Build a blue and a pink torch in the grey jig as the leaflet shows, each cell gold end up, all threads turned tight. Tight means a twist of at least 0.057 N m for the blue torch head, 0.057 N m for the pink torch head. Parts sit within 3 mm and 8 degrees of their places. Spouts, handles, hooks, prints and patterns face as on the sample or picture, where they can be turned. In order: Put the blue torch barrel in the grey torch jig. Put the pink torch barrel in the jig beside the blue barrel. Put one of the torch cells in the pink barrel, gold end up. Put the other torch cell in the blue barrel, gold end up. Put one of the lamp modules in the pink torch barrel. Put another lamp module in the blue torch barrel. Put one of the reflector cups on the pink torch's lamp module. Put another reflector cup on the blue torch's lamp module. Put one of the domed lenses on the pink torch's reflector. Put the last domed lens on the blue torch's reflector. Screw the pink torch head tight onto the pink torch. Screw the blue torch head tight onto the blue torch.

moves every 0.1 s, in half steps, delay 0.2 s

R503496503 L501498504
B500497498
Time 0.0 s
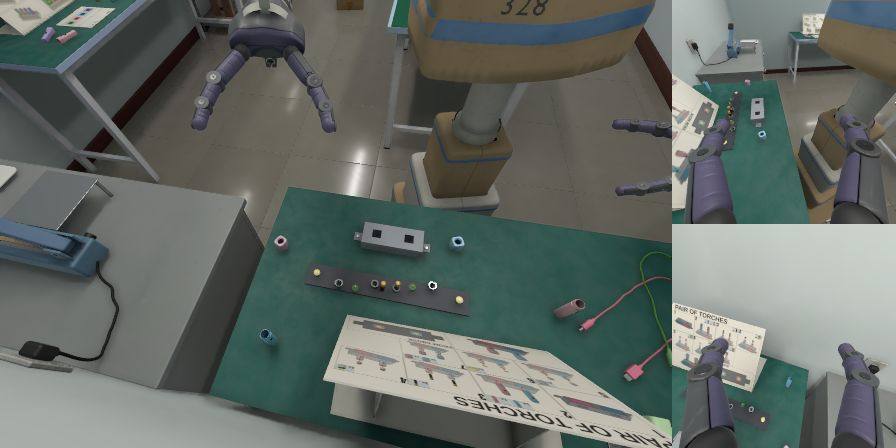C559 R478557320500534406401489496126t500426646i500574647e457529439 L616596337414536536537494593126t500575646i500426647e704564360

B500488491
R499498503 B499476483
L493496503 B498465476
B497456469
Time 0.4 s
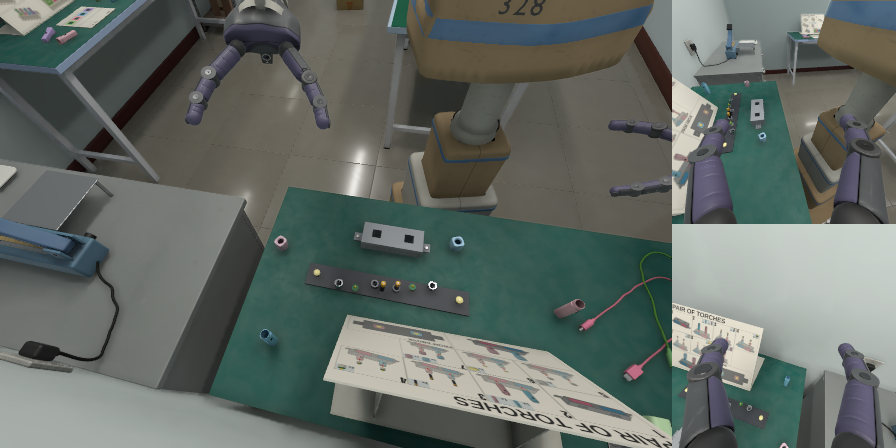C559 R474556322498534406401488498126t500426646i500574647e455529440 L613596337415536538539494592126t500575646i500426647e701564359

B497450463
B497444459
B497442459
B496444460
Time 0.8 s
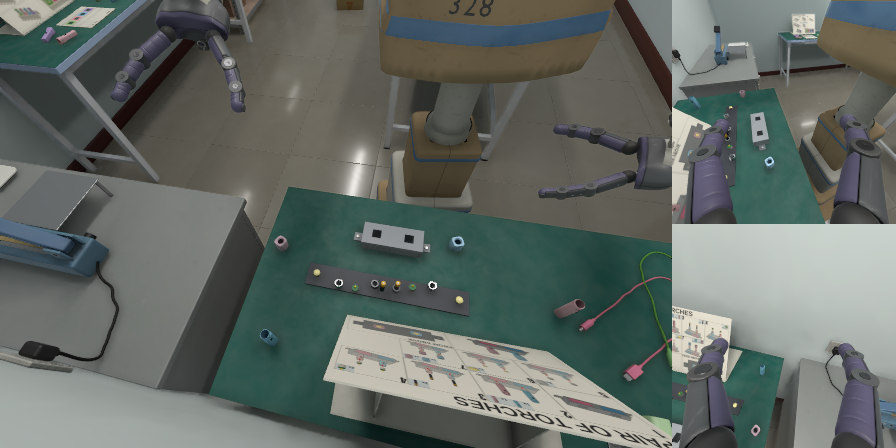C559 R444557335489534407401489507126t500426646i500574647e440529453 L584596336419536546547494588126t500575646i500426647e678564350

B496448463
B497455467
B498463473
B499473481
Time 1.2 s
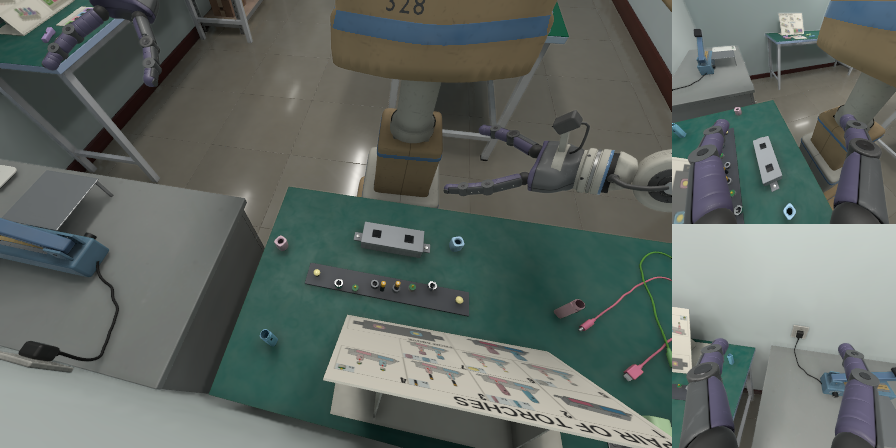C559 R412557354479534409402489519126t500426646i500574647e422529472 L550596339425536555557494582126t500575646i500426647e645564342

B500485490
hold
L507498500
hold
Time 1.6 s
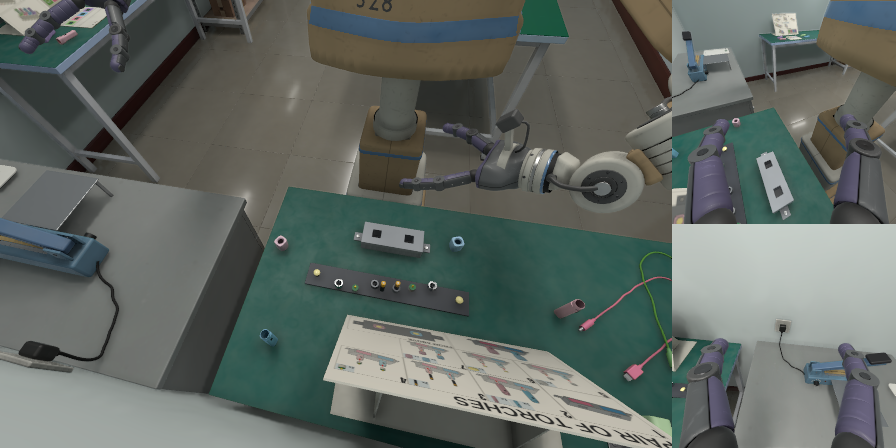C559 R399557363474534410403489523126t500426646i500574647e413529482 L537596341428536559561494579126t500575646i500426647e629564339

hold
hold
hold
hold
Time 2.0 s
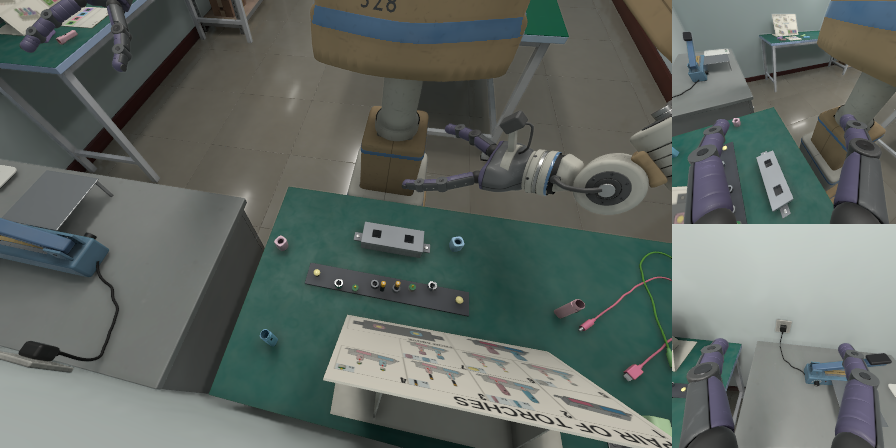C559 R400557363474534410403489523126t500426646i500574647e413529482 L538596341427536559561494579126t500575646i500426647e628564339

hold
R504498502 L504498502
R502504503e498502497 L502504503e494510499
R501516502e500508497 L501516502e492528499
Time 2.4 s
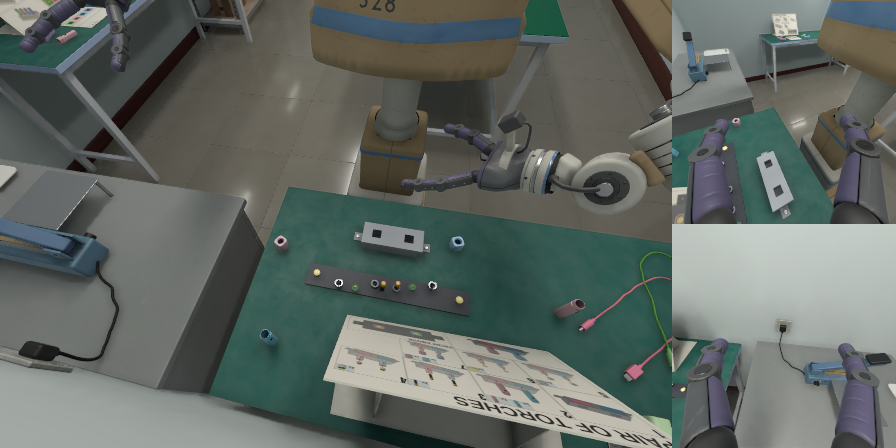C559 R400557363474534410403489523126t500426646i500574647e413529482 L538596341427536559561494579126t500575646i500426647e628564339

R501530502e502520496 L501532502e490544500
R504542502e500530497 L504542502e490554500
R504550502e499534496 L504552502e490556503
R504546502e499536496 L502548503e493550500
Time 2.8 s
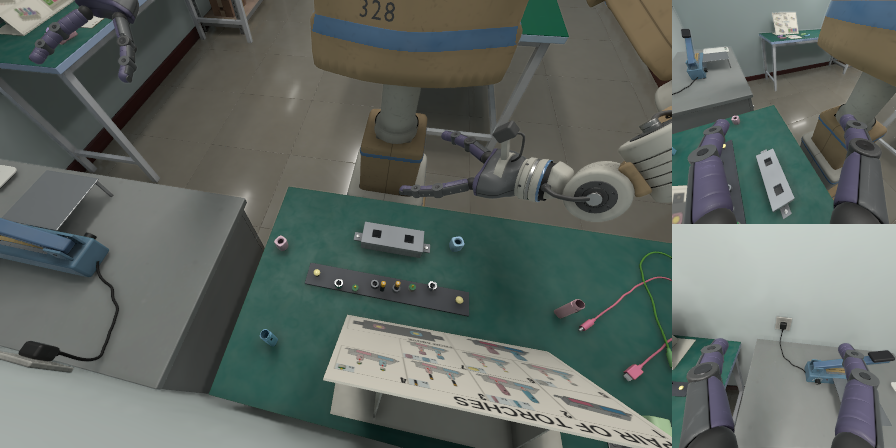C559 R400562363474534410403489523126t500426646i500574647e413531482 L538601341427536558561494579126t500575646i500426647e627569339

R502538503e499536496 L502540503e494546499
R502536503e499536496 L502538503e494544499
R504536502e499534496 L503536500e494542499
R503536500e499534496 L503536500e496542498
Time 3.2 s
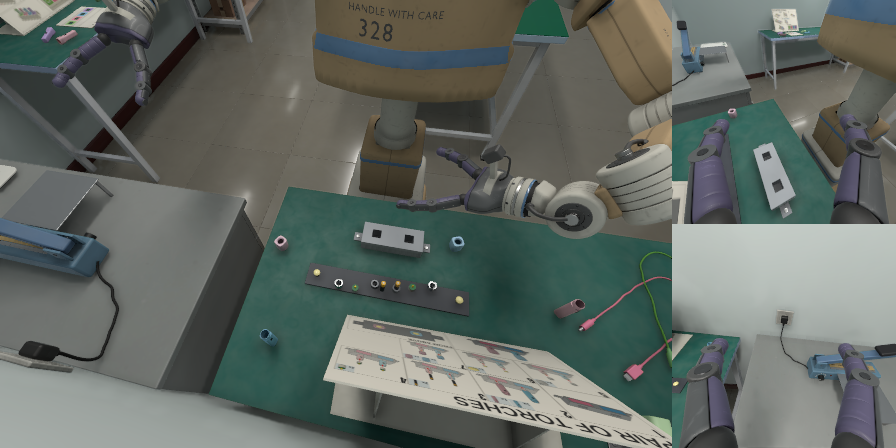C559 R400573363474534410403489523126t500426646i500574647e414539482 L538612341427536559561494579126t500575646i500426647e626581340

R503538500e499538496 L502540503e494546499
R502538503e499538496 L502538503e494546499
R502538503e500536497 L502538503e494546499
R502534503e500534497 L502536503e496544498
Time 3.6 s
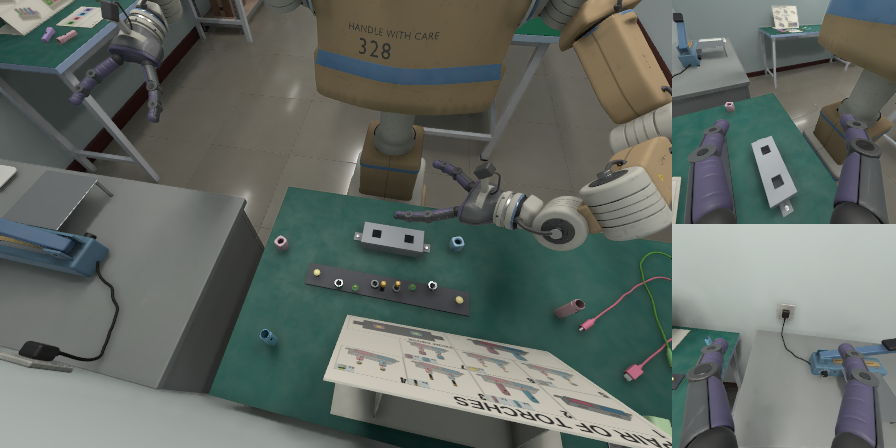C559 R400582363474534410403489523126t500426646i500574647e414546482 L538621341427536559561494579126t500575646i500426647e626590340

R504534502e499536496 L501536502e494544499
R504532502e499532496 L503532500e493544497
R501522502e502528496 L504522502e496540498
R501508502e502514496 L502508503e499522498
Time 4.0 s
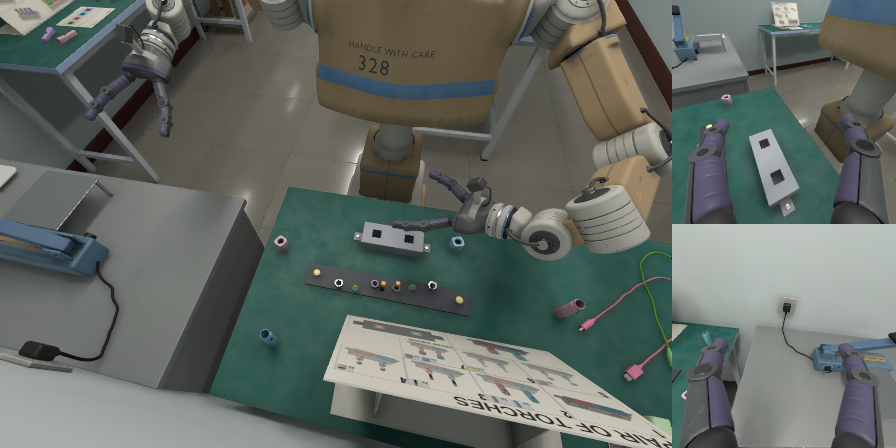C559 R400590363474534410403489523126t500426646i500574647e414554482 L538629341427536559561494579126t500575646i500426647e625600340

hold
hold
hold
L503500500
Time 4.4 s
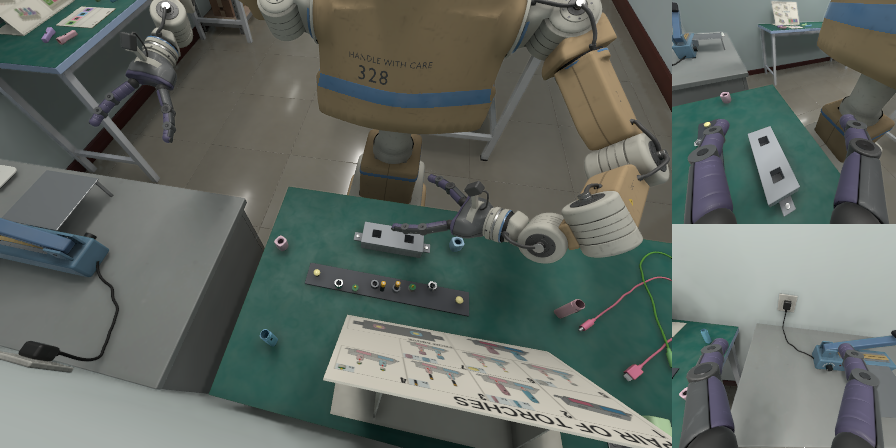C559 R400592363474534410403489523126t500426646i500574647e415557482 L538631341427536558561494579126t500575646i500426647e625606340

R504498499t500504500i500496500
R509504491500500493500t500512500i500488500
R514514478500502483500t500512500
R519524464503502473500t500510499i500490499
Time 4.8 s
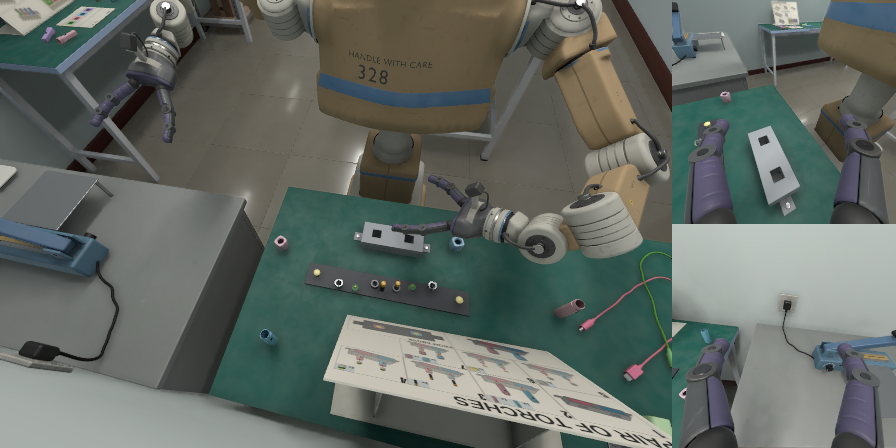C559 R400592363474534410403489523126t500427646i500573647e415557482 L538631341427536559561494579126t500575646i500426647e625606340

R524532455504502468500t500507500i500489500
R528534450507502465500t500505500i500489500
R531536448508500467500t500505500i500488500
R536538444511498467500t500506500i500489500
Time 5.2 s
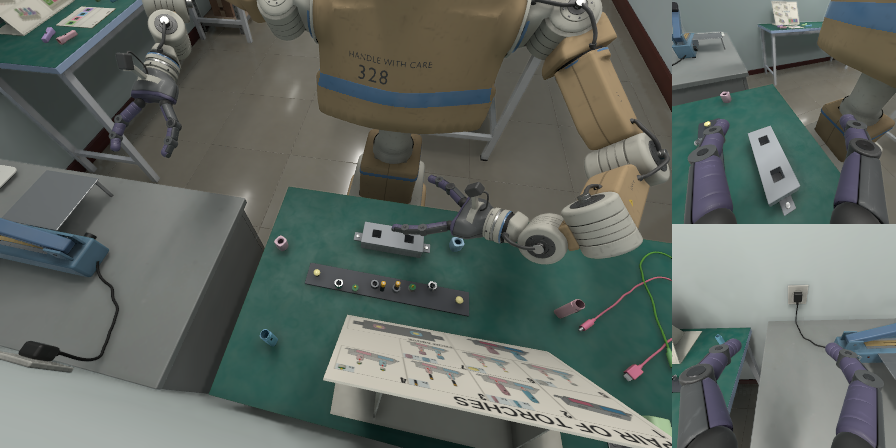C559 R403598355480540411403506524100t500441646i500558647e408559473 L538631341427536558561494579126t500575646i500426647e625606340

R539540442515498469500t500507500i500488500
R542540438518498470500t500508500i500488500
R545542436521498470500t500508500i500488500
R548544433524498475500t500508500i500488500
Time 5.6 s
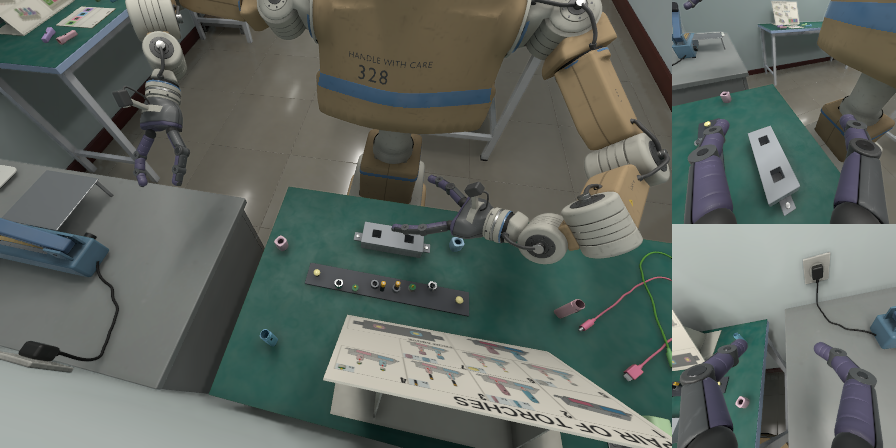C559 R412608341493552415408529525076t500450646i500542647e399568456 L538631341427536558561494579126t500575646i500426647e625606340

R556546430526496478500t500508500i500495500
R560546429528496485500t500509500i500495500e525542356
R563546430530496491500t500512500e533506365
R564542432529498496500t500502500i500494499e542480371
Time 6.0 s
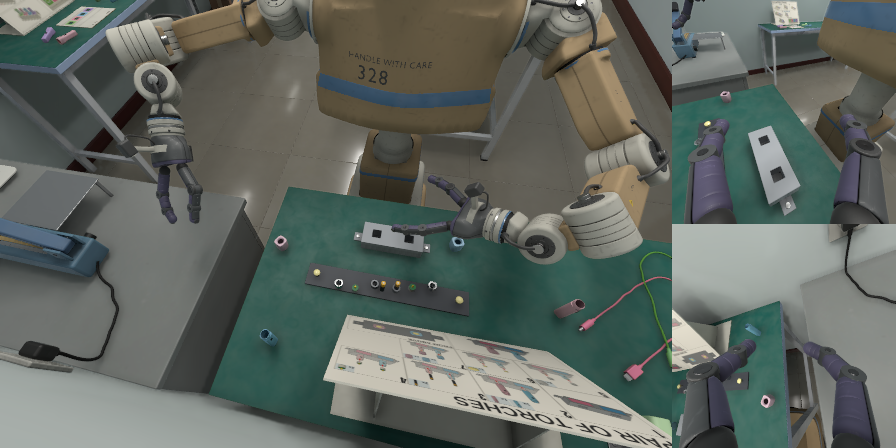C559 R422619326507567426414542530054t500460646i500531647e397586429 L538631341427536558561494579126t500575646i500426647e625606340

R562540433528498502500t500512497i500480494e551464379
R563540427527500507500t500504499i500495499e567456378
R562536426524502512500t500515497i500486496e584450380
R564532424520504520500t500499502i500511503e600454389
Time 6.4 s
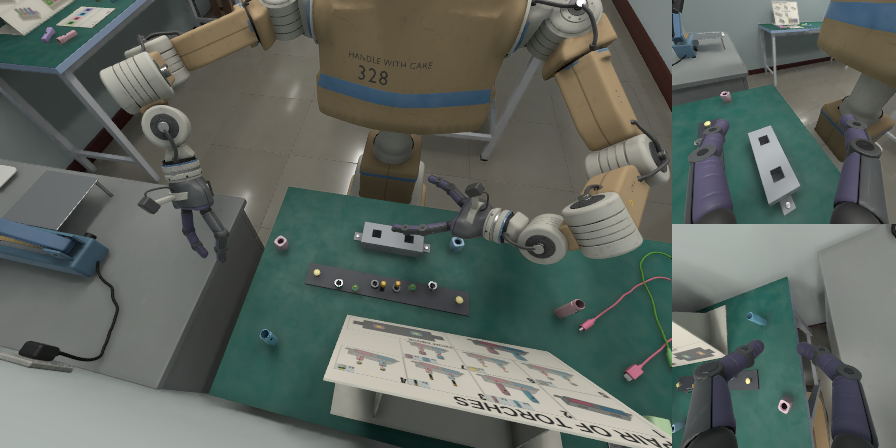C559 R435629311510581443414536536030t500471645i500518644e406584402 L538631341427536558561494579126t500575646i500426647e625606340

R564530424513506525500t500497501e620466393
R565526423507510530500e641482405
R565524423501512532500
R559532438493512532500
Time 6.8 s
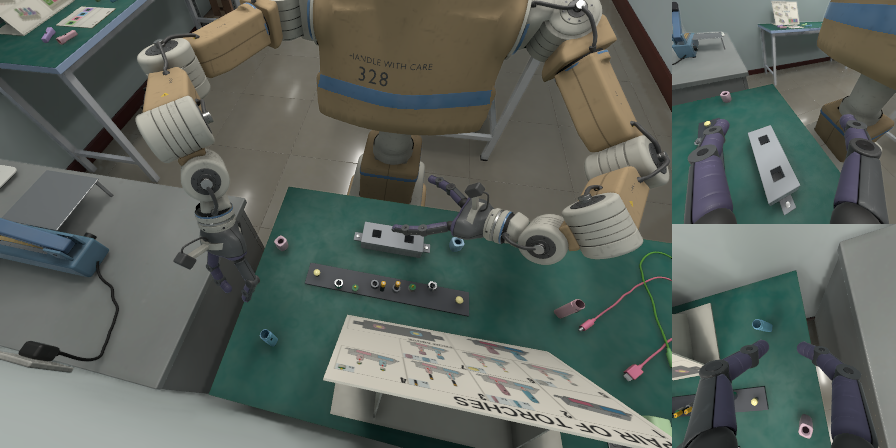C559 R448637295496589454412518543035t500473646i500525646e426575378 L538631341427536559561494579126t500575646i500426647e625606340

R546542454487510529500
R527544476487508519500
R510536493493504507500
R501526502
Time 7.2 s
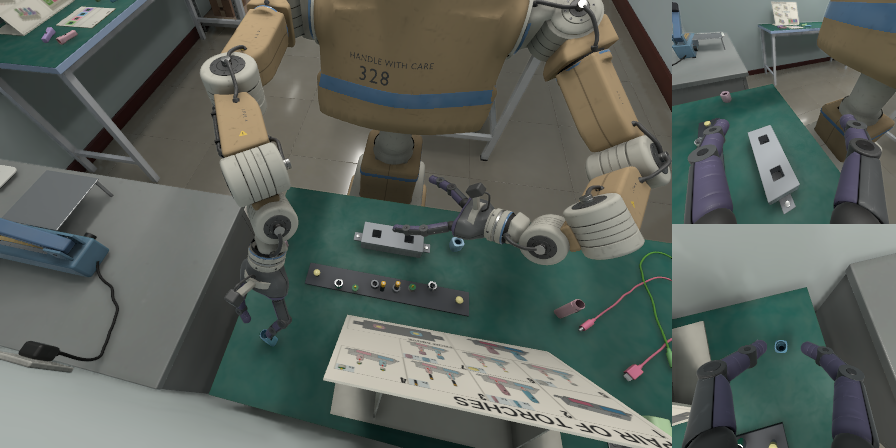C559 R458644282473583452413501550039t500472646i500528647e455576365 L538631341427536559561494579126t500575646i500426647e625606340

R498512504498500501500
hold
hold
hold
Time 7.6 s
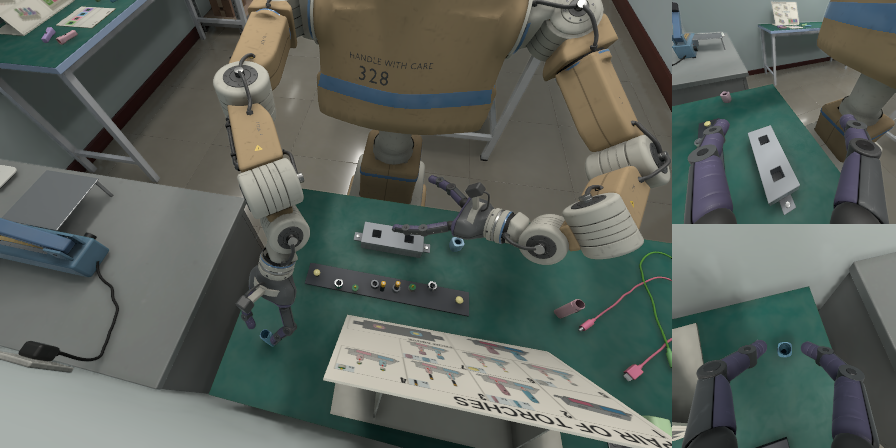C559 R459648281470582451414500551039t500472646i500528647e459580365 L538631341427536559561494579126t500575646i500426647e625606340

hold
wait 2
R498496511
hold
hold
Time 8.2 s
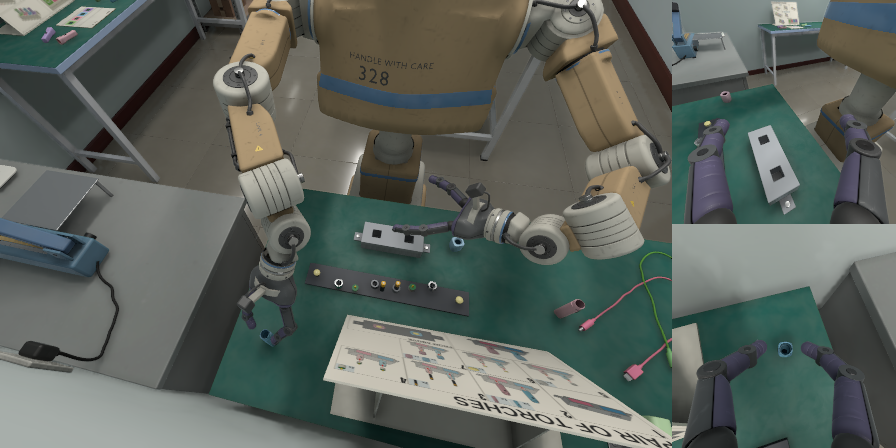C559 R459648281471582451414500551039t500472646i500528647e459580365 L538631341427536559561494579126t500575646i500426647e625606340

hold
hold
R498516504t500504501i500495500 L509500499487508502500t500491500i500510500
R495536504 L518504494475516503500t500488500i500512500
R495538504t500505500i500495500 L525508490470522502500t500489500i500511500e499438478
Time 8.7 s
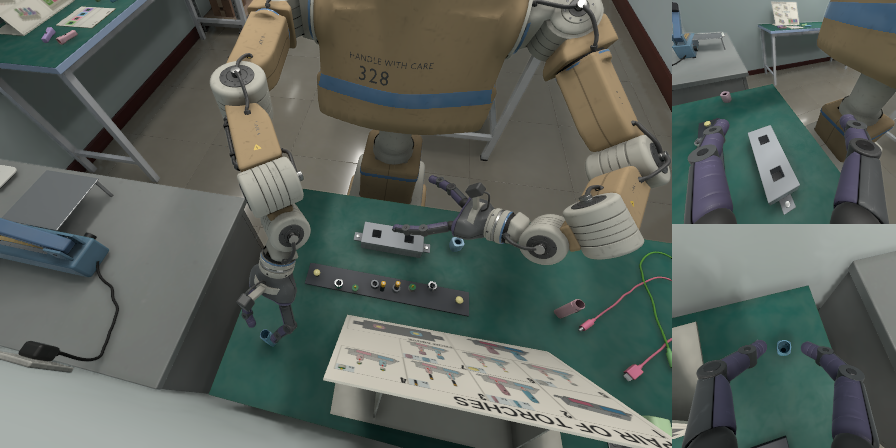C559 R459648282471582451414500551039t500472646i500528647e457580365 L538631341427536559561494579126t500575646i500426647e625606340

R498526504t500506500i500495500 L526508491469522505500t500492500i500511500e504434478
R499512506t500506500i500495500 L527506490469524505500t500494500i500511500e500432483
R499504506t500505500i500495500 L526506491469524505500t500495500i500511500e494440485
Rt500506500i500495500 L526506488469524505500t500494500i500511500e492440486
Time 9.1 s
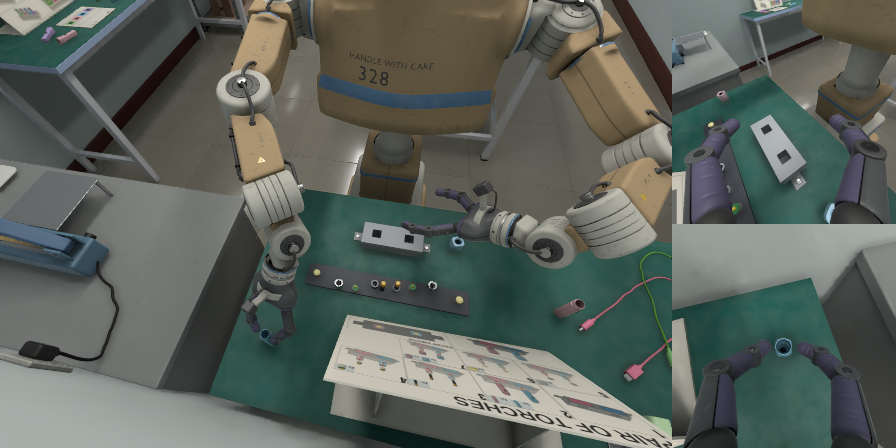C559 R458656281471582451414500551028t500478646i500522647e459584365 L543633338434546560571511569104t500561646i500440647e626596337

Rt500506500i500495500 L526506488472526505500t500493500i500511500e487442489
R499496506t500501500i500499500 L529506489472526505500t500492500i500511500e488444494
R499494506t500504498i500491497 L529504489472526505500t500492500i500511500e488444497
R500480507500498500500t500509495i500484493 L529504489475526506500t500492500i500512500e484448495
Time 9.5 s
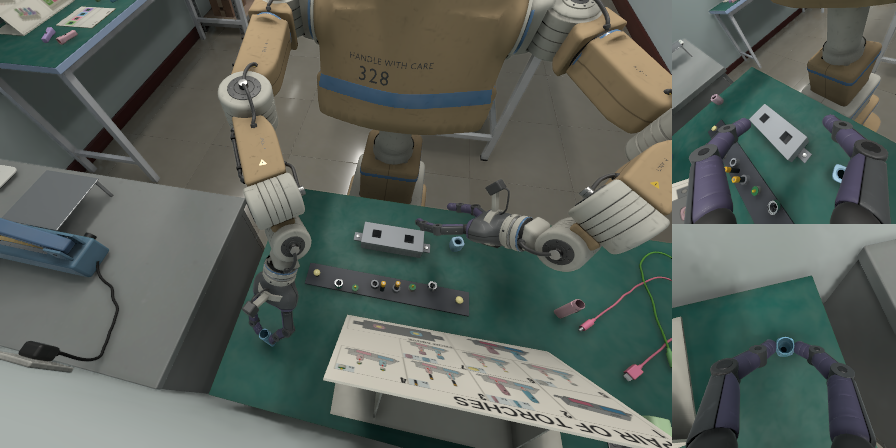C559 R458656281471582451414500551018t500484647i500518647e458585365 L549636335443556560582528551082t500553646i500454647e626583334

R505468511500494500500t500513494i500479491 L529506489475528506500t500492500i500511500
R520460520500482500500i500481492 L528504487473528507500t500492500i500505500
R536462533500470500500t500513495e447486511 L526504488475530506500t500489500i500504500
R548466542502464499500e442492515 L529504489476530508500t500488500
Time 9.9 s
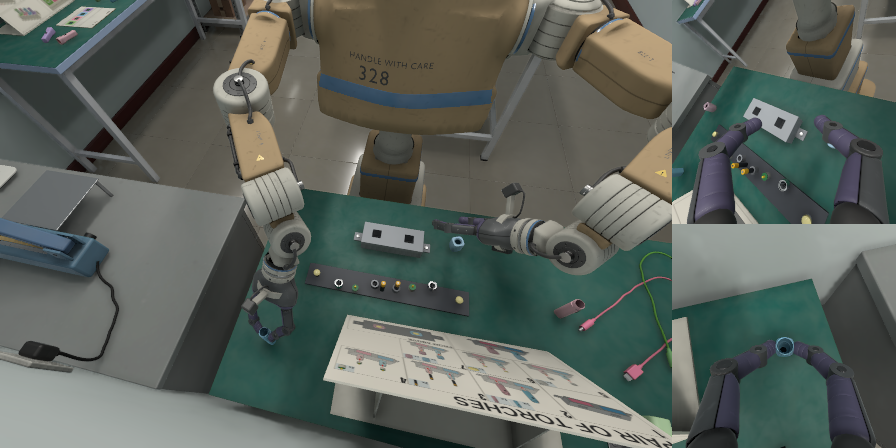C559 R459653282471582450413500549015t500485646i500516646e456582365 L556638332452565559587540527059t500543646i500468647e625573334

R549474544502462499500 L528502487477530506500t500498499i500508498
R553478543500462500500 L529502486477530506500t500496500i500501500
R553482543500462500500 L529504486477532506500
R553484543502462499500 L529504489479532508500
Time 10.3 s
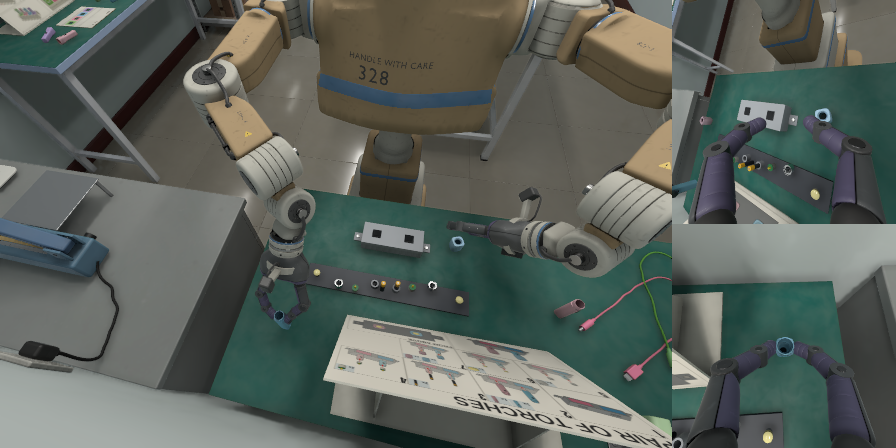C559 R468647289484582445404500527015t500485646i500516646e445580368 L563639328460573556588548500042t500531646i500472647e622567333

R556484543502460499500 L529502486479532508500t500499500i500499500
R554484540502462499500 L529500486480532507500
R555486542502462499500 L529500486480532507500
R553488543502462499500 L529500486481532508500
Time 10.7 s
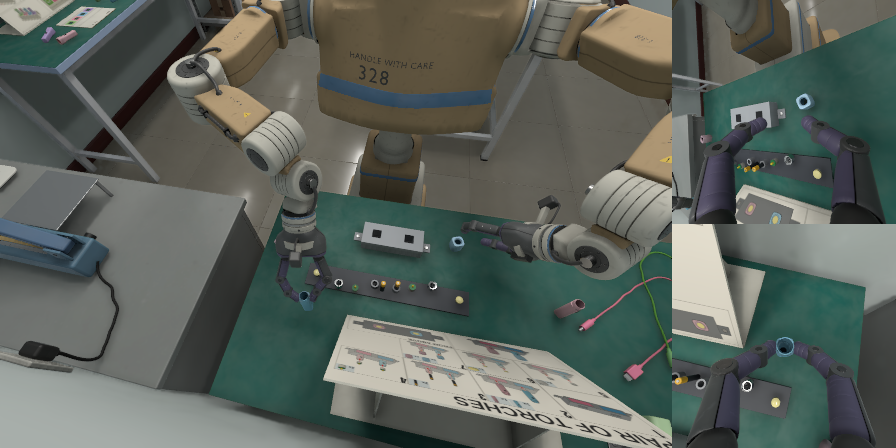C559 R480643298500582442400499499015t500485646i500516646e438578371 L569641324468579552581551472040t500529646i500472647e620562334

R553488543500462500500 L529502486481534508500
R555490542499462498500 L529502486481534508500
R555490542502462499500 L529500486483534507500e487494499
R555490542502462499500 L531500485483534507500e487496499
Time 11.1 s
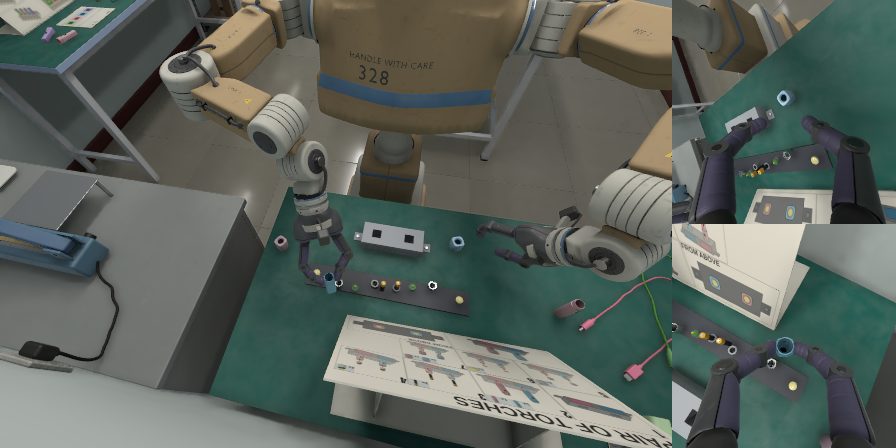C559 R492641306516582445404499472015t500485646i500516646e435578372 L576641321475584548568550447040t500529646i500472647e619558335

R554492540500462500500 L528498485483534507500e490496500
R555494542500462500500 L528498485485536506500e492500499
R555492542502462499500 L528498485485536506500
R554494540502462499500 L528498487485536506500
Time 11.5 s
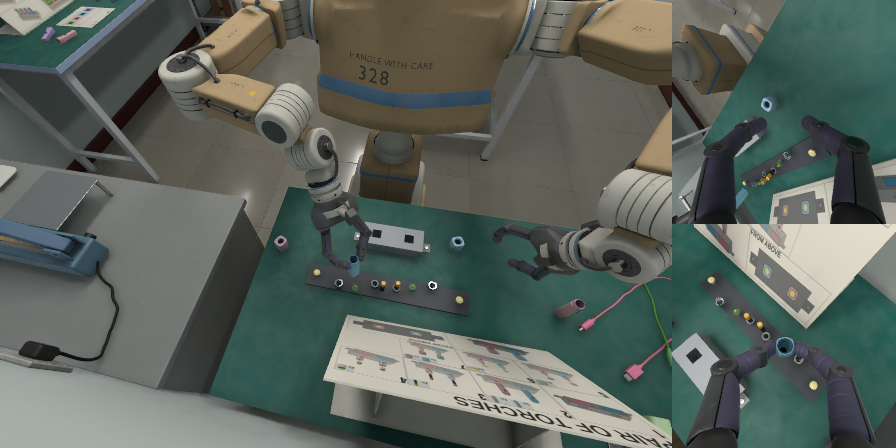C559 R504640314530582452416499446015t500485646i500516646e435578373 L583642316481588543549546426040t500529646i500472647e618556335

R554496540499464498500 L527498486486534508500
R555498542499462498500 L528498485487534507500e496496501
R555498542502462499500 L528498485487536507500e496504498
R554500540502462499500 L527498486486536505500e499504498
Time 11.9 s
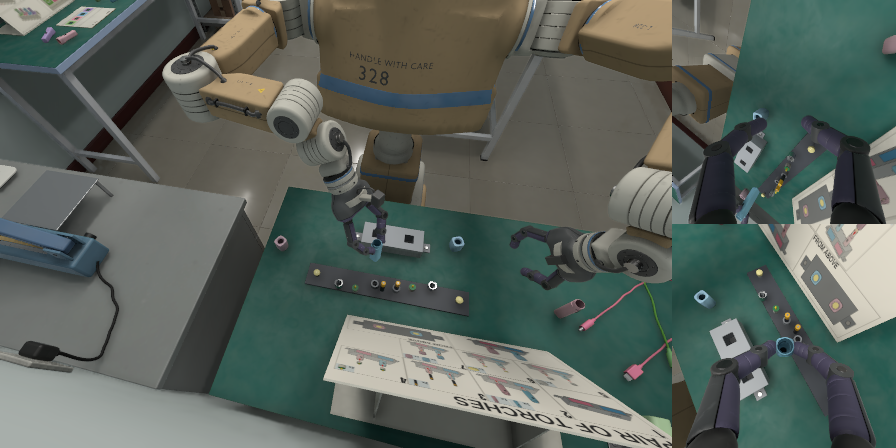C559 R517639323543582462434500425015t500485646i500516646e437578371 L589642312487592537525539412040t500529646i500472647e618554336

R556502541500462500500e531478488 L527498486486536505500e500500500
R556508541500462500500e538438487 L527496486487536507500e503500500
R551510537500464500500e546420489 L528494485487536507500e503500500
R534516527500472500500e543438494 L527496486486536505500e503500500
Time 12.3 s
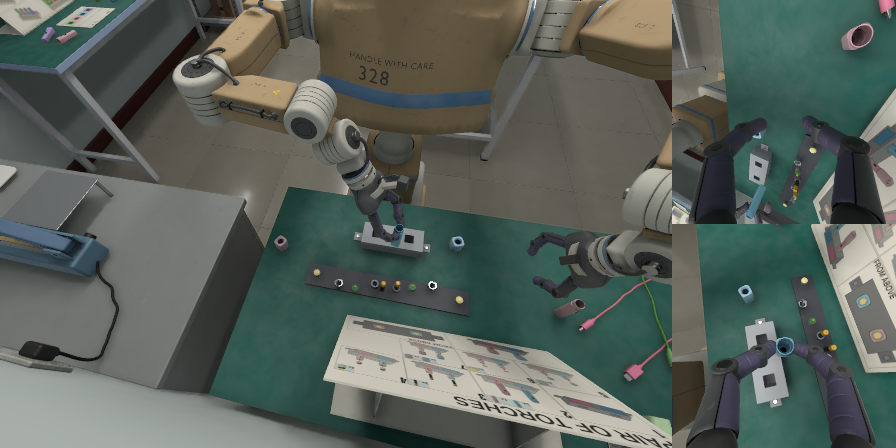C559 R529640332552582476457500410015t500485646i500516646e443577369 L595643308492595531499531405040t500529646i500472647e620554336

R519520516500482500500e532464497 L525496487488538504500e503502500
R506514508e516486498 L524494485488538504500e503502500
R498506504e504498499 L523494484488536504500e506500501
R498500504500500497500e500502500 L524494485488536504500e508502501
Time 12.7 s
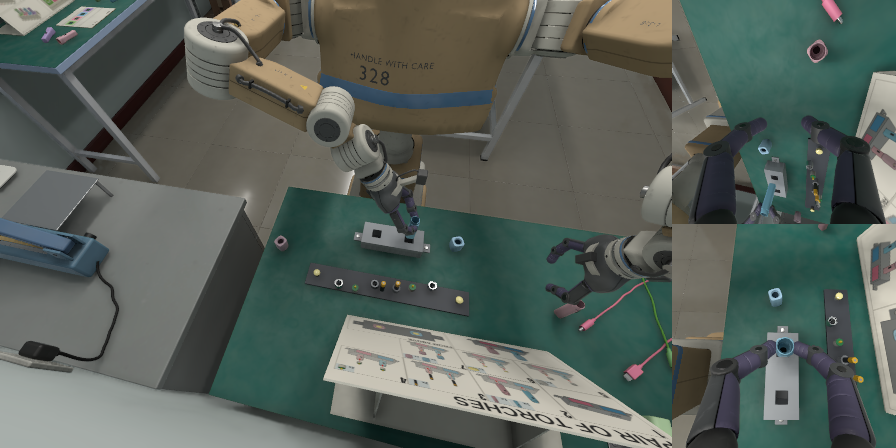C559 R538644338555582487477500403015t500485646i500516646e452564367 L601642304495597525471522407040t500529646i500472647e622553337

Re500504500 L525494487488536504500e509506499
R500498503 L525496487490536503500
L524494485490538503500
L523494484488538504500e511504502
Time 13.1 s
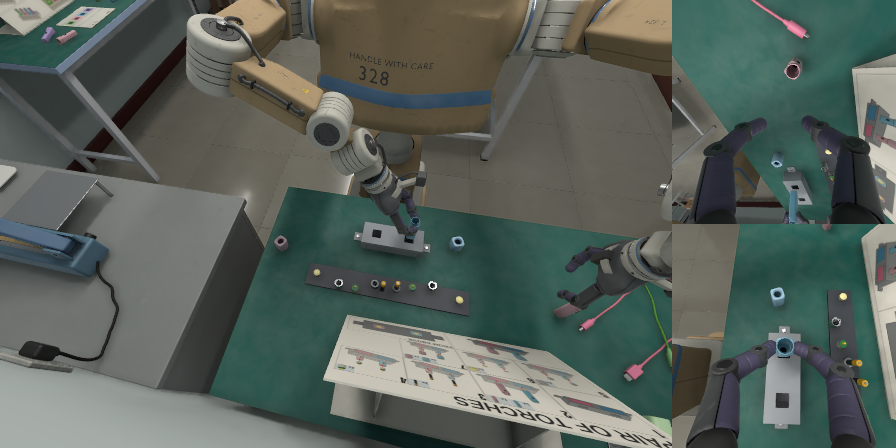C559 R538645338556582487478500403015t500485646i500516646e452563367 L607642300498598517447513416040t500529646i500472647e625553338

L523494484488538504500e515504504
L522498486488536501500e516512501
L521502488488536501500
L517512493488536501500
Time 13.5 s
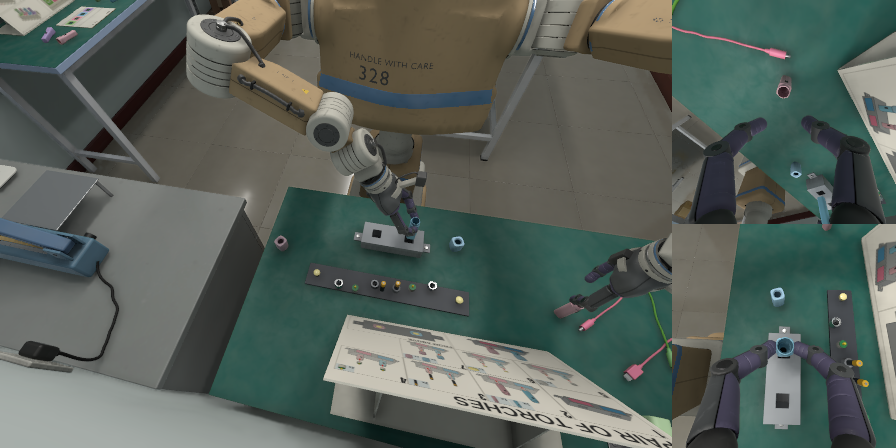C559 R538645338556582487478500403015t500485646i500516646e452563367 L612641296499599510426506433040t500529646i500472647e629553339

L511520495488536501500e518518502
L504524499492526499500e513526498
L501524502494512499500e505526494
L500516503497506500500e504522495
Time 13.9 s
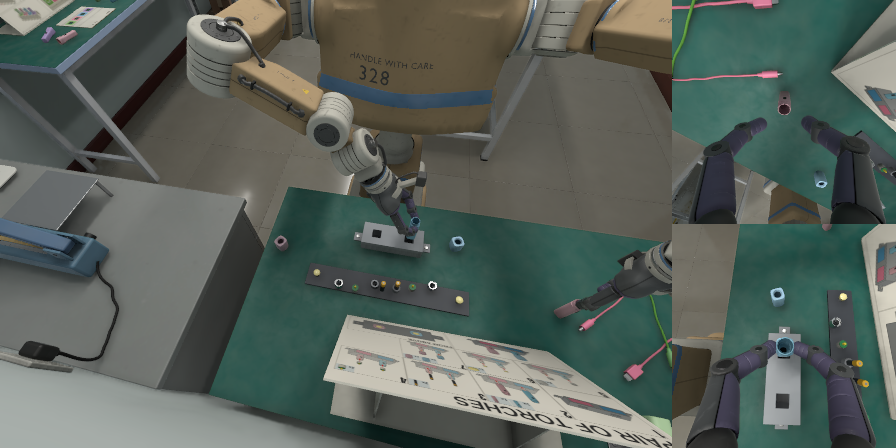C559 R538645338556582487478500403015t500485646i500516646e452563367 L616644293499600502410500456040t500529646i500472647e634555340

L499506506
L499500506
hold
hold
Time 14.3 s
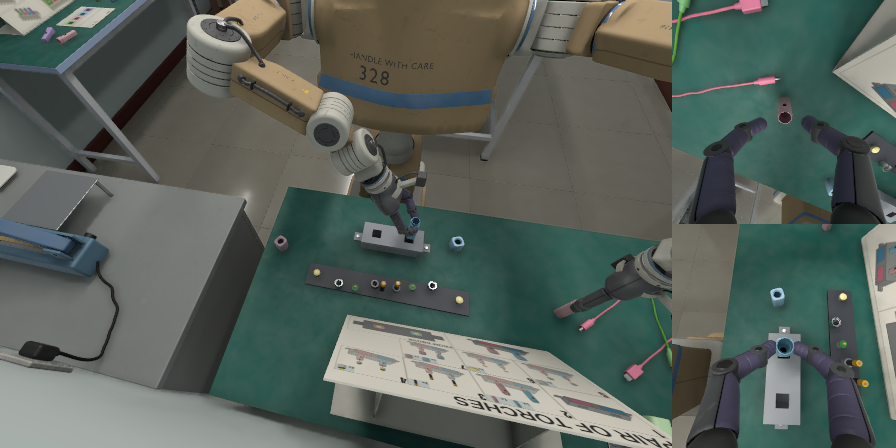C559 R538645338556582487478500403015t500485646i500516646e452563367 L617648292500600500408500462040t500529646i500472647e636559340

hold
L498496504
R498496501 L497494507
hold
R498498501 L496494505
R498498501
hold
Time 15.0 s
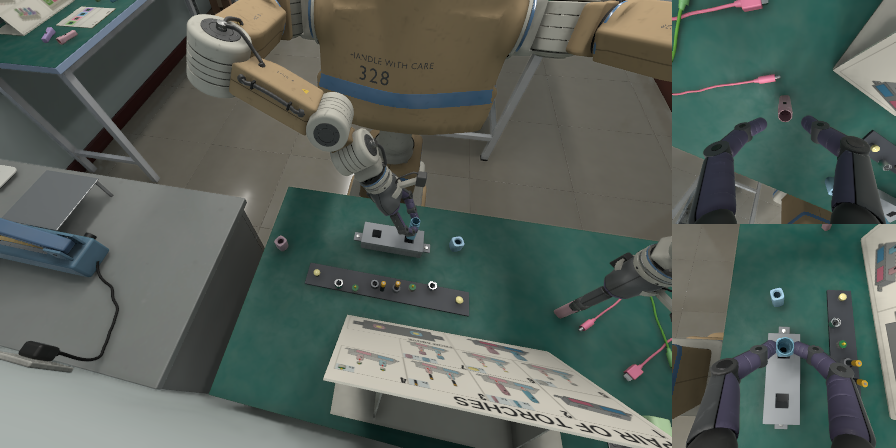C559 R538645338556582487478500403015t500485646i500516646e452563367 L616648293500600500408500462040t500529646i500472647e637559340

hold
R498500504
R497506502
R497510502498502501500
R497512502e510502497
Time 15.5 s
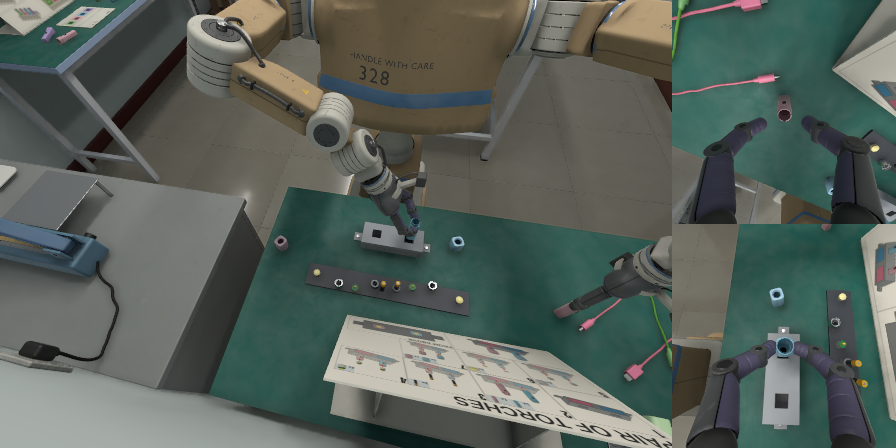C559 R538645337556582487478500403015t500485646i500516646e452563367 L616648293500600500408500462040t500529646i500472647e637559340

R498514504500500500500e510500497
R500516503e512506496
R498522501e512506496
R498524501e512508496
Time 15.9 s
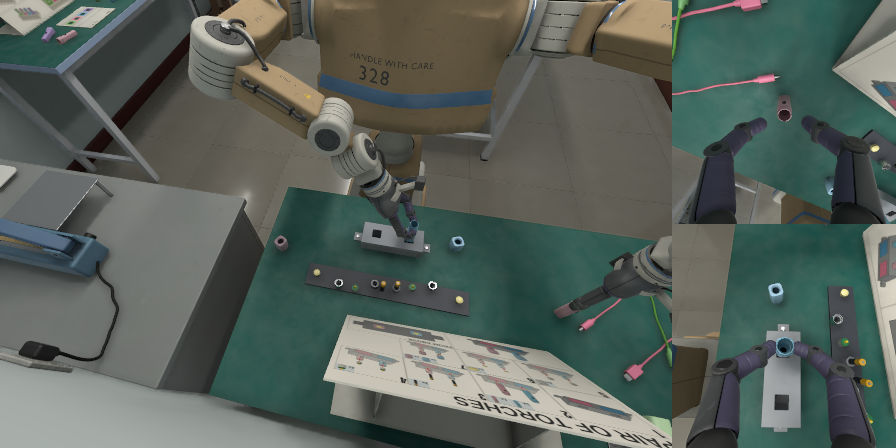C559 R537648337556582487477500403015t500485646i500516646e453564367 L616648293500600500408500462040t500529646i500472647e637559340

R498522504e512508496
R498518504
R497510502
hold
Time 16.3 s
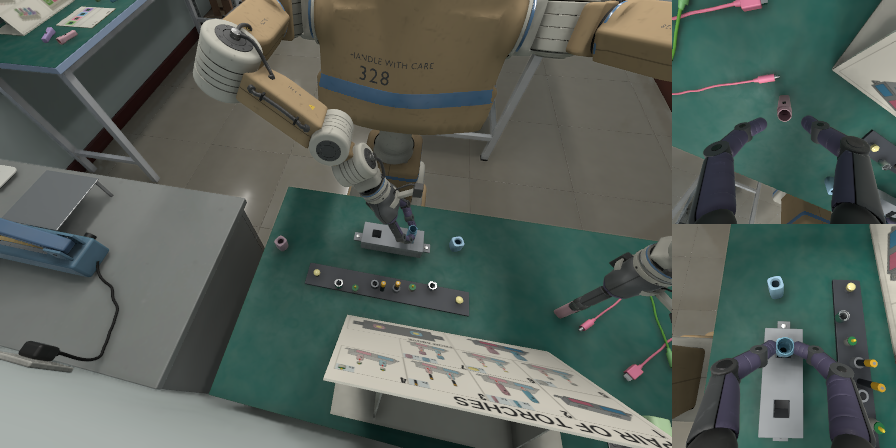C559 R538654337556582487477500403015t500485646i500516646e455565366 L616648293500600500408500462040t500529646i500472647e637559340

R500498503
hold
Rt500511495i500483493 L500498503t500497500i500503500
Rt500505498i500492497 L500512503t500494500i500505500
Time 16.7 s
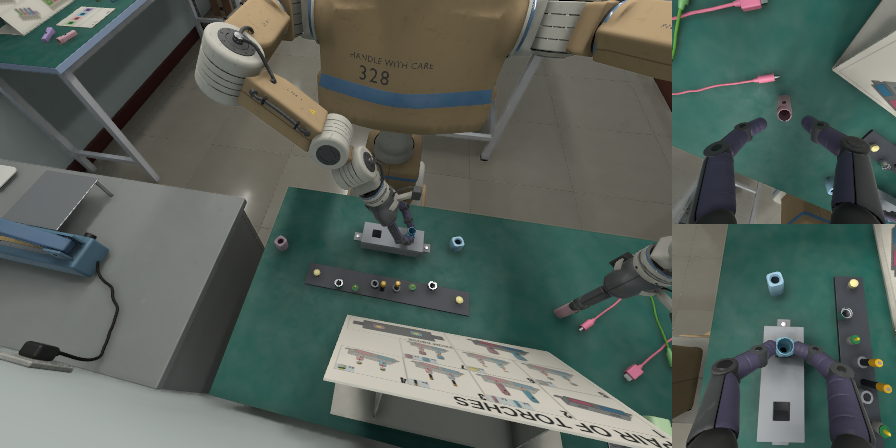C559 R537655337556582487477500403015t500485646i500516646e455566366 L616648293500600500408500462040t500529646i500472647e637559340

R498498504500498500500t500499500i500501500 L500530503i500505500
R498496501t500498500i500503500e507494500 L498536501t500494500i500505500
Rt500496500i500504500 L498528501t500494500i500505500
R500482503t500493500i500506500 L500516503t500494500i500505500
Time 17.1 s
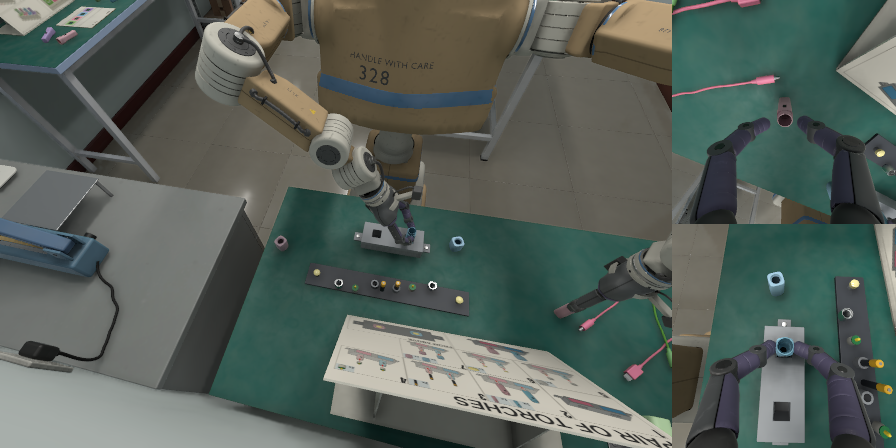C559 R537655337556582488478500402018t500483646i500518647e456566366 L616653293500600500408500462030t500523646i500476647e636561340

R498464504i500504500 Lt500494500i500505500
R480444500500510503500 L498498504t500494500i500505500
R455436493501522504500t500499500 Lt500498499i500501499
R432438485502530506500 Lt500495498i500509497
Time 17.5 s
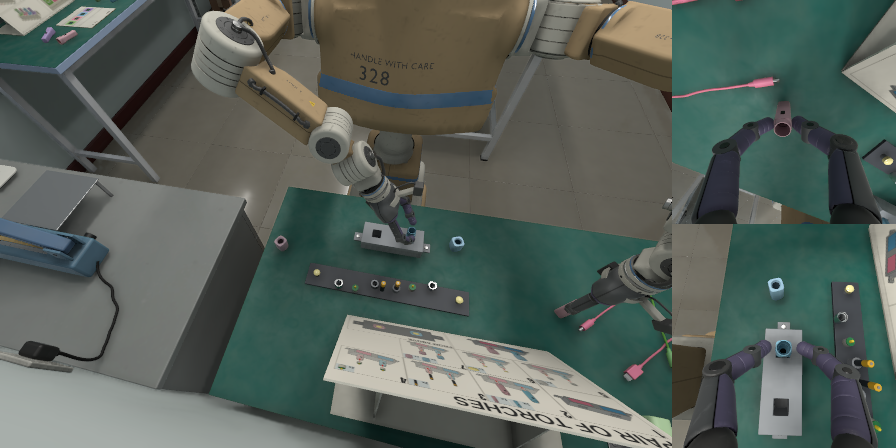C559 R537650337556582487477500403030t500477646i500523647e456562367 L616656293500600500408500462018t500516647i500481647e636564339

R417450481502534506500 Lt500490495i500516493
R409462480504536505500 L498486504500498500500t500487494i500520491
R403470479505538506500 L496470505500496500500i500519492
R403478479505538506500 L478458514500486500500t500487495
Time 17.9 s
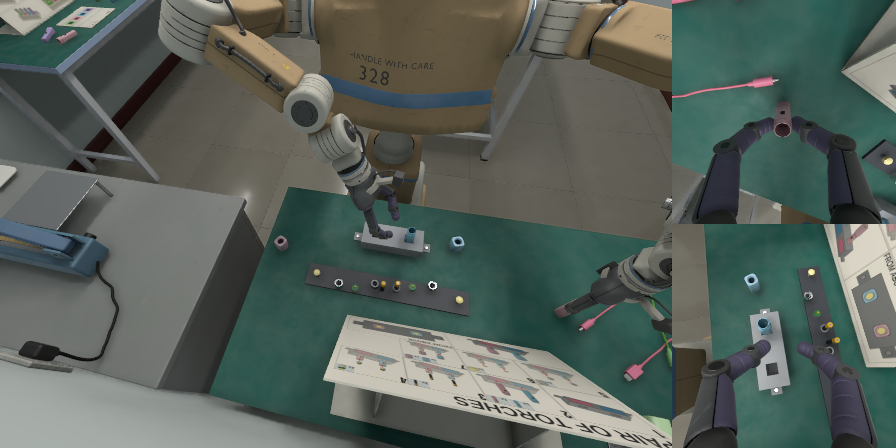C559 R522639333548584476456500410030t500476646i500523646e447552372 L616656293500600500408500462016t500515646i500483646e636564339

R400484478505538506500 L456454524500474500500
R402494477505536506500 L440456533500466500500
R409504480505534506500e477494516 L434462535500462500500
R426510482504528505500 L431466538500462500500e474480494
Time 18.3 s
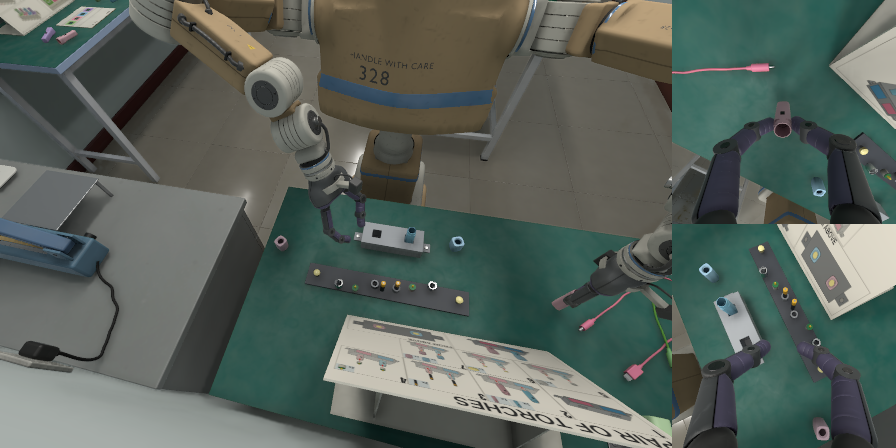C559 R501635328536587467432500426030t500476646i500523646e436547379 L610648296500600500414500449015t500515646i500483646e636560340

R449512487502520503500 L431470538503462500500e468476493
R472510495502512503500 L429472539503460500500e461472494
L428472540500460500500e459472495
L428474540500462500500e459478495
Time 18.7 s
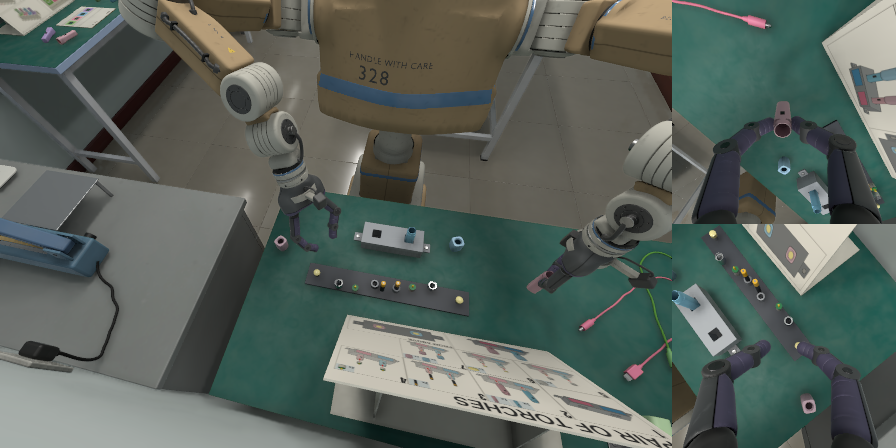C559 R487638324528589464420500440030t500476646i500523646e431547382 L596642303500600500431500427015t500515646i500483646e633555340

L429476539501462502500e455476496
R500498503 L429478539501460502500e452478495
L429480539501460502500e451486494
L427480538501462502500e445486495
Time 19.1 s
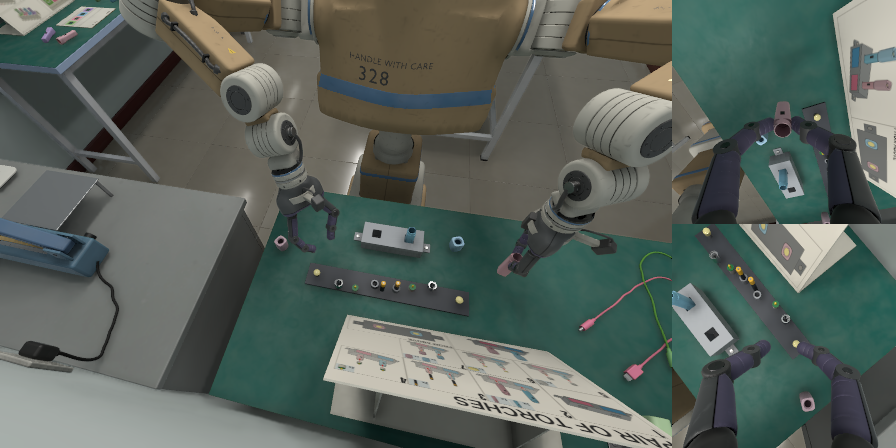C559 R486638324527589464420500440030t500476646i500523646e432547382 L580637311500600500454500411015t500515646i500483646e625550339

L428482540500462500500e440482499
L428484540500460500500e440486499
L429486539501462502500
L428488540501462502500
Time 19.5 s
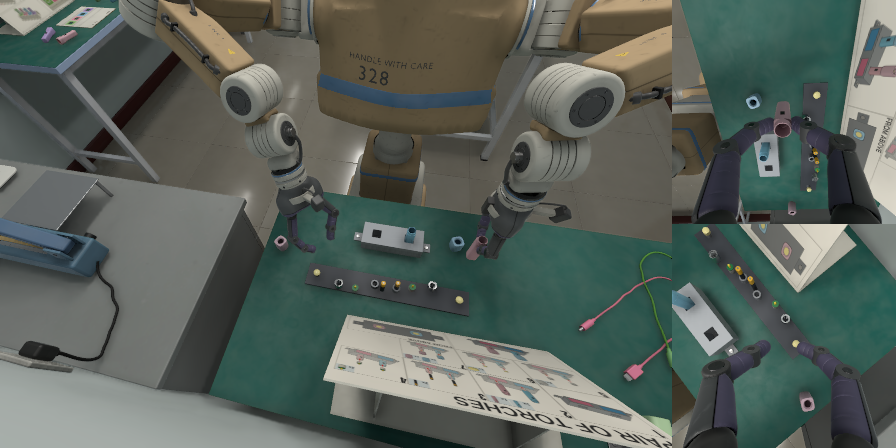C559 R486638324527589464420500440030t500476646i500523646e432547382 L565633319501600499482499402015t500515646i500483646e613545339

L428490540501462502500e433492506
L428494540500460500500e432490512
L429496539500460500500e434500511
L429500539501462502500
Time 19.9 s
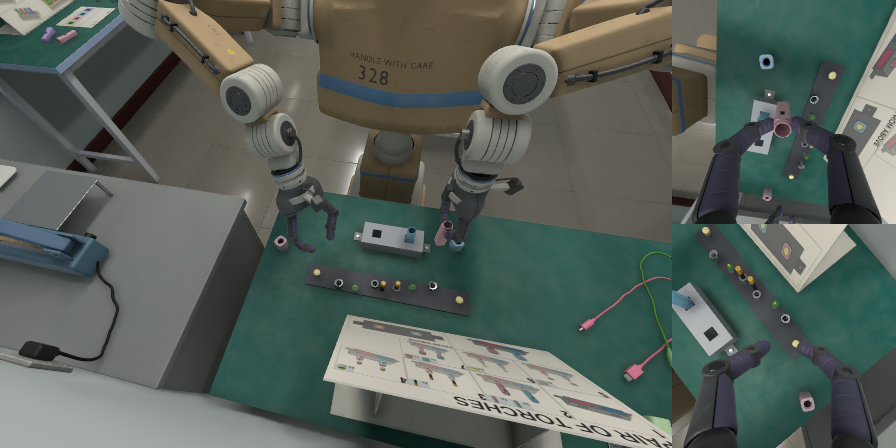C559 R486638324527589464420500440030t500476646i500523646e432547382 L549631327500600500510500400015t500515646i500483646e601544339

L429502539501462502500
L431510538500462500500
L433518536498462501500e435518515
L437530536498462501500e435518520
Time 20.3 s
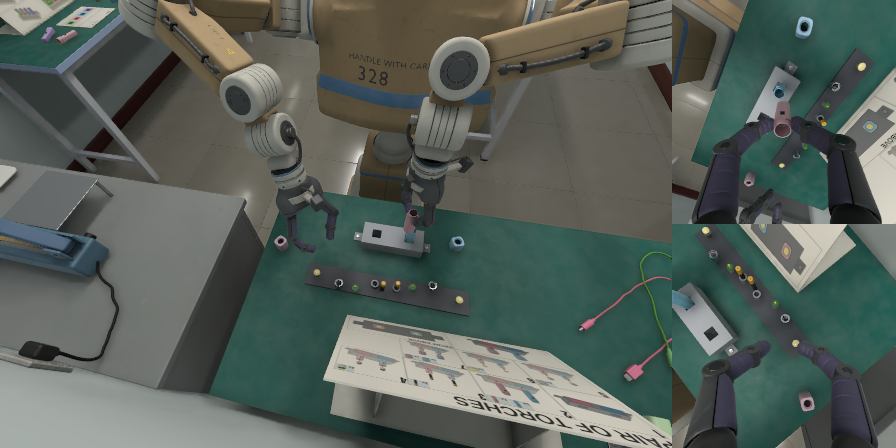C559 R486638324527589464420500440030t500476646i500523646e432547382 L535632334500600500535500406015t500515646i500483646e586545341

L446542531498464501500e443526517
L464544521501470502500
L481538511501480502500
L496524505498466501500
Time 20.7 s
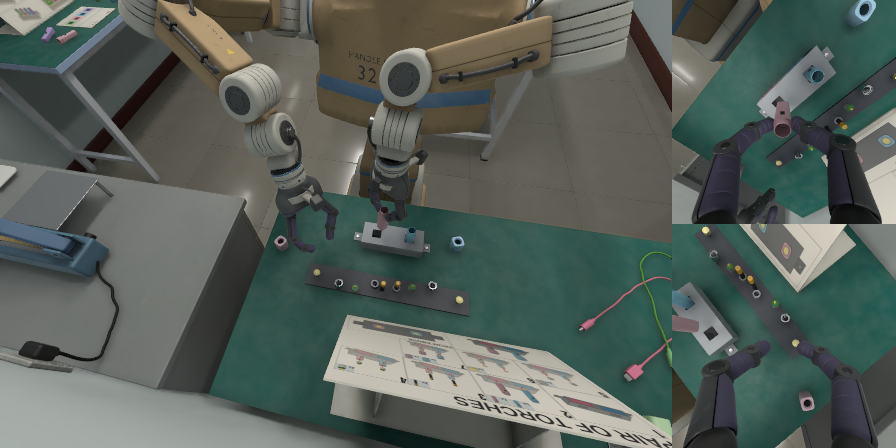C559 R486638324527589464420500440030t500476646i500523646e432547382 L520640341501600500561499421015t500514646i500483646e572549345

L502508503498438501500
L504498502498420501500
L504496502500418500500e499506498
L503498500500442500500
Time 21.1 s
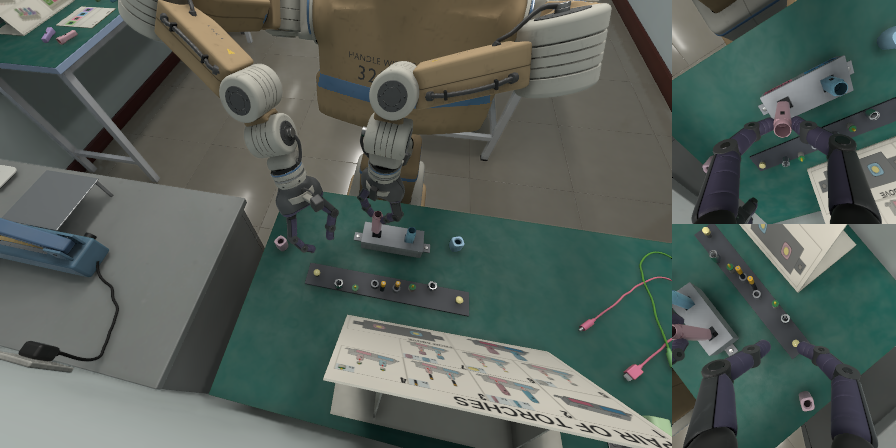C559 R486638324527589464420500440030t500476646i500523646e432547382 L519644342500600500584500446015t500515646i500483646e569555345

L503500500500474500500
L503500500
hold
hold
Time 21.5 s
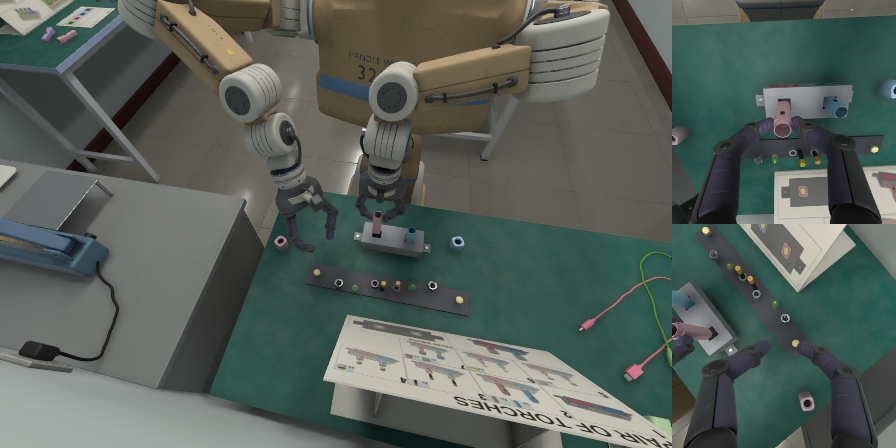C559 R486638324527589464420500440030t500476646i500523646e432547382 L519645342501600500598499478015t500515646i500483646e569556344

hold
hold
L504498502
R506496501 L506498501
L506498501
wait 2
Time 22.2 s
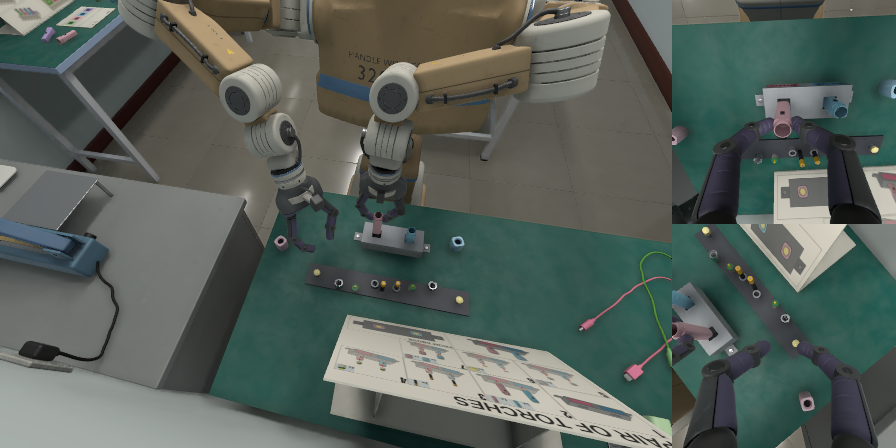C559 R486638324527589464420500440030t500476646i500523646e432547382 L519645342501600500598499478015t500514646i500483646e569556344

hold
L504502502
L506508501500500503500
L506512501
L506512501
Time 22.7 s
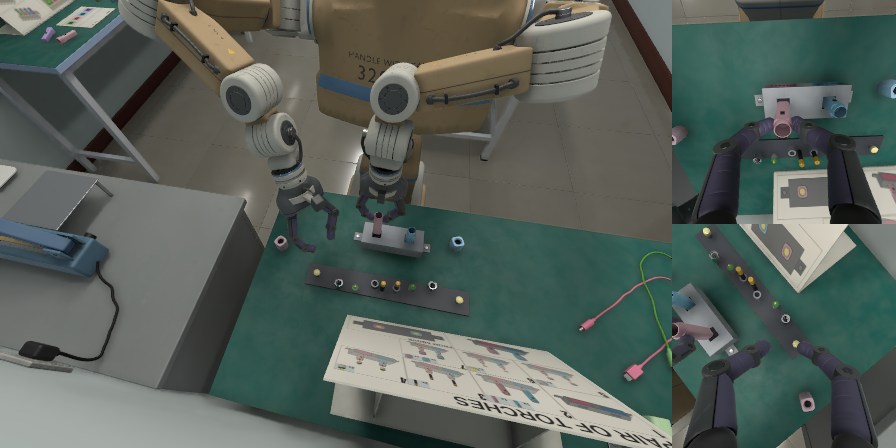C559 R486638324527589464420500440030t500476646i500523646e432547382 L519645342501600500597499478015t500514646i500483646e569556344

L504514502
L502518503e494506502
L501522502e490512503
L503524500
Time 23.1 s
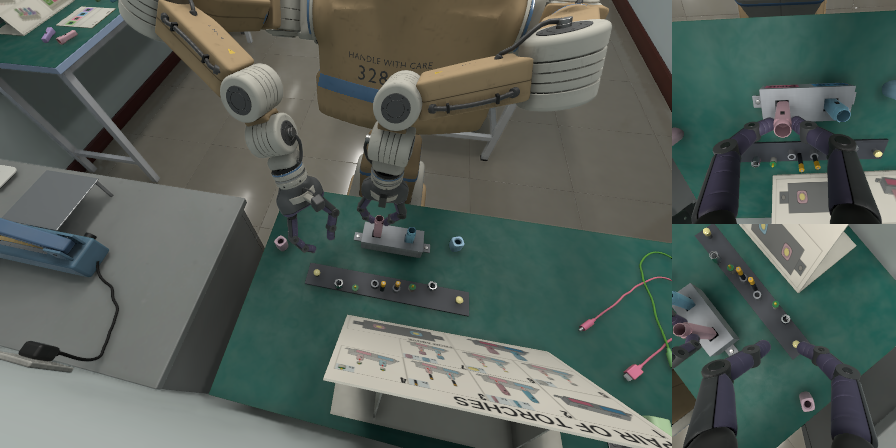C559 R486638324527589464420500440030t500476646i500523646e432547382 L520648342500600500598500478015t500514646i500483646e570559343

L504522502
L504516502500500500500
L504508502
hold
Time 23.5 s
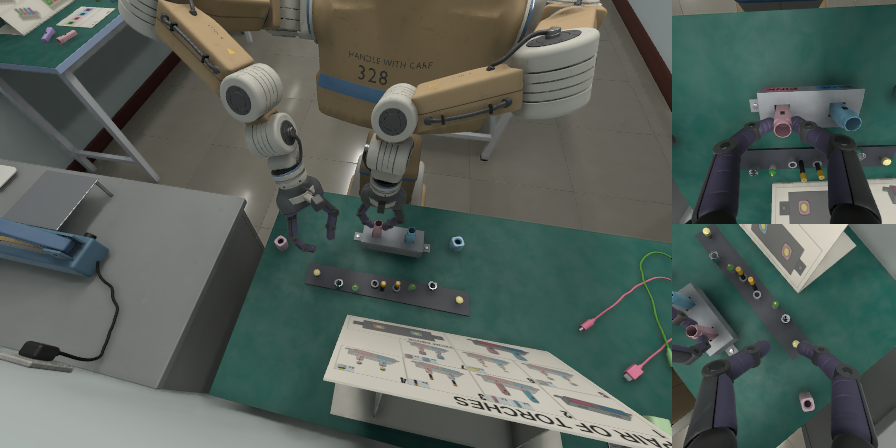C559 R486638324527589464420500440030t500476646i500523646e432547382 L519654342500600500597500478015t500515646i500483646e569561343

hold
hold
Lt500493497i500509497
L501496502500498500500t500499500i500501500
Lt500502500i500498500
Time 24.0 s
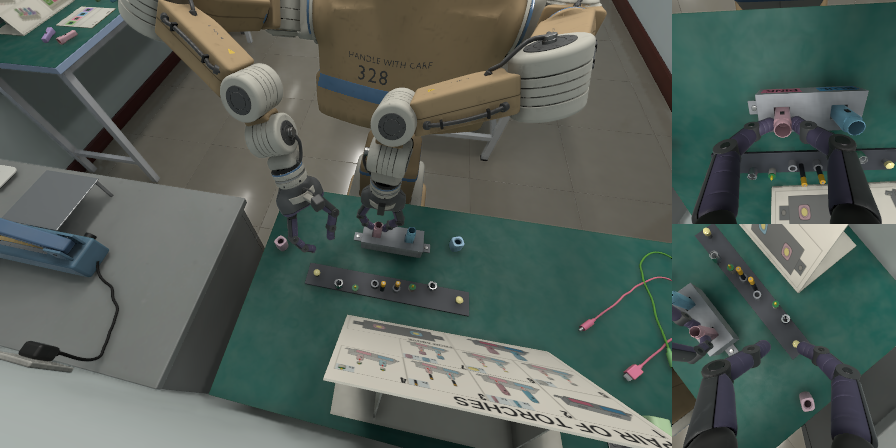C559 R486638324527589464420500440030t500476646i500523646e432547382 L520655342500600500597500478015t500514646i500483646e569562342

L501494502t500504500i500497500
L504478502t500508500i500494500
R506498501 L504460502500502500500t500508500
R521502495 L508452501500514500500t500505500i500498500
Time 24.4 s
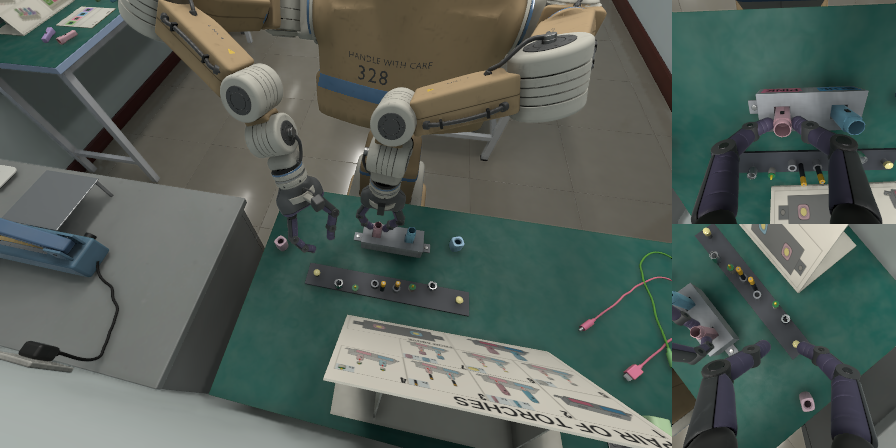C559 R486638324527589464420500440030t500476646i500523646e432547382 L519655342500600500598500479020t500517646i500480646e569562343

R541506485 L516456498503528500500t500501500
R566506472 L524460495504536499500
R584508462 L530466493505538496500
R596510458 L533470494505538496500
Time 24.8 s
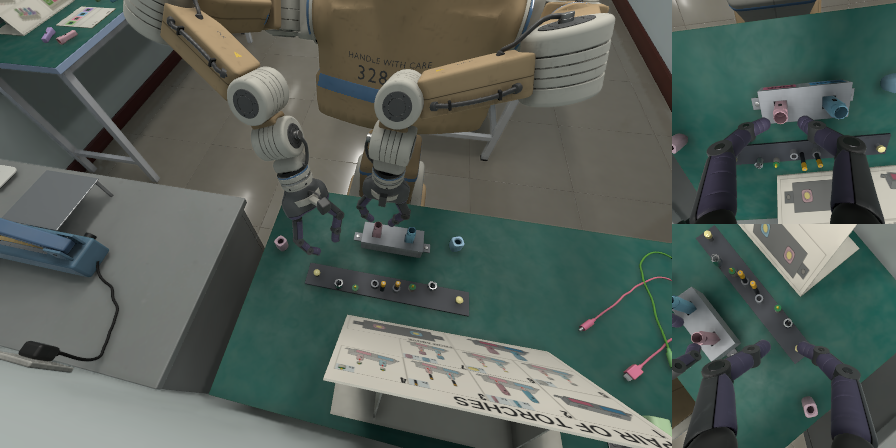C559 R490639322527589464420500440030t500476646i500523646e436548379 L521646341500600501595500469031t500524646i500476646e572556343

R596516458 L535474494505538496500
R591530462 L538476495503540498500
R575540468 L538478495503538498500e521474502
R546542482 L537482493504538495500e518474504
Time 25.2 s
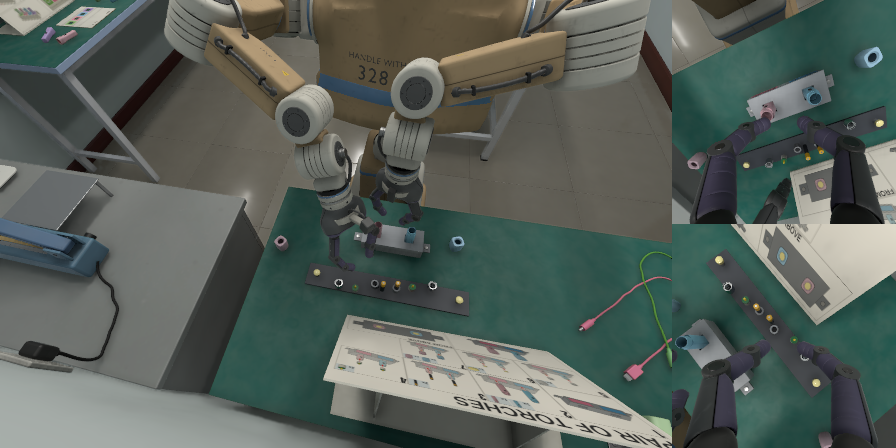C559 R509642313527590465420500440030t500476646i500523646e453552370 L527640340503600504582500443031t500524646i500477646e576551342

R518536494 L537484493504538495500
R504524502 L539486492502538496500
R498510501 L540488494502538496500
L541492492502538496500
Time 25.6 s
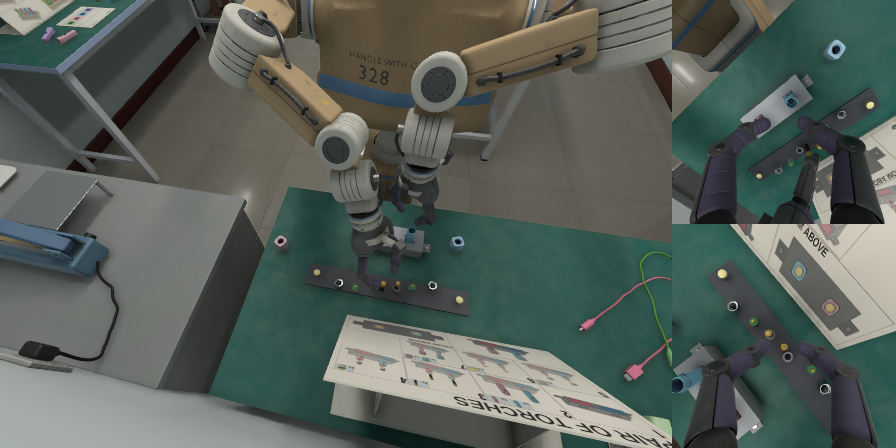C559 R520651308527590464420500440030t500476646i500523646e465561366 L535636338506600505563500422031t500524646i500477646e581545343

L541496492504538495500
L540500494503538493500
L540504494501538494500
L535510494499538496500
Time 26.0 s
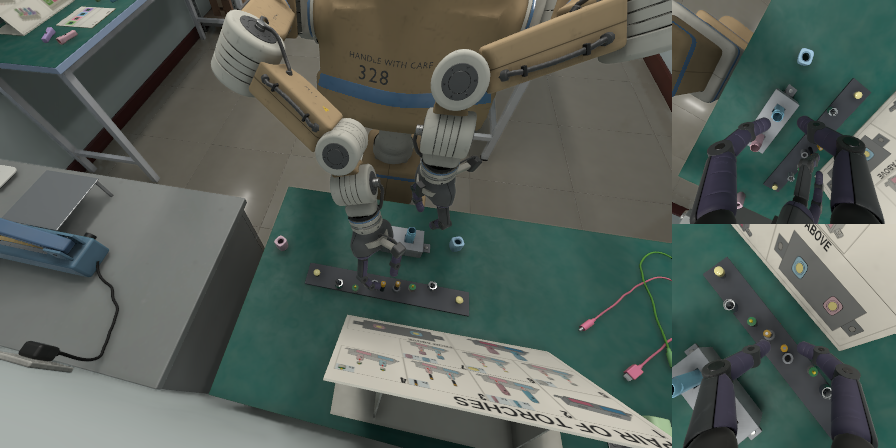C559 R520653308527589464420500440030t500476646i500523646e465562366 L544635336510599505538501408031t500524646i500477646e586542343

L529514496499532496500
L516510498500518497500
hold
L500498503500502500500
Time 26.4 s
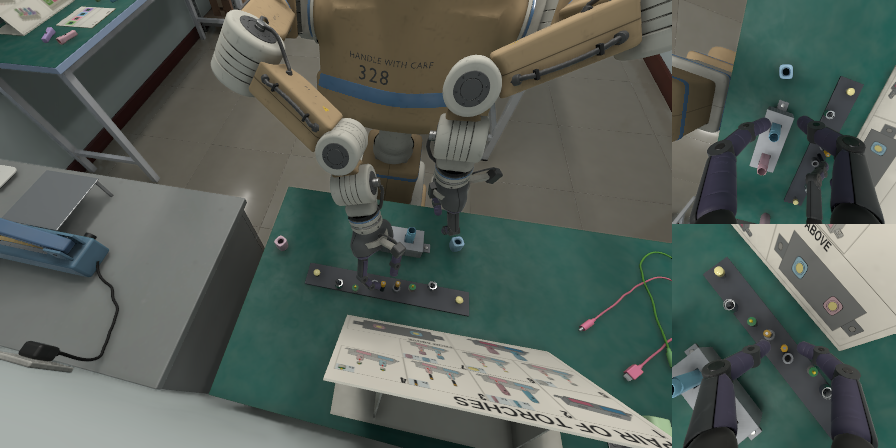C559 R520653308527589464420500440030t500476646i500523646e464562366 L552637334514599502512500401031t500524646i500477646e589541342

hold
hold
hold
hold
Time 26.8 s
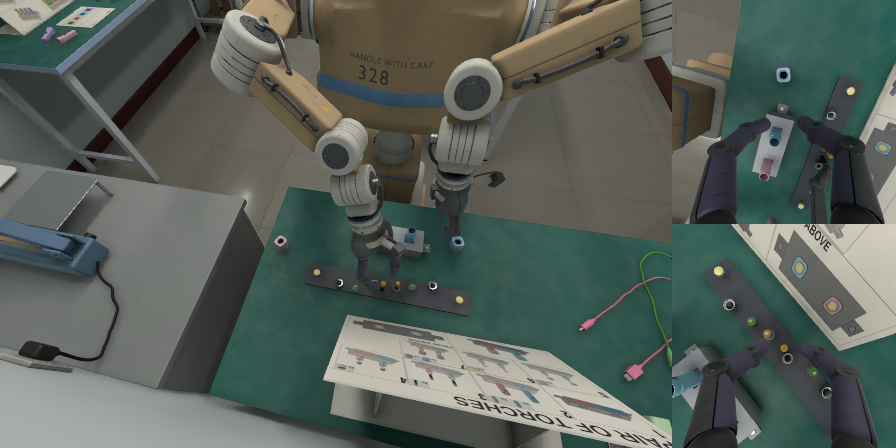C559 R520653308527589464420500440030t500476646i500523646e464562366 L552638333515599502509501400031t500524646i500477646e589541342

R498498504
L498498504
hold
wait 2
R500514503t500505500i500495500 L497494490499514498500
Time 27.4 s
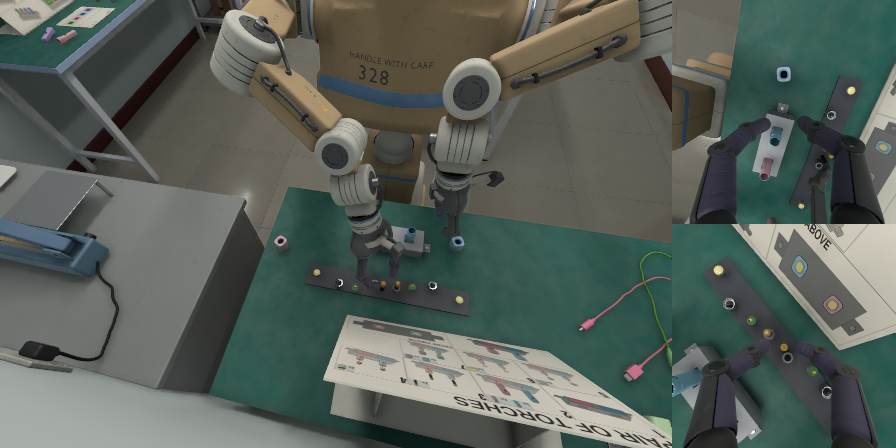C559 R519653308527589464420500440030t500476646i500523646e464562366 L552638334515599502509500400031t500524646i500477646e589541342

R498530504 L494492477499528496500
R498530504499500498500t500505500i500495500 L493490473499532496500e472492515
R500522503t500505500i500495500 L493488473499536496500
R500510503t500505500i500495500 L493486473499536496500
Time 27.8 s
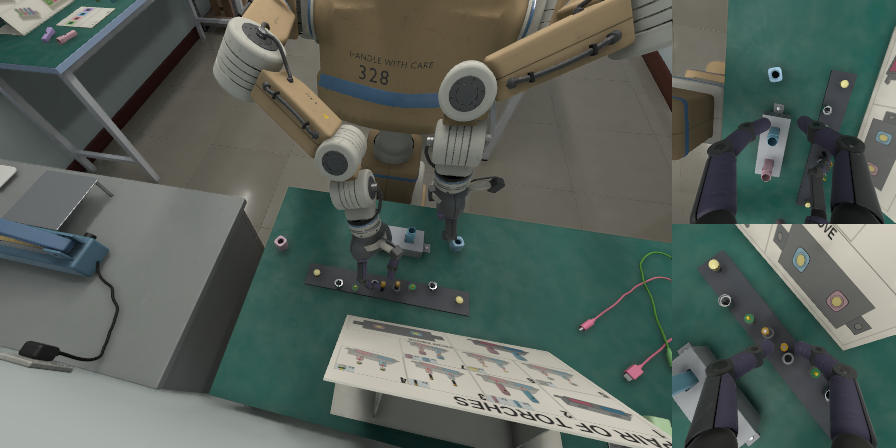C559 R519657308527589464420500440022t500480646i500519647e464564365 L551638330517599500496501400031t500524646i500477646e587541343

R500502503t500505500i500495500 L493486473496536495500
Rt500505500i500495500 L494488475496536495500
Rt500505500i500495500 L495488472498536497500
Rt500505500i500495500 L495490472498536497500
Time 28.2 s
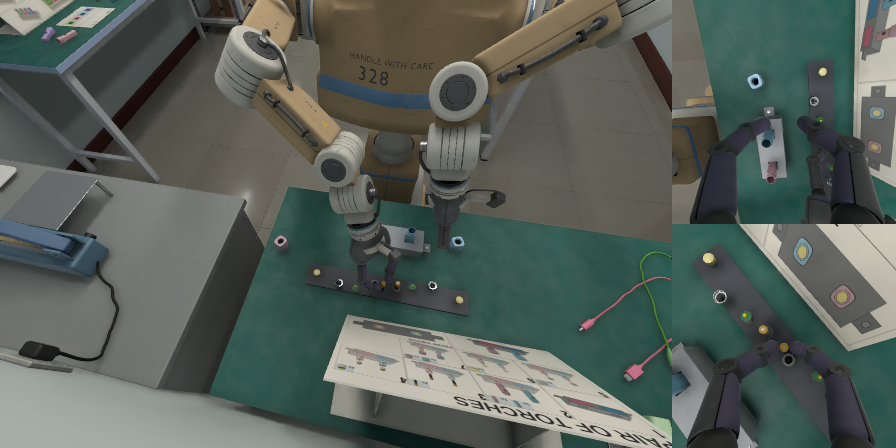C559 R519660308527589464420500440011t500487646i500514647e464567365 L550635324519598494470500405031t500524646i500477646e582539347

R501494502t500502499i500496498 L495492472496536495500e487508499
R501482502t500505497i500491495 L493494473496534495500e490516493
R501466504500502500500t500508495i500486493 L493498473498534497500e493520490
R500446520500508500500t500508496i500488495 L494506475496536498500e496520491
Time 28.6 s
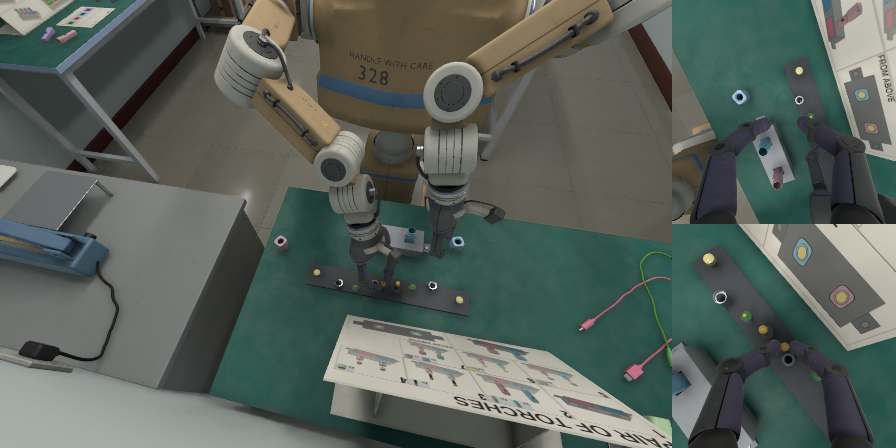C559 R519659308527589464420500440007t500489647i500512647e464567365 L549634318520597488449500414031t500524646i500477646e579538348

R500434537500514500500 L495510476495536496500e499520488
R499434560498518501500i500488495 L497516482495534496500e499520488
R499442580501522502500 L498518487496530498500e502518489
R500452592501524502500 L500512493497518500500e501514492
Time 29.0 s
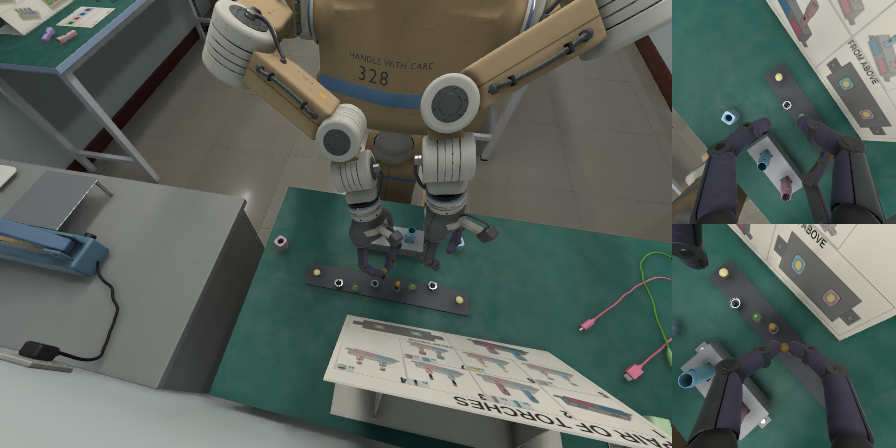C559 R519647313525589461415500447005t500489645i500511646e462559367 L547636311518596480426500433031t500524646i500477646e578542346

R499458597500526500500e511448519
R499470597500524500500
R500480589503522500500
R500498564503516500500 L500498503500500500500
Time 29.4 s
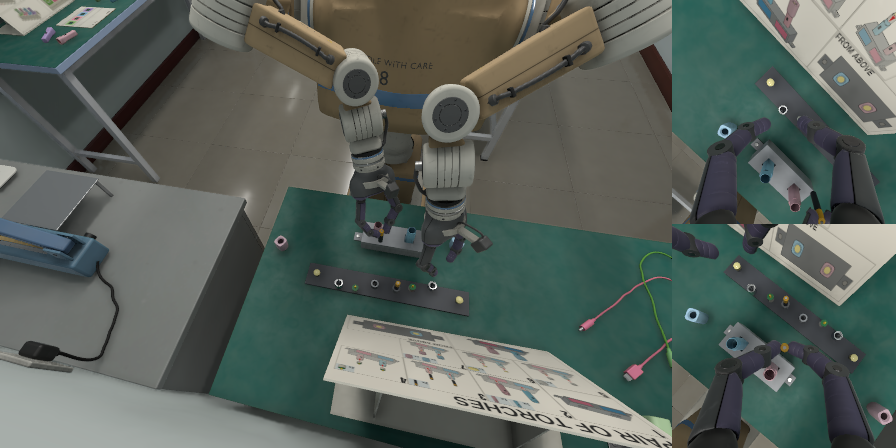C559 R518638332518589457407500462005t500489645i500511646e461547371 L547638309517596477419500442031t500524646i500477646e579544345

R499510540501510502500
R500512520
hold
R501500504
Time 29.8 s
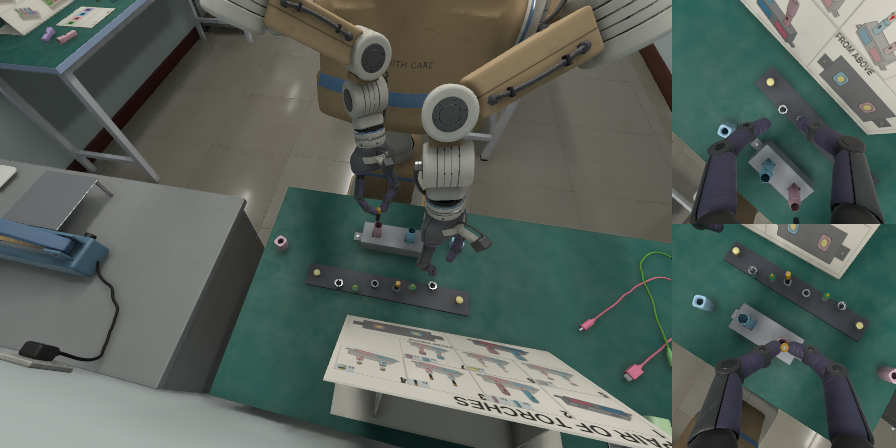C559 R518638344513589456404500471005t500489645i500511646e467543372 L546638309517596477419500442031t500524646i500477646e579544345

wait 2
R501498502
hold
R504502495
R506506491
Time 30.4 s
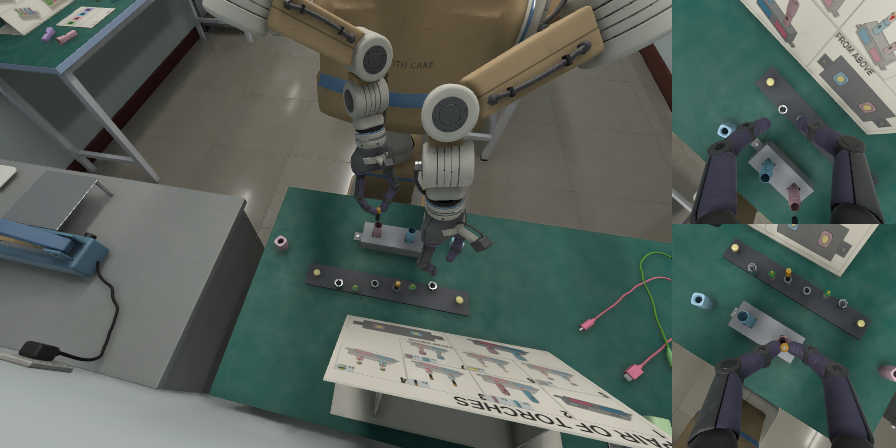C559 R518639344513589456404500472005t500489645i500511646e467543372 L546638309517596477419500442031t500524646i500477646e579544345

R505510494
R503512498
R501516502
R500520503
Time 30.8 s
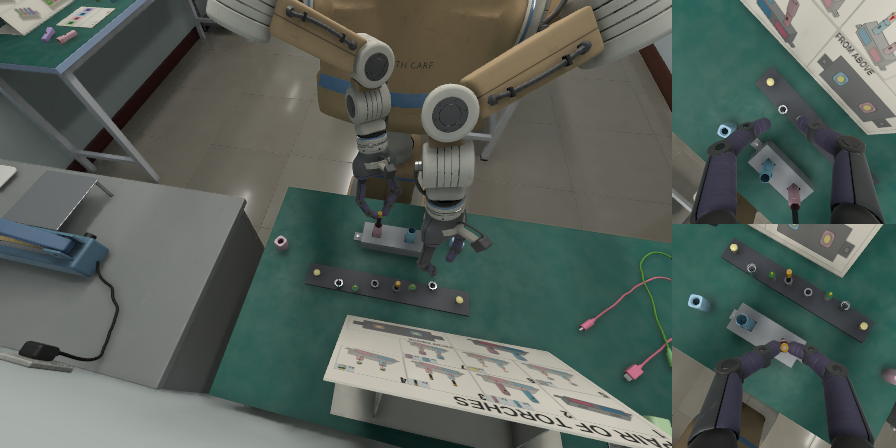C559 R519641342513589456404500472005t500489645i500511646e468545371 L546638309517596477419500442031t500524646i500477646e579544345

R500524503
R500526503
R500524503
R500518503
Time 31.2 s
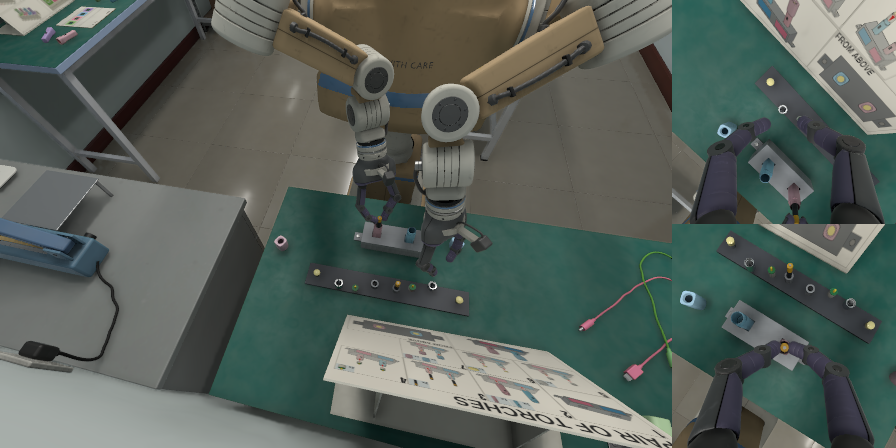C559 R519646342513589456404500472005t500489645i500511646e469548370 L546638309517596477419500442031t500524646i500477646e579544345

hold
R501502502
hold
R500498503
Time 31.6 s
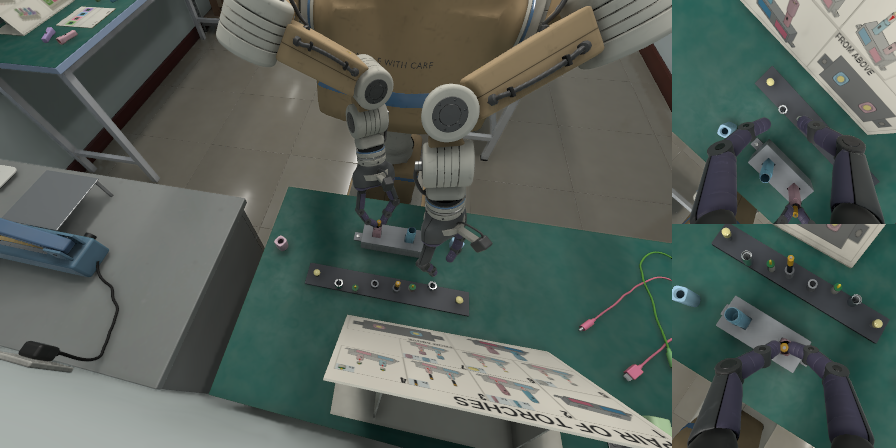C559 R519650342513589456404500471005t500489645i500511646e470552368 L546638309517596477419500442031t500524646i500477646e579544345

Rt500506498i500491497 L500498503500502500500
Rt500502499i500497499 L492500503499514498500
R501498502500498500500t500499500i500501500 L484504502496528498500
Rt500497500i500503500 L480504502493534497500
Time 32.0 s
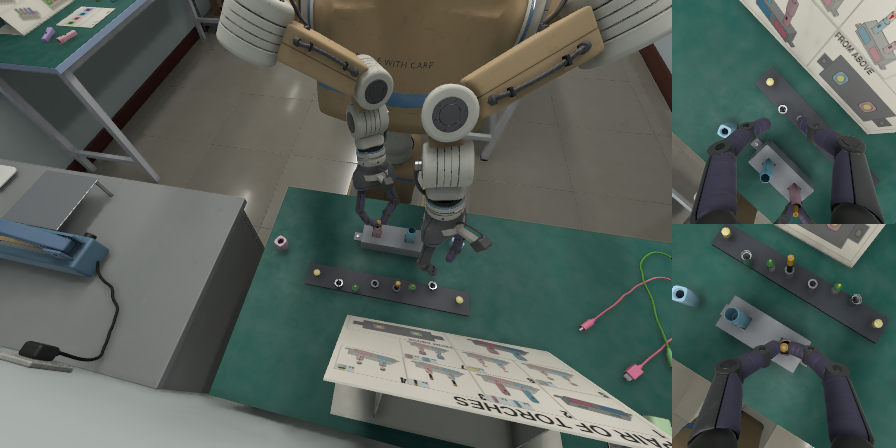C559 R519650342513589456404500471006t500489646i500511646e470552368 L546638309516596477418500443031t500524646i500477646e579544345

R500494503t500495500i500505500 L478504501493536497500e496508498
R497482500t500486500i500515501 L478504501494536499500e503512493
R495472489500496500500t500488500i500514501 L480504502494536499500e503510493
R484474465500490500500t500493500i500509500 L480502502494536499500
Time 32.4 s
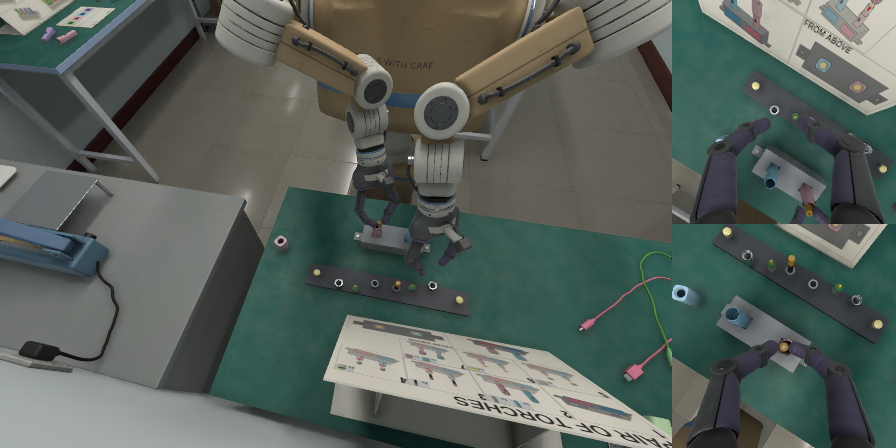C559 R519649343513589457404500471014t500484646i500515646e469552368 L542640309512595470406500465031t500524646i500477646e577544345

R471482439500484500500i500503500 L480502502494534499500
R461496422500478500500 L478504501494534499500
R459506416500476500500e442522502 L478506501494536499500
R459514416499476498500e457530499 L480506502496536501500
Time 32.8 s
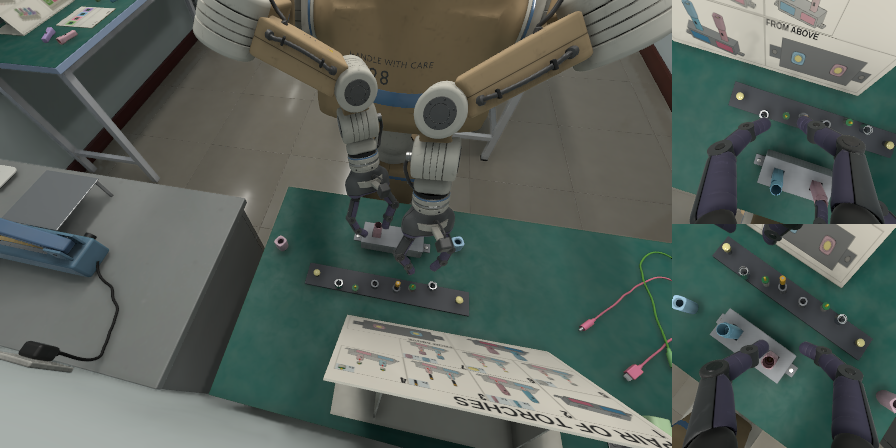C559 R515645333517589458407500462035t500474646i500526646e462550369 L537641309504593464400500490031t500524646i500477646e578545344

R463522418499478498500e469536495 L482508503496536501500
R467534430499478498500 L484510502494534502500
R475542444498480501500 L484512502495534504500
R485540469498488501500 L487514502495534504500e526524478
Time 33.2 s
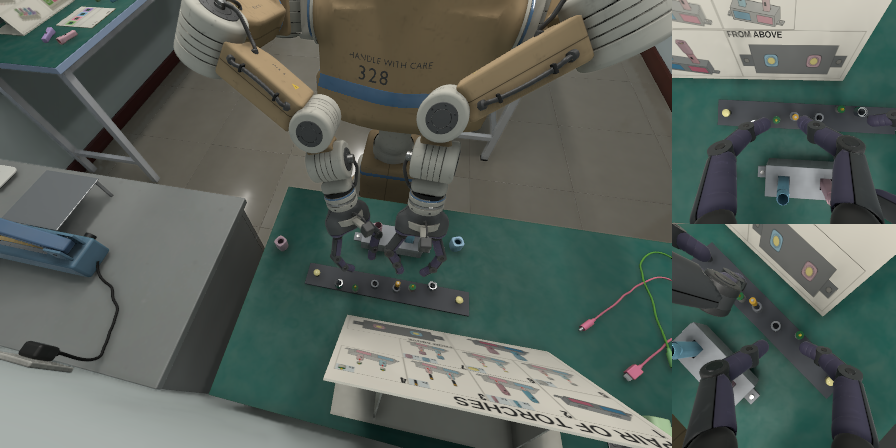C559 R506650315524589462415501448035t500474646i500526646e452556369 L532643308494592461401501517031t500524646i500477646e579545344

R495534489498494501500 L491516501494536502500e532534472
R500520500 L496518501494536502500e534536473
R501506502 L496518501495534504500e529530479
R502500503499500498500 L497524502497524502500e524530482
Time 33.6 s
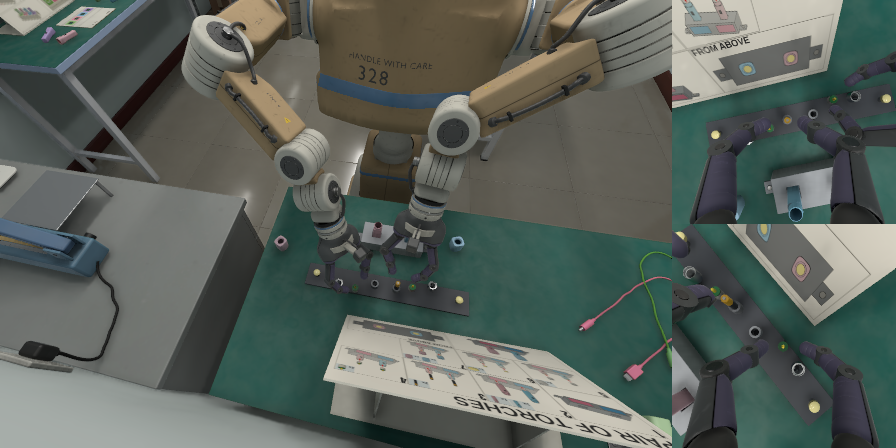C559 R503658308527589464420500441035t500474646i500526646e452564367 L529647308482590460409500542031t500524646i500477646e583549340

L500524503498512501500e514532485
L501516502e509526489
R500498503 L501506502500502500500e507518493
hold
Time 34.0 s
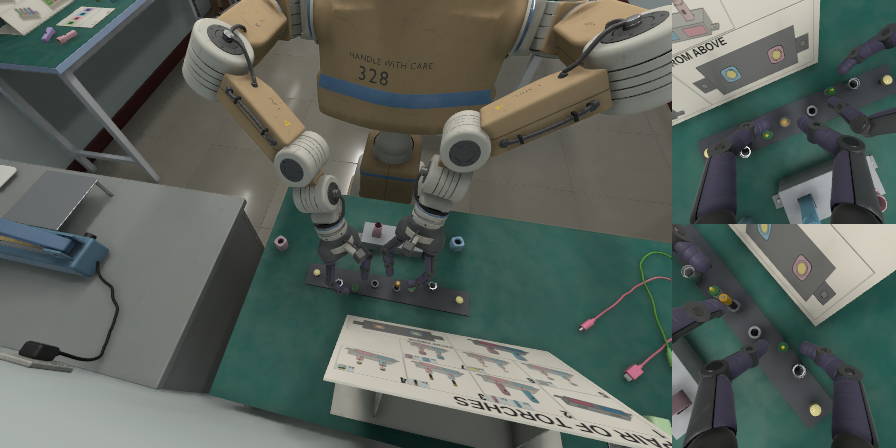C559 R504659308527589463420500440035t500474646i500526646e451565367 L528652308475589462416500555031t500524646i500477646e588554337

hold
hold
L501514502t500495500i500504500
L501530502
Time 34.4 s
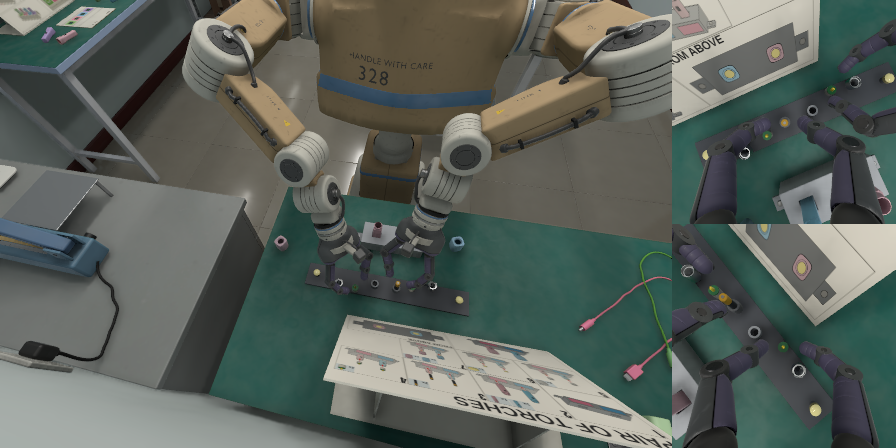C559 R503659308527589463420500440035t500474646i500526646e451565367 L528653308475589462417500555031t500524646i500477646e589556336

L500532503t500495500i500504500
L500520503t500495500i500504500
L501512502t500495500i500504500
L501504502t500495500i500504500
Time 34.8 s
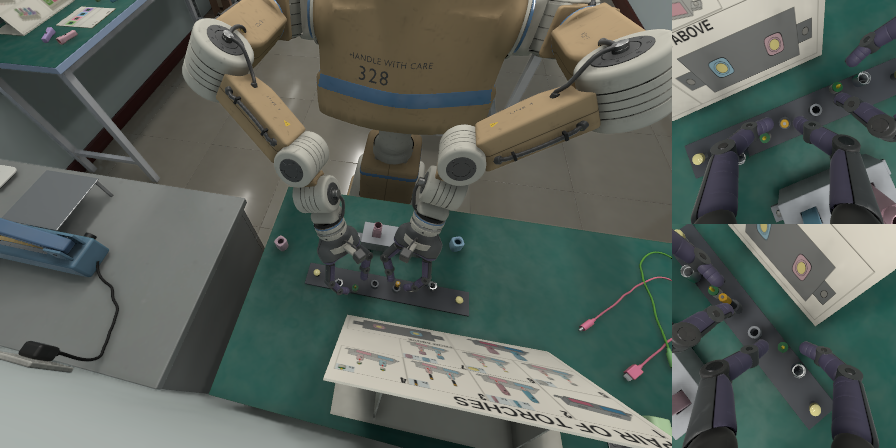C559 R503659308527589463420500441035t500474646i500526646e451565367 L528658308475589462417500555021t500518646i500481646e588560335

Lt500495500i500504500
Lt500495500i500504500
Lt500495500i500504500
L502494503t500499500i500501500
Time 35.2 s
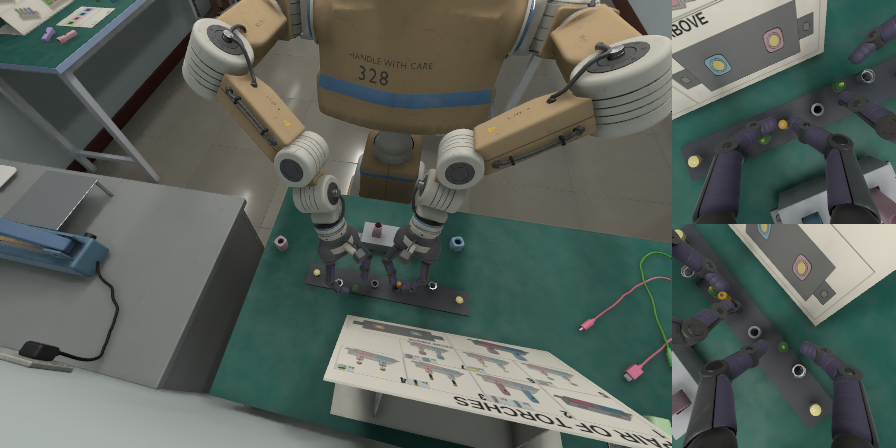C559 R503659308527589463420500441035t500474646i500526646e451565367 L528660308475589462417500555010t500512646i500485646e588562335

L502482503t500497498i500505498
L501466504t500494496i500510495
L505448514500504500500t500491496i500513495
L511436529501506502500i500512495
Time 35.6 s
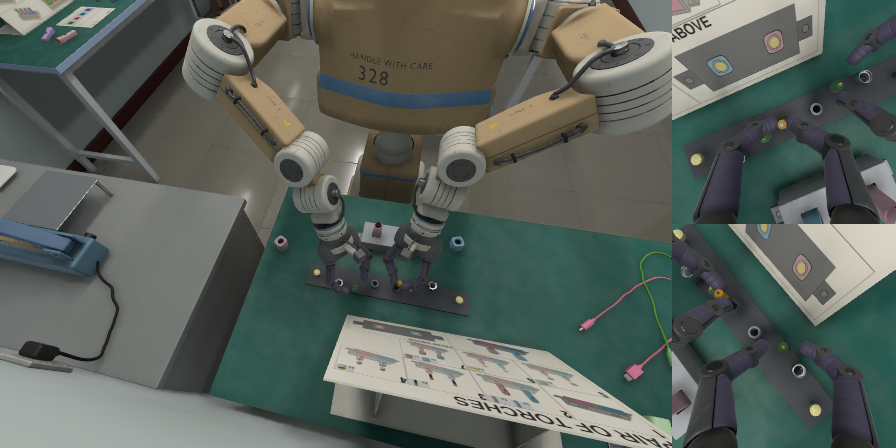C559 R503659308527589463420500441035t500474646i500526646e451565367 L528658308475589462417500555007t500510646i500486646e588561335

L521434549500508500500
L526438570500512500500
L531448581500514500500
L534460584502512499500e521456519
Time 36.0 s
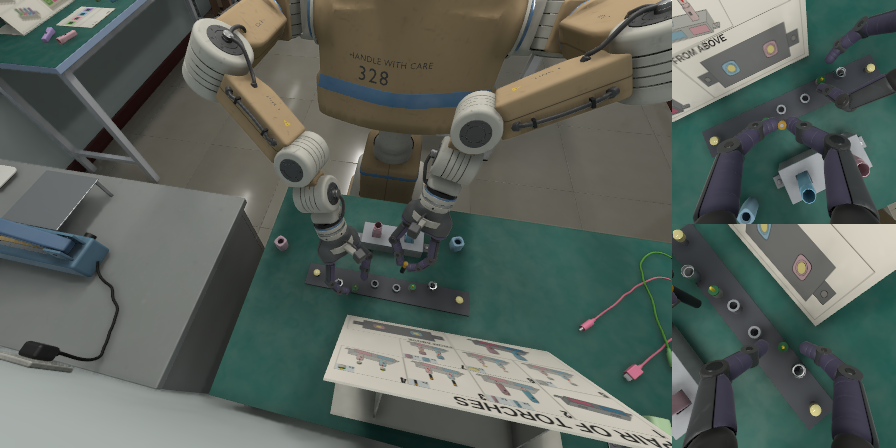C559 R503659308527589463420500440035t500474646i500526646e451565367 L531646314473589463419500559006t500509646i500487646e593551337

L533470583502510499500e511460519
L529480578502510499500
L521496556502508499500
L513510535
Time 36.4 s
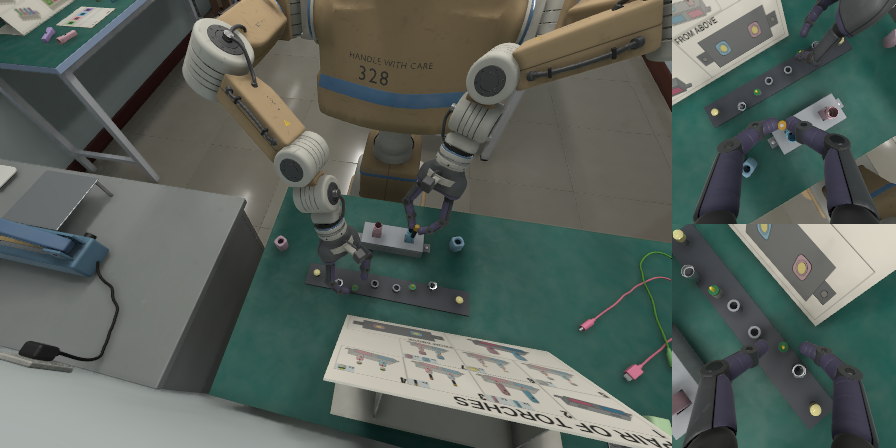C559 R504659308527589463420500441035t500474646i500526646e451565367 L538637333469589466425500566006t500509646i500487646e598541341

L505512516500502500500
L500506507
hold
hold
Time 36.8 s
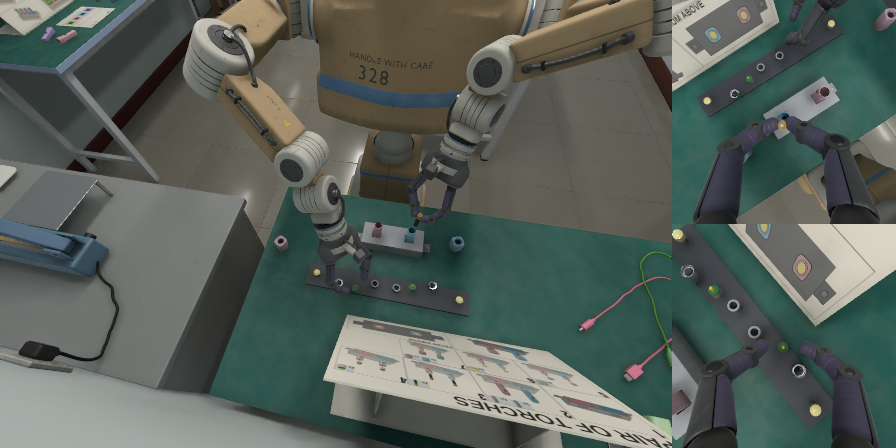C559 R503659308527589463420500441035t500474646i500526646e451565367 L540639339468589467427500569006t500509646i500487646e597540341

L492500496
L484502492
L488506494
L496510501
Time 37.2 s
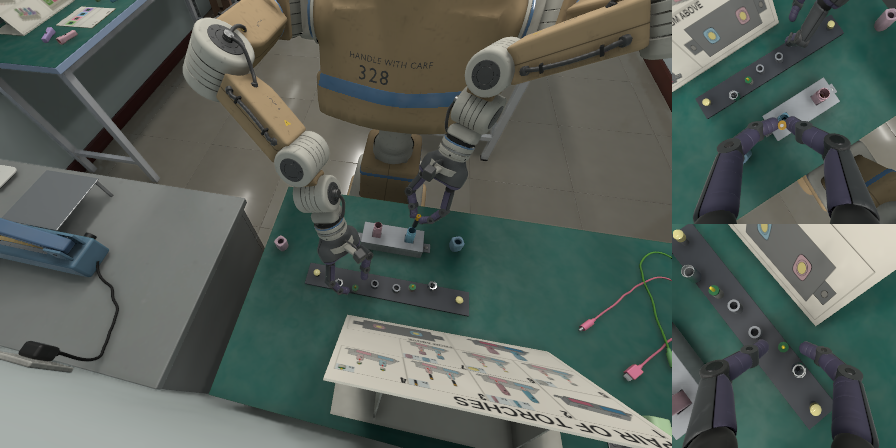C559 R504659309527589463420500441035t500474646i500526646e451565367 L539639338468589467427500569006t500509646i500487646e596541341

L500514503
L500516503
L500526503
L501534502
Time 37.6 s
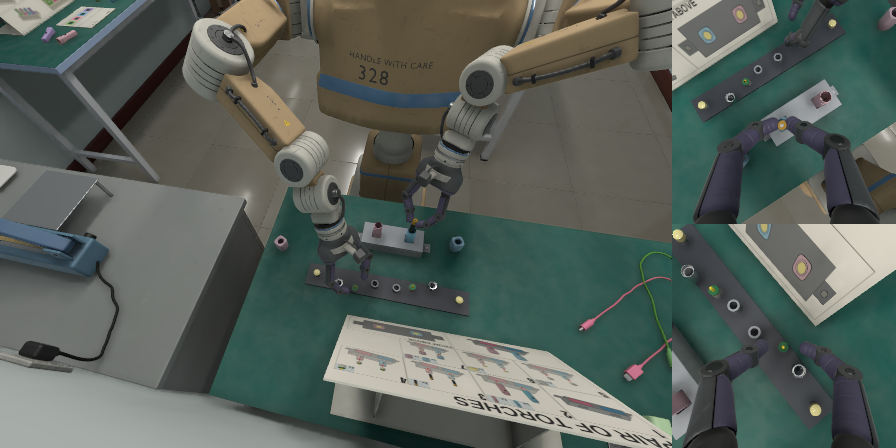C559 R504659308527589463420500441035t500474646i500526646e451565367 L538642337469589467427500569006t500509646i500487646e595543340

L501530502
L501520504
L501510504
hold
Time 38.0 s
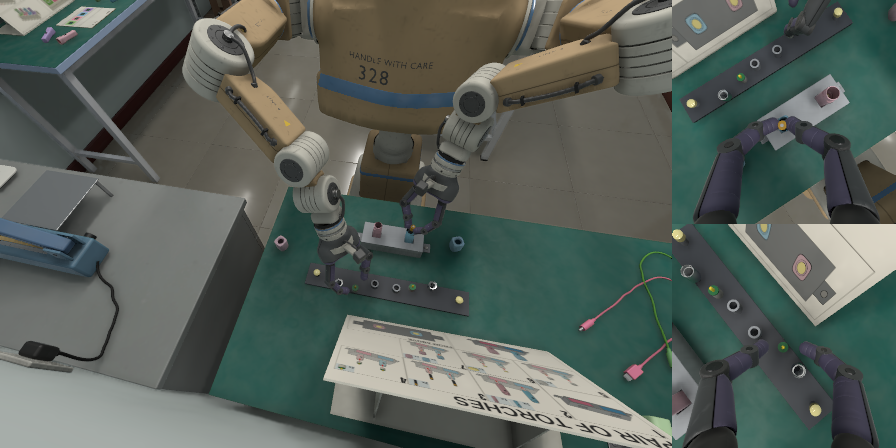C559 R503659308527589463420500441035t500474646i500526646e451565367 L538649337468589467427500569006t500509646i500487646e593549338

hold
L501484502
L501472502
L500466503
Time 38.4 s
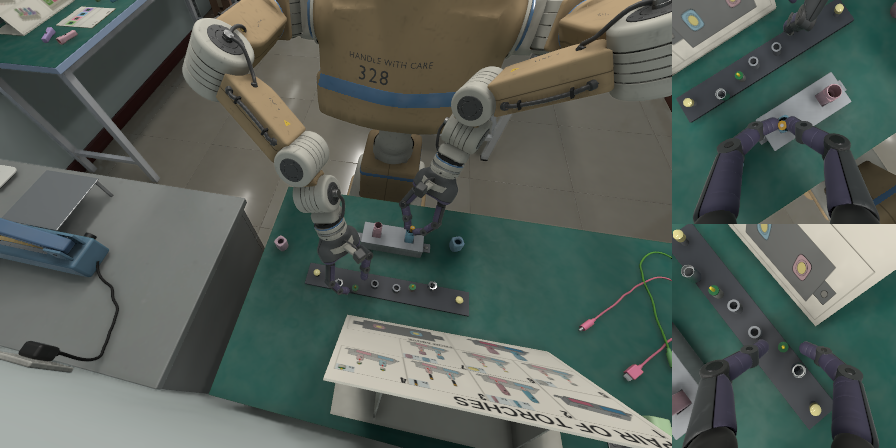C559 R503659308527589463420500441035t500474646i500526646e451565367 L538650338469589467427500569006t500509646i500487646e592550337

L500466503e509470513
L500466503
L501466504
L504470505
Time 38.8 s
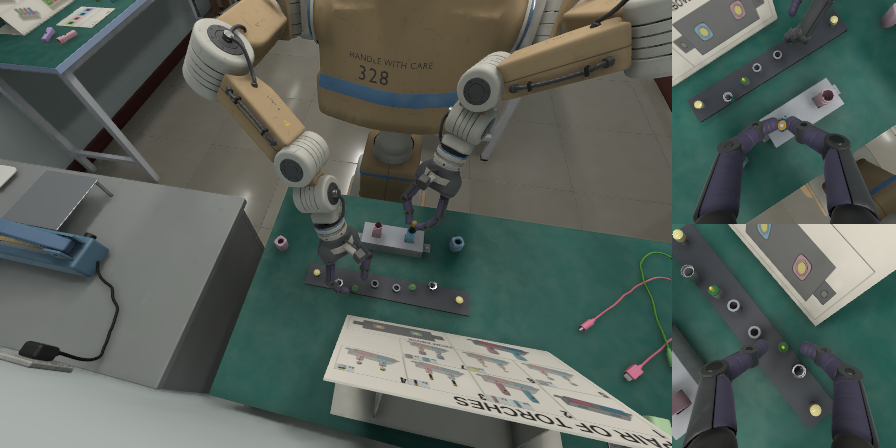C559 R504659308527589463420500440035t500474646i500526646e451565367 L538643337468589467427500569006t500509646i500487646e594545339

L505474506
L505482506
hold
hold
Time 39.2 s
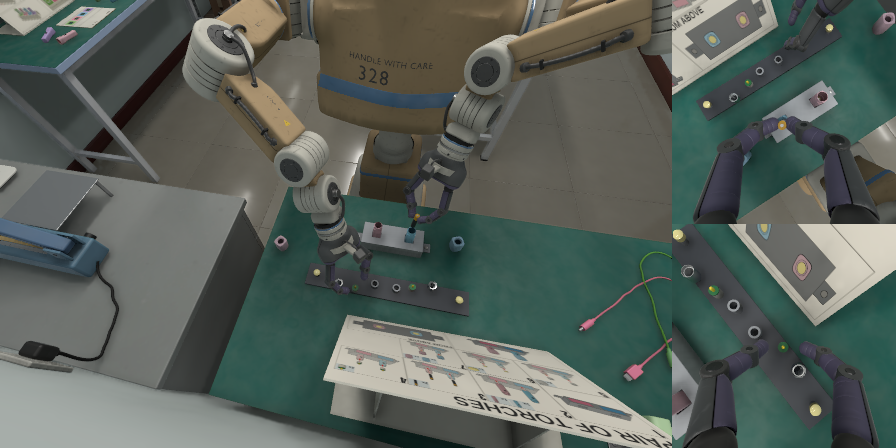C559 R504659308527589463420500441035t500474646i500526646e451565367 L539638338468589467427500569006t500509646i500487646e596540342

hold
L497502500
L495506496
L496510498
L498512501
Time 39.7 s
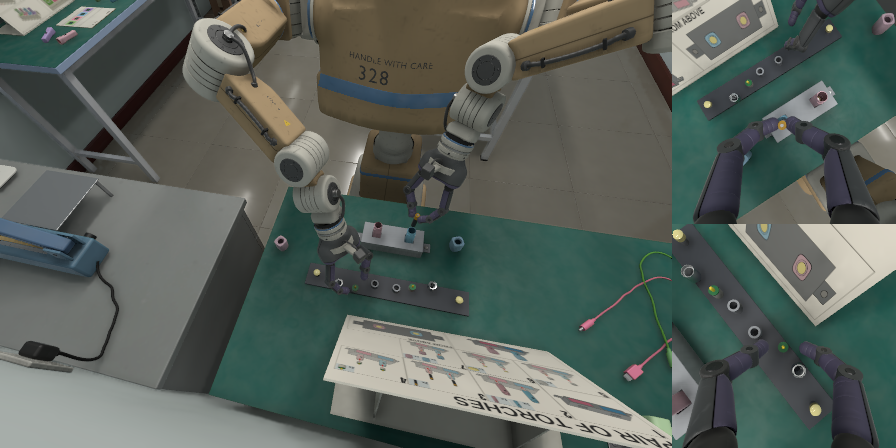C559 R504659308527589463420500441035t500474646i500526646e451565367 L538638338468589467427500569006t500509646i500487646e596539342

L501516502
L502520503
L500530503
L500538503
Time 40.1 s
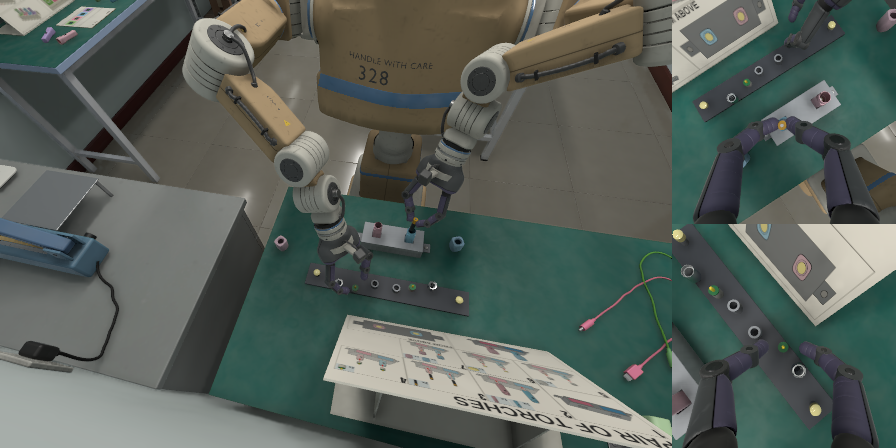C559 R503659308527589463420500441035t500474646i500526646e451565367 L538641337469589467427500569006t500509646i500487646e595542341

L501534502
L502522503
L501510504
hold
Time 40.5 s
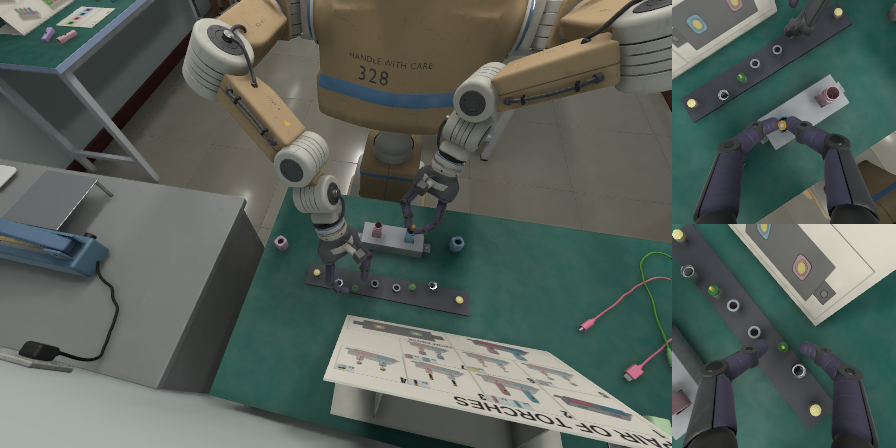C559 R503659308527589463420500441035t500474646i500526646e451565367 L538649337468589467427500569006t500509646i500487646e593549338

hold
L501498502
hold
hold
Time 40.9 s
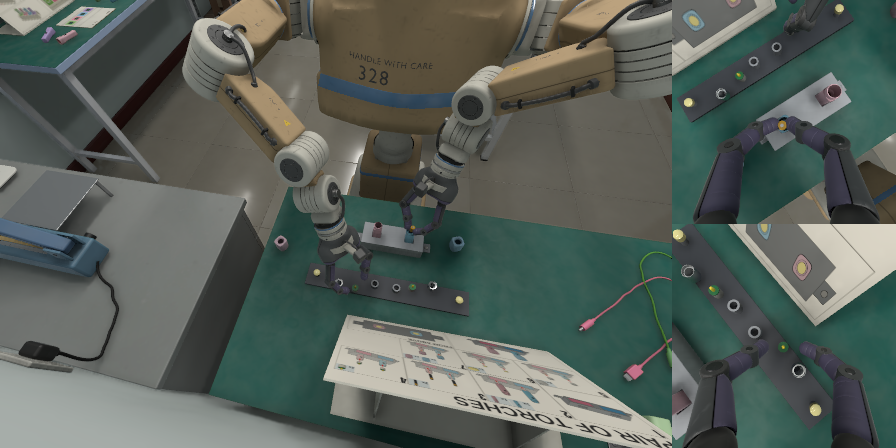C559 R503659308527589463420500441035t500474646i500526646e451565367 L538650338468589467427500569006t500509646i500487646e592550337

L500484503
L500472503
L500466503
L500468503
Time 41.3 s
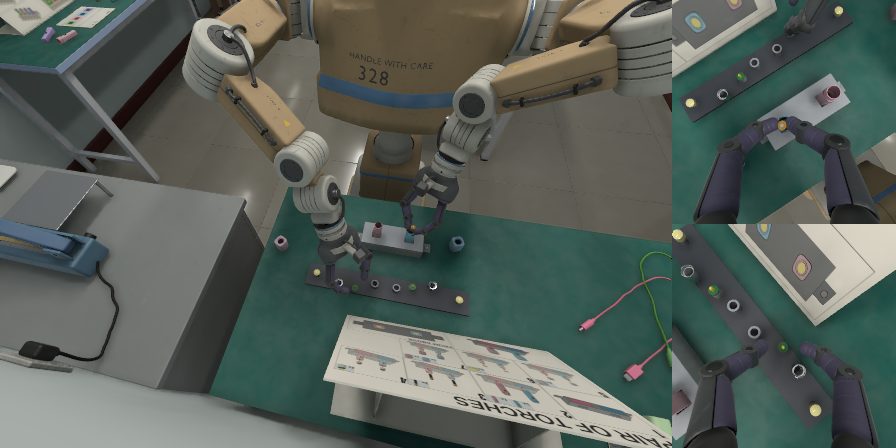C559 R503659308527589463420500441035t500474646i500526646e451565367 L538648337468589467427500569006t500509646i500487646e593549338

L501466502
L502466503
L502468506e511474512
L506474508e509474513
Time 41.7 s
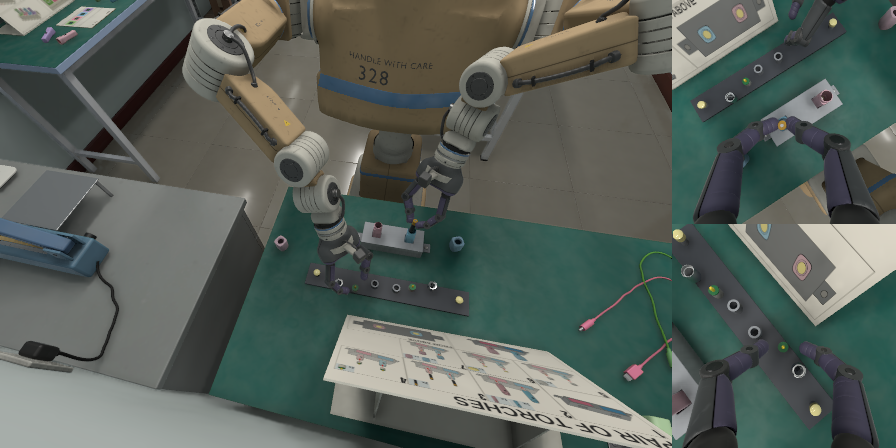C559 R503659308527589463420500441035t500474646i500526646e451565367 L538642337468589467427500569006t500509646i500487646e595544340

L505484506e507488507
hold
L500496503
hold
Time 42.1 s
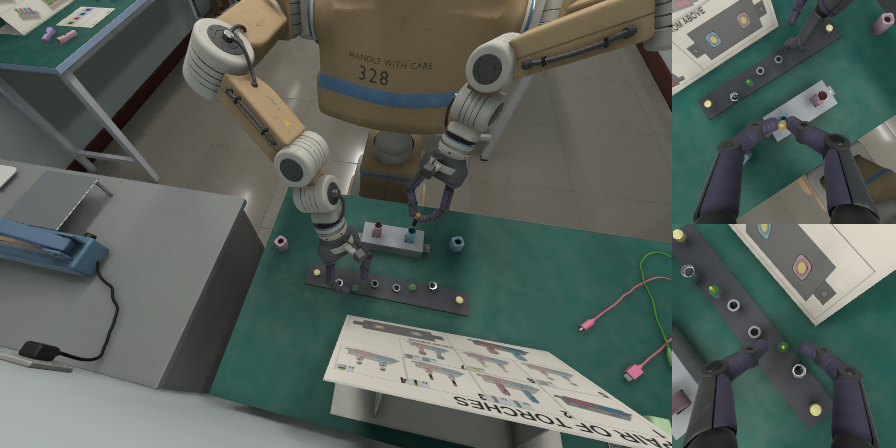C559 R503659309527589463420500441035t500474646i500526646e451565367 L539637338468589467427500569006t500509646i500487646e597539342

hold
L500494503489500508500
L501492504482500516500
L502492506485500513500
L502496503
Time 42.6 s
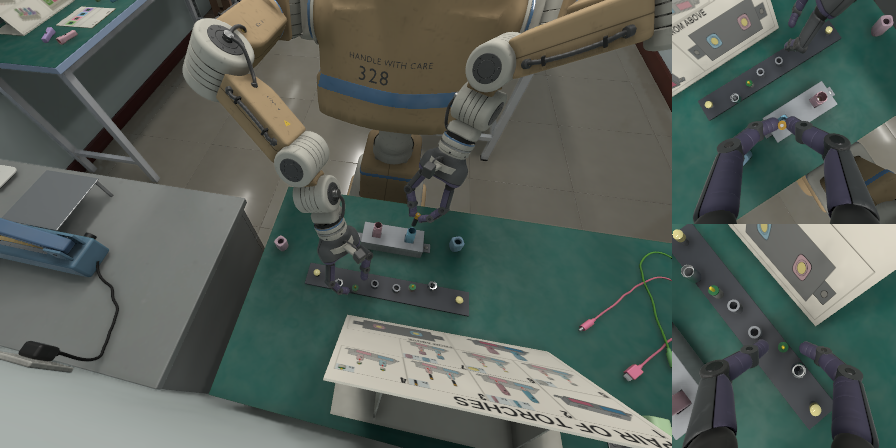C559 R504659308527589463420500441035t500474646i500526646e451565367 L539637338467587465427500569006t500509646i500487646e596539342

hold
hold
L497502500
L496506498
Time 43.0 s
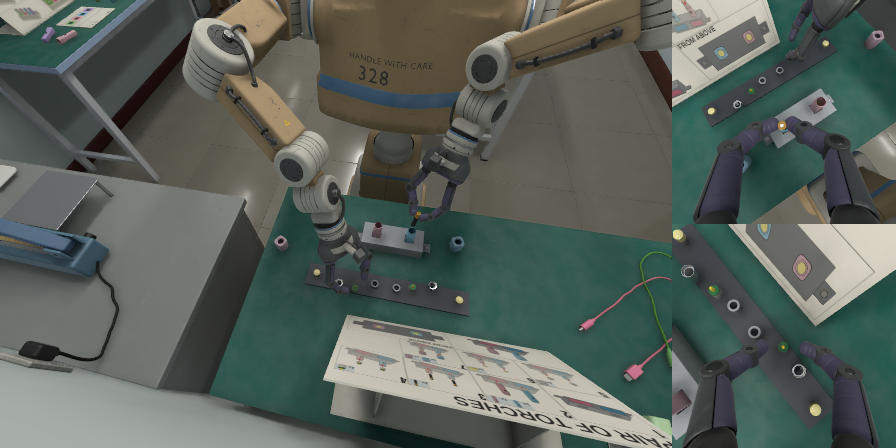C559 R503659308527589463420500441035t500474646i500526646e451565367 L539636338462583459427500569006t500509646i500487646e594539343

L497510500
L500512503
L500514503
L500520503
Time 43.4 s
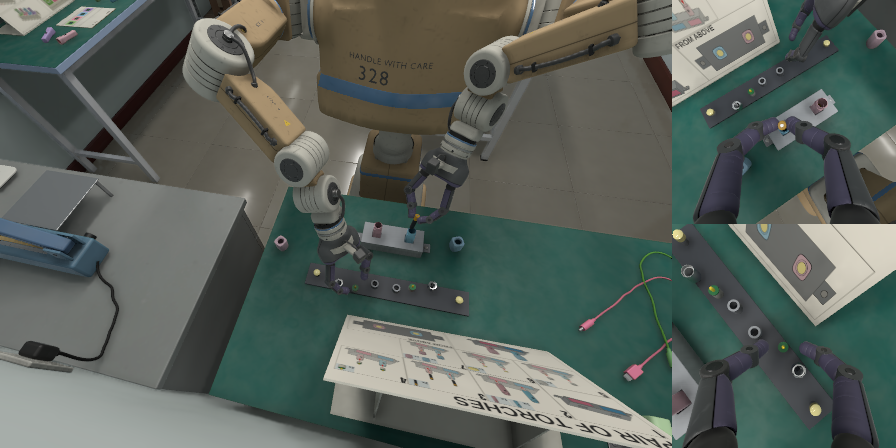C559 R504659308527589463420500441035t500474646i500526646e451565367 L538638338462583459427500569006t500509646i500487646e594541342

L502534503
L501544502
L500538503
L500526503t500495498i500507498
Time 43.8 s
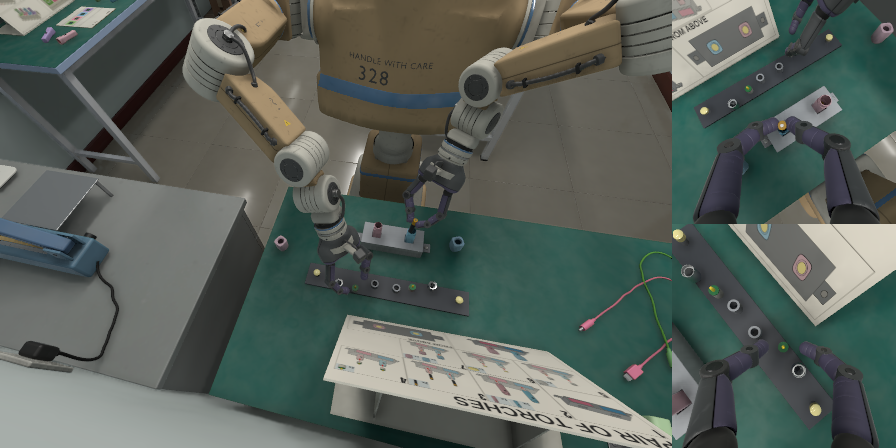C559 R503659309527589463420500441035t500474646i500526646e451565367 L538643338462583459427500569005t500509646i500487646e592546339

L501512504t500499502i500499503
hold
Li500502501
Li500504500
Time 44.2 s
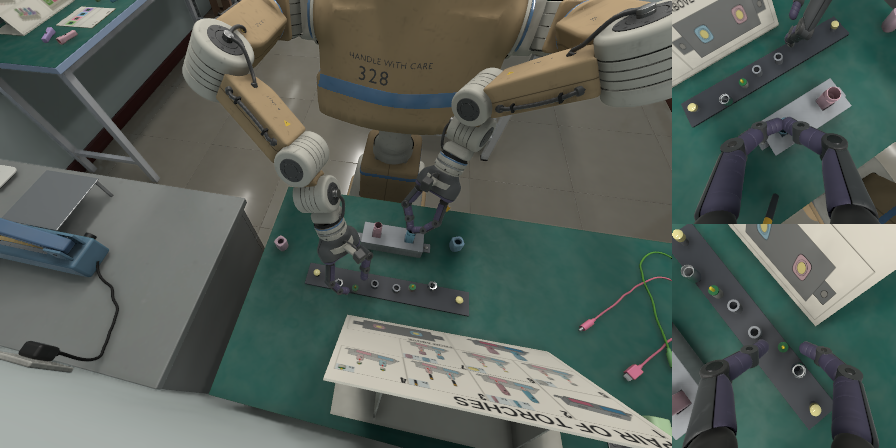C559 R504659308527589463420500440035t500474646i500526646e451565367 L538650338462583459427500569000t500505645i500492645e590552337

Lt500498499i500502499
Lt500495497i500507497
Lt500492496i500511495
Lt500493497i500509496
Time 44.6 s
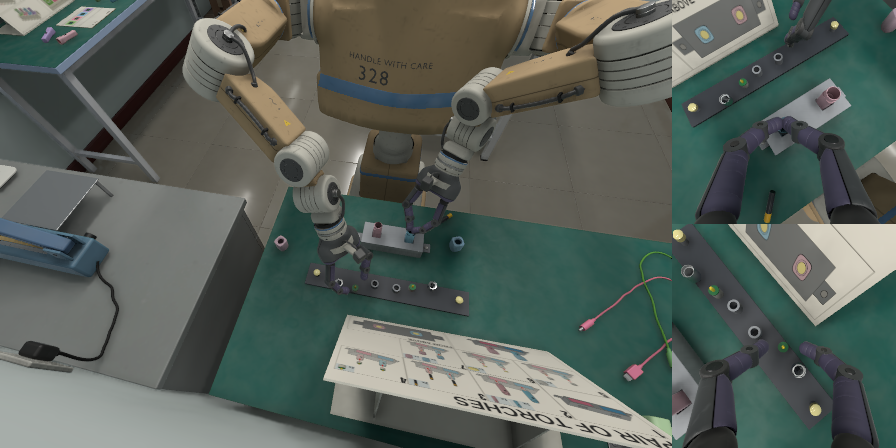C559 R503659308527589463420500441035t500474646i500526646e451565367 L538650338462583459427500569000t500505646i500492647e590552337

R500494503 L500494503t500496499i500506498
R501480502e500492500 L500482503e524514485
R501464502e497480500 L500464503t500495498i500507498e535522477
R501452502e497470500 L501452502t500494497i500508496e535516480
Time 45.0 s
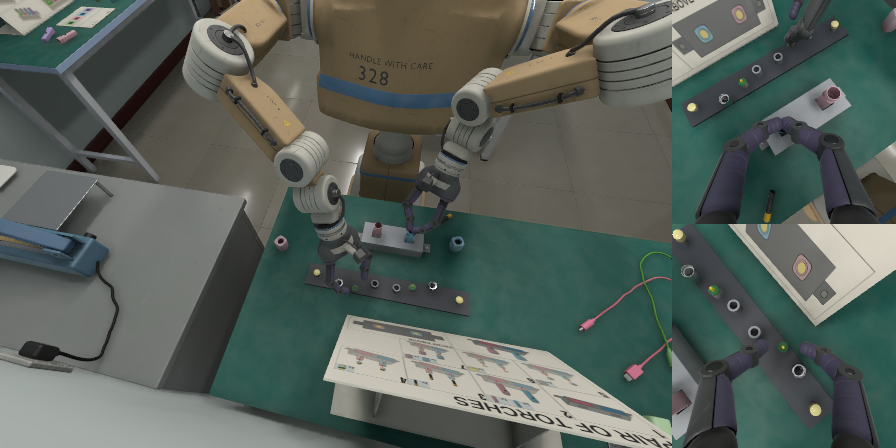C559 R503659308527589463420500440035t500474646i500526646e451565367 L538650338462583459427500569000t500504646i500492646e590552337

R500450503e497468502 L502450503t500493497i500510496e528510485
R500508503e505508496 L501508504i500510495e499504498
Re506526498 Lt500493497e490500507
R500514503
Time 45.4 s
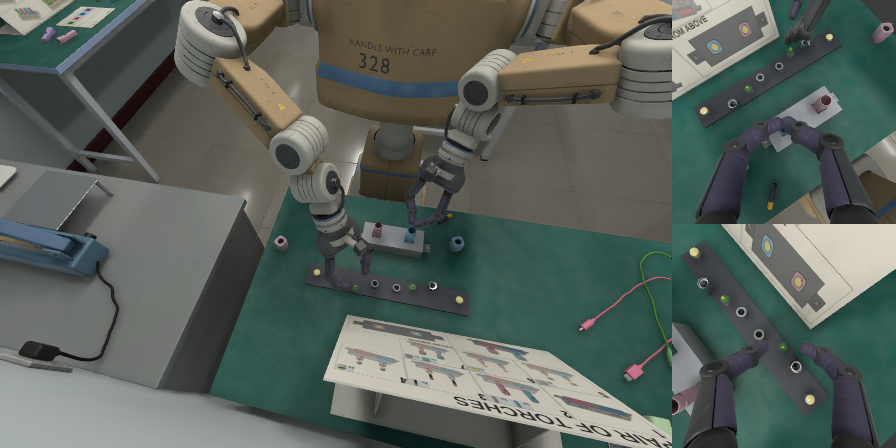C559 R504650308527589463420500440035t500474646i500526646e450558368 L538641338462583459427500569000t500504646i500492646e596554334

Li500510496
Lt500494497
Lt500498498i500504498 B499501500
B491506500
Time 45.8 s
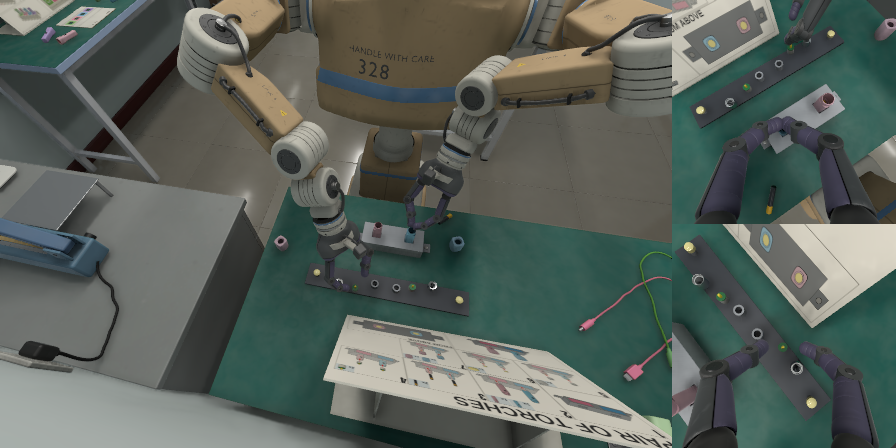C559 R504653308527589463420500441035t500474646i500526646e451561368 L538644337462583459427500569000t500504646i500492646e594554335

Lt500498498 B479515500
Li500503499 B470522500
B468524500
B473520500
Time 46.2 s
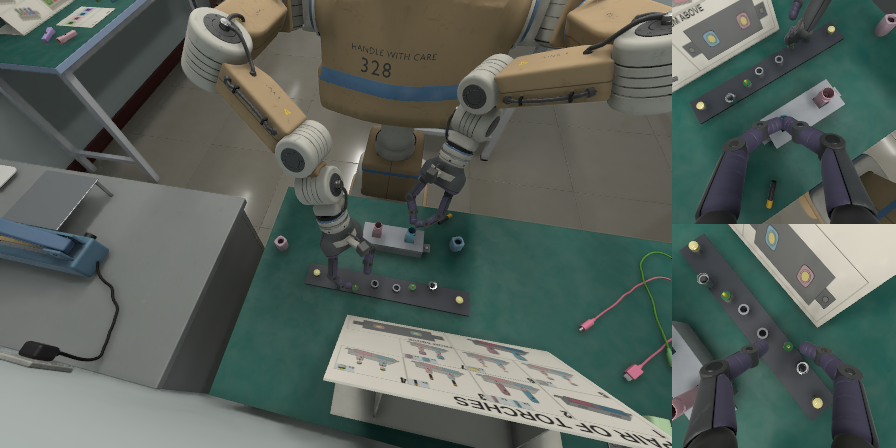C559 R506654311528589464420501441035t500474646i500526646e454561371 L541645340462583459427500569000t500505646i500492646e597554338

B484512500
Lt500498499
hold
hold
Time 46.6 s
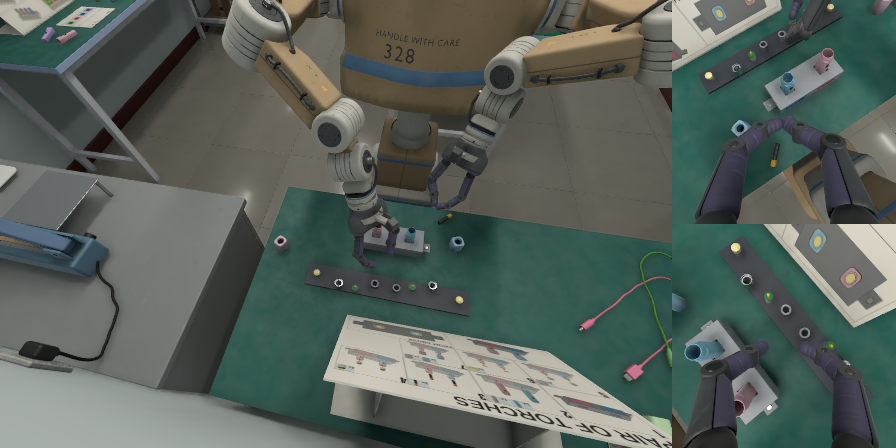C559 R519653321527589463420499440035t500474646i500526646e465561379 L554644350461582459427500569000t500505645i500492646e608554347

hold
R487492492 L503504493500504500500
R464494474497500500500 L503514480502510499500t500500499i500501499
R443498455496500498500 L533522498505518496500t500508500i500494500
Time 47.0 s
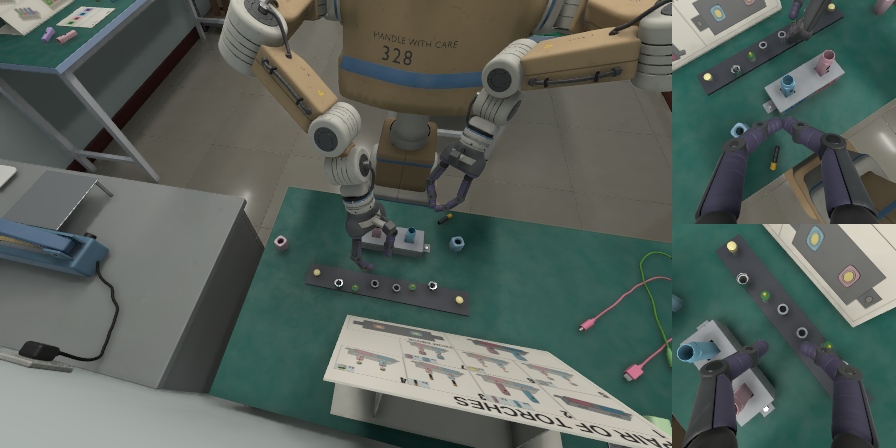C559 R518654320527589463420500441035t500474646i500526646e465561379 L552645349462583459427500569000t500505645i500492646e608554347

R436502450496500498500 L566526534504522495500t500515501i500488501
R453514465 L579534554504524495500t500514501i500487501
R474524484497500500500 L573540556505524496500i500492500
R493522497 L548542539503516498500
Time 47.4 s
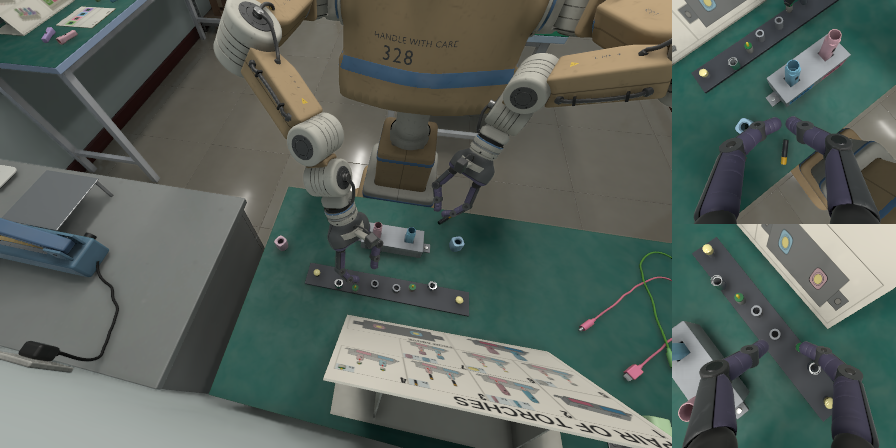C559 R507654312528588462420500440035t500474646i500526646e462563380 L559649350460585465436500576010t500513646i500487646e623561344

R498510501 L524538522500508497500i500499500
L507524510
L499508506t500499500
Li500501500
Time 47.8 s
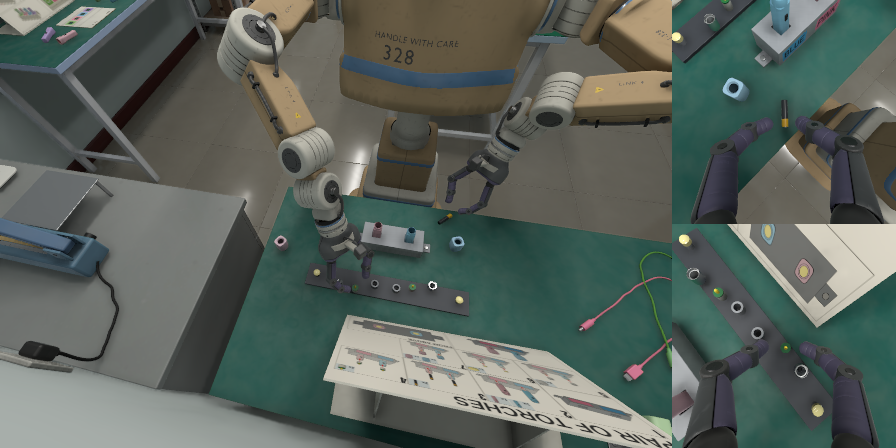C559 R504658309528588461420499440035t500474646i500526646e461567380 L570659358458586472445500584026t500522646i500479646e638574345

hold
hold
hold
L494516499
L493534497501502502500
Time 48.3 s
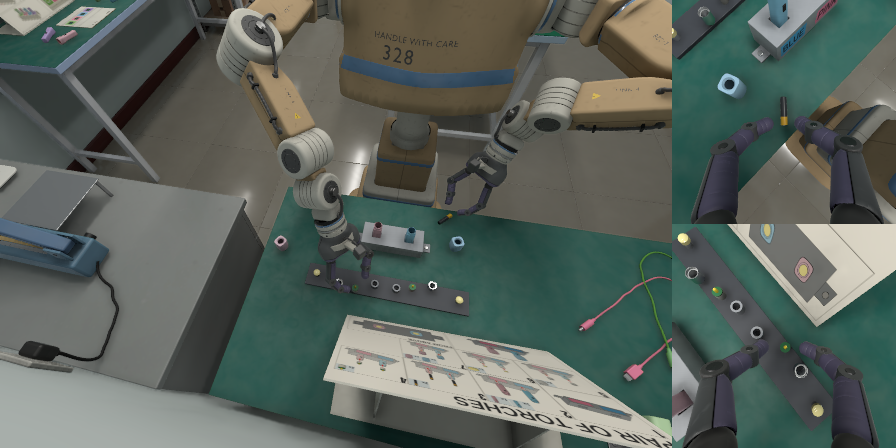C559 R504658309528588461420499440035t500474646i500526646e461568380 L570660359458586472446500584024t500521646i500480647e639576346

L496536498
L500526500500500500500
L498514501
L497506502
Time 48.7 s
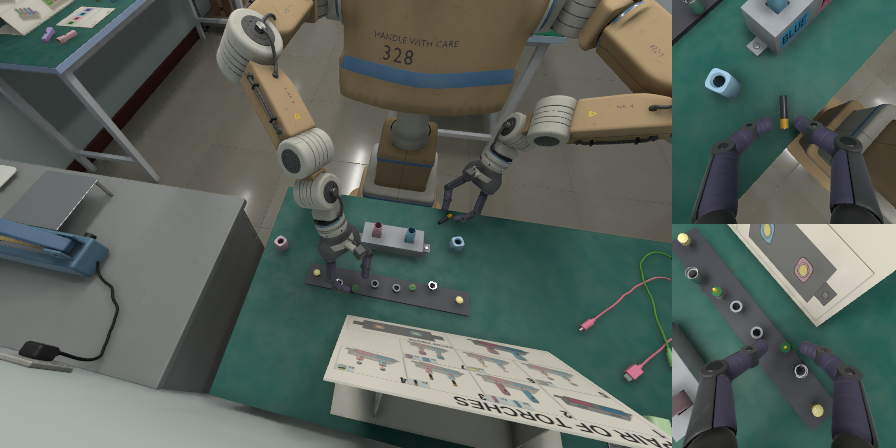C559 R504658309528588461420499440035t500474646i500526646e461568380 L569667358457586473446500584024t500521646i500480647e643583347

hold
hold
Lt500495500i500505500e496494498
L500498503500498500500
L498498504500500500500t500495500i500505500
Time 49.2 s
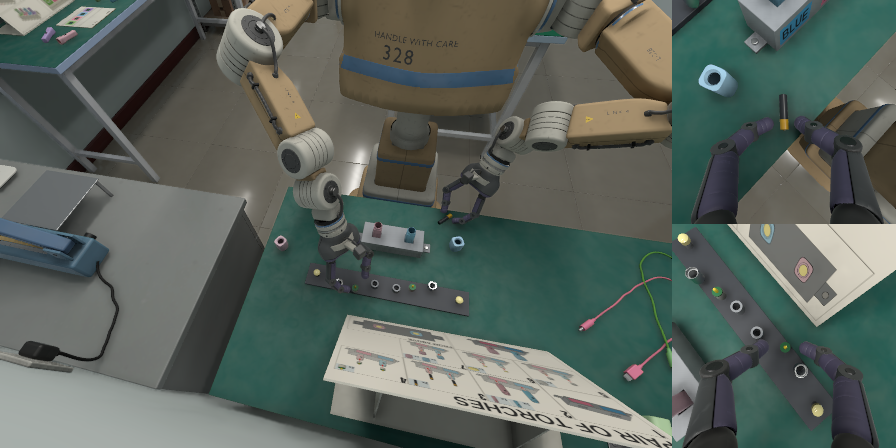C559 R504658309528588461420499440035t500474646i500526646e461568380 L569668358458587473446500584024t500520646i500480647e643585348

Lt500495500i500505500
Lt500495500i500505500
Lt500495500i500505500
Lt500495500i500505500
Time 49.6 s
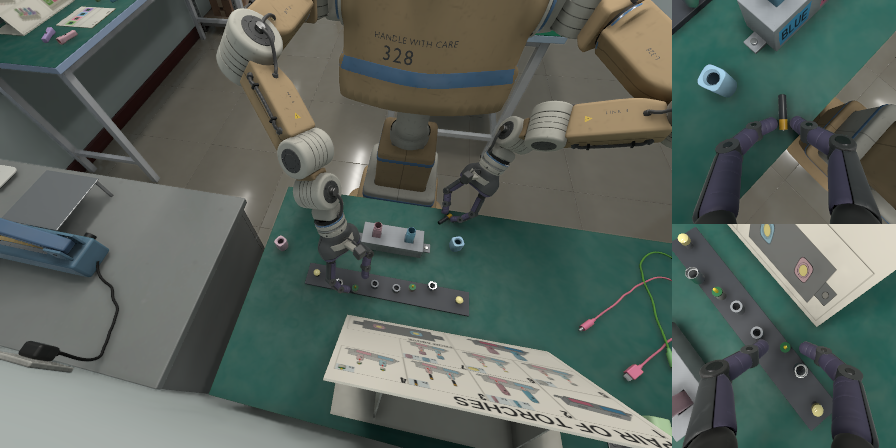C559 R504658309528588461420499440035t500474646i500526646e461568380 L569668358458586473446500584013t500515646i500486647e643585348

L500496500t500494500i500502500
L499486498t500497498i500505498
L496476495t500495497i500509496
L492470489t500494497i500510496
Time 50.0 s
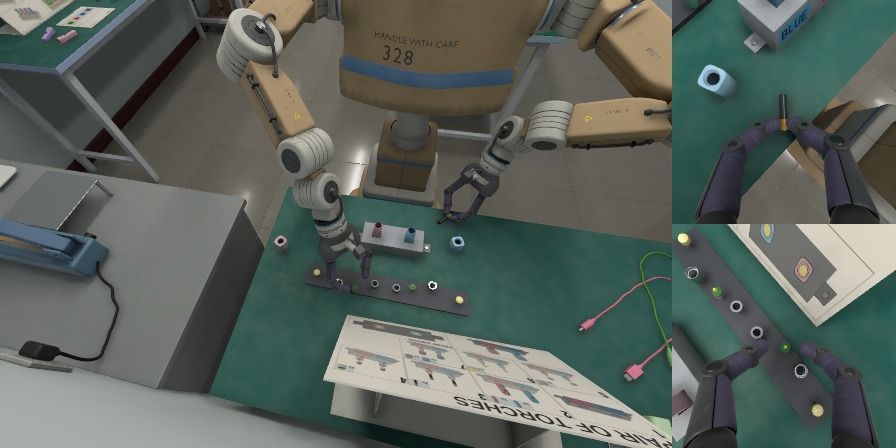C559 R504658309528588461420499441035t500474646i500526646e461568380 L569668358458587473446499584005t500510647i500489647e643584348

L488468484t500494498i500509497
L487470482t500494498i500509497
L489476485t500501501i500499501
L494484492t500498499i500504498
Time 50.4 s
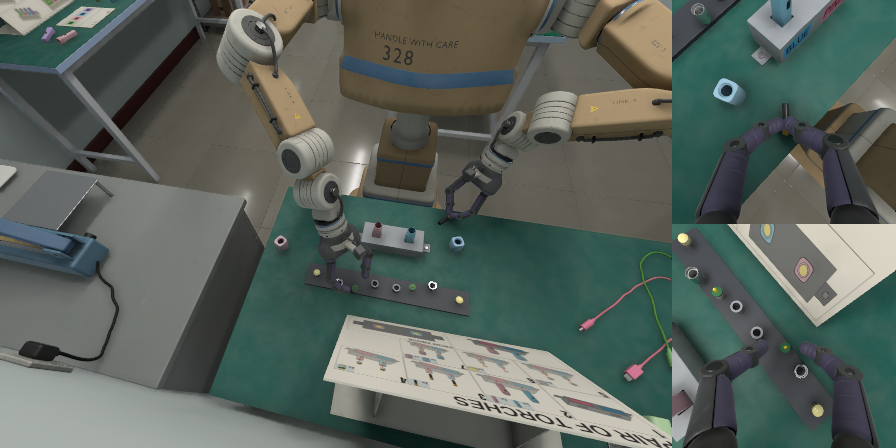C559 R504658309528588461420499440035t500474646i500526646e461568380 L568663355457586473446500584000t500506645i500494645e641579346

Lt500494497i500509496
Lt500494498i500508497
Lt500498500i500503499
hold
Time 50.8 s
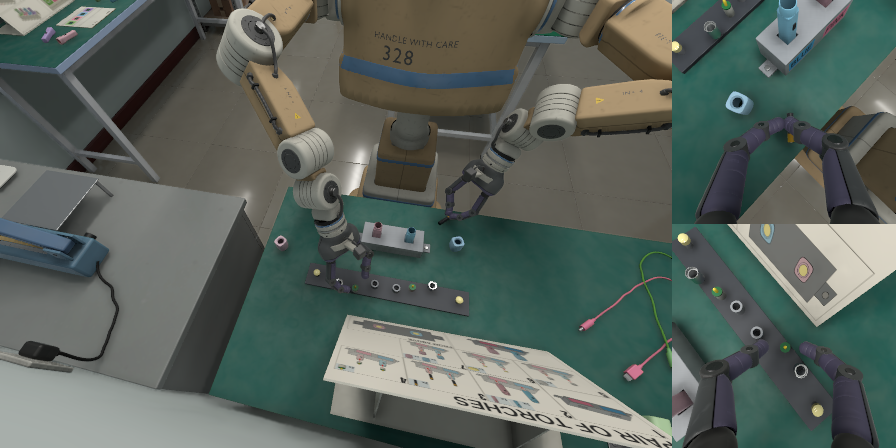C559 R504658309528588461420499440035t500474646i500526646e461568380 L567660353458587473446500584000t500507646i500494646e640575346

Lt500508503i500494503
Lt500527507i500474507
Lt500548505i500448504
Lt500554498i500443498
Lt500538494i500459494
Lt500521494i500477494
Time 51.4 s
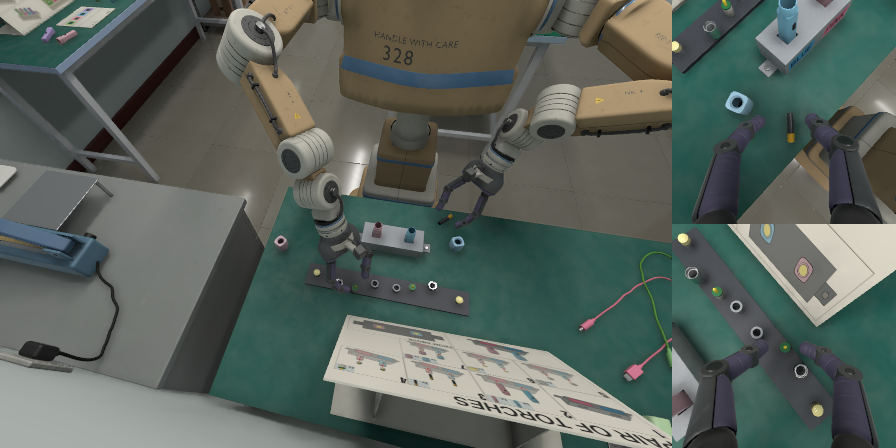C559 R504658309528588461420499441035t500474646i500526646e461568380 L567660353458587473446500584069t500544653i500458653e640575346

Lt500508497
Lt500504498
Lt500502499
L498496504500500497500t500496500i500505500
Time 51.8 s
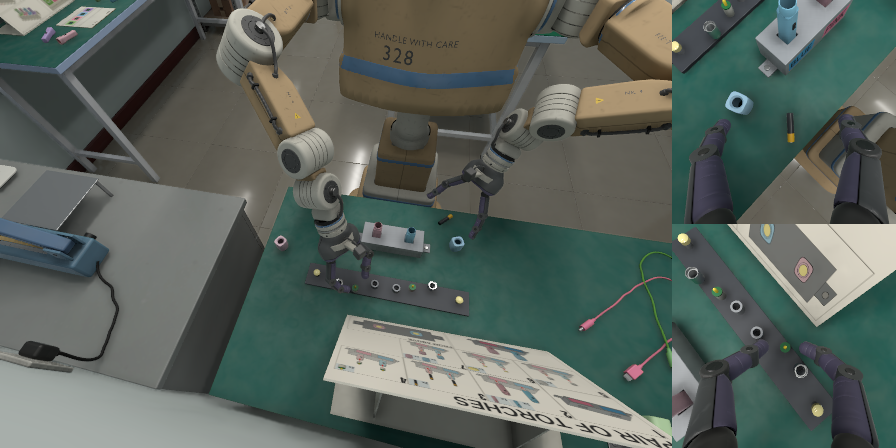C559 R504658309528588461420499440035t500474646i500526646e461568380 L567660353458587473446500584126t500574647i500427647e640575346

L495490504509494489500t500487500i500512500
L496484501516488478500i500511500
L497480502519484472500t500490499i500510499
L500482507519484469500t500493500i500510500
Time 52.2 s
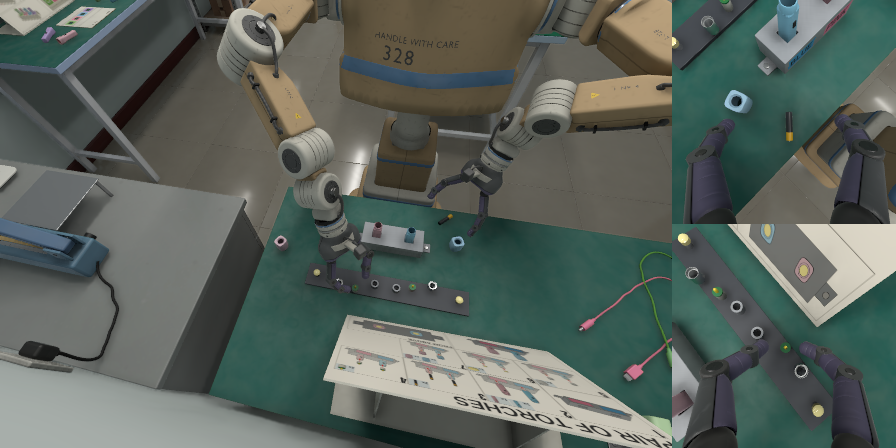C559 R504658309528588461420499440035t500474646i500526646e461568380 L566659353463590476444499583114t500565646i500435647e636573345

L504488512522484469500t500495500i500511500
L505494514525484472500t500495500i500512500
L505498514525486472500t500494500i500511498
L505500514522480476500t500493500i500511493
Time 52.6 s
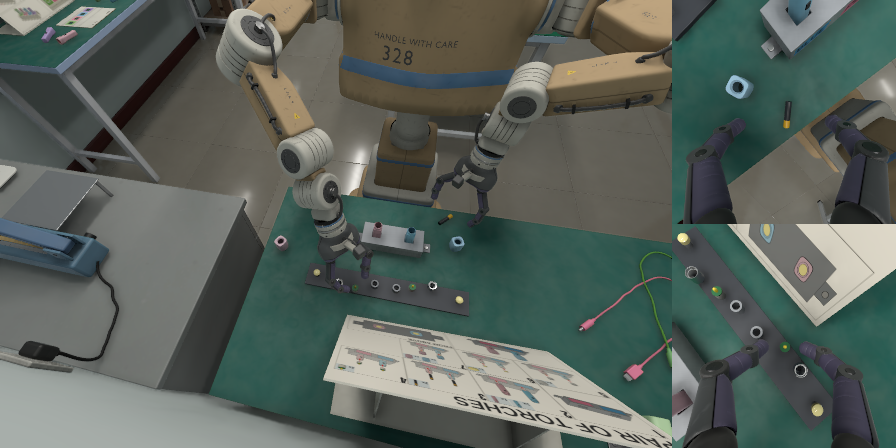C559 R504658309528588461420499440035t500474646i500526646e461568380 L567657354485598488434500575092t500556646i500448647e621562344

L503498510515446487500t500492500i500512487e478498501
L502498506506408495500t500492498i500512486
L502498503502392499500t500492495i500511491
L501498502500388500500t500492492i500511496
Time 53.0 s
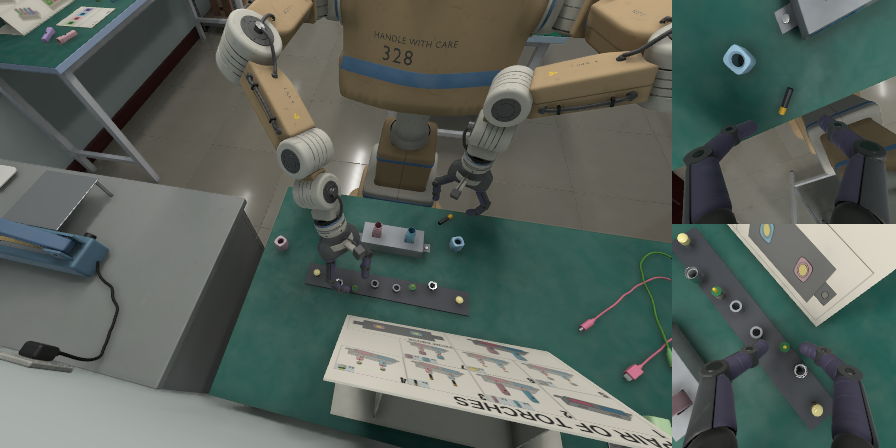C559 R504658309528588461420499440035t500474646i500526646e461567380 L568657357500600500415500552067t500547646i500464637e613561344

L501498502498388501500t500490489i500510499e500508500
L501498502500388500500t500489489i500506499e498494501
L500498503500386500500t500491493i500506500
L500498503500386500500t500494497
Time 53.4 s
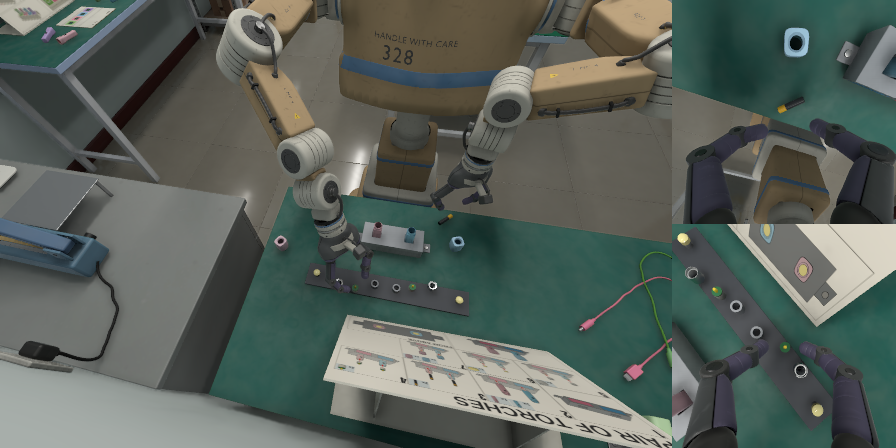C559 R504658309528588461420499441035t500474646i500526646e461567380 L568657357500600500404500473042t500535635i500477631e614563344

L501498502500386500500t500495499e500504500
L501498502500388500500t500495500e492488503
L500496503500388500500t500492500
L500496503500386500500t500496499i500503498
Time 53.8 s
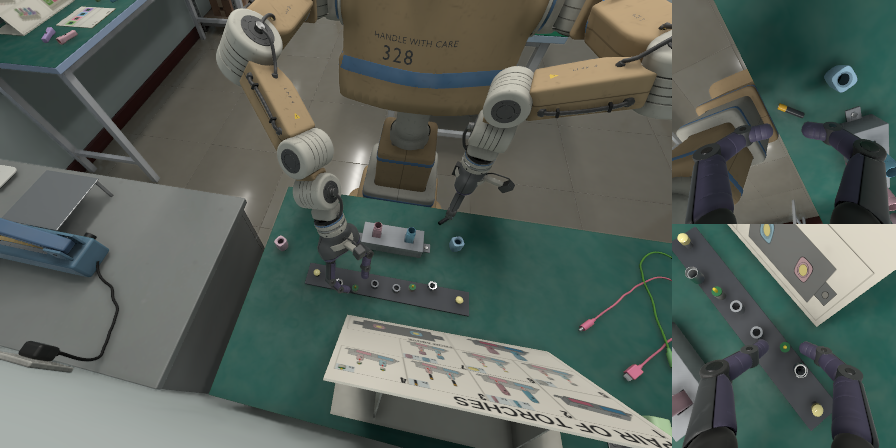C559 R504658309528588461420499440035t500474646i500526646e461567380 L568657356500600500456500410029t500526630i500481631e614563344

L502498503500386500500t500497500i500501500e500508500
R501496502 L501500502500392500500t500500499i500503499e498488501
L501502502500434500500t500498499i500505498
L500506503500476500500t500498500i500499500
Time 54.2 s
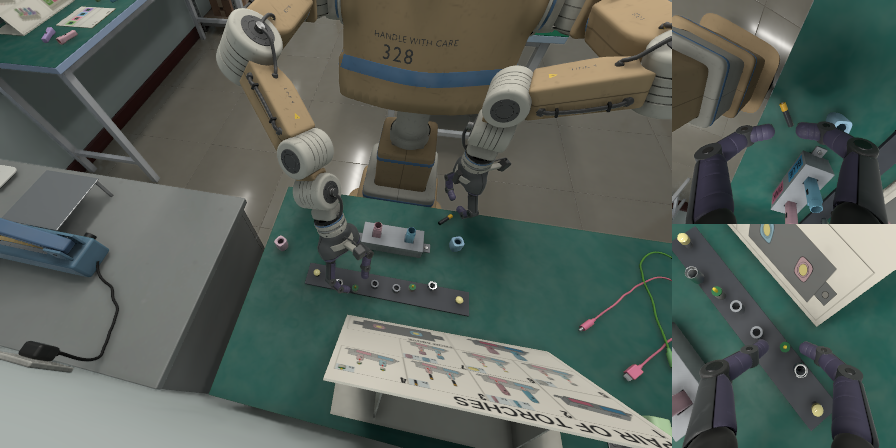C559 R504658309528588461420499440035t500474646i500526646e461567380 L568657357500600500527500404022t500521630i500483630e614563344

L500512503
L502516503
L502518503
L501518502
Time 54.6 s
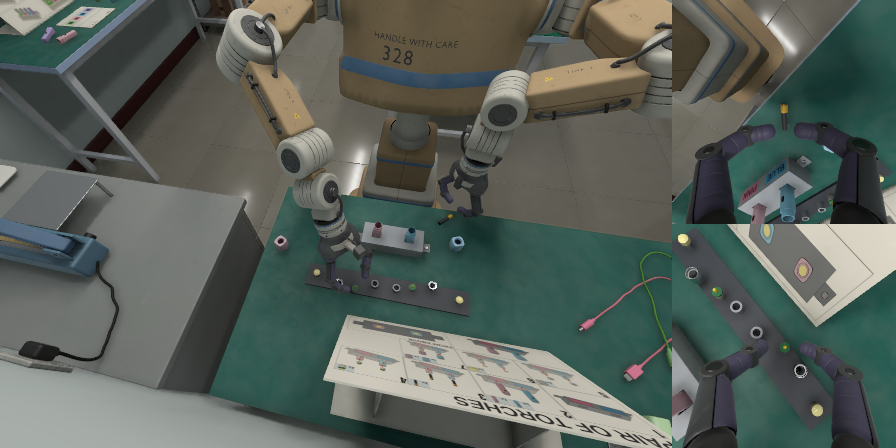C559 R504658309528588461420499441035t500474646i500526646e461567380 L568659357500600500554500416019t500519630i500483630e613563344

L501518502
L501516502
L500512503
L500508503
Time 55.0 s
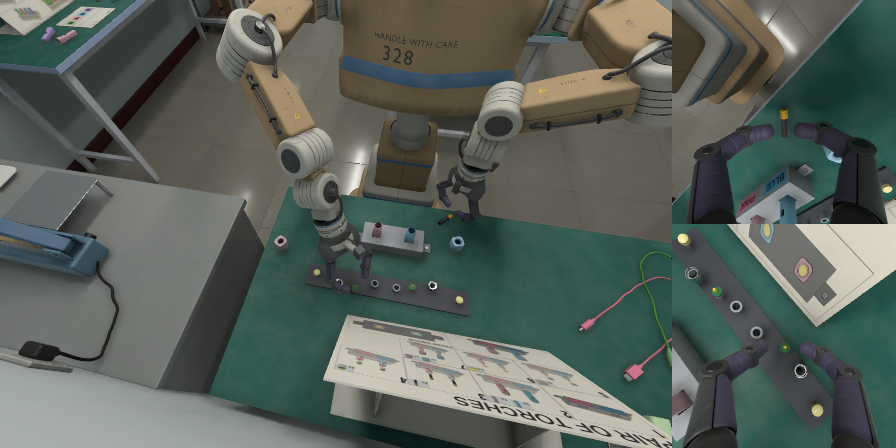C559 R504658309528588461420499440035t500474646i500526646e461567380 L569664357500600500554500416020t500518630i500482630e612566344

L500504503
L500502503
hold
hold
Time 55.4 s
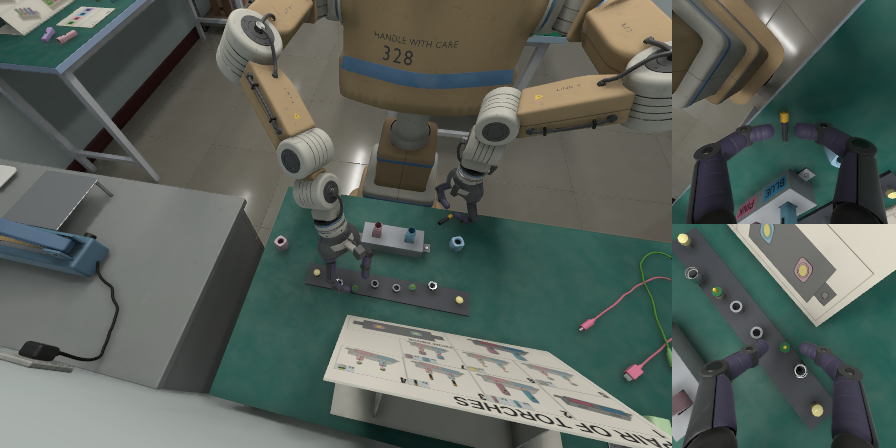C559 R504658309528588461420499440035t500474646i500526646e461567380 L568666357500600500554500416020t500518630i500482630e612568344

hold
L502512499
L502526499
L501528502
L502518503
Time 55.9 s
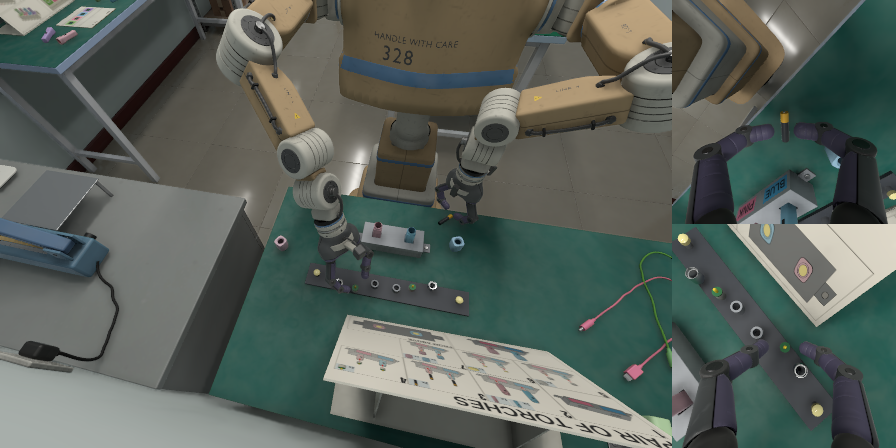C559 R504658309528588461420499440035t500474646i500526646e461567380 L568667357500600500554500416020t500518630i500482630e612569344

L501510502
L500506503
L500502503
hold
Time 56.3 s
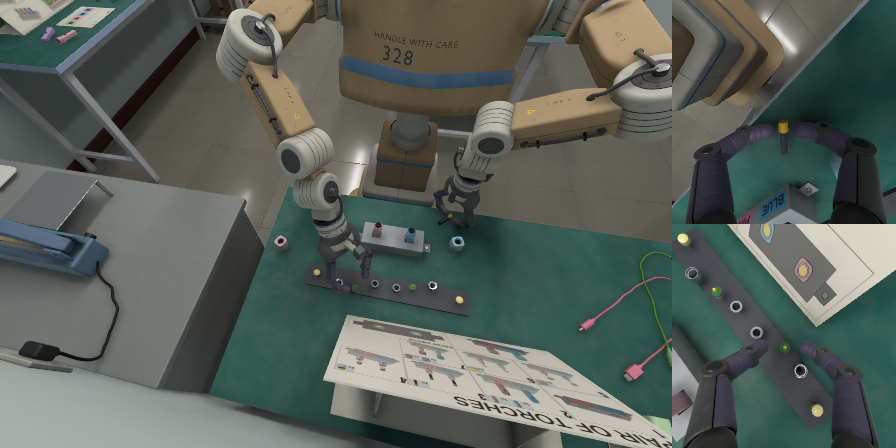C559 R504658309528588461420499440035t500474646i500526646e461567380 L568672356500600500554500416020t500518630i500482630e611573344

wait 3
L501500502
hold
L501500502
hold
Lt500501501i500500501
hold
Lt500496501i500504501
Lt500496500
L501498502t500496500i500505500
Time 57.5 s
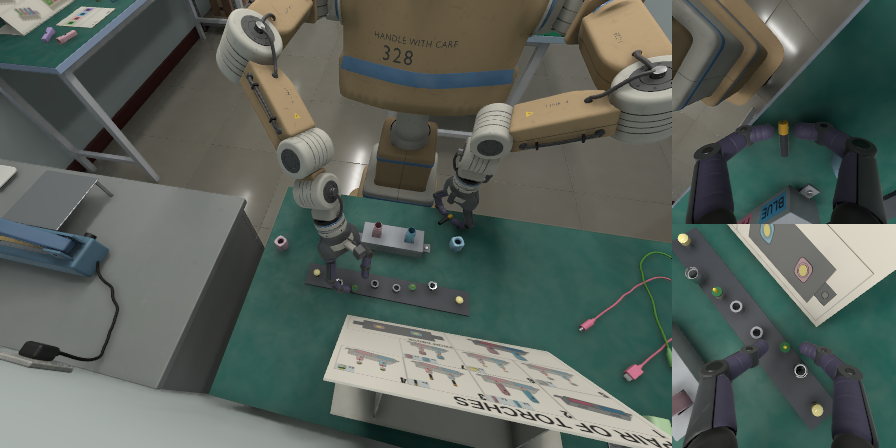C559 R504658309528588461420499440035t500474646i500526646e461568380 L568673356500600500554500416020t500518630i500482630e611574344

Lt500497500i500505500
Lt500497500i500505500
Lt500497500i500505500
Lt500501500i500501500
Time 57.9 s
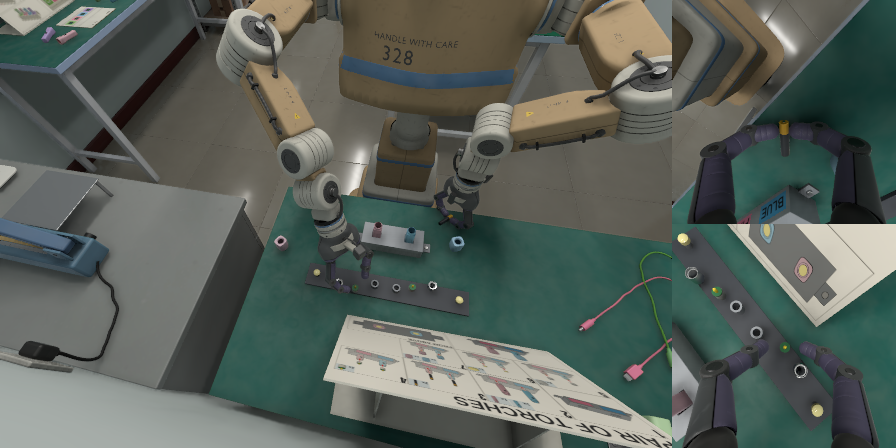C559 R504658309528588461420499440035t500474646i500526646e461568380 L568673356500600500554500416009t500513630i500488630e611574344

Lt500500499i500503498
Lt500498498i500504497
hold
Lt500497499i500504499
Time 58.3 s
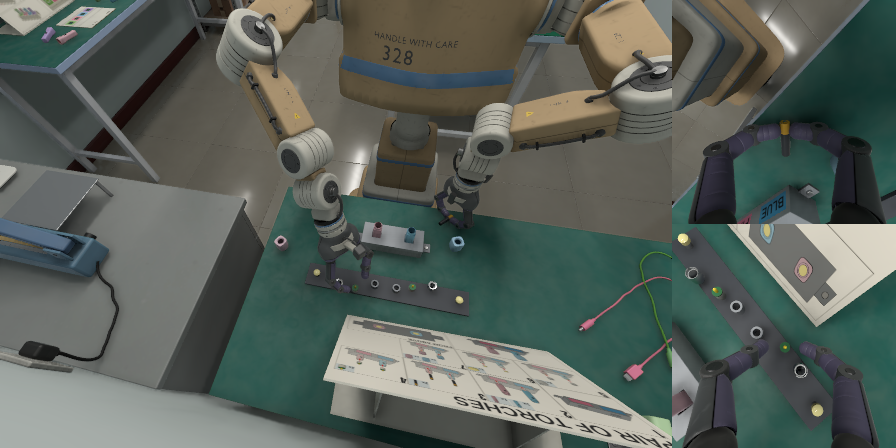C559 R504658309528588461420499440035t500474646i500526646e461568380 L568673356500600500554500416007t500513630i500490630e611574344

L500494503i500504499
L500490503
L501484502t500497499
L501480502i500505498
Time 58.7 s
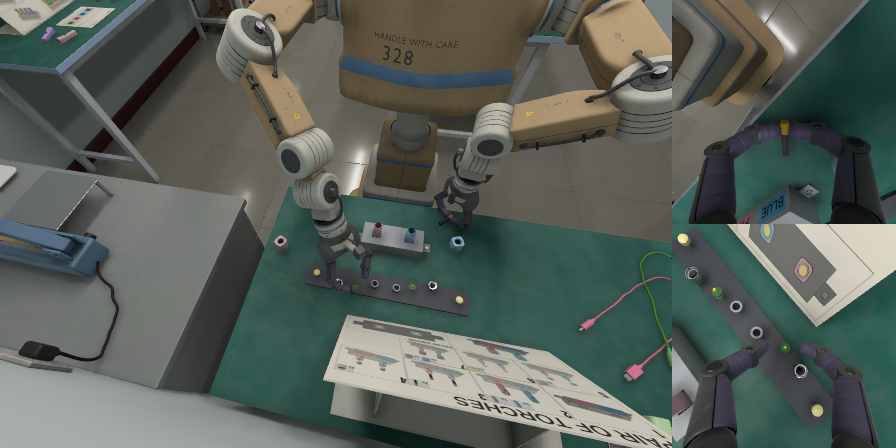C559 R504658309528588461420499440035t500474646i500526646e461567380 L568672356500600500554500416006t500513630i500490630e611574344

L502480503
L501480502
L501486502
hold
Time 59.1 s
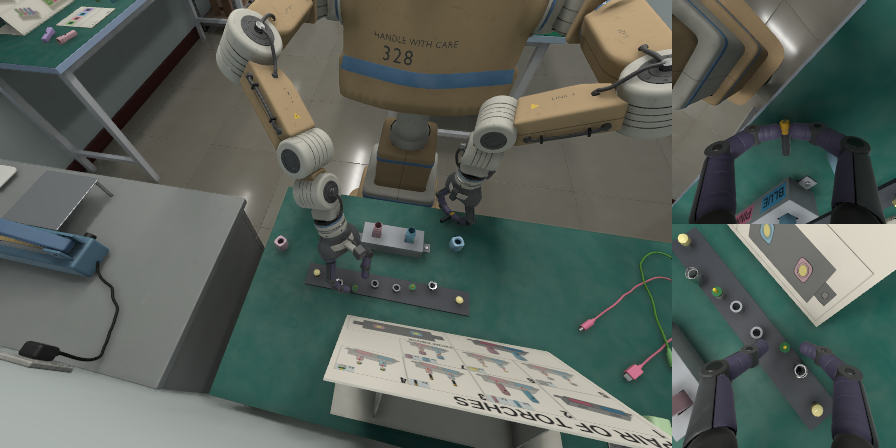C559 R504658309528588461420499440035t500474646i500526646e461567380 L569669356500600500554500416006t500512630i500490630e612571344

hold
L500498503
L500496503502500499500
L497486500506496501500
L492474496510490503500
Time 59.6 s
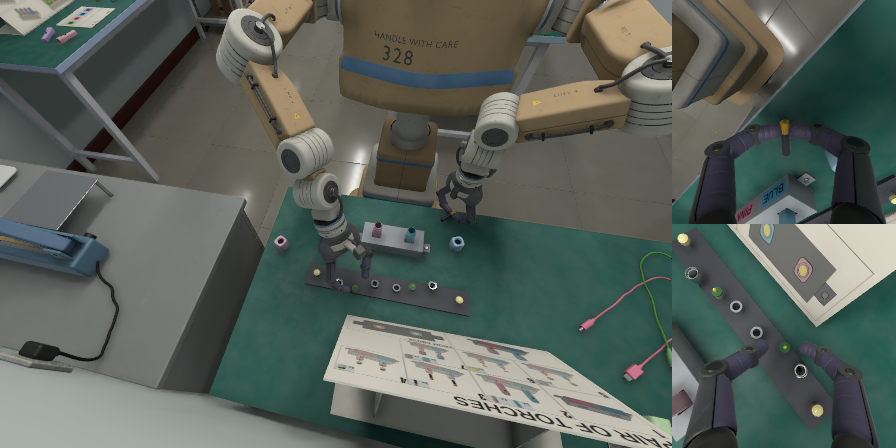C559 R504658309528588461420499440035t500474646i500526646e461567380 L569668356500600500554500416006t500512630i500490630e612570344

L491470494518482504500
L494470495525474504500
L494474495526472506500e528492497
L495474494527472507500e530498501
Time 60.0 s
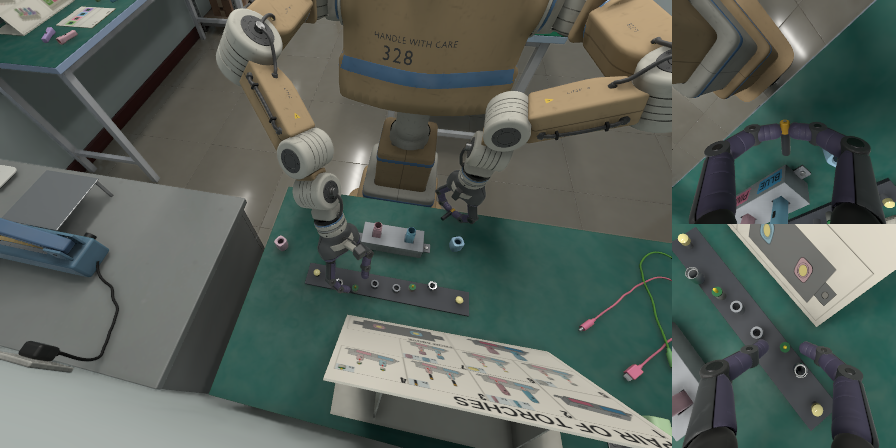C559 R504658309528588461420499440035t500474646i500526646e461567380 L567663355498599510562509422006t500512630i500490630e615569343

L493474493527474507500
L494474495529474506500
L493472493529472506500
L493476493526472506500
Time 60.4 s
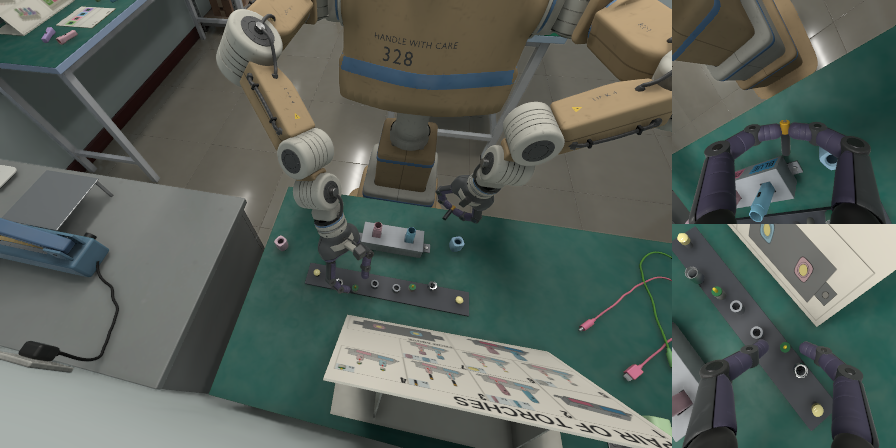C559 R504658309528588461420499441035t500474646i500526646e461568380 L565658354489595529575527440006t500512630i500490630e621568343

L491476494526474506500
L491476494527474507500
L488476494529472506500
L488478494526472506500
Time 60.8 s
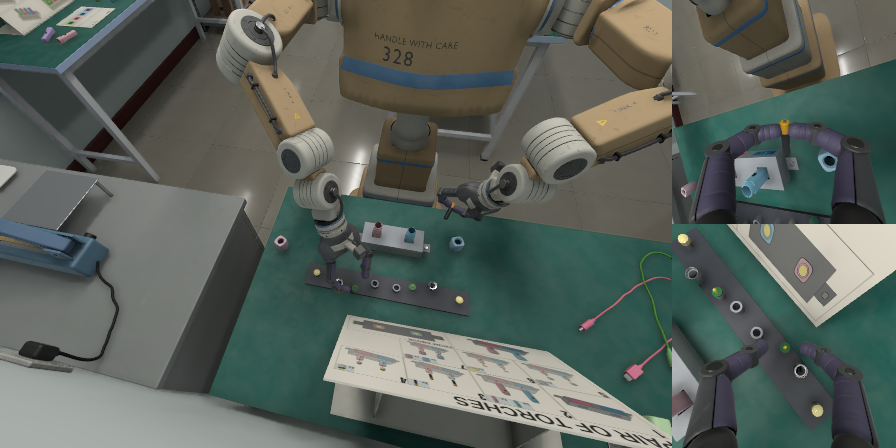C559 R504658309528588461420499441035t500474646i500526646e461568380 L563653353478587544584540463006t500512630i500490630e625570343

L488480494526472506500
L489480491527474507500
L487480492529474506500
L485482493526474506500
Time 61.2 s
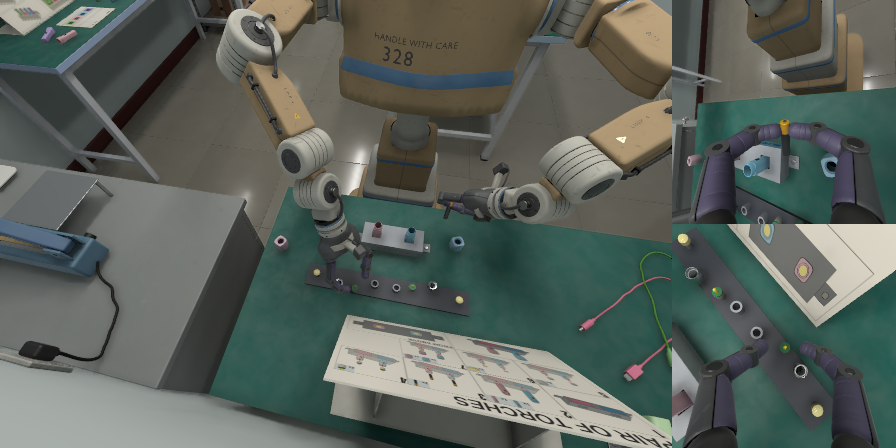C559 R504658309528588461420499440035t500474646i500526646e461568380 L560648351464575555587549490006t500512630i500490630e629574344

L484484492526472506500
L484484492527472507500
L481484491527472507500
L481486491529472506500
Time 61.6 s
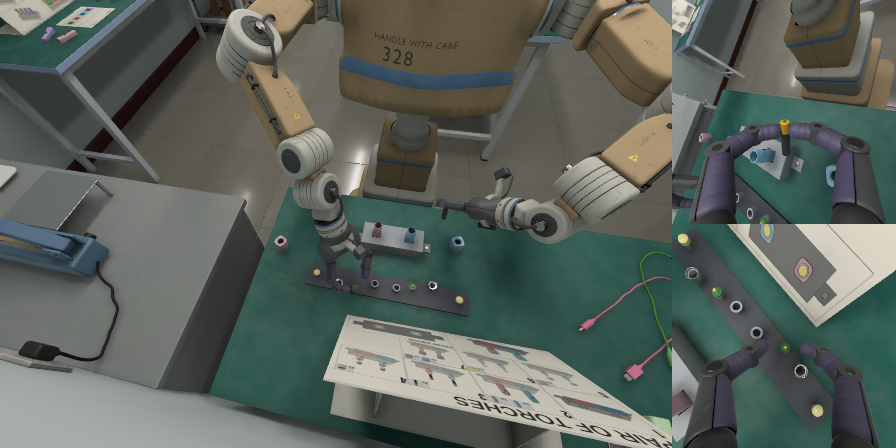C559 R504658309528588461420499440035t500474646i500526646e461568380 L557644348449562560584552518006t500512630i500490630e631579344

L483488493526472506500
L481488491526472506500
L481488491527472507500
L481490491527472507500
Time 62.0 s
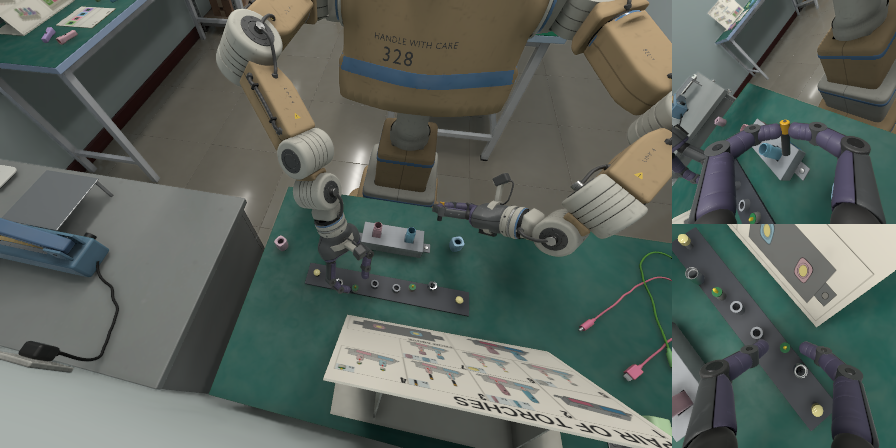C559 R504658309528588461420499440035t500474646i500526646e461568380 L552642346435547559575549545006t500512630i500490630e634587346

L480492492527472507500
L479492491527472507500
L479492491526474506500
L480492492526474506500
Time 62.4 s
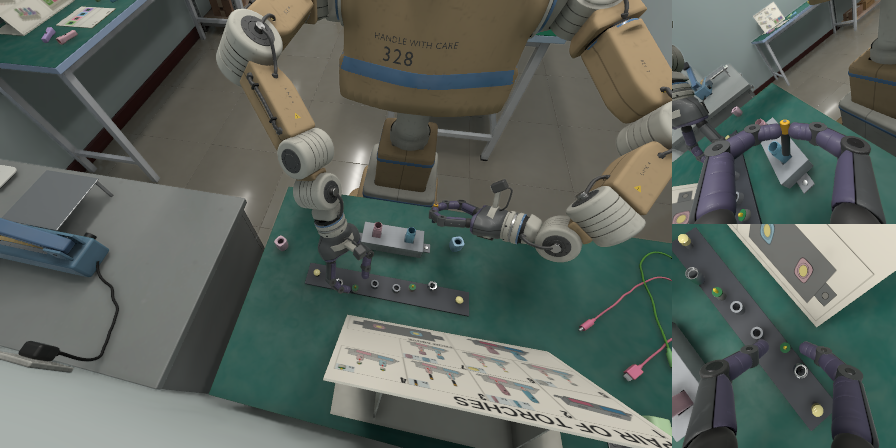C559 R504658309528588461420499440035t500474646i500526646e461568380 L548640343421532553561540568006t500512630i500490630e638596349

L480492492527472507500
L480492492527472507500
L479492491527472507500e511542532
L477494492527472507500
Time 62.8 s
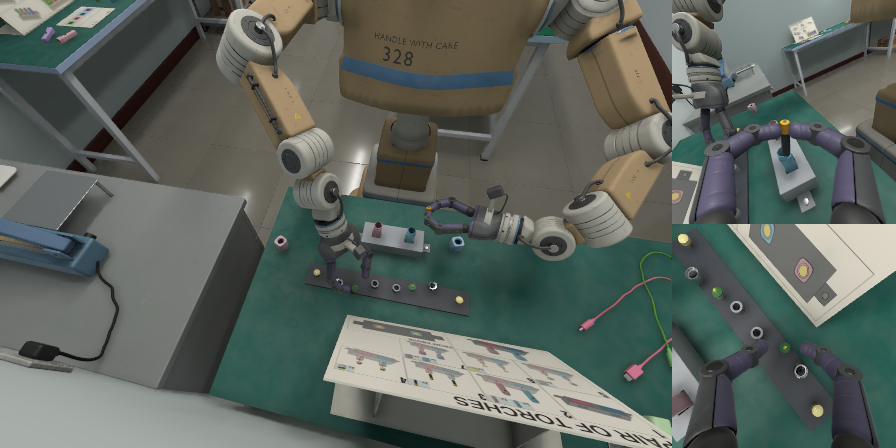C559 R504658309528588461420499440035t500474646i500526646e461568380 L543638340411518541545526585006t500512630i500490630e641606354

L480500492526472506500
L482508496526472506500
L489516498524476505500
L494520502515482504500
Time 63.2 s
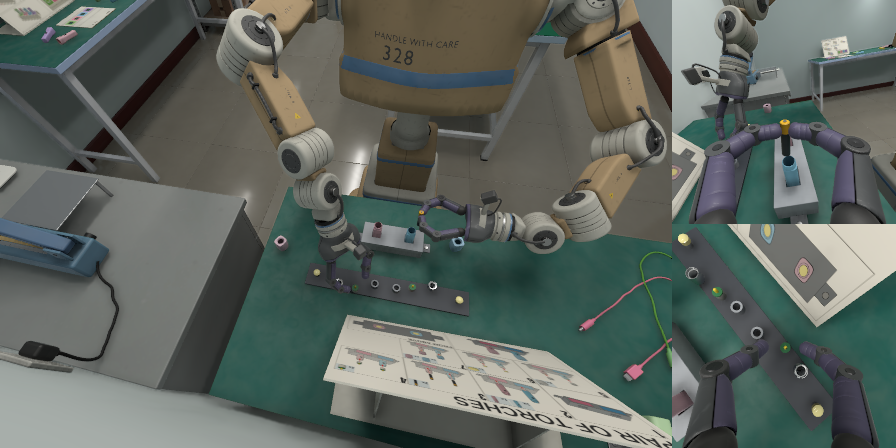C559 R504658309528588461420499440035t500474646i500526646e461567380 L538638337403508525525510596006t500512630i500490630e644615361

L497514502507492503500
L500506503
L500500503500500500500
hold
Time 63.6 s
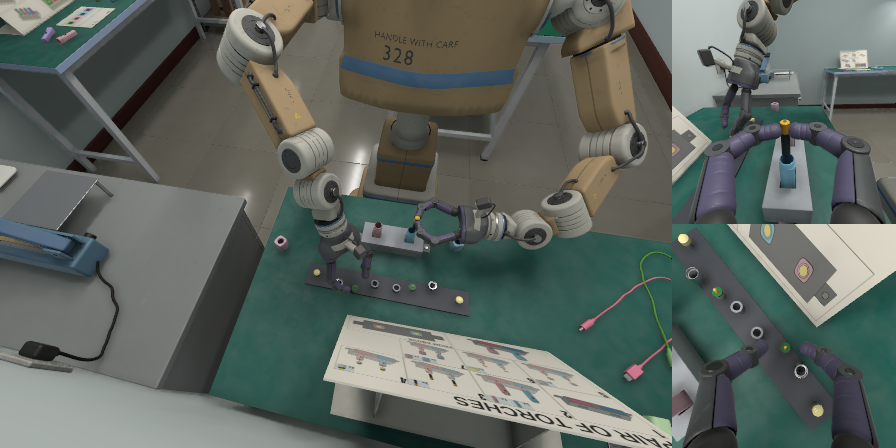C559 R504658309528588461420499440035t500474646i500526646e461568380 L537642337401503515515500599006t500512630i500490630e644622368

hold
L495500504
L494504505
L495508504
L498512504
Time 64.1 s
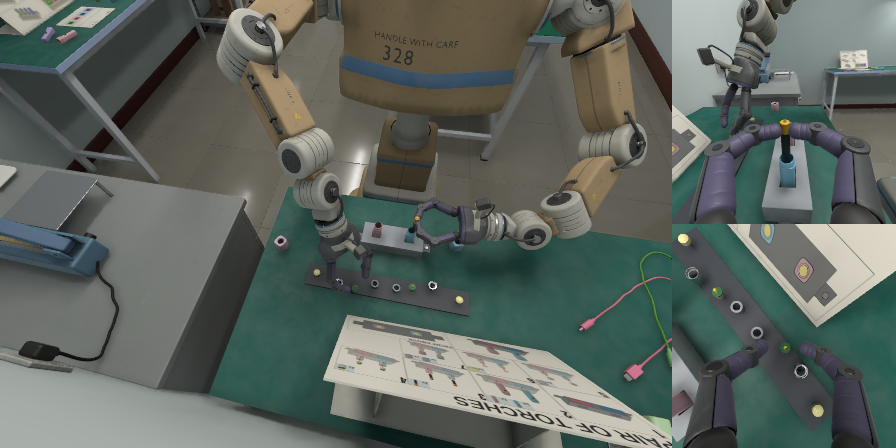C559 R504658309528588461420499440035t500474646i500526646e461568380 L537642337401503515515500599006t500512630i500490630e644623368

L498514504
L500516503
L500516503
L500516503
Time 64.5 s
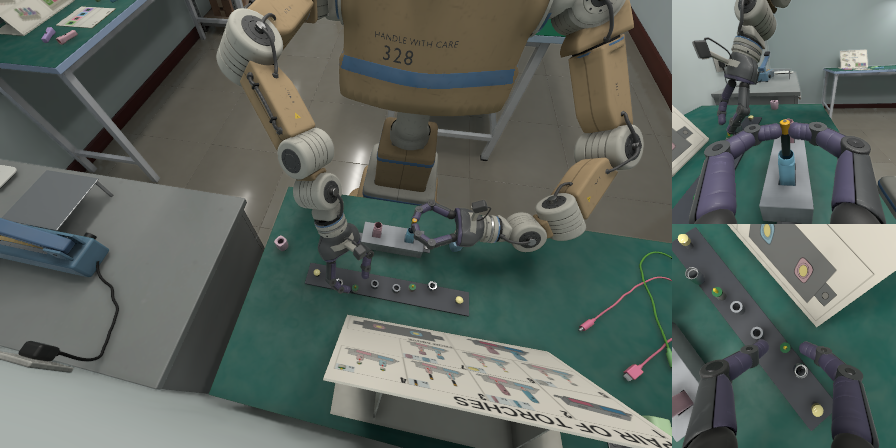C559 R504658309528588461420499440035t500474646i500526646e461568380 L536645337401503515515500599006t500512630i500490630e642623368

L500512503
L500508503
L500506503
L500504503
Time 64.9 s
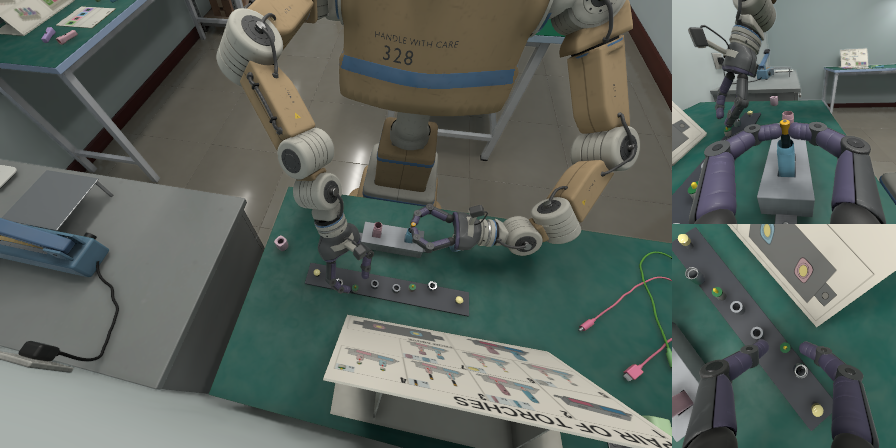C559 R504658309528588461420499440035t500474646i500526646e461568380 L536649337401503515515500599006t500512630i500490630e641624368

hold
hold
hold
Lt500499501i500502501
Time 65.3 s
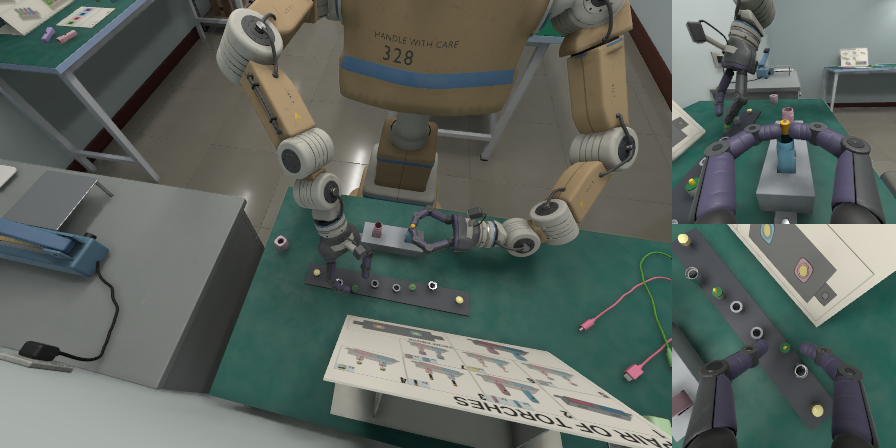C559 R504658309528588461420499440035t500474646i500526646e461568380 L536650337401503515515500599006t500512630i500490630e641624368

Lt500511511i500488512
Lt500534518i500463518
Lt500549514i500446514
Lt500547504i500450504
hold
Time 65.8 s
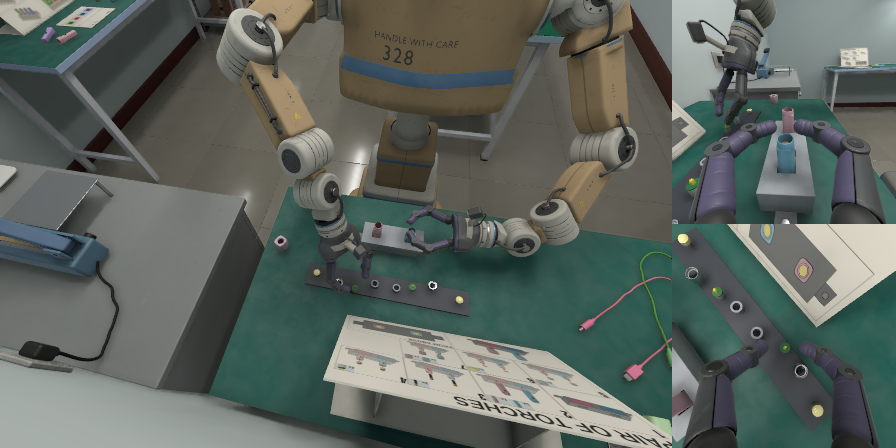C559 R504658309528588461420499440035t500474646i500526646e461568380 L536650337401503515515500599032t500526642i500477643e641624368

Lt500513498i500486497
hold
Lt500503499
hold
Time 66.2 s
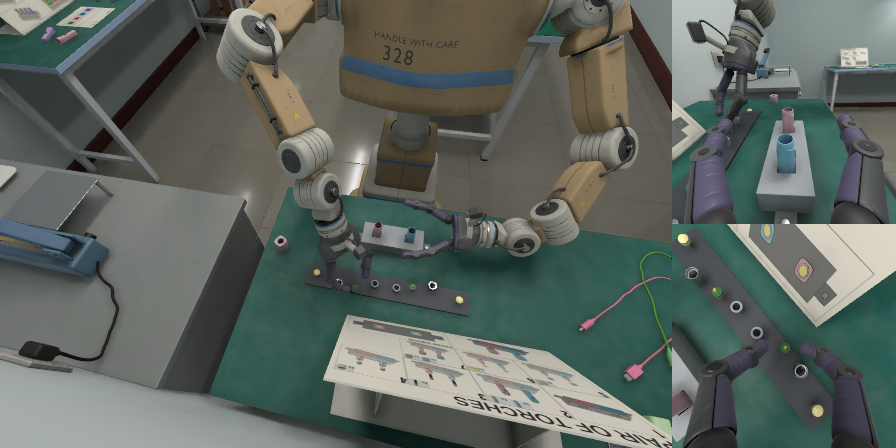C559 R504658309528588461420499440035t500474646i500526646e461568380 L536650337401503515515500599126t500572647i500428647e641624368

Lt500501500
hold
Lt500499500
hold
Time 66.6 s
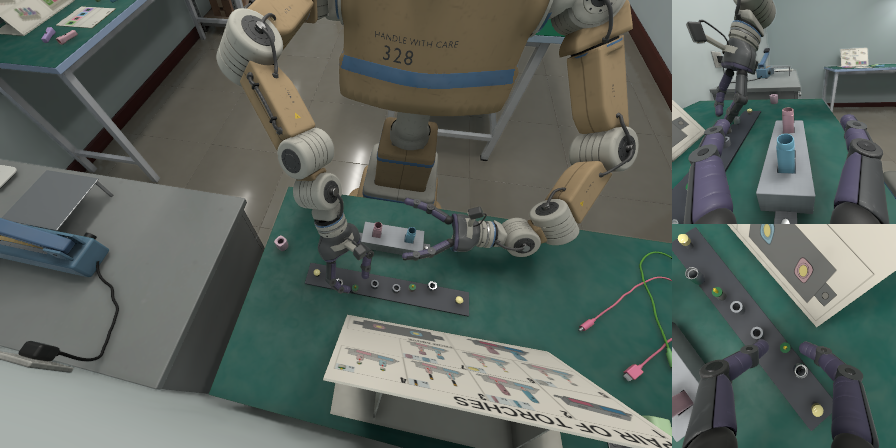C559 R504658309528588461420499440035t500474646i500526646e461568380 L536650337401503515515500599126t500575646i500427647e641624368

hold
R498518501t500505500i500495500 L503484500493504487500t500488500i500511500
R497536500500500497500 L509470499488508474500t500487500
R498536501t500505500i500495500 L513464498485510469500t500489500i500510500
R498524504t500505500i500495500 L513464498485512469500t500493499i500510499
R498512504t500505500i500495500 L513466498484512467500t500495500i500510500
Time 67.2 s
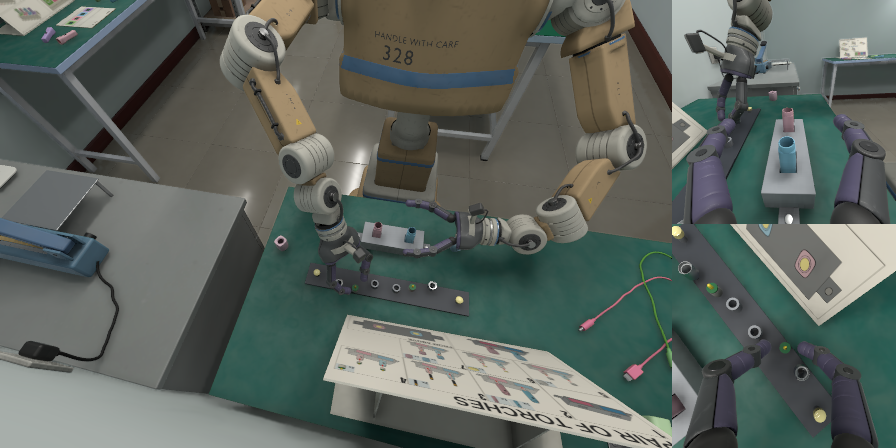C559 R504662309529588461420500440028t500478646i500523646e462571379 L537648337402513518518503598113t500564646i500435647e643621366

Rt500505500i500495500 L516470495484512467500t500495500i500511500
R500498503t500505500i500495500 L520474493485512469500t500494500i500511500
Rt500505500i500495500 L521476492485512469500t500493500i500511500
Rt500505500i500495500 L523482491484512467500t500492500i500511500
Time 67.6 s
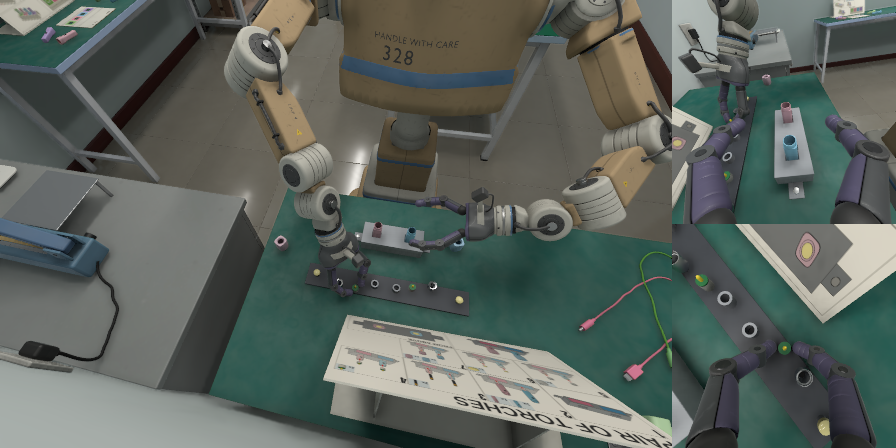C559 R504666309529587461420500441017t500484646i500517647e462574379 L541642336410537522527509596093t500557646i500447647e645610358

R498494504t500502499i500496498 L525488490484510467500t500492500i500511500
R499482506500502500500t500505497i500491496 L525492487484510467500t500492500i500512500
R501464509500504500500t500508496i500486494 L523494488484512467500t500493500i500512500e469438471
R509446526500510500500i500488495 L523494488487512468500t500493500i500511500e466432473
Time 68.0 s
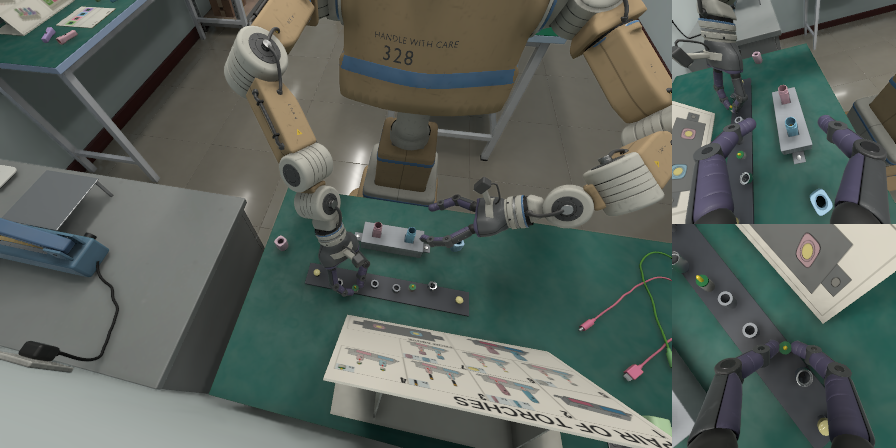C559 R504666309529587461420500440012t500487647i500515647e462574379 L546640333423559523537512592070t500547646i500460647e643598351

R518436549500516500500i500488495 L523496488485512466500t500489500i500506500e461432476
R526438570500520500500t500508497 L525496490484510467500t500488500i500504500e464434481
R533444583500522500500 L525496490484510467500t500495500i500502499e463434487
R537452589500522500500 L523496488484512467500t500498499i500507498e453438487
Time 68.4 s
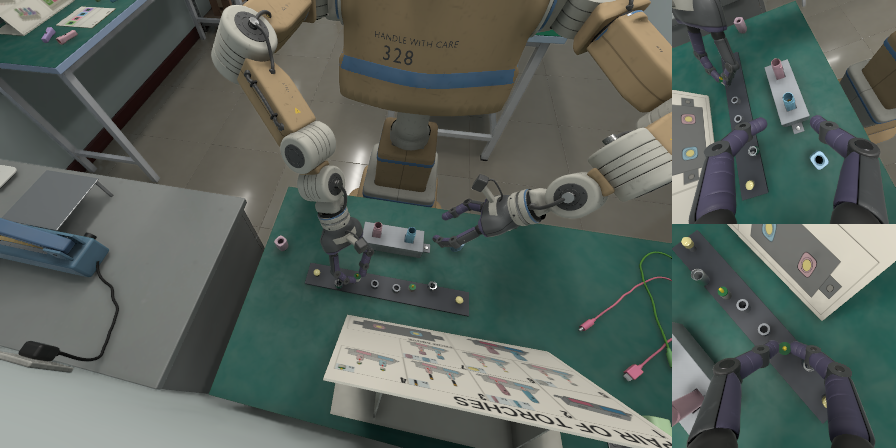C559 R506656314526587459416500446010t500487646i500514646e458565381 L552640330442578522548512587048t500537646i500473647e637585346

R537460592503522500500 L523498488484512467500t500496500i500500499e450442492
R534470589503522500500 L523498488485510469500t500496500i500503500e452444495
R534478581500520500500 L523496488485510469500t500494499i500507499e452444498
R524498561501514502500 L525500490484510467500t500501500i500498501e445452503
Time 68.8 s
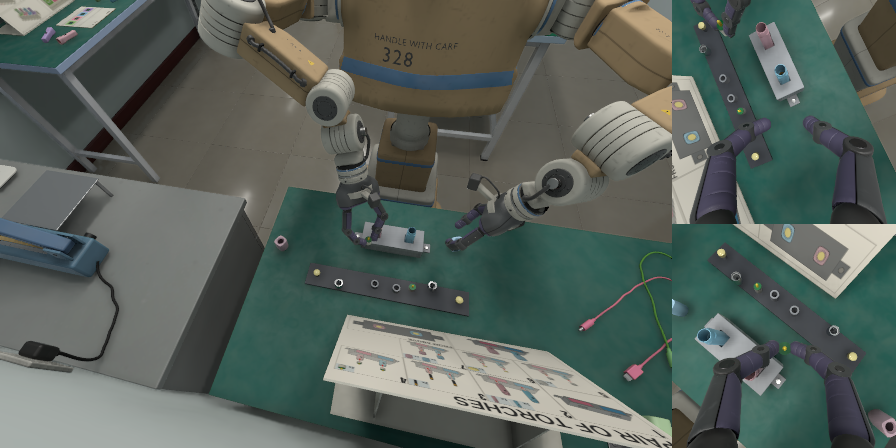C559 R513646332520587455408500461010t500487646i500514646e457555384 L558640326463592515558509581036t500530646i500477646e629572344

R515506538501508502500 L523498488484512467500t500500501e442456505
R507510520 L523498488485510469500t500500501e441462508
R503506508502502499500 L520498490485516472500t500499500e447460511
L512498496488550484500e461466511
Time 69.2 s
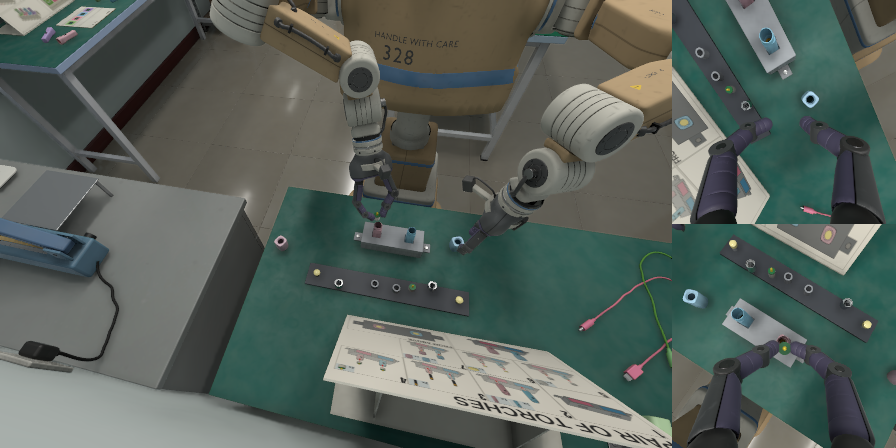C559 R518645345514587453404500471010t500487646i500514646e465551382 L564641323486599507566504575034t500527646i500477646e619561344

L504496502495586494500e479476508
L502496503499604498500
L501498504500606500500
L500498503500608500500e489480508
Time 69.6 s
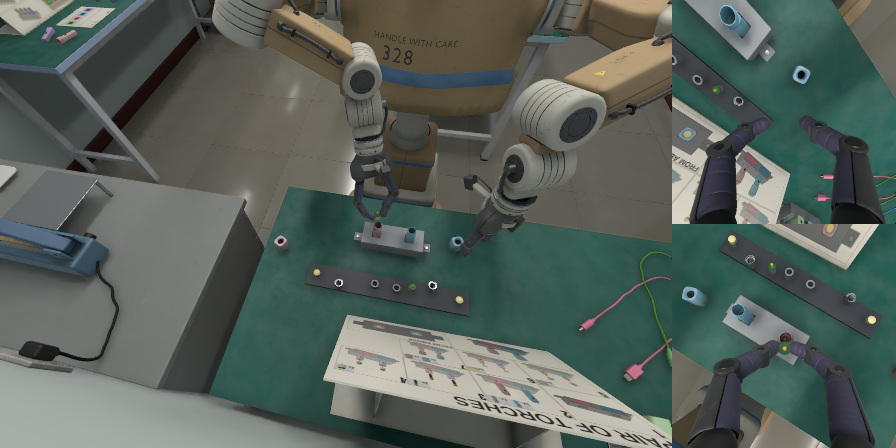C559 R518646345514587454404501472010t500487646i500514646e465552382 L567640321500600500583500556035t500526646i500475647e612554346

L500498503500606500500
L500496503500610500500
L500496503500606500500
L501498504500606500500
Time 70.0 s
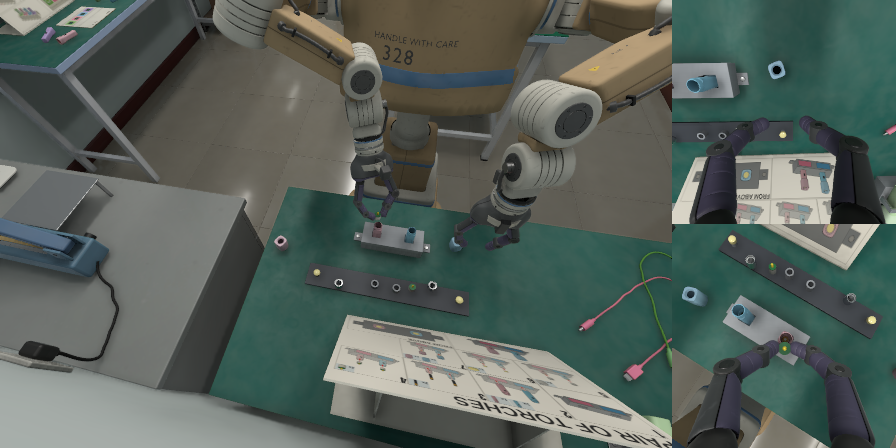C559 R518646345514588454404501472010t500487646i500514646e465552382 L567641321500600500596500471035t500526646i500475647e611549348

L501498502500600500500
L500498503500564500500
L500496503
hold
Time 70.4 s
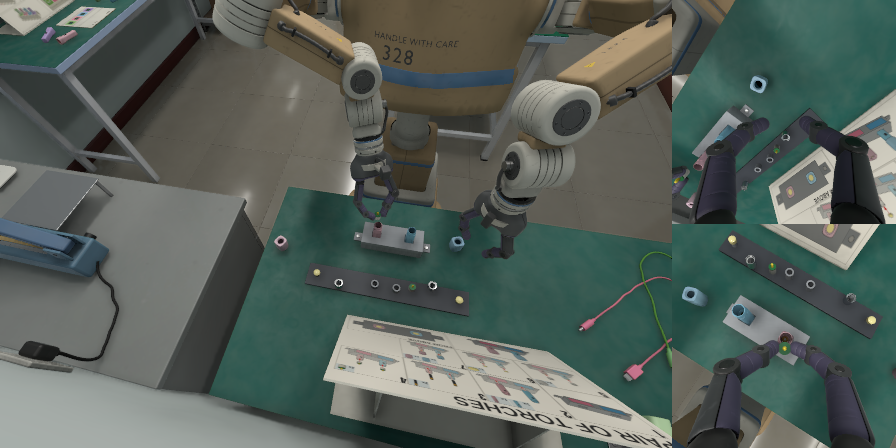C559 R518646345514587454404501472010t500487646i500514646e465552382 L568641321501600500548500412035t500526646i500475647e609546349

hold
R503502490 L501498502500544500500e500508497
R505506479498500501500 L502498503500588500500
R504508485 L501498502500604500500e499504498
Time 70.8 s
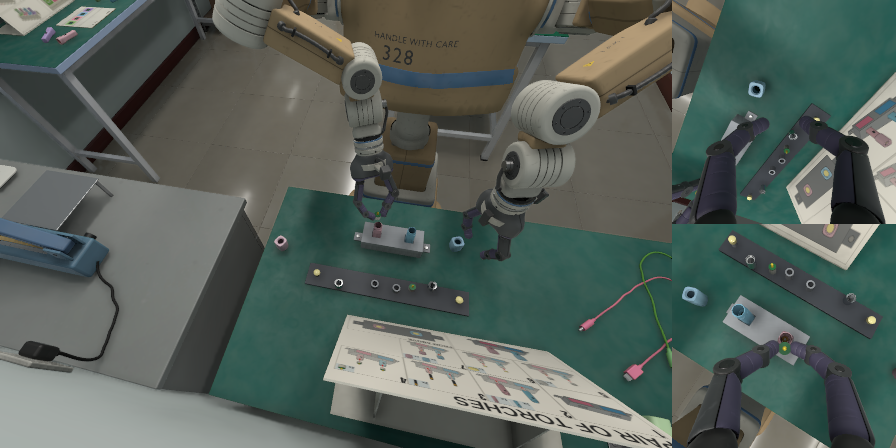C559 R518646345514587454404501472010t500487646i500514646e465552382 L567640321500600500539500408035t500526646i500475647e609545349

R502508496 L500496503500608500500e498508497
R501508502 L501498504500608500500
R501508504 L501498504500606500500e497504500
R500506503 L500496503500608500500
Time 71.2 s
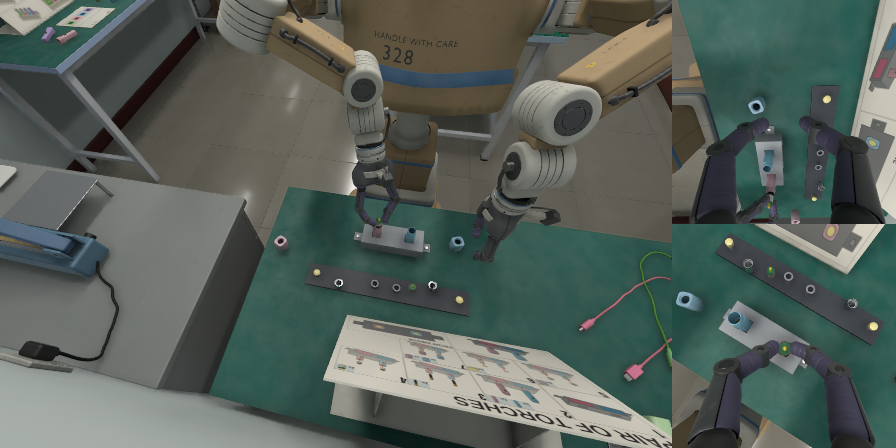C559 R519648342514587453404500472010t500487646i500514646e466554381 L568640321500600500469500405035t500526646i500475647e610546349

R500506503 L500498503500608500500e494504499
L500496503500608500500e498508497
L501498502500608500500
L501498502500606500500e497502500
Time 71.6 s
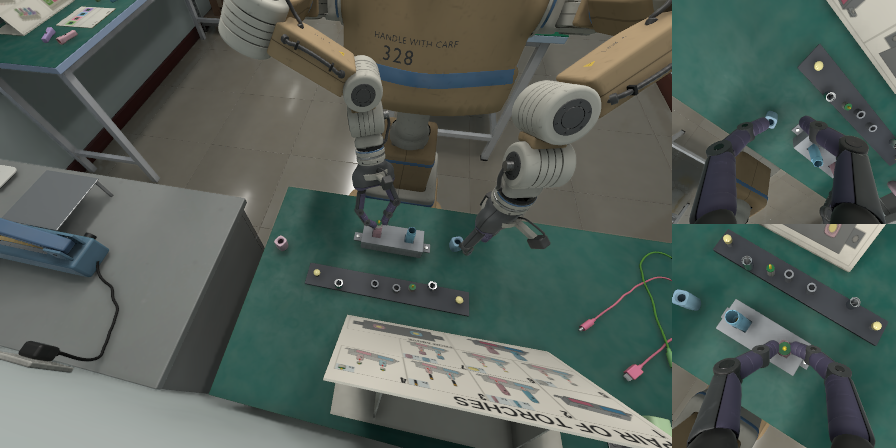C559 R519650342514587453404500472010t500487646i500514646e466555380 L567640321500600500411500455035t500526646i500475647e609545349

L501496504500600500500
L501498504500566500500e499506498
hold
L501498502
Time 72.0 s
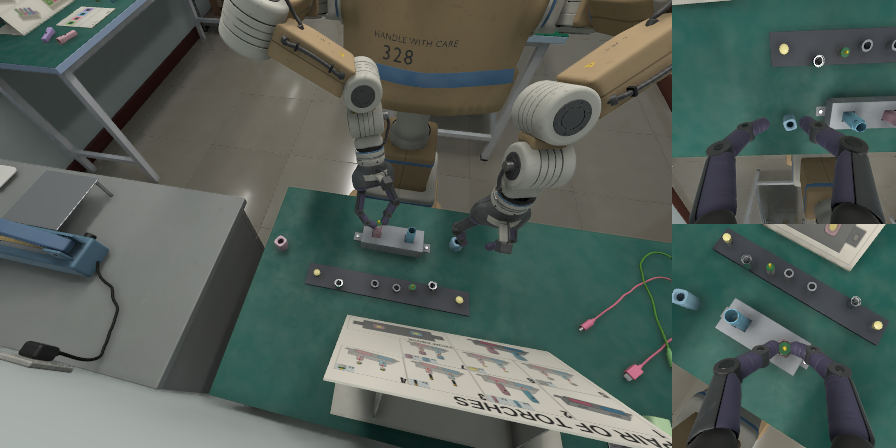C559 R519650342514587453404500472010t500487646i500514646e466555380 L567640321500600500405500530035t500526646i500475647e609545349

hold
Rt500506498i500491497 L497498502498500501500
R500498503500498500500t500502499i500497499 L485502496495504504500
Rt500499500i500501500 L471508491489510505500
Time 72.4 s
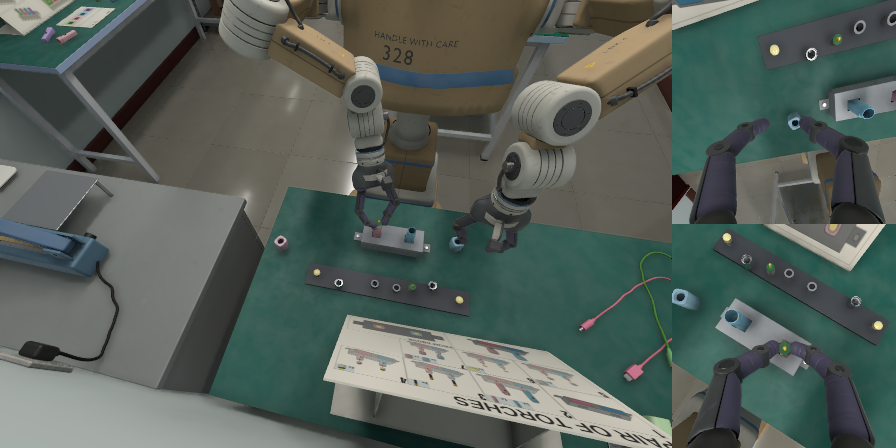C559 R519650342514587453404500472010t500487646i500514646e466555380 L568641321500600500408500540035t500526646i500475647e609546349

R500496503t500497500i500503500 L455512486481514508500
R501492502t500495500i500505500 L440514479477518512500
R499482498t500486500i500513500 L436514477476520515500
R491472491500504500500t500488500i500511500 L434516476476520515500
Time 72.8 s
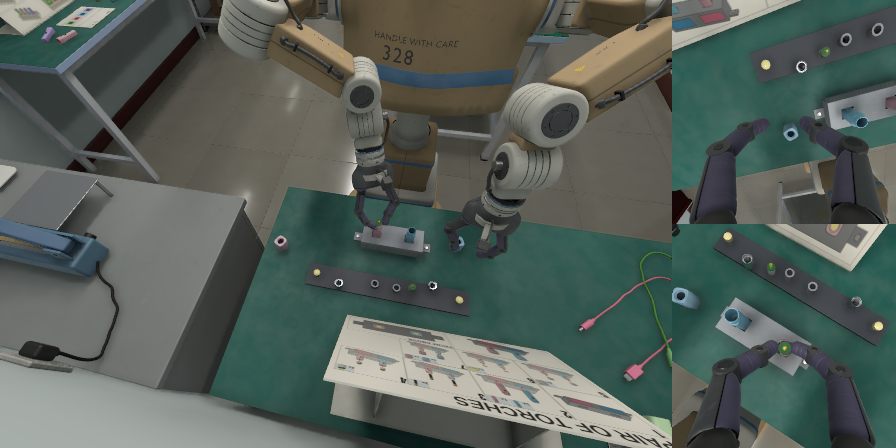C559 R519650342514587453404500471014t500485646i500516646e466555380 L561643318496600493411500546035t500526646i500475647e607547349

R473474470500510500500i500507500 L436520477477520516500
R456484446503518500500t500498500 L439524477477520516500
R445496431503522500500 L446536480478520518500
R440506427503524500500 L456544483478518518500
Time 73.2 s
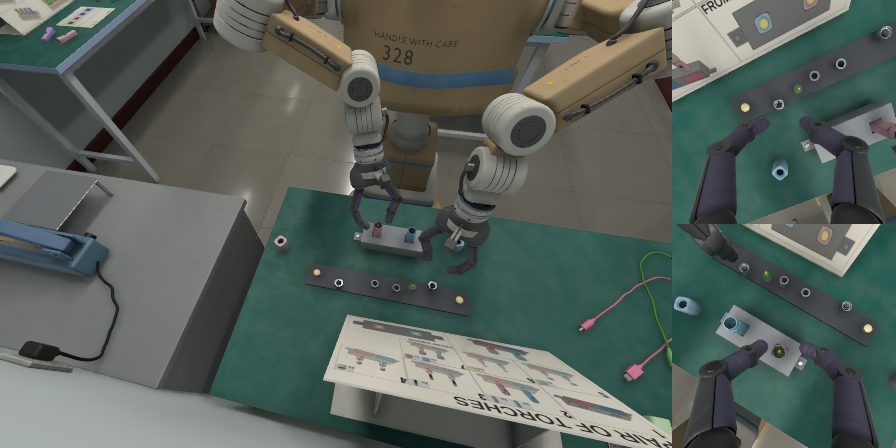C559 R516646339513587453403500474038t500472646i500527646e464553382 L547647312484596478419500559035t500526646i500475647e602552348

R439514426501524502500 L476544490485512513500e512556486
R441522429501524502500 L493536497491506509500e515554487
R451534439500522500500 L503522500e513540491
R459542450500520500500 L502508503e506522495
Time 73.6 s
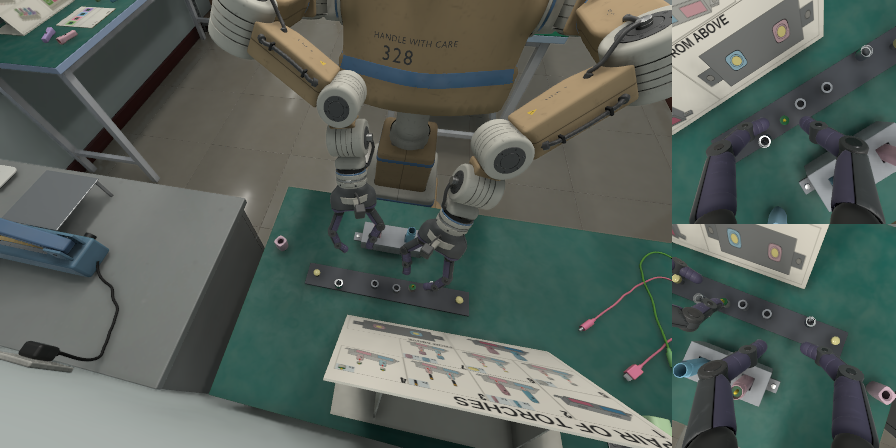C559 R504647323504589454400500491038t500472646i500527646e462556381 L537655308471590468427500568035t500526646i500475647e602561346

R475540472500514500500 Le503514498
R491534491498508501500
R498522501
R501508502
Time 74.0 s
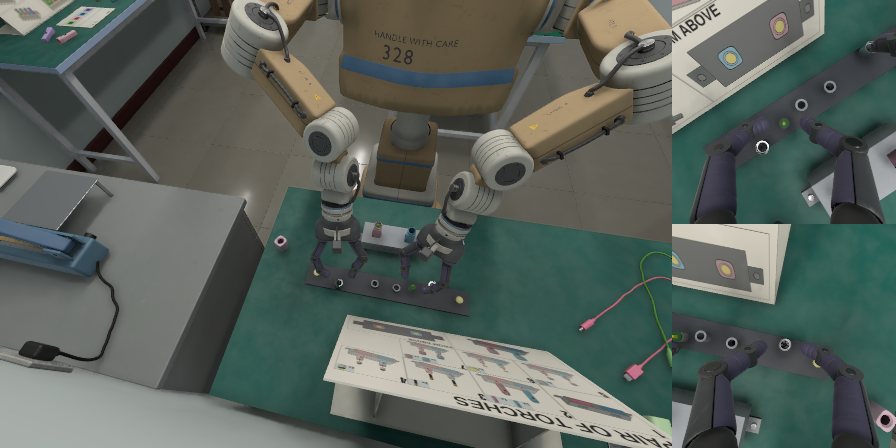C559 R495656312498589455400500505038t500472646i500527646e465564379 L537659308469589467427500569035t500526646i500475647e604566345

hold
hold
hold
hold
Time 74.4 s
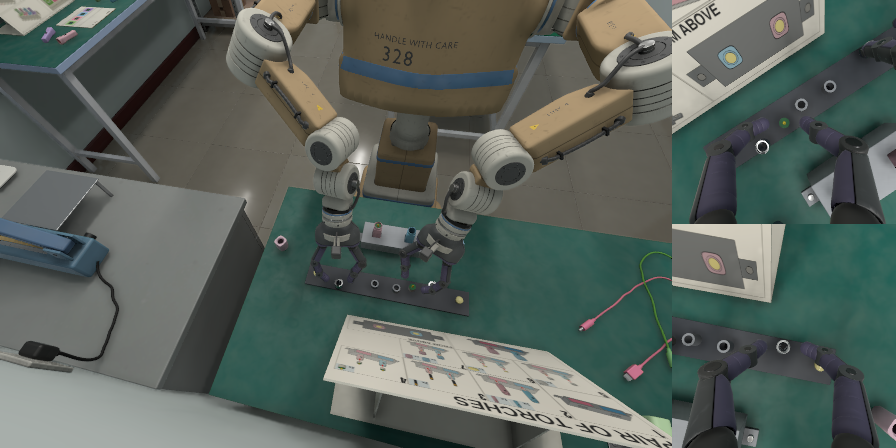C559 R494659312497589454400500506038t500472646i500527646e466567379 L537659308469589467427500569035t500526646i500475647e604566345

hold
R502496503
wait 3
L502516503t500495500i500505500
L504534502
L503536500t500495500i500505500
L501524502t500495500i500505500
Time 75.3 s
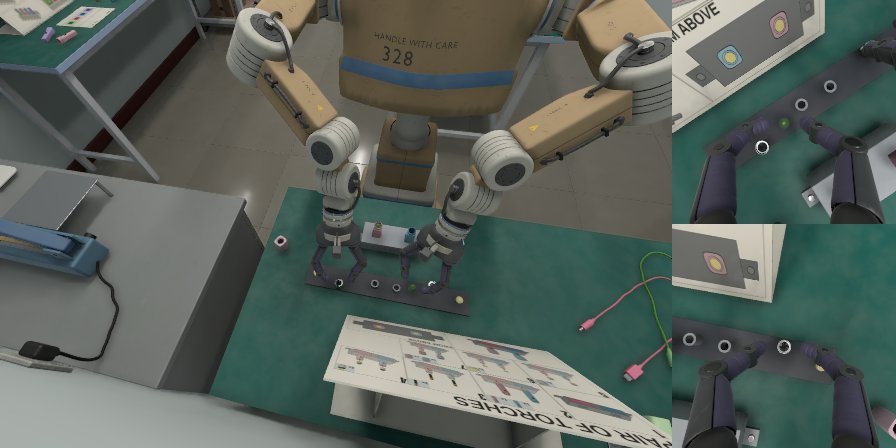C559 R495659312497589454400500506038t500472646i500527646e466567379 L537660308469589467427500569033t500525646i500476647e604567345

L501512502t500495500i500505500
L501502502t500495500i500505500
Lt500495500i500505500
Lt500495500i500505500
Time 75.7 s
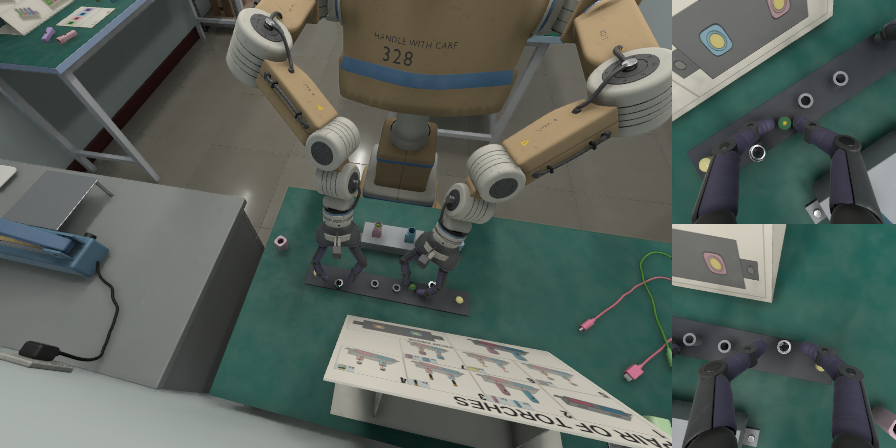C559 R495659312497589454400500506038t500472646i500527646e466567379 L538666308469589467427500569020t500518646i500482647e603571345

Lt500498500i500503500
L500494503t500498499i500506498
L501480504t500495497i500510495
L503460510t500492496i500514494
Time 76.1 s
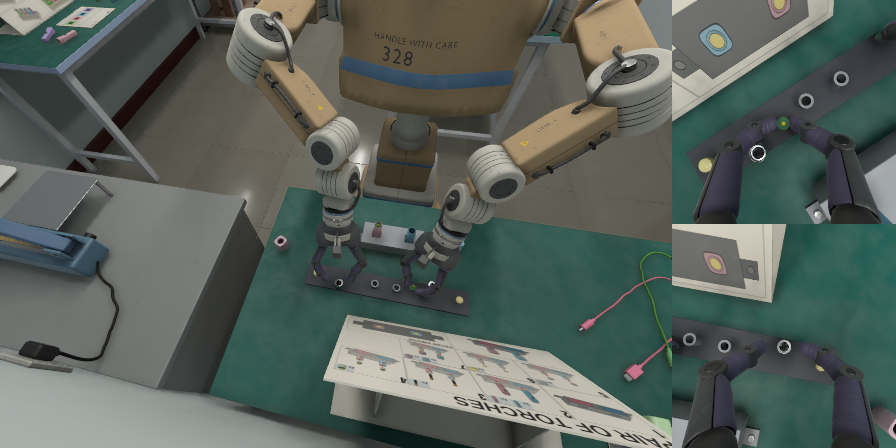C559 R495659312497589454400500506038t500472646i500527646e466567379 L538666308469589467427500569013t500514646i500485647e603572345

L505438531i500512495
L507428557t500491497
L510428579
L510438592
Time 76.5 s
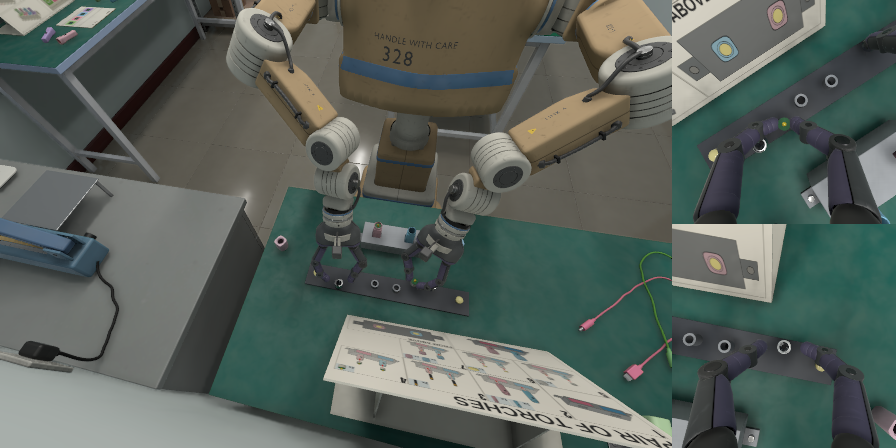C559 R495659312497589454400500506038t500472646i500527646e466567379 L538659311468589467427500569010t500514645i500487646e605566345

L510450596
L511464593
L508486573
L506504550
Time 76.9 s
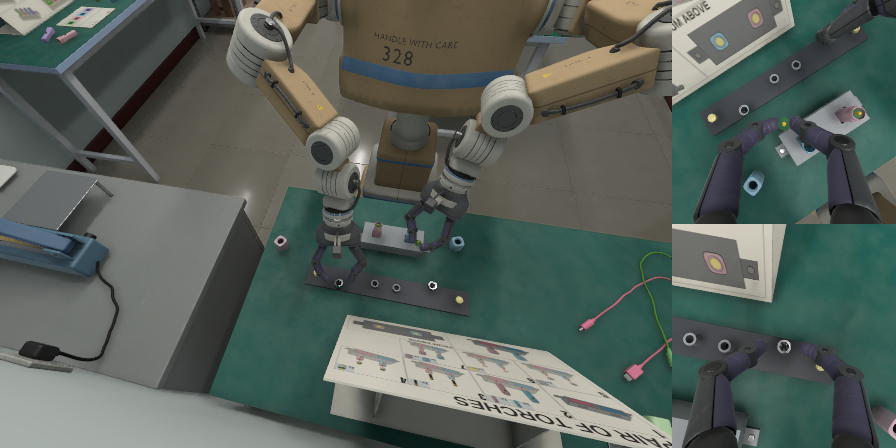C559 R495659312497589454400500506038t500472646i500527646e466567379 L540646329468589467427500569010t500514646i500487646e608555347

L503510525
L501504509
L501500504
hold
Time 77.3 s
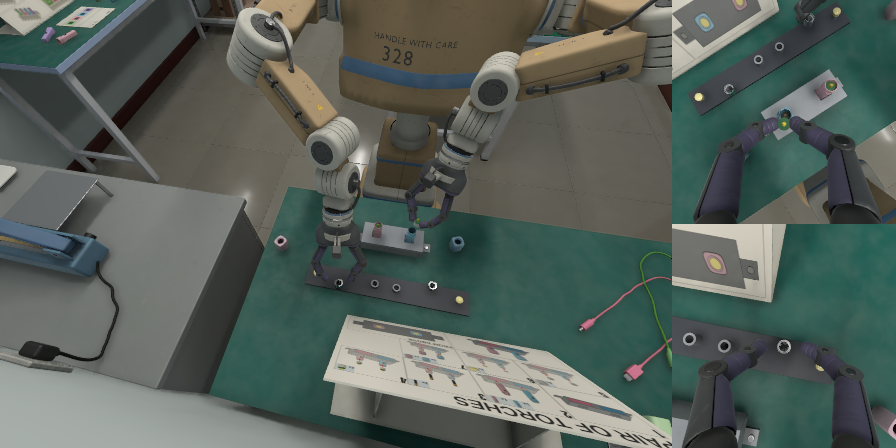C559 R495659312497589454400500506038t500472646i500527646e466567379 L541645339468589467427500569010t500514646i500487646e606553347

hold
hold
L493502493
L485506486e490504500
L489508491e490506500
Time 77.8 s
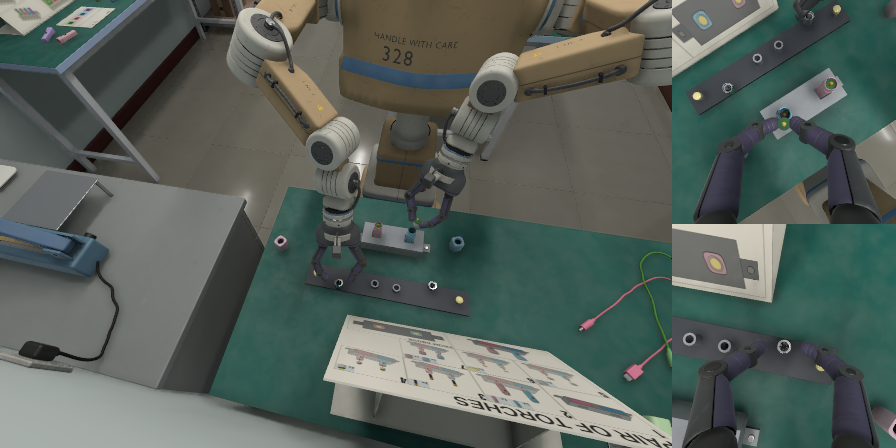C559 R495659312497589454400500506038t500472646i500527646e466567379 L541646340469589467427500569010t500514646i500487646e605553347

L496508498
L500510503
L501508502
L502506503
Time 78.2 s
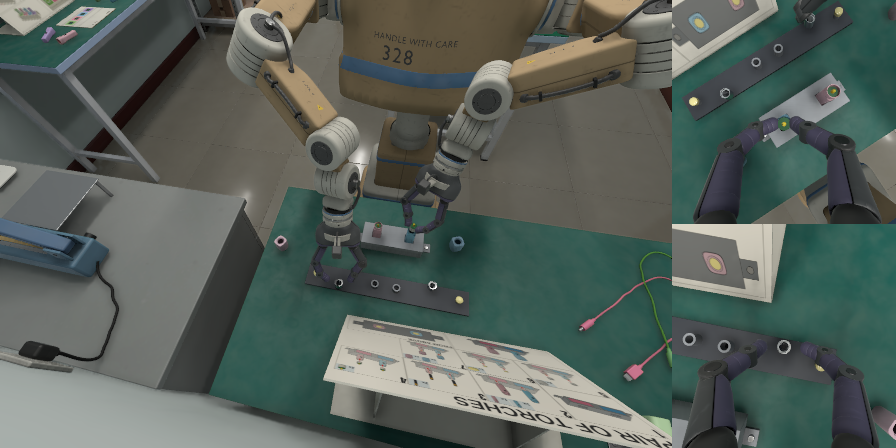C559 R495659312497589454400500506038t500472646i500527646e466567379 L539648338469589467427500569010t500514646i500487646e604554347

L501504502
hold
hold
hold
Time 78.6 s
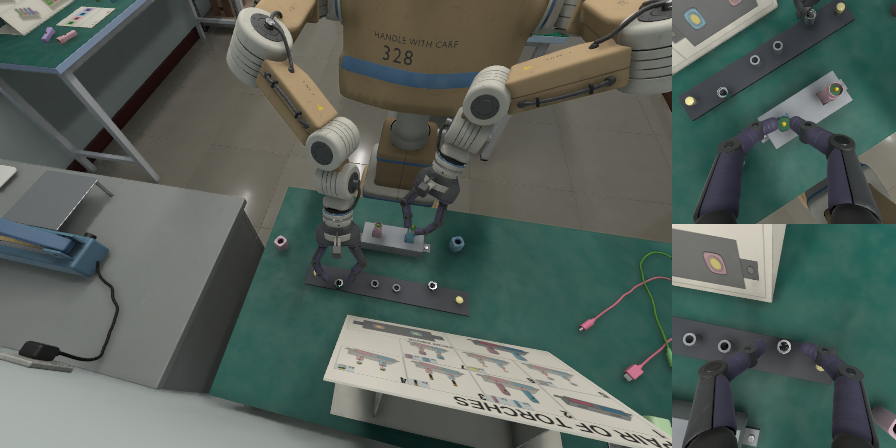C559 R495659312497589454400500506038t500472646i500527646e466567379 L539650338469589467427500569010t500514646i500487646e603556347

R502514503t500505500i500495500 Lt500496498i500506498
R501530502e502536499 Lt500499500i500501500
R500530503t500505500i500495500 Lt500502500i500498500
R498522504t500505500i500495500 L501494502500498500500t500504500i500496500
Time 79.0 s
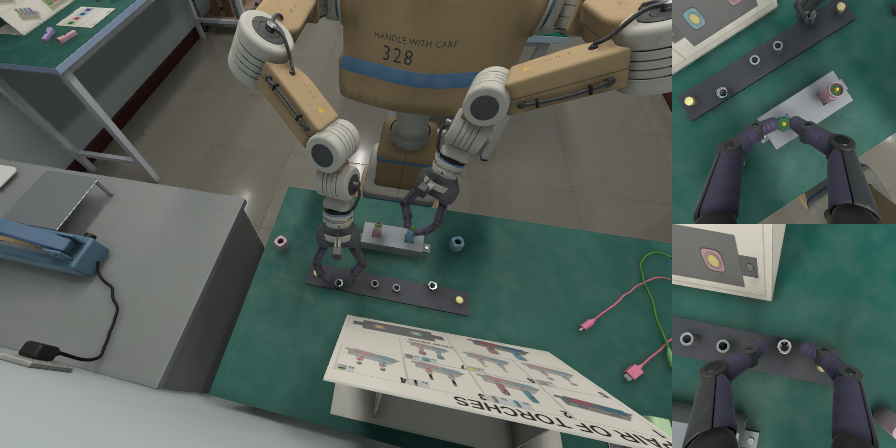C559 R495662312497589455400500506034t500475646i500525646e466568378 L539650338469589467427500569011t500514646i500487646e603556347

R500510503t500505500i500495500 L503480498t500511500i500490500
R502504503t500505500i500495500 L506470488499494498500t500513500i500487500
Rt500505500i500495500 L517474458499486498500t500509500i500490500
Rt500505500i500495500 L526488430500478500500i500495500
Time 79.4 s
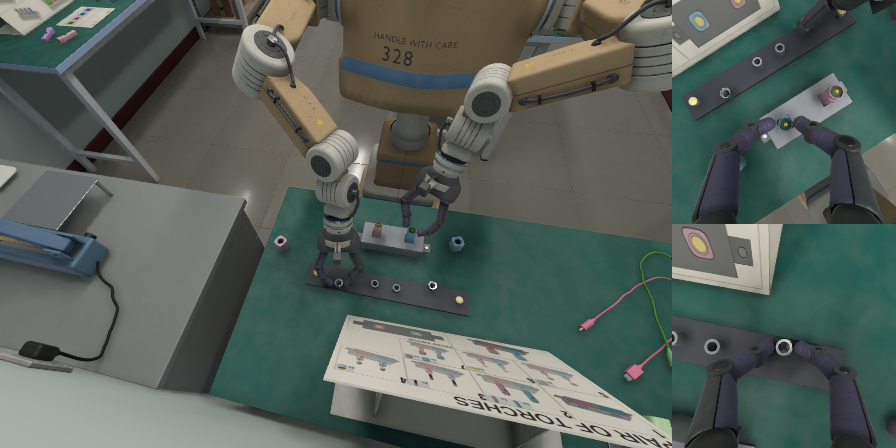C559 R495666312497589454400500506021t500481646i500519646e466573378 L539648337469589467426500568026t500522646i500480647e604555347

Rt500501500i500499500 L530506412500474500500
R501494502t500503498i500494497 L532520408500472500500
R500480503t500506497i500489496 L529536420500472500500
R503462508500498500500t500509497i500487495 L523546436498474501500
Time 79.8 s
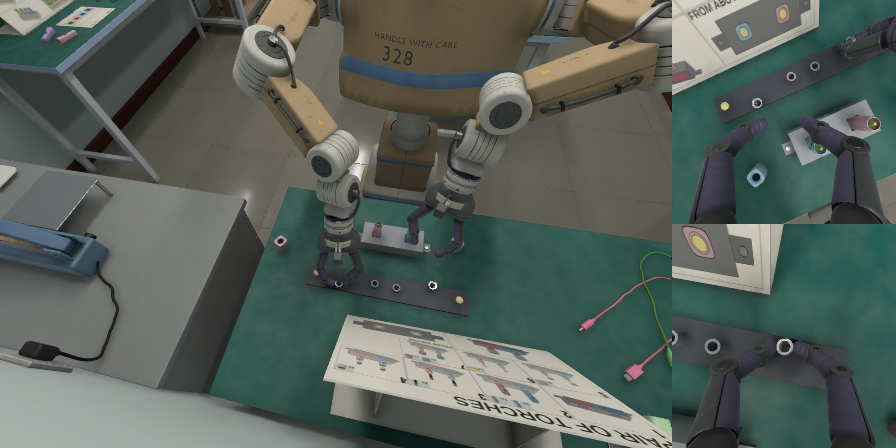C559 R495666312497589454400500506017t500484646i500517647e466573378 L544647321476589462416500555039t500528646i500473647e607555347

R517444527500494500500t500508497 L515546462497482500500
R531436547500492500500t500509497 L506538488497492500500
R544436564500490500500 L501524502498496501500
R552444576502490499500t500508497 L501508504
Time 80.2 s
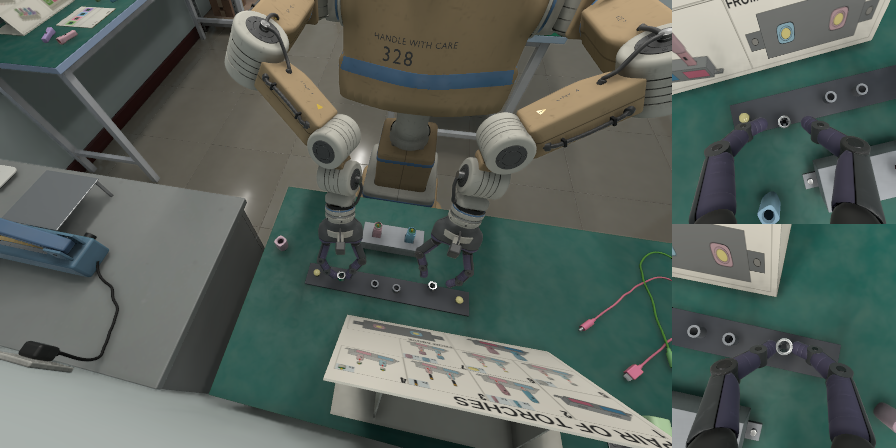C559 R497658315498589454400500503014t500484646i500515646e464568379 L549657309482589459409500541039t500528646i500473647e607563345

R556450581502490499500
R559458581503488500500
R559468581501488502500
R556478578501490502500
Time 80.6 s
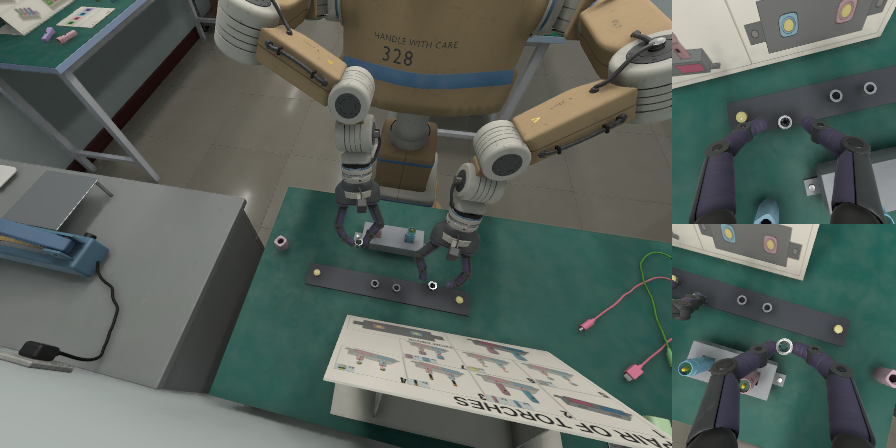C559 R508646331502589454400500496014t500485646i500516646e463558381 L549659309482589458408500540039t500528646i500473647e606565345

R541492557502494499500
R527506537502496499500
R511510519
R503506508
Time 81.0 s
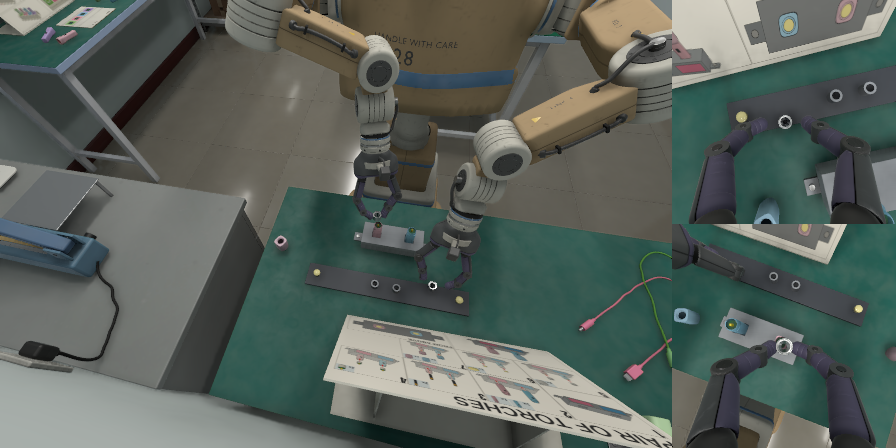C559 R518643344505589454401500489014t500485646i500516646e469553381 L549659309482589458408500540039t500528646i500473647e606565345

hold
hold
hold
R500504490
R502512482
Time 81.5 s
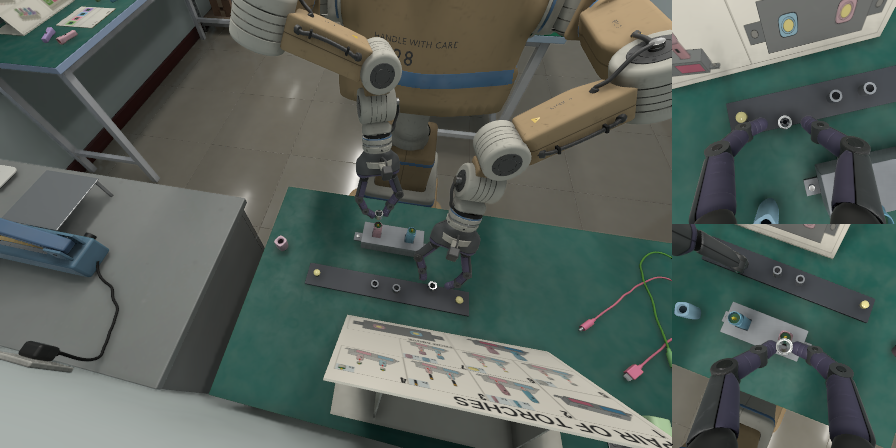C559 R519645346505589455401500489014t500485646i500516646e470554380 L549659309482589458408500540039t500528646i500473647e606565345

R501514487
R500512497
R501508502
R500506503
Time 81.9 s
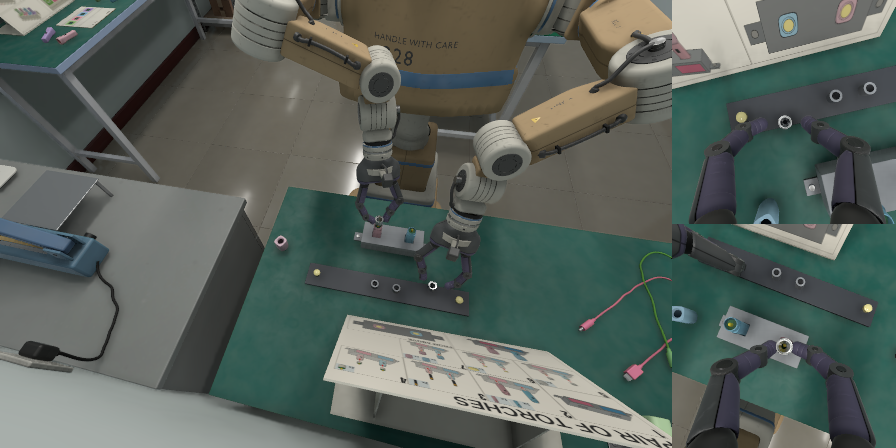C559 R519647343505589455401500489014t500485646i500516646e471556379 L549659309482589458408500540039t500528646i500473647e606565345

R500504503
R500502503
hold
hold
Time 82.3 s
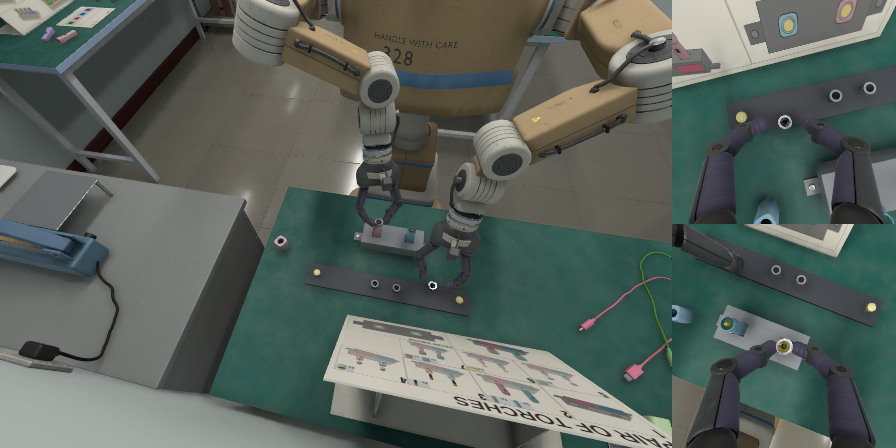C559 R519649343505589455401500489014t500485646i500516646e471558379 L549659309482589458408500540039t500528646i500473647e606565345

R500498503500498500500t500506498i500491497 L501516502t500495500i500505500
Rt500502499i500497499 L501532502
Rt500499500i500501500 L498530501t500495500i500505500
R501492502t500497500i500503500 L501520502t500495500i500505500
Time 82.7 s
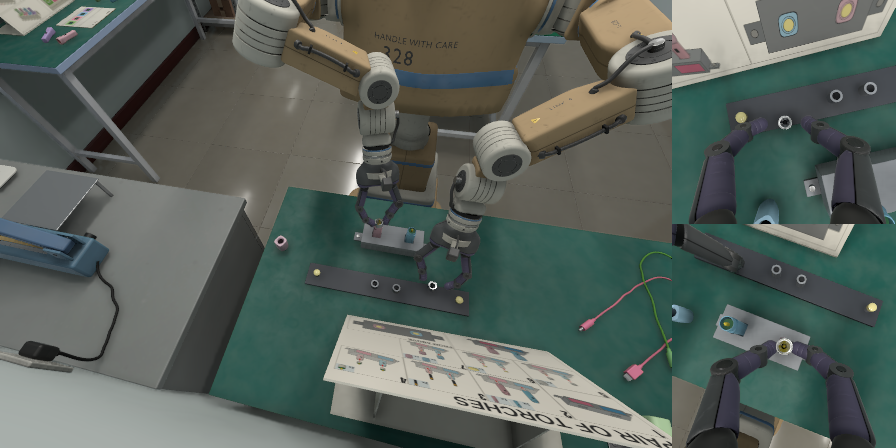C559 R519650343506589455401500488014t500485646i500516646e470558379 L549661309482589458408500540037t500527646i500474647e606566345

R498476501t500495500i500505500 L501512502t500495500i500505500
R490460497500504500500t500488500i500511500 Lt500495500i500505500
R463460480500510500500t500491500i500509500 L500498503t500495500i500505500
R434470459500518500500 Lt500495500i500505500
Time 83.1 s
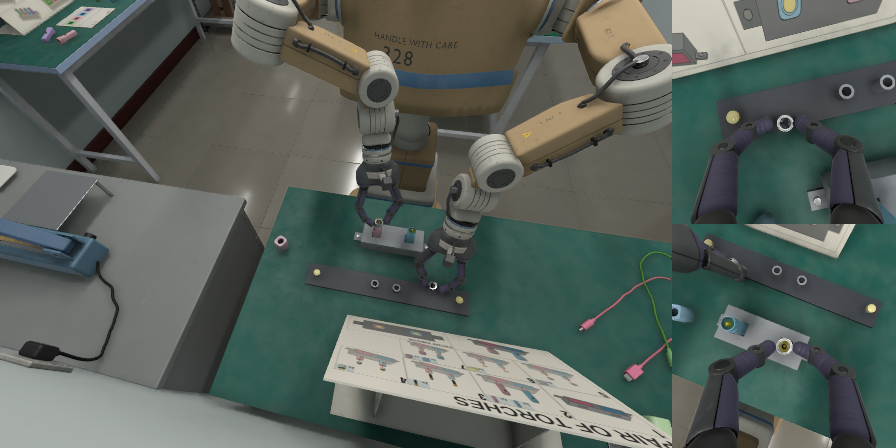C559 R519648342506589455401500488021t500481646i500519646e470557379 L549666309482589458408500540024t500520646i500480647e605570345

R415490448500522500500i500502500e455496513 Lt500499500i500501500
R409506442500524500500 L500494503t500497499i500506498
R410520444498522501500 L501484502t500494497i500511495
R413532447498522501500 L502468506500502500500t500491496i500514494
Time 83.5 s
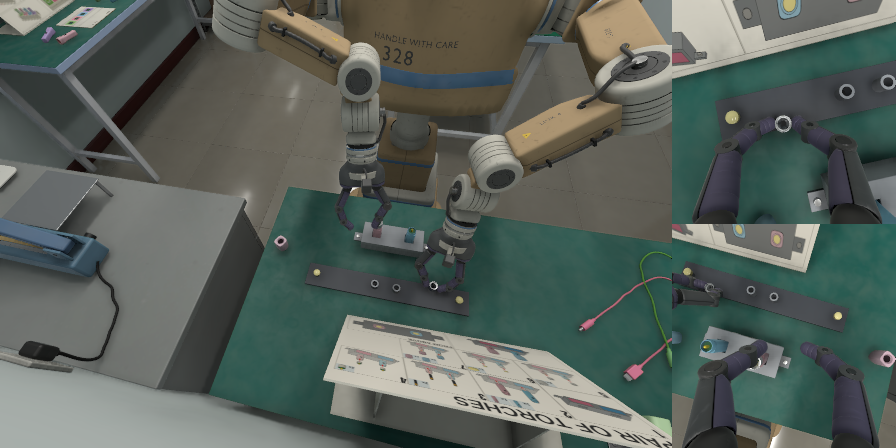C559 R506642335501589455400500500038t500472646i500527646e462553382 L549666309482589458408500540017t500516646i500483647e605570345

R419544453498522501500 L497448520500504500500
R432550460500522500500 L493438537500508500500
R458548476500514500500 L487438557500510500500
R483542490498508501500 L484440571500512500500
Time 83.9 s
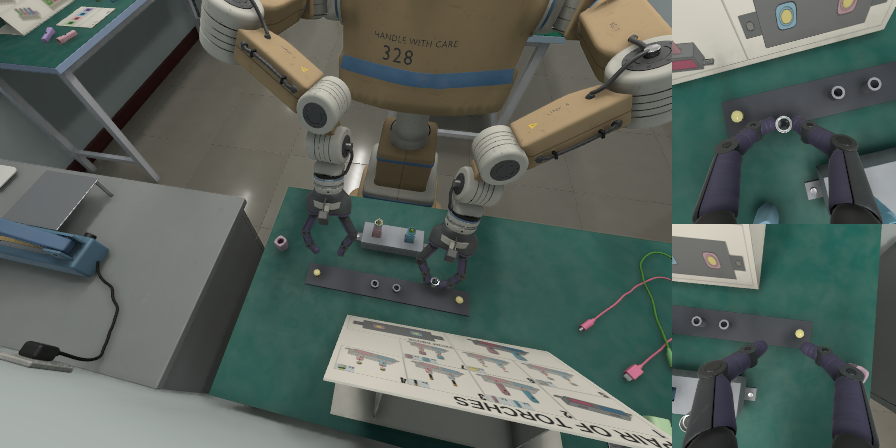C559 R488649323493589455401500516038t500472646i500527646e456559383 L549660310481589459409500541014t500515646i500485646e606566345

R497522500 L481446580502512499500e482456513
R501508502 L481454583502512499500e475458516
L479464584502512499500
L481476576500510500500
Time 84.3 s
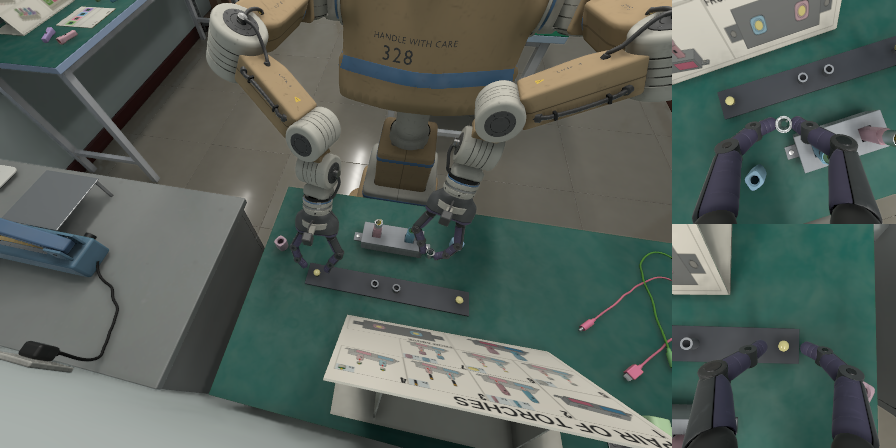C559 R482658319489589456403500524038t500472646i500527646e456566382 L545648324477589460413500549014t500515645i500485646e606556346

L488492555500506500500
L493506535502504499500
L497510517
L501506504
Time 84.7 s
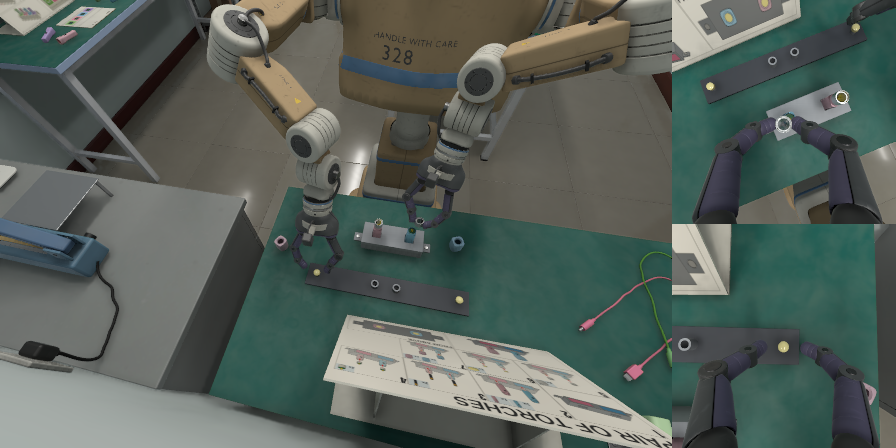C559 R482659319489589456403500523038t500472646i500527646e456566382 L541643339475589462416500555014t500515645i500485646e600551349

hold
hold
hold
L494504492
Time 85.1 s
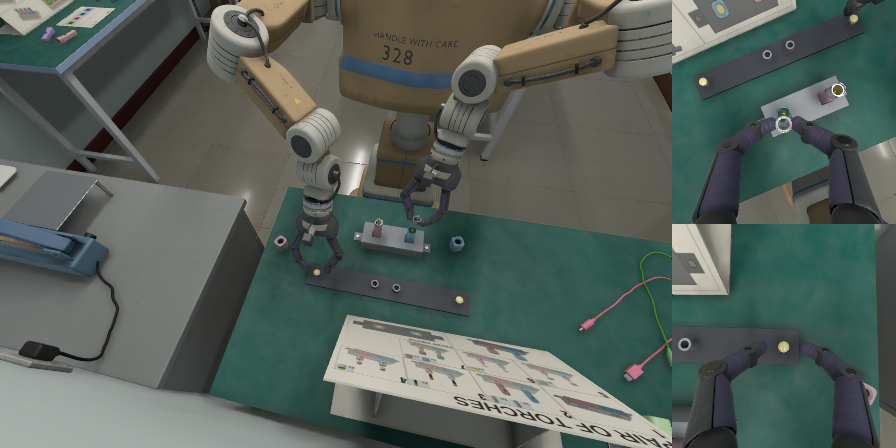C559 R482659319489589456403500523038t500472646i500527646e456567382 L541645340475589463417500555014t500515645i500485646e599552350

L489510481
L491512484498500501500
L496512495
L501510504
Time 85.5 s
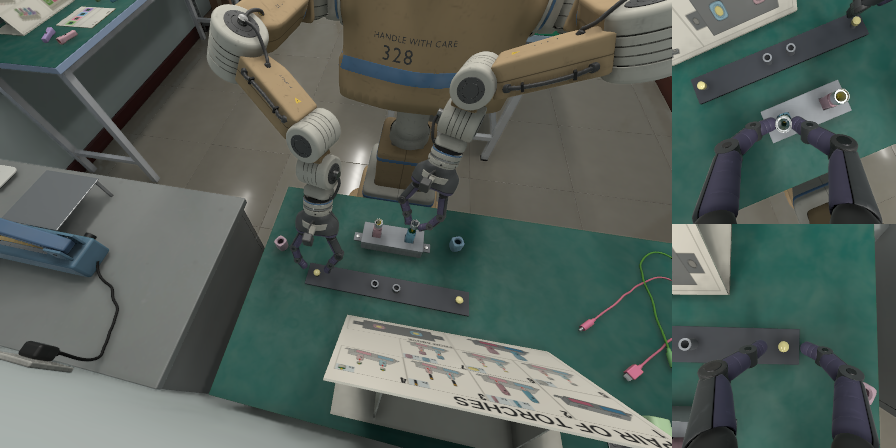C559 R482659319489589456403500523038t500472646i500527646e456566382 L539647338475589463417500555014t500515645i500485646e598553349

L502508503
L501504502
L501502502
hold
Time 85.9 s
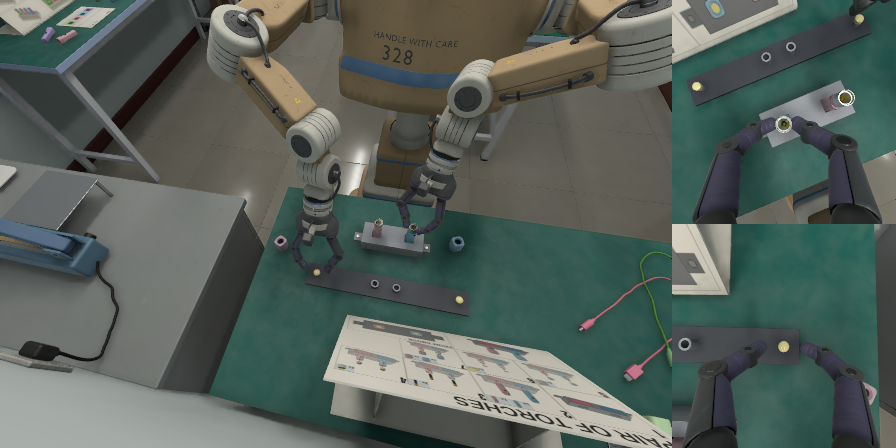C559 R482659319489589456403500523038t500472646i500527646e456566382 L539649338475589462417500555014t500515645i500485646e598556349

hold
hold
R502514503t500505500i500495500 Lt500496499i500506498
R502530503 L501498502500498500500t500499500i500501500
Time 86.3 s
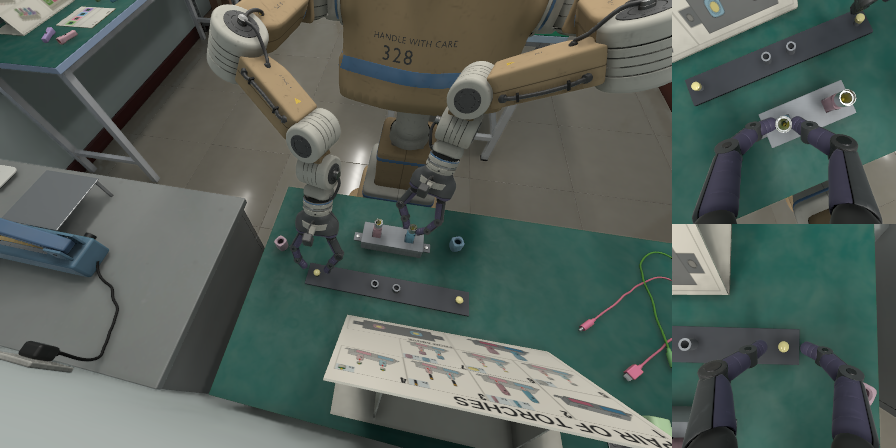C559 R482659319489589456403500523038t500472646i500527646e456566382 L539650338475589462417500555014t500515645i500485646e597556349

R500530503t500505500 L501496502t500502500i500498500
R501520502t500505500i500495500 L501492502t500504500i500496500
R501510502t500505500 L503476500500498500500t500511500i500490500
R502502503t500505500i500495500 L508462494500496500500t500510500i500490500
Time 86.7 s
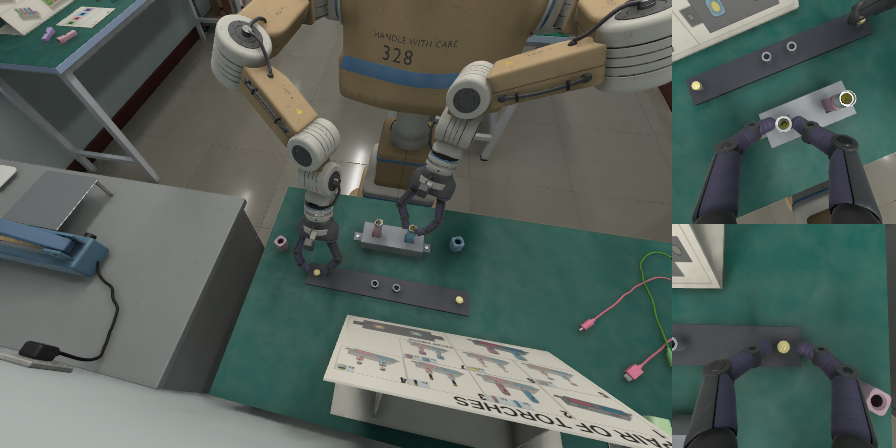C559 R481665319489589456403500524028t500478646i500523646e457570381 L539650337475589462416500555018t500517646i500483647e597556349

Rt500505500i500495500 L525460467500490500500i500493500
R502498503t500505500i500495500 L543470437500484500500
Rt500505500i500495500 L557488415500480500500
Rt500505500i500495500 L559508408500478500500
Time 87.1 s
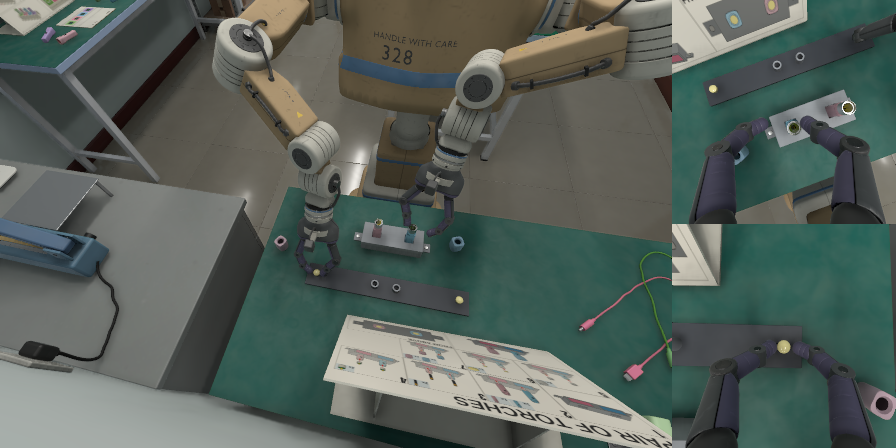C559 R481666319489589456403500523016t500484646i500517646e457571381 L542643332477589461414500550038t500528646i500473647e600552349

Rt500502499i500496499 L559522408500478500500
R501496502i500495498 L557532415500478500500
R500484503 L553542423497478500500
R504466505500498500500t500505499i500494498 L543548437497480500500
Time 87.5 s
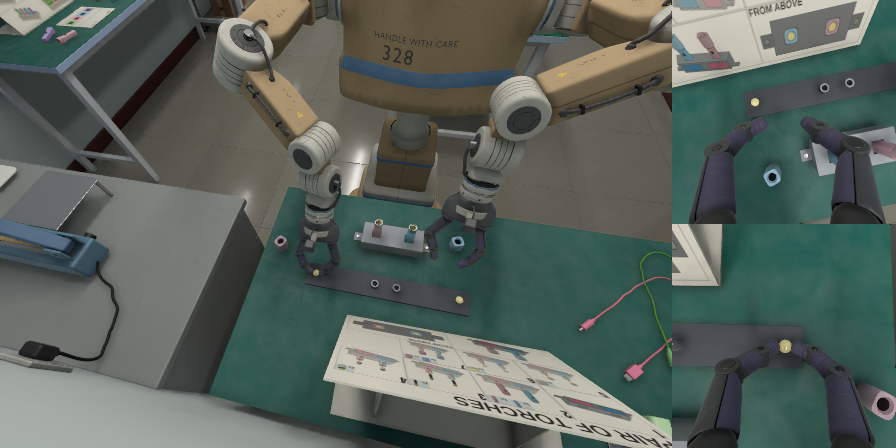C559 R482666319489589456403500523012t500486646i500515647e457571381 L554646313484589458407500536039t500528646i500473647e611554346

R518452514500494500500 L526548461498486501500
R534442527500488500500 L511540485498494501500
R550442538500484500500 L504522499
R563446546500482500500 L502508503
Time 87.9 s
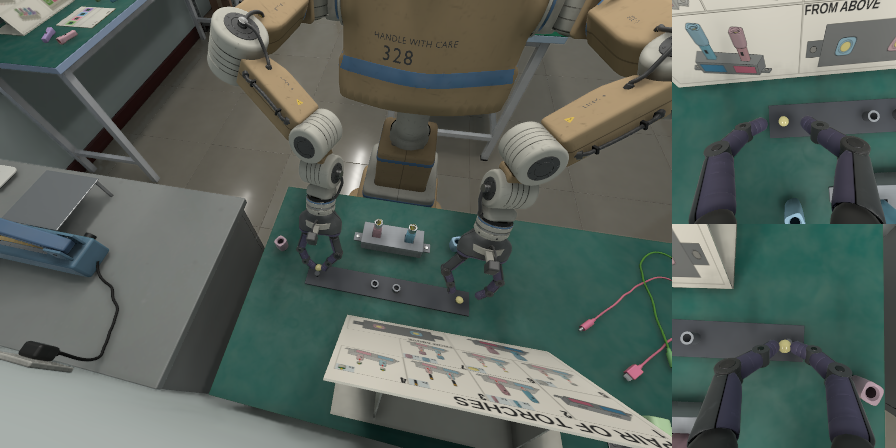C559 R484659321491589455402500520012t500487646i500515647e456567382 L562656301489589456403500524039t500528646i500473647e614563344

R572452552500482500500 L500502503
R573458553500482500500
R574464555503480500500
R574468555503480500500e538472495
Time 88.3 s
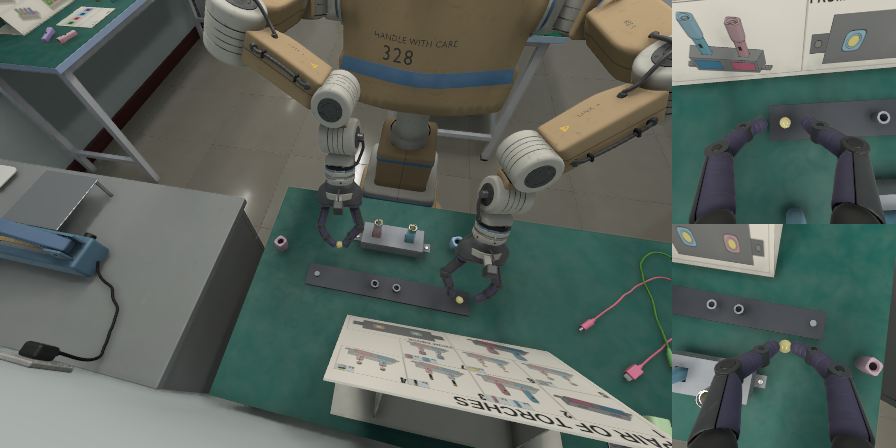C559 R498648330497589454400500507012t500487647i500515647e458559382 L562659300489589456403500524039t500528646i500473647e614565344

R572476552500482500500e543476494
R567484548500484500500
R547496535502490499500
R528508522502494499500
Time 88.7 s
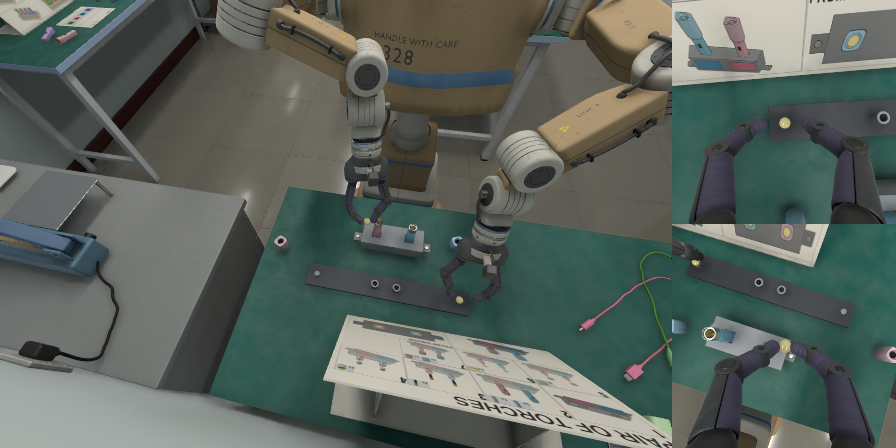C559 R514642341503589454400500493012t500487647i500515647e466553381 L562659300489589456403500524039t500528646i500473647e614566344

R510510510 L500496503
R501504504
R500500503
hold
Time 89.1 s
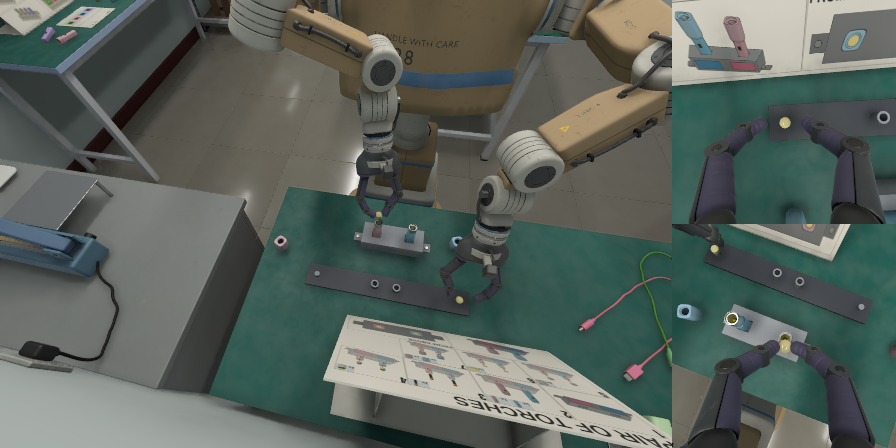C559 R519644345505589455401500489012t500487647i500515647e470553380 L562659300489589456403500524039t500528646i500473647e614566344

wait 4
R498496501
hold
hold
R500498503
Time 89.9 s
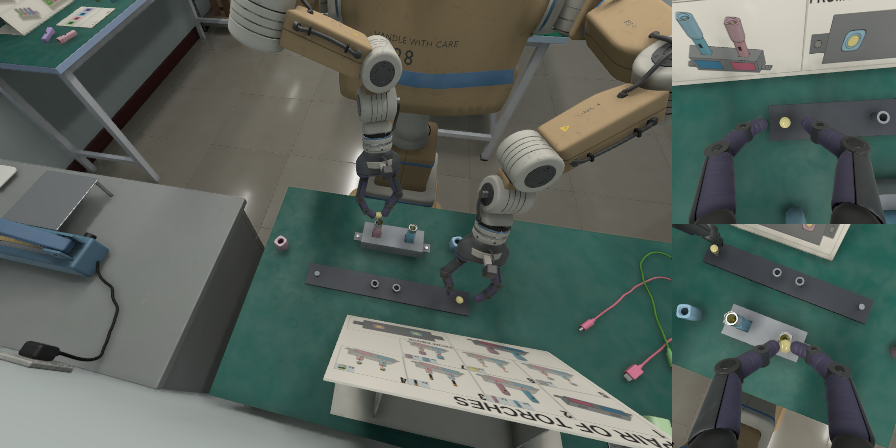C559 R519644345505589455401500489012t500487647i500515647e470553380 L562659300489589456403500524039t500528646i500473647e614565344

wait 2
R501502494
R503506488
R503508490
R502506499
R500506503
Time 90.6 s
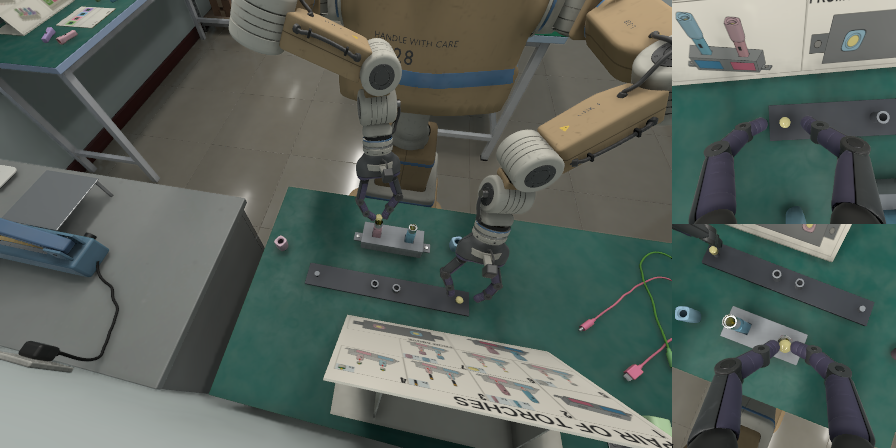C559 R519645343505589455401500489012t500487647i500515647e471554380 L562659300489589456403500524039t500528646i500473647e614565344

R500506503
R500504503
hold
hold
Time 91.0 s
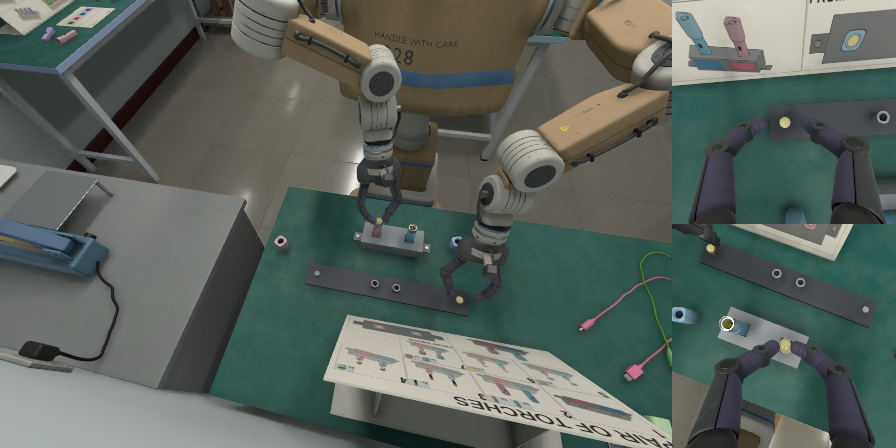C559 R519647343505589455401500489012t500487647i500515647e471556379 L562659300489589456403500524039t500528646i500473647e614565344

R500498503
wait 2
R500498503500498500500t500502499i500497499 L501514502t500495500i500505500
Rt500499500i500499500 L501530502
Rt500498500i500502500 L500532503t500495500i500505500
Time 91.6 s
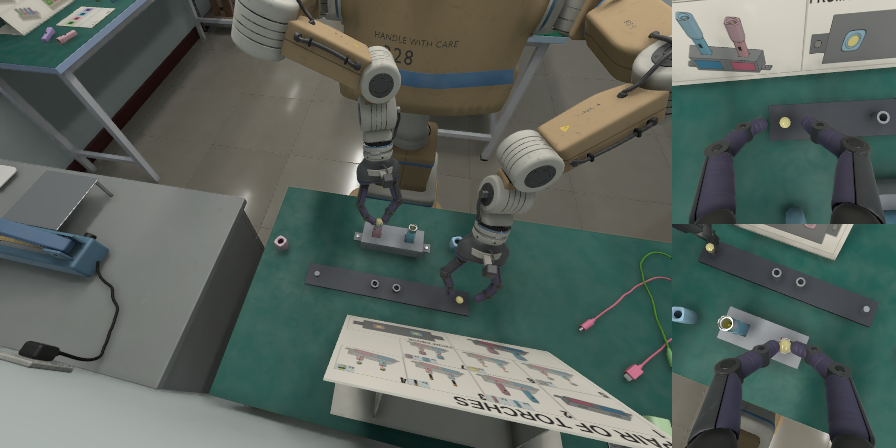C559 R519647343505589455401500489012t500487647i500515647e471556379 L562659300489589456403500524038t500528646i500473647e614565344

R500494503t500496500i500504500 L500522503t500495500i500505500
R497480502t500489500i500511500 L500510503500498500500t500495500i500505500
R488466501503504500500t500483500i500516500 L500502503t500495500i500505500
R463466500508516501500i500512500 L500498503t500495500i500505500
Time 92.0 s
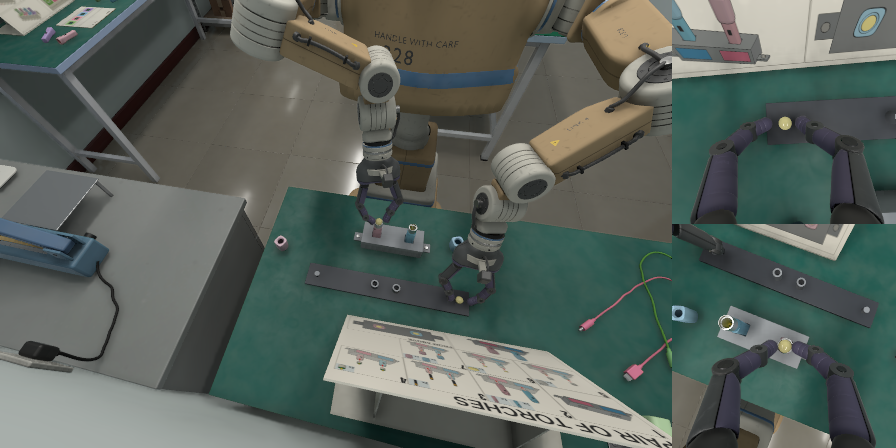C559 R519646343506589455401500488018t500483647i500518647e470556379 L562666300489589456403500524025t500520646i500479647e613570344

R439472497514526502500t500493499 Lt500496500i500505500
R422482495517530500500t500499499 Lt500495500i500505500
R416492494519532499500 Lt500495500i500505500
R416502496518532497500 Lt500498499i500504498
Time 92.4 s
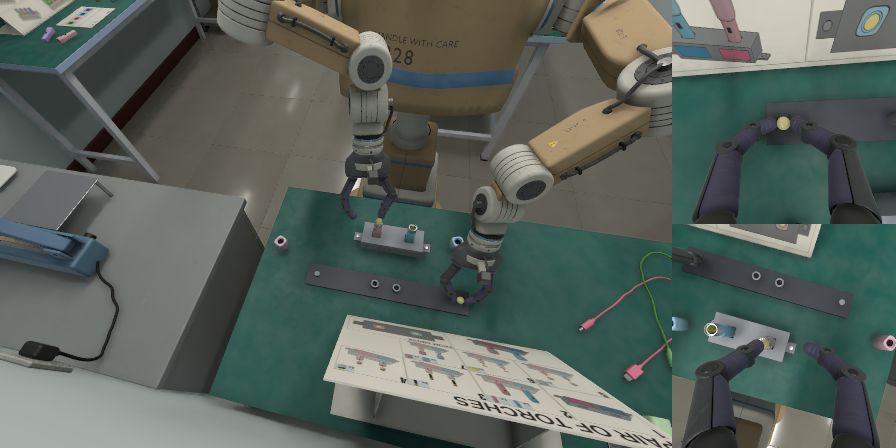C559 R510640342499592461400500501046t500468646i500531647e466551382 L562666300489589456403500523014t500515646i500484647e612571344

R418506495516530498500 L500494503i500505497
R415508495516530498500 L500482503t500498498
R418510495516532495500 L499468506500502500500t500495499i500506499e498476501
R418516495516532495500 L492452520500508500500t500495499i500505499
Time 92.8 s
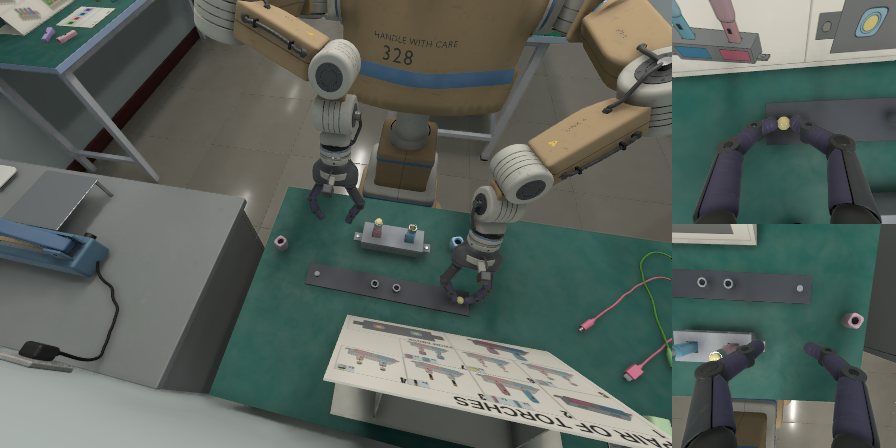C559 R491641341494596474403500524046t500469646i500531647e456552385 L562665300490589456403500523013t500515646i500486646e612570344

R416518496515532494500 L482442540500514500500
R419522497515530494500 L471444558500516500500
R420526496516530491500 L463446571500518500500
R428534496513530491500 L459452576500518500500
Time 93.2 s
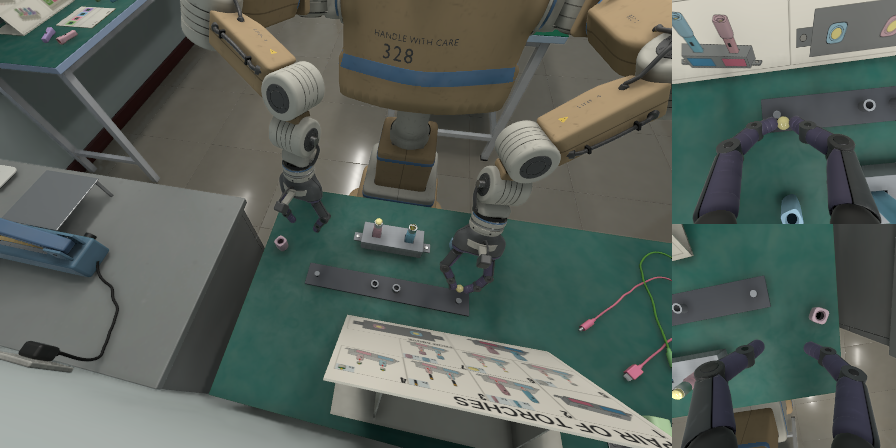C559 R474645340494599488411500546046t500469646i500531647e449555387 L559655306486589457405500530012t500514646i500485647e613563344

R436540497511528492500 L459458579502518499500
R460538499508520494500 L458462582502520499500
R486530501503510498500 L458468582502520499500
R498518501 L460474581500518500500
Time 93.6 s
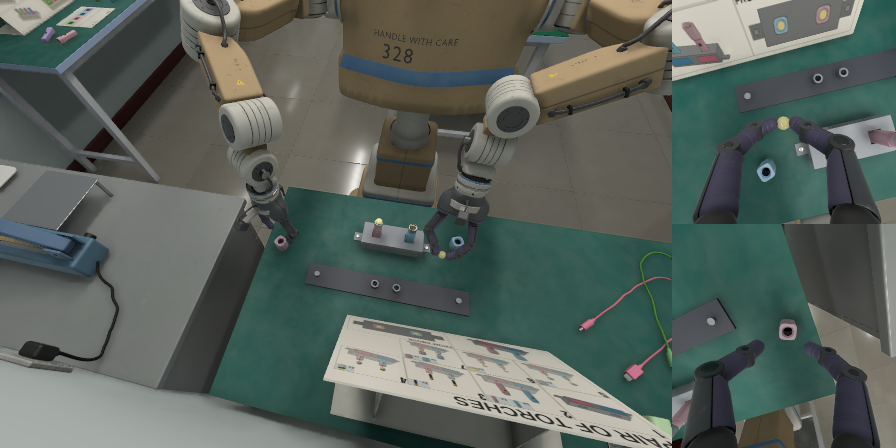C559 R459654339500600499423500564046t500469646i500531647e445561388 L550646322481589459410500543012t500514646i500485647e610555346

R502506503 L464484573500516500500
L476498549500510500500
R502498503 L487508529500506500500
L496508515
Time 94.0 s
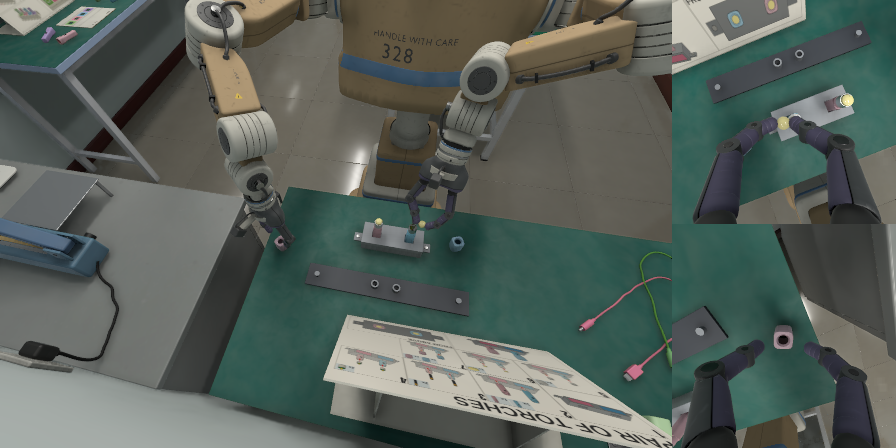C559 R458658339500600500425500566046t500469646i500531647e446565387 L542642338476589461416500554012t500514646i500485647e602551349

L499504506
hold
hold
L504498502
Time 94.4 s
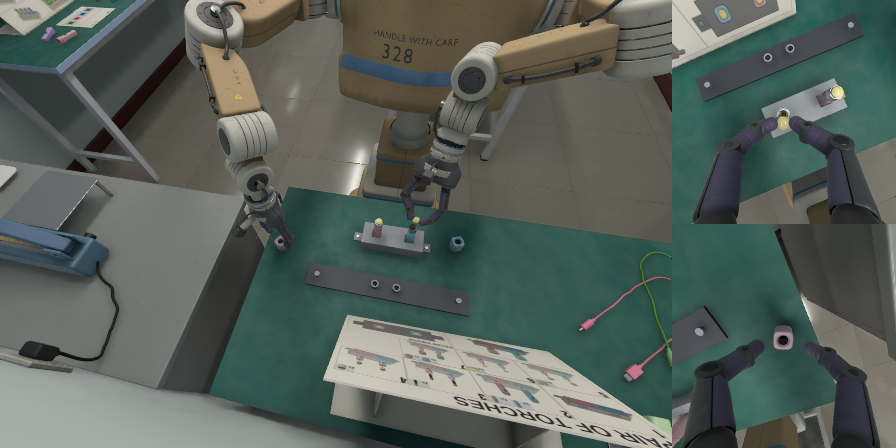C559 R458658339500600500425500566046t500469646i500531647e446565387 L540644340475589462417500555012t500514646i500485647e599552349

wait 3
R504496502
R507496503
hold
hold
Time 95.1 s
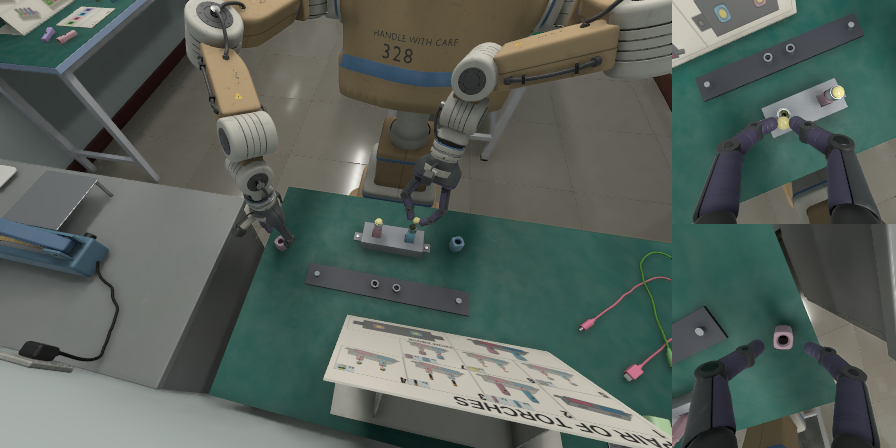C559 R458658339500600500424500566046t500469646i500531647e446565387 L540644340475589462417500555012t500514646i500485647e599552349

hold
L497502492
L492506486
L495506489
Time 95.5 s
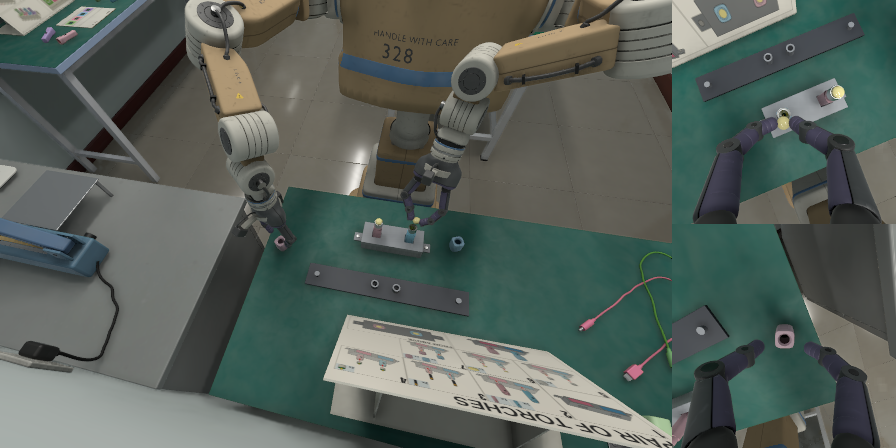C559 R458658339500600500424500566046t500469646i500531647e446565387 L540644340475589462417500555012t500514646i500485647e599552349

L499506498
L502506503e500504500
L504506502e498502501
L504504502
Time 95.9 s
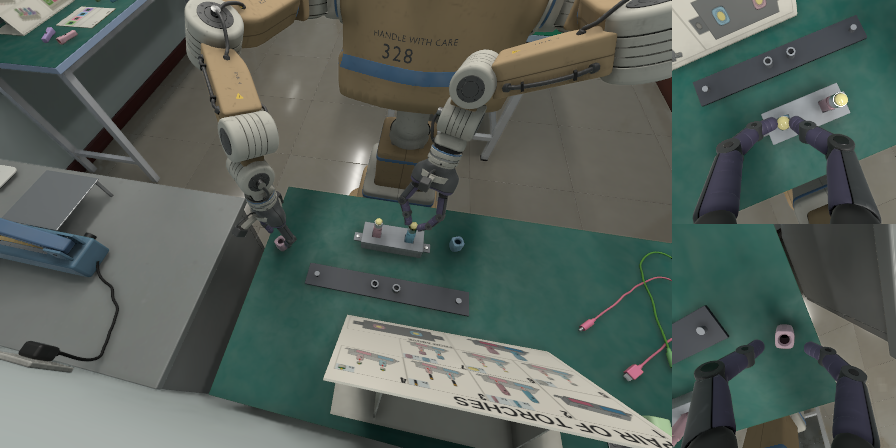C559 R458658339500600500424500566046t500469646i500531647e446565387 L539646338475589462417500555012t500514646i500485647e598554349

L501502502
hold
hold
hold
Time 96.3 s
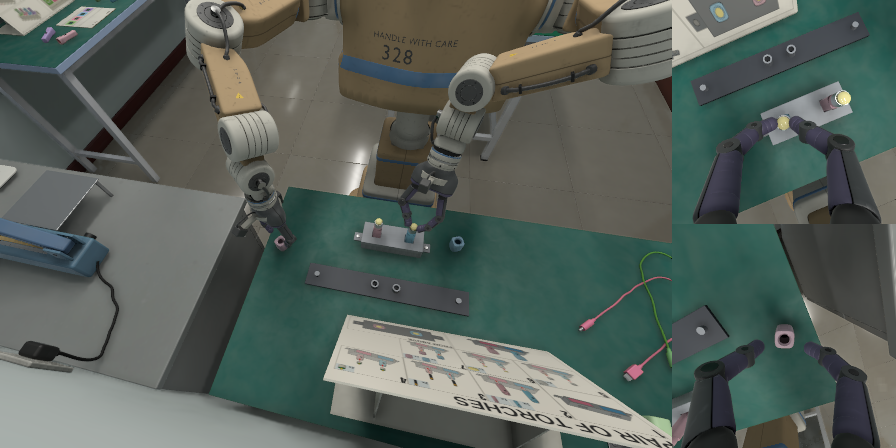C559 R458658339500600500425500566046t500469646i500531647e446565387 L539647338475589462417500555012t500514646i500485647e598554349

hold
R501514504t500505500i500494499 Lt500498499i500503499
R501530504 L502498503500498500500t500499500i500501500
R502530503t500505500i500495500 Lt500502500i500498500
R501520502t500504500i500496500 L501494502t500504500i500496500
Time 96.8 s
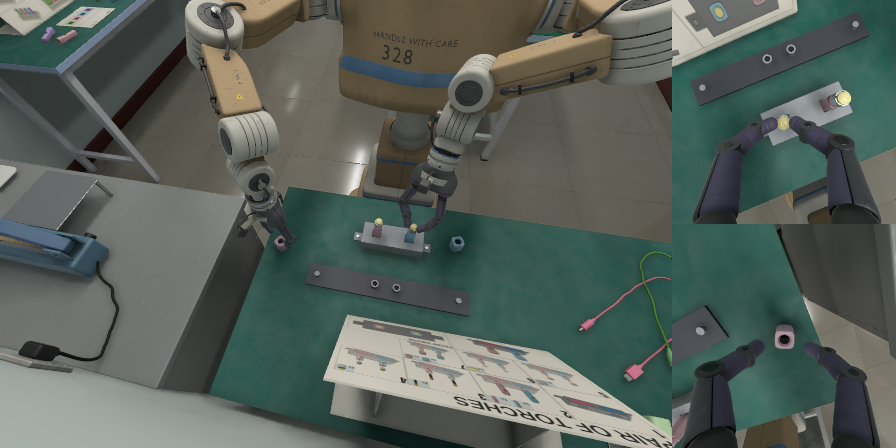C559 R458659339500600500425500566044t500470646i500530647e446566387 L539647338475589462417500555012t500514646i500485647e598554349

R501510502t500504500i500496500 L504480502502498499500t500511500i500489500
Rt500504500i500495500 L508466501506492498500t500517500i500485500
Rt500504500i500495500 L522464499509484496500t500513500
Rt500504500i500496500 L538470497514476492500t500506499
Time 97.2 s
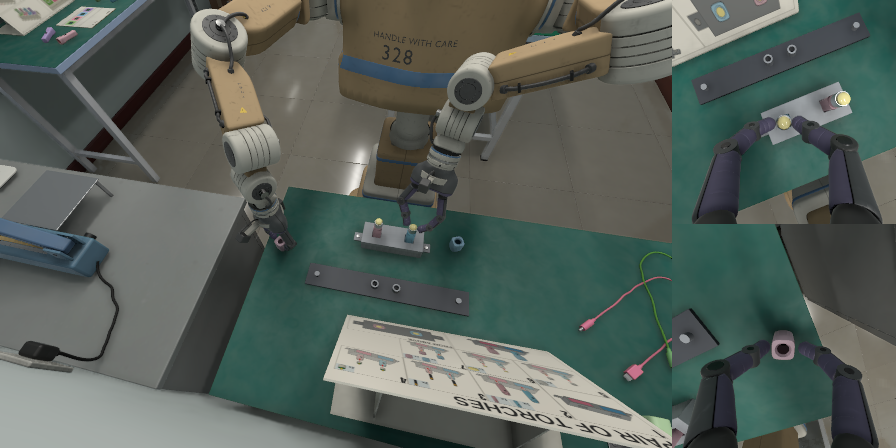C559 R458664339500600500425500566032t500476646i500524646e446570386 L539646338476589462416500554022t500519647i500481647e598553350

Rt500504500i500495500 L548484495517472493500i500498500
Rt500502499i500496499 L551498495519472492500
Rt500508497i500487495 L553506494519472492500
R502494503t500514494i500478490 L550512494518472494500
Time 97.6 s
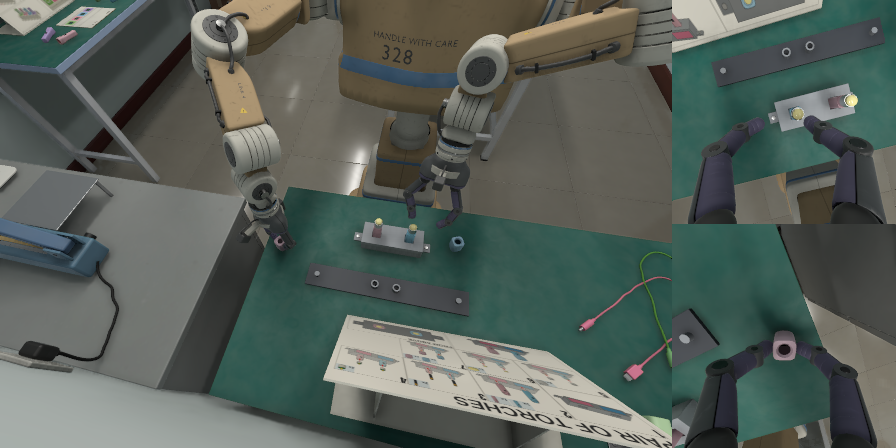C559 R458664339500600500425500566024t500480646i500520647e446570386 L546640337485593468408500540046t500531646i500469647e601549350

R502480503t500517493i500476489 L550516494519470496500
R507462503500498500500i500476490 L548520495519470496500
R526444506500492500500 L546524496519472496500
R549430506500486500500 L544530496520472498500
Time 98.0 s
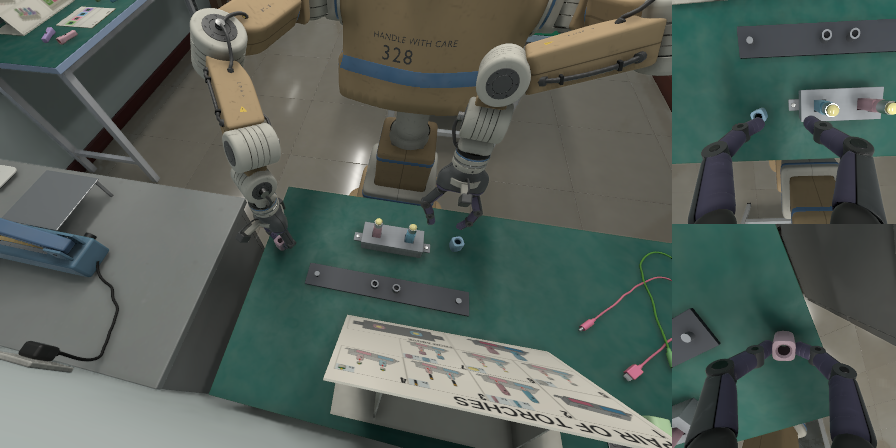C559 R458663339500600500424500566021t500481645i500518645e446569387 L556643336495598479402499520046t500531646i500469647e607551348

R573432509501482502500e532456489 L539534496519472499500
R589440507501480502500e547458483 L532538497517474500500
R597446509500478500500 L522538499513480501500
R600450509502478499500e559466482 L510534500506488501500
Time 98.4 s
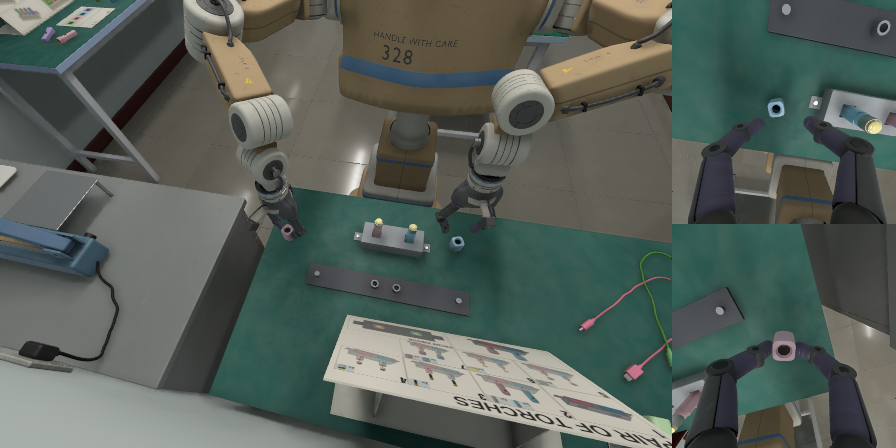C559 R467650339500600499419500558020t500481645i500518646e448560387 L565650335500600493400500499046t500531646i500469647e613556345

R600456509502478499500e569464482 L502520503503496500500
R600462509500478500500e573470485 L501506504
R603466509500478500500 L500500503
R603472509502478499500
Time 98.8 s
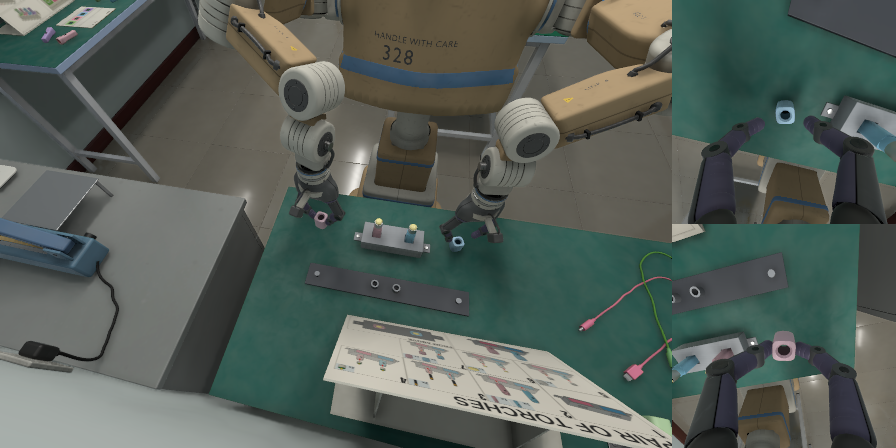C559 R488640341500600500410500544020t500481645i500518646e460552383 L568657335500600500401500488046t500531646i500469647e615562344

R600480509502480499500
R593492509500480500500
R565506508499486498500
R534518505499492498500
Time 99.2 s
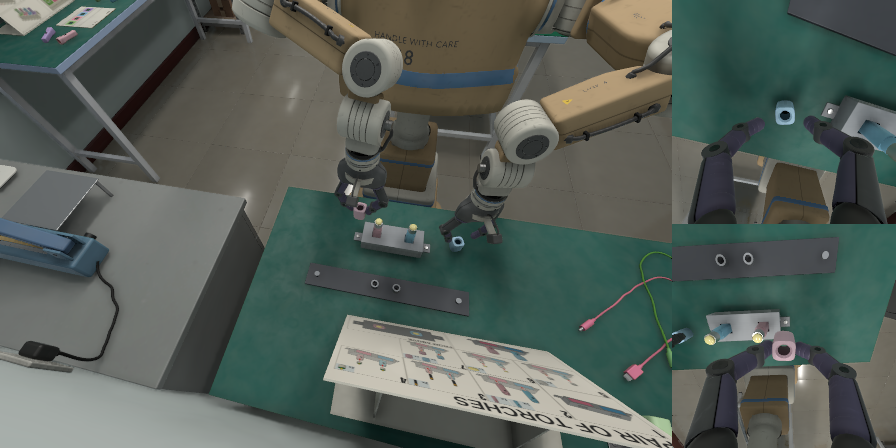C559 R510635342499600500404499529020t500481645i500518646e476548381 L568658335500600500401500489046t500531646i500469647e615562344

R511516505
R502506503
hold
R498498504
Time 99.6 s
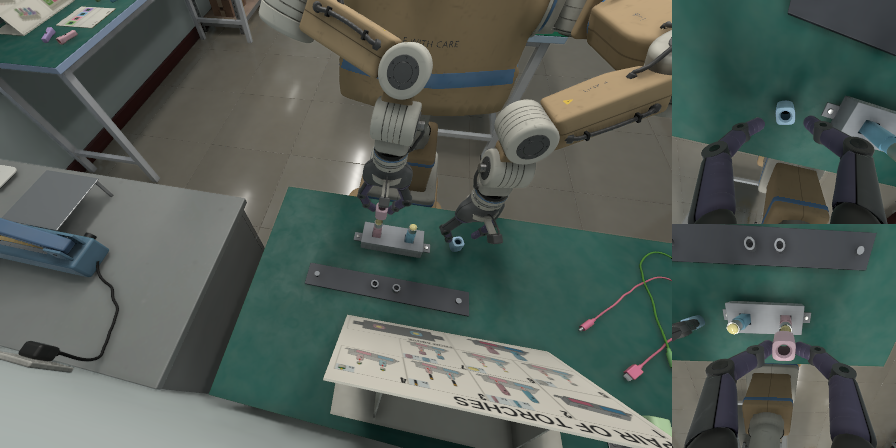C559 R520637343499600500403499522020t500481645i500518646e484550380 L568658335500600500401500489046t500531646i500469647e615562344

R498498504
hold
hold
hold
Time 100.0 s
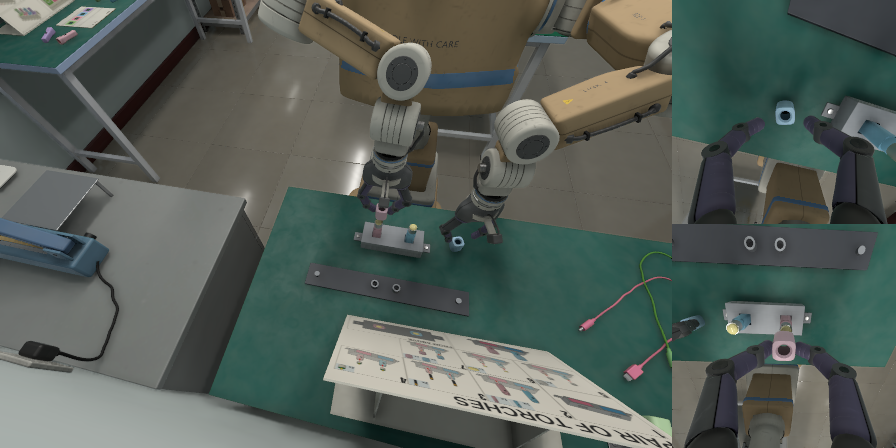C559 R520638343500600500403500522020t500481645i500518646e483550380 L568658335500600500401500489046t500531646i500469647e615562344

R498498504
R495498504 L498496504
hold
R498498504
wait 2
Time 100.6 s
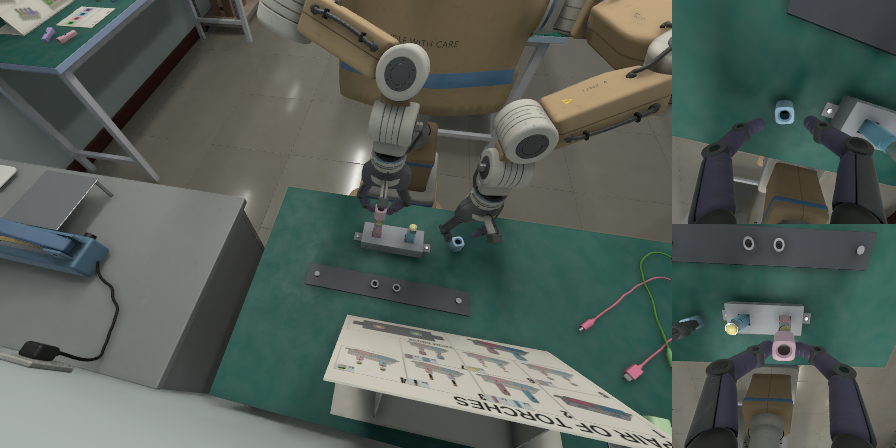C559 R520638343500600500403500522020t500481645i500518646e483550380 L568658335500600500401500489046t500531646i500469647e615562344

R496502498
R494506495
R496510498500502500500
R498514501
R500516503500500500500
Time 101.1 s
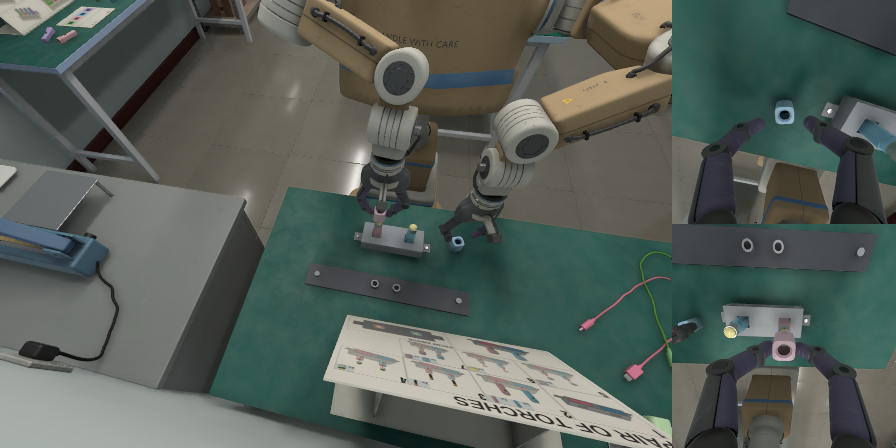C559 R519639342500600500403500523020t500481645i500518646e483551380 L568658335500600500401500489046t500531646i500469647e615562344

R498518504
R498518504
R500518503
R500516503
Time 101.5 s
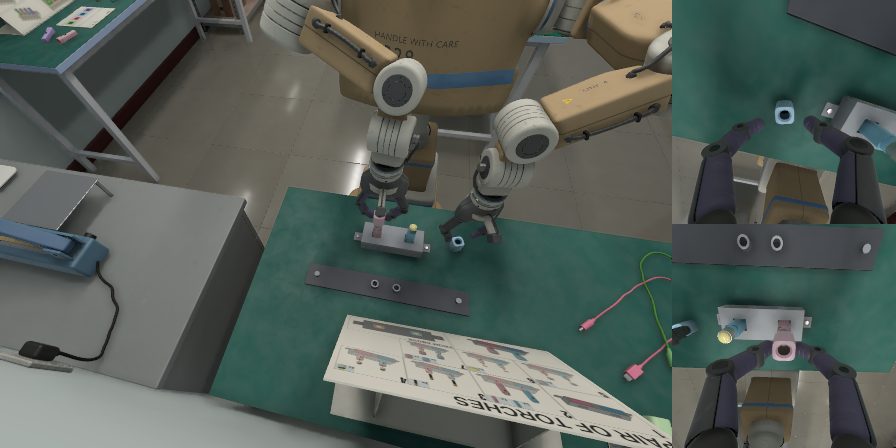C559 R519643342500600500403500523020t500481645i500518646e483553379 L568658335500600500401500489046t500531646i500469647e615562344

R500512503
R498506504
hold
hold
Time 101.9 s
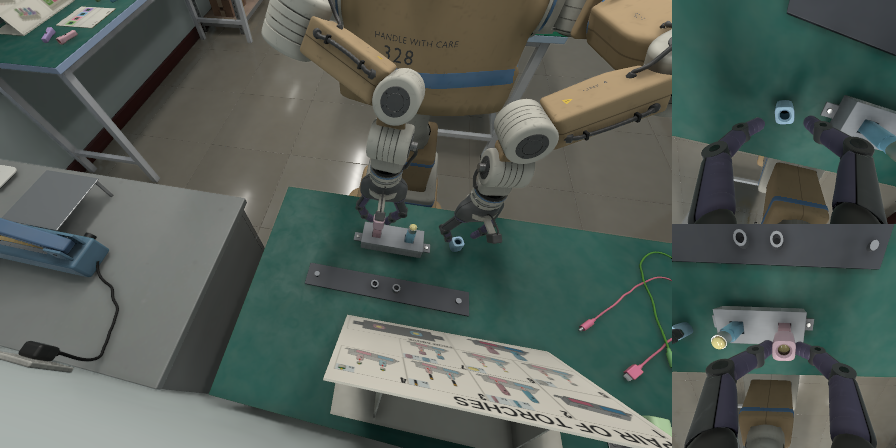C559 R519647342500600500403500523020t500481645i500518646e484556378 L568658335500600500401500489046t500531646i500469647e615562344

hold
hold
hold
hold
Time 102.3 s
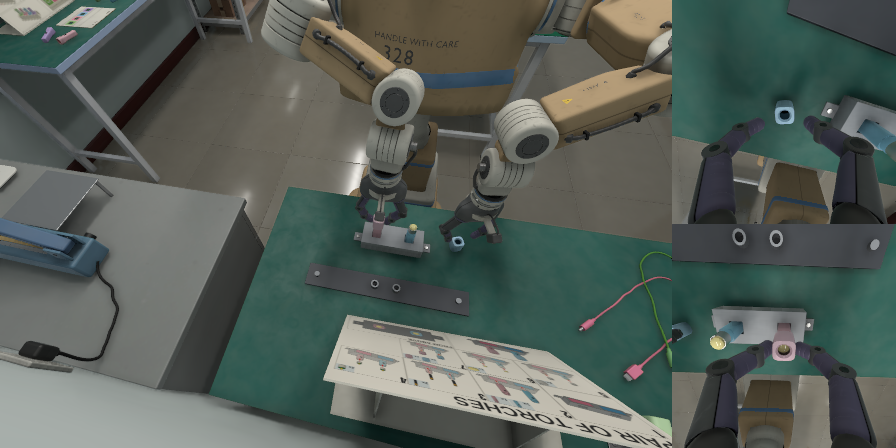C559 R519647342500600500403500523020t500481645i500518646e483556378 L568658335500600500401500489046t500531646i500469647e615562344

hold
hold
hold
hold
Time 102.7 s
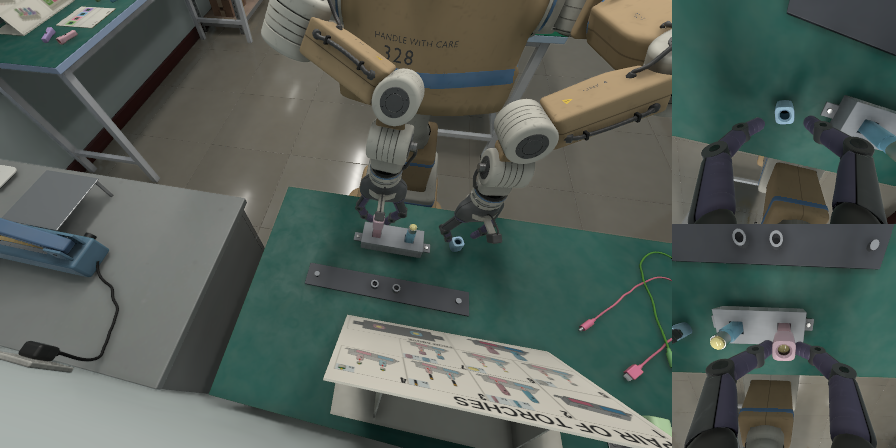C559 R519647342500600500403500523020t500481645i500518646e483556378 L568658335500600500401500489046t500531646i500469647e615562344

hold
hold
hold
hold
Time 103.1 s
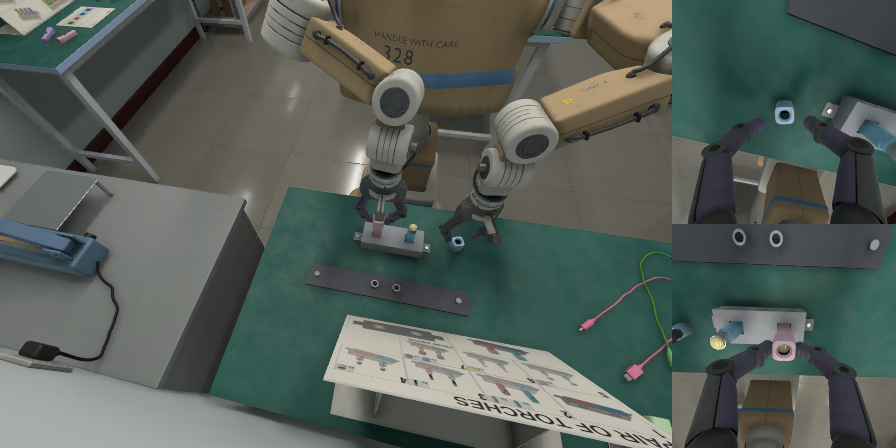C559 R519647342500600500403500523020t500481645i500518646e483556378 L568658335500600500401500489046t500531646i500469647e615562344

hold
hold
hold
hold
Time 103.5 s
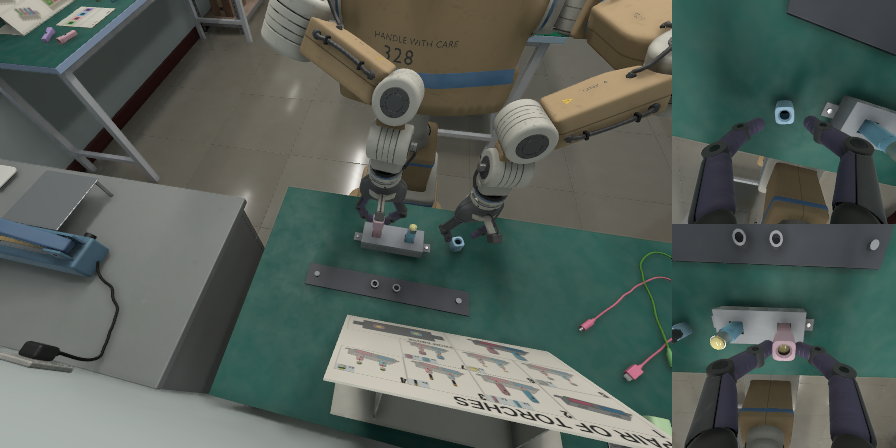C559 R519647342500600500403500523020t500481645i500518646e483556378 L568658335500600500401500489046t500531646i500469647e615562344

Rt500517493i500477491
hold
hold
R500498503500546500500
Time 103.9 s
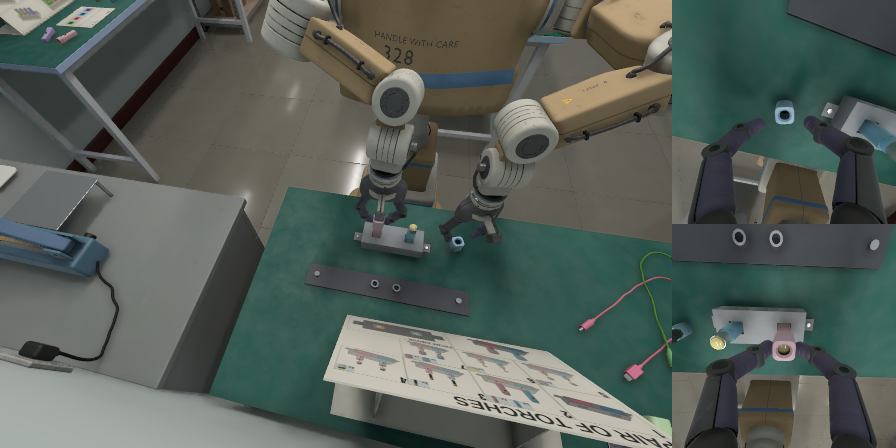C559 R519647342500600500403500523020t500481645i500518646e483556378 L568658335500600500401500489046t500531646i500469647e615562344

R500498503500592500500
R500498503500612500500e500512497
R500498503500612500500e504502499
R500498503500612500500e504504499
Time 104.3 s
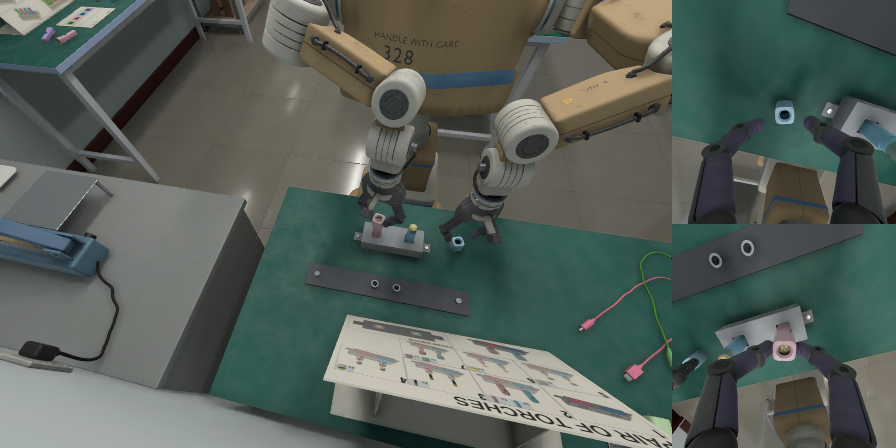C559 R519647342500600500421500562020t500482645i500519646e483558378 L568658335500600500401500489046t500531646i500469647e615562344

R500498503500612500500e500502500 L500498503
R500498503500612500500e503500500
R500498503500612500500
R500498503500614500500e502506499
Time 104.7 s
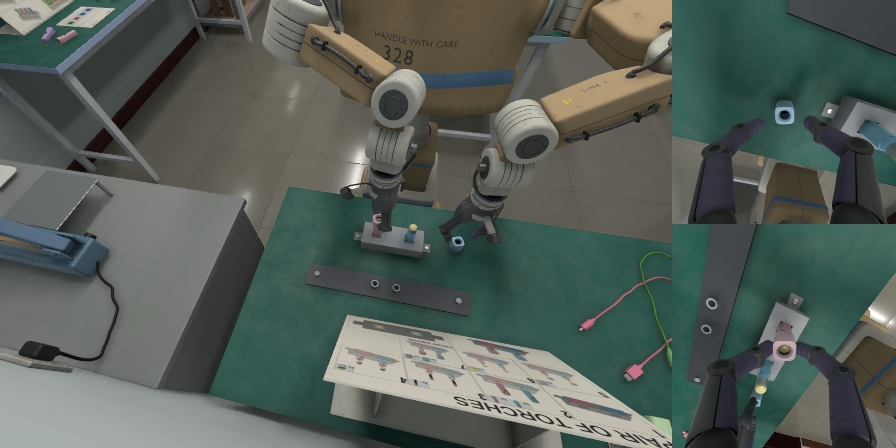C559 R519647342500600500492500600020t500482645i500519646e483558378 L568658335500600500401500489046t500531646i500469647e614562344

R498498504500614500500e503496500
R501498504500612500500e506494501
R500498503500614500500
R500498503500612500500e502506499
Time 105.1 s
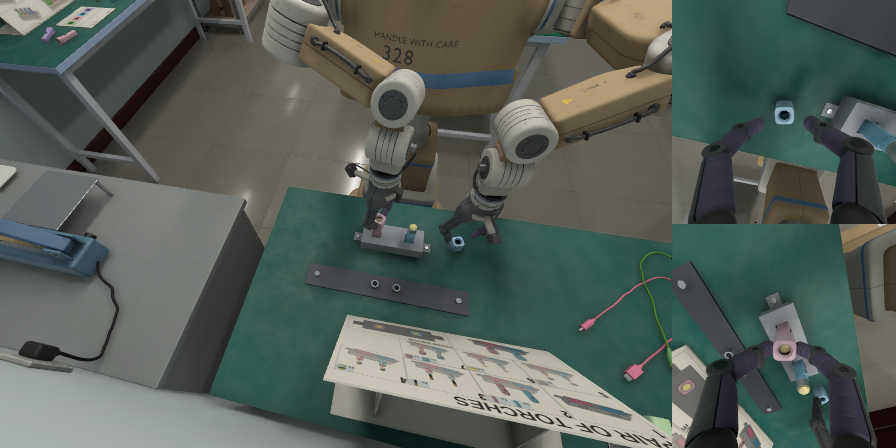C559 R519647342500600500569500572020t500482645i500519646e483558378 L568658335500600500401500489046t500531646i500469647e614562344

R497498502500614500500e507500500
R500498503500614500500e507500500
R500498503500614500500e504504499
R498498504500614500500e504504499
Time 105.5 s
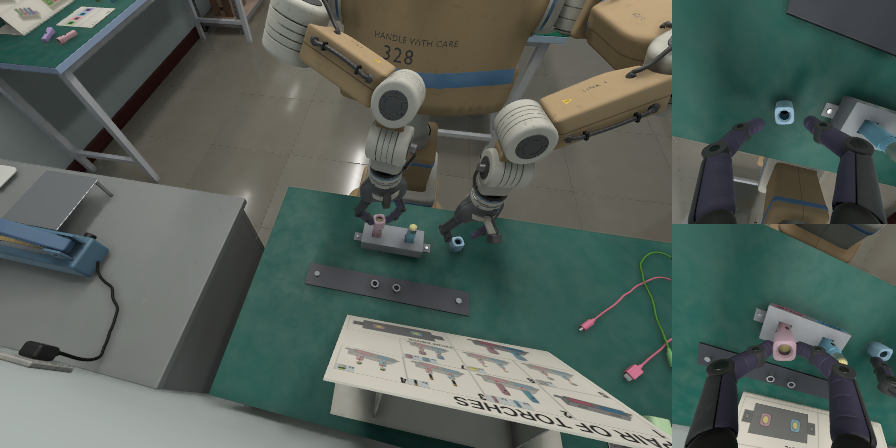C559 R519647341500600500600500498020t500482645i500519646e483558378 L568658335500600500401500489046t500531646i500469647e614562344

R498498504500612500500e502506499
R498498504500614500500e502506499
R498498504500606500500e500500500
R500498503500568500500
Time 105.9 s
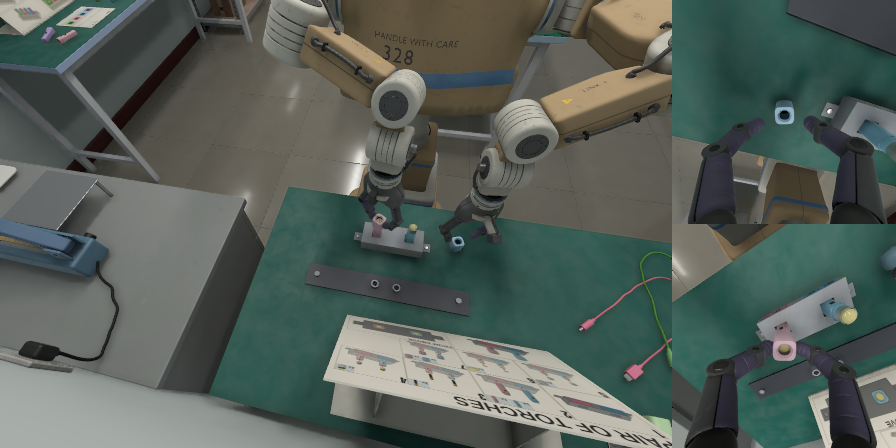C559 R519647341500600500566500425020t500482645i500519646e483559378 L568658335500600500401500489046t500531646i500469647e614562344

R500498503500526500500
hold
R498498504
Rt500512495i500482493
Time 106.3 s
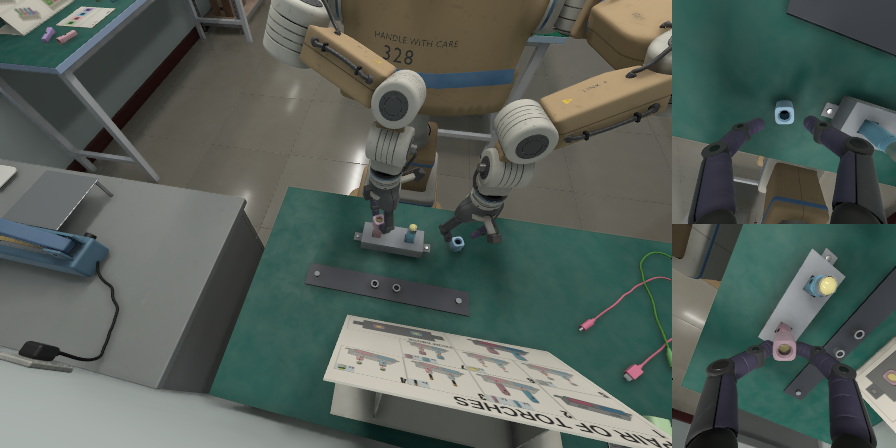C559 R519647341500600500531500405020t500482645i500519646e483559377 L568658335500600500401500489046t500531646i500469647e614562344

Rt500504499i500494498
R500498503500498500500t500499500i500501500
R500498503500492500500t500497500i500503500
R500498503500480500500t500495500i500505500
R498498504500444500500t500493500i500506500e507488503
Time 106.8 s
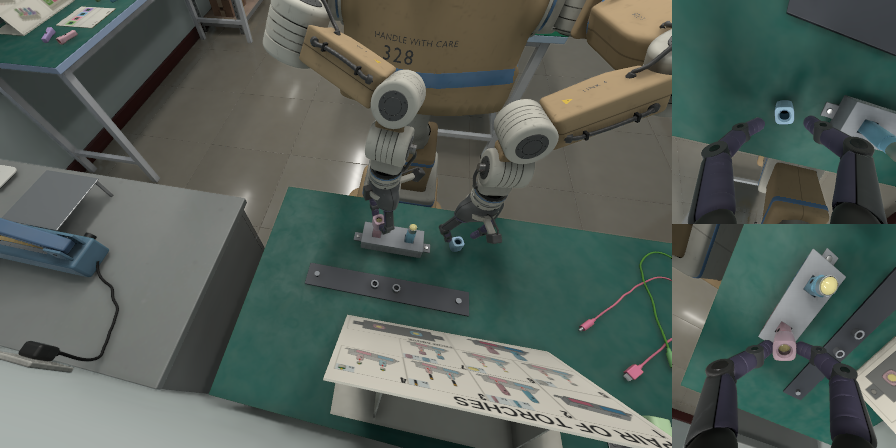C559 R519647341500600500532500405024t500480645i500520646e483559377 L568658335500600500401500489046t500531646i500469647e614562344

R498498504500408500500t500495500
R500496503499392498500
R500496503499390498500e512476506
R500498503500388500500
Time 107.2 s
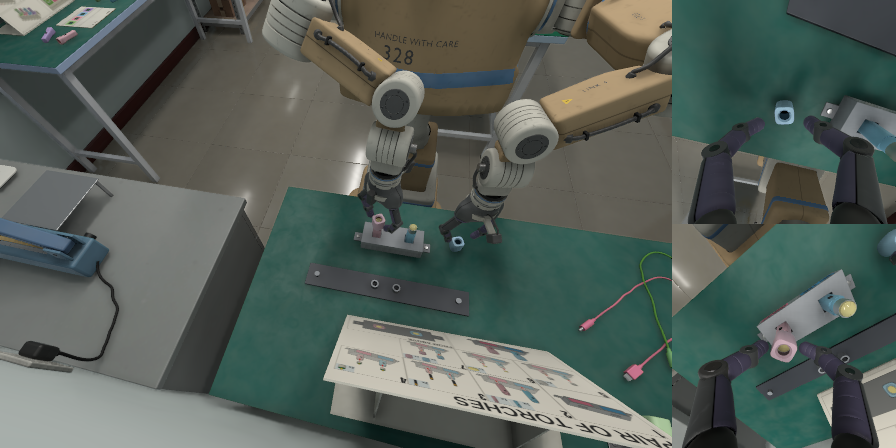C559 R519647341500600501566501425035t500474645i500526646e484556378 L568658335500600500401500489046t500531646i500469647e614562344

R500498503500388500500
R500496503500386500500e506498501
R498496504500388500500
R498498504500386500500e500502500
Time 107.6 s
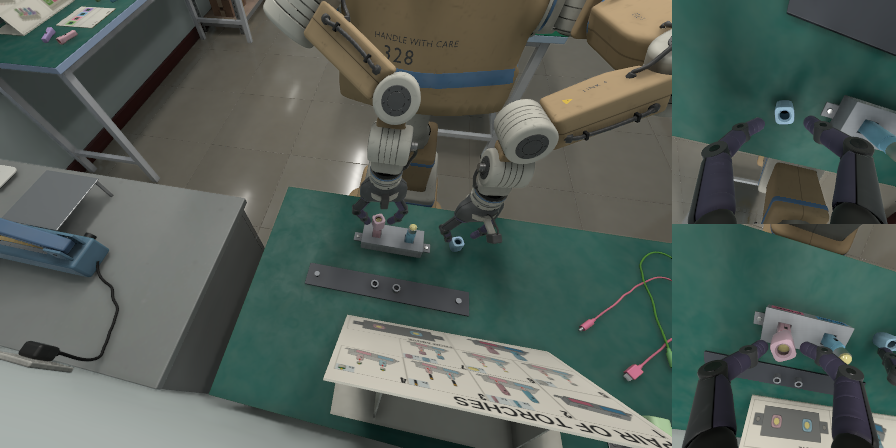C559 R519647341500600500600500507037t500473645i500527646e486551379 L568658335500600500401500489046t500531646i500469647e614562344

R500498503499388498500e499506498
R500498503500386500500e496508498
R500496503500386500500e502504499
R500498503500388500500e504502499
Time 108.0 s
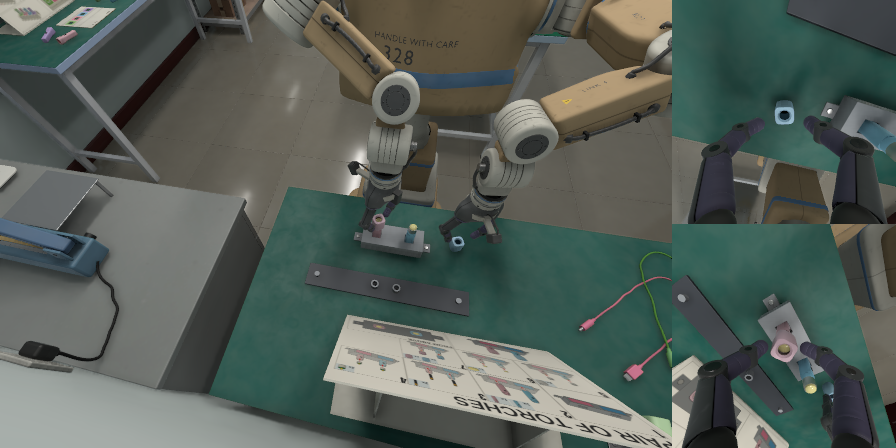C559 R519647341500600500562500579037t500473645i500527646e486551380 L568658335500600500401500489046t500531646i500469647e614562344

R500498503500386500500e503502500
R501496504500388500500e502504499
R501496504500386500500e502504499
R500498503499388498500
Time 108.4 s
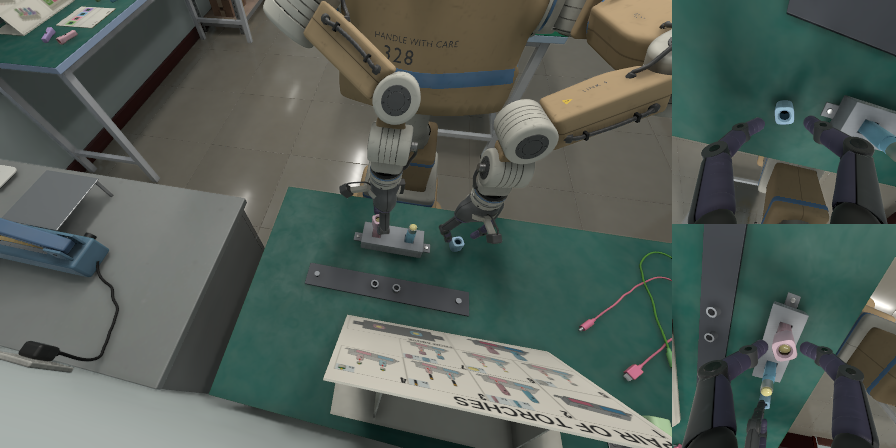C559 R519647342500600501483499598037t500473645i500527646e486551379 L568658335500600500401500489046t500531646i500469647e614562344

R498500504499388498500e502502499
R498498504500386500500e499506498
R500498503500386500500e499508498
R500496503500388500500e502506499
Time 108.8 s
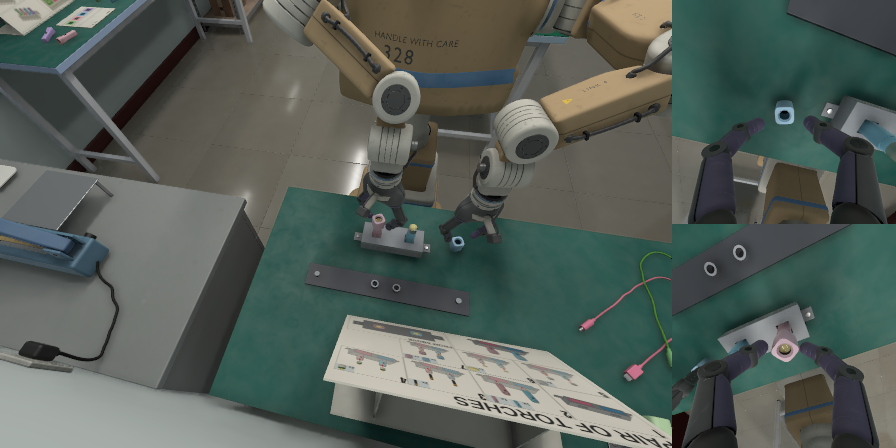C559 R519647342500600500415500553037t500473645i500527646e486550380 L568658335500600500401500489046t500531646i500469647e614562344

R500496503500396500500
R500498503500432500500
hold
R498498504499496498500
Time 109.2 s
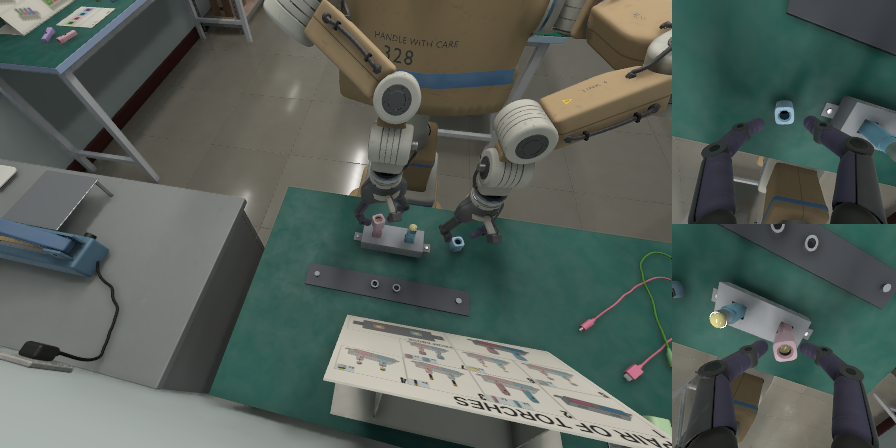C559 R519647342500600501402500479037t500473645i500527646e487551380 L568658335500600500401500489046t500531646i500469647e614562344

hold
hold
R500498503500494500500t500504500i500496500e502510496
R500498503500488500500e502512496
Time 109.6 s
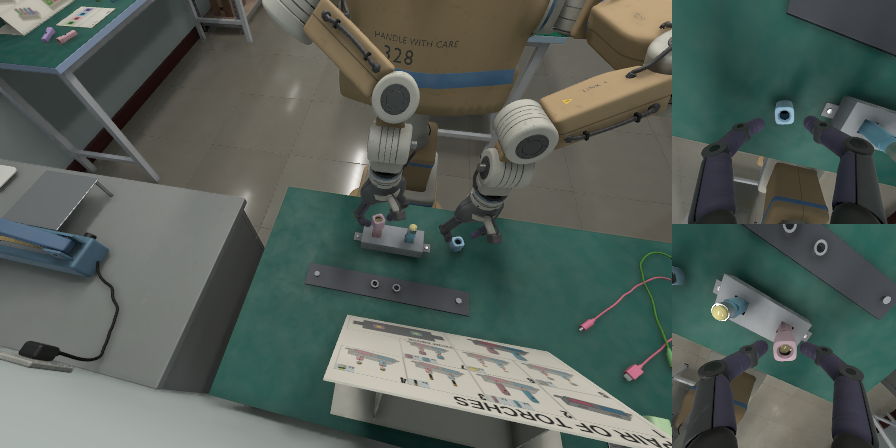C559 R519647342500600500403500475037t500473645i500527646e486550380 L568658335500600500401500489046t500531646i500469647e614562344

Ri500496500
Rt500503500i500496500
Rt500503500i500496500
R500496503500508500500t500503500i500496500
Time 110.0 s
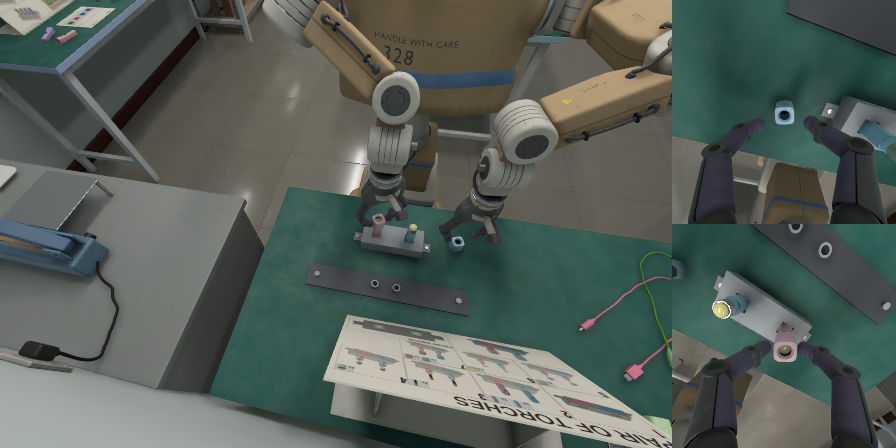C559 R519647342500600500405500469029t500477645i500523646e486551380 L568658335500600500401500489046t500531646i500469647e614562344

R500496503500546500500t500503500i500496500e495520494
R500498503500588500500t500501500i500497499
R497498502500608500500t500508497i500487495
R498498504498614501500t500514495i500478491
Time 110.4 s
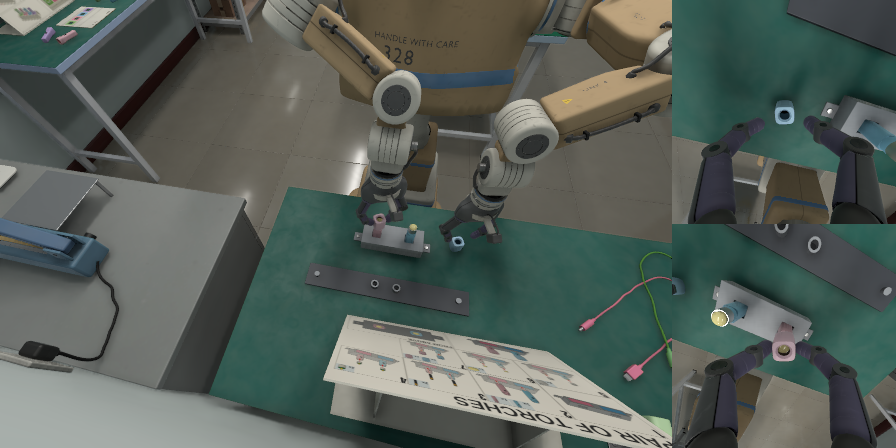C559 R519647342500600500400500492024t500480646i500520647e485552379 L568658335500600500401500489046t500531646i500469647e614562344

R500498503500614503500t500516493i500476489
R500498503500612500500t500517494i500476490e499520496
R501498504500614500500e499508498
R498498504500612500500e504504499
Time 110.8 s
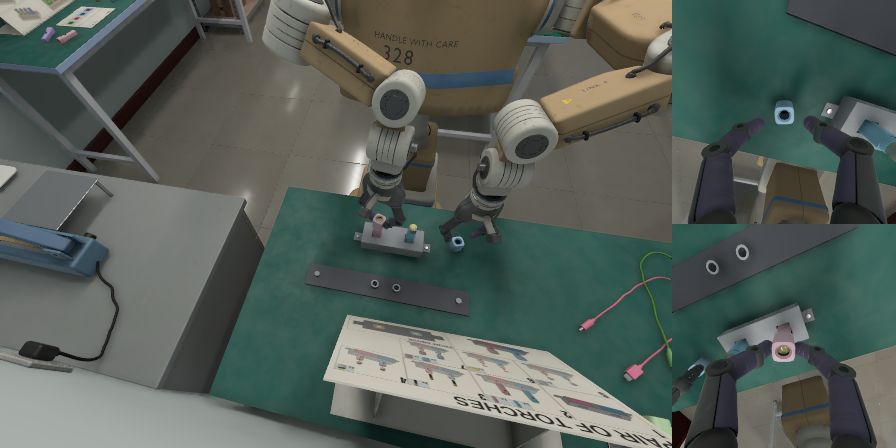C559 R519647342500600500426500568020t500481645i500518646e483557378 L568658335500600500401500489046t500531646i500469647e614562344

R498498504500612500500e507500500
R500498503500614500500
R500498503500614500500e504504499
R498498504500612500500e507502500
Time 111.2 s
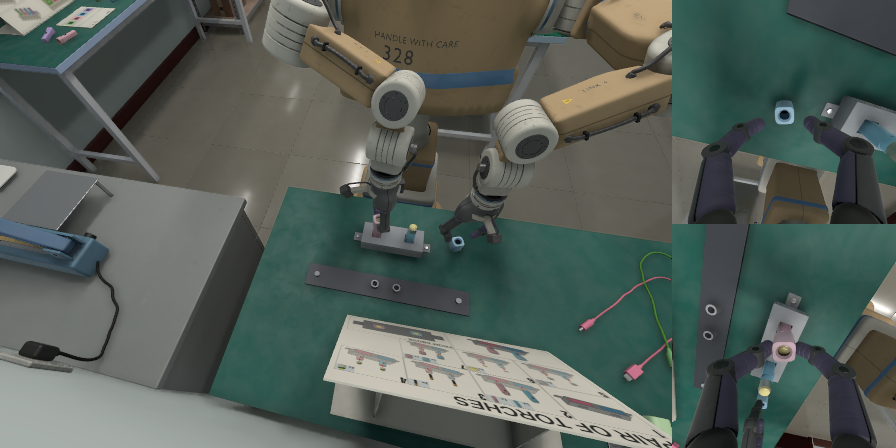C559 R519647342500600500501500600020t500481645i500518646e483558378 L568658335500600500401500489046t500531646i500469647e614562344

R501496504500612500500e503498500
R501498504500614500500e502504499
R498498504500612500500e502504499
R498498504500614500500e504504499
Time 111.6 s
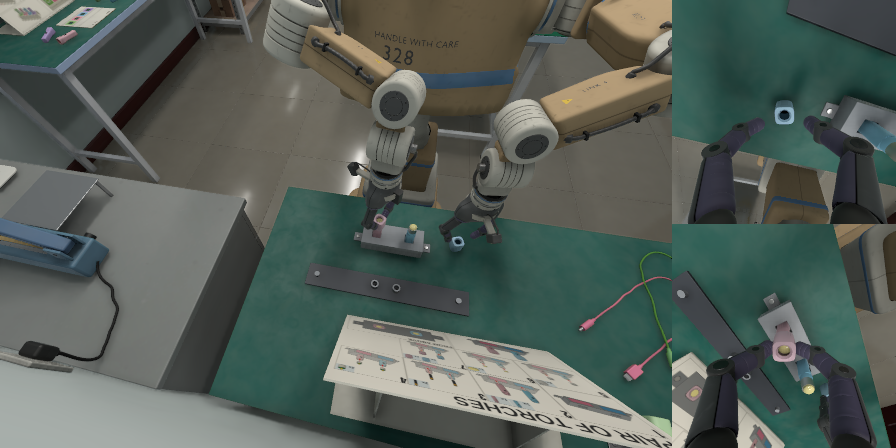C559 R519647342500600500574500567020t500481645i500518646e483559378 L568658335500600500401500489046t500531646i500469647e614562344

R500498503500612500500e503500500
R500498503500616500500e500502500
R500498503499612498500e502506499
R500498503499614498500e502506499
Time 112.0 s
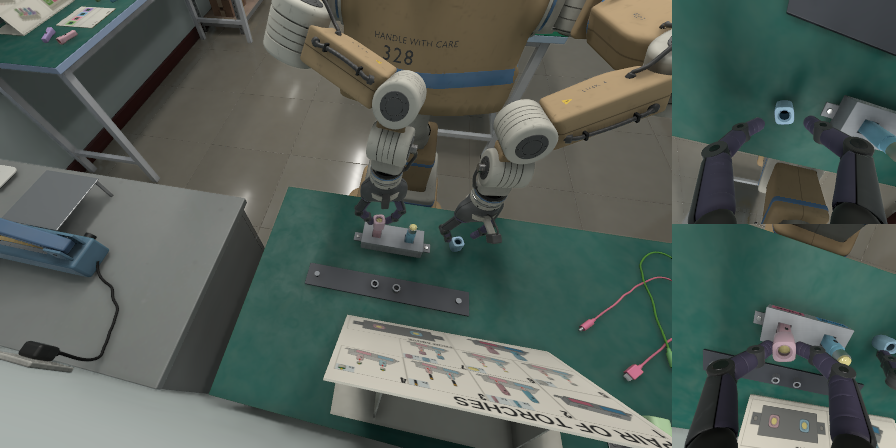C559 R519647342500600500599500490020t500482645i500518646e483559377 L568658335500600500401500489046t500531646i500469647e614562344

R498498504502614499500e500500500
R500498503500606500500e503498500
R500496503500566500500
R500496503499526498500
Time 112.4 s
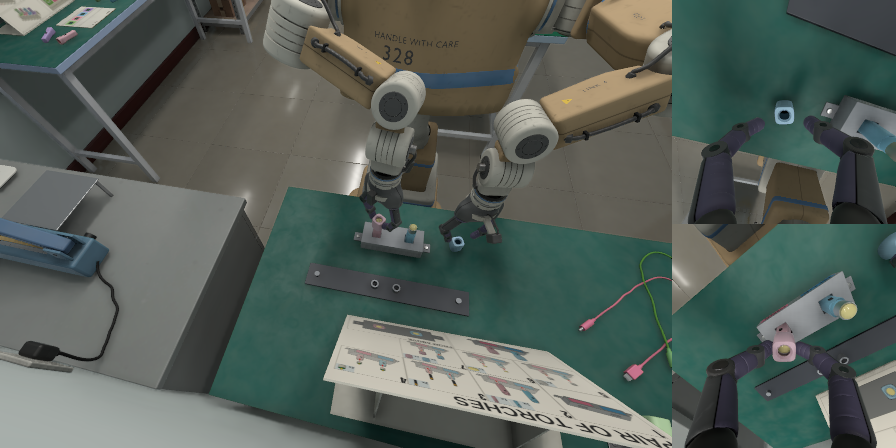C559 R519648342500600501560500420020t500481645i500518646e483559377 L568658335500600500401500489046t500531646i500469647e614562344

hold
hold
R500498503500498500500t500512496i500481493
R500498503500496500500t500504499i500493498
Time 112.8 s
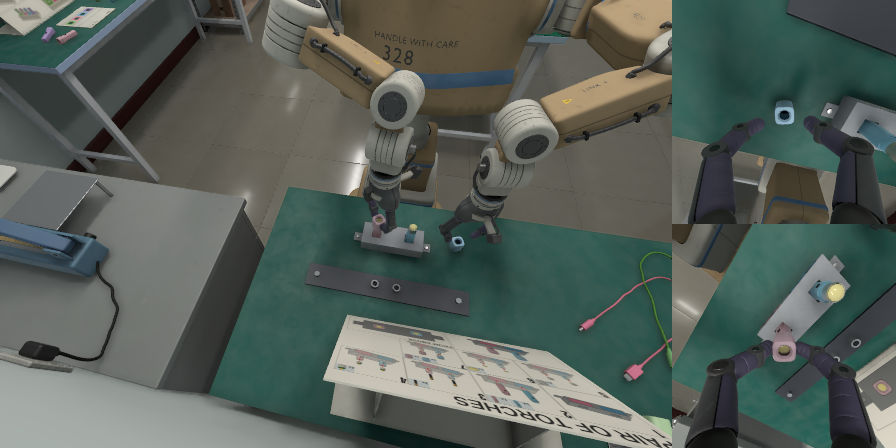C559 R519647342500600500542500409020t500482645i500518646e483559377 L568658335500600500401500489046t500531646i500469647e614562344

R501498504500492500500t500499500i500501500
R500498503500480500500t500497500i500503500
R500498503500444500500t500495500i500505500
R500496503500408500500t500493500i500506500e511480505
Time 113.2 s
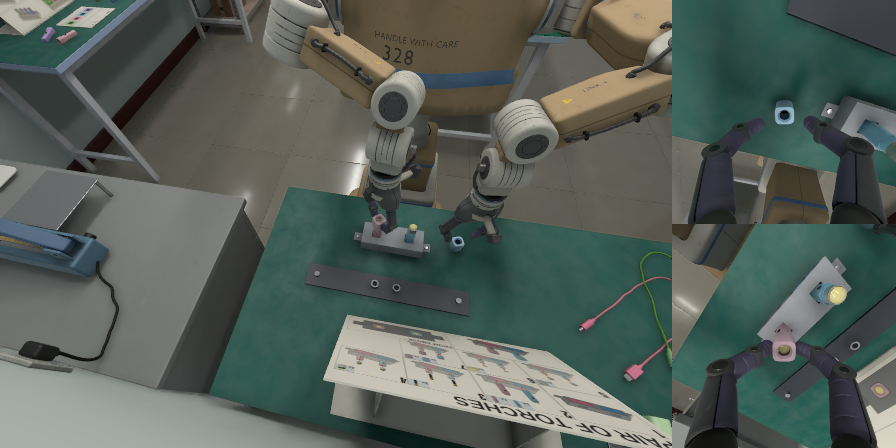C559 R519648342500600500546500411024t500480646i500520647e483559377 L568658335500600500401500489046t500531646i500469647e614562344

R498496504498392501500t500495500
R498498504499390498500
R500498503500386500500e515476507
R498496504500384500500e514482505
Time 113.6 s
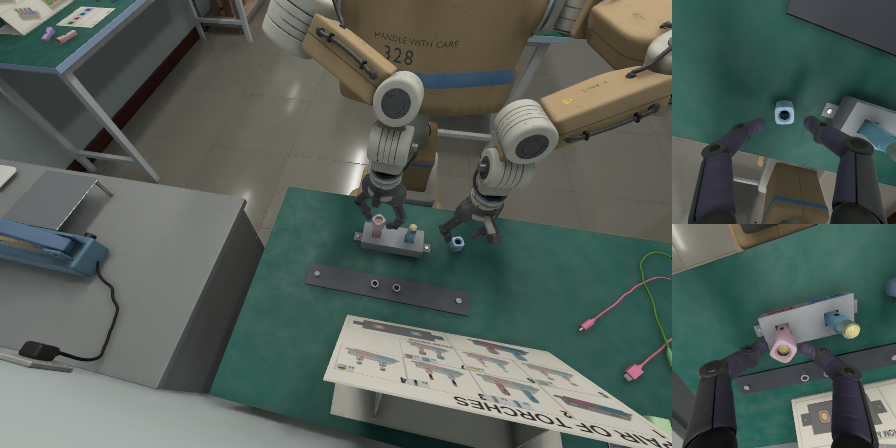C559 R519648342500600500591500458036t500473646i500526647e484555378 L568658335500600500401500489046t500531646i500469647e614562344

R498496504500388500500e506498501
R498498504500388500500
R500498503500388500500e503500500
R500496503500386500500e499506498
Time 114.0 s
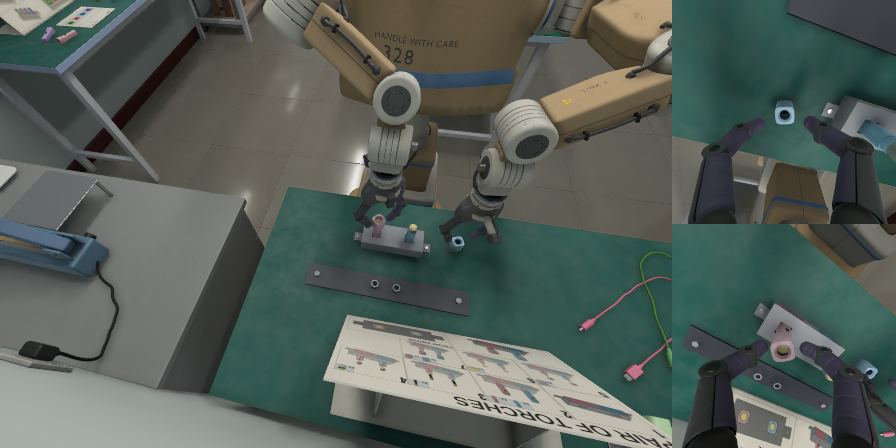C559 R519648342500600500592500539037t500473646i500526647e486551379 L568658335500600500401500489046t500531646i500469647e614562344

R500498503500386500500e499506498
R500498503500388500500e502506499
R500498503500386500500
R500498503500386500500e503500500
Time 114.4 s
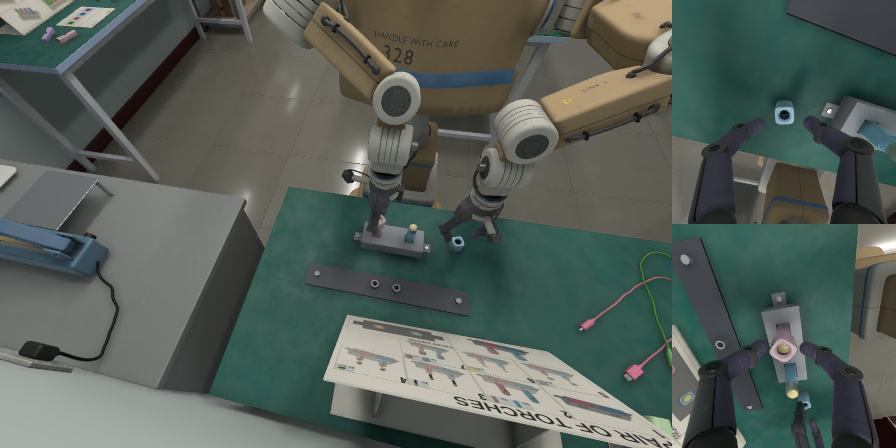C559 R519648342500600500532500595037t500473646i500526647e486551379 L568658335500600500401500489046t500531646i500469647e614562344

R498496504500384500500e499504498
R498498504500388500500e499506498
R500498503500386500500e502506499
R500498503500386500500e502504499
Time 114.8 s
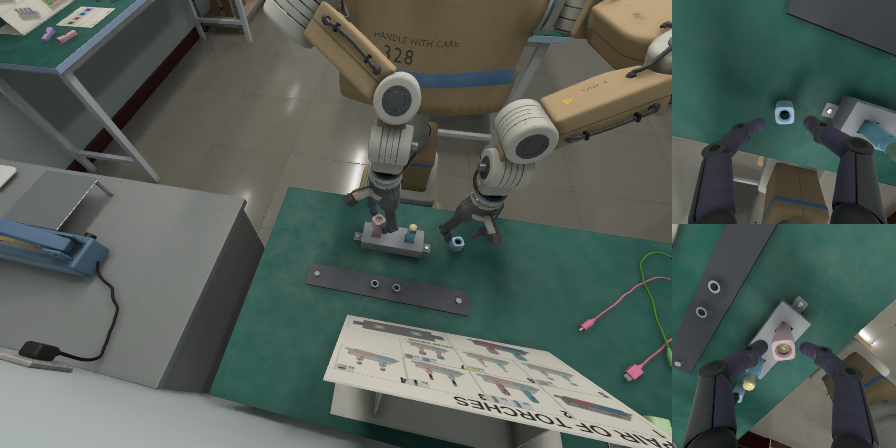C559 R519647342500600500452499588037t500473646i500526647e486551379 L568658335500600500401500489046t500531646i500469647e614562344

R500496503499386498500e502502499
R500498503499388498500e500500500
R498498504500386500500e502504499
R497496502500394500500
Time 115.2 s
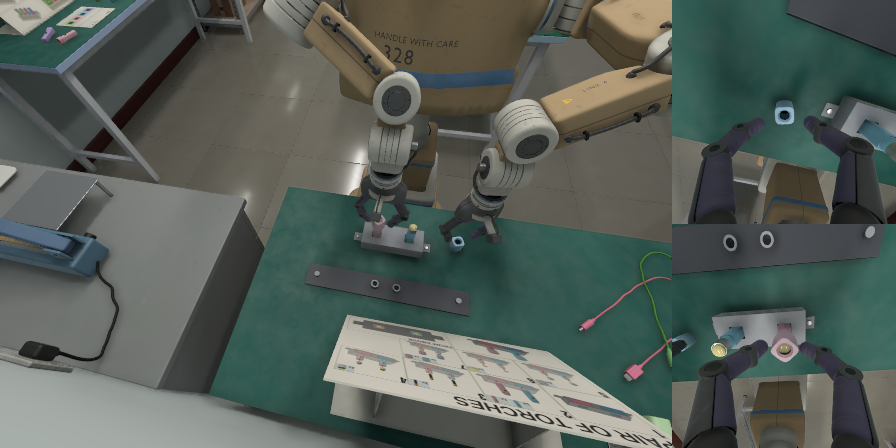C559 R519648342500600500403500523037t500473646i500526647e486551379 L568658335500600500401500489046t500531646i500469647e614562344

R498496501500434500500
R500498503
hold
hold
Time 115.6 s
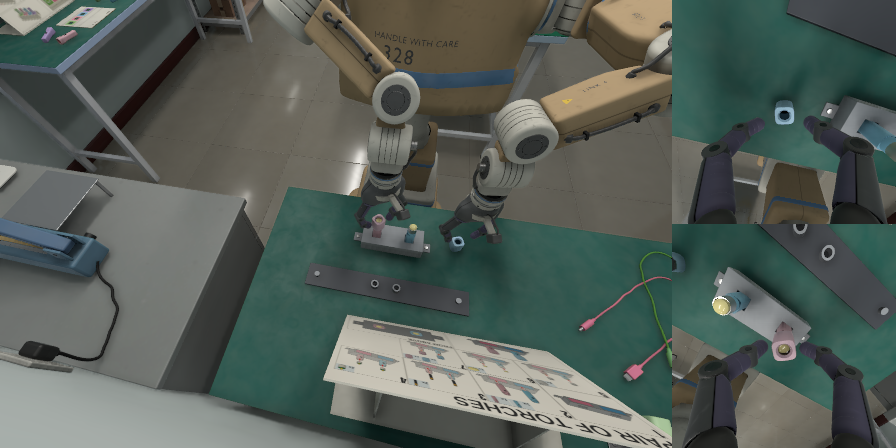C559 R519647342500600500407500463037t500473646i500526647e487550380 L568658335500600500401500489046t500531646i500469647e614562344

R500496503500494500500t500504500i500495500e498510497
R500496503500488500500e495512496
Rt500504500i500495500
Rt500504500i500495500
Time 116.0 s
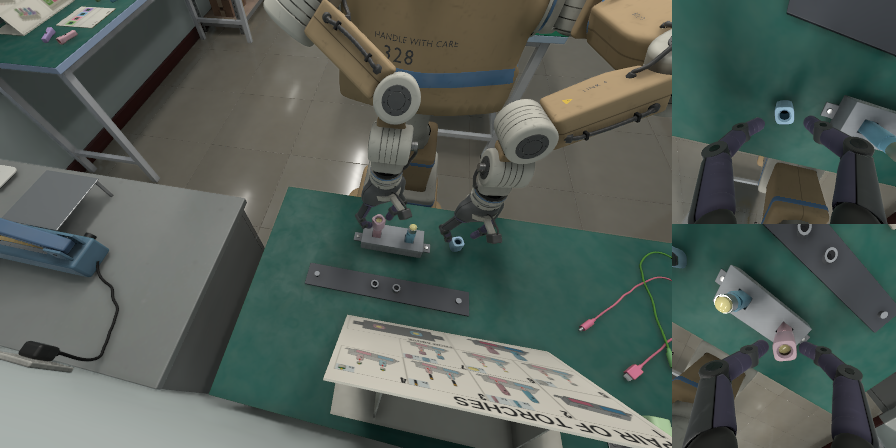C559 R519647342500600500408500460033t500475646i500524647e487550380 L568658335500600500401500489046t500531646i500469647e614562344

Rt500504500i500495500
R500498503500506500500t500504500i500495500
R500498503500542500500t500502499i500495498
R500498503500580500500t500509497i500486495
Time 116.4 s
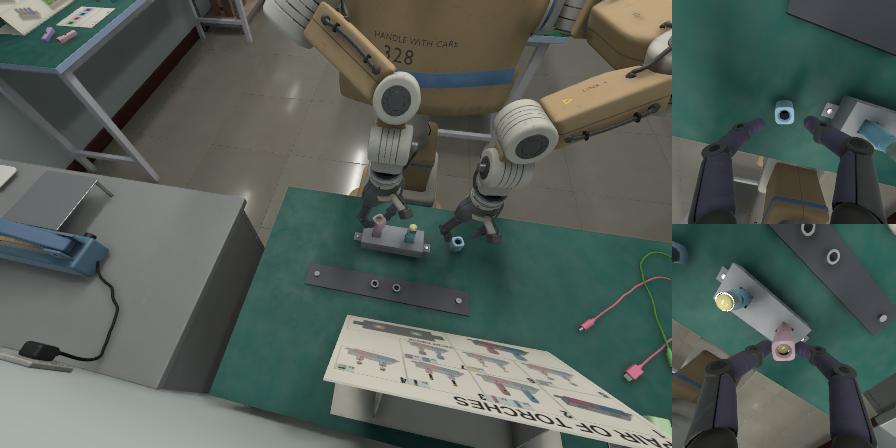C559 R519647342500600500409500458024t500479646i500520647e486551379 L568658335500600500401500489046t500531646i500469647e614562344

R498498504500600500500t500515494i500477490
R498498504500602500500t500517493i500476489
R498498504498602501500t500518493i500475489
R500498503498602501500
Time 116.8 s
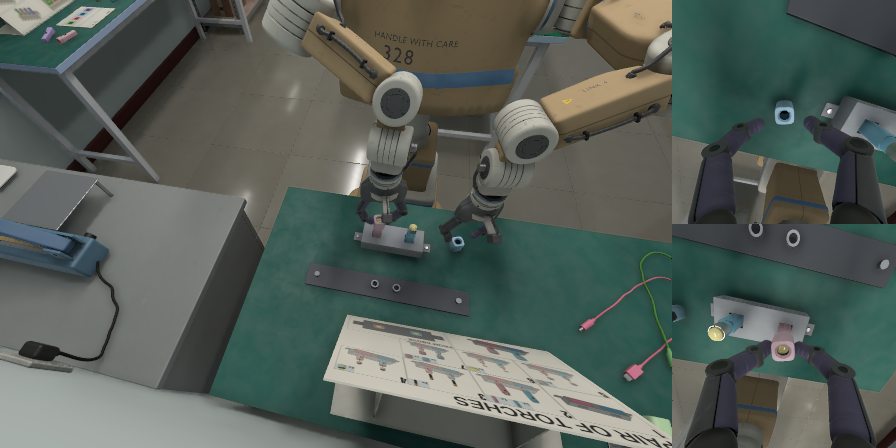C559 R519648342500600500401500515021t500480646i500518646e485554378 L568658335500600500401500489046t500531646i500469647e614562344

R500498503500602500500
R500498503500602500500e502506499
R498498504500602500500
R499498506500602500500e507500500
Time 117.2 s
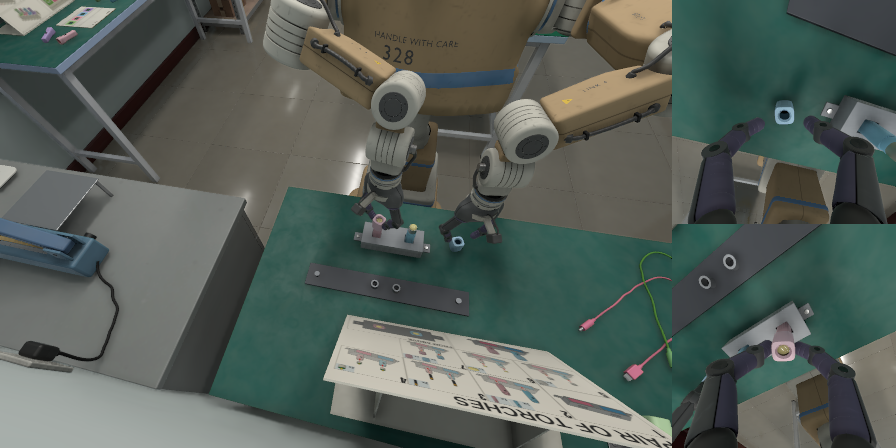C559 R519648342500600500432500573020t500481645i500518646e483559377 L568658335500600500401500489046t500531646i500469647e614562344

R498498504500604500500
R500496503500602500500e507502500
R500498503500602500500e507502500
R500498503500602500500e507500500
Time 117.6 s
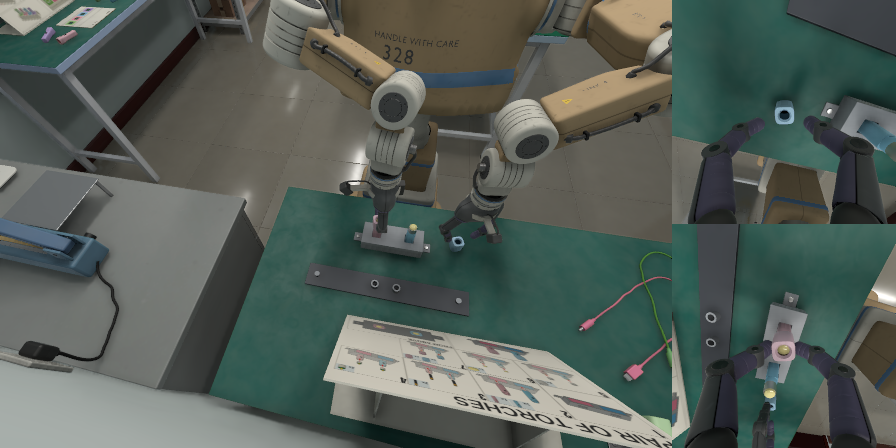C559 R519648342500600500511500599020t500481645i500518646e483559377 L568658335500600500401500489046t500531646i500469647e614562344

R498498504500604500500e507500500
R498498504500604500500e504504499
R500496503500604500500e502506499
R500496503500604500500e500500500
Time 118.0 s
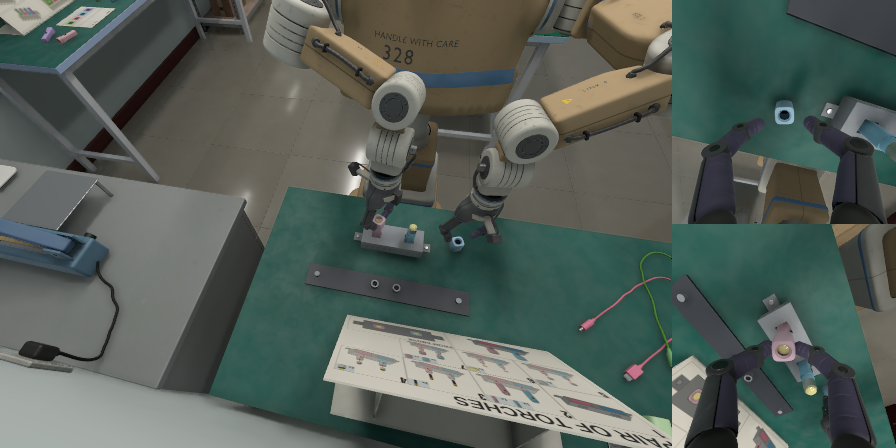C559 R519648342500600500576500565020t500481645i500518646e483559377 L568658335500600500401500489046t500531646i500469647e614562344

R499498506500602500500e503498500
R499498506500602500500
R500498503500604500500e502506499
R498498501500598500500
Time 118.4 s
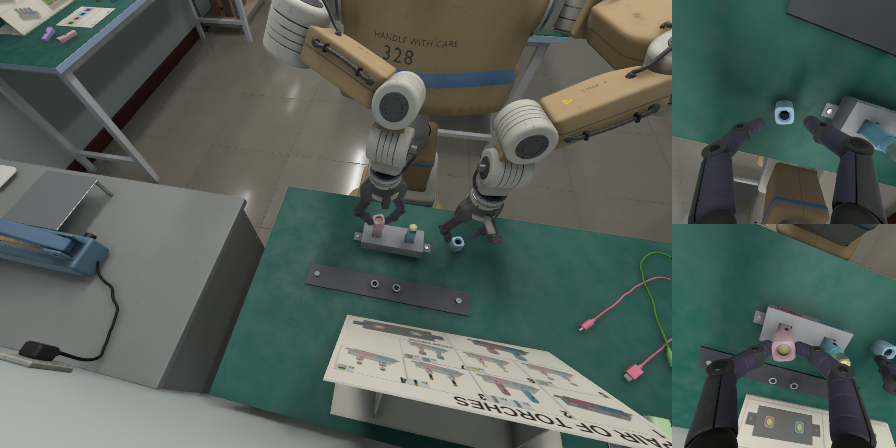C559 R519648342500600500600500495020t500481645i500518646e483559377 L568658335500600500401500489046t500531646i500469647e614562344

R500498503500572500500e503498500
R500498503499540498500
R498498504500518500500
R498498504
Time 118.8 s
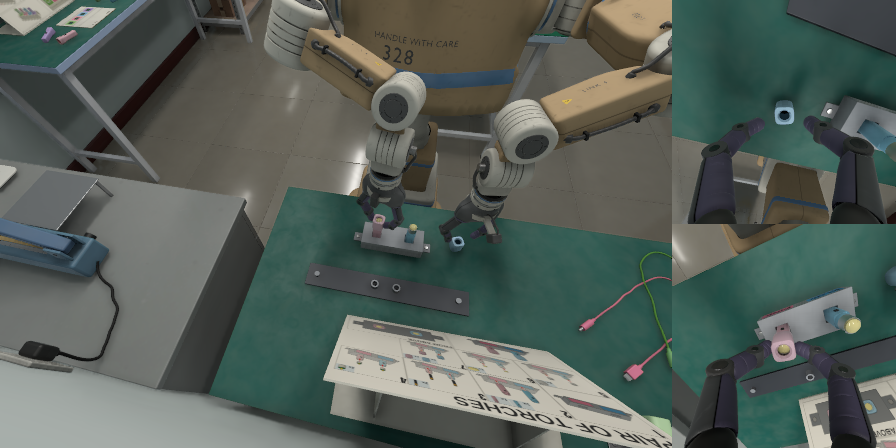C559 R519648342500600500579500439021t500481645i500518646e483559377 L568658335500600500401500489046t500531646i500469647e614562344

R498498504500502500500
hold
hold
R500498503500458500500e507488503
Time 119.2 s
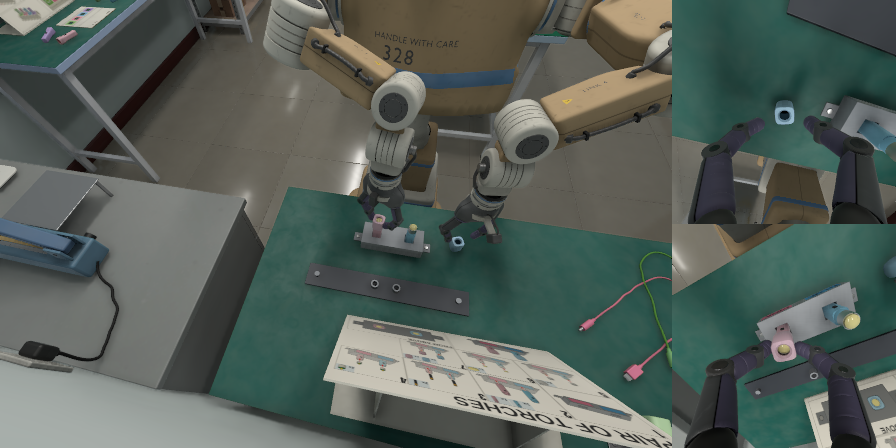C559 R519648342500600500577500436021t500481645i500518646e483559377 L568658335500600500401500489046t500531646i500469647e614562344

R500500503500422500500
R500500503500442500500
R500498503500476500500
hold
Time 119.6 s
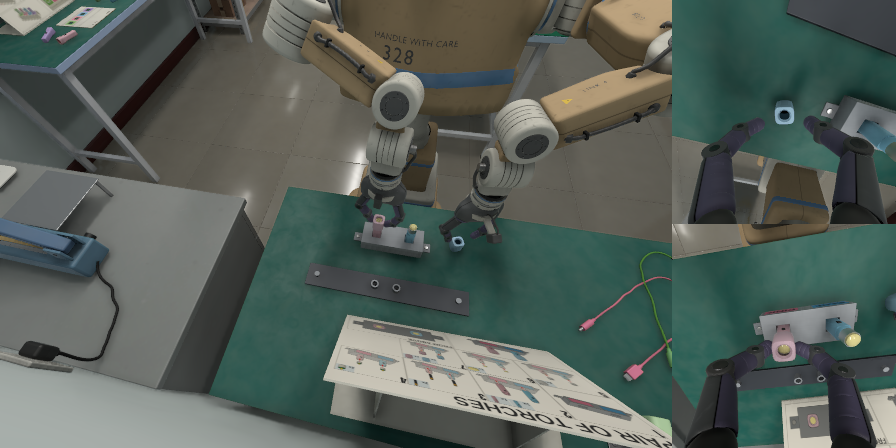C559 R519648342500600501594500466020t500481645i500518646e484557378 L568658335500600500401500489046t500531646i500469647e614562344

hold
Rt500512495i500480492 L500514503t500496500i500506499
Rt500504499i500493498 L501530502
R498498504500498500500t500499500i500501500 L501532502t500496501i500505500
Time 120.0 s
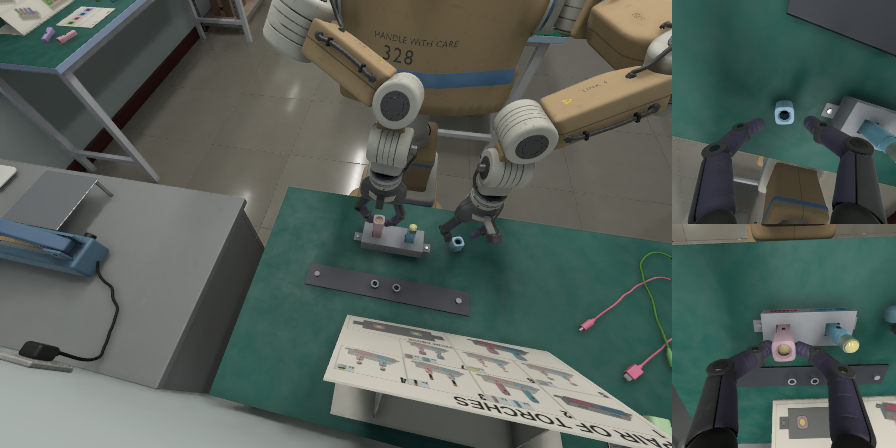C559 R519648342500600501596500471020t500481645i500518646e484556378 L568658335500600500401500489046t500531646i500469647e614562344

R498494504t500497500i500503500 L500522503t500496500i500504500
R500480503t500495500i500505500 L500512503t500495500i500504500
R498464504t500490500i500510500 Lt500495500i500505500
R489462505502486499500t500493500i500508500 L500498503t500495500i500505500
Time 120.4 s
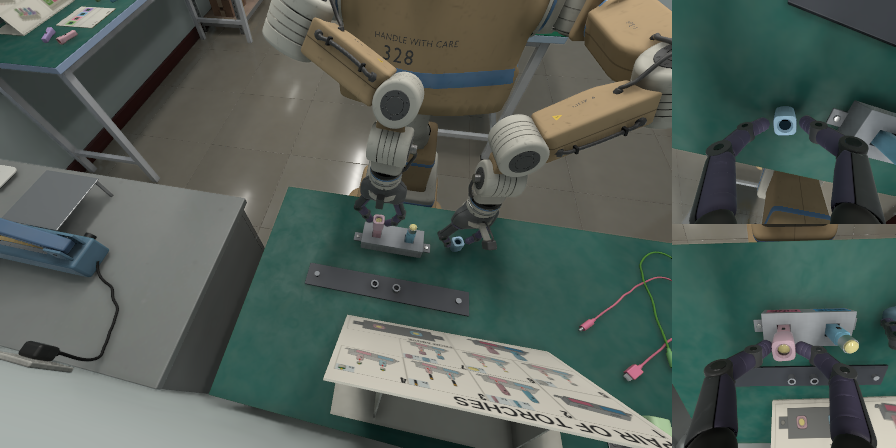C559 R519647342500600501596500472026t500478646i500521647e484556378 L568664335500600501401500489034t500526646i500476646e613567344

R480468510502472499500 Lt500495500i500504500
R473474510504466499500 Lt500495500i500505500
R469478512504464499500 Lt500497499i500505499
R468480513504464499500 Lt500491496i500515494
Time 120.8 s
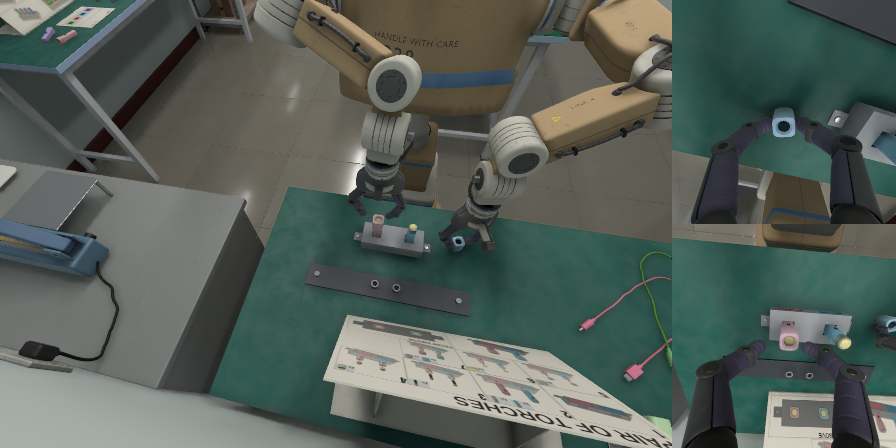C559 R517641342500600501598500481042t500470646i500529647e482551379 L568665335500600500401500489024t500521646i500480647e613567344

R468482513506466501500 L500494503t500485493i500524489
R468484513506464501500e494478509 L500478503t500483493i500525489
R466486515506464501500 L500460503498498501500
R466488515504464502500 L494452502500486500500
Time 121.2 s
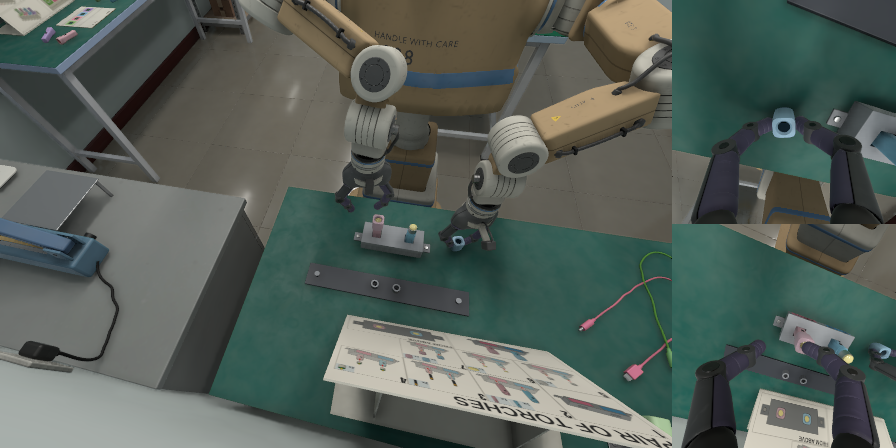C559 R510637345499600505599500511042t500470646i500529647e477547381 L568664335500600500401500489021t500519645i500482646e613567344

R466490515504464502500 L488454504500472500500
R463492514504464502500 L479456505500464500500
R463494514504464502500 L476458505500462500500
R465496513504466502500 L472460505502460499500e471474508
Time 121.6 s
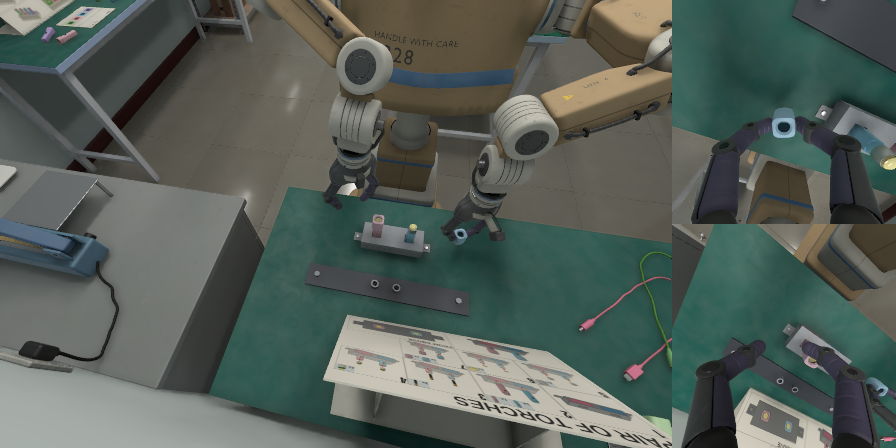C559 R502635347497600508593500538042t500470646i500529647e475542384 L566655335499600500403499475021t500519645i500482646e614562344

R466498515504464502500 L469460505500460500500e462466513
R466504515504464502500 L469462505499462498500e467472512
R468508513504466505500e490508497 L467464506500462500500e465476513
R474512512504468505500 L465468506500462500500e463478514
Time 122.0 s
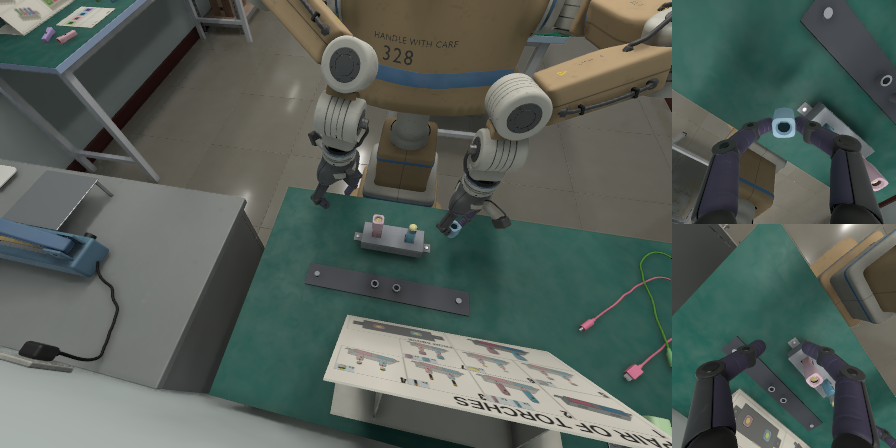C559 R494635350493599509579500561042t500470646i500529647e472539385 L560646335500600500415500448021t500519645i500482646e609556346

R478514511502470503500 L465470506500460500500e463482514
R487510507501482502500e495512496 L465470506500460500500e462480515
L462470505500462500500e461482518
L462472505500462500500e460492516
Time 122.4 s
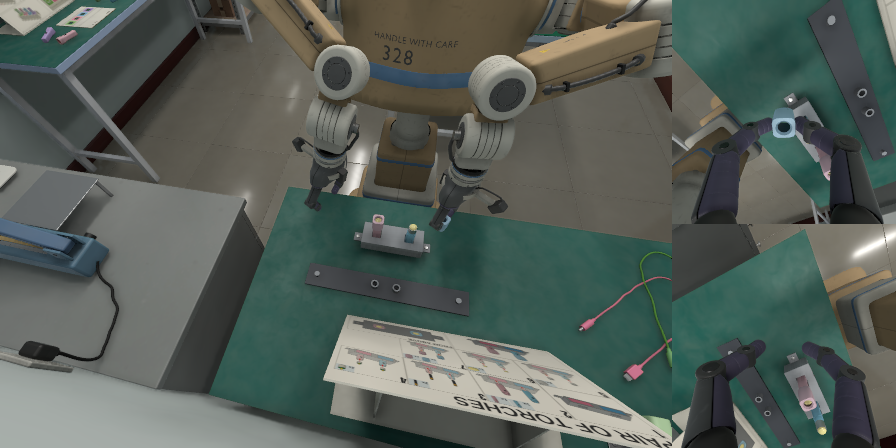C559 R489638352488599509563500577042t500470646i500529647e470540385 L552640336500600500433500425021t500519645i500482646e602551349

L460476506500460500500e457494519
L457482506500460500500e455492523
L460490506498462501500
L467506506498470501500
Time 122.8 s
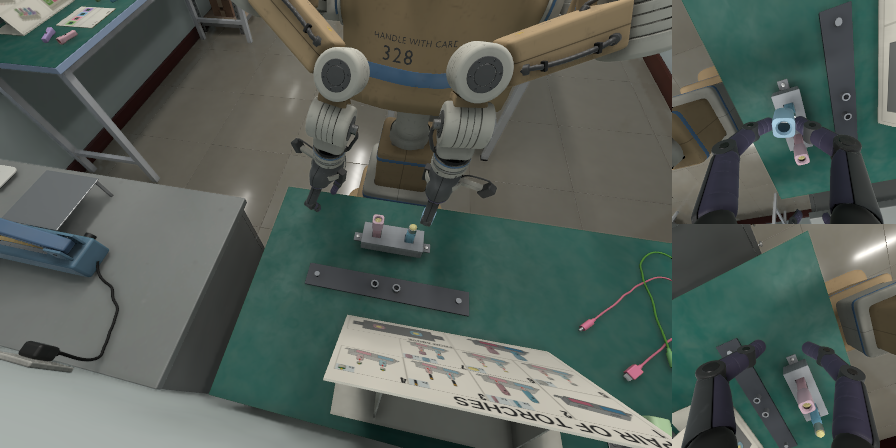C559 R489638352488599510563500578042t500470646i500529647e469541385 L545635337500600500454500411021t500519645i500482646e594548353

L481518504500476500500
L491516501500486500500
L497508502
hold
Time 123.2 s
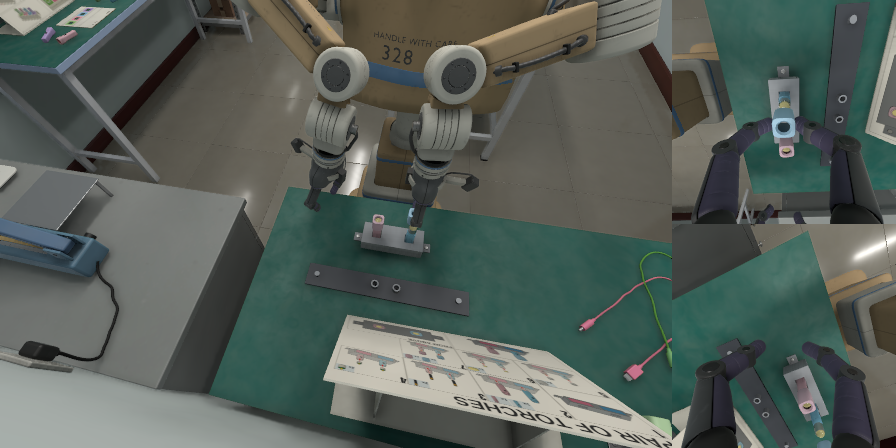C559 R488638352488599510563500578042t500470646i500529647e469541385 L537637338501600500478500402020t500519645i500482646e586550355

hold
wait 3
L506498501
R504498502
hold
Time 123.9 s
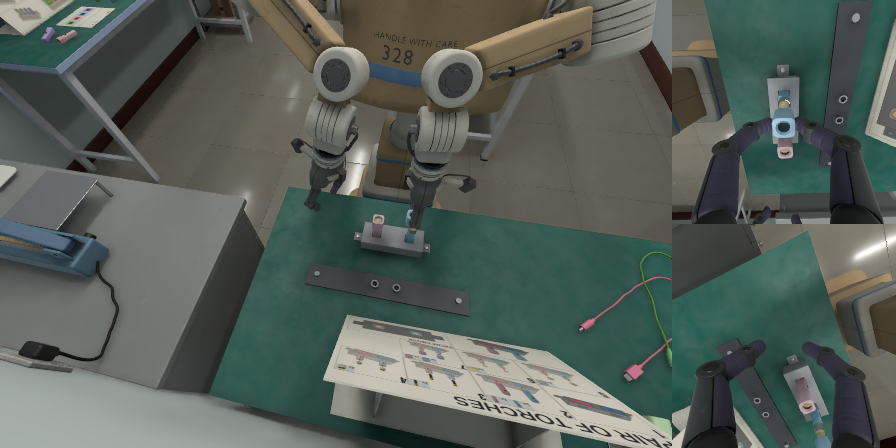C559 R489638352488599510563500578042t500470646i500529647e469541385 L537638338500600500478500402020t500519645i500482646e586551356

hold
hold
L510502503
L516506501500502500500
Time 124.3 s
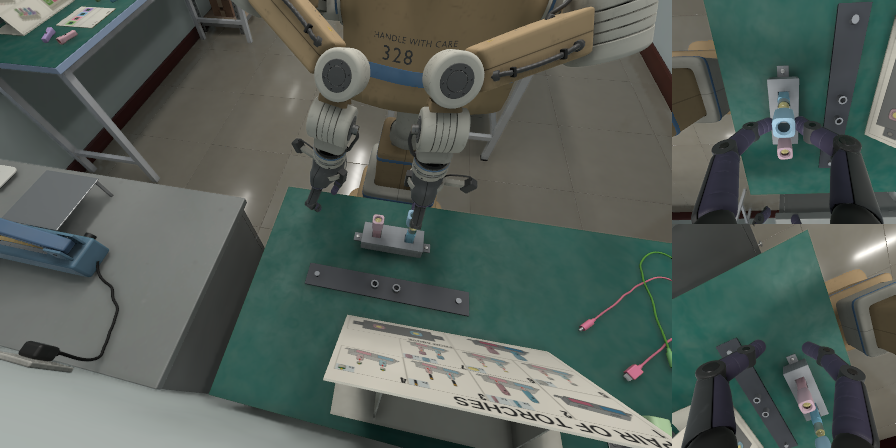C559 R489638351488599510563500578042t500470646i500529647e469541385 L537638337500600500478500402020t500519645i500482646e586551355

L514510499
L507514500
L502516503
L502518503
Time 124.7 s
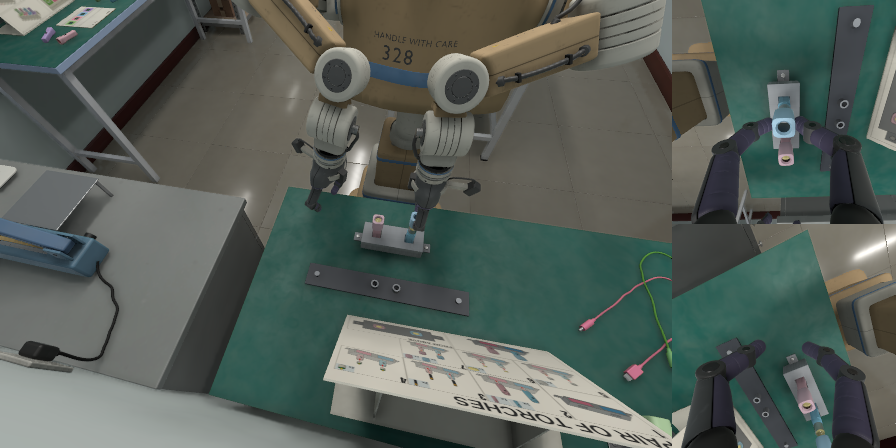C559 R489638351488599510563500578042t500470646i500529647e469541385 L539640337500600500477500403020t500519645i500482646e588552354

L502518503
L501518502500494500500
L501512502500458500500
L502504503498418501500
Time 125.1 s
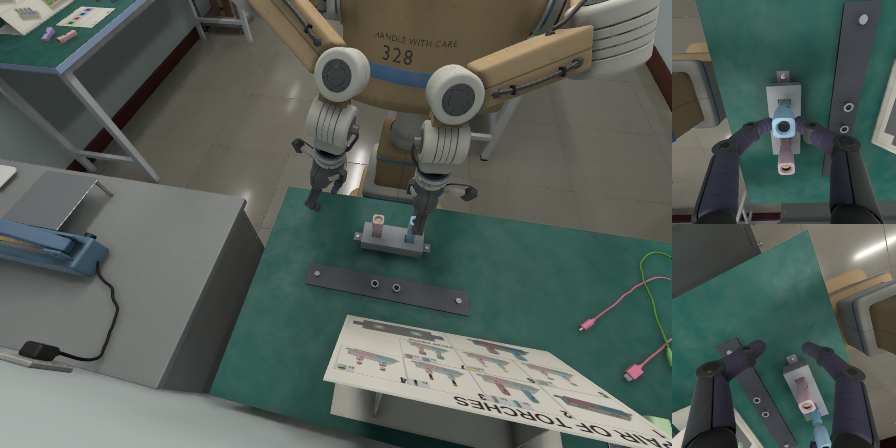C559 R489638351488599510563500578042t500470646i500529647e469541385 L539644337501600500478500402020t500519645i500482646e588554353

L502498503498398501500e502512496
L502498503500394500500e498498501
L502498503500394500500e497498502
L501500502500394500500e496506501
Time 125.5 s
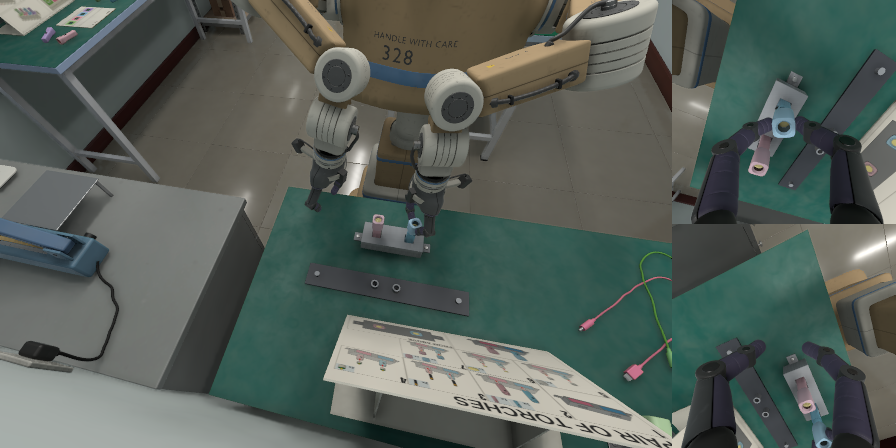C559 R489638351488599510563500578042t500470646i500529647e469541385 L539646337500600500536500407020t500519645i500482646e588558352

L501500502500392500500e497508500
L501500502500400500500e496506501
L502502503500438500500
L502502503500476500500
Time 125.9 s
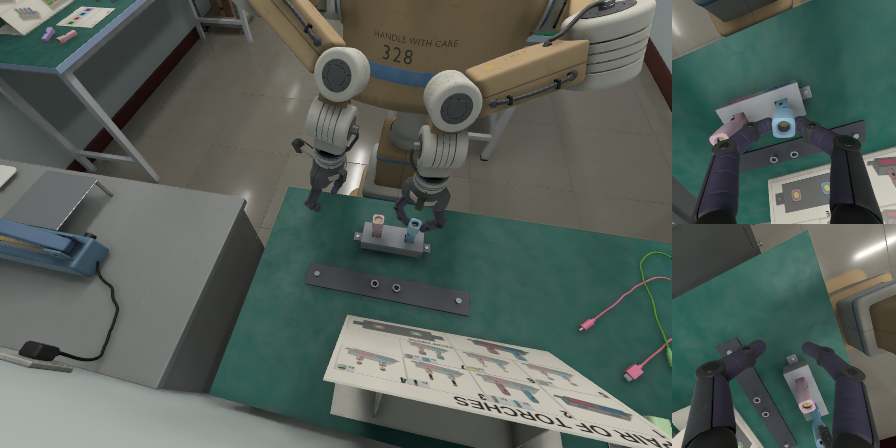C559 R489638351488599510563500578042t500470646i500529647e469541385 L539646337500600500591500459020t500519645i500482646e588558352

hold
hold
L502498503
hold
L502498503500508500500
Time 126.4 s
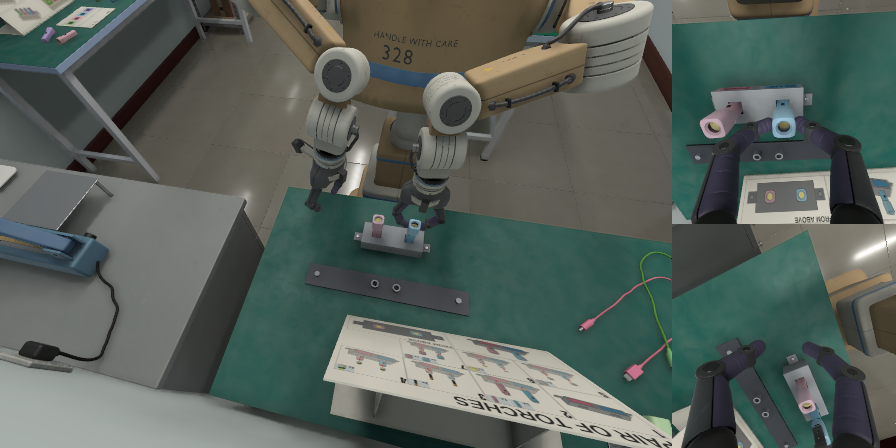C559 R489638351488599510563500578042t500470646i500529647e469541385 L539647337500600500597500477021t500519645i500482646e587559352

L504498502500546500500
L504498502500588500500
L504498502500608500500
L503498500500612500500e489476513
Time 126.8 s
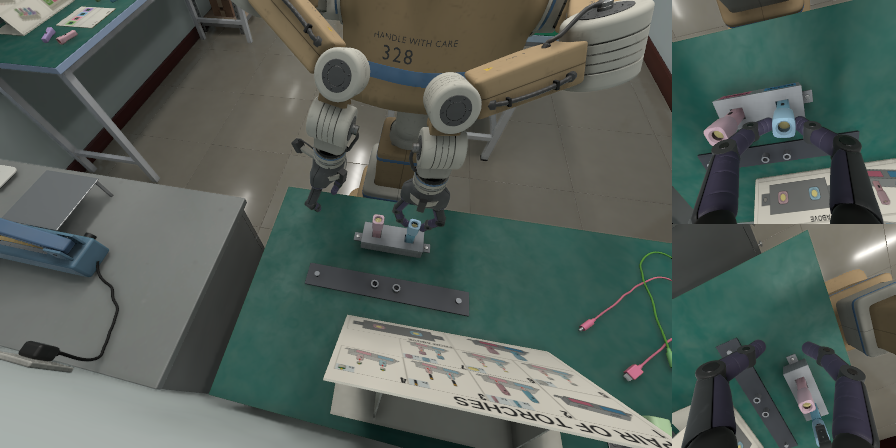C559 R489638351488599510563500578042t500470646i500529647e469541385 L539647337500600500590500456020t500519645i500482646e587558352

L501498502498614501500
L501498502498612501500
L504498502500612500500
L503498500500612500500e495498504
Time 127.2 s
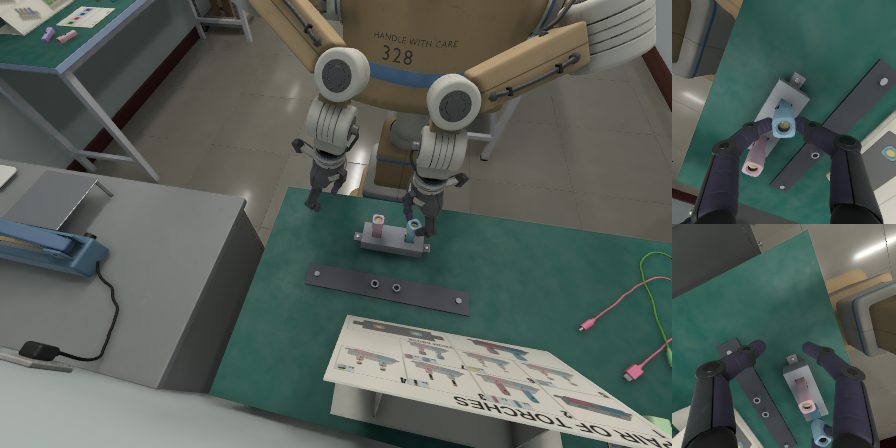C559 R489638352488599510563500578042t500470646i500529647e469541385 L539647337500600500527500404020t500519645i500482646e586553354

L501498502500614500500e496504501
L501498502500614500500e497506500
L501498502498614501500e497504500
L501498504498614501500e499506498
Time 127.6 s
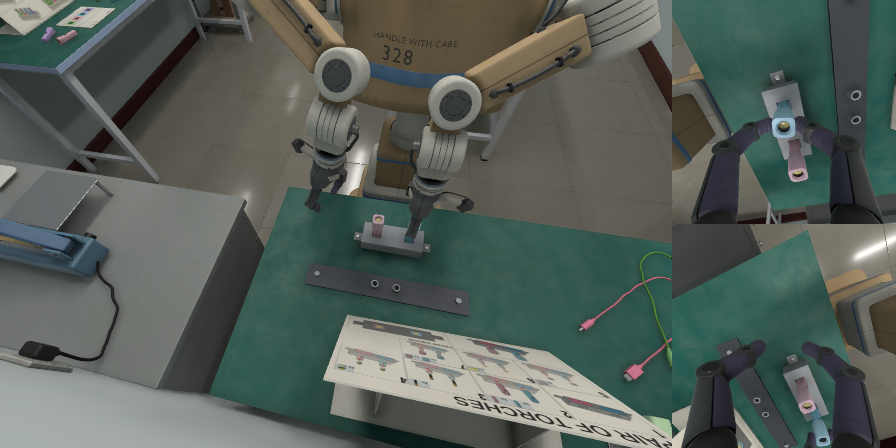C559 R489638351488599510563500578042t500470646i500529647e469541385 L539647337500600500448500415020t500519645i500482646e586551356

L501498504500614500500e497506500
L502498503500614500500e496504501
L503498500500614500500e497500502
L501498502500614500500e497500502
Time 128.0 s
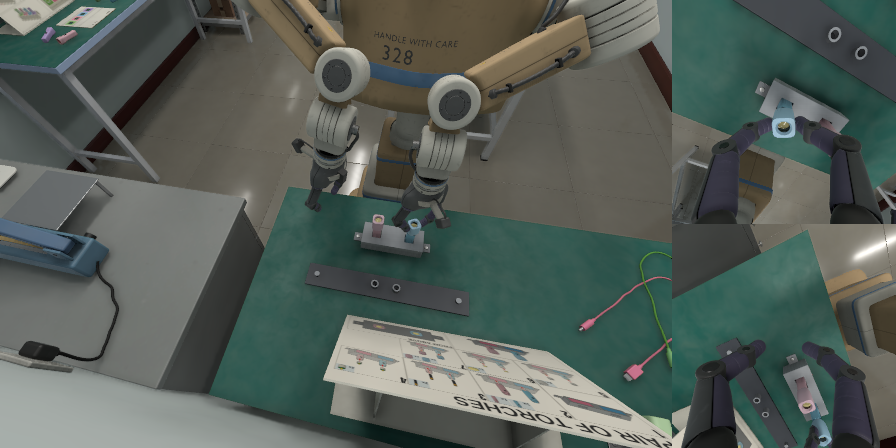C559 R489638351488599510563500578042t500470646i500529647e469541385 L539647337500600500402500481020t500519645i500482646e586551355

L502498503500614500500e497506500
L502498503500608500500e499506498
L502498503500566500500
L501498502500524500500
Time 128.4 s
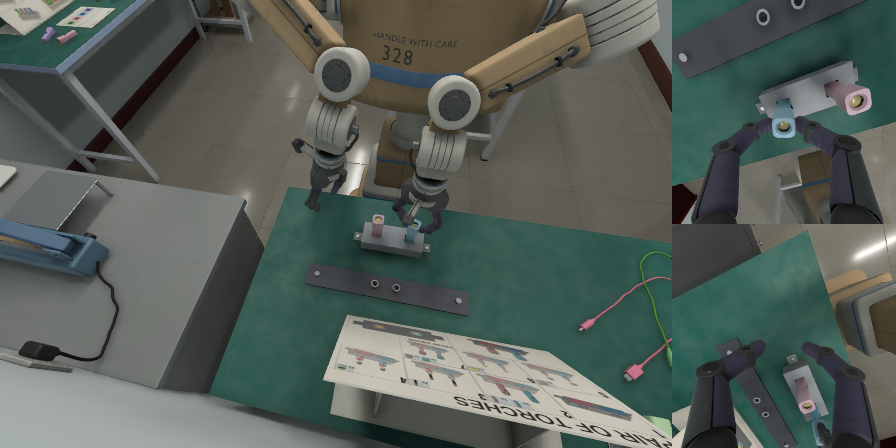C559 R489638351488599510563500578042t500470646i500529647e469541385 L539647337500600500420500560020t500519645i500482646e585551356

hold
hold
Lt500488496i500519493
L502498503500498500500t500496499i500507498
L502498503500492500500t500501500i500499500
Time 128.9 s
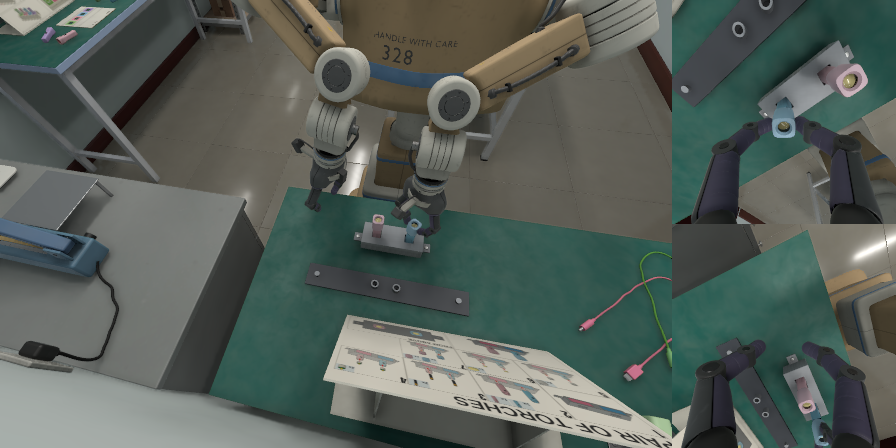C559 R489638351488599510563500578042t500470646i500529647e469541385 L539647337500600500433500574020t500519645i500482646e585551356

L502498503500480500500t500503500i500497500
L501498502498444501500t500505500i500495500
L501498502498408501500t500506500i500494500
L504498502500392500500
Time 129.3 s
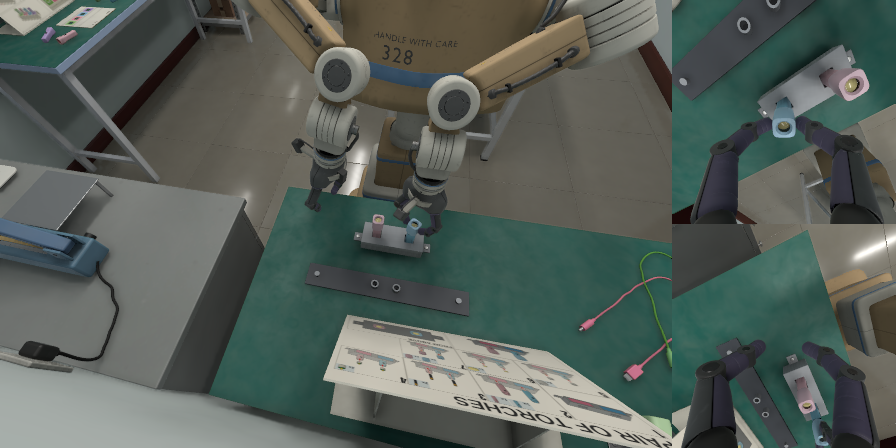C559 R489638351488599510563500578042t500470646i500529647e469541385 L539647337500600500425500566026t500522646i500479646e585551356

L504498502500388500500
L501498502500388500500
L502498503500386500500
L502498503500388500500e496516498
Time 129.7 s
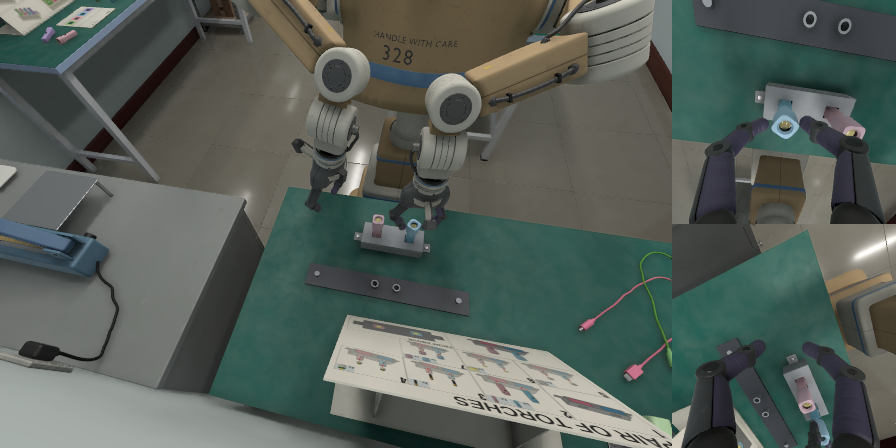C559 R489638351488599510563500578042t500470646i500529647e469541385 L539647337500600500400500492036t500527646i500474646e587556353

L502498503500388500500e494504502
L502498503500390500500e495496504
L502496503500386500500e497500502
L502496503500384500500e494504502
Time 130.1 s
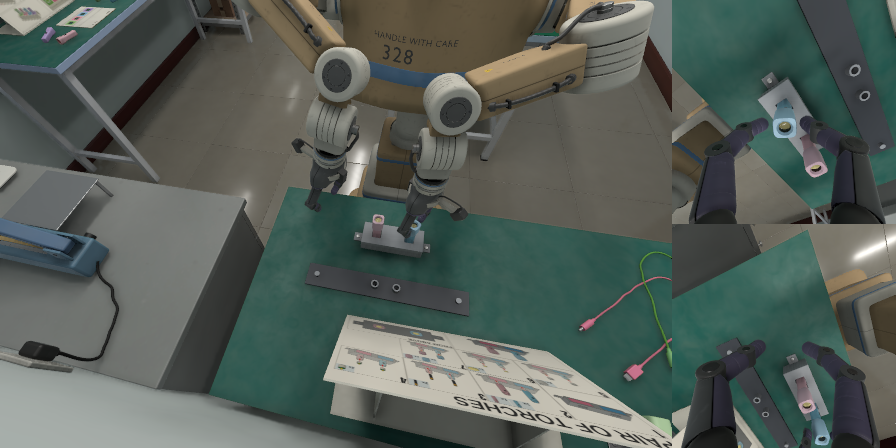C559 R489638351488599510563500578042t500470646i500529647e469541385 L539647337500600500438500422037t500527646i500474646e587559352

L501498502500388500500e496506501
L501498502500386500500e496506501
L502498503500388500500e498500501
L502496503500384500500e498498501
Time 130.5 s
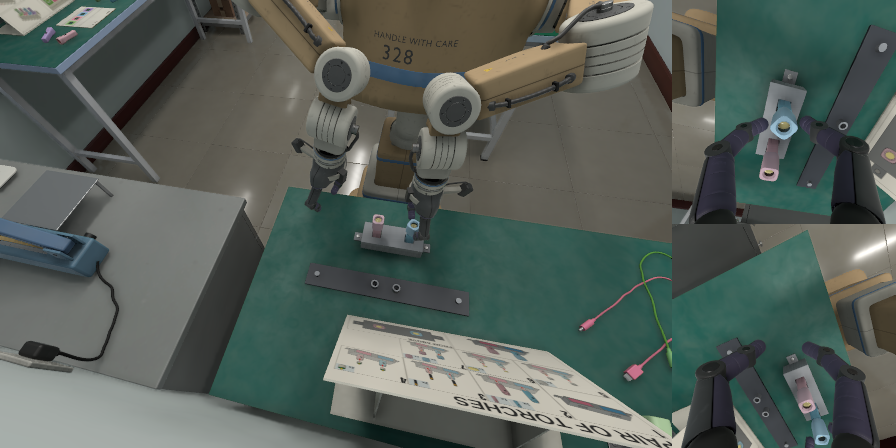C559 R489638351488599510563500578042t500470646i500529647e469541385 L539647337500600500516500401037t500527646i500474646e587559352

L502498503500388500500e497498502
L502498503500386500500
L504498502500388500500e497508500
L504498502500386500500e498500501
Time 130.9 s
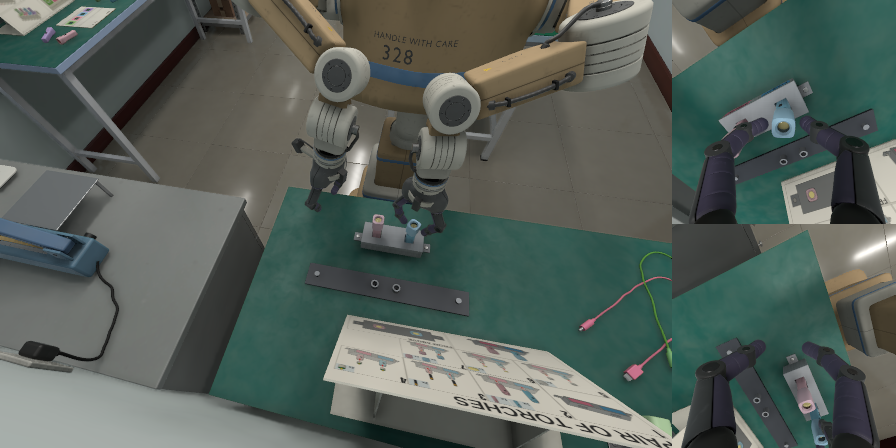C559 R489638352488599510563500578042t500470646i500529647e469541385 L539647337500600500584500446037t500527646i500474646e587558353

L501496502500384500500e497498502
L502498503500388500500e500500500
L502498503500394500500
L502498503500432500500e502502499
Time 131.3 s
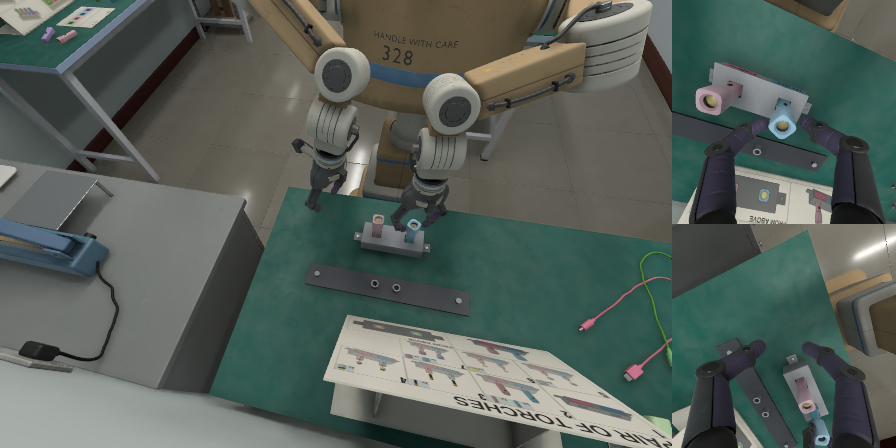C559 R489638351488599510563500578042t500470646i500529647e469541385 L539647337500600500596500526037t500527646i500474646e587559352

L501498502500474500500
hold
hold
L502496503498494501500t500495500i500504500
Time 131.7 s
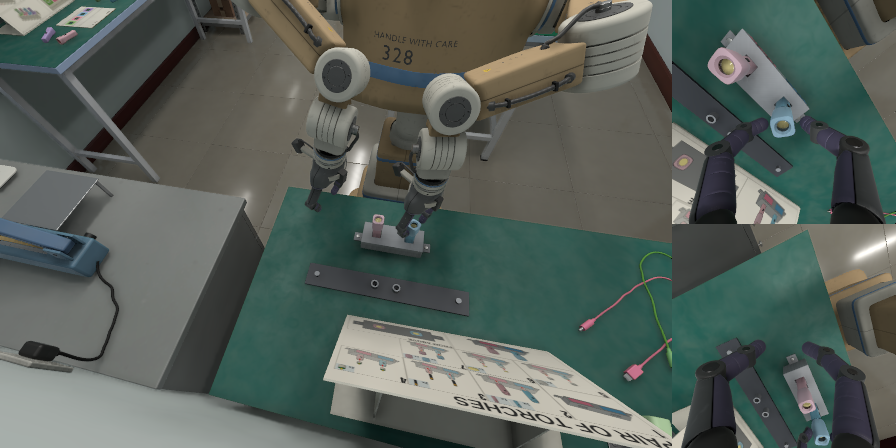C559 R489638351488599510563500578042t500470646i500529647e469541385 L539647337500600500578499562037t500527646i500474646e587558352

L502496503498488501500
L504498502t500495500i500504500
Lt500495500i500504500
Lt500495500i500504500
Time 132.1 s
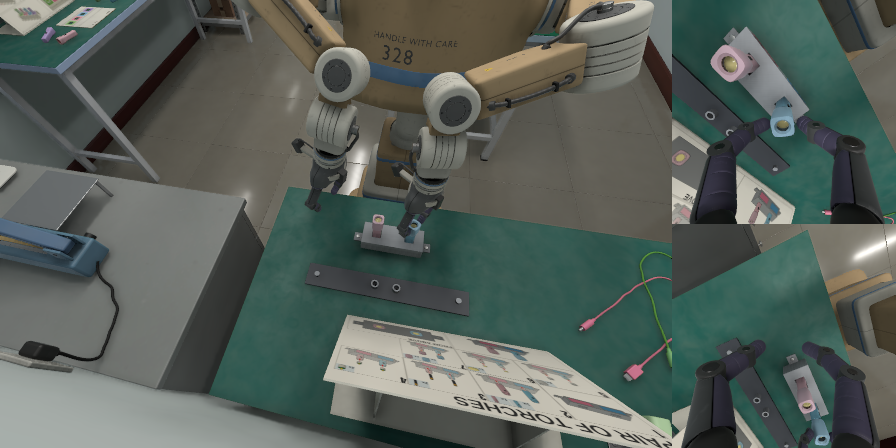C559 R489638351488599510563500578042t500470646i500529647e469541385 L539647337500600500575500566029t500522646i500477646e587559352

L502498503500508500500t500495500i500504500
L502498503500546500500t500497499i500505499
L501498502500588500500t500491496i500515494
L501498502500610500500t500485494i500524490
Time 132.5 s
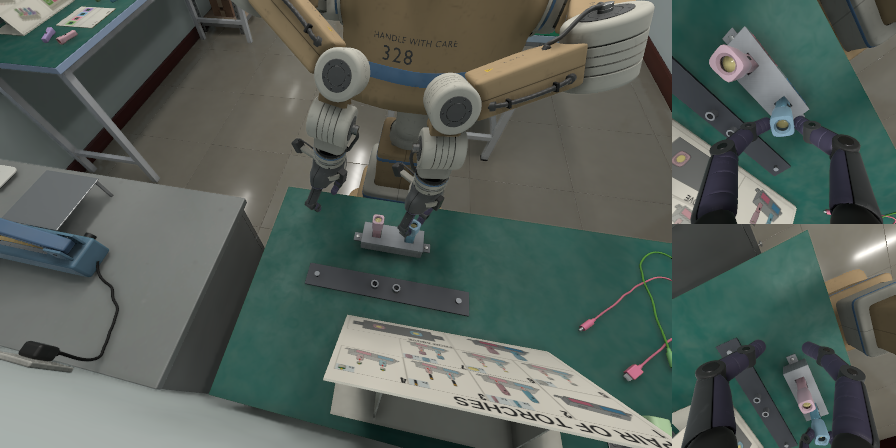C559 R489638351488599510563500578042t500470646i500529647e469541385 L539647337500600500579500562023t500518646i500479647e588559352

L502498503500612500500t500484493i500525489
L502496503500612500500t500483493i500525490e489476513
L502496503500612500500
L502496503500612500500
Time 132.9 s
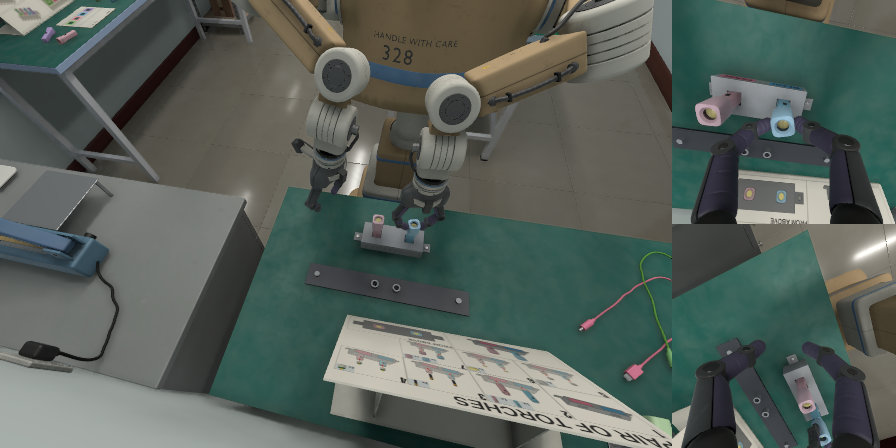C559 R489638351488599510563500578042t500470646i500529647e469541385 L539647337500600500599500488021t500518646i500481646e587555353

L501498502500612500500e495498504
L503498500500614500500e497504500
L502498503500616500500e497504500
L502498503500614500500e497506500
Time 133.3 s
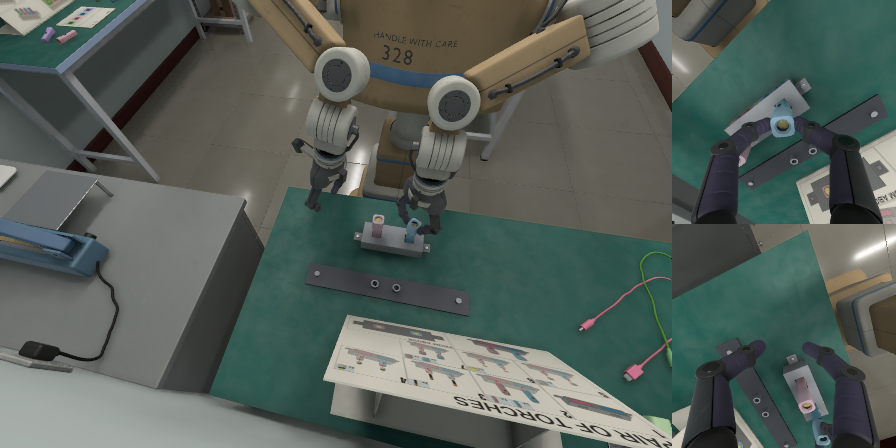C559 R489638352488599510563500578042t500470646i500529647e469541385 L539647337500600500559500419021t500517646i500481646e586551356

L502498503500614500500
L501498502500612500500e498502501
L502496503500612500500e499506498
L504498502500614500500e499506498
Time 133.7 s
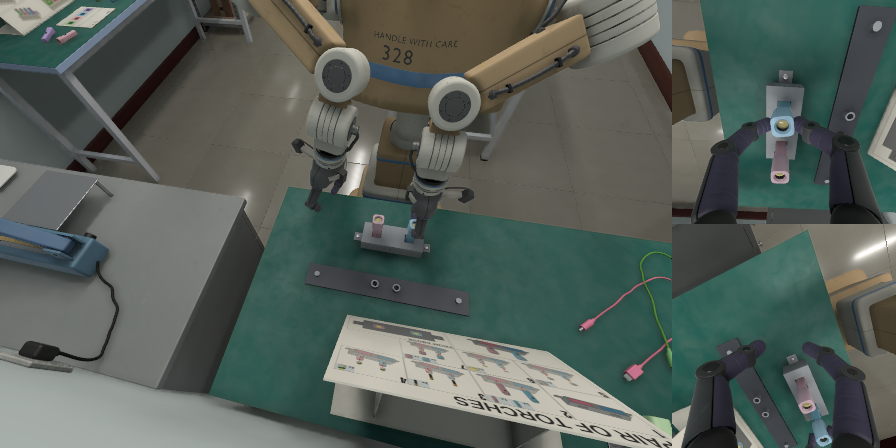C559 R489638351488599510563500578042t500470646i500529647e469541385 L539647337500600500479500402021t500517646i500481646e585551356

L501498502500612500500e497506500
L502498503500614500500e497506500
L502498503500614500500e497506500
L504498502500612500500e498500501
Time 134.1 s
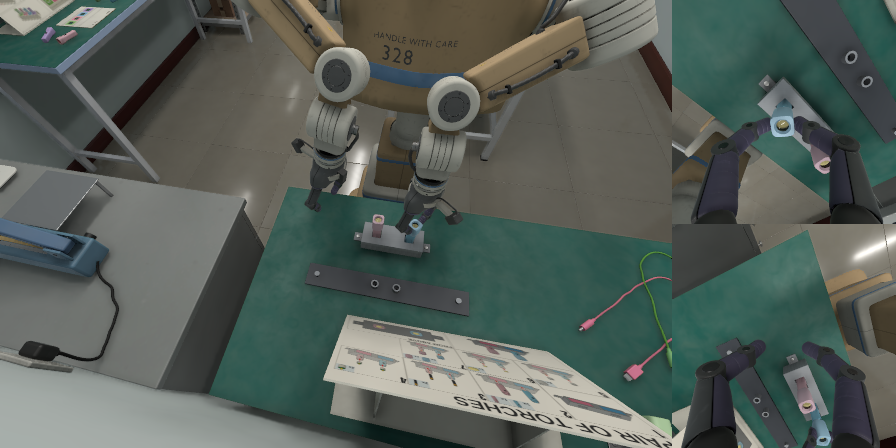C559 R489638351488599510563500578042t500470646i500529647e469541385 L539648337500600500413500450021t500517646i500481646e585551355

L503498500500612500500e498500501
L503496500500614500500e497504500
L502498503500606500500
L502498503500566500500e498502501
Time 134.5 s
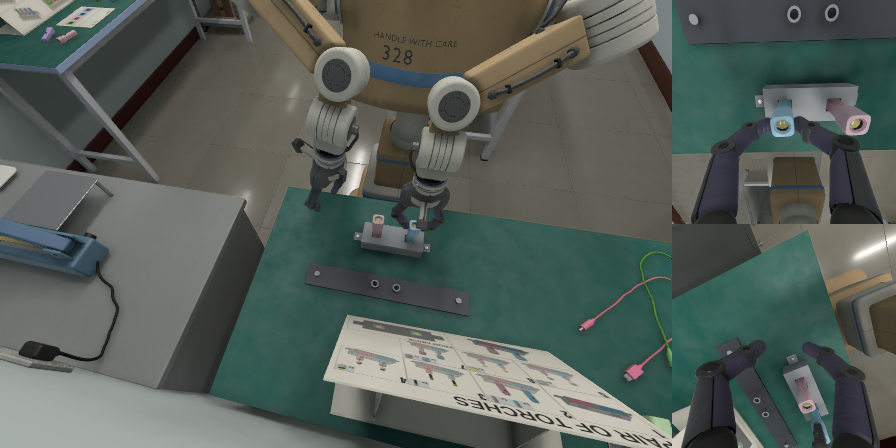C559 R489638352488599510563500578042t500470646i500529647e469541385 L539648337500600500405500531021t500517646i500481646e585551356

hold
hold
L501496502500500500500
hold
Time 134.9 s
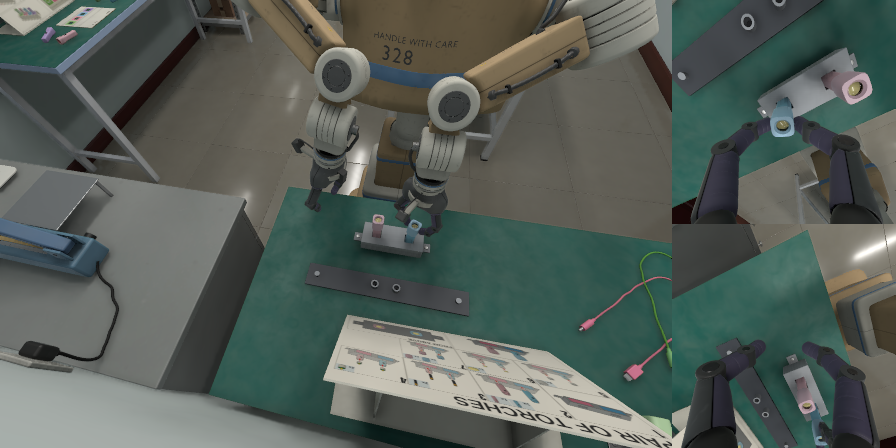C559 R489638351488599510563500578042t500470646i500529647e469541385 L539648337500600500425500566021t500517646i500481646e585551356

hold
Lt500488495i500519492
L504498502500496500500t500496499i500507498
L504498502500490500500t500501500i500499500
L501498502500480500500t500503500i500497500
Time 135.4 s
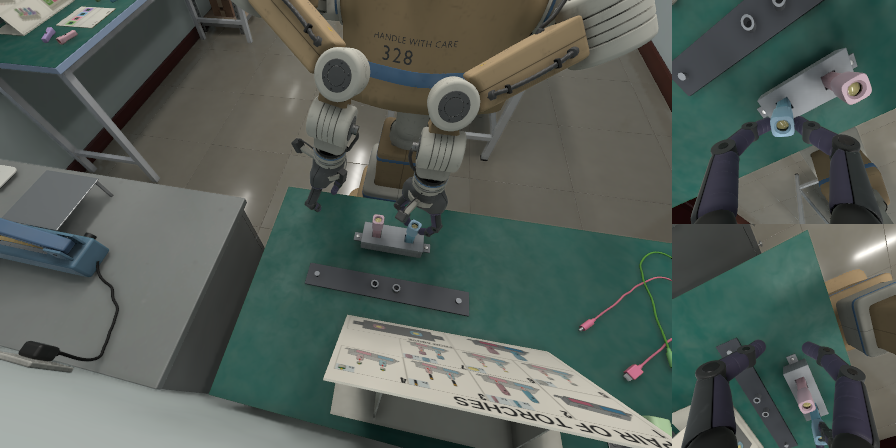C559 R489638351488599510563500578042t500470646i500529647e469541385 L539648337500600500425500566021t500518646i500480646e585551356

L501498502500446500500t500505500i500495500
L502498503499410498500t500508500i500494500
L502496503497390500500t500506500i500496500
L501498502498388501500
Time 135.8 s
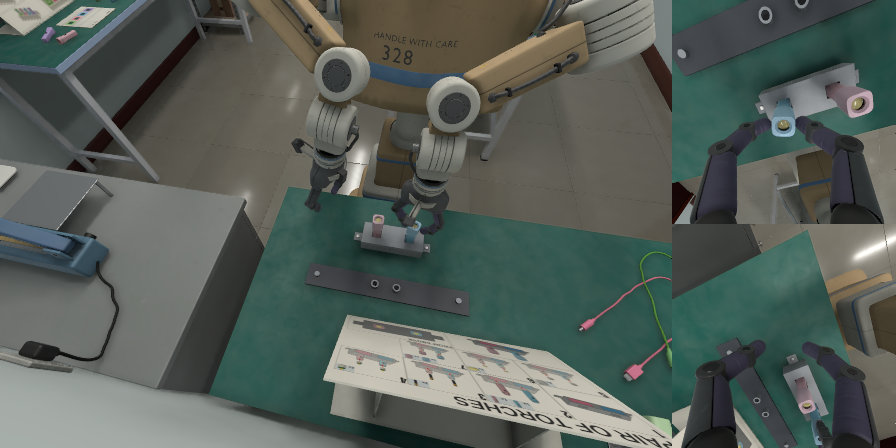C559 R489638351488599510563500578042t500470646i500529647e469541385 L539648337500600501409500540030t500522646i500476646e586553355

L503498500500386500500
L504498502500386500500
L502498503500386500500e500510497
L502498503500390500500e497498502
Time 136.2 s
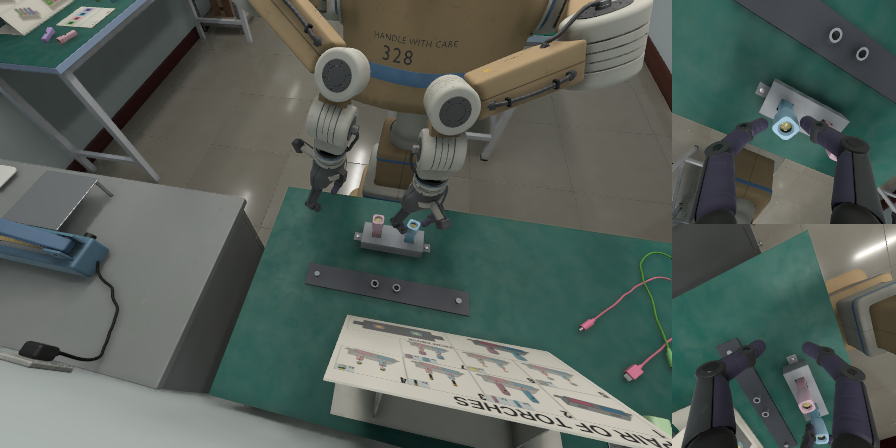C559 R489638351488599510563500578042t500470646i500529647e469541385 L539648337500600500408500460037t500527646i500473646e587558353

L501496502500386500500e495496504
L502496503500386500500
L501496502500386500500e496506501
L502500503500388500500e492502503
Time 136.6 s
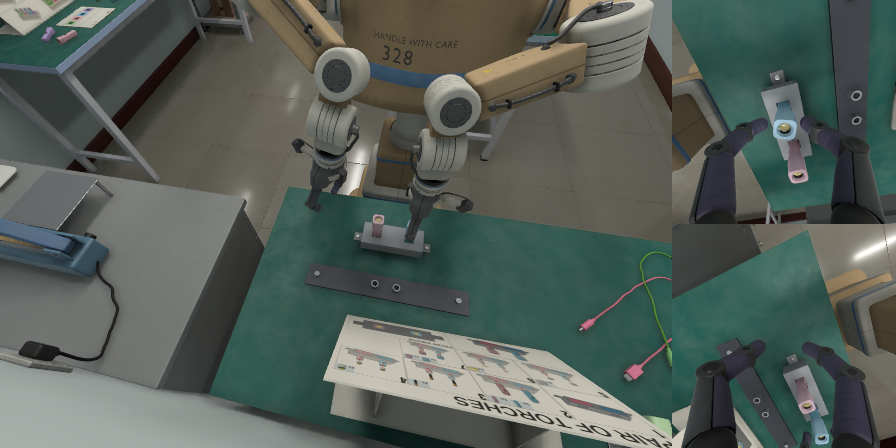C559 R489638352488599510563500578042t500470646i500529647e469541385 L539648337500600500468500405037t500527646i500473646e588558352

L501498502500386500500e497498502
L502498503500386500500e498500501
L502496503500386500500e497498502
L502496503500388500500
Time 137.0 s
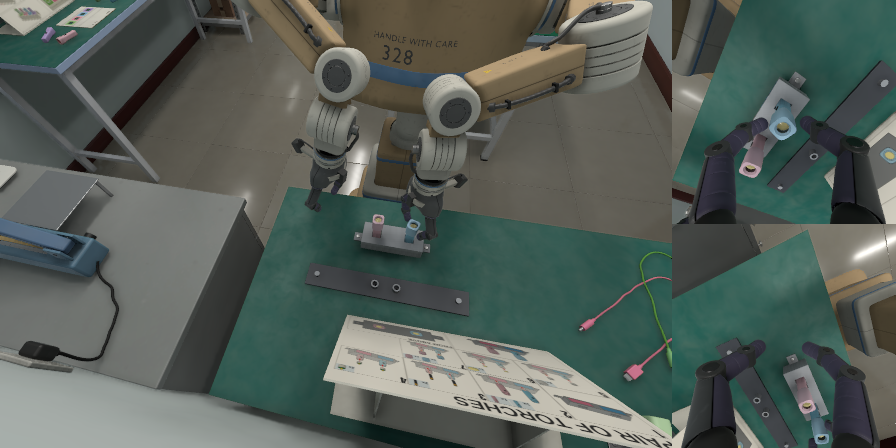C559 R489638351488599510563500578042t500470646i500529647e469541385 L539648337500600500549500413037t500527646i500473646e587559352

L502498503500388500500e497508500
L503498500500388500500e498498501
L503496500500388500500e497496502
L502498503500386500500e498500501
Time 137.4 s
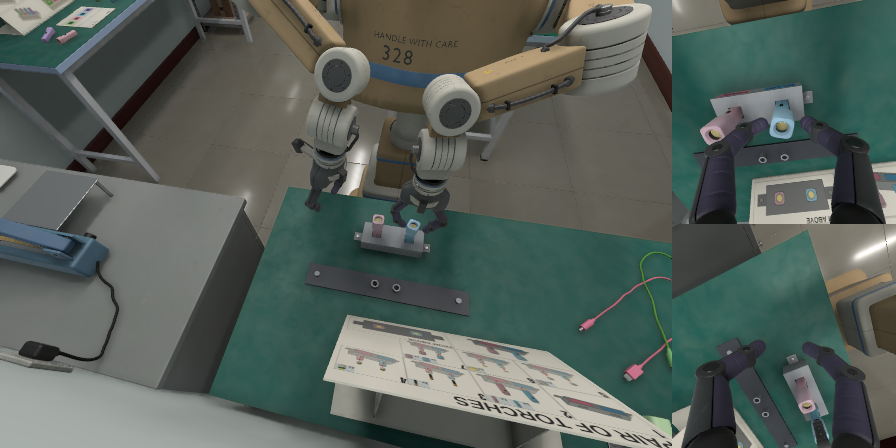C559 R489638351488599510563500578042t500470646i500529647e469541385 L539648337500600500597500477037t500527646i500473646e587559352

L502498503500384500500e500502500
L502498503500394500500
L501498502500432500500e497508500
hold
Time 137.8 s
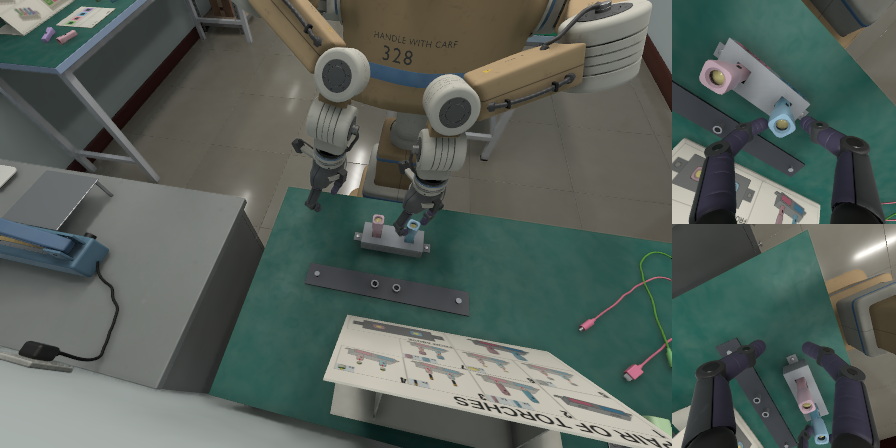C559 R489638351488599510563500578042t500470646i500529647e469541385 L539647337500600500583500556037t500527646i500473646e587559352

hold
L502496503
L502496503500498500500t500495500i500505500
L502498503500494500500
L502498503498490501500i500505500
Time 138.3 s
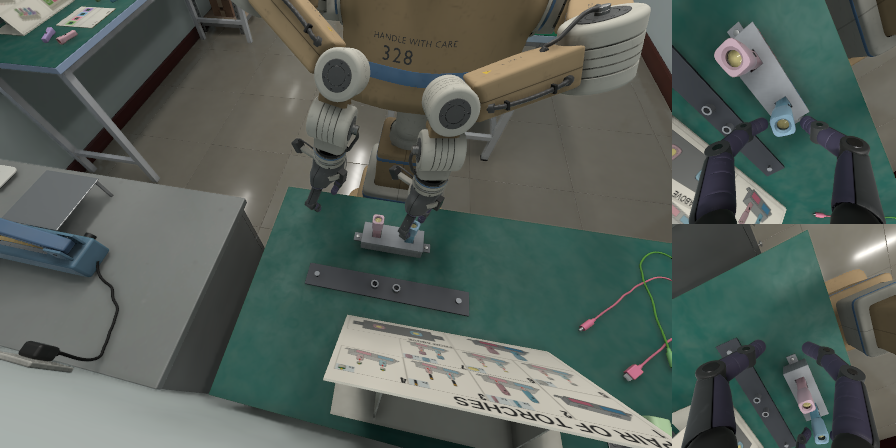C559 R489638351488599510563500578042t500470646i500529647e469541385 L539648337500600500570500571037t500527646i500473646e587559352

L503498500498492501500t500496500i500505500
L503498500500496500500t500496500i500505500
Lt500496500i500505500
L502496503500508500500t500497499i500505498
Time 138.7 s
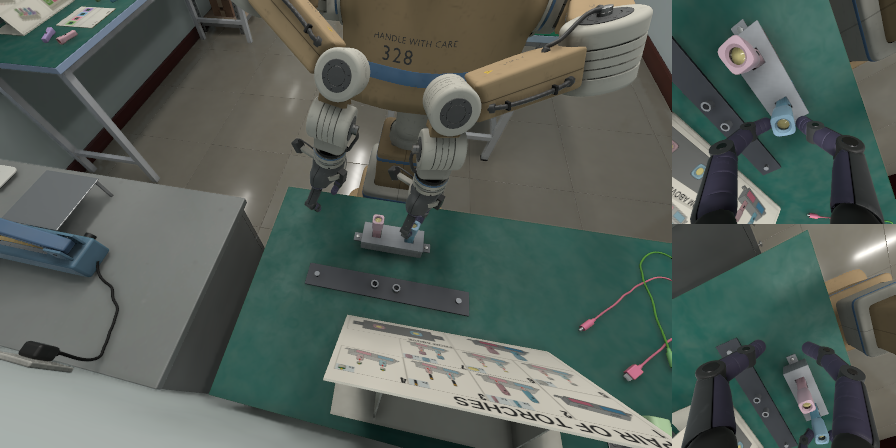C559 R489638351488599510563500578042t500470646i500529647e469541385 L539648337500600500566500575026t500522646i500479646e588560352

L502496503500546500500t500491496i500515494
L502498503500588500500t500485494i500523490
L502498503500610500500t500483493i500524489e493474510
L502498503500614500500i500524489
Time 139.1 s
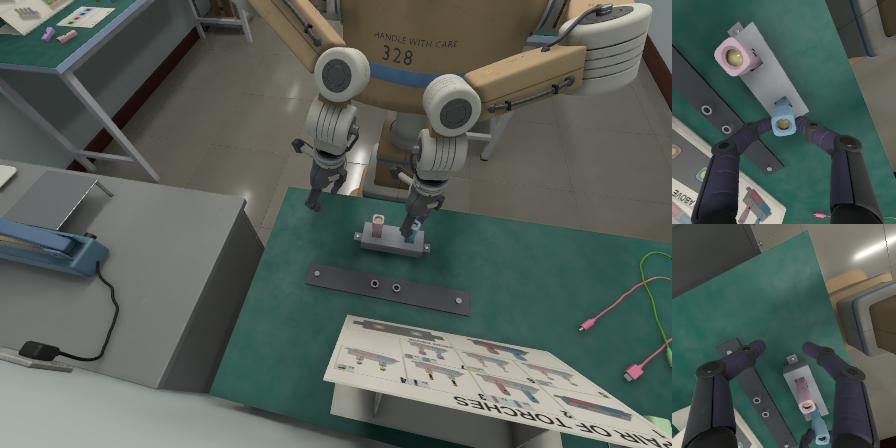C559 R489638351488599510563500578042t500470646i500529647e469541385 L539648337500600500575500566022t500520646i500481646e587559352

L501498502500614500500i500524490
L501498502501612502500
L504496502501612502500
L502496503500612500500e495498504
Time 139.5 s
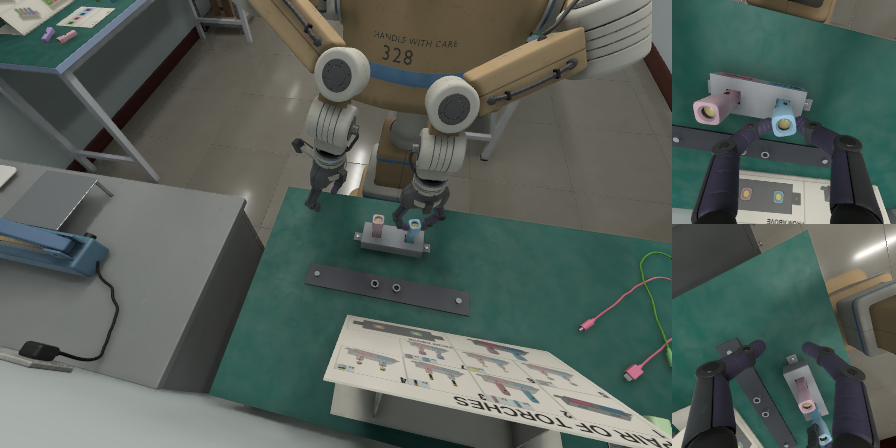C559 R489638352488599510563500578042t500470646i500529647e469541385 L539648337500600500600500490021t500519645i500482646e586554354

L501496502500614500500
L502498503500610500500e495498504
L504498502500614500500e496504501
L504498502500614500500e500508497
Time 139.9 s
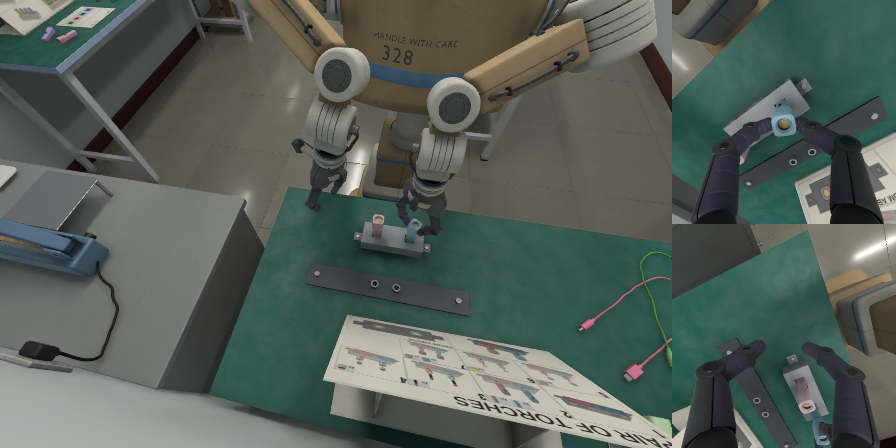C559 R489638351488599510563500578042t500470646i500529647e469541385 L539648337500600501560501420021t500519645i500482646e585552355

L501498502500612500500e499508498
L502498503500612500500
L502498503500614500500e497500502
L502498503498614501500e499506498
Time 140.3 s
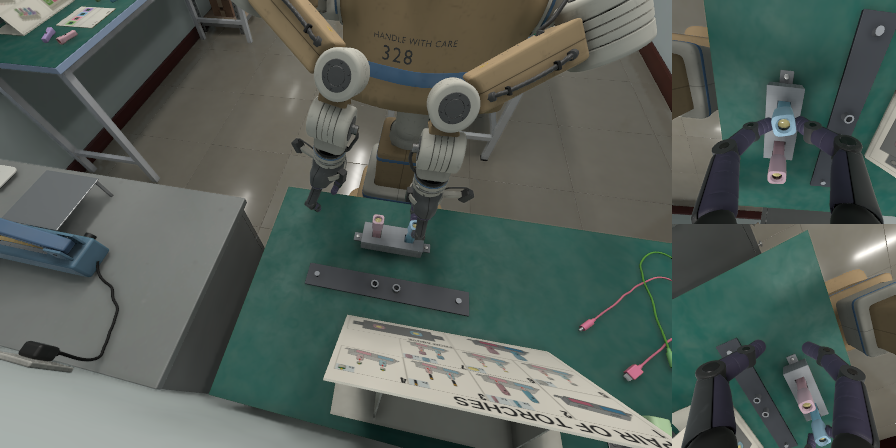C559 R489638351488599510563500578042t500470646i500529647e469541385 L539648337500600501482501402021t500519645i500482646e585552355

L503498500498612501500e502508496
R501496502 L504498502500612500500e499506498
L504498502500614500500e496504501
L502498503500614500500e497500502
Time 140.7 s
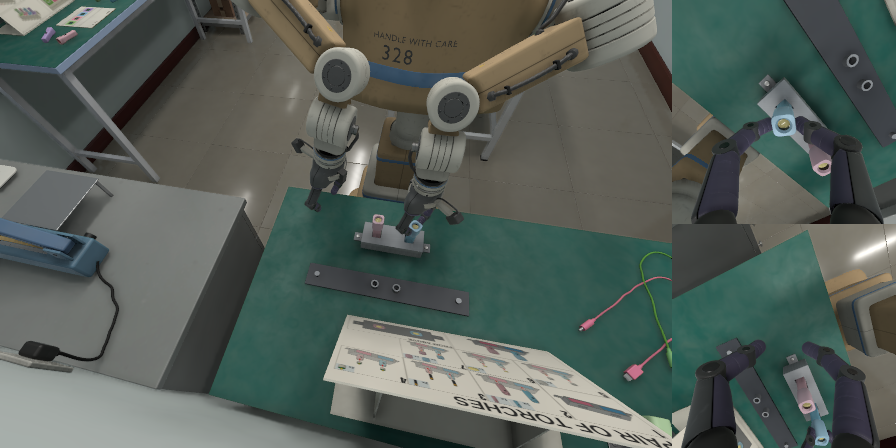C559 R489638352488599510563500578042t500470646i500529647e469541385 L539648337500600500421500438021t500519645i500482646e585552355

L501496502500614500500e494504502
L501496502500604500500
L501498502500576500500e497506500
L502496503500544500500
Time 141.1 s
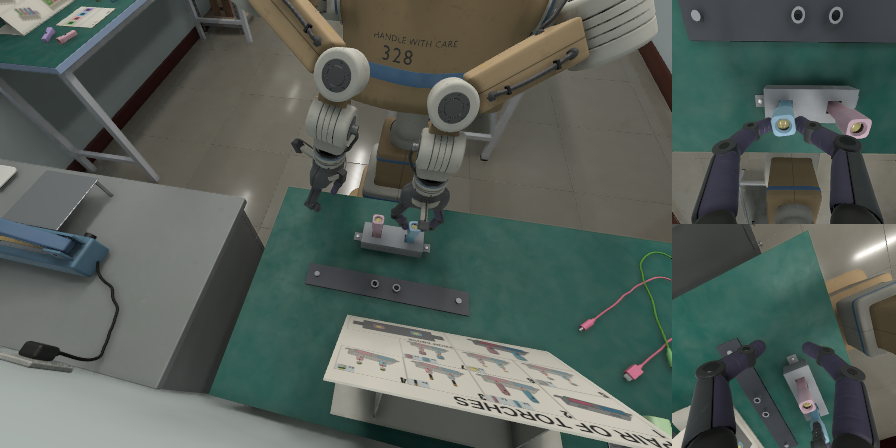C559 R489638351488599510563500578042t500470646i500529647e469541385 L539648337500600500402500517021t500519645i500482646e585552355

hold
L504498502500506500500
hold
hold
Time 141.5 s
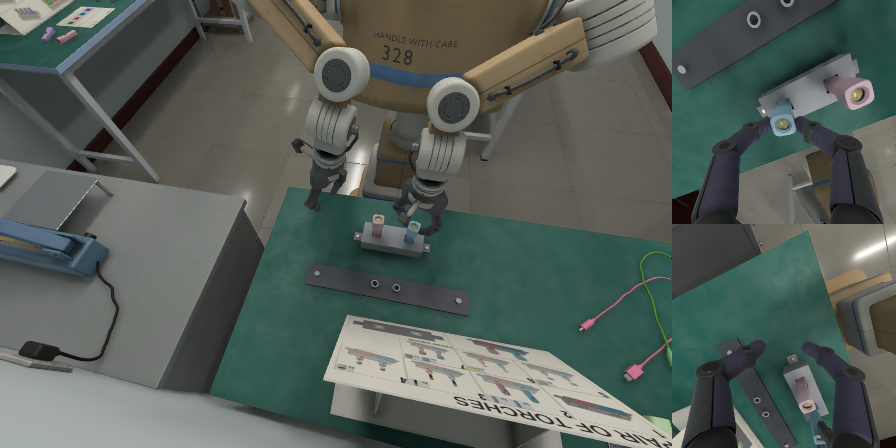C559 R489638351488599510563500578042t500470646i500529647e469541385 L539648337500600500421500561021t500519645i500482646e585552355

L501498502500462500500
L501498502500430500500
L503498500500448500500
L502498503500480500500
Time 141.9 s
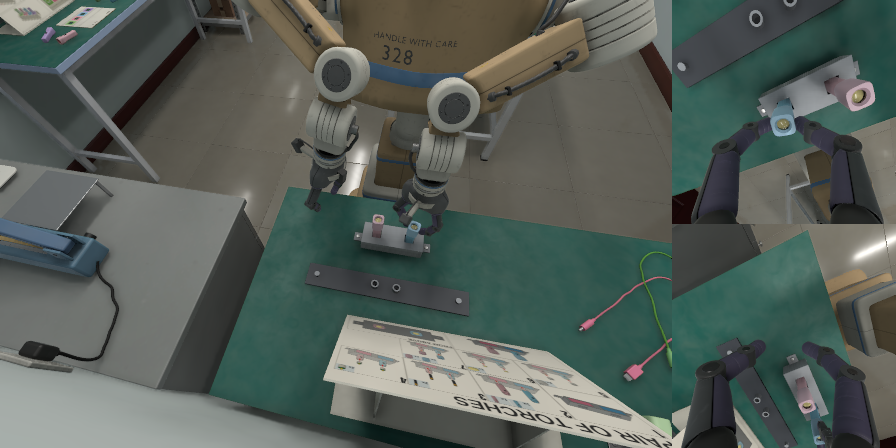C559 R489638351488599510563500578042t500470646i500529647e469541385 L539648337500600500415500552021t500519645i500482646e586552355

L502498503
hold
hold
L501498504
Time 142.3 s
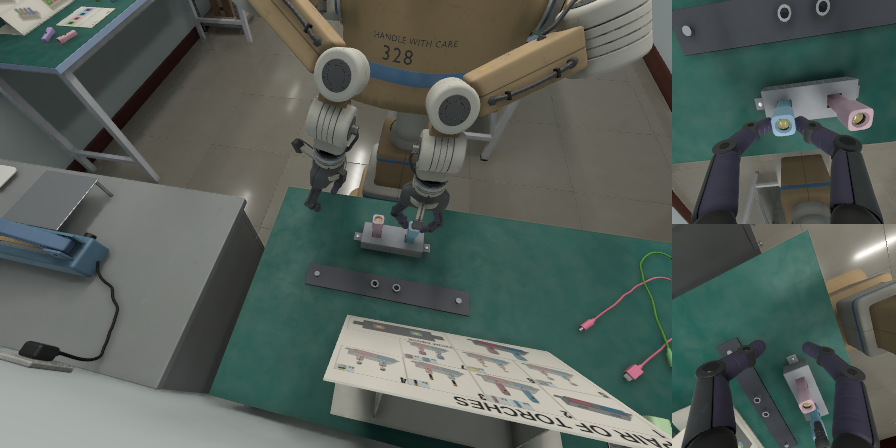C559 R489638351488599510563500578042t500470646i500529647e469541385 L539648337500600501405500531021t500519645i500482646e586554354

L500498507
L500498507
hold
hold
hold
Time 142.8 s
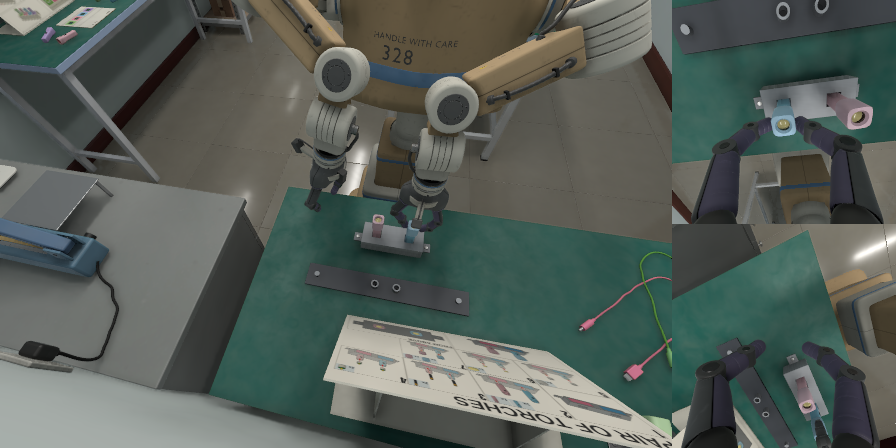C559 R489638351488599510563500578042t500470646i500529647e469541385 L539648338500600501405500531021t500519645i500482646e586554354

Lt500492497i500513495
L502498503500498500500t500501500i500501500
L502496503t500502500i500498500
L502494503t500504500i500496500
L501478502t500510500i500489500
L504458502t500512500i500488500
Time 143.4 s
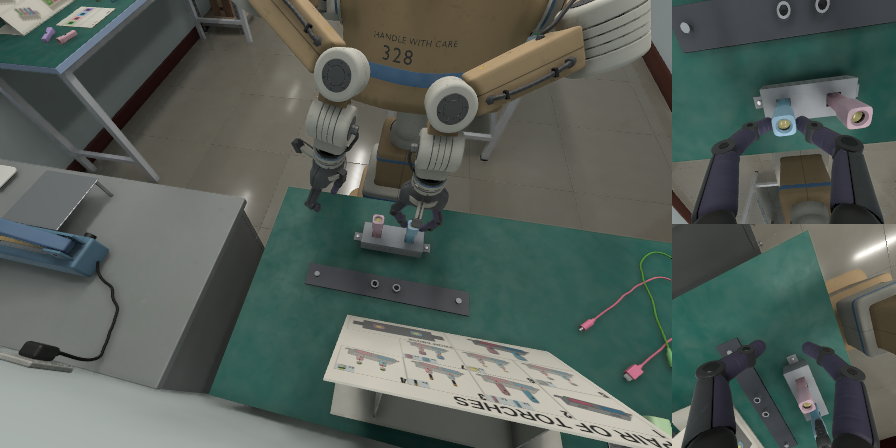C559 R489638351488599510563500578042t500470646i500529647e469541385 L539648338500600501405500530024t500521646i500481646e586554354

L516438505t500507500i500491500
L530424508
L550428511
L565442515
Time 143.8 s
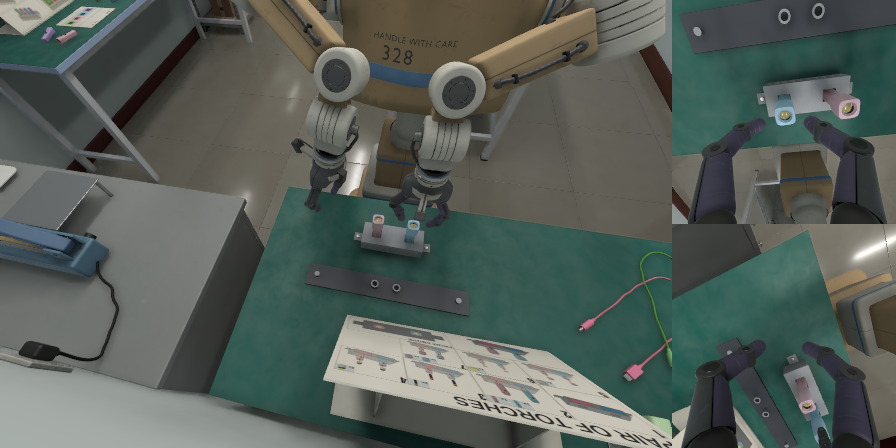C559 R489638351488599510563500578042t500470646i500529647e469541385 L540640338500600500405500530047t500532646i500469647e588549355

L559460514
L543474511
L522488506
hold
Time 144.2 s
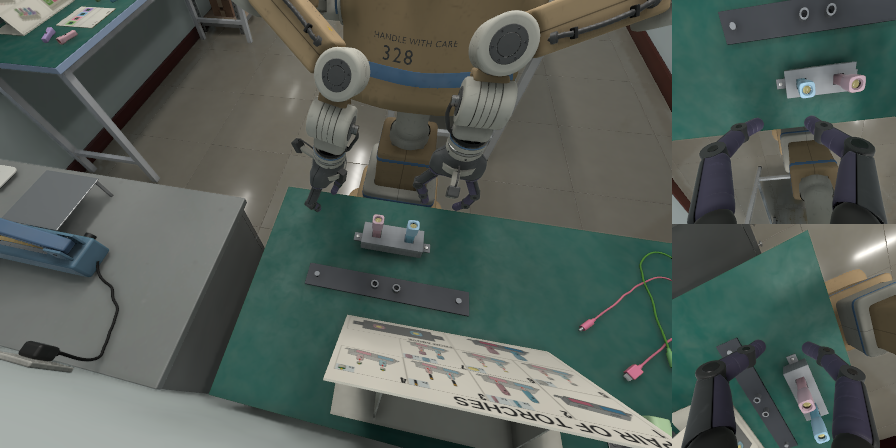C559 R489638351488599510563500578042t500470646i500529647e469541385 L551628340500600500405500530048t500532646i500468646e601539354

hold
hold
hold
hold
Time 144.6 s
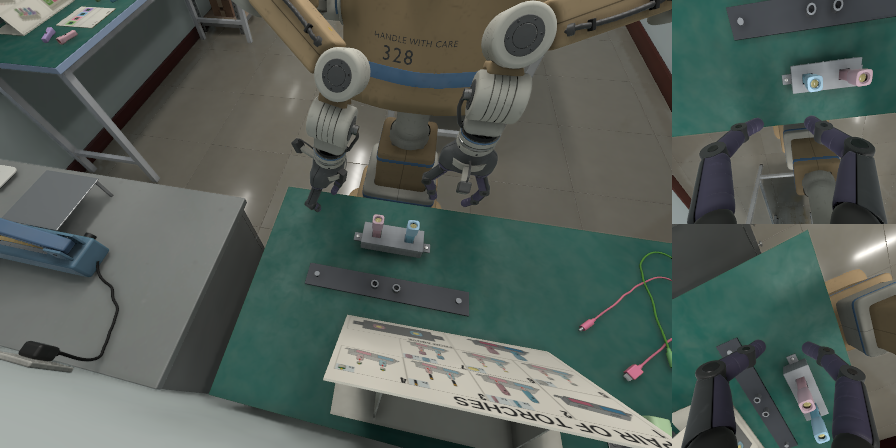C559 R489638351488599510563500578042t500470646i500529647e469541385 L554627340500600501405500530048t500532646i500468646e604538354

hold
hold
hold
hold
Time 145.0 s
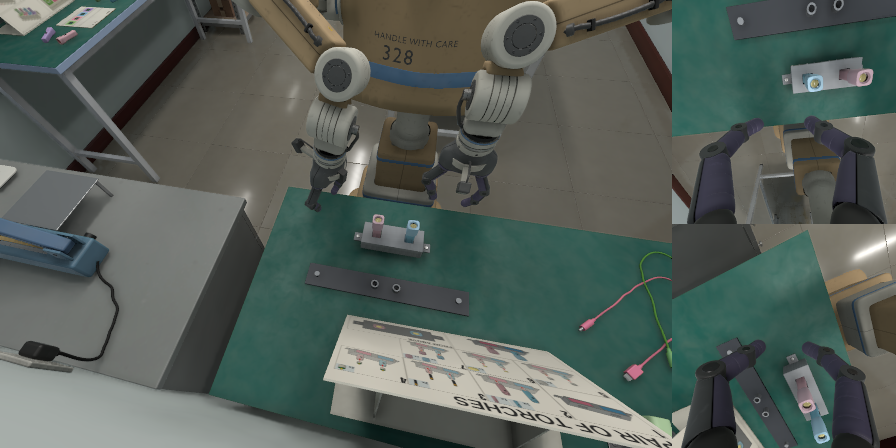C559 R489638351488599510563500578042t500470646i500529647e469541385 L554627340500600501405500530048t500532646i500468646e604538354

hold
hold
hold
hold
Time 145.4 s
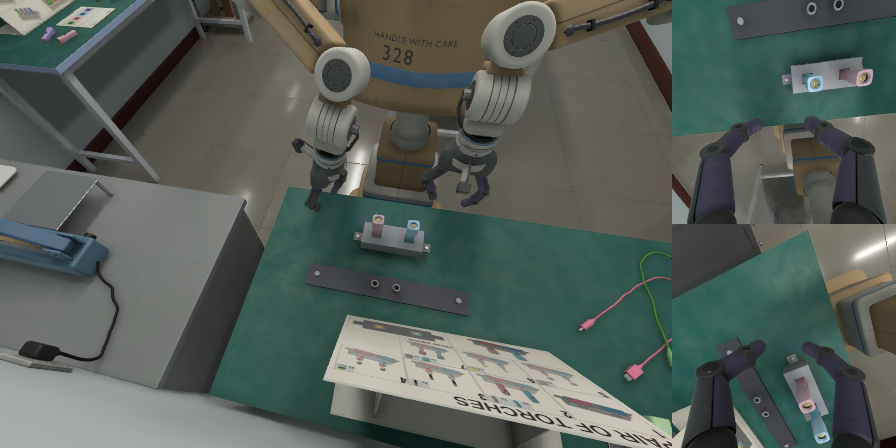C559 R489638351488599510563500578042t500470646i500529647e469541385 L554627340500600501405500530048t500532646i500468646e604538354

done
